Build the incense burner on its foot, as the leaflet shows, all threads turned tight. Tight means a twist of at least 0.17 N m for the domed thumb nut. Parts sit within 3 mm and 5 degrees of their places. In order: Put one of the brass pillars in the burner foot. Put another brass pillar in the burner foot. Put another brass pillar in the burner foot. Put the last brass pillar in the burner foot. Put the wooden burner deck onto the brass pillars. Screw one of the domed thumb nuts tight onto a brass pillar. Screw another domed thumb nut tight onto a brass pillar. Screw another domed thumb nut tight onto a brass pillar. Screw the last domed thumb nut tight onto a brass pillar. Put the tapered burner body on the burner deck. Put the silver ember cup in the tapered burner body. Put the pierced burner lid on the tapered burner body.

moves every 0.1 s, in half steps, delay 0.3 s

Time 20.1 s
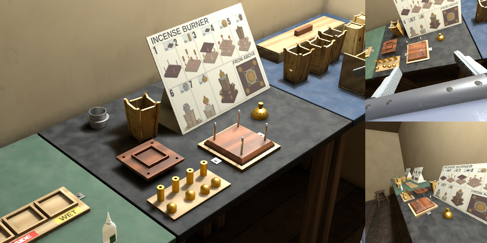C531 R612647555436557551565505576110e624569456

hold
B504497500
B513490500
B524481500
R494502504 B534472501
B542467501
B545465501
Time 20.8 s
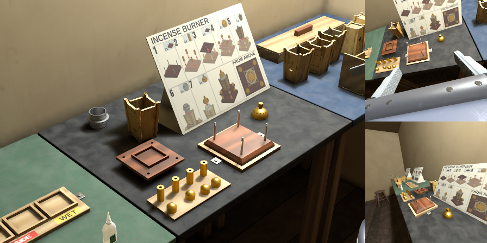C531 R610646557436557551565505576110e622569458

B543466501
B537470501
B528477500
B517486500
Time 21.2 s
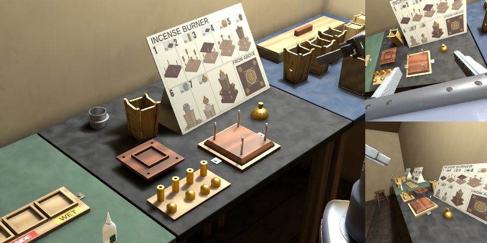C531 R590647576436557551565505576110e602569477

hold
hold
hold
hold
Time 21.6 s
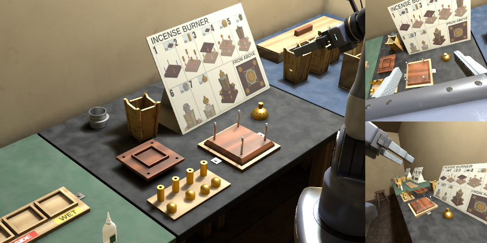C531 R582647584436557551565505576110e595569485

hold
R485488489500498496500
R469480474497494490460
R447492455497488484460
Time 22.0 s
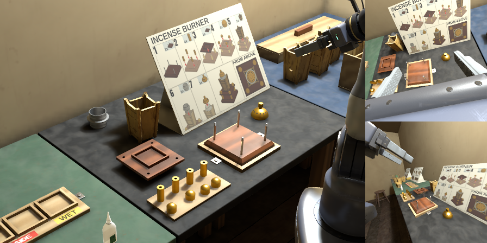C531 R583647583436557551565505576110e595569485

R431512444497484482460
R424528438495480480460
R429536440495480480460
R429542440495478482460
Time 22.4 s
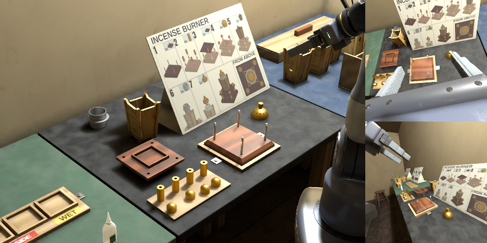C531 R574645576438564546560501580093e593570477

R429546440495476482462
R429550444495476482500
R431554448495476482500
R435558449493476484500
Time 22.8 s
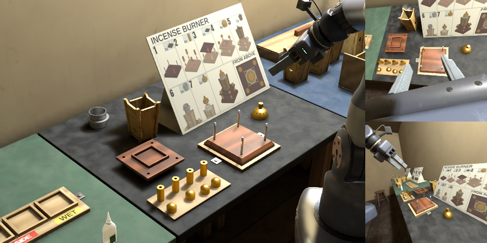C531 R558653563442574534547496588057e595571468

R437562449493478484500
R437568451493478484500
R442570459493480486500
R446576465491482486500
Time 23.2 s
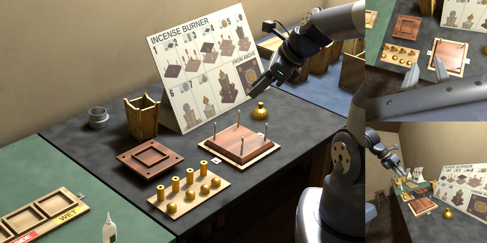C531 R542667550448583519528495596033e599570474

R452580471491486488500
R465574482493490490500
R479558491494494492500
R490532497
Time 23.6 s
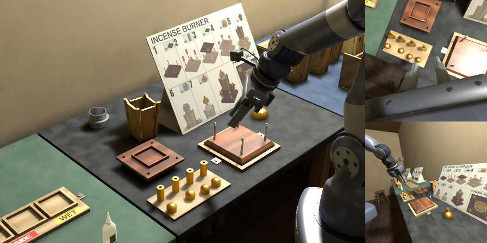C531 R530684542456589508514498599033e591570490

hold
hold
hold
R492520506
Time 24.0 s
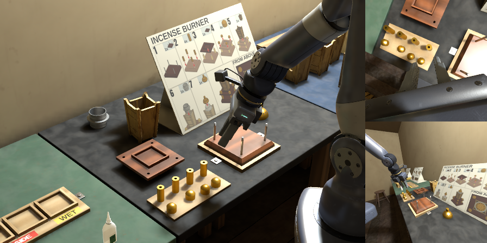C531 R527692540459591505511500599033e584571498

R483542513
R473558516
R469566514
R466570510
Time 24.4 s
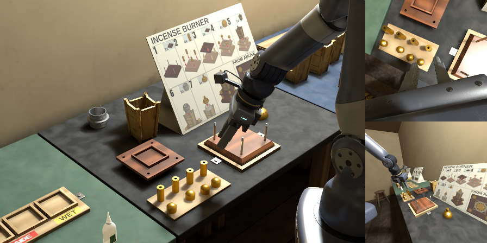C531 R525696542459591505512500599033e580572502

R466568508500502502500
R472558504
R480546503502500500467
R490526501
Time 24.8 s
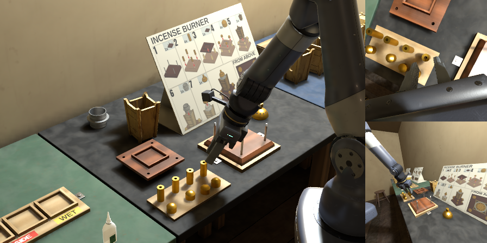C531 R519709544459591505512500599033e570578513

R496508500
R498498500500500502500
hold
hold
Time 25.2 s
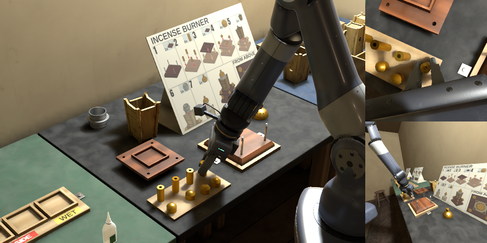C531 R516718545459591505512500599017e560584520

R500474500
R506448502500502500500
R523430511500506500500
R543424522498512498500
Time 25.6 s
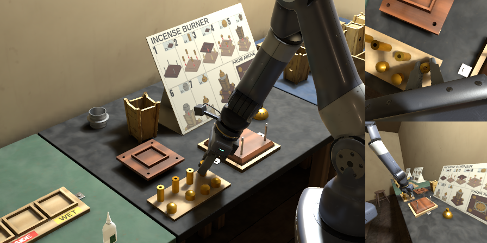C531 R515717545459591505512500599017e560584521

R564434531498518498500
R578450538500522498500
R585466543500526500500
R587478545500528500500
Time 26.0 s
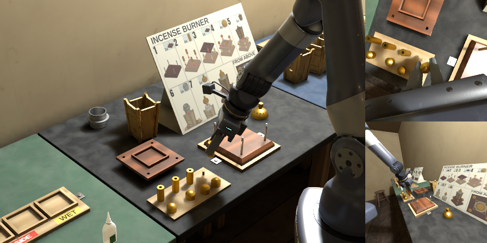C531 R522702548459591507518500598017e572576511

R572494536500524500500
R554506527500518498500
R531508514500510498500
hold
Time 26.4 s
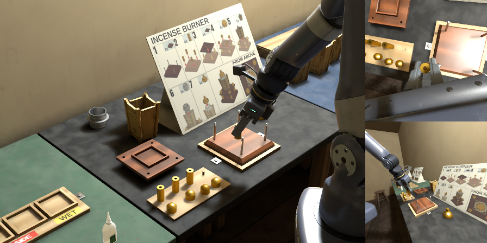C531 R539695557460591515536501593017e584572505

hold
hold
R498500502
R494502504
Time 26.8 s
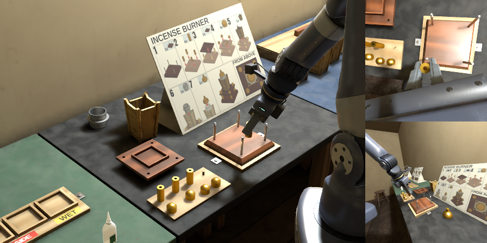C531 R545696559462591517542501591017e586572506

R490502505502500500500
R488502505
R490502505
R490502505
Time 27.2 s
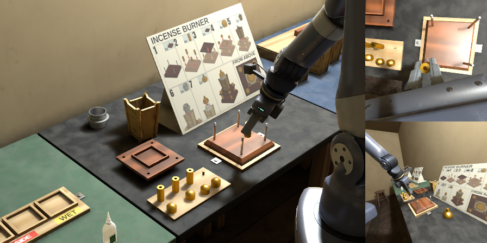C531 R544697560462591517542500591017e585573507

R492504502
R494506502
R498508502
R500510502
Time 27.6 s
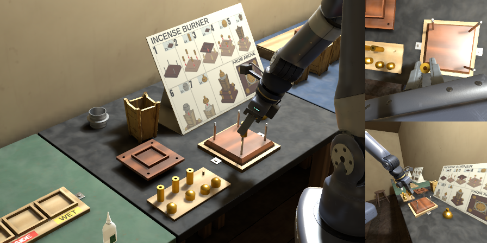C531 R542697561462591518542500591017e584573508

R500512500500502500500
R500510498
R498506500
R498504500
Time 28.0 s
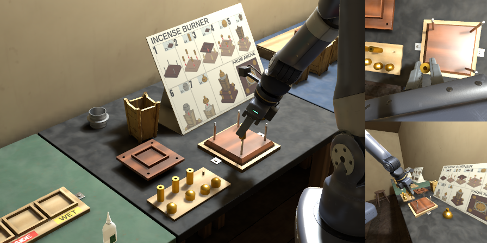C531 R541699561462591518542500591017e583574510

R500502498
hold
R502502498
R502502500
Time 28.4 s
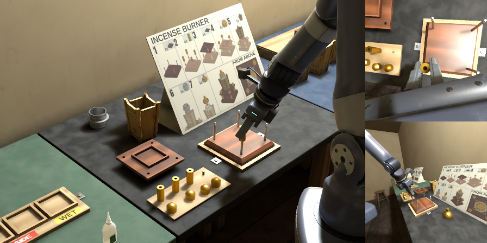C531 R541701561463591518543500590017e582574511

R502504502
R500502502
R498500500
R496500498
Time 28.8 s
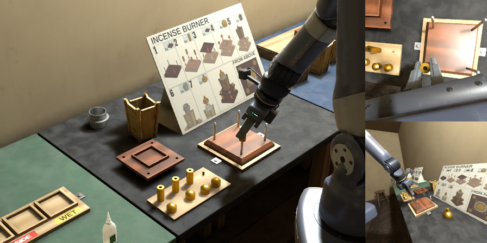C531 R541701561462591518543500590017e582574511

R498500498
R502500498
R502504498
R502506500
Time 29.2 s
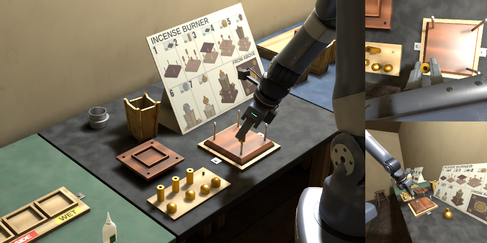C531 R541701561463591518543500590017e582574512

hold
R500500500
hold
hold
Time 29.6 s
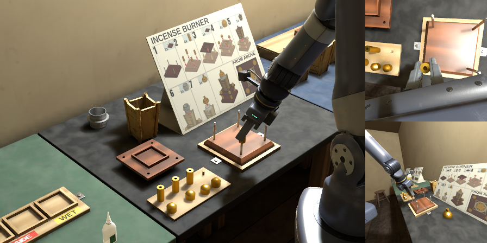C531 R541702561462591518543500590017e581575512

R500514500
R500528500
R500538500
R500540500
R500532500
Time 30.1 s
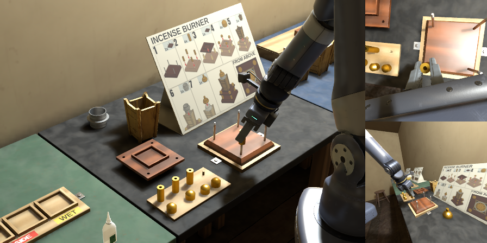C531 R541704561462591518543500590017e581575514

R500520500500498502513
R500510500
R500504500
hold
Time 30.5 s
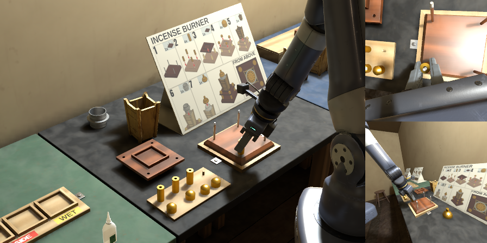C531 R541712561462591518543500590017e577579522

hold
hold
R500476500
R500450498
R496426494500498500500
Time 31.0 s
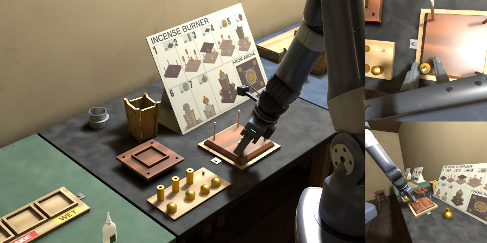C531 R541713561462591518542500591030e577580523

R489418487500494498503
R466440464500484498500
R443468443500474498500
R428496434498468500500
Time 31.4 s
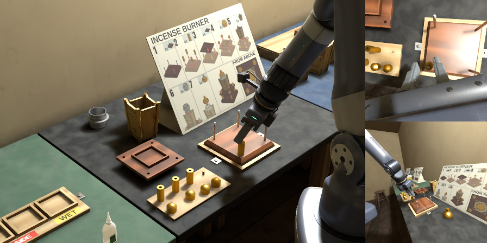C531 R540699560462591517540500592030e583574509

R424512432498466502500
R426524434500468502500
R430532436500470502500
R445536451500476502500
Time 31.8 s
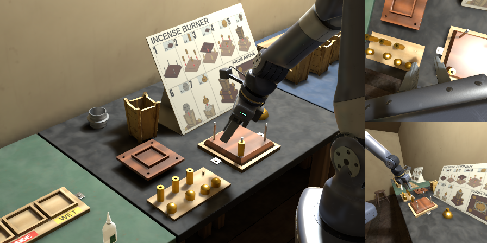C531 R526696547459591508520500598033e580573504

R460534468500484502500
R481520485498492502500
hold
hold
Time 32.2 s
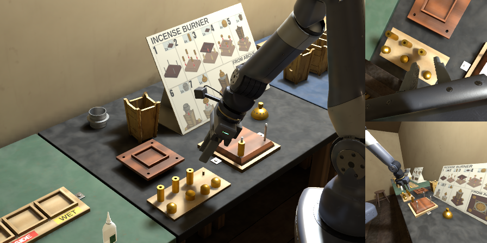C531 R514703536458591502502499600033e570576507

hold
hold
R492514500
R486530499500500502500
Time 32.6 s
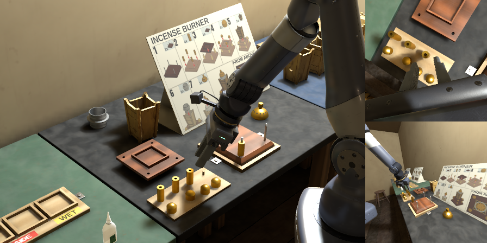C531 R513704536458591500501500600033e569576508

R478546499
R476550501
R478544501
R484532501500500502467
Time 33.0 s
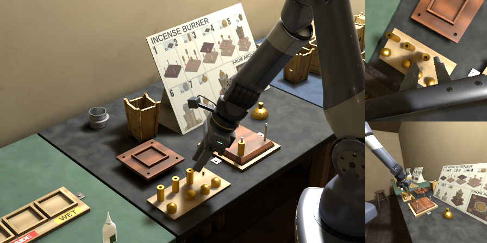C531 R510710536457590500501500600033e563580512

R492518498
R498506500
R500500500
hold
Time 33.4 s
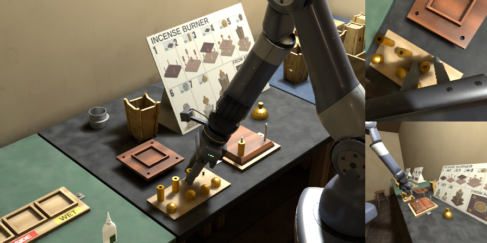C531 R507717536457590500501500600026e556584516

hold
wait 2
R504474500
R508448504500502498500
R527430517500508498500
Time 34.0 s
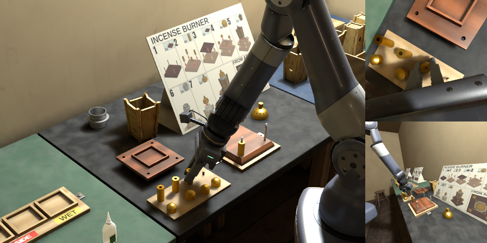C531 R506718536456590500501500600017e555585517

R546428532500514496500
R565436545500520496500
R573450554500524496500
R579464560500528498500
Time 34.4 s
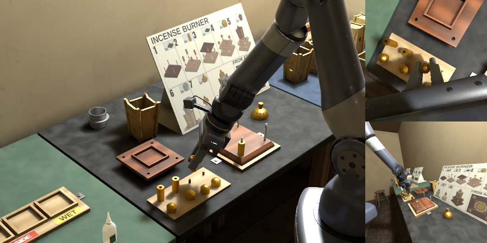C531 R510706538457590502505500600017e563579512

R583474562502530498500
R583482562502530498500
R583486562500532498500
R588490563500532500500
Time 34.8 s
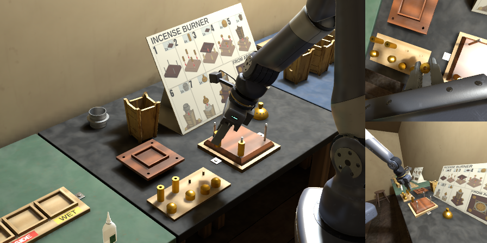C531 R526696550460591509523500597017e578573506

R586496563502532500500
R586502563502532500500
R582508562502530502500
R567516550502524502500
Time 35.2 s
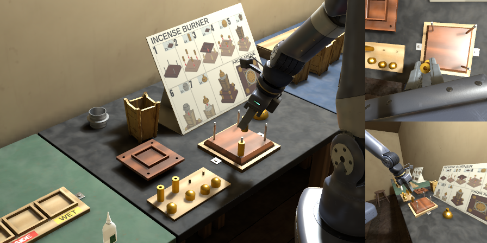C531 R545693563463591519545500589017e586572505

R548520537502518500500
R525516519502510500500
hold
hold
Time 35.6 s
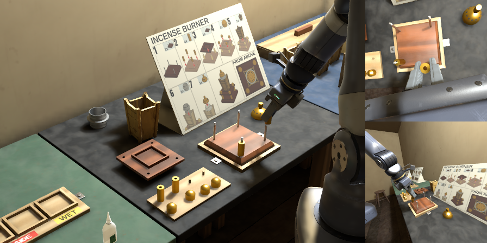C531 R562696575467590527563500578017e590573511

hold
hold
hold
R496500504
R490500507
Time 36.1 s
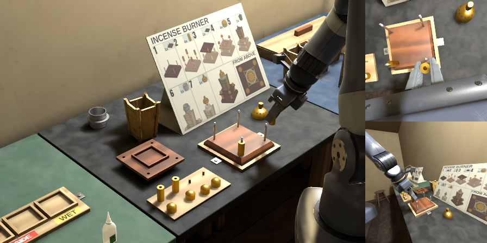C531 R563697576467590528564500577017e590574512

R488500507
R490500507
R492500506
R492502504
R494504504
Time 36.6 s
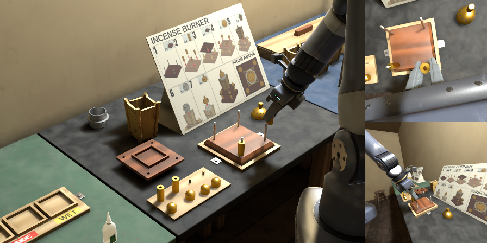C531 R561697577467590528564500577017e589574513

R496506502
R498508500
R500510500
R500510500
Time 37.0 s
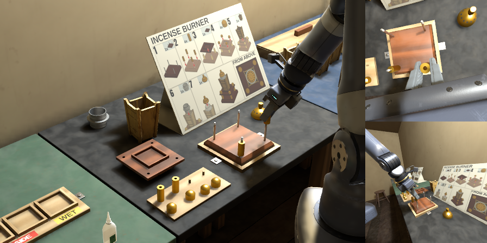C531 R560698578467590528564500577017e589575515

R500508500
R498506498
hold
R500500498498500502500
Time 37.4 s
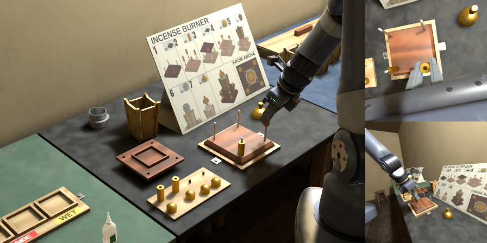C531 R559700579467590528564500577017e588576517

R502500498
R502500500500500500500
R500500502
R498502502
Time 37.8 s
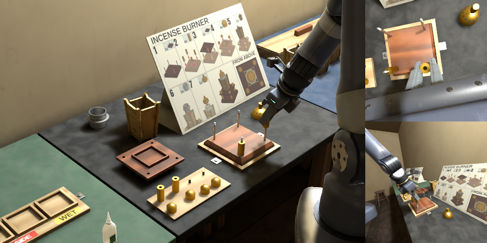C531 R559701578466590527564501577017e588576518

hold
R498500498
hold
R500500498
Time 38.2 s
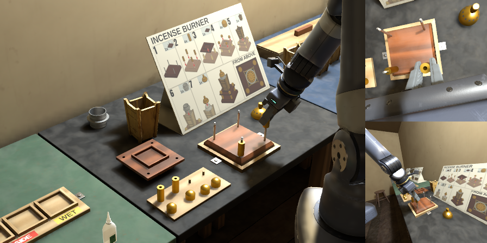C531 R559701579467590528564500577017e588576518

R500502498
R500504500
R500504500
hold
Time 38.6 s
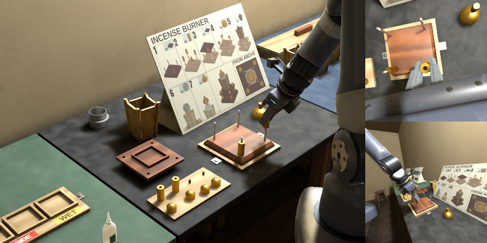C531 R559701578467590528564500577017e588576518

R500500500
hold
hold
R500510500
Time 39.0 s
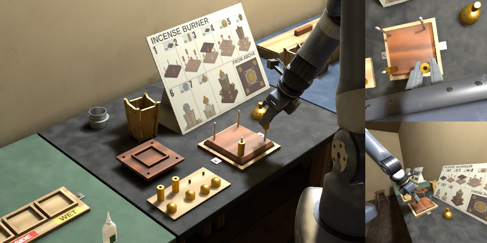C531 R559702579467590528564500577017e588576519

R500524500
R500536500
R500540500
R498534500
R498526500500500500513
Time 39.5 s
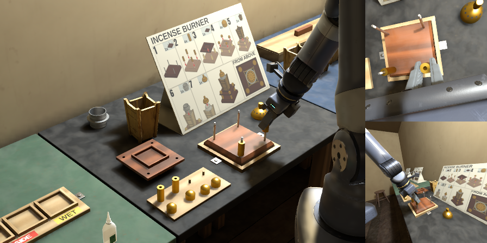C531 R559707579467590528564500577017e587578523

R498514500
hold
R500500498
hold
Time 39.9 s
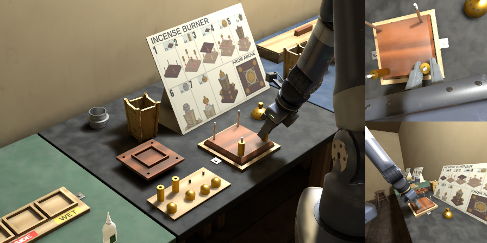C531 R559713579467590528564500577027e586581529

hold
R500474500
R500446498
R494420492500498500500
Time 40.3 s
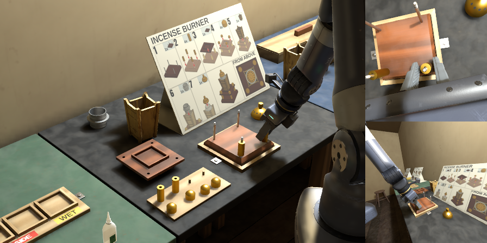C531 R559713579467590528564500577030e586581529

R485412481500494498503
R464432460500484496500
R441458441498476498500
R426478432498470498500
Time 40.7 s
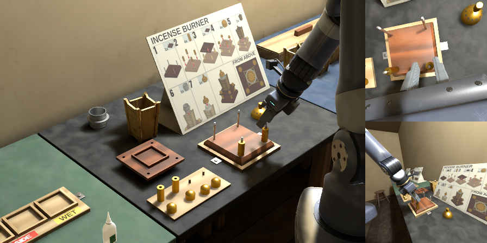C531 R557697577466590527562500578031e588574514

R424490426498466498500
R422500424498464500500
R422506424498466500500
R422512424498466502500
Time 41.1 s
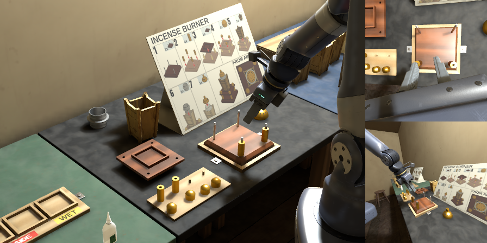C531 R543691563464591519545499589033e587572503

R422516426498466502500
R424520428498466504500
R424524430498466504500
R424528432498468504500
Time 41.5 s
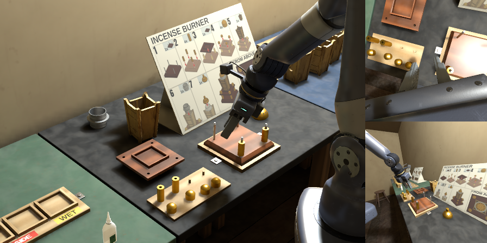C531 R526693547460591509521500598033e581572502

R426532434500470506500
R439536447500476506500
R458536464500484506500
R479522483500492504500
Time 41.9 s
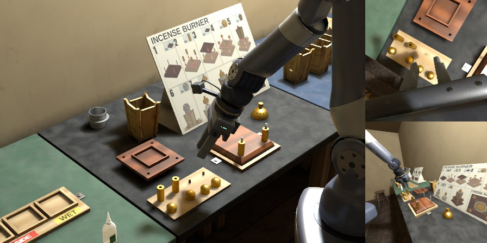C531 R512698534458591499500500600033e574574503

R494508496
hold
hold
R494514498
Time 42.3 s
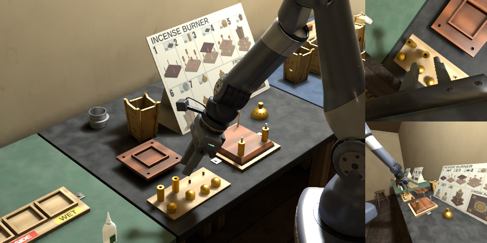C531 R504704528455589496489499599033e564577506

R486530499498500500500
R478542499
R474548497
R478544497
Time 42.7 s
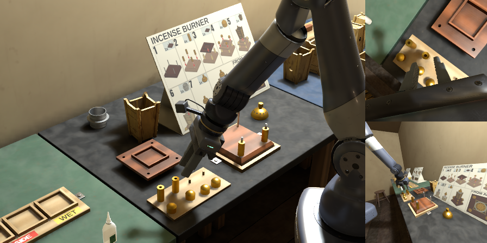C531 R503707528455589495489500599033e563578507

R484532499500500500467
R492518498
hold
R500500500
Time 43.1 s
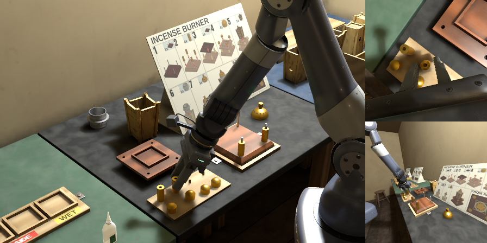C531 R498717527456589495489500599032e551585513

hold
hold
hold
hold
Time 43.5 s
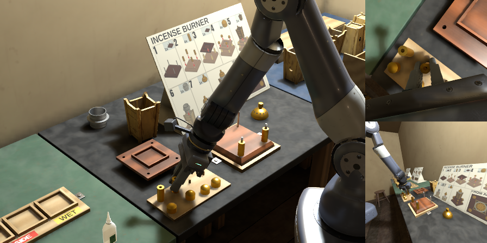C531 R497718527456589495489500599017e550586513

R502474502
R506446508500502500500
R517428525500510498500
R531426548500520496500
R542438568500526498500
R549450581500530498500
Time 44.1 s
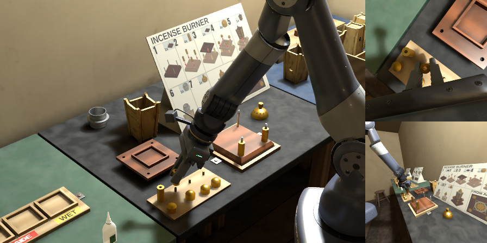C531 R499708530456590496493501600017e558581509

R551466587502532498500
R553474591502532498500
R553482591500532498500
R553488593500532500500
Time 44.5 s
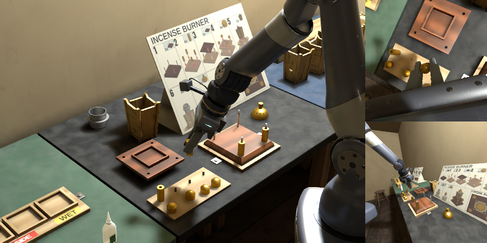C531 R507698544457590504511501599017e568576507

R553496593502532502500
R553502591502530502500
R542512572502524500500
R529518552502518500500
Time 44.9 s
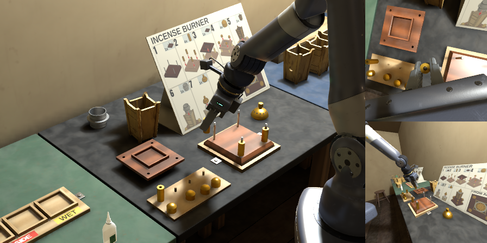C531 R519694563459590514534501594017e575575511

R516512527
R507504510
hold
hold
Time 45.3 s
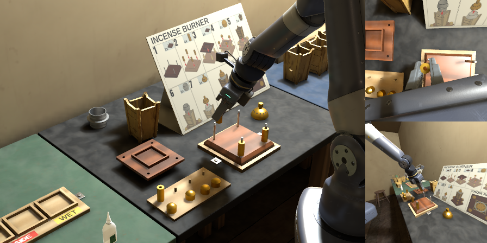C531 R527697577461590521549500587017e576578517

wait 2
R498500500
R494500502500502502500
R490500505
R490500505
R490502505
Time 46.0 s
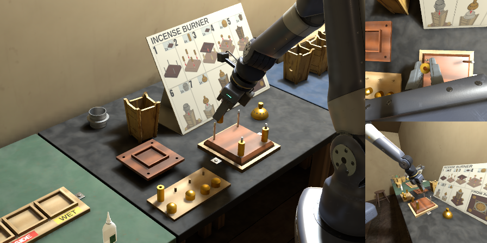C531 R527697578461590522549500587017e576578518

R490502505
R492502502
R496504502
R500508502
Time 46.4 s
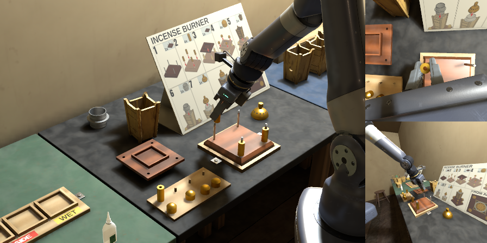C531 R525698579461589522550501587017e574579520

R500510500
R500510500
R500508500
R500506500
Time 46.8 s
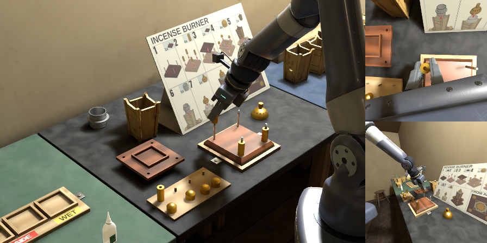C531 R524699580461589522549501587017e573580521

R498504498
R500502496
hold
R502500500
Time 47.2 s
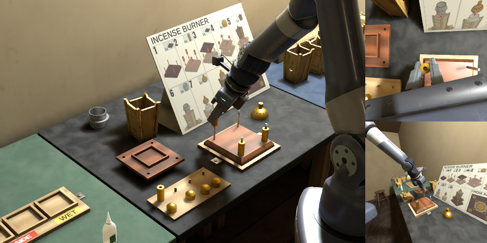C531 R524701580461589522550500587017e573580522

hold
R502502502
R500502502
R498500500
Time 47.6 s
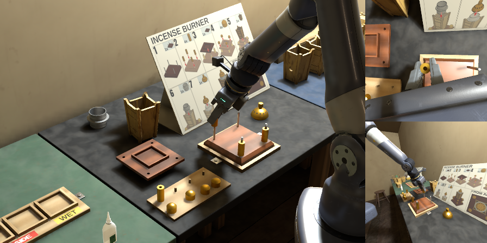C531 R524701580461589522549500587017e573580522

R498498498
R500500496
hold
R500504500
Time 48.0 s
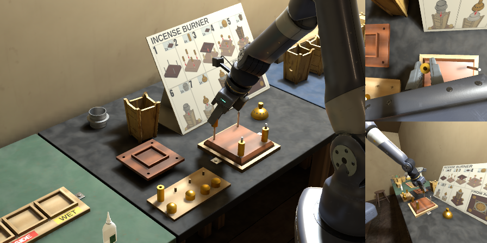C531 R524701580461589522550500587017e573581523

hold
R500502500
hold
hold
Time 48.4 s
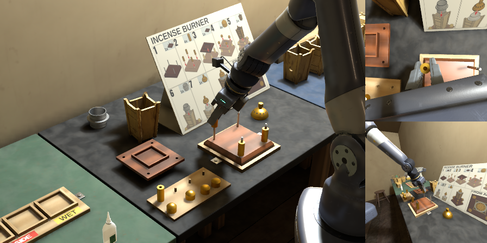C531 R524702580461589522550500587017e572581523

R500514500
R500530500
R500538500
R500540500500500498500
R500532500
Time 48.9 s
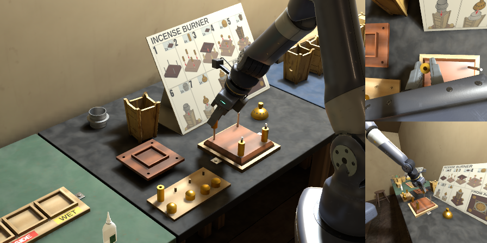C531 R524703580461589522549500587017e572581524

R500520500500500500513
R500510500
R500504500
hold
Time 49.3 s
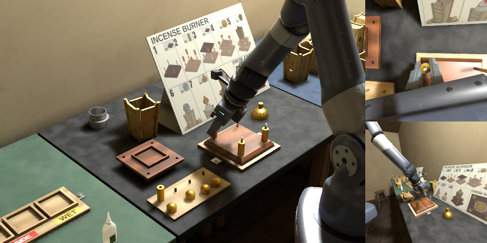C531 R524712580462590522549500587018e568586530

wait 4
R502498498
hold
hold
hold
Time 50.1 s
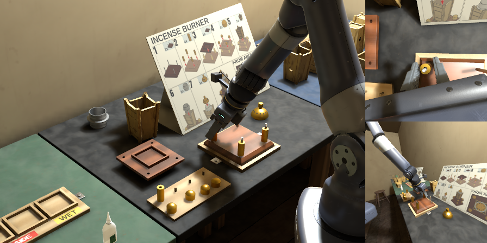C531 R524713580461590522550500587030e568586530

R502472498
R500442496500498500500
R497420488500496498500
R491414474500494498503
R477432445500486498500
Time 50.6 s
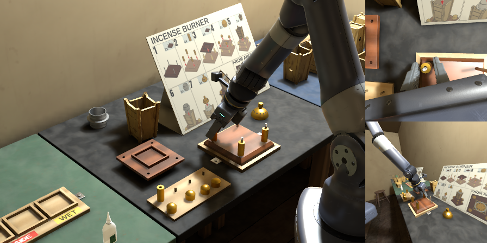C531 R524709579461590522549500587030e570583526

R463460416498478498500
R457484402498474498500
R456496400500472500500
R456506400500470500500
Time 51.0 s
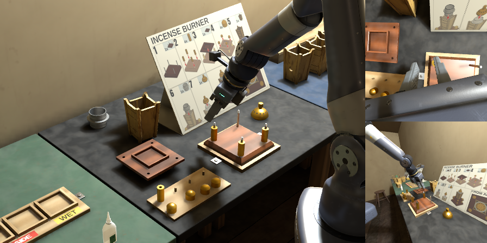C531 R521694573461590519544500590033e575577515

R454512398498470502500
R454518400498470502500
R455522402500468502500
R455528404500468504500
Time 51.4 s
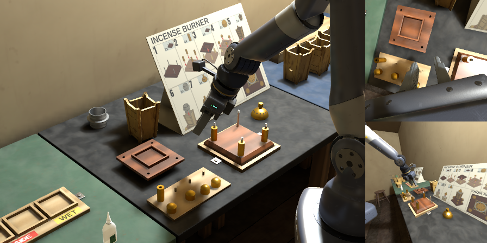C531 R510693549459591510522500598033e573574505

R455532408498470504500
R462538426498476504500
R473536451500484504500
R487522475500492502500
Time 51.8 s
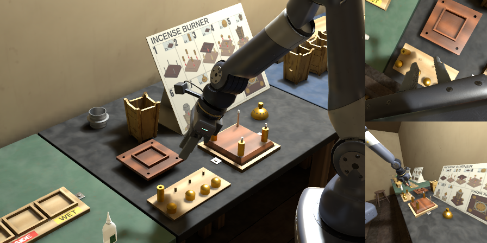C531 R501697531456590502502499600033e568575502

hold
R500500500
hold
R498502500
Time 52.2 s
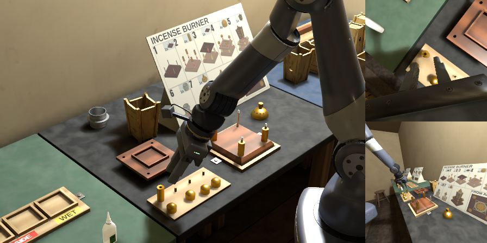C531 R495704519455589496489499599033e560578502

R492512500
R486528499498498500500
R478544497498498502500
R474550497
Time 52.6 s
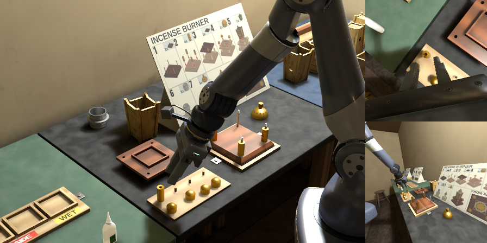C531 R495705519455589496489500599033e558579503

R478542499
R486530499500500500467
R492516498
R496506500
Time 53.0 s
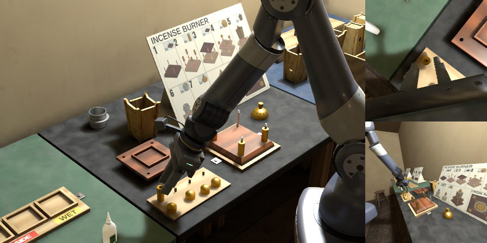C531 R491713519454589495489500599033e550584506

hold
hold
hold
hold
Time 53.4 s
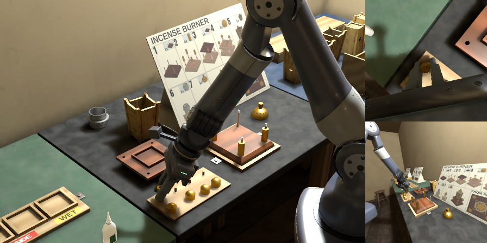C531 R488718518455589495489500599017e546587507

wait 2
R504472502
R508444506500502500500
R521428525500508498500
R537426548500516496500
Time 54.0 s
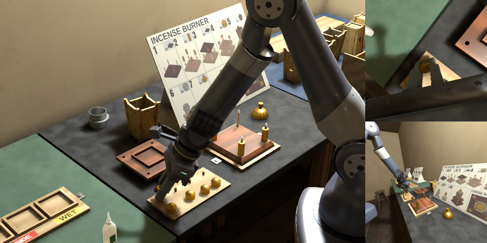C531 R488716519454589495489500599017e547586507

R550436567500520494500
R558450577500524496500
R561464581500528496500
R561472583500528496500
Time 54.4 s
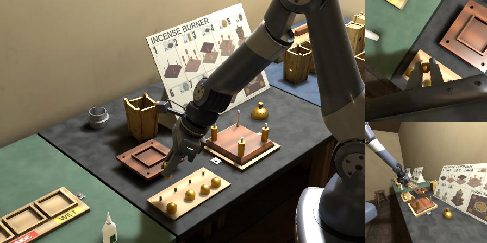C531 R494702526455589498497501600017e559579504

R563480587502528498500
R565482589502530498500
R565486589502530498500
R565490589502530500500
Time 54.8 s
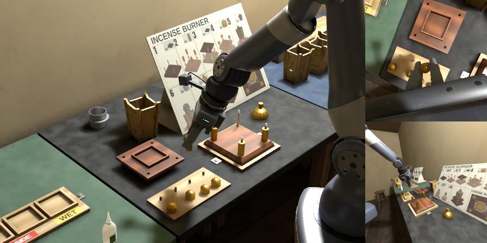C531 R507694543458590506516501599017e571575504

R565494589502530500500
R565498589502528500500
R565500589502528500500
R563504589502528502500
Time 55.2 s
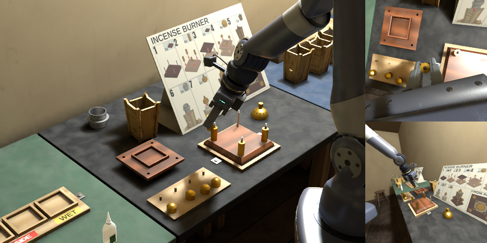C531 R521691562460590516538500593017e577574507

R563510587502526502500
R561514585502524502500
R548522567502518502500
R535528548502512502500
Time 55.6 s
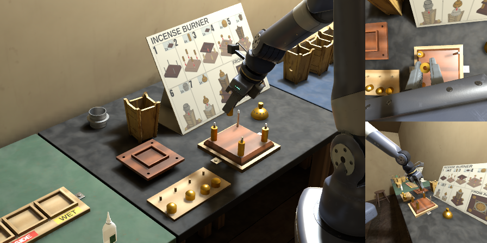C531 R535692581464590524556500583017e580575514

R520518527502508502500
R506506508
hold
hold
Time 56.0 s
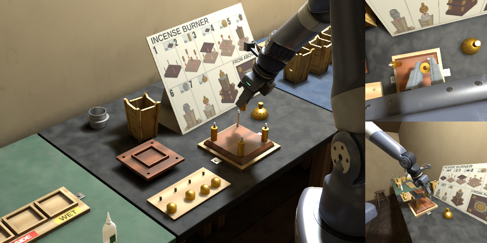C531 R545697594466589529566500576017e582579523

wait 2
R498500500
R494500504
R490500507
R490500507
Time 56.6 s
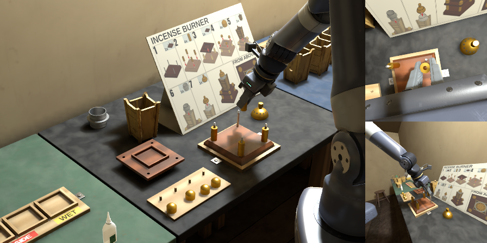C531 R545697595466589530566500575017e582579524

R492500506
R492502504
R492502504
R494504502
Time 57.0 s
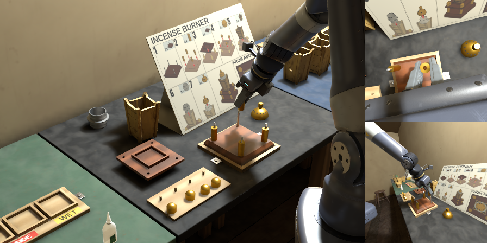C531 R543697596466589530566500575017e581580526

R498506500
R500510500
R500510500
R500508500
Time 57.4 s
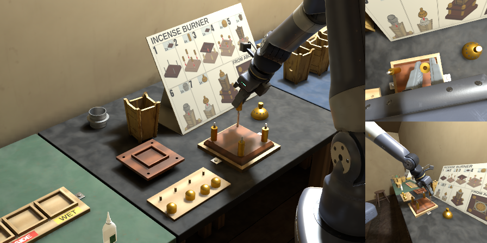C531 R542698597466589530566500575017e580581527

R500506498
R498504498
R500502498
R502500498
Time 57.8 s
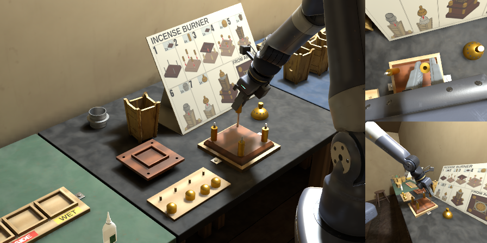C531 R542700597466589530566500575017e580582528

R504500498
R502500500
R500500502
R498502502
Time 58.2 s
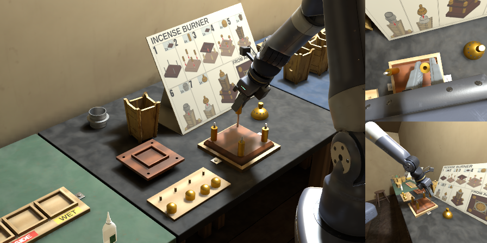C531 R542701597466589530566500575017e580582528

R498502500
R498500498
R500498496
R502500496
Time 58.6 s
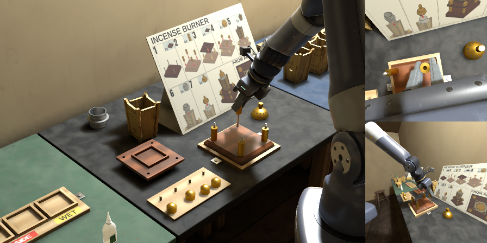C531 R542701597466589530566500575017e579582529

R502504500
R500506500
R500502500
hold
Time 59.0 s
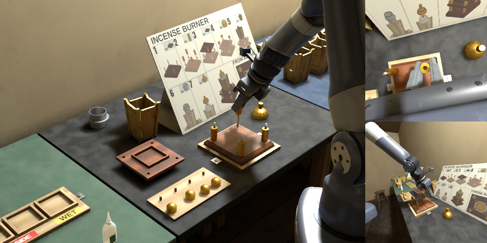C531 R542701597466589530566500575017e579582529

hold
R500514500
R500528500500498500500
R500538500
R500538500
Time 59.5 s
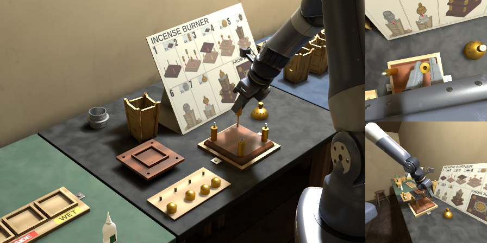C531 R542702597466589530566500575017e579583529

R500532498
R500522498500500500513
R500512498
R500502500
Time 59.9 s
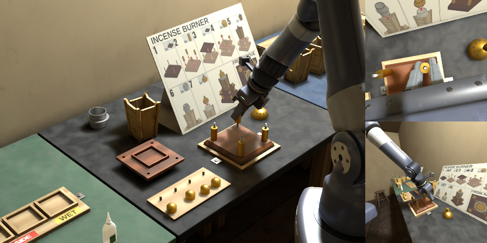C531 R542710597466589530566500576017e578586535

hold
hold
hold
R500472498
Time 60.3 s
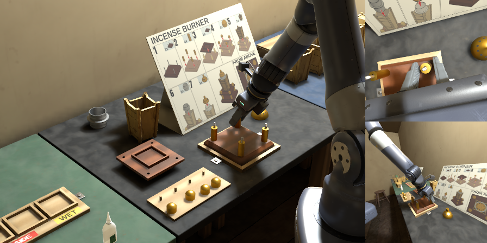C531 R542713597466589530566500576030e577588537

R500442498500500498500
R494424492500494496500
R485424487502488492540
R471444478503480486540
R458468470503472484540
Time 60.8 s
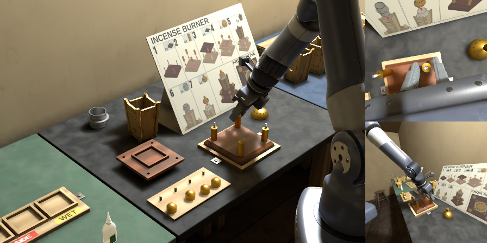C531 R542705597466589529565500576030e579583529

R452482467503468482540
R452488465503468484540
R452492465501468484500
R450494465501466484500
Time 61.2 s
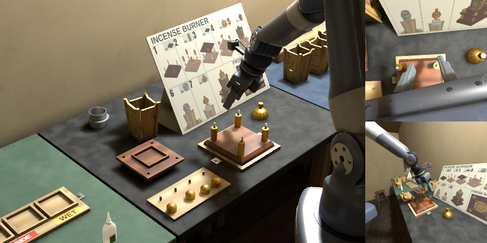C531 R536695593470592526553493584052e578579523

R450498467501466486500
R450500465501466486500
R450500465501466486500
R450500463499466486500
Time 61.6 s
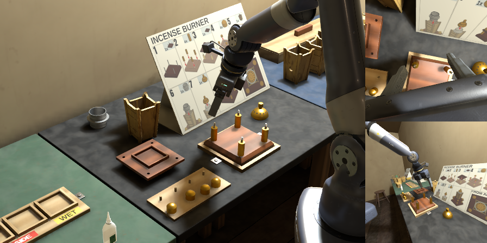C531 R525693585476595521529486595088e573579519

R452500465499468486500
R452502467499468488500
R450504465497466488500
R448506465497464488500
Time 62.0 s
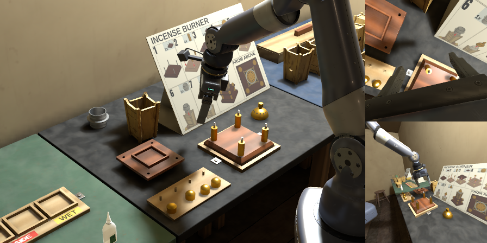C531 R514693578482597516502484599092e567581518

R450506465497466488500
R450506463497466488500
R450508465495466488500
R450510465495466490500
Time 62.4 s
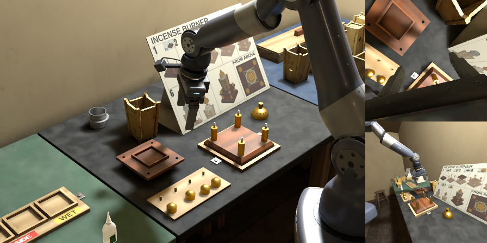C531 R503694570488599511476486596092e559583518

R450512465495466490500
R452516465493466490500
R460522470494470492500
R473522479496478494500
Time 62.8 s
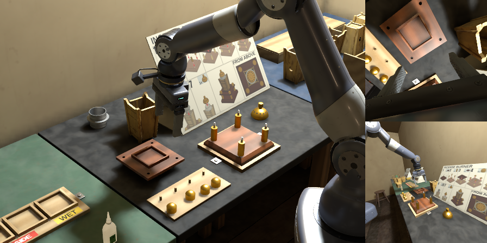C531 R492696563494600506451492587092e551588517

R485514489498488496500
hold
hold
hold
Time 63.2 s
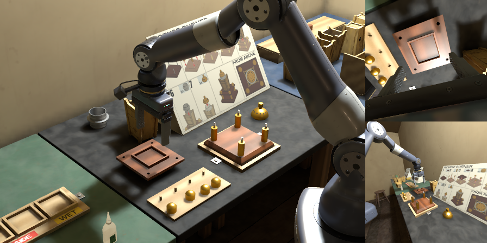C531 R483700556500600501433499574092e542594518

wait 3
R502498502
hold
R502498500
hold
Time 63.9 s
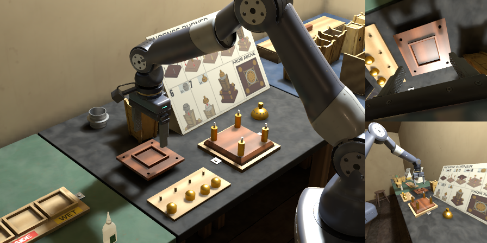C531 R482701556501600501432500573092e542594518

R502500498
R502514498498500502500
R500532498
R498548498
R498556498500498500500
R500550498
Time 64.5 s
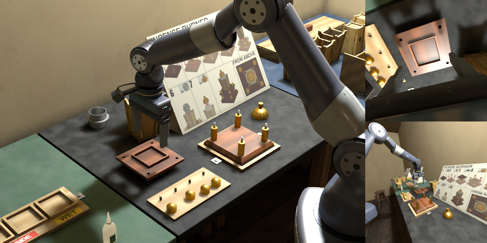C531 R482702556500600500432500573092e541595518

R502536498500500502488
R500520500500500502500
R500510500
hold
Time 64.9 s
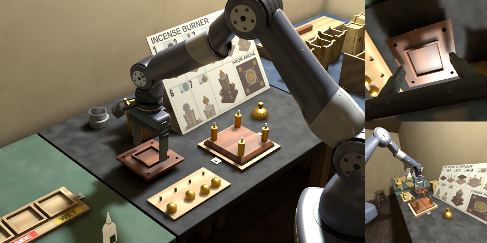C531 R482714556500600500431500572091e537600521

R502500500
R502500500500500500472
hold
hold
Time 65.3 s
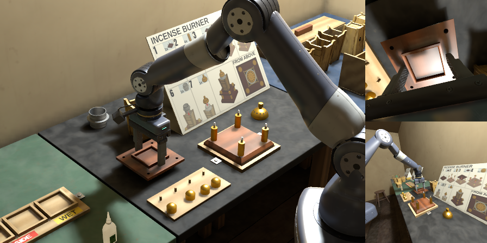C531 R481716556500600500431500572080e536601521

hold
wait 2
R504476500
R510450503500498500500
R531432514500494500500
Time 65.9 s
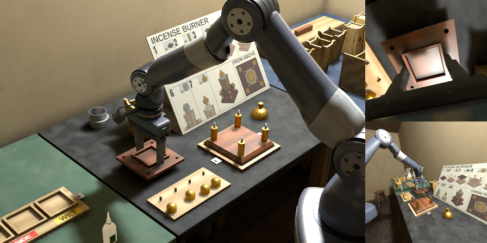C531 R482716556500600500431500572071e536601521

R554430527500494500500
R572438536500496500500
R580452542
R585468543
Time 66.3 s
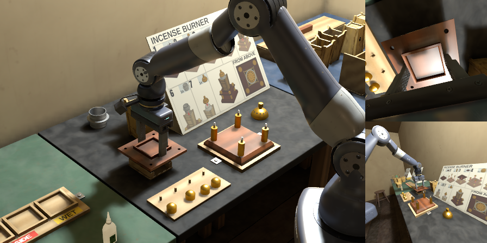C531 R484708557500600500429500571071e541596520

R589474545
R591482547
R591486547500502498500
R593492547500504498500
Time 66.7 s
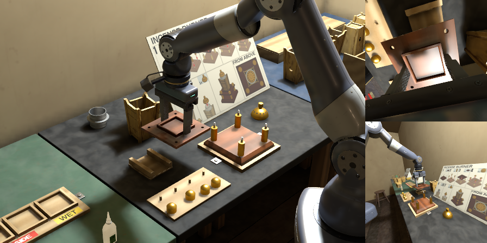C531 R503697567499600499428500570071e556586521

R591496547500504500500
R591500547500504500500
R585506545500504498500
R568516536
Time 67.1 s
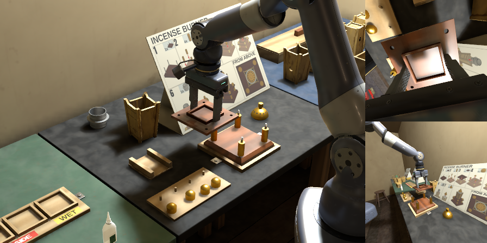C531 R520694576500600499429500571071e564584523

R551520525
R527514513
R506504504502502500500
hold
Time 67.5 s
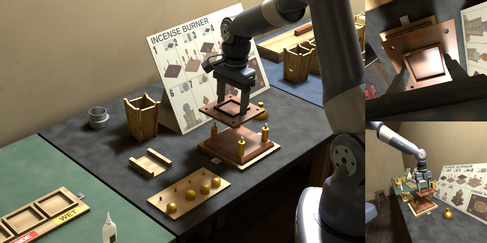C531 R540697586500600499431501572071e572584529

R500498498500500500500
hold
hold
R502498494
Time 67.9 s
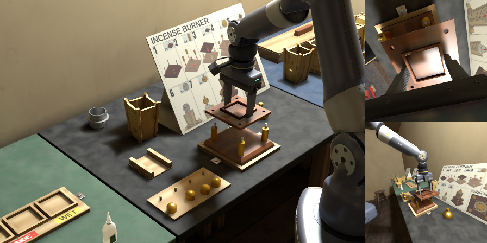C531 R542698587500600499432500573071e572584529

R501498490
R501500488
R501500488
R501500488
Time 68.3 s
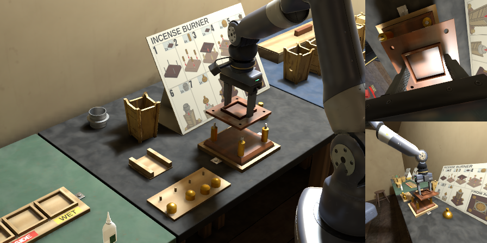C531 R542698586500600499431501573071e572584528

R501500486
R501500486
R501500488
R501500488500498500500
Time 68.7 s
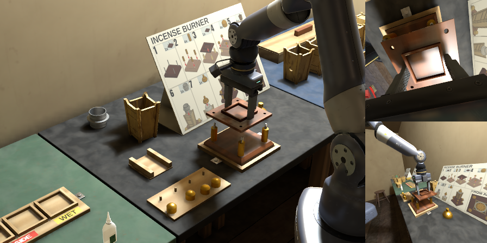C531 R542698583500600499431501573071e572583527

R501500488
R501498488
R501500488
R501502488
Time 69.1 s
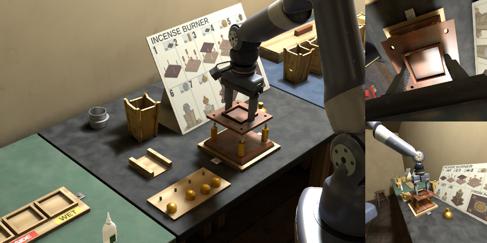C531 R542698581500600499431501572071e572582526

R501504490
R502506492
R502508496
R502510498
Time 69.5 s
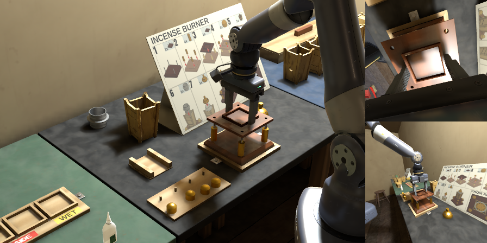C531 R542699579500600499431501572071e572582525

R500510500
R500508500
R500504500
R500500500500498500500
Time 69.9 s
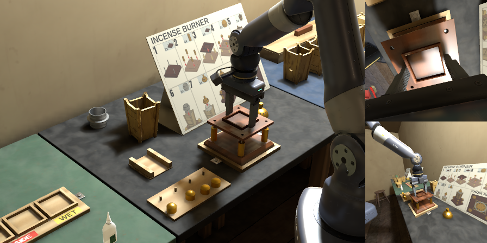C531 R542701578500600499431501572071e572582526

hold
R500500498500502500500
hold
R502500500500498500500
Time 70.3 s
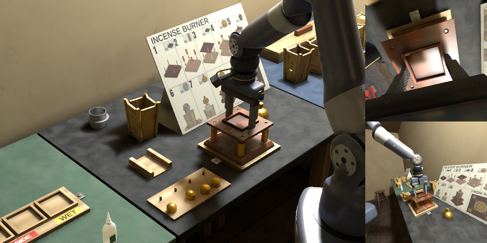C531 R542702578500600499430501572071e572583526

hold
R500500500500502500500
hold
hold
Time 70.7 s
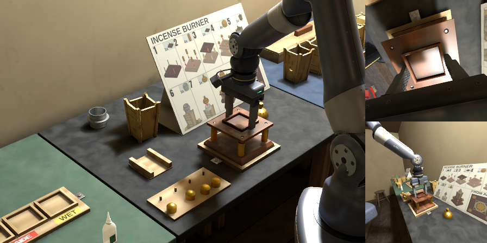C531 R543702578500600499430501572071e572583526

R500502500
R500506500
R500512500
R500514500
R500500500500500500500
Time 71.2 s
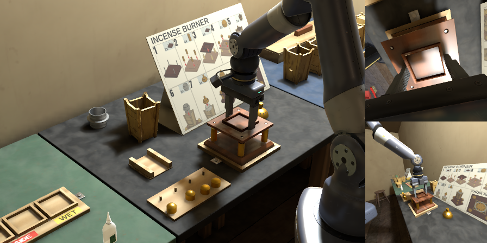C531 R542702578500600499431501573071e571583526

hold
hold
hold
hold
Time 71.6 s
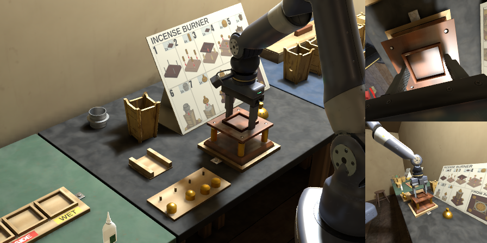C531 R542702578500600499431500573071e572583526

hold
R500498500
R500494498500500498500
R500492498
R500496498
R500502500
R502502498
R502500498500502500500
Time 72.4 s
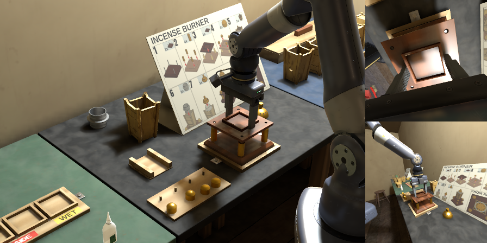C531 R542702578501600499431501573071e572583526

R502500500500498500500
hold
R500500500500500500500
R498500500500504500500
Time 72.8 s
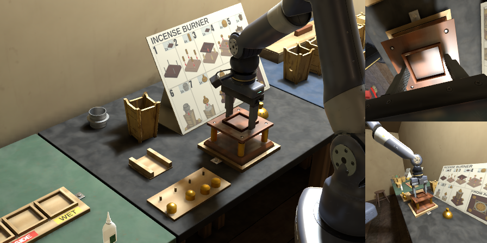C531 R542702578501600499432501573071e572583526

R498500498500500500500
R498500498500496500500
R500500498500498500500
R500502500500500500500
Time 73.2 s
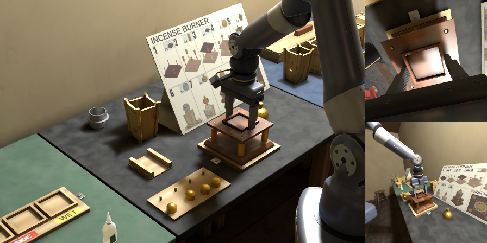C531 R542703578501600499431501572071e571583526

R500506500
R500508500
R500508500
R500506500
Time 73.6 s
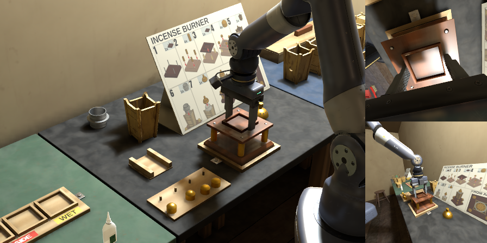C531 R542703578501600499431501572071e571583526

hold
hold
R500498500500500500500
hold
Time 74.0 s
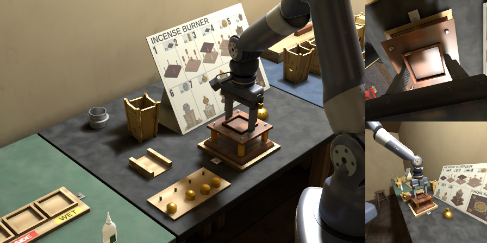C531 R542704578500600499431501572071e571584527

hold
hold
R500500500500500500513
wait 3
R500496498
R500480496500496500500
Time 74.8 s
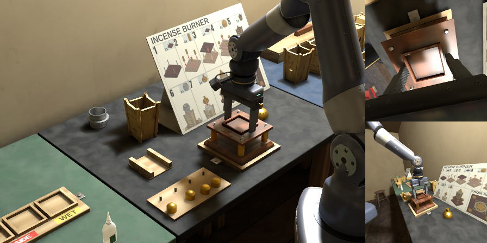C531 R542704578501600499431501573082e571584527

R500464494500492500460
R497466488500480500460
R495478482500468500460
R493488478500464500468
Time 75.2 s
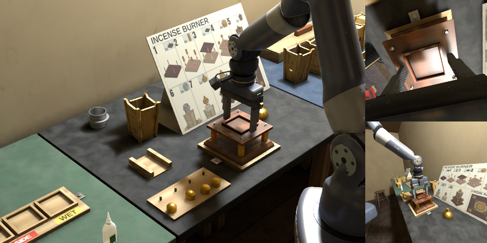C531 R542702578501600499430501571084e572582525

R491490476500462500500
R491494476500462500500
R491494476500464500500
R493496476500464500500
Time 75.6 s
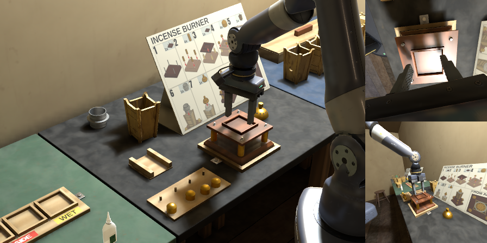C531 R541697574501600499415501553049e573580521

R493498476500462500500
R491498476500462500500
R491498476500462500500
R493498476500464500500
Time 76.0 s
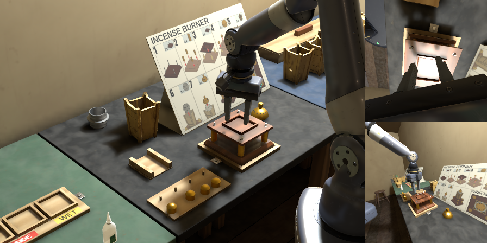C531 R539696570501600499405501531039e573579518

R493500476500464500500
R491500476500462500500
R491500476500462500500
R491500476500462500500
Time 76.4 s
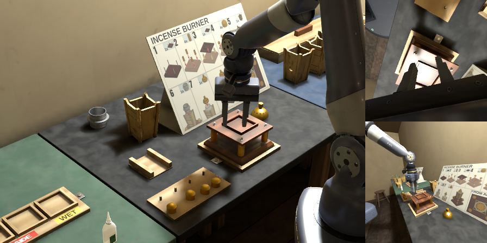C531 R537696565501600500400501503039e572578515

R493502476500464500500
R493502476500464500500
R491502478498462500500
R491502478498462500500
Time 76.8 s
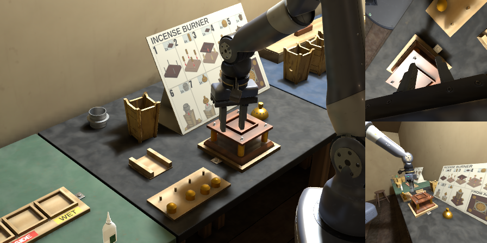C531 R535696560501600500403501474039e572577513

R493502476500464500500
R493502476500464502500
R491502478500464502500
R491502478500464500500
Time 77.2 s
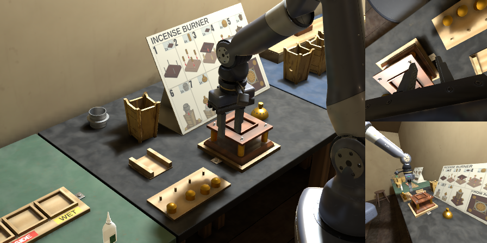C531 R533697555501600500415500448039e572576511

R491502476500462500500
R493504478500462500500
R493504478500462500500
R493504478500464500500
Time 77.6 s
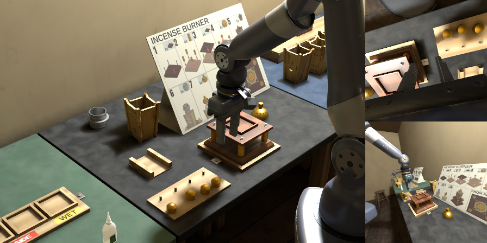C531 R531697549500600500435500424039e571576508

R491506476500464500500
R491506478500464500500
R493506478500464500500
R493506478500462500500
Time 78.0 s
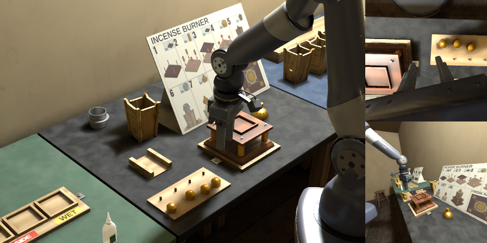C531 R529698545500600500456500410039e571575507

R493506478500462500500
R493506478500462500500
R493508478500462500500
R493510480500464500500
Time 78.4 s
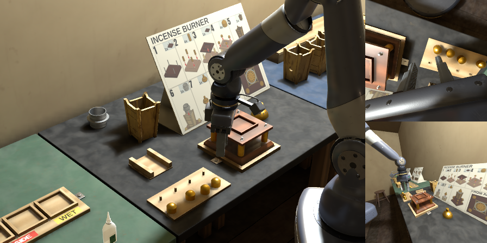C531 R527700540500600500482500402039e569575505

R493512482500464500500
R495512484500468500500
R495512490500474500500
R498508496500484500500
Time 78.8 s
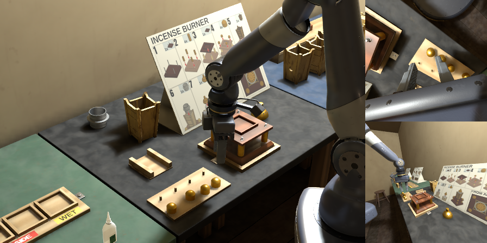C531 R525701536500600500511500401039e568576504

hold
hold
R500516500
R500532498
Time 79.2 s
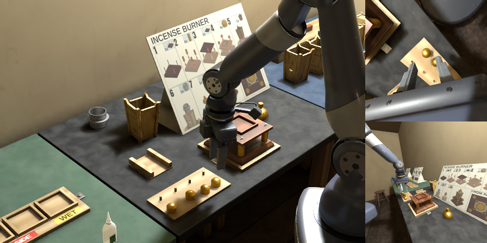C531 R524704533500600500530500405039e566576505

R500548498
R502556500498502500500
R502550500
R500534500500500502468
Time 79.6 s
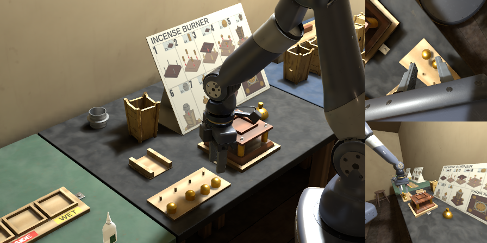C531 R524709533500600500530500405039e561579508

R500520498
R502508500
hold
hold
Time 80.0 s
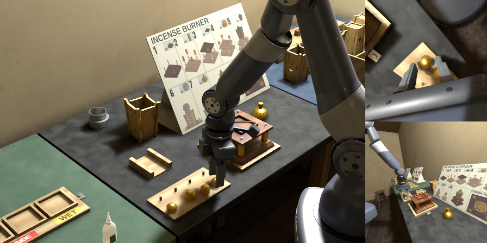C531 R524718533500600500529500404038e556583512

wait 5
R500502500
hold
hold
R500478500
R502454502
R511434517500502500500
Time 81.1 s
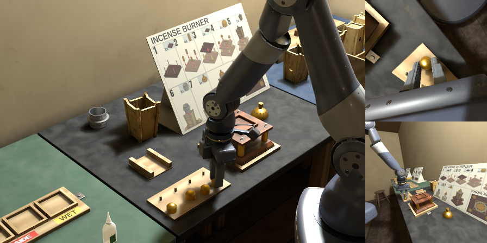C531 R524719533499600500529500404024e555583512

R522426537500504498500
R531432556500508498500
R538448570500512498500
R542464578502516498500
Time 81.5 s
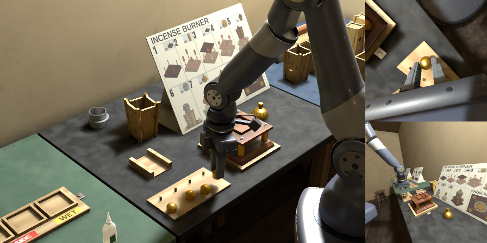C531 R526708536499600500528500404024e565577508

R543476582502516500500
R536492566500512500500
R529504550500510498500
R515504525
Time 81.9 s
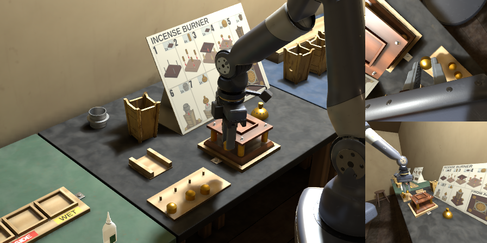C531 R534698551500600500519500402024e573576510

R504502508
hold
hold
hold
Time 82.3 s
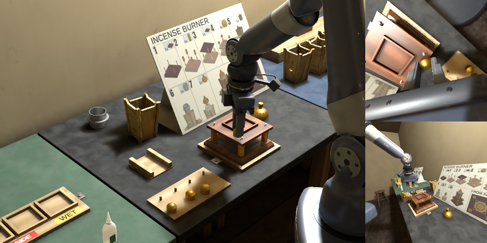C531 R539698560501600499513499401024e573577514

R506500500
R510500499502500502500
R512502501
R512502501
R510502499
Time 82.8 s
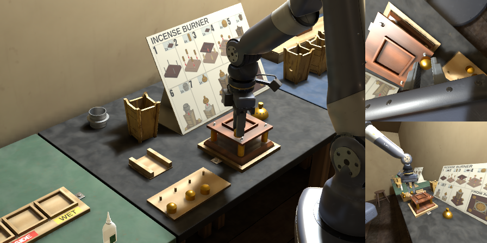C531 R540698560500600500514500401024e574577513

R508502500
R504504500
R502508500
R500508500
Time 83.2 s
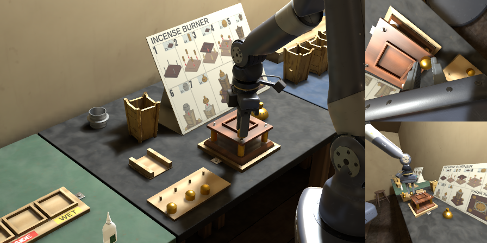C531 R542699560500600501513501401024e575576513

R500508500
R500508500
R500506500
hold
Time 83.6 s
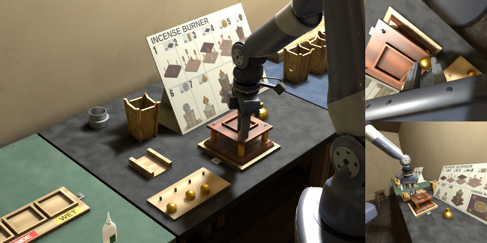C531 R542700560500600501513501401024e574577514

hold
R500500500
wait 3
R500502500500544500500
R500504500500588502500
R500504500500606502500
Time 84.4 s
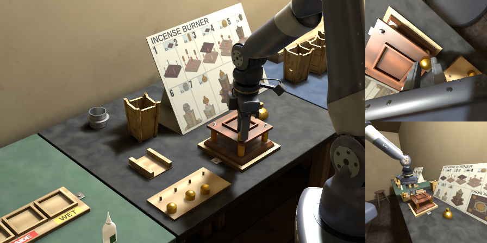C531 R542701560500600500514500401024e574577515

R500504500500608502500
R502504500500608502500
R502504500498606502500
R502504500498608502500
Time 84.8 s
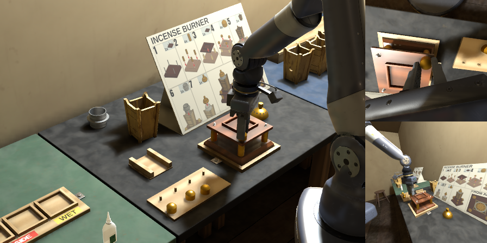C531 R542701560500600501453501412024e574577515

R502504500498610502500
R500504500500608502500
R500504500500608502500
R500504500500610504500
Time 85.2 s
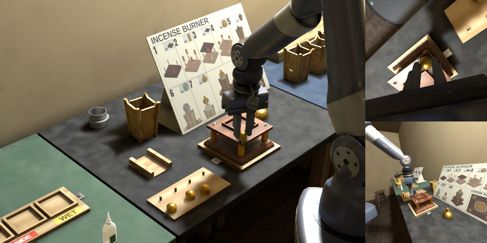C531 R542701560500600501404501472024e574577515

R500504500500608504500
R500504500500610504500
R500504500500608502500
R500504500502608502500
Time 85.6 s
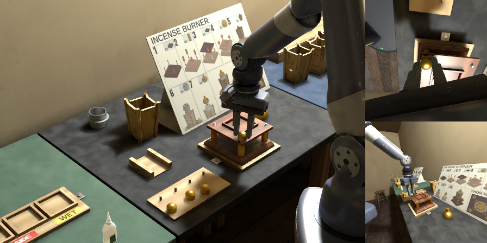C531 R542701560500600500413500550024e574577515

R500504500502608502500
R500504500500610502500
R500504500500608502500
R500504500500610502500
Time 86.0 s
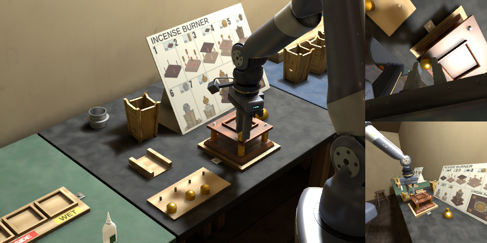C531 R542701560500600500475500597024e574577515

R502504500500602502510
R502504500500564500500
hold
R500500500500504500500
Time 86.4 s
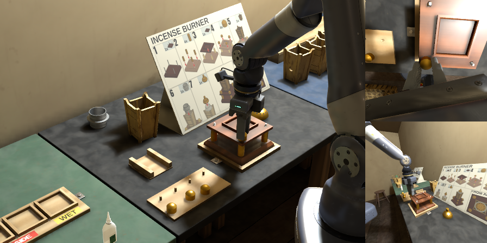C531 R542701560499600500552500585024e574577515

R500500500500492500500
R500500500500454500500
R500498500500414500500
R500498500502394500500
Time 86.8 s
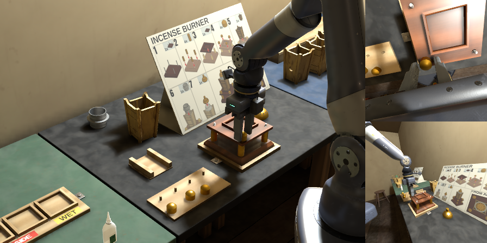C531 R543702560500600500567500574034e574577515

R500500500502392498500
R500500498500392498500
R500498500500392498500
R502498500500390500500
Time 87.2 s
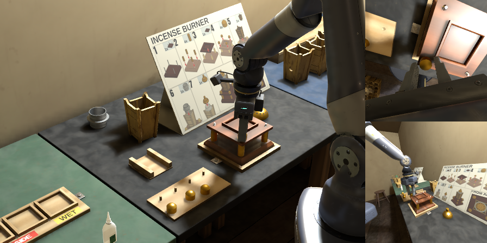C531 R542702560500600501509499600034e574577515

R502500500500394500500
R500500500500392498500
R500498498500390498500
R500498498500390498500
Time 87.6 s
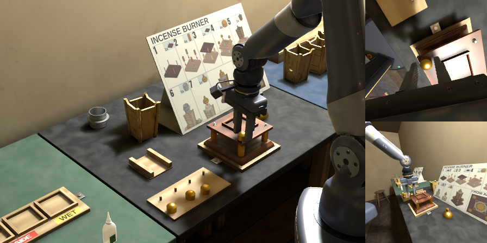C531 R543701560499600500434499575034e574577515

R502500500502392500500
R500500500500392500500
R500498500500390498500
R500500500502390498500
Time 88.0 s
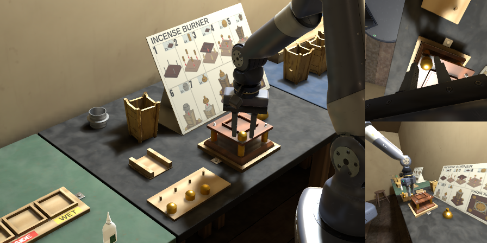C531 R542701560500600501400500494034e574577515

R500500500502392498500
R500498500500392498500
R500498500500392498500
R502500500500392498500
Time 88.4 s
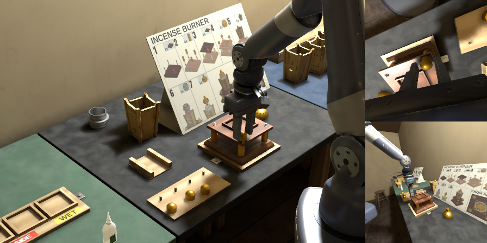C531 R542701560500600501429500429034e574577515

R502500498500392498500
R500498500500390500500
R500498500500392500500
R500500500502392498500
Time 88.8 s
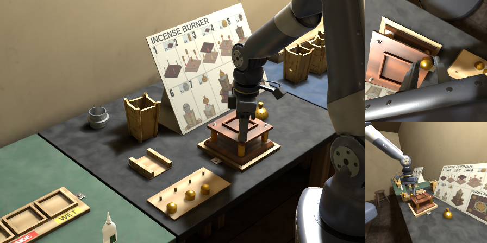C531 R543701560500600500503500400034e574577515

R500500498502392498500
R500498498500390498500
R502498500500392498500
R502500500500392500500
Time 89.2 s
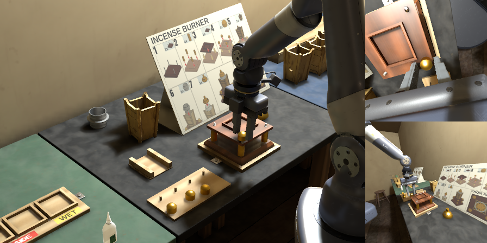C531 R542701560500600501575501434034e574577515

R500500500500398500500
R500498500500436500500
hold
hold
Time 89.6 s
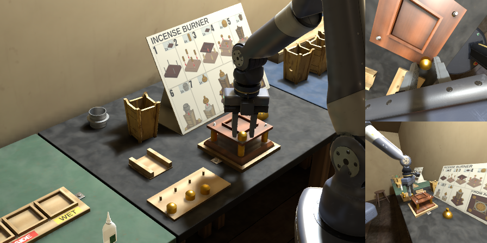C531 R542701560500600500598500518034e574577515

R500500500500500500479
hold
hold
hold
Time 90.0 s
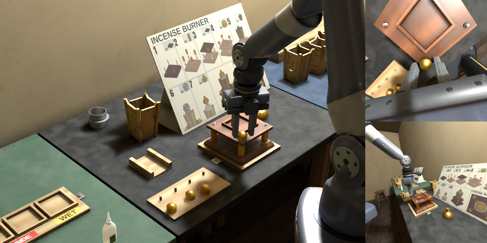C531 R542701560500600500596500527034e574577515

hold
hold
R502500500500546500500
R502500500500592500500
R502500500500606500500
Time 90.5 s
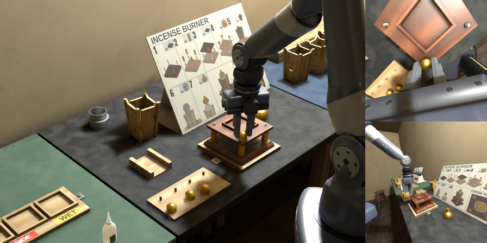C531 R542701560500600500596500527023e574577515

R500500500500608500500
R500500500500608502500
R500500500500610502500
R500500500500608502500
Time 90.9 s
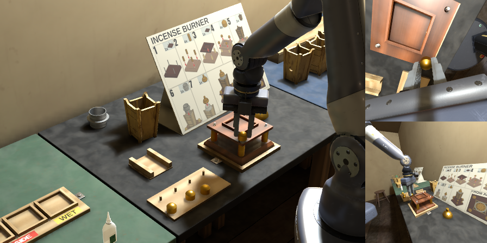C531 R542701560500600500597500474023e574577515

R500500500500610502500
R500500500500610502500
R500500500500608502500
R500500500500608502500
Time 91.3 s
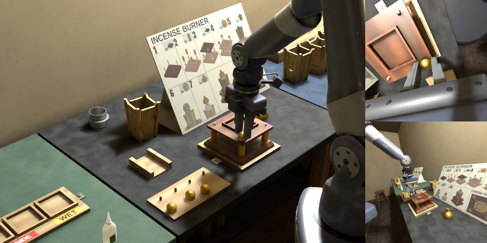C531 R542701560500600500538500407023e574577515

R500500500500610500500
R500500500500610500500
R500500500500610502500
R500500500500610502500
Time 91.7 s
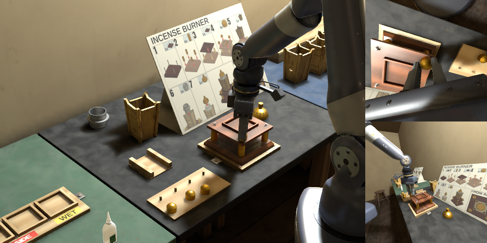C531 R542701560500600500459500409023e574577515

R500500500500610502500
R500500500500610502500
R500500500500610502500
R500500500500608502500
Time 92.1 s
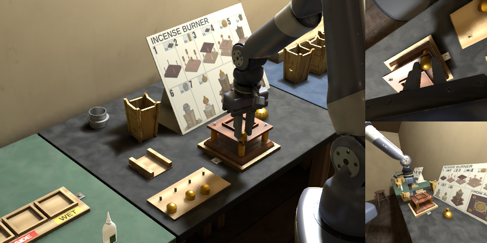C531 R542701560500600500409500459023e574577515

R500500500500610502500
R500500500500608502500
R500500500500610504500
R500500500500608504500
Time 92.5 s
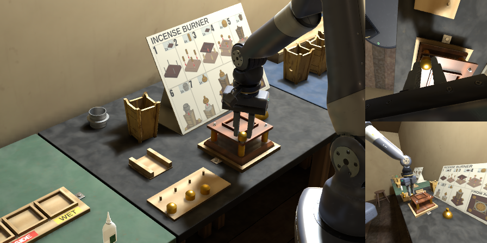C531 R542701560500600500408500539023e574577515

R500500500500608502500
R500500500500610500500
R500500500500612500500
R500500500500610500500
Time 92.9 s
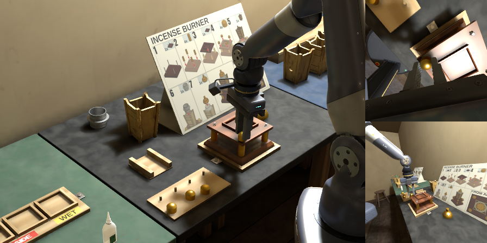C531 R542701560499600500474500597024e574577515

R500500500500600502510
R500500500500562502500
R502500500500524500500
hold
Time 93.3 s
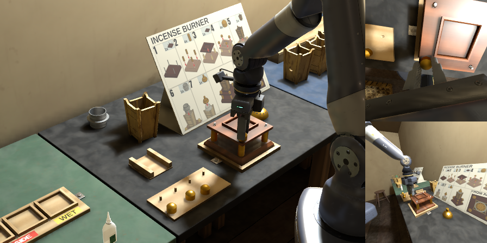C531 R542701560500600500553500585024e574577515

R500500498500492500500
R500500498500454500500
R500498500500412498500
R500498500502394498500
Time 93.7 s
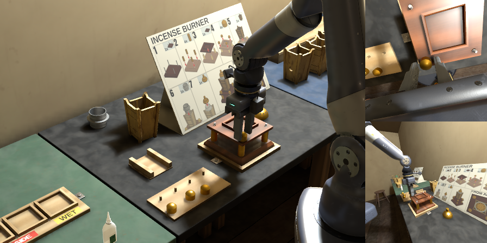C531 R543701560499600500569500573034e574577515

R500500500502392500500
R502500500500392500500
R502500500500392498500
R500498498500392498500
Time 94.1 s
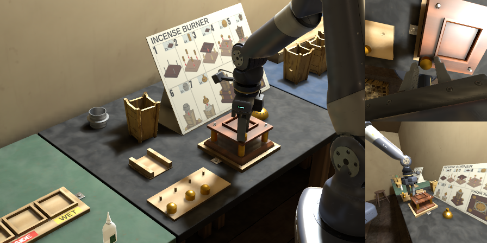C531 R542701560500600500521500598034e574577515

R500498498500390500500
R500500500500392500500
R500500500500390500500
R500500500500392498500
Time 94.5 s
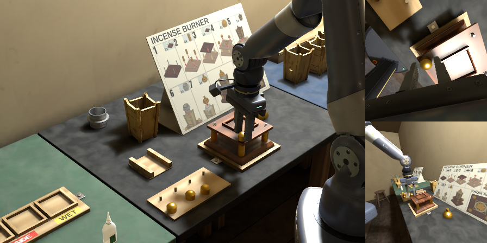C531 R542701560500600500443500582034e574577515

R502498500502394498500
R500500500500390500500
R500500500500390500500
R500500500500392498500
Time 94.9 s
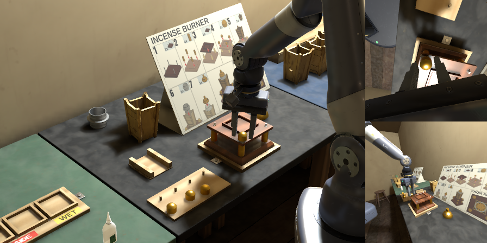C531 R542701560500600500400500506034e574577515

R502498498502392498500
R500498500500390500500
R500498500500390500500
R500500500500392498500
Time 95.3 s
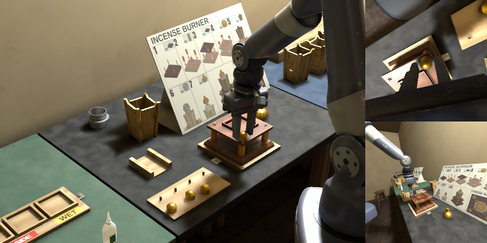C531 R542701560500600500428500431034e574577515

R502500500502394498500
R500500500502392500500
R500500500500392500500
R500500500500394498500
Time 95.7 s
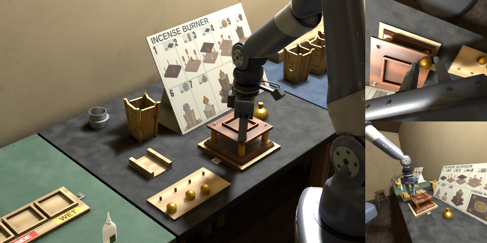C531 R542701560500600500492500400034e574577515

R502498500500392498500
R502498498500390500500
R500500500500392500500
R500500500502392500500
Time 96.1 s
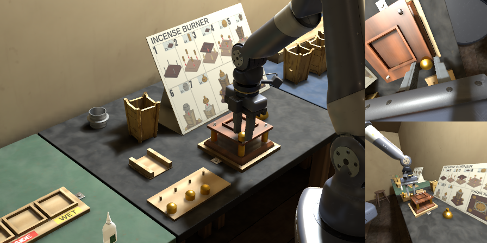C531 R542701560500600500574500432034e574577515

R500500500502398500500
R500498498500438500500
hold
R500500500500498500500
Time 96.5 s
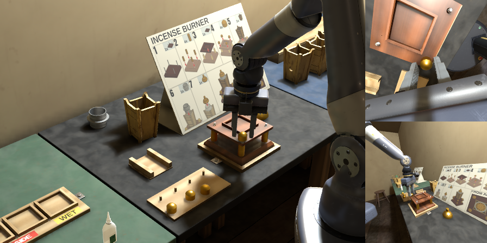C531 R542701560500600501600500507034e574577515

R502500500500500500479
hold
hold
hold
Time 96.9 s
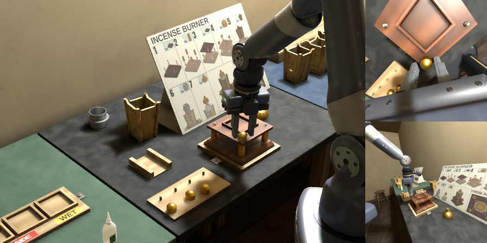C531 R542701560500600500597500525034e574577515

hold
hold
R500500500500546500500
R500500500500592500500
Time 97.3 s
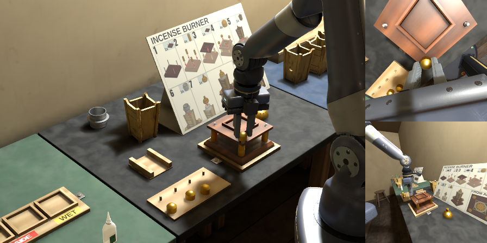C531 R543701560500600500597500526023e574577515

R500500500500608500500
R500500500500608502500
R500500500500608502500
R500500500500610502500
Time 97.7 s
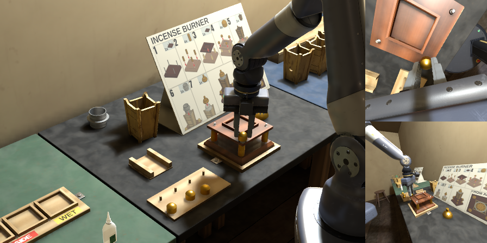C531 R542701560500600500596500472023e574577515

R500500500500610502500
R500500500500608502500
R500500500500610502500
R500500500500610502500
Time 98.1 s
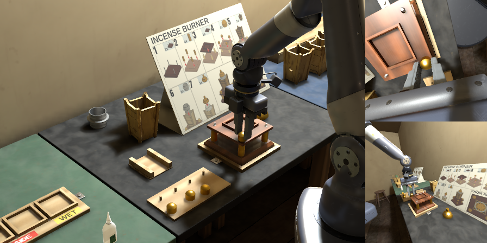C531 R542701560500600500546500411023e574577515

R500500500500610502500
R500500500500610502500
R500500500500608502500
R500500500500608502500
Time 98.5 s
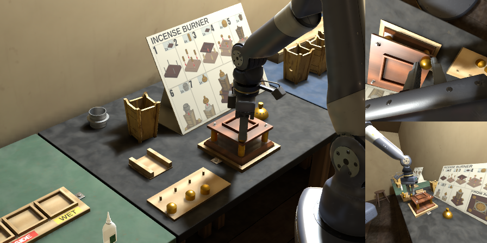C531 R543701560500600500466500406023e574577515

R500500500500610502500
R500500500498608502500
R500500500498606502500
R500500500500610502500
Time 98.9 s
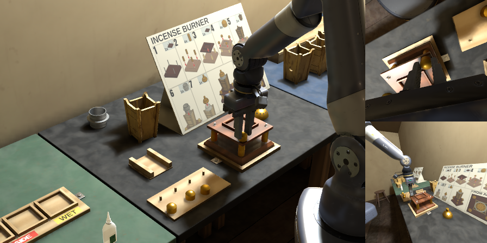C531 R543701560500600500408500461023e574577515

R500500500500610502500
R500500500500608502500
R500500500500610502500
R500500500500608502500
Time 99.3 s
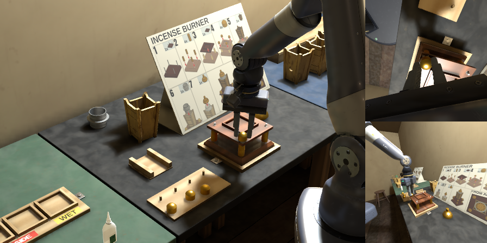C531 R543701560500600500408500539023e574577515

R500500500500608502500
R500500500502608502500
R500500500502610502500
R500500500502608502500
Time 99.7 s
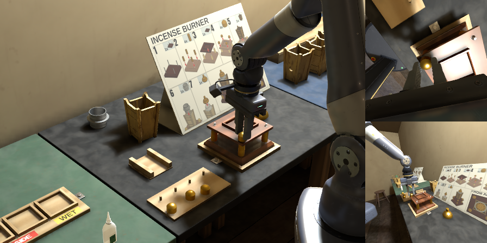C531 R543701560500600499465501594023e574577515

R500500500500610502500
R500500500500600502511
R500500500500564500500
hold
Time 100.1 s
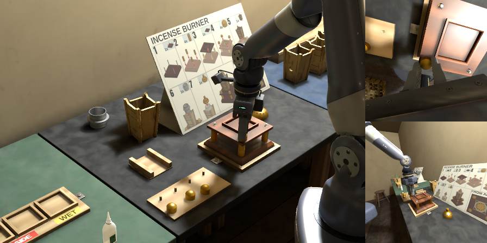C531 R543701560500600500545500589023e574577515

hold
R500498498500492500500
R500498498500454500500
R500500500502414500500
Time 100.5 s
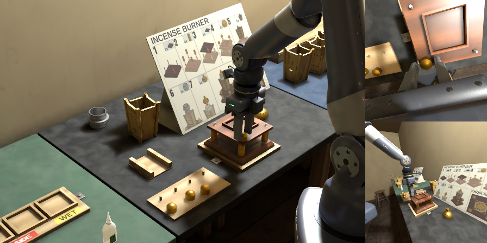C531 R542701560500600500568500573034e574577515

R500500500502396500500
R502500500500392498500
R502500500500390498500
R500500500500392500500
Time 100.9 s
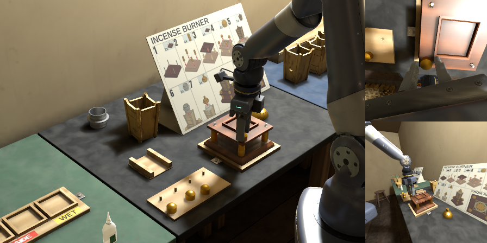C531 R542701560499600501532499595034e574577515

R500498498500390500500
R500498500500392498500
R500500500500392498500
R500500500500390500500
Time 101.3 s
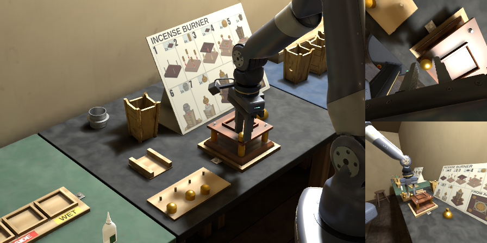C531 R542701560499600500444499583034e574577515

R502500500500392500500
R502498500502390500500
R500500500502392498500
R500500498500390498500
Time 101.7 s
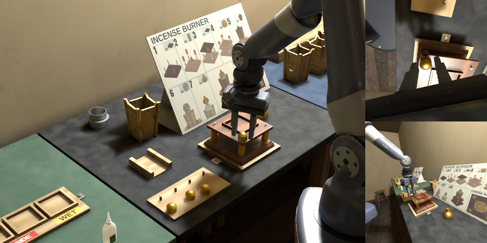C531 R542701560499600500403499525034e574577515

R500500498500392498500
R500498500500390500500
R500498500500390500500
R502500500500394498500
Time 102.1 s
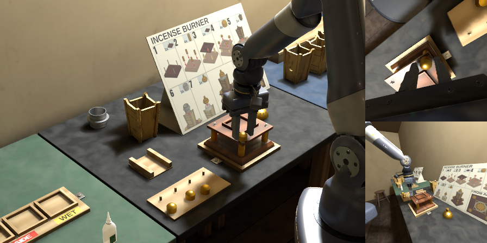C531 R542701560500600500421500439034e574577515

R502500500502394498500
R500500500502390500500
R500498500500390500500
R500498500500390498500
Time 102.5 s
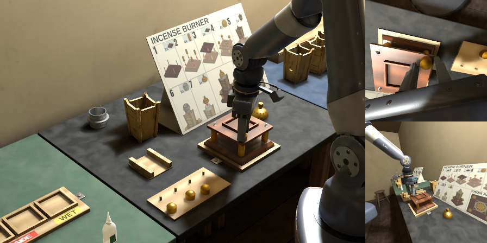C531 R543701560500600500490500400034e574577515

R500500500502392498500
R500500500502390500500
R502500498500392500500
R502500498500390498500
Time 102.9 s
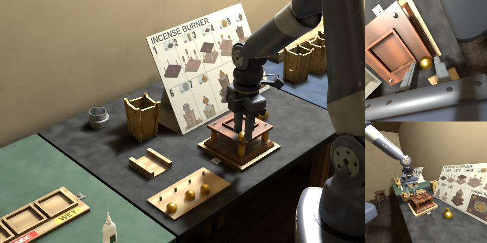C531 R542701560500600500558500419034e574577515

R500500500500392498500
R500498500500398500500
R500498500500438500500
R500500500502476500500
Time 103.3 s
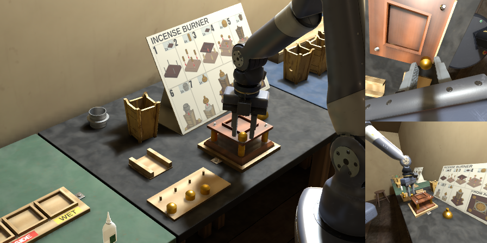C531 R543701560500600500599500488034e574577515

R500500500
R500500500500500500478
hold
hold
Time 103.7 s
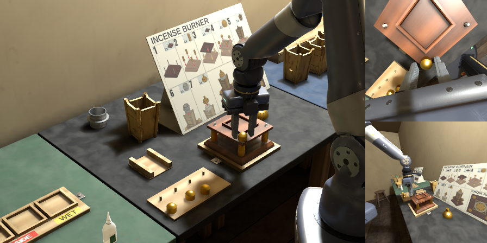C531 R542701560500600501597500526034e574577515

hold
hold
hold
R502498498500546502500
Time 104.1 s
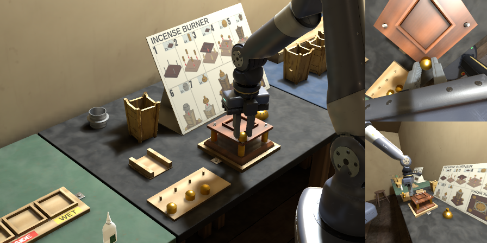C531 R542701560500600500597500526024e574577515

R502498498500592502500
R500498500500608502500
R500498500498608502500
R500498500500610502500
R500498500500608502500
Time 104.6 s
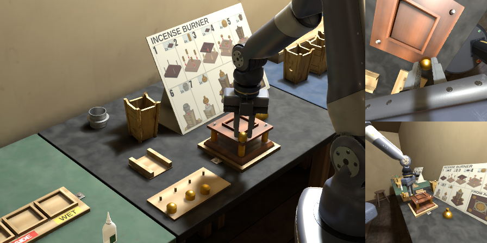C531 R543701560500600501596500473024e574577515

R500498500500610502500
R500498500500610502500
R500498500500608502500
R500498500502608502500
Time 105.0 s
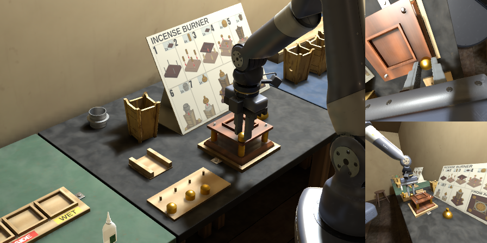C531 R543701560500600500554500416024e574577515

R500498500502608502500
R500498500500608502500
R500498500500610502500
R500498500500608502500
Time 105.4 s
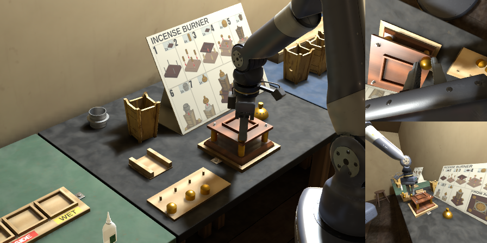C531 R543701560500600500467500406024e574577515

R500498500500608502500
R500498500500608502500
R500500500500608502500
R500500500500608502500
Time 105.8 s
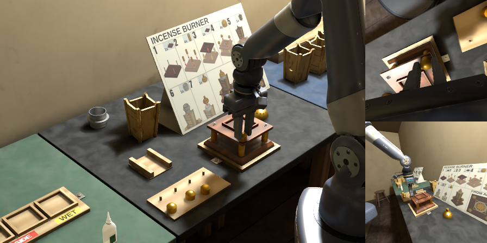C531 R542701560500600500408501460024e574577515

R500498502500608504500
R502498502500608504500
R502498500500610502500
R500500500500608502500
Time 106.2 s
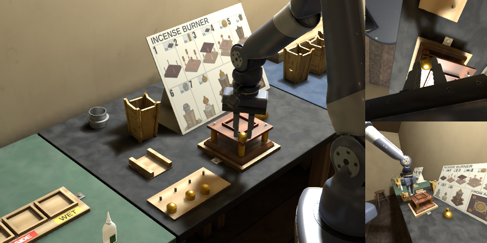C531 R542702560501600500408500538024e573577515

R500500500500610502500
R500500500500608502500
R500498498502610502500
R500498498500608500500
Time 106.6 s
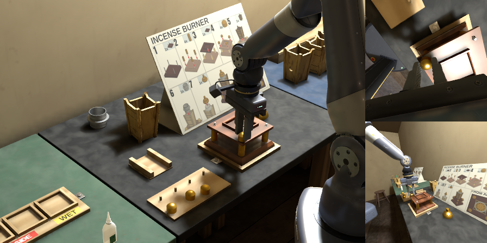C531 R543702560500600500456500590024e574577515

R500498498500610502500
R500500500500600502510
R500500500500562500500
R502498500500522500500
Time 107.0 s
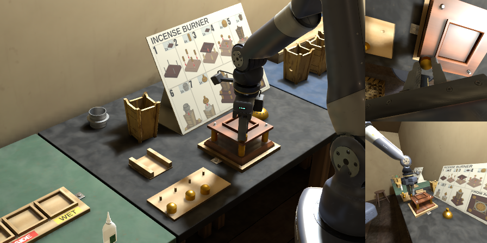C531 R542702560500600500536500593024e574577515

hold
R500500498500492500500
R500500498500454500500
R500500500500414498500
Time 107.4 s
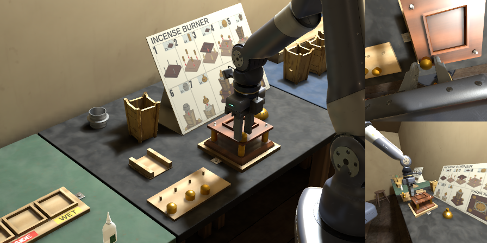C531 R543701560500600500568500573034e574577515

R502498500500396498500
R500500500500392498500
R500500500500392500500
R500500500500390500500
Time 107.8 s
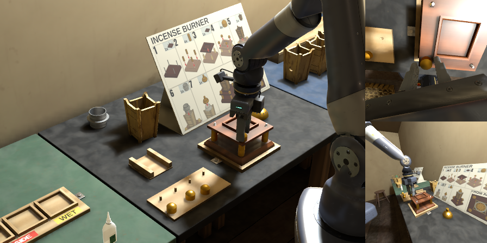C531 R542702560500600500520500598034e574577515

R502498500500392498500
R500498500500392498500
R500500500500392500500
R500500498500392500500
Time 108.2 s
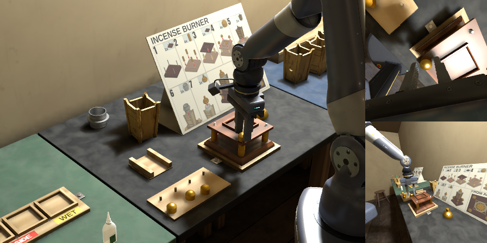C531 R543702560500600500452500588034e574577515

R502498498500392498500
R500498500502390498500
R500500500500392500500
R500500500500392498500
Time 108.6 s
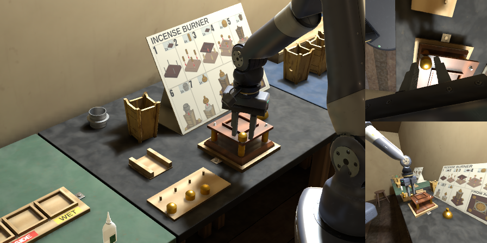C531 R542702560500600500403500524034e574577515

R500500500500392498500
R500500500500392498500
R502500500500390498500
R502498500500390500500
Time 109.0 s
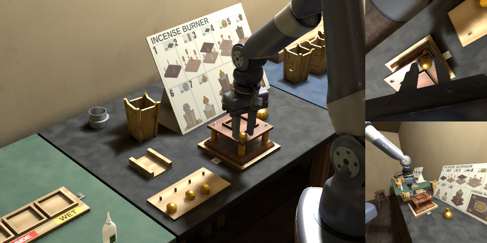C531 R542701560500600500422500438034e574577515

R500498500500392500500
R500500500502392498500
R500500498502390498500
R500500498500392498500
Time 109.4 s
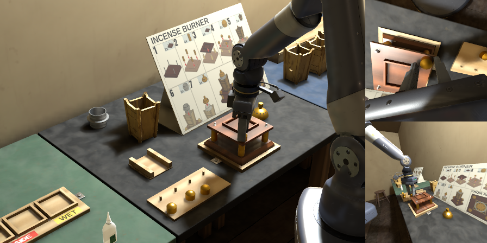C531 R543701560500600500482500402034e574577515

R500498500500390498500
R500498500500392500500
R502498500500392500500
R502500500500392498500
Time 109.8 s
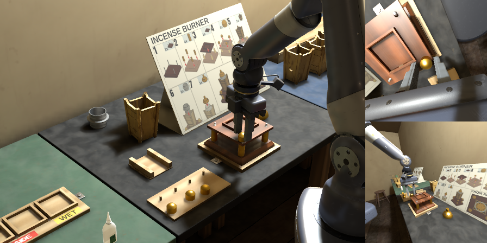C531 R542702560500600501559500420034e574577515

R500500500500392498500
R500500500500400500500
R500500500500438500500
R500500498502476500500
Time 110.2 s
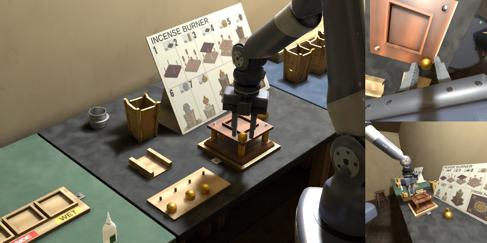C531 R542701560500600500600500499034e574577515

hold
R502498500500500500479
hold
hold
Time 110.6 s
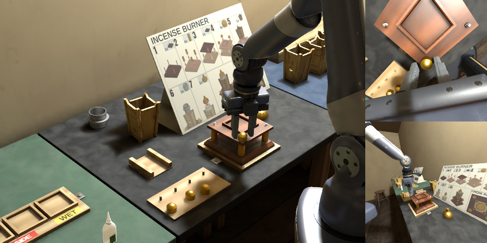C531 R542701560500600501596500527034e574577515

hold
hold
hold
R500500500500544500500
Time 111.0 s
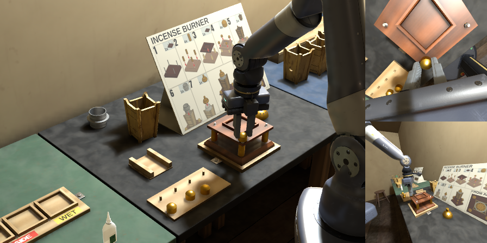C531 R543701560500600500596500527023e574577515

R500500500500586502500
R500500500500602502500
R500500500500602502500
R500500500500602502500
R500500500500602502500
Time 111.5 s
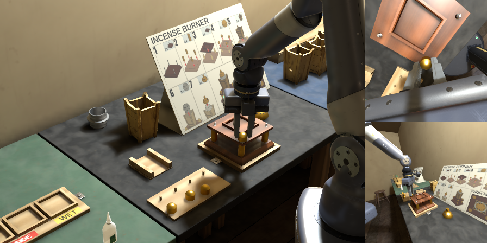C531 R543701560500600501600500496023e574577515

R500500500500602502500
R500500500500604504500
R500500500502602504500
R500500500502604502500
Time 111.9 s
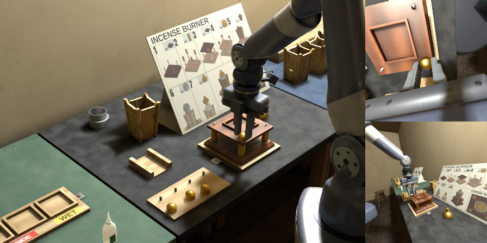C531 R543701560501600500561500421023e574577515

R500500500500604500500
R500500500500602502500
R500500500500604502500
R500500500500602502500
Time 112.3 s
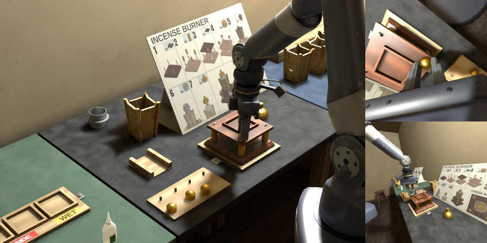C531 R543701560500600500498500400023e574577515

R500500500500602502500
R500500500500602502500
R500500500500602502500
R500500500500604502500
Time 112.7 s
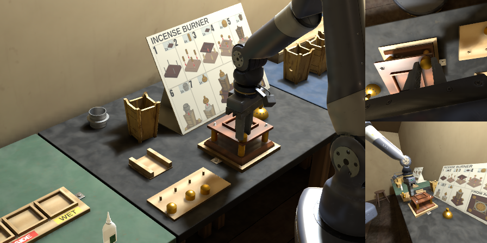C531 R543701560500600501423501436023e574577515

R500500500500604502500
R500500500500602504500
R500500500500602504500
R500500500500602502500
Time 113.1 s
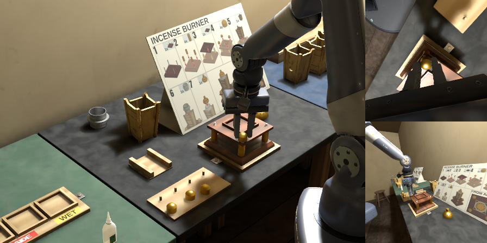C531 R543702560501600501400501508023e573577515

R500500500500602502500
R500500500500602502500
R500500500500584502500
R500500500502568502500
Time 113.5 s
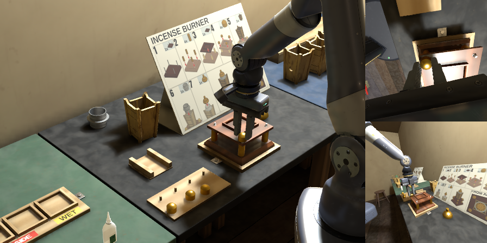C531 R542702560500600500427500568023e573577515

R500500500502562502500
R500500500500562500500
R500500500500560500500
R500498500500560502500
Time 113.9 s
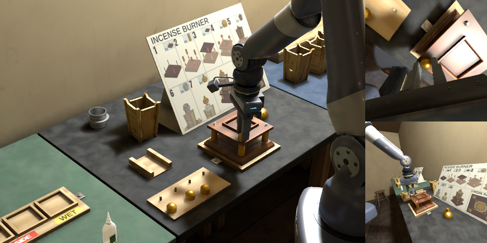C531 R542702560500600500482500598024e574577515

R502498500500562502500
R502500500500558500500
R500500500500536500500
hold
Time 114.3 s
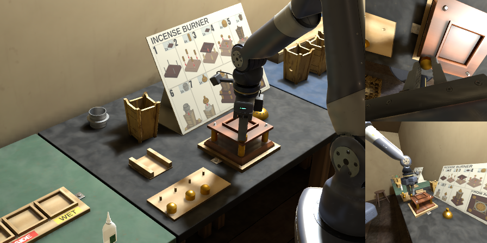C531 R542702560500600500532500595024e574577515

hold
R500500498500500500513
hold
hold
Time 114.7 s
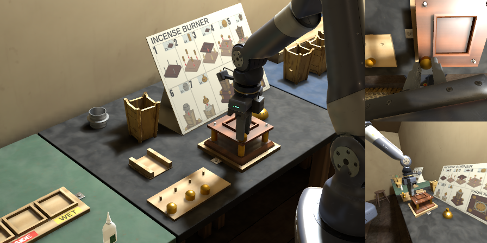C531 R542702560500600500552500586023e574577515

R502498500
R502498500500494500500
R500498500500456500500
R500498500500414500500
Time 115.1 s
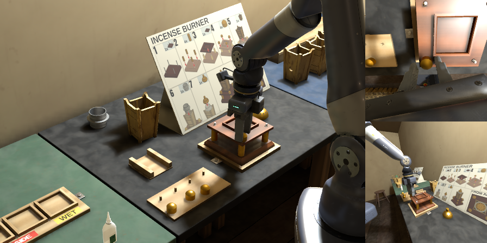C531 R542702560500600500552500586036e574577515

R500498500502392498500
R500496498502396498500
R498478494500430500500
R493462486500466500503
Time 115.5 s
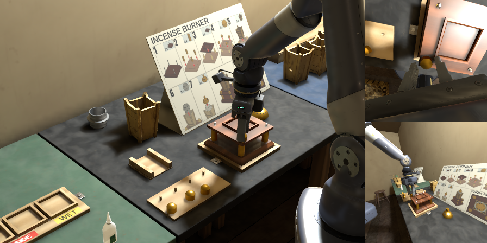C531 R542701560500600500512500599036e574577515

R480466473500476500500
R470480460500470500500
R465492452500466500500
R465498450500464500500
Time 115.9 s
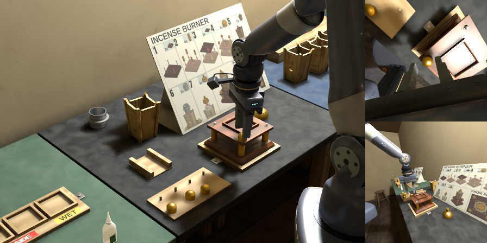C531 R541696558500600501467499594039e576575510

R465504452498464500500
R465506454498464500500
R465508454500464500500
R465510454500464500500
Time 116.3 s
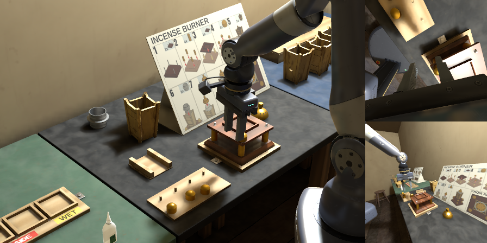C531 R534694549500600501446499584039e575574506

R467512454500464500500
R467514454498462500500
R467518454498464500500
R468522456500466500500
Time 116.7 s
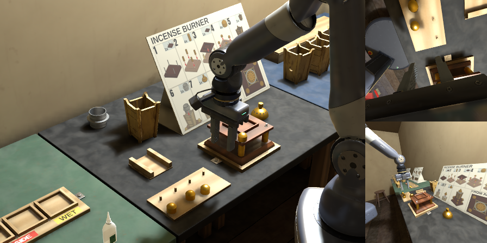C531 R526697538500600501423500564039e570574503

R474526465500470500500
R483528475498476500500
R491518488498488502500
R498506496
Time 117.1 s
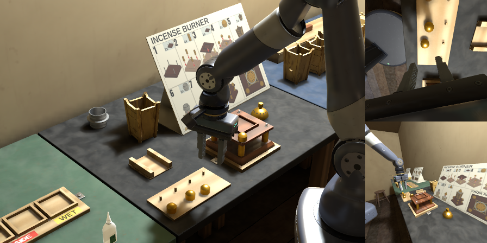C531 R519700529500600501410500544039e566576502

hold
R500498500500500500500
R500502500
R500514500
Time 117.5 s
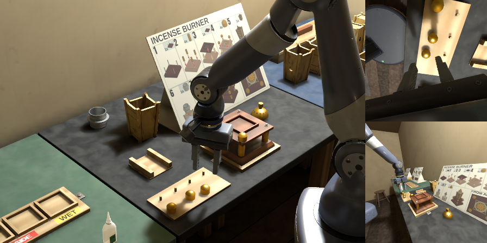C531 R517704526500600500406500534039e562577502

R502530500
R502548500500498500500
R500556500
R500550500
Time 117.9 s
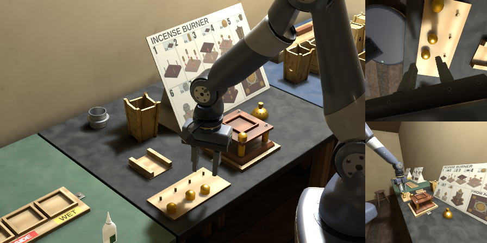C531 R517706526500600500406500534039e561578503

R502534500500500500468
R502520500
hold
R500502500
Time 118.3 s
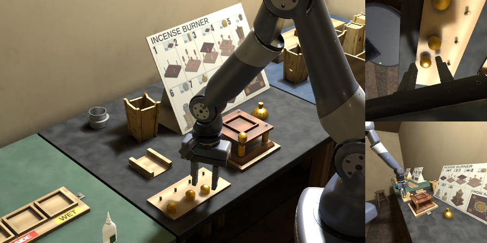C531 R517717526500600500406500533038e553583507

hold
hold
R502478502500498500500
R502456504500494500500
R504450508500482500500
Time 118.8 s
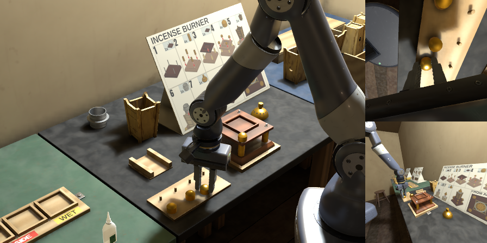C531 R517719526500600500406500533024e551584508

R507454516500470500500
R509458526500466500500
R512460535500464500500
R514466541500464500500
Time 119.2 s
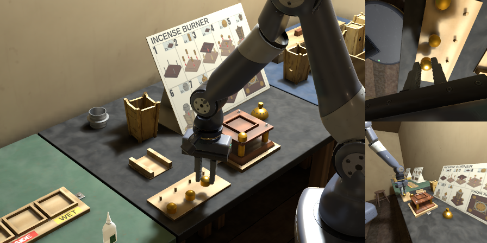C531 R517712527500600500404500526024e557580505

R517470545502464500500
R519472551502464498500
R519476553500466498500
R519482553500466500500
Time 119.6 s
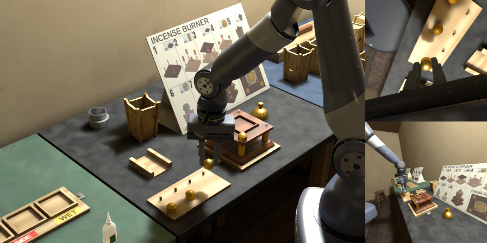C531 R520703535500600500400500496024e565577506

R519484553502464500500
R519484555502464500500
R519486553500464498500
R519490553500464498500
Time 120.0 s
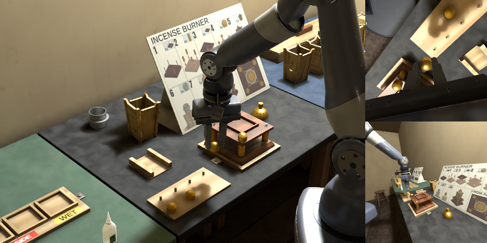C531 R523698545500600500404500474024e568577508

R519490553500464500500
R517492553502466500500
R519494553502464500500
R519494551500464500500
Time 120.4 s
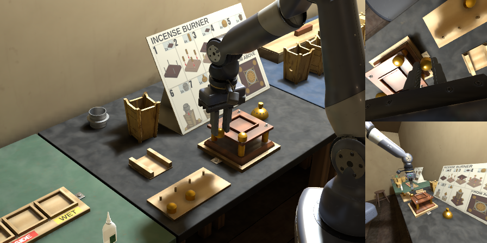C531 R528695558500600500416500445024e570578513

R517494551500464500500
R517496551502464498500
R517498551502464498500
R517500549500464500500
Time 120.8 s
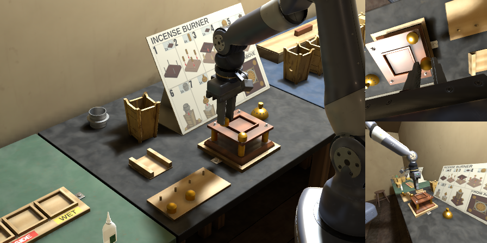C531 R532694570499600499434499425024e570580519

R517502547500466500500
R517502549500466500500
R517504547500464500500
R517506547502464500500
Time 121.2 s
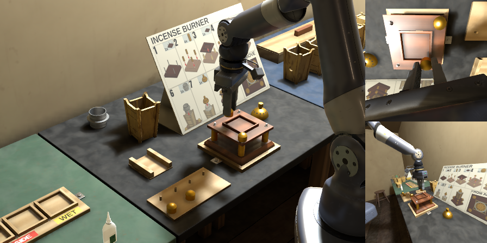C531 R535694580500600499454499411024e570582523

R514508543502466500500
R512512533500470500500
R509516524500476500500
R505510512502488500500
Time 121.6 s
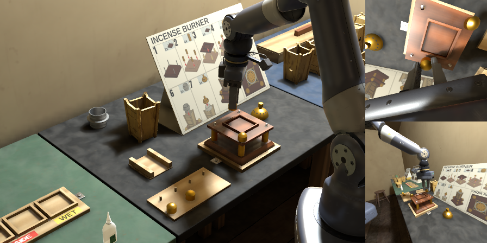C531 R539695591500600500482500402024e571586531

hold
hold
hold
hold
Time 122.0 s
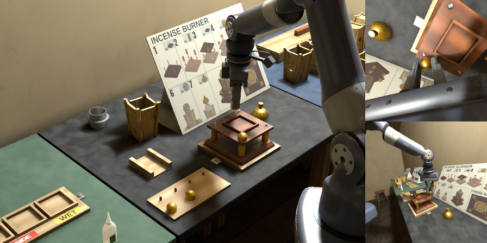C531 R541698596500600500496500400024e571588534

hold
R500498498
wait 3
R504500498
R508500498
R510500499
R512502499
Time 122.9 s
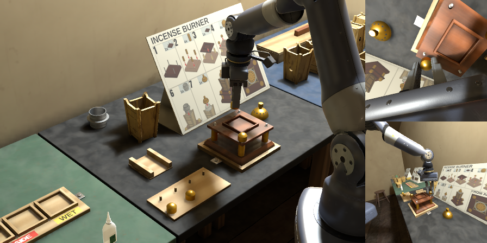C531 R540698596500600500496500400024e571588534

R512502499500500498500
R510502499
R508504500
R506508500
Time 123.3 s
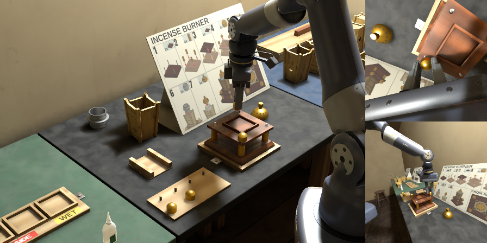C531 R543699596500600500496500400024e571588534

R502508498
R500508498
R500508498
R500508500
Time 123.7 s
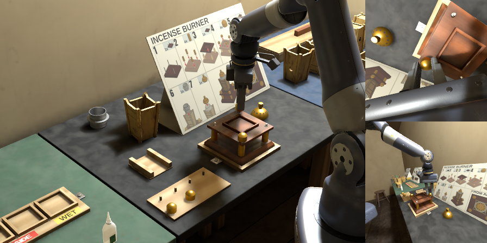C531 R544700596500600500496500400024e572588535

hold
hold
R500500500
hold
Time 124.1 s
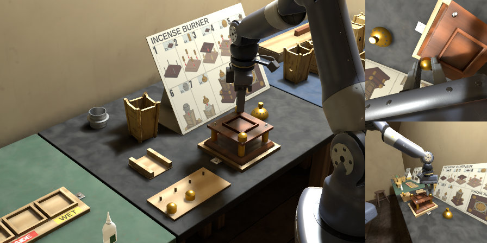C531 R544701596500600500496500400024e571588535

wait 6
R500500500500544502500
R500502500500588502500
R500502500500606500500
R500502500500608500500
R500502500502608502500
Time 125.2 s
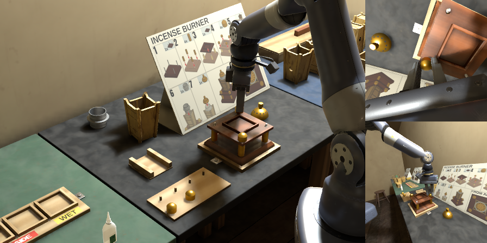C531 R544701596500600500465500406024e571588535

R500502502502608502500
R500502502502606500500
R502502502500606500500
R502502502502608500500
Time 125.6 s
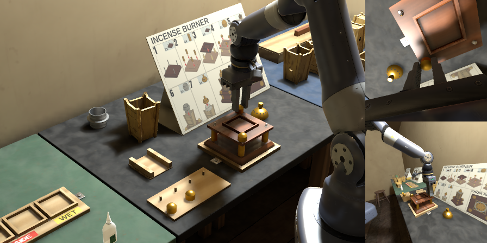C531 R544701595500600500408500460024e571588535

R502502502502608500500
R502502502502608500500
R504502502502608500500
R504502502502608500500
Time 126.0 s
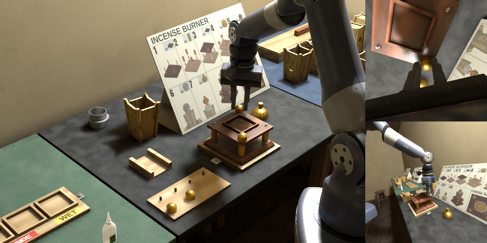C531 R543701595501600500404501528024e571589535

R504502500502610500500
R504502500502608500500
R504500500502606500500
R506500498502606500500
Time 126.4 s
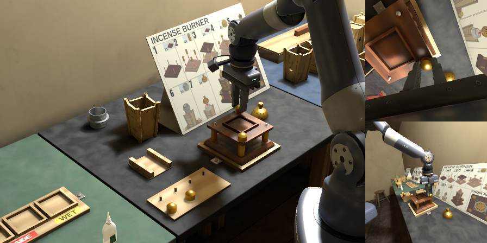C531 R543701596501600499454501589024e571589536

R506500498502606500500
R504500498500608500500
R504500498500602500510
R504500498500566500500
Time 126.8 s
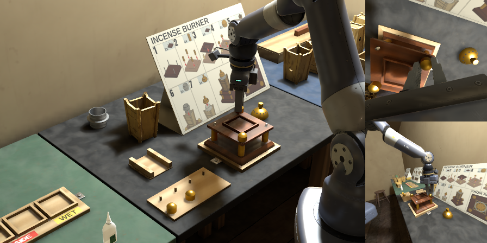C531 R543701596501600500541500591024e571589536

hold
R500500498
R500500498500492500500
R500498498500454500500
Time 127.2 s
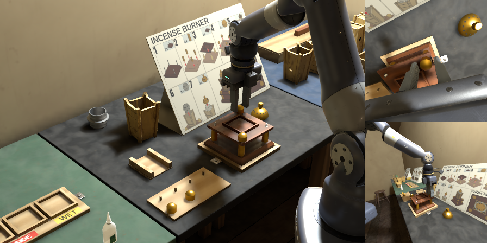C531 R544702596500600499579500561034e571589536

R500498500500414500500
R500498500500396500500
R502498498500392498500
R502498498500390498500
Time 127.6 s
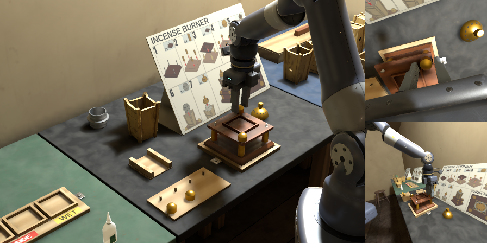C531 R544702596501600499563500578034e571589536

R500500500500390500500
R500500500500390500500
R502498498498392500500
R500498498498392500500
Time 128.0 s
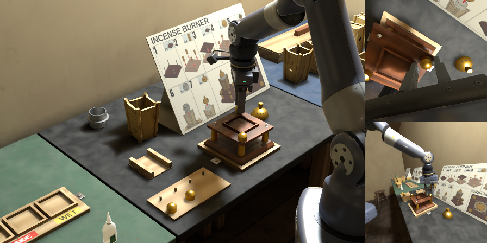C531 R544701596501600500487500599034e571589535

R500498500500392500500
R500498500500392500500
R500498498500390498500
R502500498500392498500
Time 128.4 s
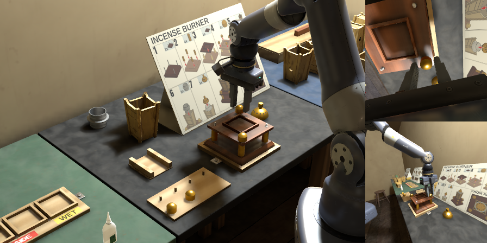C531 R544701596500600500413500550034e571589535

R500500498500390500500
R500498500498392500500
R502498500500392498500
R502500498500390498500
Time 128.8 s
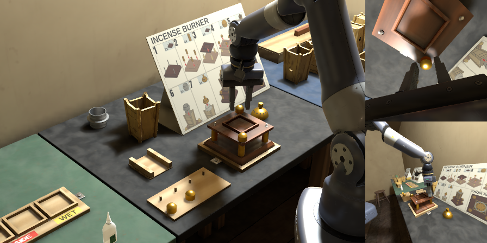C531 R544701596500600500404500470034e571588535

R500498498500390500500
R500498498498390500500
R500498500500392498500
R500500500500390498500
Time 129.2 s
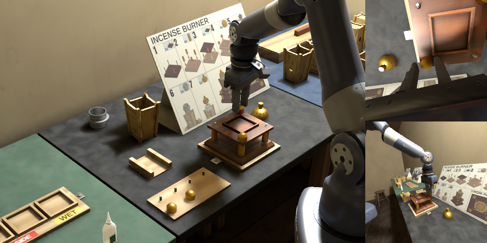C531 R544701596500600500457500410034e571588535

R500500498500392500500
R502498498500392500500
R502498498500390500500
R500498500498390498500
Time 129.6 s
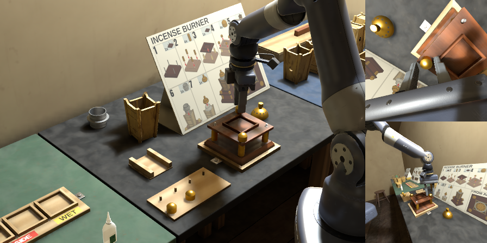C531 R544701596500600500526500403034e571589535

R500498500498392498500
R500498498500390500500
R502498498500398500500
R500498498500436500500
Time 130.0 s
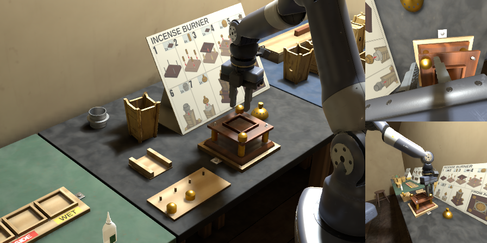C531 R544701596501600499592499462034e571589536

R500500500
hold
R502500500500500500479
hold
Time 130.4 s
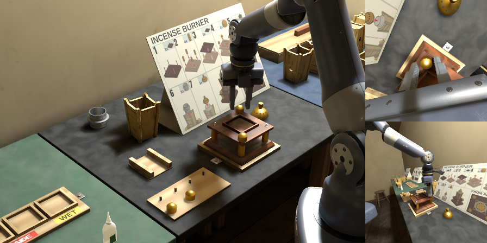C531 R544701596501600499599499510034e571589535

R500498498
hold
hold
hold
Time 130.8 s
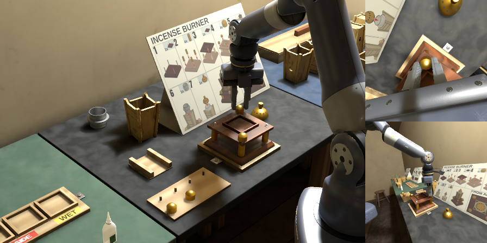C531 R544701596501600499599499510024e571589536

R500498498500546500500
R500498498500592500500
R500498498502608500500
R500498498502608500500
R500498498500608500500
R500498498500608502500
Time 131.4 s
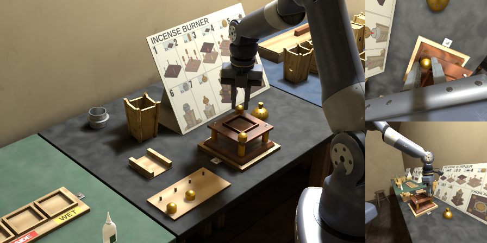C531 R544701596501600499597499477024e571589536

R502498498502608502500
R502498498502610500500
R500498498500610500500
R500498498500608500500
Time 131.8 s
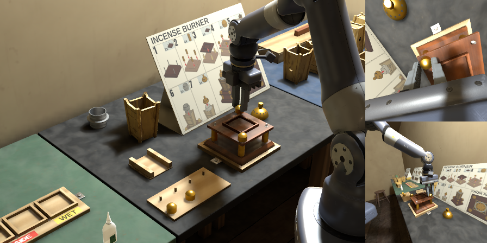C531 R544701596501600499550499414024e571589536

R500498498502608500500
R500498498502610500500
R500498500502610500500
R502498500502610500500
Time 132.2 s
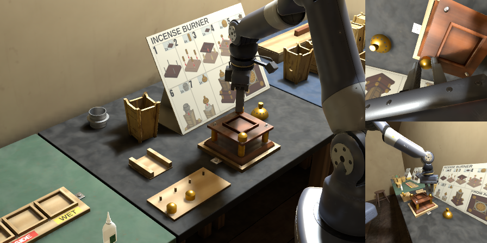C531 R544701596501600499462499408024e571589536

R502498500502610500500
R502498498502610500500
R500498498502610500500
R500498498500610500500
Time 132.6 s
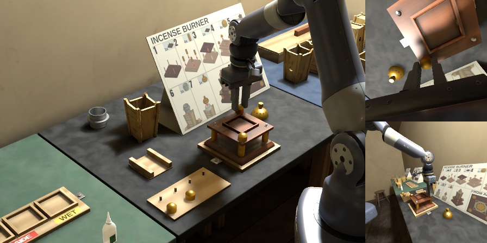C531 R544701596501600499406500465024e571589536

R500498498500608500500
R502498498500606500500
R502498498502610500500
R502498500502610500500
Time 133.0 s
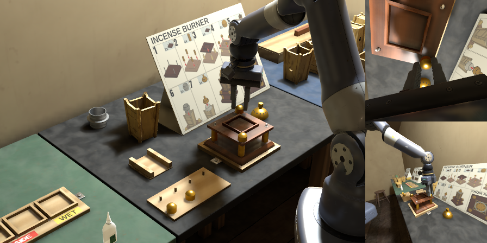C531 R544701596501600499411501545024e571589536

R500498500500608500500
R500498498502606500500
R500498498502608500500
R502498498502608500500
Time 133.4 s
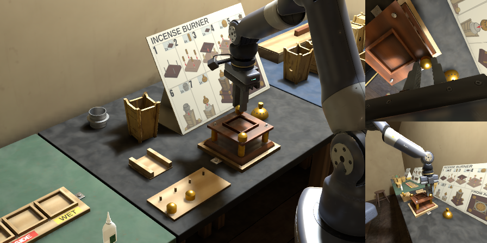C531 R544701596501600499472501596024e571589536

R502498500502608500500
R502498500502602500510
R502498500502566500500
R500500498
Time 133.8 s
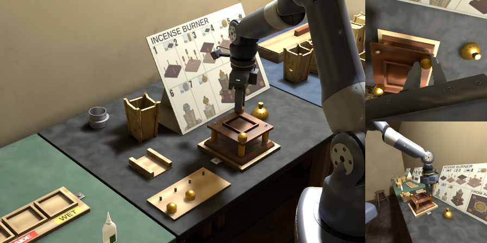C531 R544701596501600499550501587024e571589536

R500500498500504500500
R500500498500492500500
R500498500500454500500
R500498500500414500500
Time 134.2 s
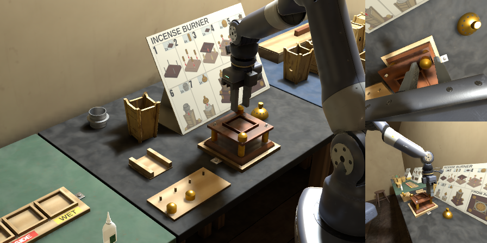C531 R544701596500600499579500561034e571589535

R500500498500396500500
R502500498500392500500
R502498498498390500500
R500498500498390500500
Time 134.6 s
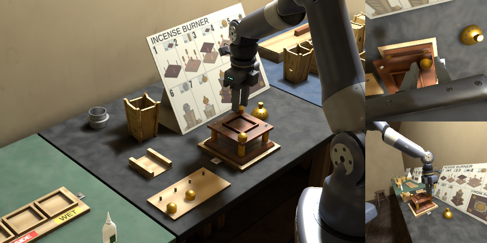C531 R544701596500600499547500588034e571589536

R500500500500392500500
R500500498500392500500
R500498498500390500500
R500498500500392500500
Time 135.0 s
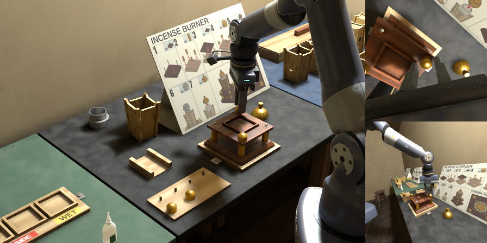C531 R544701596500600499477501597034e571589536

R502498500500392500500
R502500498498394500500
R500500498498394498500
R500498500500392500500
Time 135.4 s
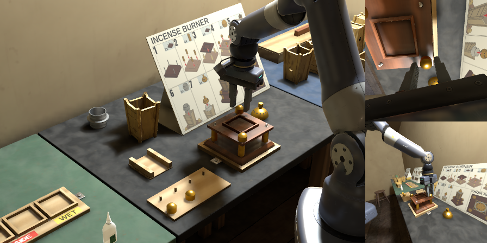C531 R544701596500600500408500540034e571589535

R500498498500390500500
R502498498500392500500
R500500498500392500500
R500500500500392500500
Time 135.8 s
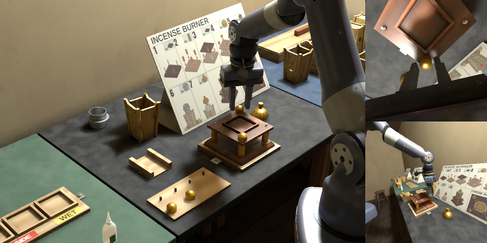C531 R544701596500600499404500471034e571589536

R500500500500390498500
R500498500500392498500
R500498498498390500500
R502498498498390500500
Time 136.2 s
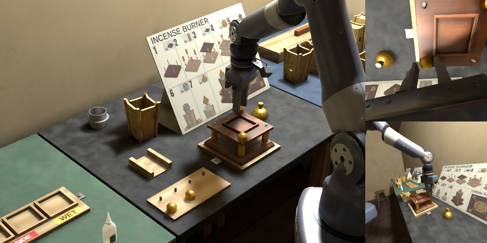C531 R544701596500600499456500410034e571589535

R502500500500390500500
R500500500500390500500
R500498498500392500500
R500498498500392500500
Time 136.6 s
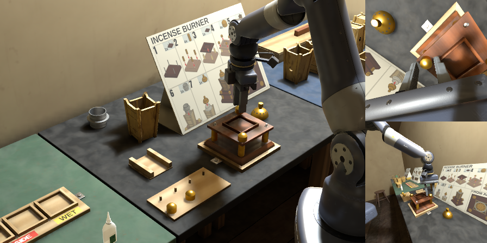C531 R544701596501600499545499411034e571589536

R502498498500392500500
R502500500500398500500
R500500500500438500500
R500500500500478500500
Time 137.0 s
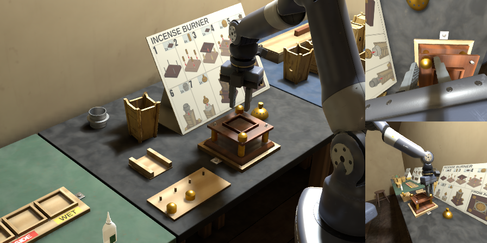C531 R544701596501600500596499471034e571588535

R500498498
R500498498500500500479
hold
hold
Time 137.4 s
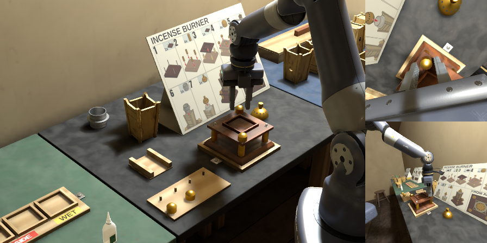C531 R544701596500600500600500510034e571589536

hold
hold
hold
R502500500500546500500
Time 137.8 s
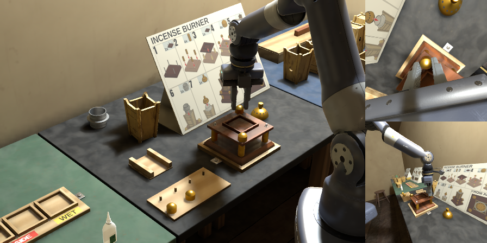C531 R544701596501600500600499510024e571589535

R502500500500592500500
R502500500500608500500
R502500500502608500500
R502500500502608500500
R500500498502608500500
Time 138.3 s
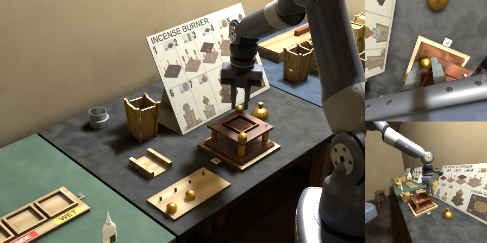C531 R544701596501600499597499477024e571589536

R500500498502608502500
R500500500502610502500
R502500500500610502500
R502500500500608500500
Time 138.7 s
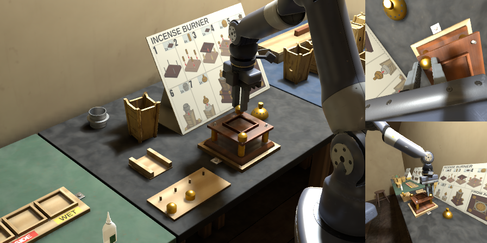C531 R544701596501600499541499409024e571589535

R502500500502608500500
R500500498502608500500
R500500498502608500500
R500500498500608500500
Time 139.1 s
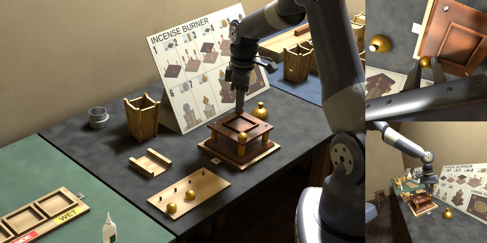C531 R544701596500600499470499405024e571589536

R502500498500608500500
R502500498500610500500
R500500498502610500500
R500500498502610500500
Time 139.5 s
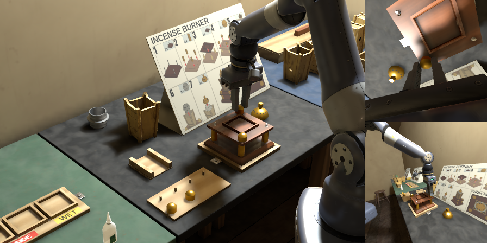C531 R544701596501600499406500465024e571589536

R500500498500610500500
R500500498500610502500
R500500498502606502500
R500500498502610502500
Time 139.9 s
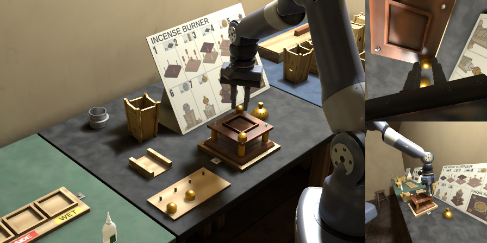C531 R544701596501600500406501535024e571589535

R500500498502610502500
R500500498500608500500
R500498498500608500500
R500498498502608500500
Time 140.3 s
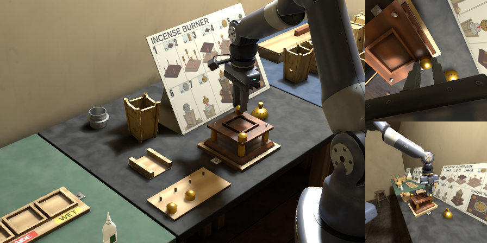C531 R544701596501600499462501593024e571589536

R500498498502610500500
R500498498502600500510
R502498500502564500500
hold
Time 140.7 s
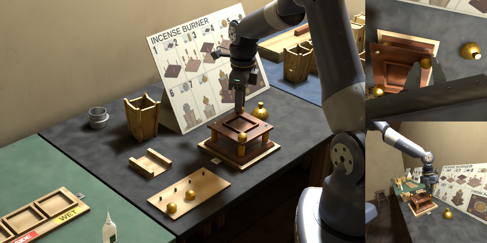C531 R544701596501600499551500586024e571589536

R500500500
R500500498500492500500
R500500498500454500500
R500498500500414500500
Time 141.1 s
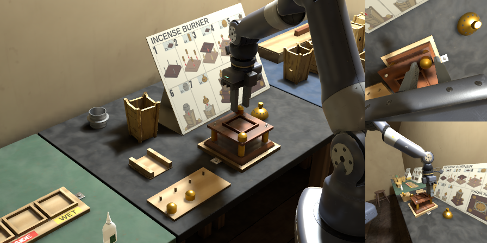C531 R544701596501600499579500561034e571589536

R500498500500394500500
R502498498498394500500
R502500498498392500500
R500500500500390500500
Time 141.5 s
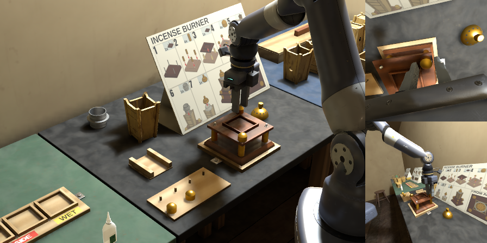C531 R544701596501600500546500589034e571589536

R500500500500392500500
R500498498500390500500
R500498498500392500500
R500498500500390500500
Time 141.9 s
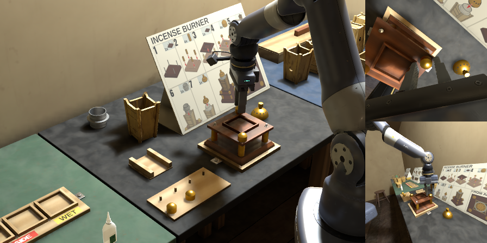C531 R544701596501600500467501594034e571589536

R500500500498390498500
R502500498498392498500
R500500498500390500500
R502498500500390500500
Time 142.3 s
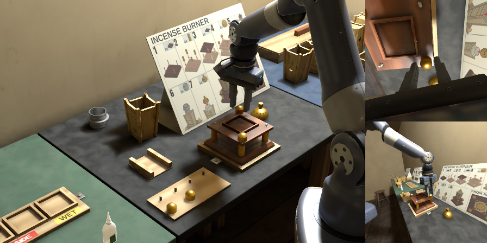C531 R544701596500600500409500541034e571589536

R502498500500390500500
R500498498500392500500
R500498498500390500500
R500500498498392498500
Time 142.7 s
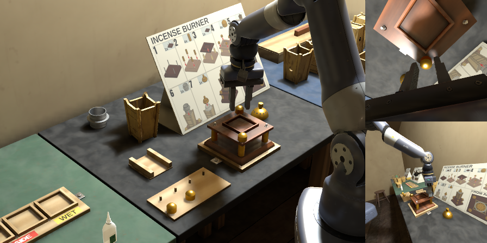C531 R544701596501600500408500462034e571589536

R500500500498392498500
R500500500500390500500
R502498498500392500500
R502498498500390500500
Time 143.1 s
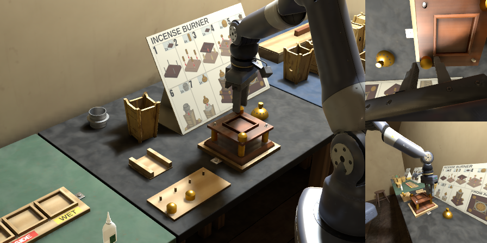C531 R544701596500600499456500410034e571589536

R500500500500390500500
R500500500500392500500
R500498498500390500500
R500498498500390500500
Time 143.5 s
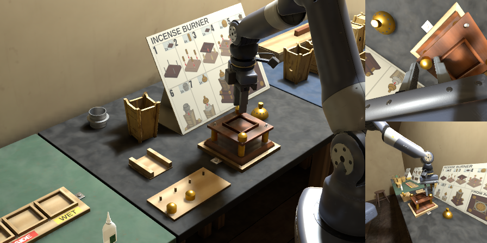C531 R544701596500600499535499406034e571589535

R500500498500392498500
R500500500500400498500
R500498500500438500500
hold
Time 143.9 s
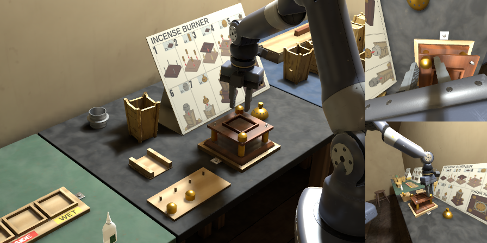C531 R544701596500600500596500472034e571589535

hold
R502500498500500500479
hold
hold
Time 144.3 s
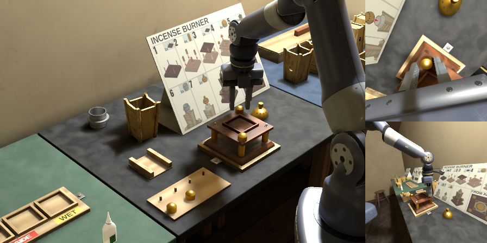C531 R544701596501600500600499510034e571589536

hold
hold
hold
R500498500500546500500
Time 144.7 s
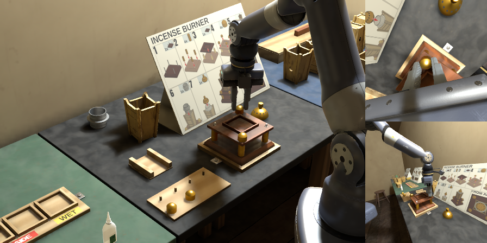C531 R544701596501600500600499510023e571589535

R500498500500592500500
R500498500500608502500
R500498500502608502500
R500498500502610500500
R500498500502608500500
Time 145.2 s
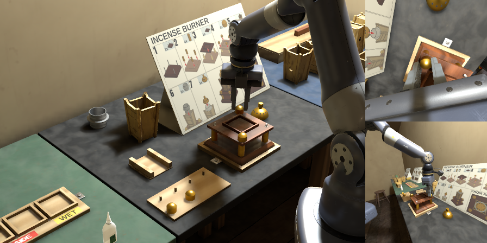C531 R544701596501600499597499477023e571589536

R500498500502610502500
R500498500502610502500
R502498500502610502500
R502498498502606502500
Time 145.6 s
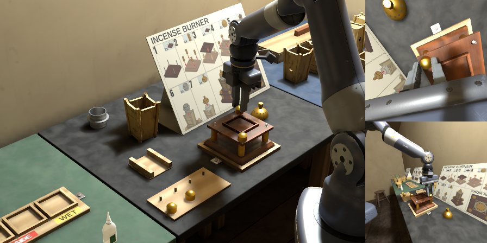C531 R544701596501600499550499413023e571589536

R502498498502610500500
R502498498500610500500
R502498498500608500500
R500498498500610500500
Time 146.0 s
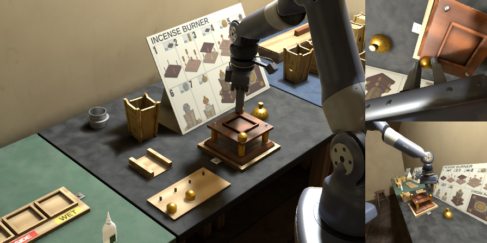C531 R544701596500600500461500408023e571589535

R500498498500608500500
R500498498502608500500
R500498498502606500500
R500498498502610500500
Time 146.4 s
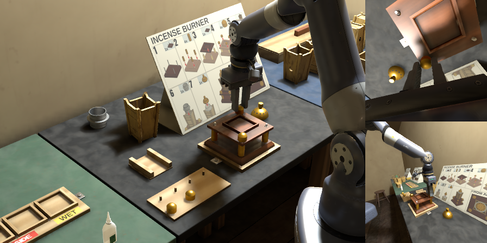C531 R544701596500600500410500456023e571589536

R502498498500608502500
R500498498500608502500
R500500498502610502500
R500498498502608500500
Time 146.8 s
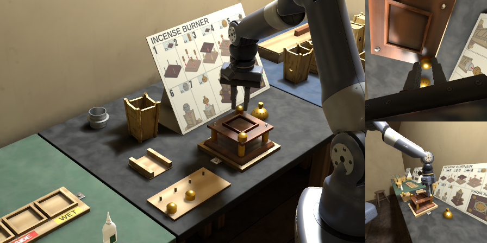C531 R544701596501600500410501544023e571589536

R500498498500610502500
R500498498502610502500
R502498498502608500500
R500498498502608500500
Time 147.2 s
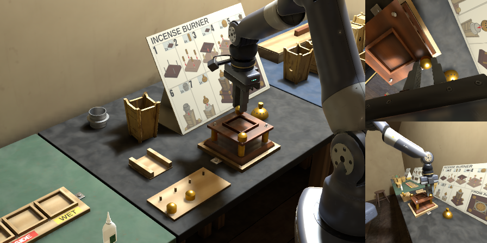C531 R544701596501600500472501596023e571589536

R500498498502608500500
R500498500502600500511
R500498500502562500500
R502500498500522500500
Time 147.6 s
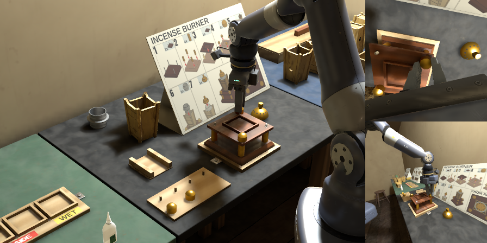C531 R544702596501600499551500586023e571589536

R502500498
R502500500500492500500
R500498500500454500500
R500498498500414500500
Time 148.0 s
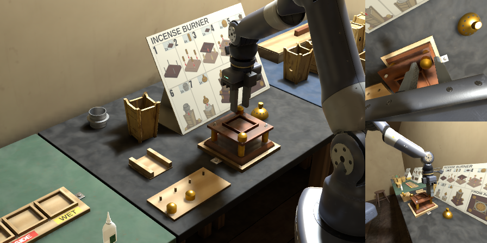C531 R544702596501600499579500561034e571589536

R500498498500396500500
R500500500500390500500
R500500500500392500500
R502498498500392500500
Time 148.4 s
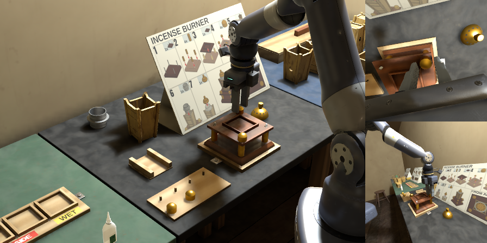C531 R544701596501600499546500589034e571589536

R502498498500392500500
R500500500500390498500
R500500500498390498500
R500498498498390498500
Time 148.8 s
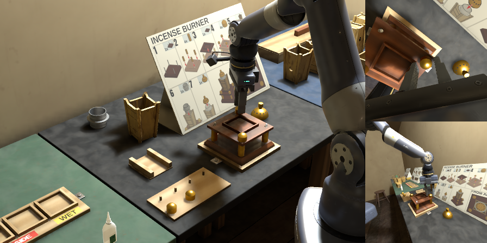C531 R544701596501600500477500597034e571589535

R502498498500392500500
R500498498500392500500
R500500500498394500500
R500500500498394500500
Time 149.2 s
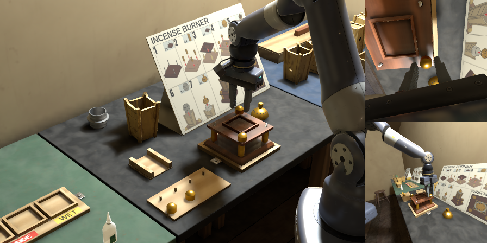C531 R544701596501600500413501550034e571589536

R502500500500392500500
R500498498500392500500
R500498498500390498500
R500498498500390498500
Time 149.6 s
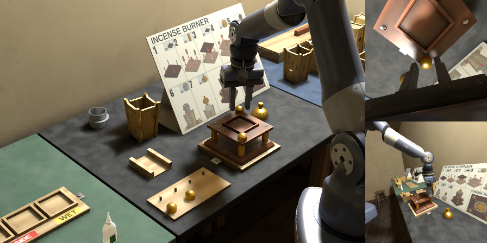C531 R544702596500600500404500471034e571589536

R500500498500392500500
R500500500500392500500
R502498500500392500500
R502498498500390498500
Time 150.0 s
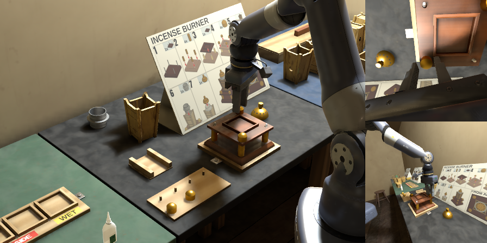C531 R544701596500600500466500406034e571589535

R500498498500390498500
R500500498498390500500
R500500500498390500500
R500498500500392500500
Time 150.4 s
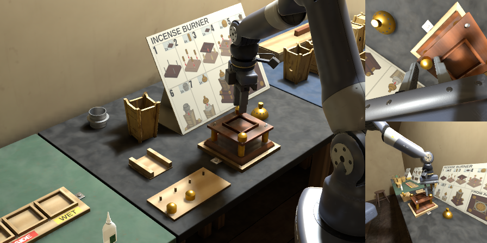C531 R544701596500600500544500410034e571589535

R500498498500392500500
R502498498500400500500
R502500500500436500500
R500500500500476500500
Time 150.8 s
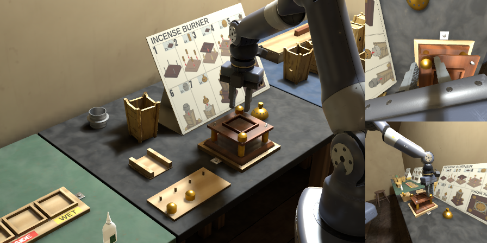C531 R544701596500600499596499471034e571589536

hold
R500498498500500500479
hold
hold
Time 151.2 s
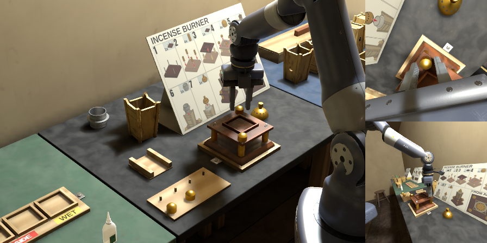C531 R544702596500600499599500510034e571589536

hold
hold
hold
R502500500502544500500
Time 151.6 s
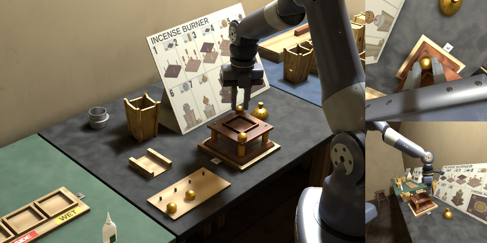C531 R544701596500600499600500510024e571589536

R502500500502586500500
R502500500500600500500
R502500498500602500500
R502500498500602500500
R502500498500602500500
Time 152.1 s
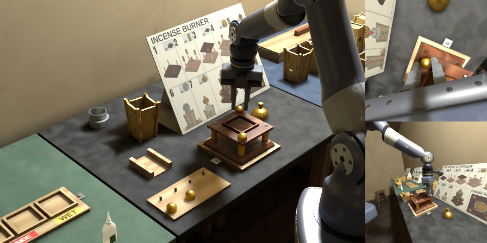C531 R544701596500600500598499478024e571589536

R502500498500604500500
R502500498500604498500
R502500498500604498500
R502500498502602500500
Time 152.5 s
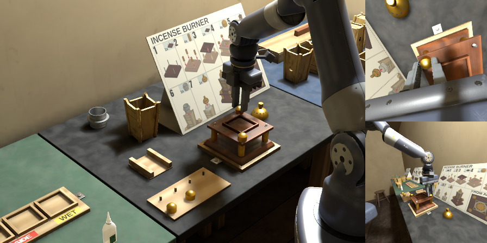C531 R544701596500600499548499412024e571589536

R502500498502602500500
R502498498500602500500
R502498498500602500500
R502498498500602500500
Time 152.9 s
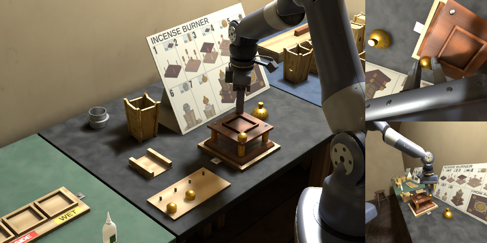C531 R544701596501600499482499402024e571589536

R502498498500604500500
R502498498500600500500
R502498498500600500500
R502498498500604498500
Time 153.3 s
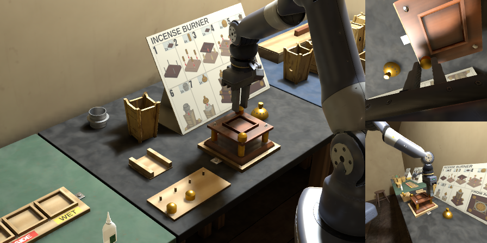C531 R544702596500600499418500443024e571589536

R502498498500604498500
R500498498500604500500
R500498498502600500500
R502498498502604500500
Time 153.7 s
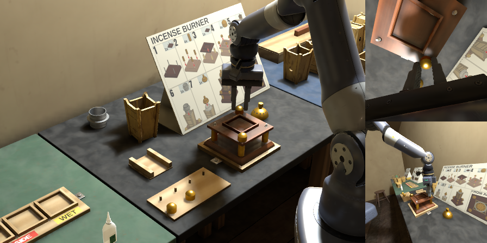C531 R544702596500600499401500515024e571589536

R502500498500604500500
R502500500500600500500
R502498498500586500500
R502498498500570500500
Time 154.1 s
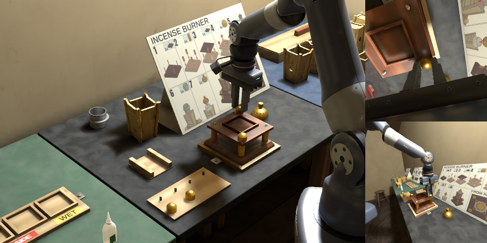C531 R544702596500600499447501585024e571589536

R500498498500562500500
R500498498500562500500
R500498500500560500500
R500500500502560500500
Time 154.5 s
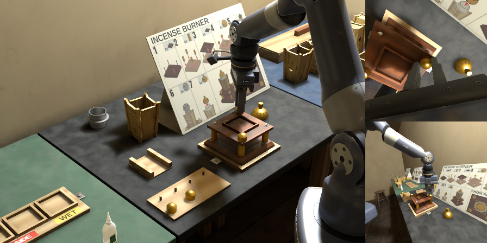C531 R544702596500600499505501600024e571589536

R500500500502562500500
R500500498500558500500
R502498498500536500500
hold
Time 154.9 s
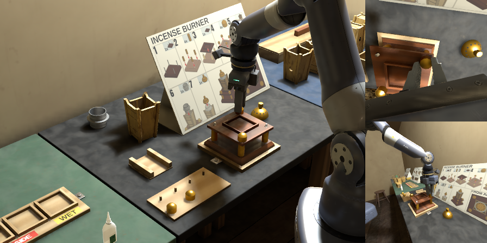C531 R544702596500600499542501591024e571589536

R500498498500504500500
hold
hold
R500498500500500500512
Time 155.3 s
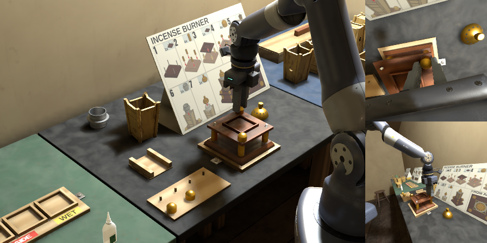C531 R544702596500600500565500576024e571589536

hold
hold
hold
R502500498500494500500
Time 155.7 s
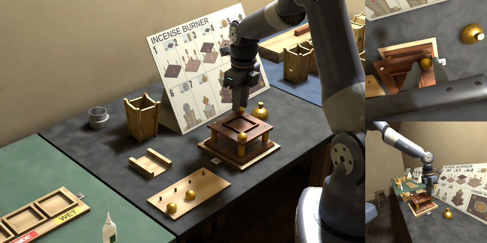C531 R544701596500600499565500576036e571589536

R500500498500458500500
R500498498500420500500
R500498500500402500500
R502498500500398500500
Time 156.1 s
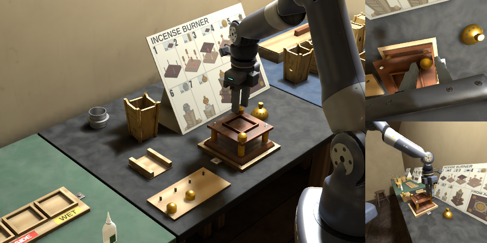C531 R544702596500600499555501584036e571589536

R502500500500396500500
R500498498500396500500
R500498498500398500500
R500498498500398500500
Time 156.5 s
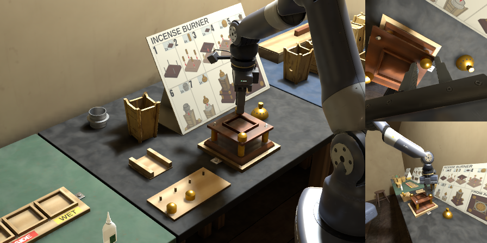C531 R544701596500600499492501600036e571589536

R500500500500398500500
R500494498500404500500
R498474492500438500500
R493454480500472500504
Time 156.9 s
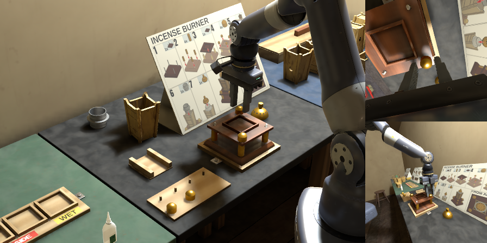C531 R544701596500600499425500566036e571589536

R479454451500480500500
R466464424500472500500
R459476408500466500500
R459488408500466500500
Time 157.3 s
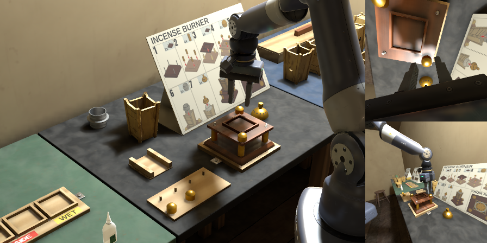C531 R541694591500600500404500529040e572584530

R459496412500466500500
R459500414500464500500
R461504416500464500500
R463506418498466500500
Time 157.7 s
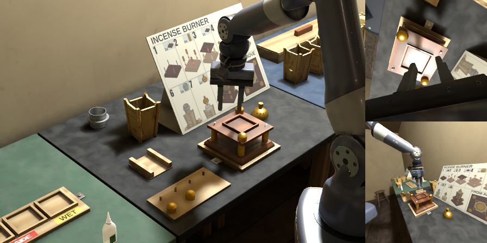C531 R533691574500600500400500507040e572580520

R464508420498466500500
R464510424500464502500
R464512424500464502500
R466514424498464500500
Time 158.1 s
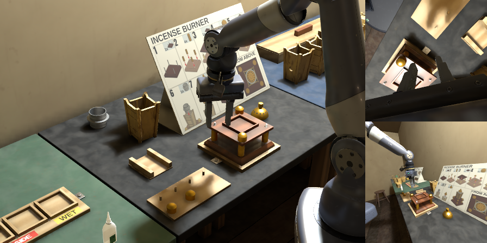C531 R524692554500600500403500477040e569576509

R466516426498466500500
R466518428500466500500
R468522430500466500500
R470528432498466500500
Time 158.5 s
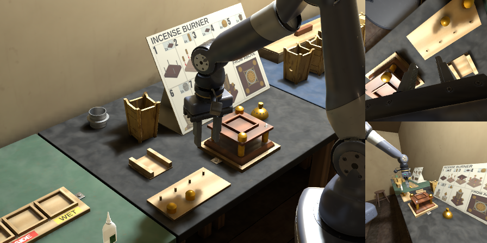C531 R516695537500600500412500452040e566576504

R475532445498472500500
R482534461500478502500
R491522480500488502500
R498506494
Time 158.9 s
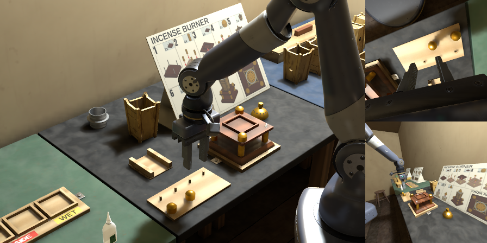C531 R510700524500600500425500434040e562577501

R500500500
hold
hold
hold
R502498502
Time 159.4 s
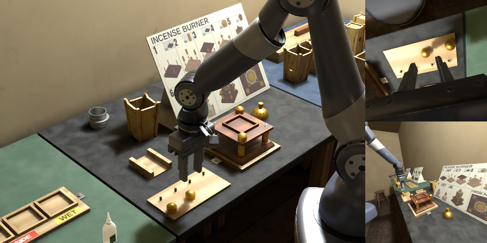C531 R508704521500600500430500428040e557579500

hold
R502500502
hold
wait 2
R502514500
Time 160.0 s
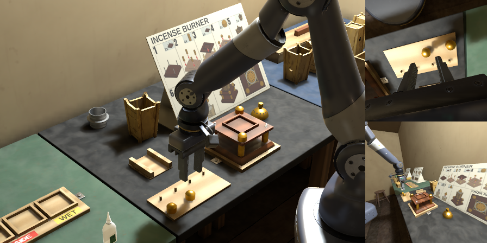C531 R508704521499600500430500428040e557579500

R502532498500498500500
R500550498
R500556498
R500548500500500498500
R502534500500500500467
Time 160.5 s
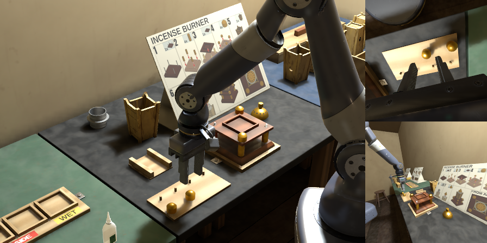C531 R508707521500600500431500428040e555580501

R500520500
R502508500
hold
hold
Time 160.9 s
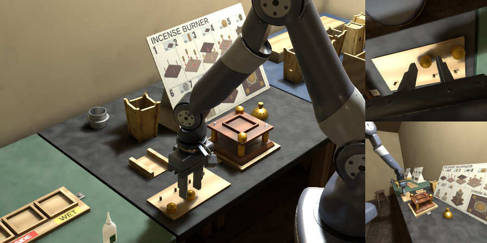C531 R508719520500600500431500428034e547586504

hold
hold
R502474502500496500500
R502450506500492500500
R507438518500482500500
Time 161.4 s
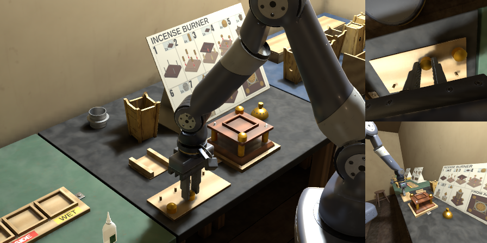C531 R508719520500600500431500428024e546586504

R510438536500470498500
R515440559500466498500
R520448577500464498500
R523458587500464500500
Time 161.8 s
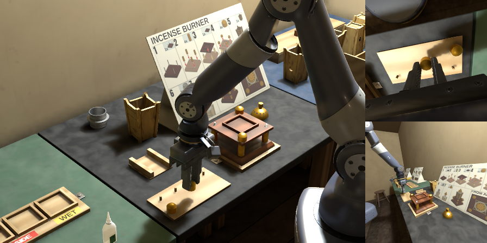C531 R508711522500600500436500423024e553581503

R523468593500464500500
R525476595502464498500
R525482595502464498500
R523490591502464498500
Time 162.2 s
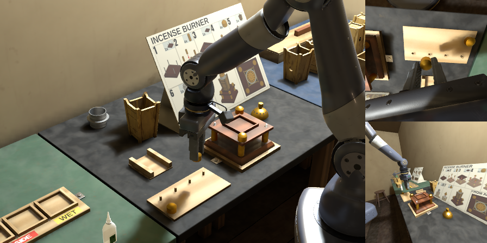C531 R512699537500600499459499409024e561578506

R523494591502464500500
R521498589500464500500
R520504581500466500500
R518512567502470498500
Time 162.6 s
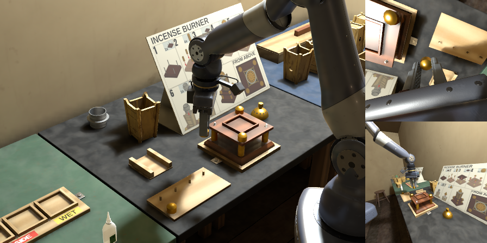C531 R517695558501600500485500401024e564580514

R512516543502478500500
R505512522502488500500
hold
R500498500
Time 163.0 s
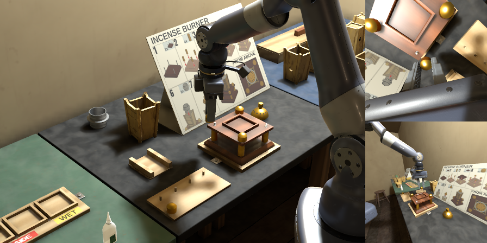C531 R522697577501600500513499401024e563585525

R502498498500500500500
hold
R506500500
R508500502
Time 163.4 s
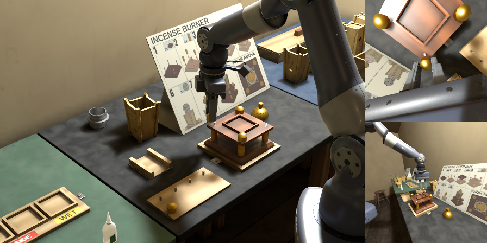C531 R522698578501600500516500401024e563586526

R510502501500500502500
R512502499
R512502499
R508504500
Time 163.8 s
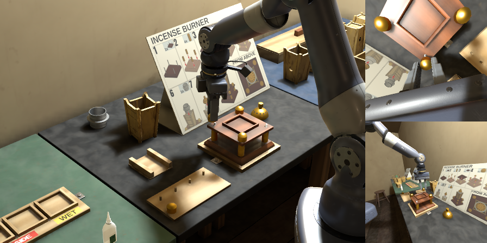C531 R524699579500600500516500401024e564585526

R504508500
R502508500
R500508500
R500508498
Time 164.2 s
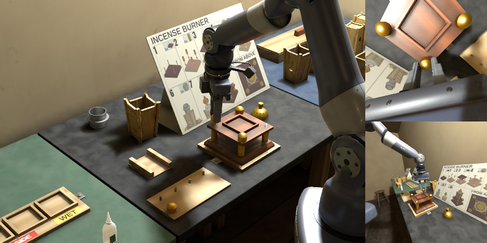C531 R525699579500600500516500401024e564585526

R500508498
hold
hold
R500500500
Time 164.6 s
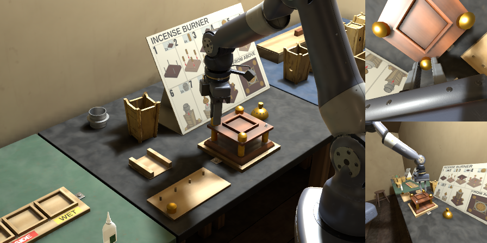C531 R525701579500600500516500401024e564586527

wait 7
R500500500500544500500
R500502500500588502500
R500502500500606502500
R500502500500606502500
R500502500500608500500
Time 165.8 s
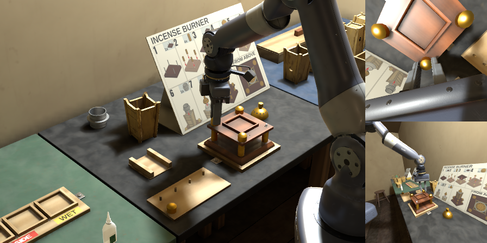C531 R525701579500600500504500400024e563586527

R500502500500606502500
R502502500500608502500
R502502500500606502500
R502502500500610502500
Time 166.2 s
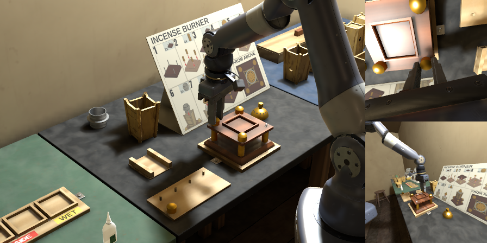C531 R525701579500600500432500427024e563586527

R502500500500610502500
R502500500500606502500
R502500500500608502500
R502500500500608502500
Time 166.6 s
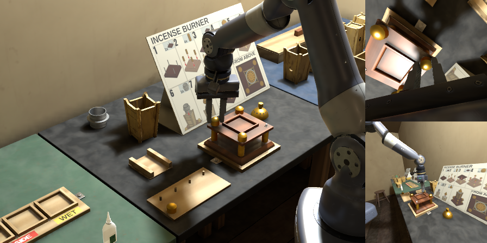C531 R525701578500600500400500509024e563586527

R502500500500608502500
R504500500500608502500
R504500500500606500500
R504500500500606500500
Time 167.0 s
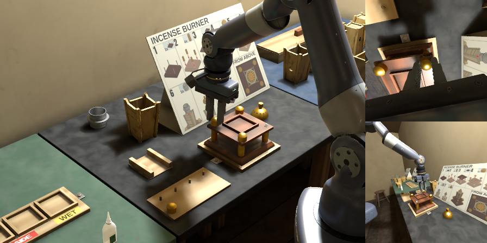C531 R525701579500600500438500578024e563586527

R504500500500606500500
R504500500500608500500
R504500500500600500510
R504500500500562500500
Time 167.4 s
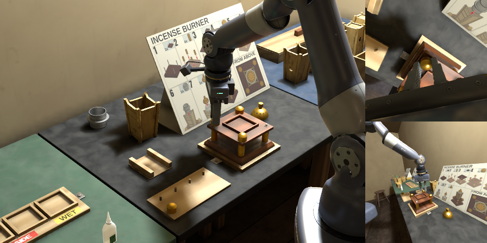C531 R525702579500600500503500600024e563586527

R504500498500522500500
hold
R500498500500492500500
R500498500500454500500
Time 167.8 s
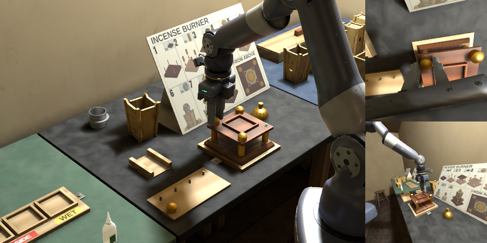C531 R526702579500600500565500576034e564586527

R500498500500414498500
R500498498500394498500
R500498498500390500500
R502498500500392500500
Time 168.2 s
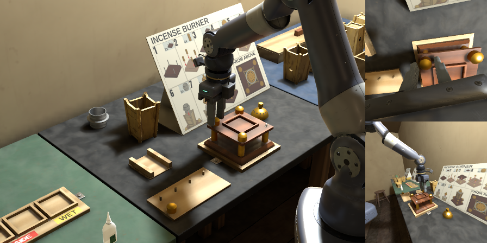C531 R526702579500600500547500589034e563586527

R502500500500392500500
R500500500500390500500
R500498500500390500500
R502498500500392500500
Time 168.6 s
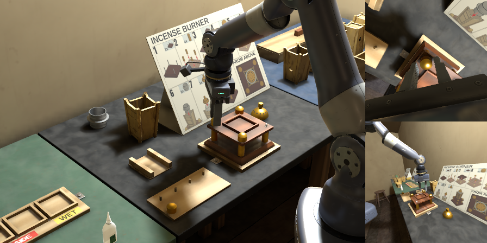C531 R526701579500600500478500598034e564586527

R502498498500392500500
R500498498500392498500
R500498500502394498500
R500500500500390500500
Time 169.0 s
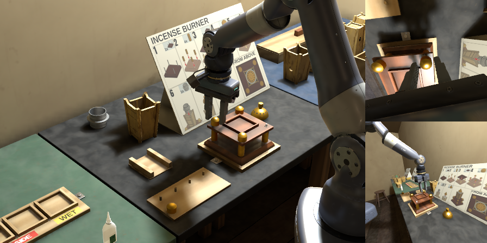C531 R526701579500600500408500540034e564586527

R502500498500390500500
R502498498500392500500
R500498500500392498500
R500498500500392498500
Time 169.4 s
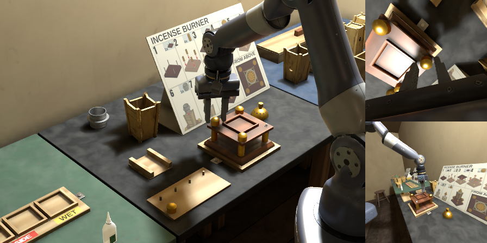C531 R525701579500600500404500471034e564586527

R500500498500390500500
R502498498500392500500
R502498500500392500500
R500498500500392500500
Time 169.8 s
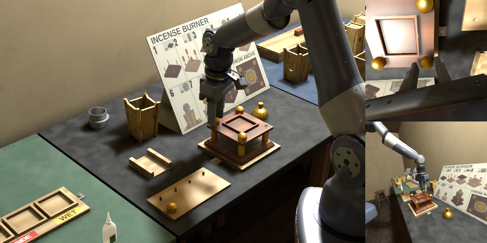C531 R525701579500600500466500406034e564586527

R500500500502390500500
R502498500502390498500
R502498498500392498500
R500498498500392500500
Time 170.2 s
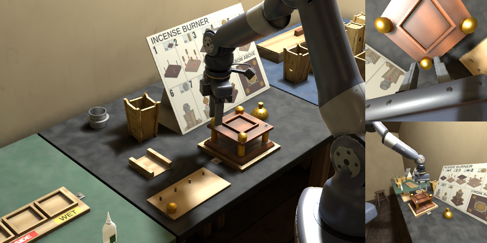C531 R526701579500600499535499406034e564586527

R500500500500392500500
R502498500500390500500
R502498500500398500500
R500498500500438500500
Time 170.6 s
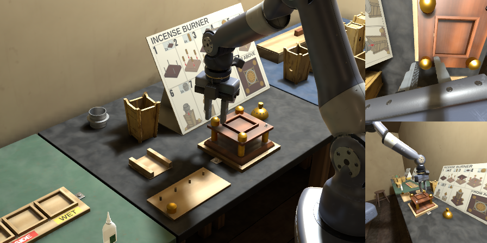C531 R526701579500600500592500461034e564586527

R500500500
R500500498500496500500
R502500498502500500479
hold
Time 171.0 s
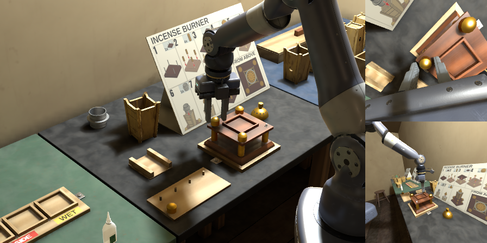C531 R526701579500600499596500528034e564586527

R500498500500500500500
R502498500
hold
hold
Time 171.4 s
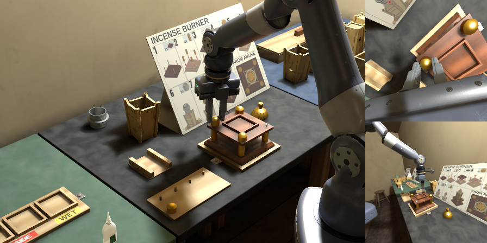C531 R525701579500600500596500530024e564586527

R502498500500546500500
R502498500500592500500
R502498500500606500500
R502498500500608502500
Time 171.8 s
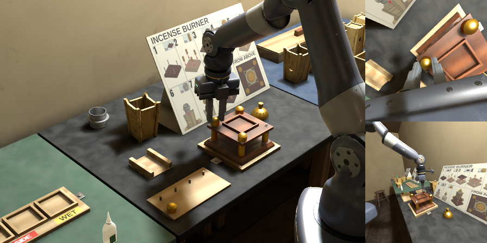C531 R525701579500600500597500525024e564586527

R502498500500610502500
R502498500500612500500
R502498500502610500500
R504498500502610500500
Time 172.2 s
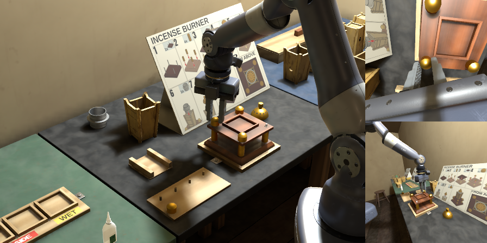C531 R525701579500600500581500441024e564586527

R504498500500610500500
R504498500500608500500
R504498500500610500500
R504498500500610500500
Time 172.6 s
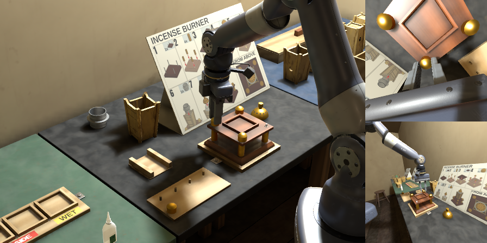C531 R525701579500600500522500402024e563586527

R504498500502610500500
R502498498502608500500
R502498498500608502500
R502498498500608502500
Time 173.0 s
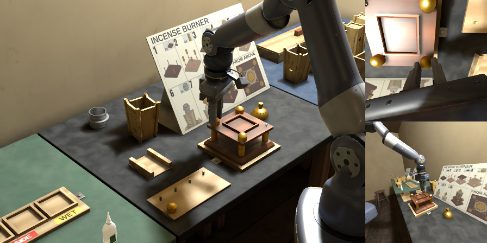C531 R525701579500600500435500424024e563586527

R504498500500612500500
R502498500500610500500
R502498500500610500500
R502498498500608502500
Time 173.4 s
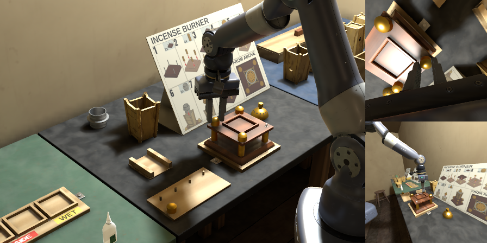C531 R525701579500600500401500485024e564586527

R502498498500610502500
R502498500500608502500
R502498500502610500500
R502498500502610500500
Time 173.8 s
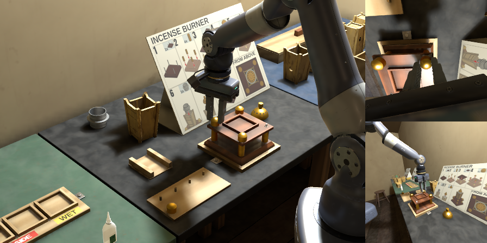C531 R525701579500600499428501570024e564586527

R502498500502610502500
R502498500500610502500
R502498500500610500500
R502498500502602500510
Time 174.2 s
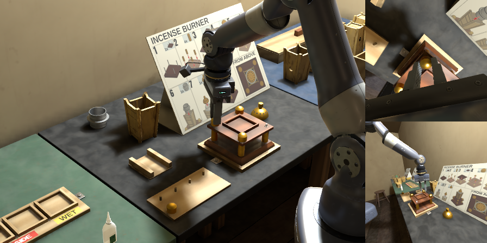C531 R525701579500600499491501600024e563586527

R502498500502562500500
R502498498500524500500
R500500498
R500500500500492500500
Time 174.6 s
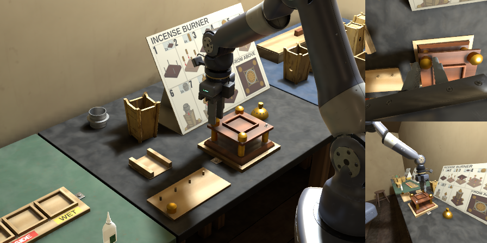C531 R526701579500600500564500576034e564586527

R500500500500454500500
R500498500500414500500
R502498498500394498500
R502498498500390498500
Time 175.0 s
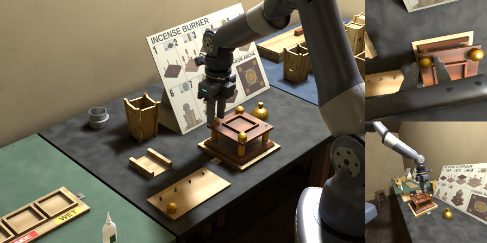C531 R526701579500600500561500579034e564586527

R500500500500392500500
R500500500500390500500
R502500500500392500500
R502498498500392500500
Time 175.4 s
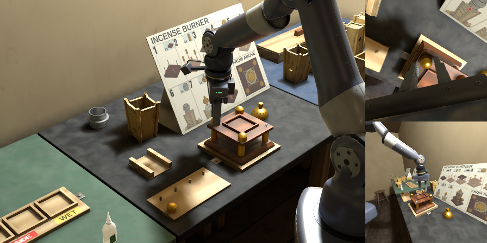C531 R526701579500600500477500597034e564586527

R500498498500390498500
R500498500500390498500
R500500500500392500500
R502500500500390500500
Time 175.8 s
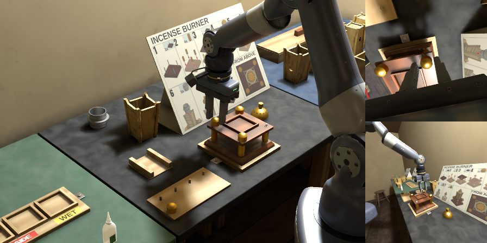C531 R526701579500600500413500550034e564586527

R502498498500392498500
R502498498500390498500
R500498500500392498500
R500500500500390500500
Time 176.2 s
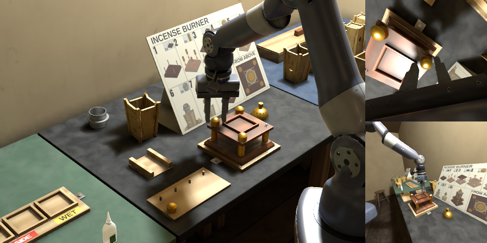C531 R526701579500600500402500481034e564586527

R500500500500390500500
R502500500500392498500
R502498500500394498500
R500498498500390498500
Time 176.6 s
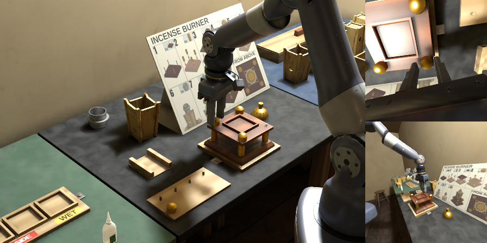C531 R526701579500600500447500415034e564586527

R500498498500392500500
R500500498500390500500
R502500500500392500500
R502500500500392498500
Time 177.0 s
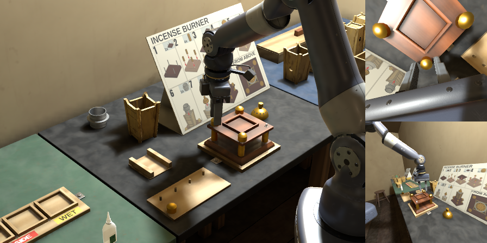C531 R526701579501600500525500403034e564586527

R500498500500390498500
R500498498500390500500
R500498498500392500500
R502500500500396500500
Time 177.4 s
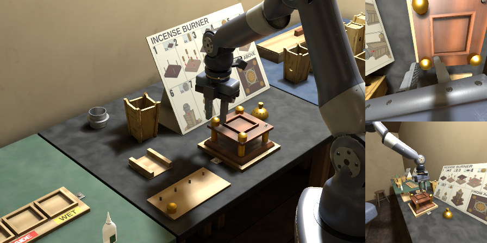C531 R526701579500600500588500452034e564586527

R500500500500436500500
R502500500500478500500
hold
R502498500500500500479
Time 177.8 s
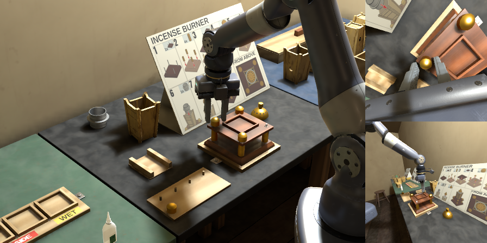C531 R526701579500600500596500528034e564586527

hold
hold
hold
hold
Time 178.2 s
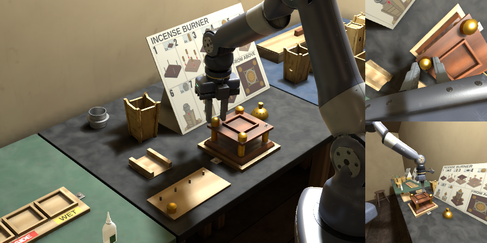C531 R526701579500600500596500530026e564586527

hold
R502498500500546500500
R502500500500592500500
R502500500500610500500
R502498500500608500500
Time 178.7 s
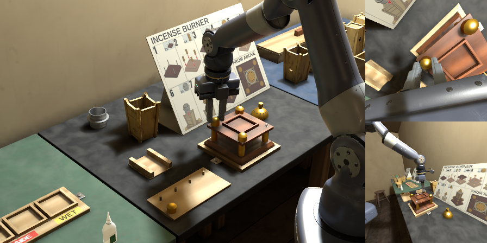C531 R525701579500600500599500517024e564586527

R502500500500610502500
R502500500500610502500
R502500500500608500500
R502500500500608500500
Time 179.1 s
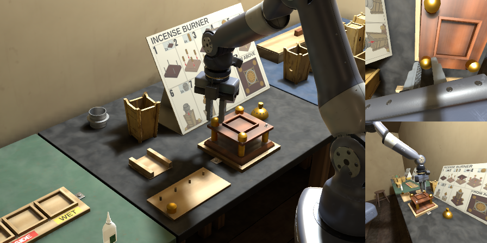C531 R525701579500600499579500439024e564586527

R502498500500608500500
R502498500500610500500
R502498500500608500500
R502498500500610500500
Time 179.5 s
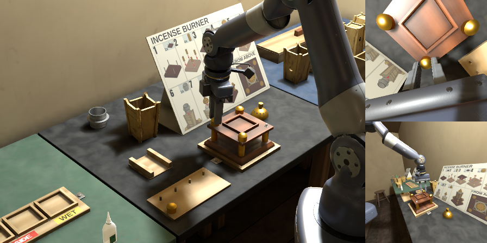C531 R525701579500600499510499400024e564586527

R502500500500606500500
R502500500500610502500
R502498500500608502500
R502498500500608500500
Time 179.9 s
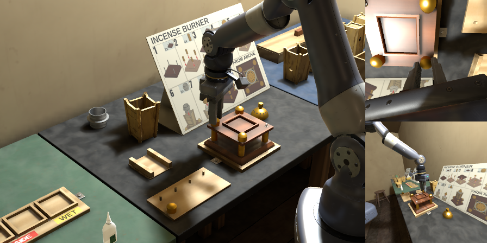C531 R525701579500600499435500424024e564586527

R502500500500608500500
R502498500500612500500
R502500500500608502500
R502500500500608502500
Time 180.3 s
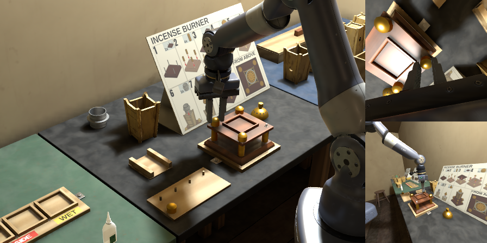C531 R525701579500600500401500486024e564586527

R502498500500608500500
R502498500500608500500
R502498500502608500500
R502498500502610500500
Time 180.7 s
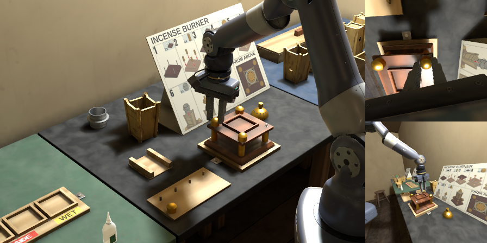C531 R525701579500600500429500571024e564586527

R502498500500608500500
R502498500500610502500
R502498500502610502500
R502498500500602500510
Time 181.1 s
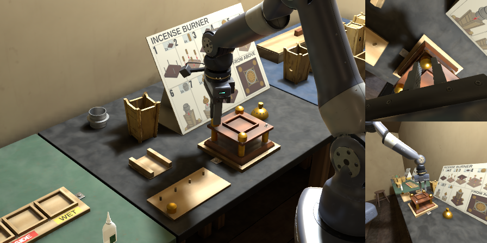C531 R525701579500600500492500600024e563586527

R502498500500564500500
R502500500500522500500
hold
R500500498500492500500
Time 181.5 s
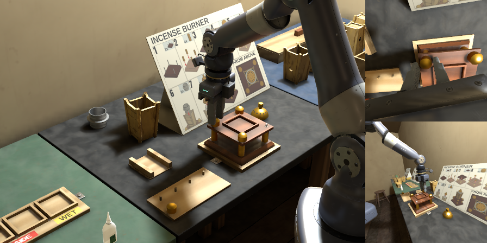C531 R526701579500600499563500578033e564586527

R500498498502454500500
R500498498502414500500
R500498500500394498500
R500500500500390498500
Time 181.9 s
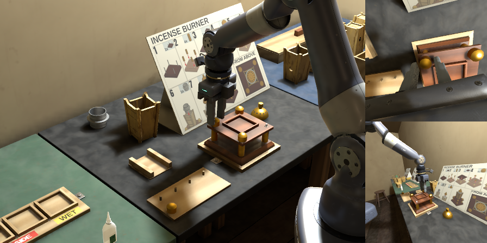C531 R526701579500600500555500584034e564586527

R502500500500392500500
R502500498500392500500
R500498498500392500500
R500498500500392498500
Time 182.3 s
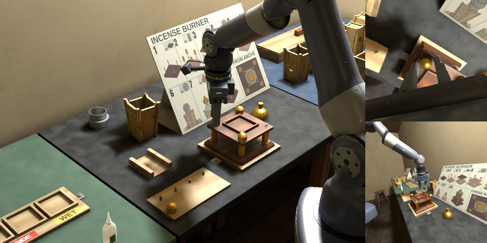C531 R525701579500600500488500599034e563586527

R502498500500392498500
R502500498500392500500
R500500498500392500500
R500498500500390500500
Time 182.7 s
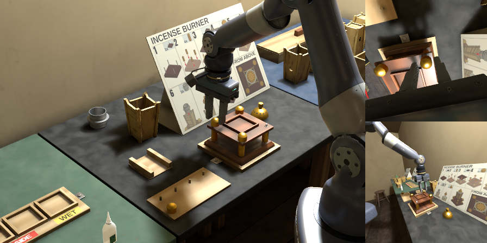C531 R526701579500600500419500559034e564586527

R500498500500392498500
R502500500500390498500
R502500498500392500500
R502498500500392500500
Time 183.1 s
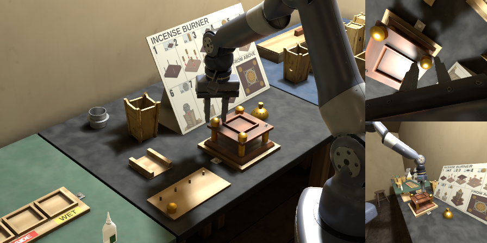C531 R525701579500600500402500481034e564586527

R500498500500392500500
R500500500500390498500
R502500498500392498500
R500500498500392500500
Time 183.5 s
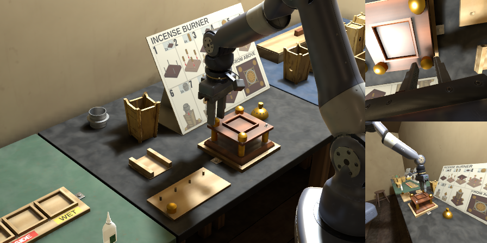C531 R526701579500600500446500416034e564586527

R500498500500392500500
R502498500500394500500
R502500500500392500500
R500500500502392500500
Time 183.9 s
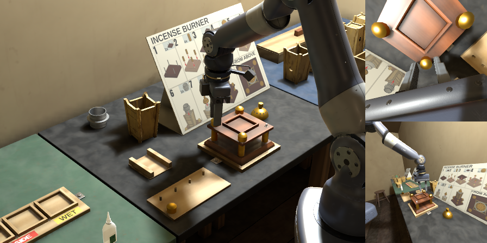C531 R525701579500600499535499406034e564586527

R500498500502392500500
R502498498500390498500
R502500498500390498500
R500500498500398500500
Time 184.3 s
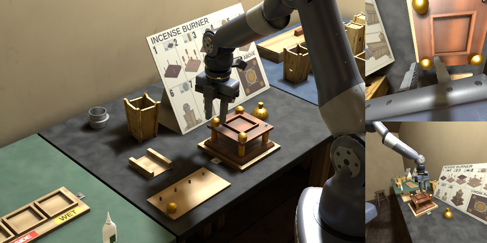C531 R525701579500600500587500451034e564586527

R500498500500438500500
R500498500500478500500
hold
R502500498500500500479
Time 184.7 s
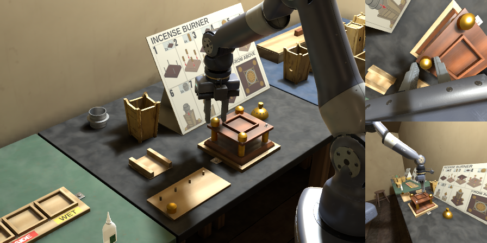C531 R526701579500600500596500527034e563586527

hold
hold
hold
hold
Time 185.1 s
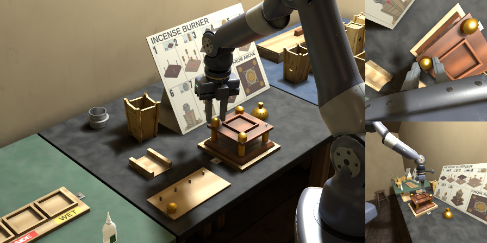C531 R525701579500600500596500529024e563586527

hold
R502498500500546500500
R502498500500592500500
R502498500500608500500
R502498500502610500500
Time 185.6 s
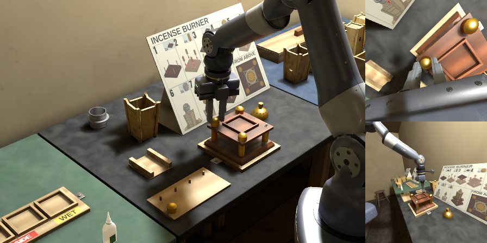C531 R525701579500600500599500516023e563586527

R502498500502610500500
R502498500500610502500
R502498500500610502500
R502498500502610500500
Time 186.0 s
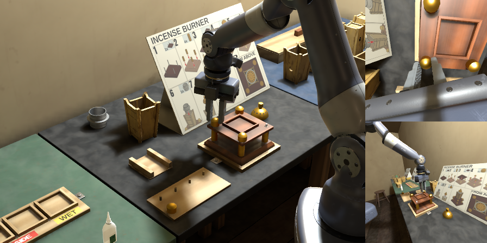C531 R525701579501600500586499448023e563586527

R504498500502610500500
R504498500500610500500
R504498500500608500500
R504498500500608500500
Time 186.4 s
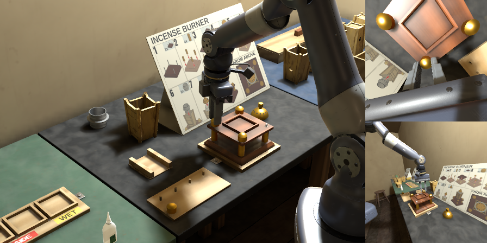C531 R525701579501600500510500400023e563586527

R504498498500612500500
R504498498500612500500
R502498498500608500500
R502498500500610500500
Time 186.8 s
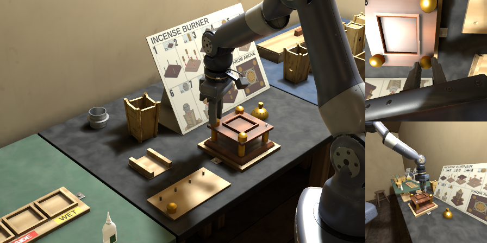C531 R525701579500600499434500425023e563586527

R502498500500608500500
R502498500500610500500
R502498500500610500500
R502498500502610500500
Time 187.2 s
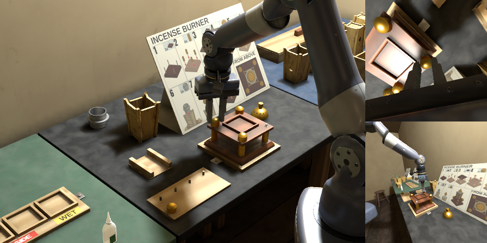C531 R525701579500600499401500486023e563586527

R502498500502610500500
R502498498500610500500
R502498498500608502500
R502498500502608502500
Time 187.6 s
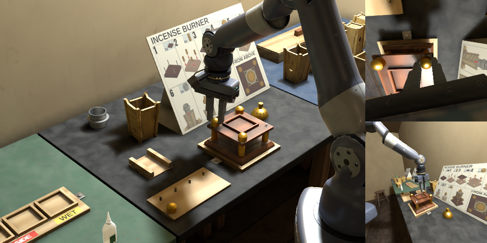C531 R526701579500600499422501563023e563586527

R502498500502608500500
R502498500500608500500
R502498500500610500500
R500498500502602500511
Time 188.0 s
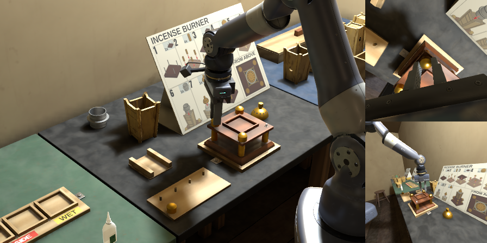C531 R526701579500600499492501600023e564586527

R500498500502566500500
R502500498500524500500
R502500498
R500500500500492500500
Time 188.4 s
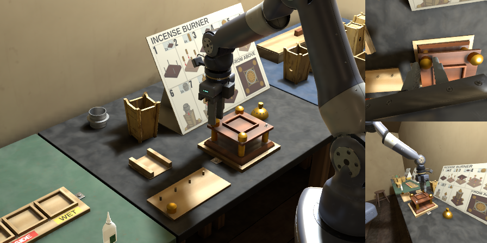C531 R525701579500600500563500578032e563586527

R500498500500454500500
R500498498500414500500
R502498498500394500500
R502500500500390500500
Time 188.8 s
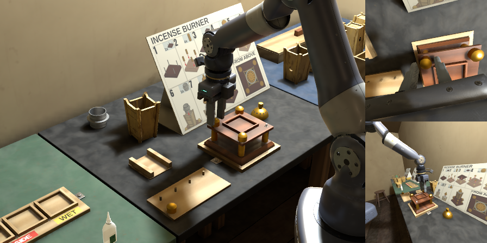C531 R526701579500600500555500584034e563586527

R500500500500392500500
R500500500500392500500
R500498498500392498500
R502498498500390498500
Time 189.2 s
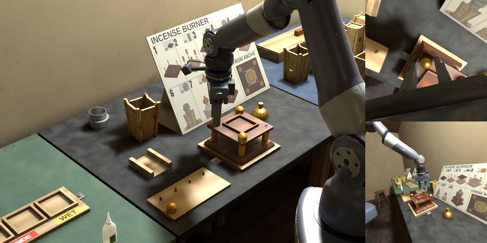C531 R526701579500600500477500597034e564586527

R502498500500392500500
R502500500500392500500
R500500500500390500500
R500500498500392498500
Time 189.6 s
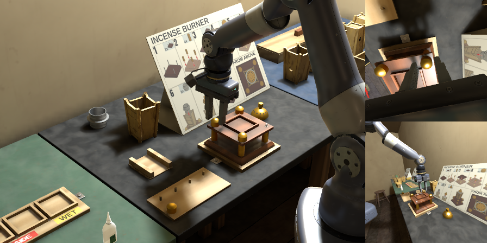C531 R526701579500600500419501559034e563586527

R502498500500392498500
R502498500498392500500
R500498500498392500500
R500500498500392500500
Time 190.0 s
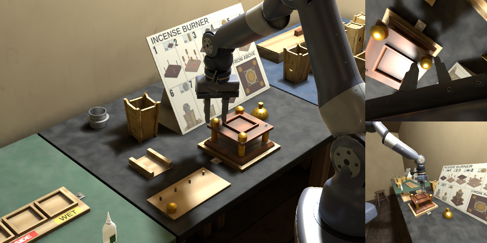C531 R526701579501600500404501471034e563586527

R500500498500390500500
R502500500500392500500
R502498500500392500500
R502498498500392498500
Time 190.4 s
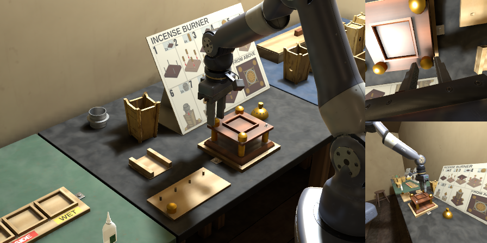C531 R526701579500600499456499410034e563586527

R500498498502392500500
R500500500500392500500
R500500500500390500500
R500500500500392500500
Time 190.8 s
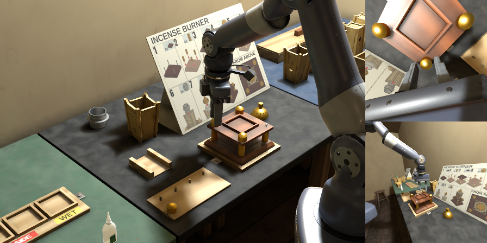C531 R526701579500600500534500406034e563586527

R502498500500390500500
R502498500500392500500
R500498498500392500500
R500500498500398500500
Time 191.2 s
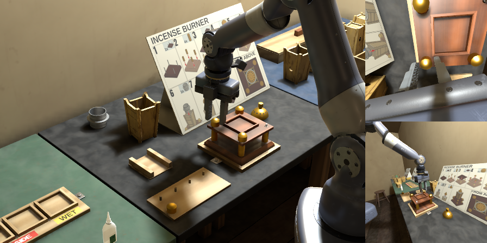C531 R526701579500600500592500461034e563586527

R500500500500438500500
R502500500500478500500
hold
R502498498502500500478
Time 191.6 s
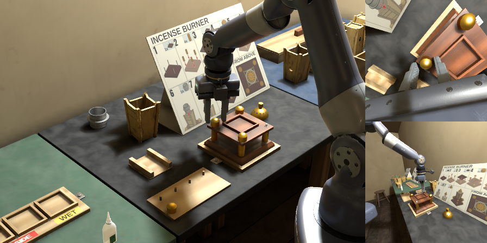C531 R525701579500600499596500528034e563586527

R500498500
hold
hold
hold
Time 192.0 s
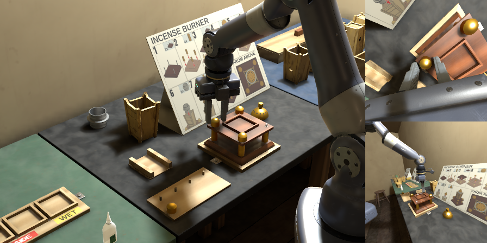C531 R526701579500600500596500529028e564586527

hold
R502500500500544500500
R502500500500586500500
R502500500500602502500
R502500500500604502500
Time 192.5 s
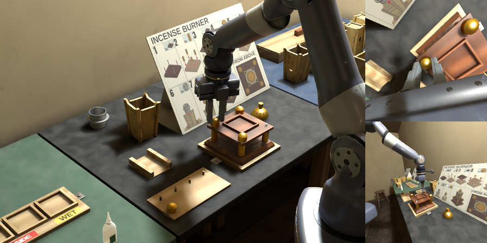C531 R525701579500600500597500526024e563586527

R502498500500604502500
R502498500500604502500
R502498500500604502500
R502498500500602502500
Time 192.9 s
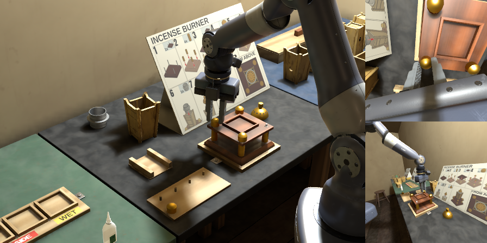C531 R525701579500600500583500444024e563586527

R502498500500602500500
R502498500500602500500
R502500500500602500500
R502500500502600502500
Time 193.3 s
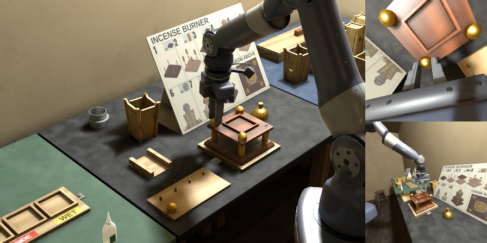C531 R525701579500600500520500402024e563586527

R502498500502602502500
R502498500500602500500
R502498500500604500500
R502498500500602502500
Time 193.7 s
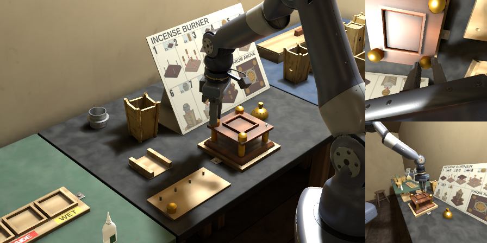C531 R525701579500600501447500415024e564586527

R502500500500602502500
R502500500500600502500
R502500500500602502500
R502498500500602502500
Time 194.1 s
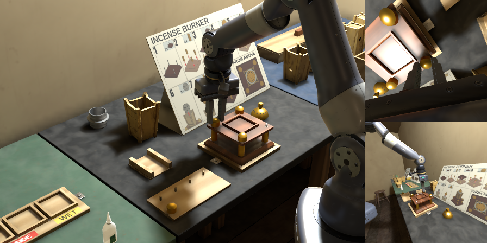C531 R525702579500600501403500477024e563586527

R502498500500602502500
R502498500500602502500
R502498500502604502500
R502498500502600502500
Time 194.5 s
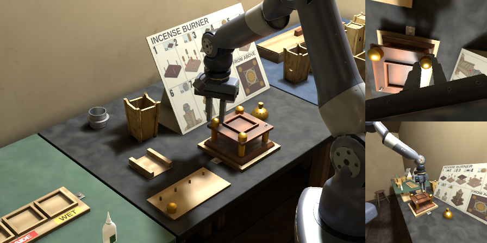C531 R525702579501600500414501551024e563586527

R502498500502584502500
R502498500500570502500
R502498500500564500500
R502498500500562500500
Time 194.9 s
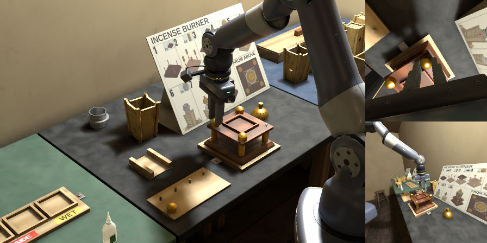C531 R526702579500600500468500595024e563586527

R500498500502562500500
R500498500502562500500
R500500500500560502500
R500500500500558502500
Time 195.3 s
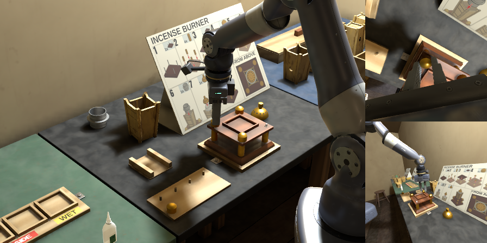C531 R526702579501600500513500599024e563586527

R502500500500536500500
hold
hold
R500500500502502500512
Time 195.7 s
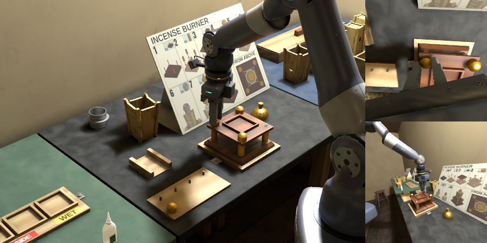C531 R526702579500600500547500588024e563586527

hold
hold
hold
R502498498500492500500
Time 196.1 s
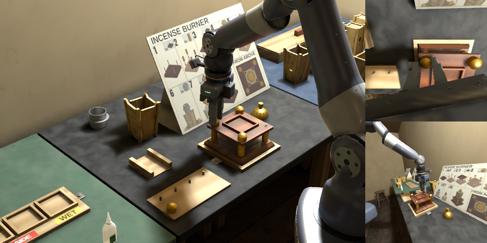C531 R526702579500600500549500587030e563586527

R502498500500456500500
R500498500500418500500
R500498500500402500500
R500498498500396500500
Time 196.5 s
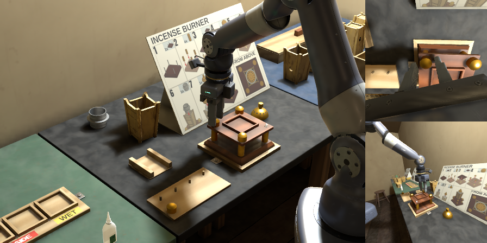C531 R526702579500600500544500590036e563586527

R502498498500396498500
R500494498500404498500
R498474492498436500500
R493452478498470500503
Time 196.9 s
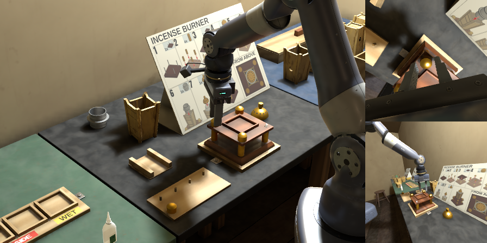C531 R526701579500600500472500596036e564586527

R481454449500478500500
R470466422500470500500
R465482410500466500500
R465492410500464500500
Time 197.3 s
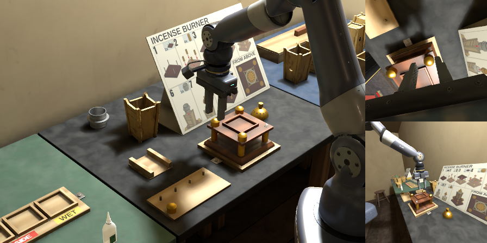C531 R524695575500600500435500576039e565584524

R465498412500462500500
R465502416498462500500
R465506416498464500500
R467508418500464502500
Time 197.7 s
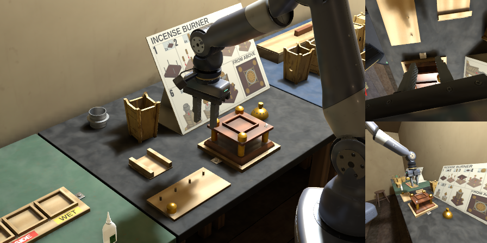C531 R516691556500600500418500557039e565579513

R470510420500464502500
R467512418498462500500
R468516420498464500500
R468518422498464500500
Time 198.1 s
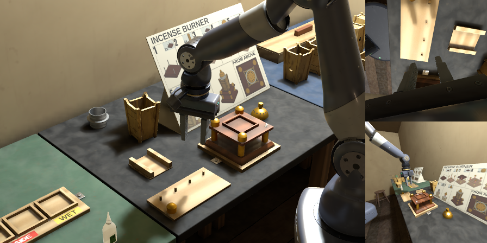C531 R509693538500600501405500532039e563577505

R470522422500464500500
R470528424500464502500
R477534439498470502500
R483536455498478500500
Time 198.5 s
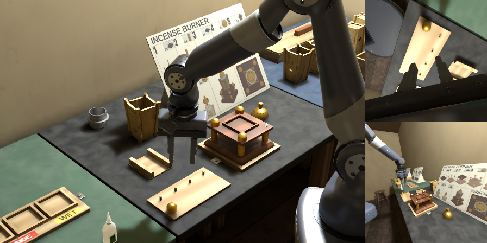C531 R500697519500600500400500501039e557578498

R491522476500488500500
hold
hold
hold
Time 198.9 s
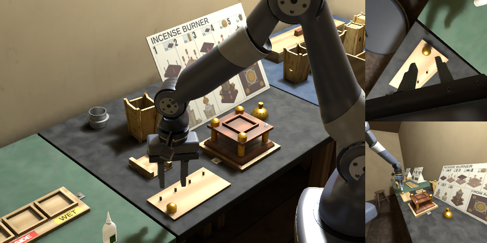C531 R496704509500600500401500484039e551581495

R502516500498500500500
R502534500
R500548500
R502554498500498500500
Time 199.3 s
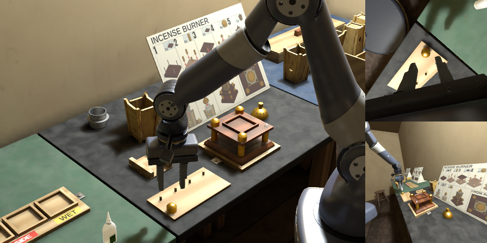C531 R496705508500600500401500484039e550582495

R502548498
R502536500500500500468
R500520500
hold
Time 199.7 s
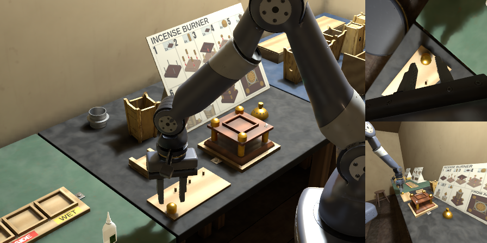C531 R497715508500600500402500483039e545585497

R502500500
hold
hold
hold
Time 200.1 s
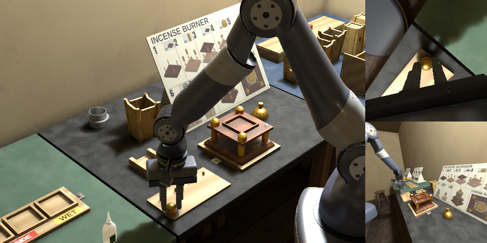C531 R496719508500600500401500483024e541588498

hold
R502476502500496500500
R504450504500492500500
R513436513500482502500
R523438525500470500500
R534442540500466500500
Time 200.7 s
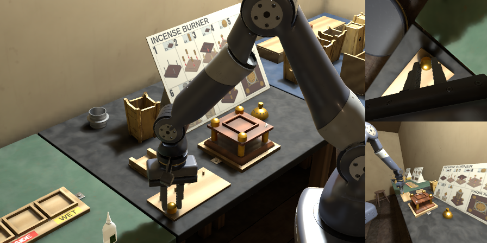C531 R497717508500600500402500482024e542587497

R545448550500464500500
R555454561500464498500
R560462567502466498500
R564468575502466500500
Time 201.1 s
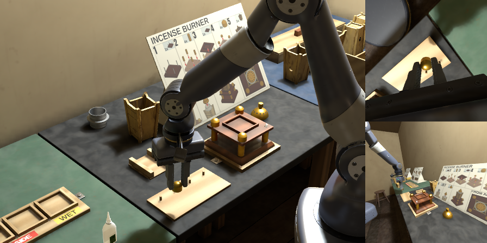C531 R502703515499600499408499460024e557578498

R566472576502466500500
R570478578502466498500
R570482578502466498500
R571486580502466498500
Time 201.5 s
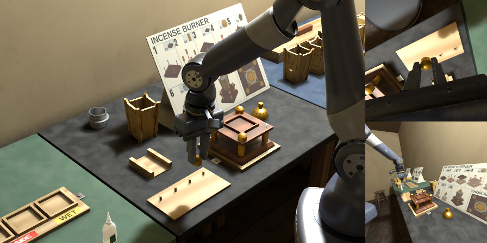C531 R515695529499600499422499438024e569575501

R571488582502468498500
R571492582502468498500
R571496582502468498500
R569502580500466498500
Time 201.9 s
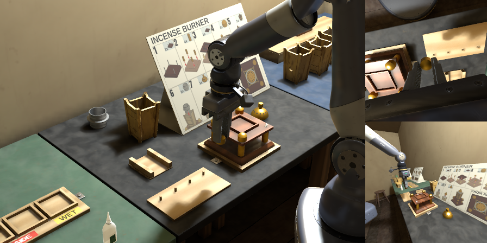C531 R530691546499600499440499420024e576573504

R569508580500466498500
R568516578502466500500
R562522571502466500500
R545528554502470498500
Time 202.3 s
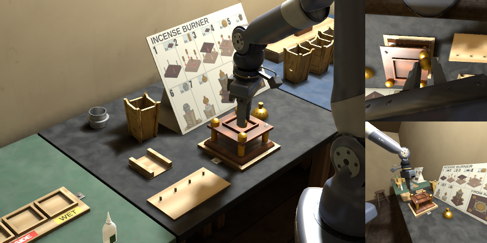C531 R544690561500600499459499409024e579574509

R526530533502476498500
R511520513
R502508504500496500500
hold
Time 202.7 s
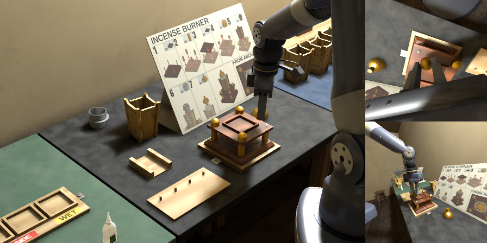C531 R557695576500600499482499402024e580577519

hold
hold
hold
hold
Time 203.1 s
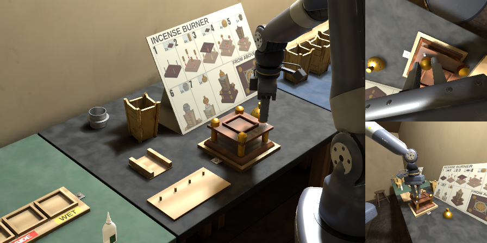C531 R558698578500600499488499401024e580579522

hold
R500498498
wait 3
R502500500
R506502500502500500500
R510504497
R512502497
R512502497
R508504500
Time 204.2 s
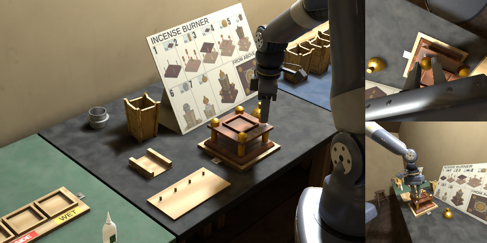C531 R559698578500600500488500401024e580578522

R504506500
R502508500
R500508498
R500510498
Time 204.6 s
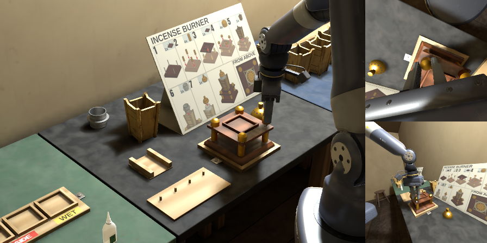C531 R561699577500600500488500401024e581578522

R500510500
hold
hold
R500500500
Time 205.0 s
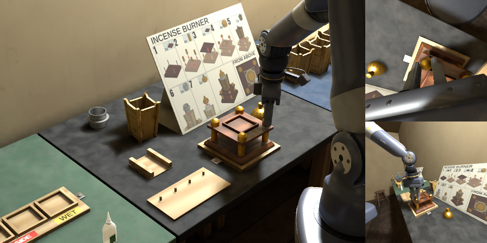C531 R561701577500600500488500401024e581579523

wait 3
R500502500500544500500
R500502498502588502500
R500502500502606502500
R500502500500608500500
R500502500500610500500
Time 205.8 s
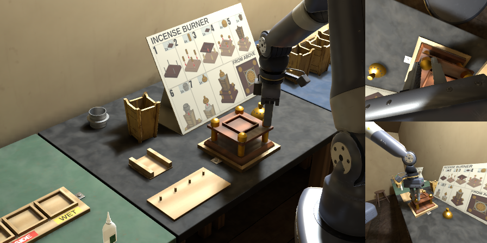C531 R561701577500600500476500403024e581579523

R500502500500606502500
R500502500500606502500
R500502500500606500500
R502502502500610500500
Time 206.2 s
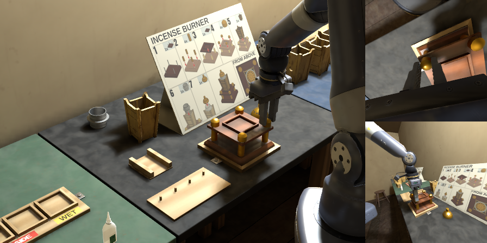C531 R561701577501600500413501450024e580579523

R502502502502606500500
R502502500502610500500
R502502500502608502500
R502502500500608502500
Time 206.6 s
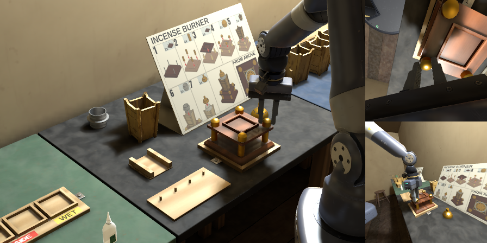C531 R561701577501600500407501537024e580579523

R502502500500606500500
R502502498500608500500
R502502498500608500500
R504502498500608500500
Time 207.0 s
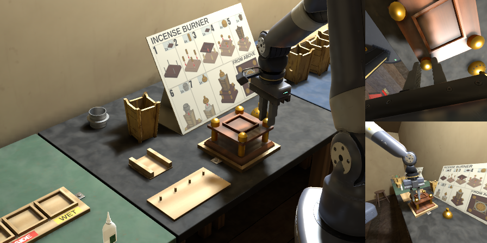C531 R560701577500600499461501592024e580579524

R504502498500608500500
R502502496500610500500
R502502496500602500510
R502502496500562500500
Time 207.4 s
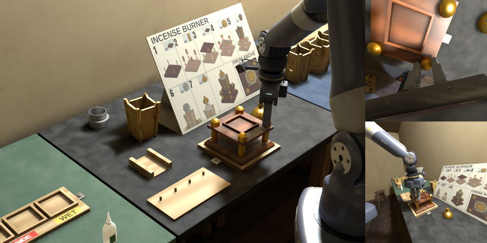C531 R560701578500600499530501596024e580579524

R502502498500524500500
hold
R500500500500492500500
R500500498500454500500
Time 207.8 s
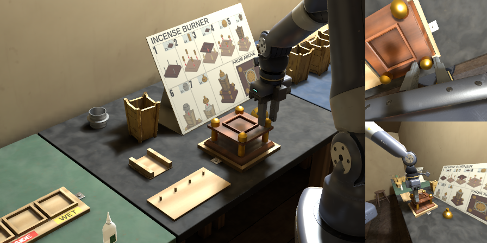C531 R561701577500600499583500556034e580579524

R500498498500414498500
R500498500500394498500
R500498500500390500500
R500500500500390500500
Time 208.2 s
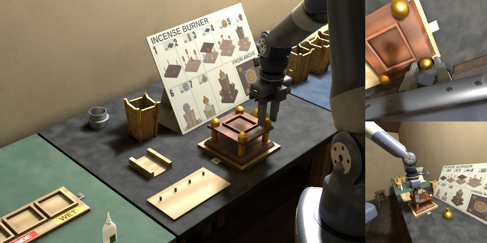C531 R561702577500600499575501566034e580579524

R500498500500390500500
R500498498500390498500
R500498500500392498500
R500500500500392500500
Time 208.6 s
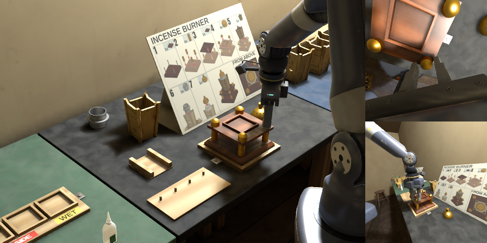C531 R561701577500600500494500600034e580579524

R500500500498392500500
R502500498500390498500
R500500498500392498500
R500498500500392500500
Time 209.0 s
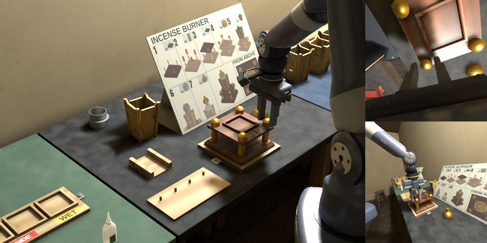C531 R561701577501600500431500572034e580579523

R500498500500392500500
R500498498500392498500
R500500498500392498500
R500500500500390498500
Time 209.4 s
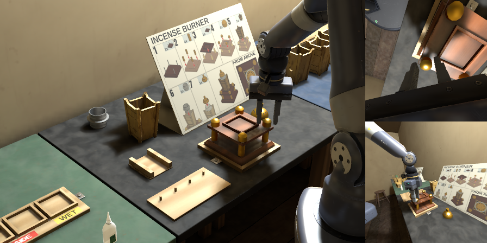C531 R561701577500600501401500488034e581579523

R502500500498392498500
R500498500498392498500
R500498500500390500500
R500498498500390500500
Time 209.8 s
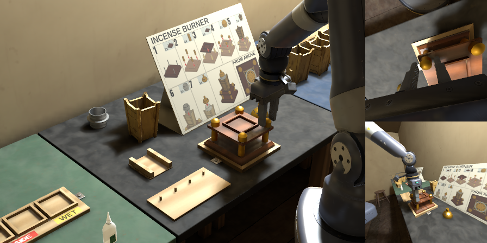C531 R561701577500600501433501426034e580579523

R500500498500392500500
R500500500500392500500
R500500500500390498500
R500498500500390498500
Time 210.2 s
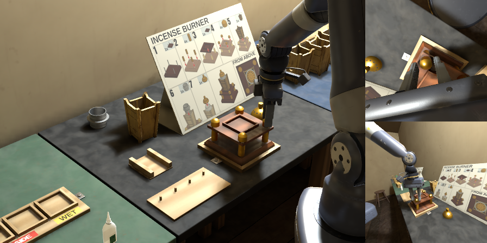C531 R561701577500600500508500400034e581579523

R500498498500392500500
R500498498500392500500
R500500500500398500500
R500500500500438500500
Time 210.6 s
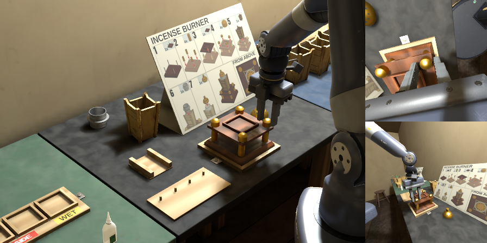C531 R561701577500600500578500438034e580579523

R502500500500478500500
hold
R500498498500500500479
hold
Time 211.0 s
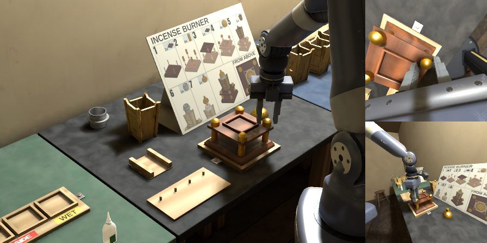C531 R561701577500600500600500502034e581579523

hold
R500500500
hold
hold
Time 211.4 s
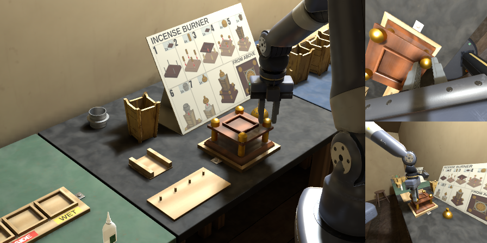C531 R561701577500600500600500503024e581579523

R500500500500546500500
R500500500500592500500
R500500500500608500500
R500500500500608500500
R500500500500608500500
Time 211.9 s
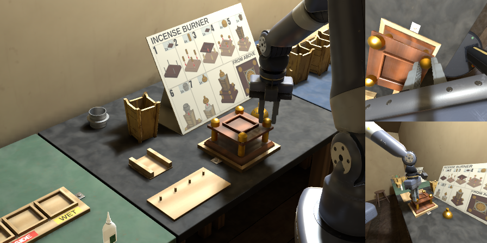C531 R561701577500600499598500479024e581579523

R502500500500608500500
R502500498500610500500
R502500498500610500500
R502500498498608500500
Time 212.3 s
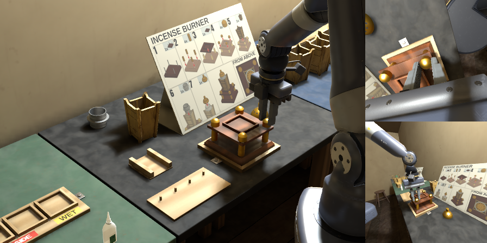C531 R560701577500600500543500410024e581579523

R502500498498610500500
R502500498500608500500
R502500496500608500500
R502500496498610502500
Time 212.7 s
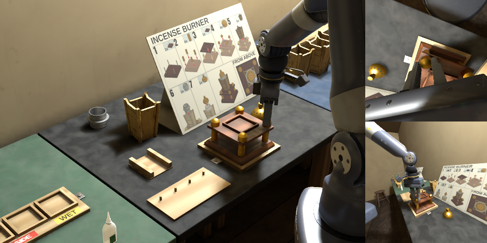C531 R560701577500600499473499404024e581579523

R502500496498608502500
R502500496498610500500
R500500496498612500500
R500500496498610500500
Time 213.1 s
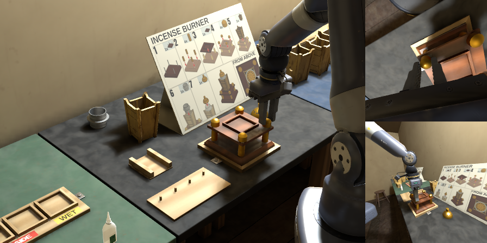C531 R561701578499600500411499453024e581579523

R500500496500608502500
R500500496500608502500
R500500496498610502500
R498500496498610502500
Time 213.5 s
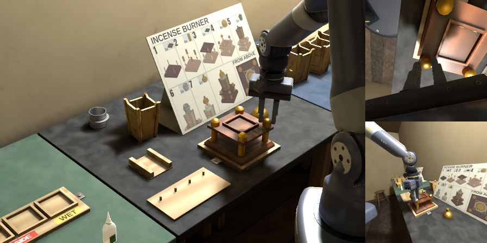C531 R561701578500600500406500533024e581579523

R498500496500610500500
R498500496500608500500
R498500498500610502500
R498500498500610502500
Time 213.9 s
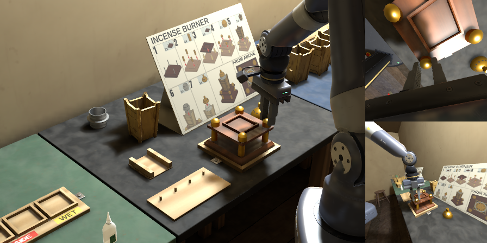C531 R561701577500600500469500595024e581579523

R498500498500608502500
R498500498500608502500
R498500500500604502510
R500500500500564500500
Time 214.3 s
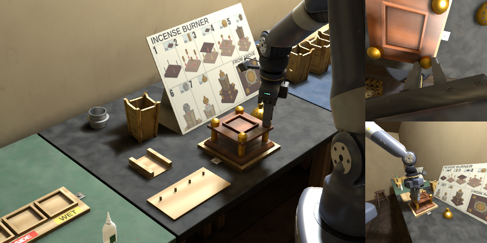C531 R561701577500600500549500587024e581579523

hold
R500500498500504500500
R500500498500492500500
R500500500500454500500
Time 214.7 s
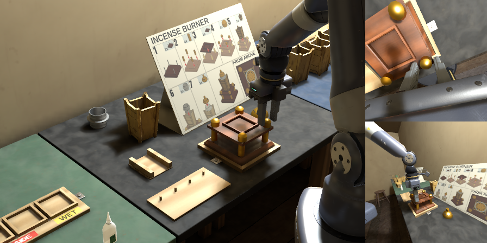C531 R561701577500600500584500554034e581579523

R500498500500414500500
R500498500500396500500
R500500498500392500500
R500500498500392500500
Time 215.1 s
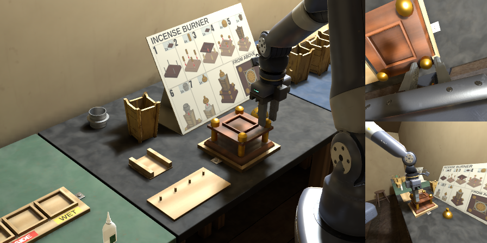C531 R561701577500600500570500572034e580579523

R500500500500392500500
R500500500500392500500
R500500500500392500500
R500498498500392500500
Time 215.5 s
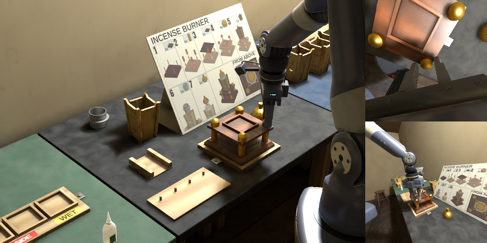C531 R561701577500600500496500600034e581579523

R500498498500390500500
R500500500500392500500
R500500500500392500500
R502500500500392500500
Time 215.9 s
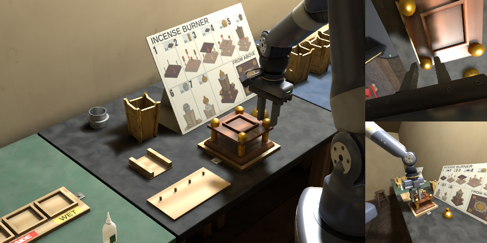C531 R561701577499600499424500566034e581579523

R502498500502390500500
R500498500502390500500
R500500498500390498500
R500500498500392498500
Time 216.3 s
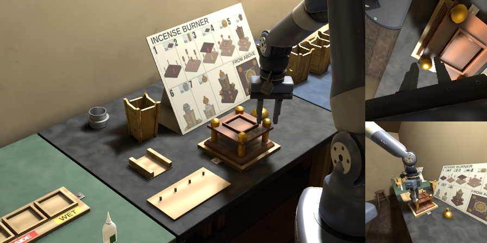C531 R561701577499600499401499490034e581579524

R500500500500390500500
R500498500500392500500
R500498498500392500500
R500500498500392500500
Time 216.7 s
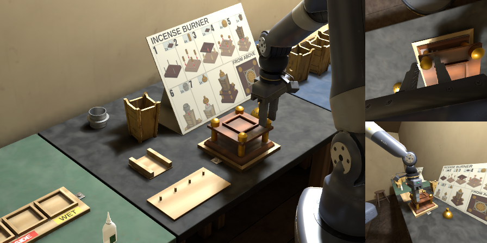C531 R561701577500600499440499420034e581579524

R500500500500390500500
R500500500502390500500
R500498500502394500500
R500498498500392500500
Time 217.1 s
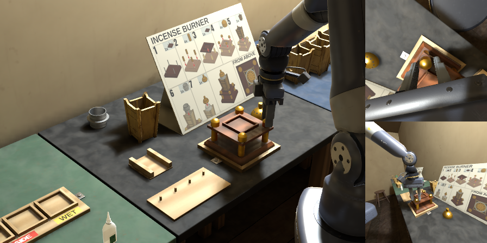C531 R561701577500600499527499404034e580579524

R500500500500390500500
R500500500500392500500
R500500500500400500500
R500500498500434500500
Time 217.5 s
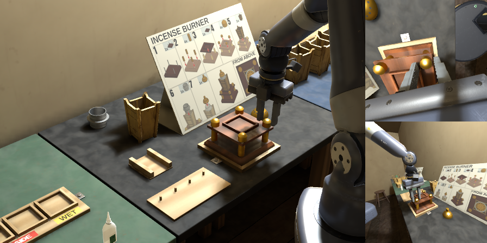C531 R561701577500600499583500445034e581579523

hold
hold
R500498500502500500479
hold
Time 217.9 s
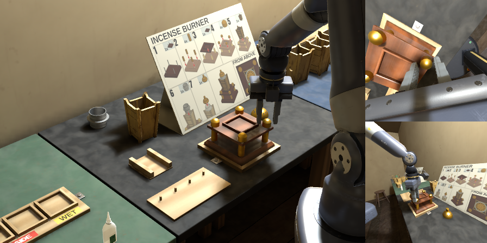C531 R561701577500600499600500500034e580579524

hold
hold
hold
hold
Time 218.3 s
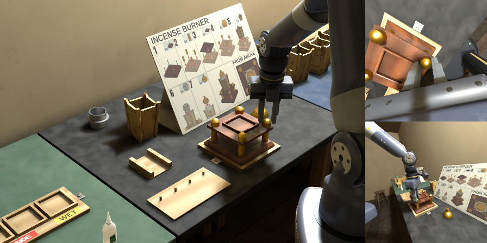C531 R561701577500600500600500501024e581579523

R500500500500546500500
R500500500500592500500
R502500500500606502500
R502500500500608502500
R502500500500610502500
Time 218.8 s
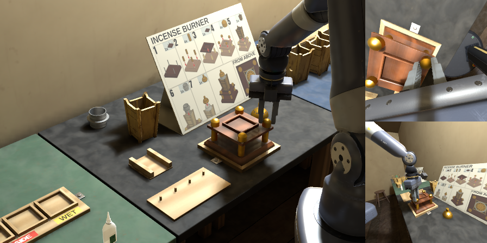C531 R561701577500600500595500468023e580579523

R502500498500610500500
R502500498500610500500
R502500498500608500500
R502500498500610502500
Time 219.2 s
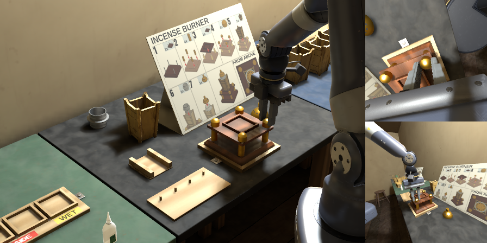C531 R561701577500600500551500414023e581579523

R502500498500610502500
R502500498500608500500
R502500498500608500500
R502500498500608500500
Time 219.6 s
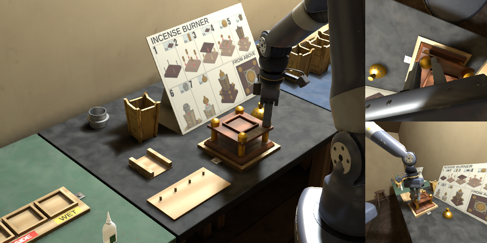C531 R561701577499600500472500404023e581579523

R502500498500610500500
R502500498500610500500
R500500498500608502500
R500500498500610502500
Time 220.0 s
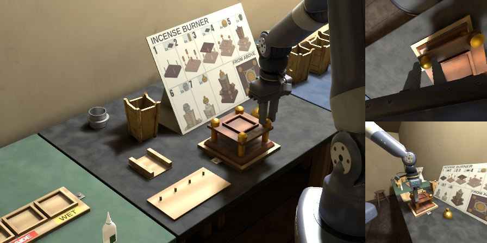C531 R561701577500600501411500455023e581579523

R500500498500608502500
R500500498500608502500
R500500498500608502500
R500500498500608502500
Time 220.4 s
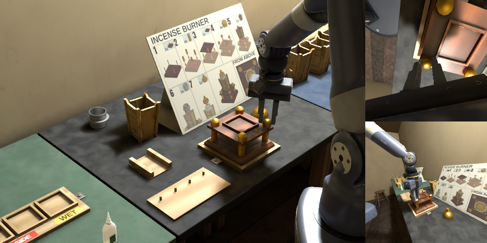C531 R561701577501600500410501544023e580579523

R500500498500606502500
R500500498502608502500
R500500498502610502500
R500500498502608502500
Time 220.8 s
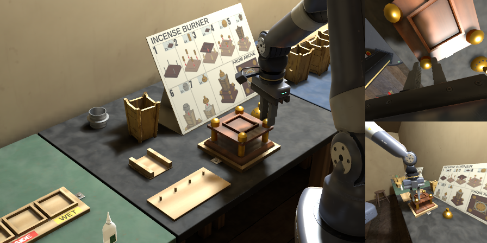C531 R561701577501600499460501592023e580579524

R500500498500606500500
R500500498500608500500
R500500498500600500511
R500500498500562500500
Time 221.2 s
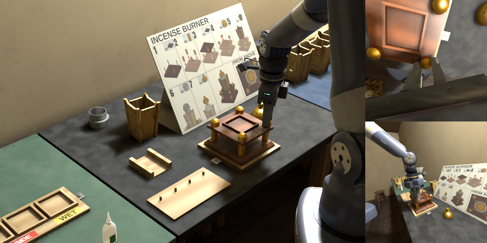C531 R561701577500600500549500587023e580579524

hold
hold
R500498500500492500500
R500498500500456500500
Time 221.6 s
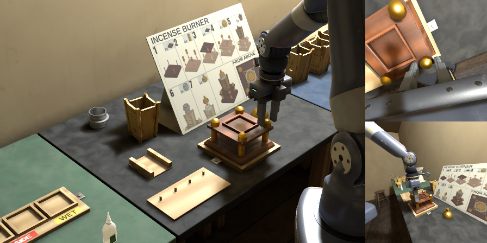C531 R561701577500600499584500554034e580579524

R500500500500414500500
R500500500500394500500
R500500500500394500500
R500498500500392500500
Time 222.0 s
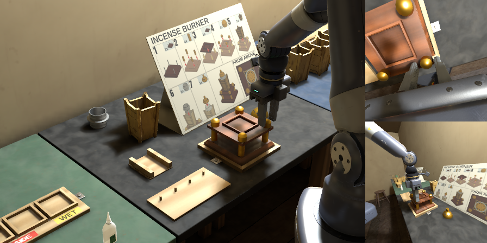C531 R561701577500600499569500572034e580579524

R500498500500392500500
R500500500500392500500
R502500498500392500500
R502500498500390498500
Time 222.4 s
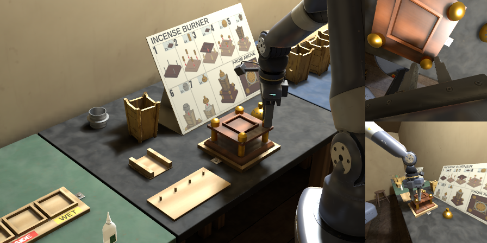C531 R561701577500600500485500599034e580579523

R500500500500394498500
R500500500500392500500
R500500500500390500500
R500498500500392500500
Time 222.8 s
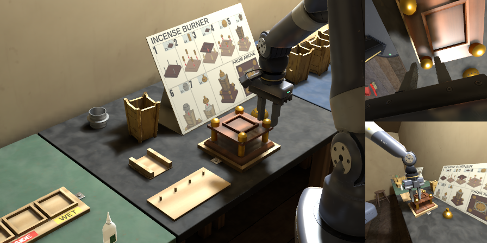C531 R561701577501600500424500565034e580579523

R500500498500390498500
R500500498500392498500
R500500498500390500500
R500498500500392500500
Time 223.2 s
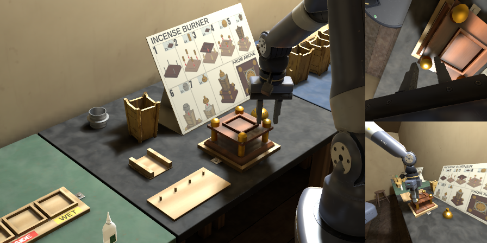C531 R561701577500600500401500489034e580579523

R500498500500392498500
R500500500500392498500
R500500498500392500500
R500500498500392500500
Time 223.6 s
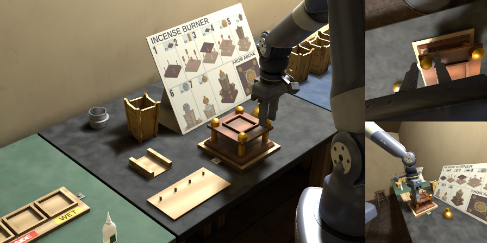C531 R561701577500600500449500414034e581579523

R500498500500392498500
R500500500500392498500
R500500500500390500500
R500500500500392500500
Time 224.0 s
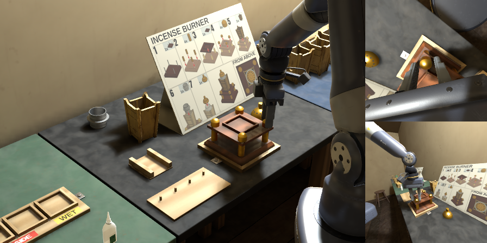C531 R561701577500600500527500404034e580579523

R502498500500394500500
R500498498500394500500
R500498498500398500500
R500500500502436500500
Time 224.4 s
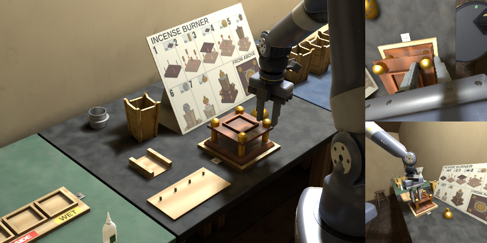C531 R561701577500600499584500445034e580579524

R500500500502476500500
hold
R500500498500500500478
hold
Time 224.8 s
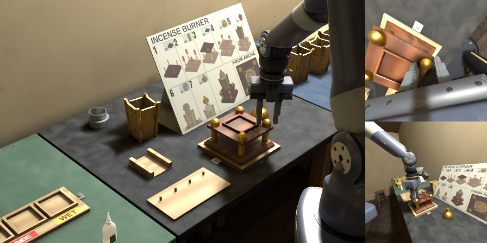C531 R561701577500600500600500501034e581579523

hold
hold
hold
hold
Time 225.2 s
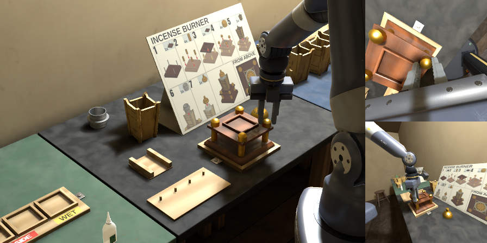C531 R561701577500600500600500501024e581579523

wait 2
R500498500500546500500
R500500500498592500500
R500500500498608500500
R502498500500608500500
R502500500500610500500
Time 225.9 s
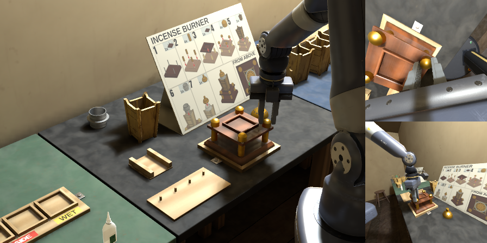C531 R561701577500600500599500489023e580579523

R502500500500610500500
R502500500500608500500
R502500498500610500500
R502500498500608502500
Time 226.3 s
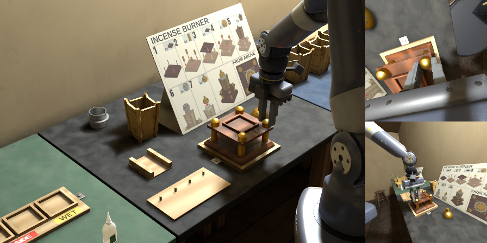C531 R560701577500600499559500419023e580579524

R502500498500610502500
R502500498500608500500
R502500498500608500500
R502500498500608500500
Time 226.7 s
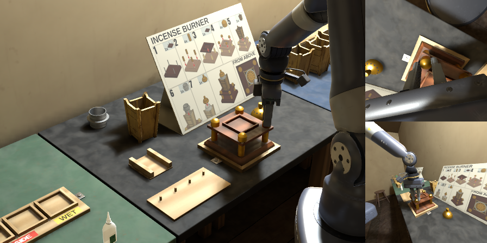C531 R560701577499600500472499404023e581579524

R502500498500608500500
R502500498498608500500
R500500498498608502500
R500500498500610502500
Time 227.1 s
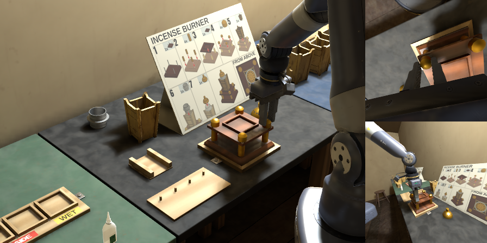C531 R561701577499600501411500455023e581579523

R500500498500608502500
R500500498500610502500
R500500498500608502500
R500500498500608502500
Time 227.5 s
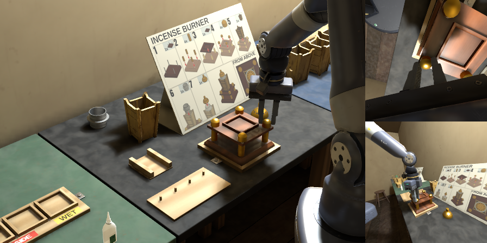C531 R561701577500600501403500524023e580579523

R500498498500610502500
R500498498500610502500
R500498498500608502500
R500498498502608502500
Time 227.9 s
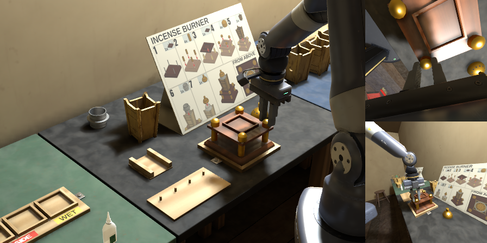C531 R561702577501600500451500587023e580579524

R500498498502610502500
R500498498500610500500
R500498498500602500511
R500498500500562500500
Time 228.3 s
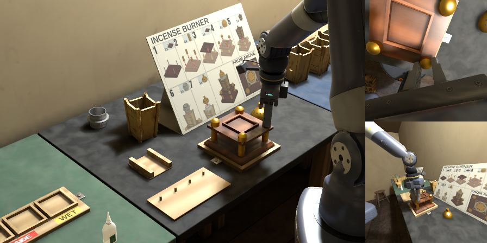C531 R561702577500600500539500592023e580579524

R500500500500522500500
hold
R500500500500492500500
R500498500500454500500
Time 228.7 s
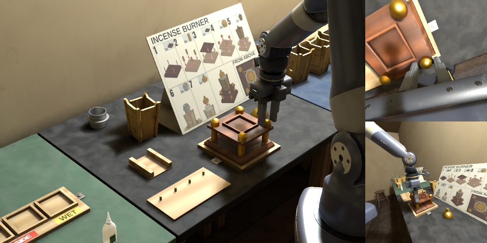C531 R561701577500600500584500554034e580579524

R500498500500414500500
R500498500500396500500
R500500500500390500500
R500500500500390500500
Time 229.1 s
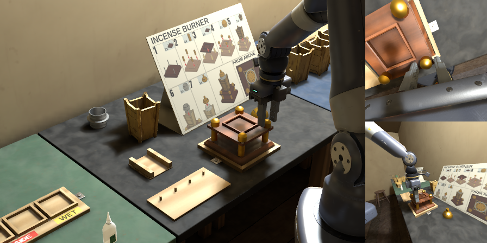C531 R561702577500600499575500566034e580579524

R500500498500392500500
R500500498502392500500
R500498500502390500500
R500498500500390498500
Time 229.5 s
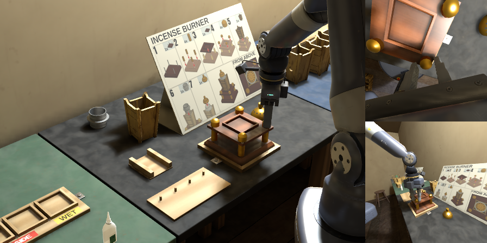C531 R561702577500600500506500600034e580579524

R500500498500392498500
R500500498500392500500
R500500498500390500500
R500500500500394498500
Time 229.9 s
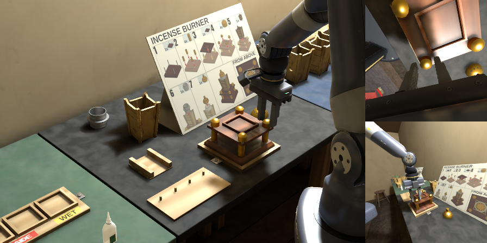C531 R561701577500600501425500566034e580579523

R500500500500392498500
R500498500500390498500
R502498498500390500500
R500500498500392500500
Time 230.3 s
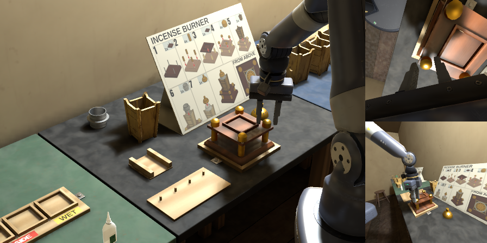C531 R561702577500600500400500500034e580579523

R500500500500390500500
R500500500500390498500
R502500500502392498500
R500500500502390500500
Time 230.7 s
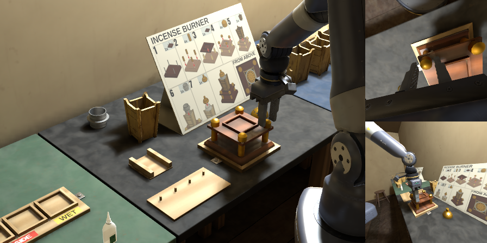C531 R561701577499600500431499427034e581579523

R500498498500390500500
R500498498500392498500
R500498500500392498500
R500500500500392500500
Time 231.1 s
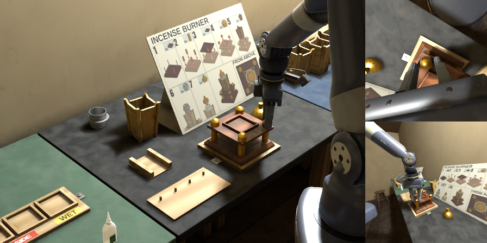C531 R561702577499600500507500400034e581579524

R500500500500390500500
R500500500500390500500
R500498500502398500500
R500498498502438500500
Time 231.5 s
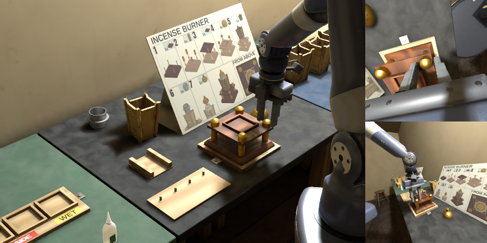C531 R561701577500600499577500436034e580579524

hold
hold
R502500500500500500478
hold
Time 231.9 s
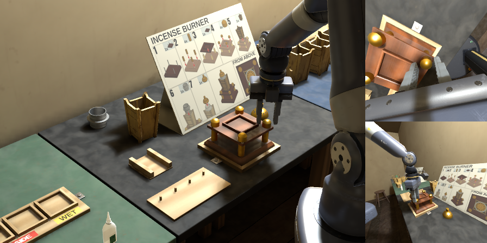C531 R561701577500600500600500499034e580579523

hold
hold
hold
hold
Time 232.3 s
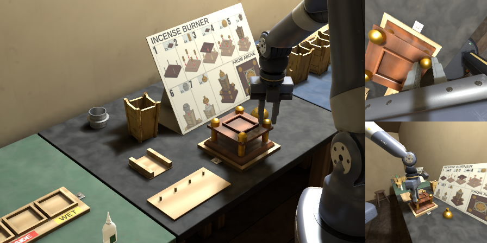C531 R561701577500600500600500501024e581579523

R500500500500544500500
R500500500498586500500
R500500500498600500500
R500500500500600500500
R500500498500604500500
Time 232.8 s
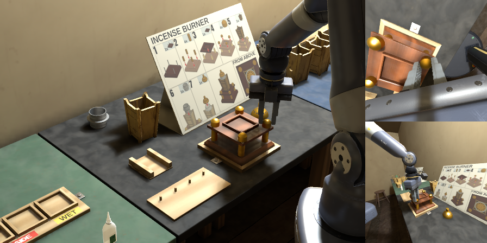C531 R561701577500600499595500469024e580579524

R500500498500602500500
R500500498500602502500
R500500498500602502500
R502500498500600500500
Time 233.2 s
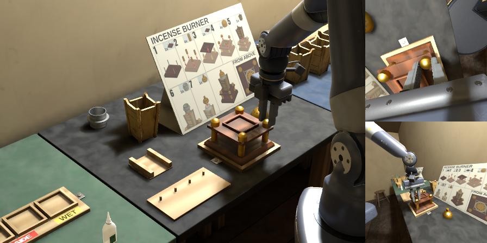C531 R561701577500600499555500417024e580579524

R502500498500604500500
R502500498500604500500
R500500498500602502500
R500500498500602502500
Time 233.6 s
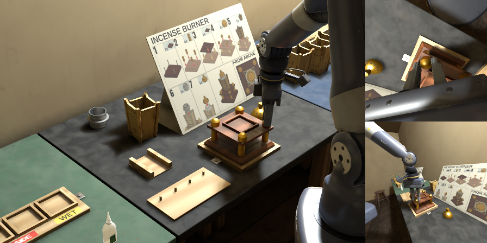C531 R561701577499600500482500402024e581579524

R500500498498602500500
R500500498498600500500
R500500498500602502500
R500500498500602502500
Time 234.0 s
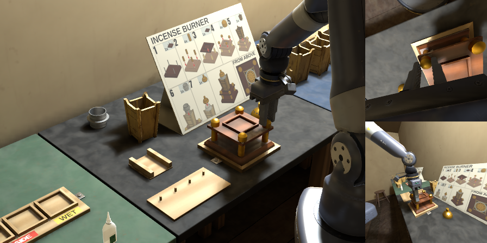C531 R561701577499600501419500442024e581579523

R500500498500602502500
R500500498500602502500
R500500498500602502500
R500500498500602504500
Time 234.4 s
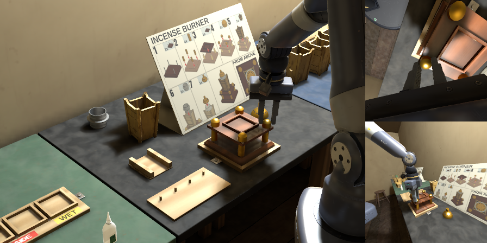C531 R561701577500600501401500515024e580579523

R500500498500602504500
R500500498500602502500
R500500498500600502500
R500500498500584502500
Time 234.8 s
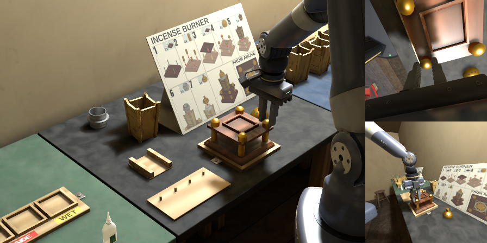C531 R561702577500600500447500585024e580579524

R500500498500568500500
R500500498500562500500
R500500498500562500500
R500500498500562500500
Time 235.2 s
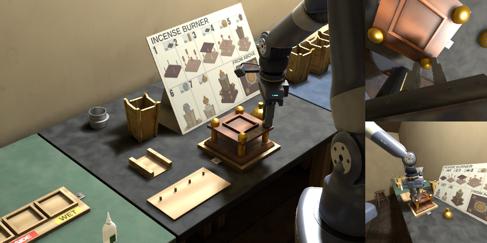C531 R561702577500600500502500600024e580579524

R500500498500560500500
R500500498500560502500
R500500498500558502500
R500500498500538500500
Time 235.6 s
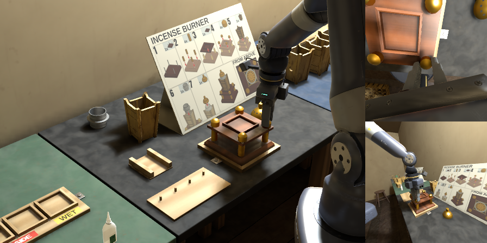C531 R561702577500600500546500589024e580579524

hold
hold
hold
R500500498500500500513
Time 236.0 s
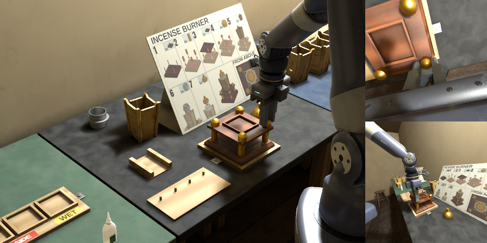C531 R561702577500600500572500570023e580579524

hold
hold
R500498500
R500484500500498500500
R498458498500496498500
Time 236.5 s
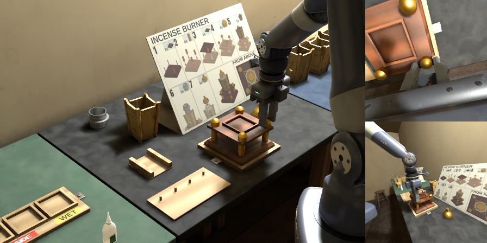C531 R561702577500600500572500570036e580579524

R486440495502488496540
R467434490504474494540
R453442487504466494540
R445454487504466492540
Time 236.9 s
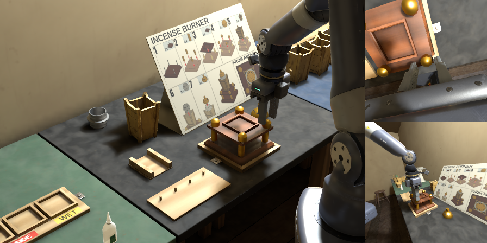C531 R560698577501600500571499571036e581578521

R439466489504466492535
R435474492502466492500
R433480492502466492500
R430484494502464492500
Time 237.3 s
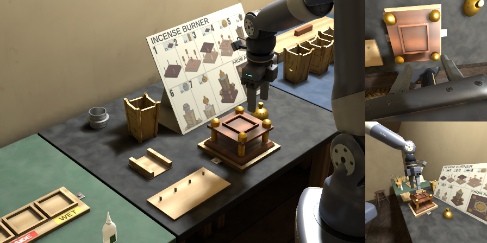C531 R549684575506600504550493586069e579575512

R428486496502464492500
R426488500502466492500
R424490502502466492500
R422494504501466490500
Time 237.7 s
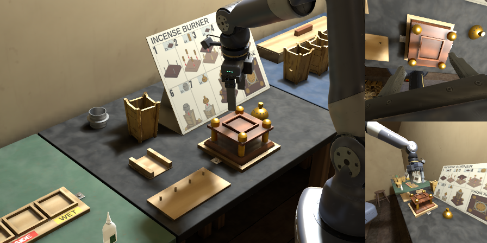C531 R536681573510599507528490595091e574576512

R418496506501466490500
R414496511501466490500
R413498517501466488500
R413500521501468486500
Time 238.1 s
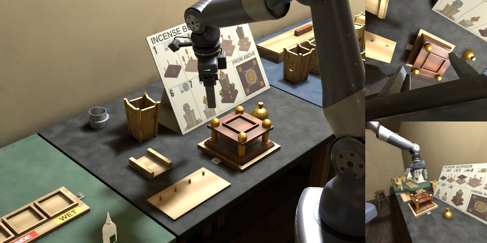C531 R520679574515598512502488599091e564580514

R409504523499468486500
R405506529499468486500
R410510535499470484500
R416514539497474484500
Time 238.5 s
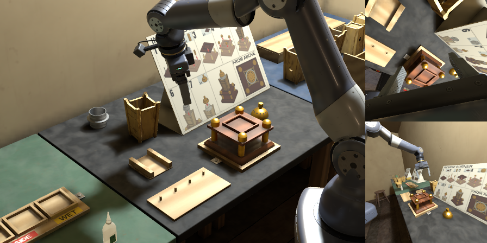C531 R501678578521596517475489596091e550589519

R426518538497476486500
R444526535497480488500
R463530528497486490500
R485518517
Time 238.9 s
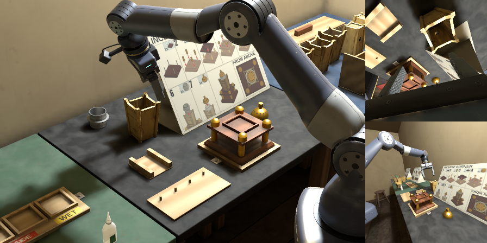C531 R481681585528594520453495588091e533608526

hold
hold
hold
hold
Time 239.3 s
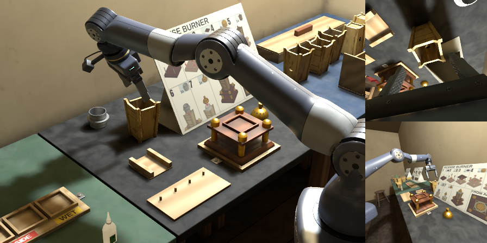C531 R472687591533592521444501583091e524628531

hold
R504498498
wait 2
R502498500
hold
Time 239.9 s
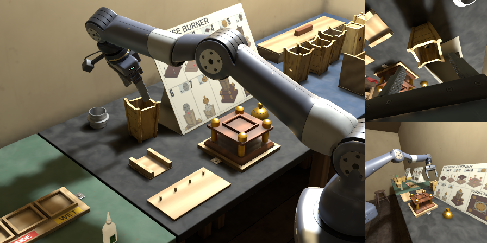C531 R472686591532592522444500583091e524627531

hold
R502510502500498500500
R502526506
R507542510500498500500
R511550513500496500500
R515548513
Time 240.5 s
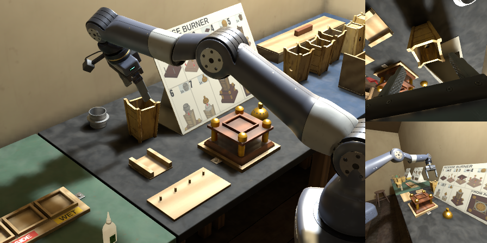C531 R472687591532592522444500583091e524627531

R515536509502498500460
R510522505502500500460
R504508502500500500461
R502502500
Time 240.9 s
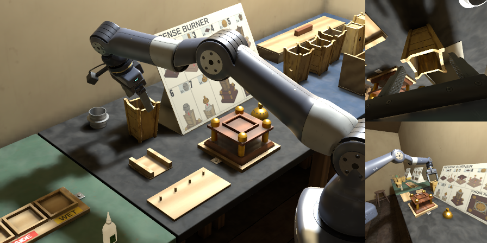C531 R474698594532592522442500581091e524629533

hold
hold
R502478498498496500500
R504456496498490502500
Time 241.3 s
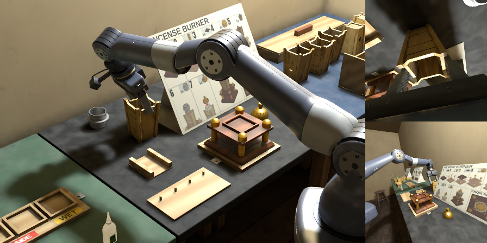C531 R475701595532592523442500581069e524629533

R508444494496480502500
R511446489494470502500
R515452485492468502500
R521452481492466502500
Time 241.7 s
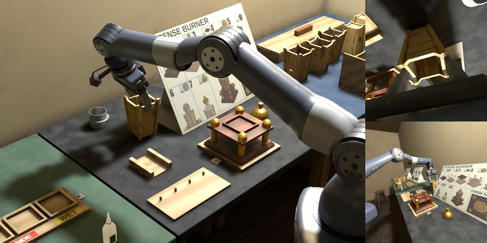C531 R475696594531592523439500579069e526626533

R529456478492466502500
R533460476494466502500
R537466474494466502500
R539470474494466502500
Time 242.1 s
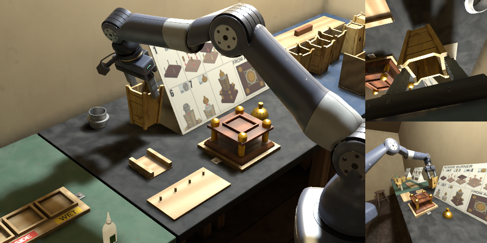C531 R479685591522594525420503560069e535607527

R545472476496466502500
R547476475496466502500
R547478477496466502500
R551480477498464502500
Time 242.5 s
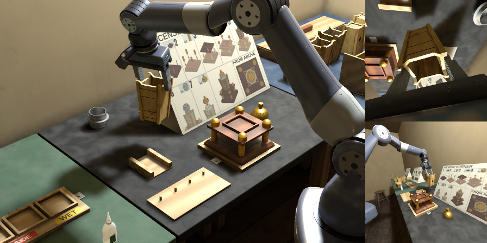C531 R486678586513596526407503537069e545593521

R555482479498464502500
R555484481498466502500
R557486483498466502500
R561488485500466502500
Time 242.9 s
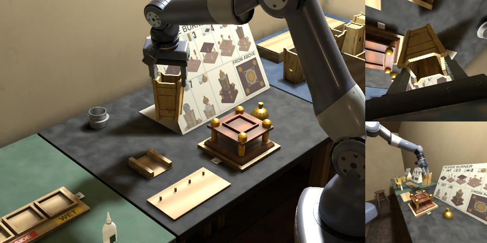C531 R495674581505596526401502514069e554585517

R563490489502466502500
R568492490502466502500
R568494494502466504500
R570496498504466504500
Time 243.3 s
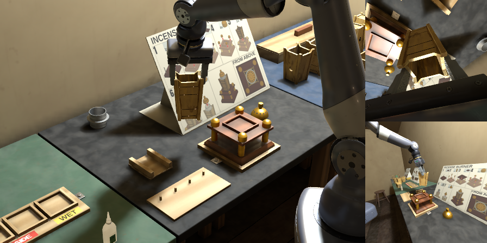C531 R507671578496596526401499488069e567578510

R574500502506464502500
R576504504506464502500
R575512510508466502500
R569520514510468501500
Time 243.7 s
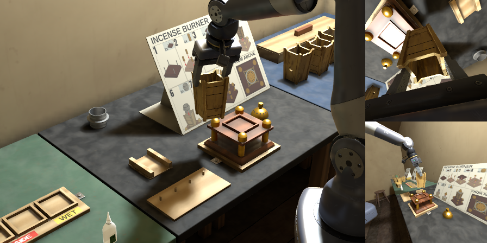C531 R522670576487596526407497463069e578573504

R551528513510472501500
R529528510508478502500
R512518503504488500500
hold
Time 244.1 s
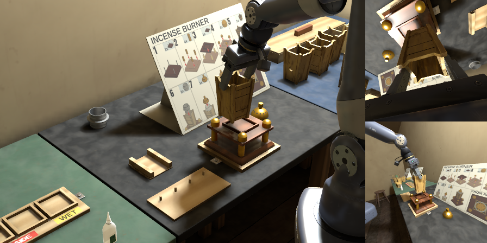C531 R538673578478594527420498440069e586571500

hold
hold
hold
hold
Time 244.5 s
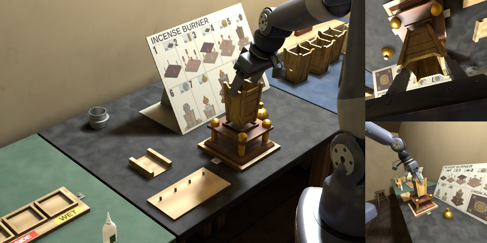C531 R542677579474592528426500432069e587571501

R498500500
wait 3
R500500500
R500502498500500502500
R500504498
R500504498
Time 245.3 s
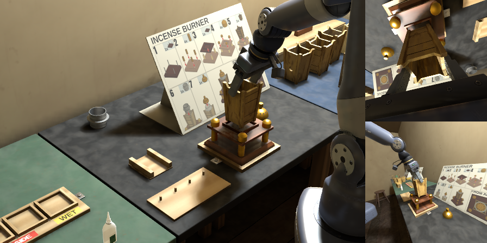C531 R542677579474592528426500432069e587571501

R500506498
R500508498
R500510500
R500512500
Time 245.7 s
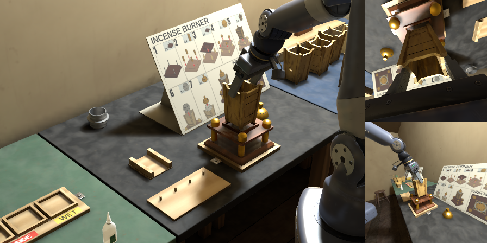C531 R542678579473592528426500432069e587571502

R500514500
R500510500
R500508500
R500500500
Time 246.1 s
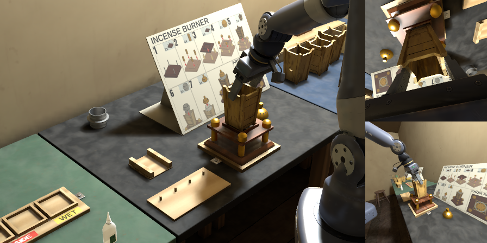C531 R542680579474592528426500432069e586572503

hold
hold
hold
hold
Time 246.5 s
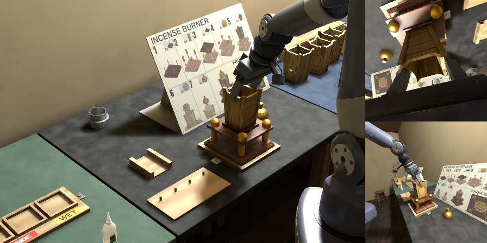C531 R542681579473592528426499432069e586572503

hold
R500500500500500500514
hold
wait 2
R500496500
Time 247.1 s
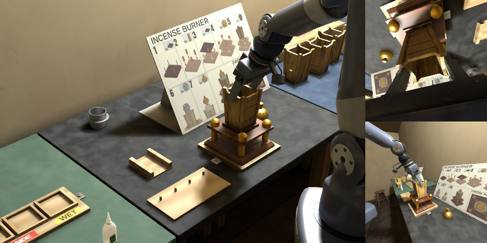C531 R542681579473592528426500432079e586572503

R500472500
R498446500500498500487
R488444503506488496500
R476456505510474491500
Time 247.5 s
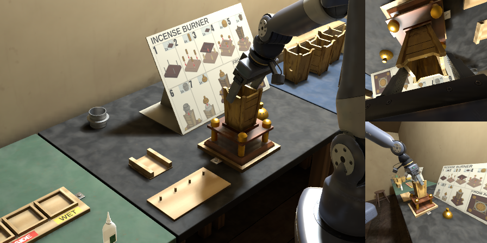C531 R542680579473592528426499432083e586571502

R466472506512466491500
R462482506512466491500
R458490506512466491500
R456492508512464491500
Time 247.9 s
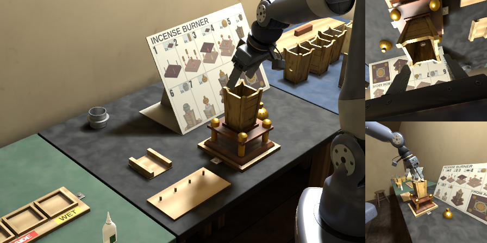C531 R539670580473592529434504425070e588571498

R458496508512466491500
R458498508512466491500
R456500508512466491500
R456500508512466491500
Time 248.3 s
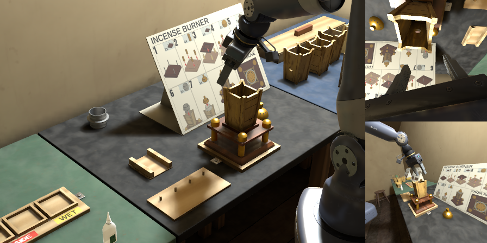C531 R529667582472591530459516410070e584571501

R456500508514466491500
R456502508514466491500
R456504508514466491500
R456504508514466491500
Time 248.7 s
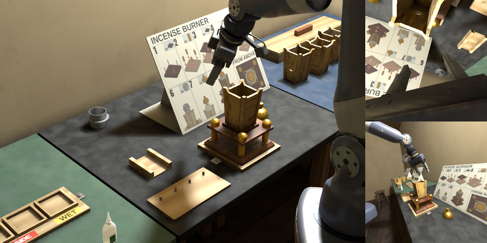C531 R521667583471591530481525405070e581573504

R458506508512466491500
R459504510514466491500
R456506508513466489500
R456508508513468489500
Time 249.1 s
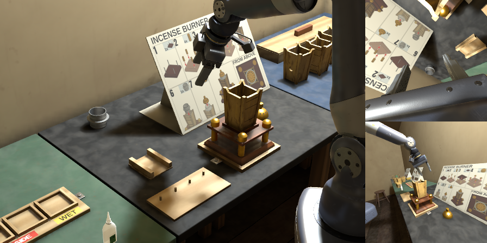C531 R511668585469590531508535407070e576574508

R456508508514468491500
R457508510516468491500
R456508508515466489500
R456508508513468489500
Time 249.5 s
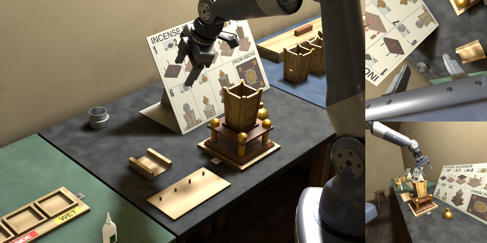C531 R502670587468589532534542416070e570577512

R457510510513466489500
R457512510516466491500
R458512508516468491500
R456512508515468489500
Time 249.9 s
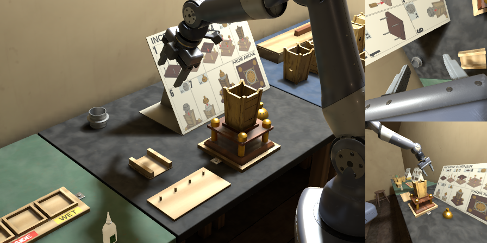C531 R491672590467589533560547435070e563582517

R459512510515468489500
R459514510515468489500
R459514510515468489500
R458516508515470489500
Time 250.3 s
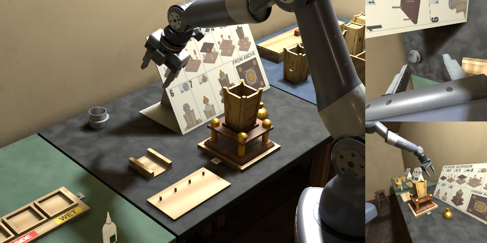C531 R481675592466587534577547458070e556586520

R459516510515468487500
R459516510515468487500
R459518510517468489500
R459520510517470489500
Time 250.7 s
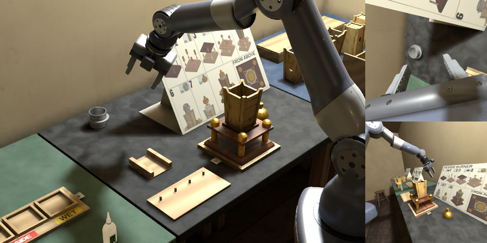C531 R473679594465587536588544480070e551590523

R460520510515470487500
R461522512515468487500
R463524512517468487500
R462526510517470487500
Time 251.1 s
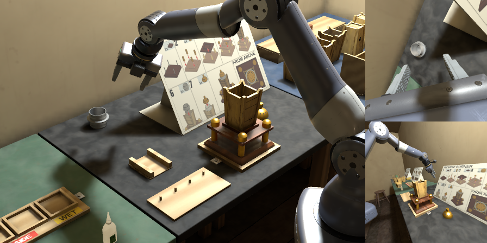C531 R464683597465586538593536506070e544597526

R464528510517470487500
R467530512517470485500
R471534514515470485500
R473536512515470485500
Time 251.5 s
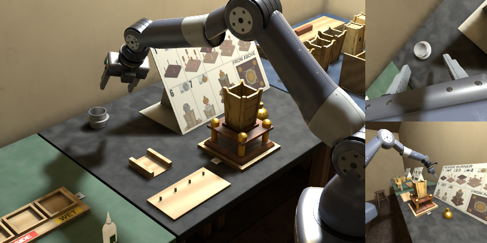C531 R454689600465585540591522535070e536607529

R481534511515474487500
R486528509514480491500
R496516504508488496500
R500504500
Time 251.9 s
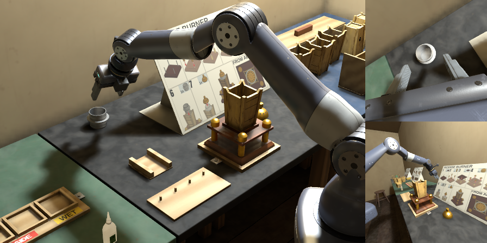C531 R447697603466584541582506557070e531616532

R502498500
hold
hold
hold
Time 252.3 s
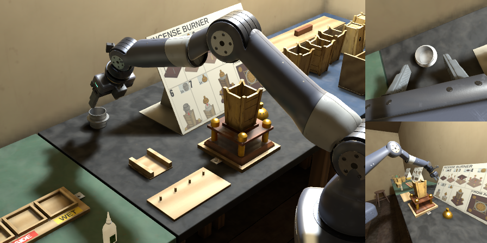C531 R446701604465583543578500563070e530618532

R504496498
hold
hold
R502496500
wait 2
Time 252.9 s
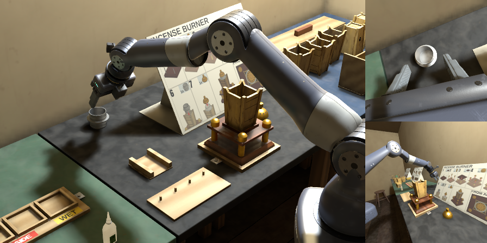C531 R446701604465583543578501563070e530617532

R494512502
R486528509
R481542515
R479544521502500500500
R483540519
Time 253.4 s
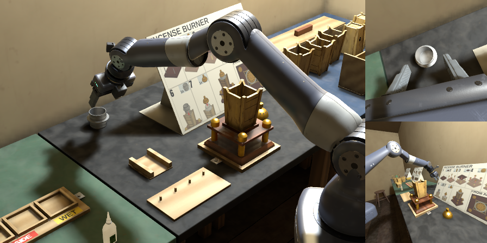C531 R446701604465583543578501563070e529619532

R489530515500500500460
R494516508500500500500
hold
hold
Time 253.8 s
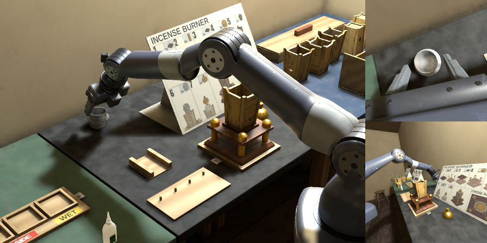C531 R441711608466583543578500563070e525630535

hold
R500498500
hold
hold
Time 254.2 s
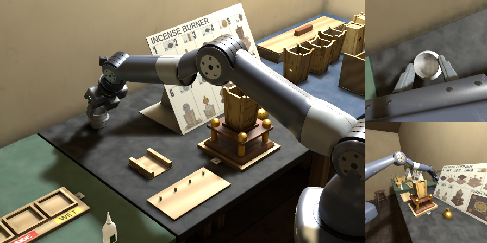C531 R440713609466584543578500563050e525634536

hold
R504468498
R508436498
R518408493
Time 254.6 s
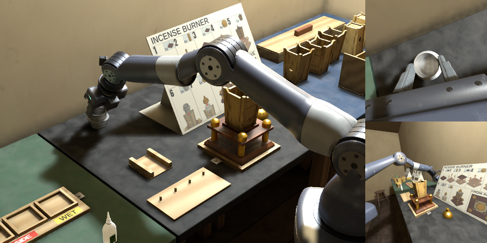C531 R440713609466584543578500563049e525634536

R530402490
R543398486500502498500
R557404481498504498500
R569416478498506500500
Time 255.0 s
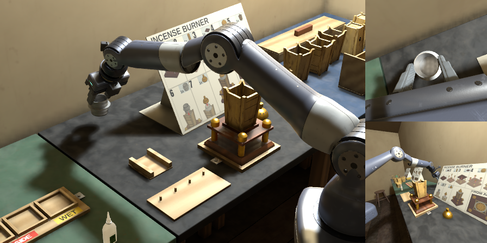C531 R443699608465583543578500563049e527626535

R579424476500506500500
R589434473500506498500
R593444471500506498500
R599450471498506500500
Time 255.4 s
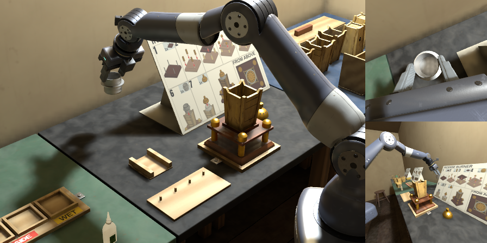C531 R457678604467584544580500560049e540601527

R600456468498508500500
R602464468500510498500
R604468468500510498500
R605476470500510500500
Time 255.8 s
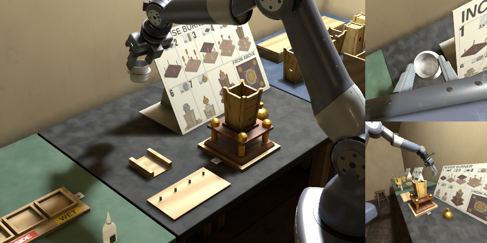C531 R475668598469584545582500557049e552589521

R606480468500510500500
R608484468500512498500
R606488468500512498500
R608494468500514500500
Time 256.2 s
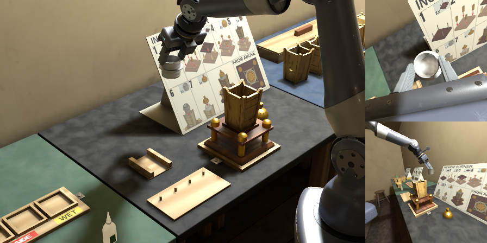C531 R497661591472584547586500550049e567577511

R608498468500516500500
R608506468500518500500
R603512470500518500500
R585522475500514498500
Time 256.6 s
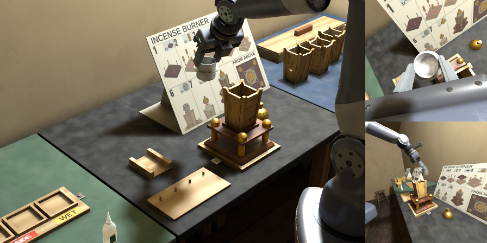C531 R521659584477583550591500542049e582571499

R563528483500512498500
R534522492
hold
hold
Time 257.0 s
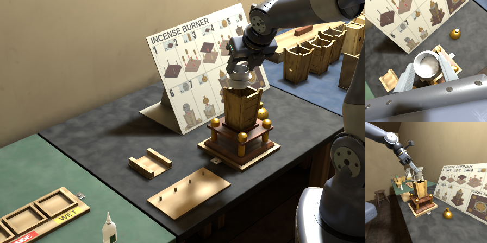C531 R541662577483583553595500531049e593569488

hold
hold
hold
hold
R498502500
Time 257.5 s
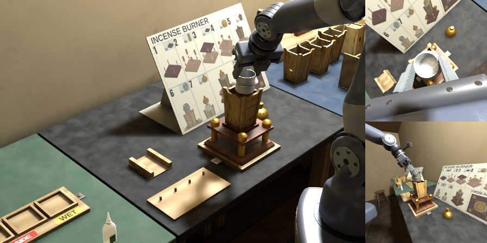C531 R543664577484583553596500530049e593569487

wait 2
R500498500
hold
R500500504
R498502506
R496502508498500500500
R496502508
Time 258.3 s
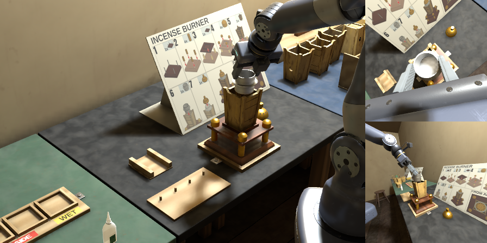C531 R543665577484583553595500530049e593569487

R498504506
R500508502
R500510500
R500510500
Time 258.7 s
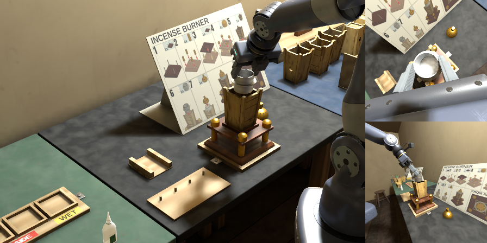C531 R542665579484584552595500530049e592569489

R500510500
R500510500
R500512500
R500512500
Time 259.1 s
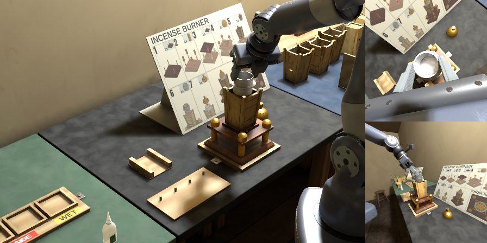C531 R542667579484584552596500530049e591570490

R500510500
R500510500
R500510500
R500510500
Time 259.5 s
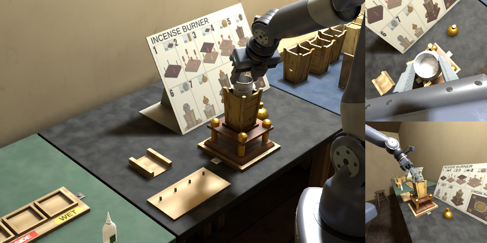C531 R542670579484584552596500530049e590570492

R502512498
hold
R500504500
R500504500
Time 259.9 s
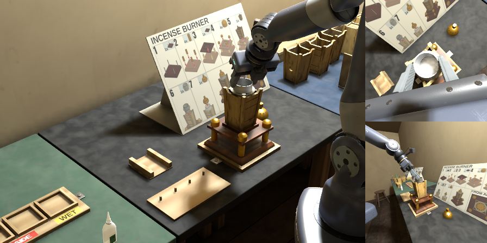C531 R542672579484584552595500530049e589570493

hold
R500500500500500500500
hold
hold
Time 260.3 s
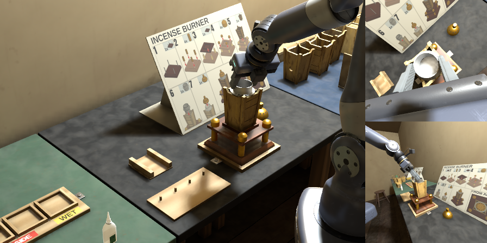C531 R542673579484584552596500530049e589570493

hold
hold
R500500500500500500515
hold
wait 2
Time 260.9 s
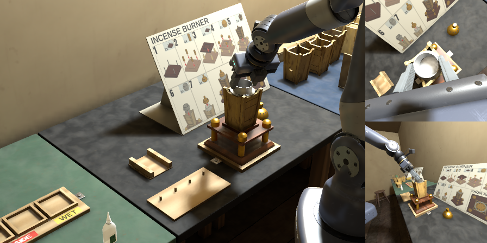C531 R542673579484584553596500530054e589570493

R500488500
R502466502498502500500
R513452515498508500470
R530452544496518500500
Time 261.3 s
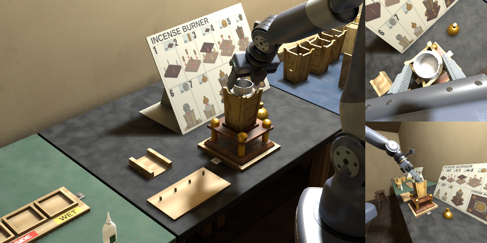C531 R542672579484584552596500530064e589570493

R544468568494526498500
R551502581492530498500
R548536579494530500500
R542558572496528500500
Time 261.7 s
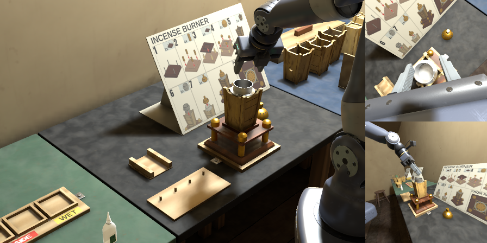C531 R547663585488585552598501521049e591570491

R536570564496524498500
R527580557498522498500
R523590549498520500500
R518594541498518500500
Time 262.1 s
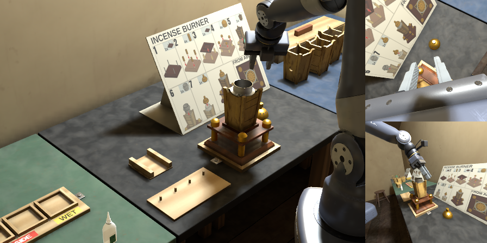C531 R557672601499587549600501499034e586572505

R514590533498514498500
R507574524500510498500
R505552512500508500500
R502522504
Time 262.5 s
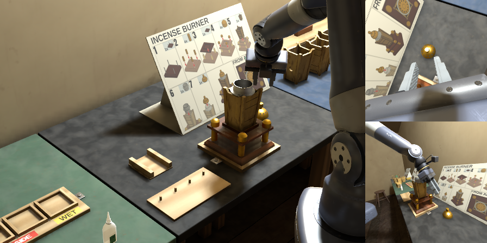C531 R562693612507589546599500484034e579582528

hold
hold
hold
hold
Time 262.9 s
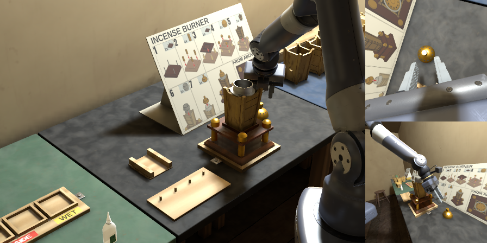C531 R562700614509589545598500481034e577585533

R500498498
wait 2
R500512508
R501528518
R502544528502500500500
R502550530
R503544526
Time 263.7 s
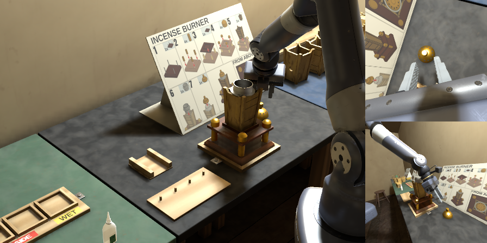C531 R562702615509589545598500481034e576587536

R503530518500500500466
R502516508
R500506502
hold
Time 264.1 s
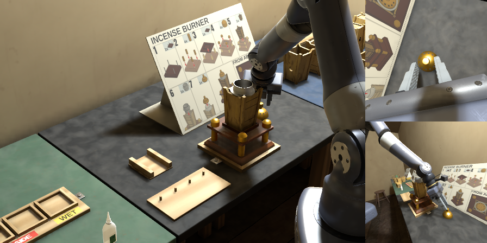C531 R563711621509588546598500481034e575593542

hold
hold
R500476498500498500500
R500448496
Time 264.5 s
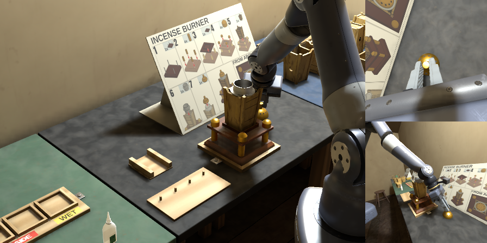C531 R563713622509588546598500481014e575595544

R500420492500496500500
R497406488498492500500
R493400482498490500500
R491400476498490500500
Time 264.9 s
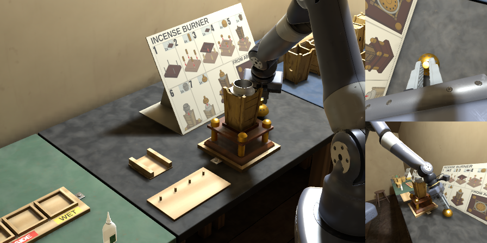C531 R563706622509588546598500482014e577589539

R488406469498490500500
R486410461500488500500
R481414451500486500500
R477418441500486500500
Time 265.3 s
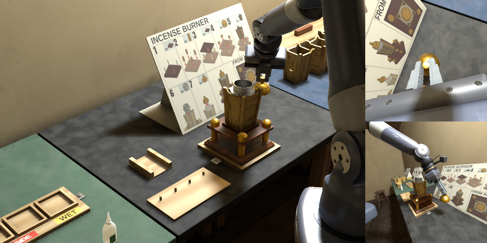C531 R561685618505589545599500489014e581580525

R474430435500484500500
R470438428498482500500
R468450420500478500500
R465462414500476500500
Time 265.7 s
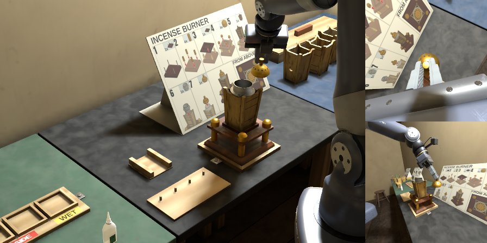C531 R557668608501589546600500498014e584574512

R463476408500476500500
R463492412500476500500
R470512430500478500500
R479524453500484500500
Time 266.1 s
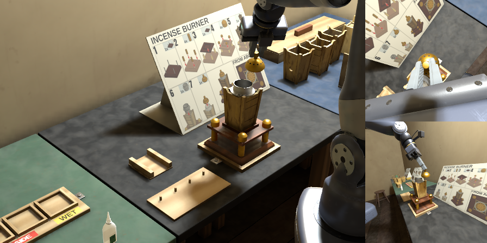C531 R550657592494589546599500514014e589570495

R491518474
R498506492
hold
hold
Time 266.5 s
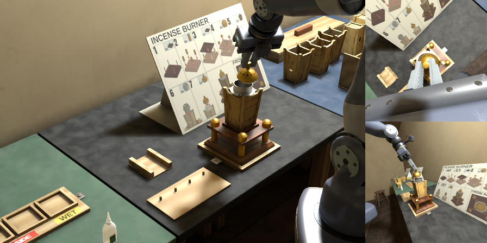C531 R544658576487588545596499529014e594569486

hold
hold
R500500502
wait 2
R500500500
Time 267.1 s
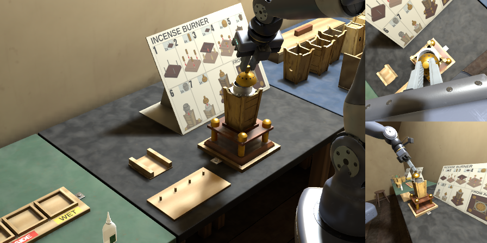C531 R543659575487588545596499529014e594569486

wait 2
R498500502
R498502506
R497504510500498500500
R497504510
R497504510
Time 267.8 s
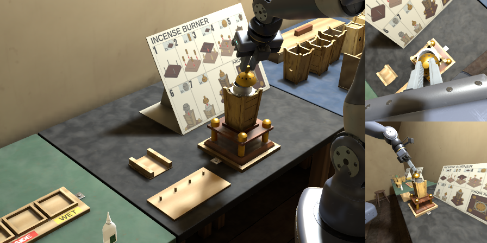C531 R543659576487588545596499529014e594569487

R496504508
R496506506
R498510504
R500512500
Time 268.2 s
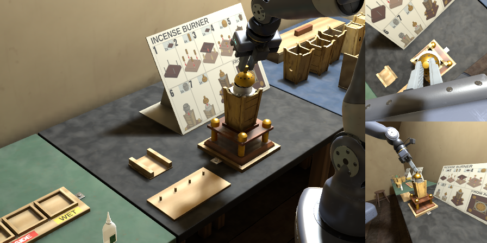C531 R542660578486589544595499530014e592569489

R502510500
R500510500
R500508500
R500500500500500500500
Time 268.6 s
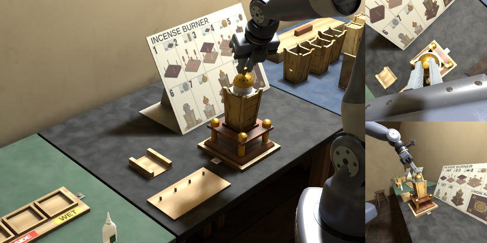C531 R542662579486589545595499530014e591570490

hold
hold
hold
hold
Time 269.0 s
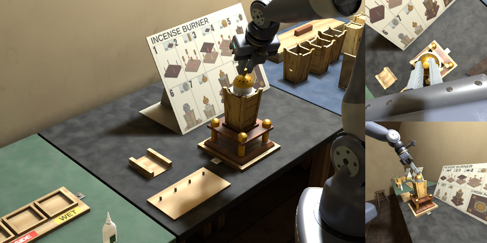C531 R542663579486588545595500530014e591570490

hold
R500500500498500498514
hold
R500500500
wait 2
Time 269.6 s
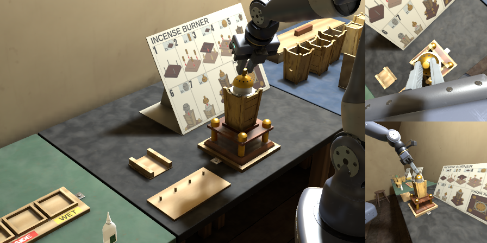C531 R542663579487589544595499530022e591570490

R502484498
R502462498500500500540
R506440492500500500540
R511426481500500500537
R520428465
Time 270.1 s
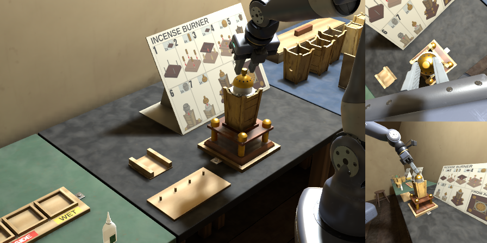C531 R542661578487589544595499530029e592569489

R529438450
R529460450
R526480459
R515496477
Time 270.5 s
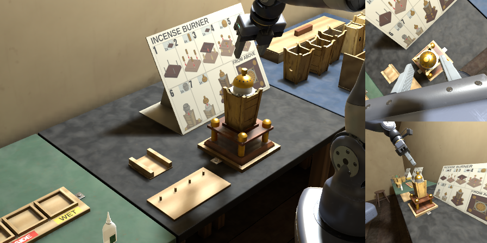C531 R545646573486589544595499530064e600570477

R506500492
hold
hold
hold
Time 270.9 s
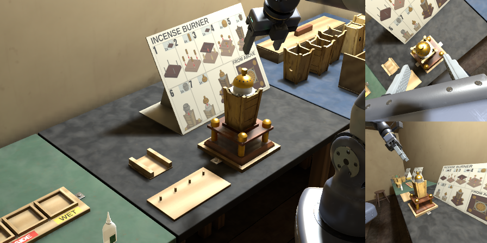C531 R550641566486589544595499530070e604571471

hold
hold
hold
hold
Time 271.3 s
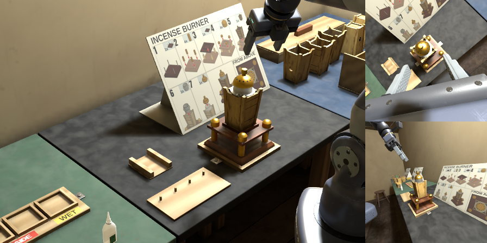C531 R550642565487589544595499530070e604571471

hold
hold
hold
hold
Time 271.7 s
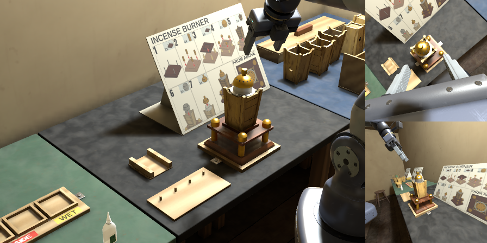C531 R550642566487589544595499530070e604571471

done
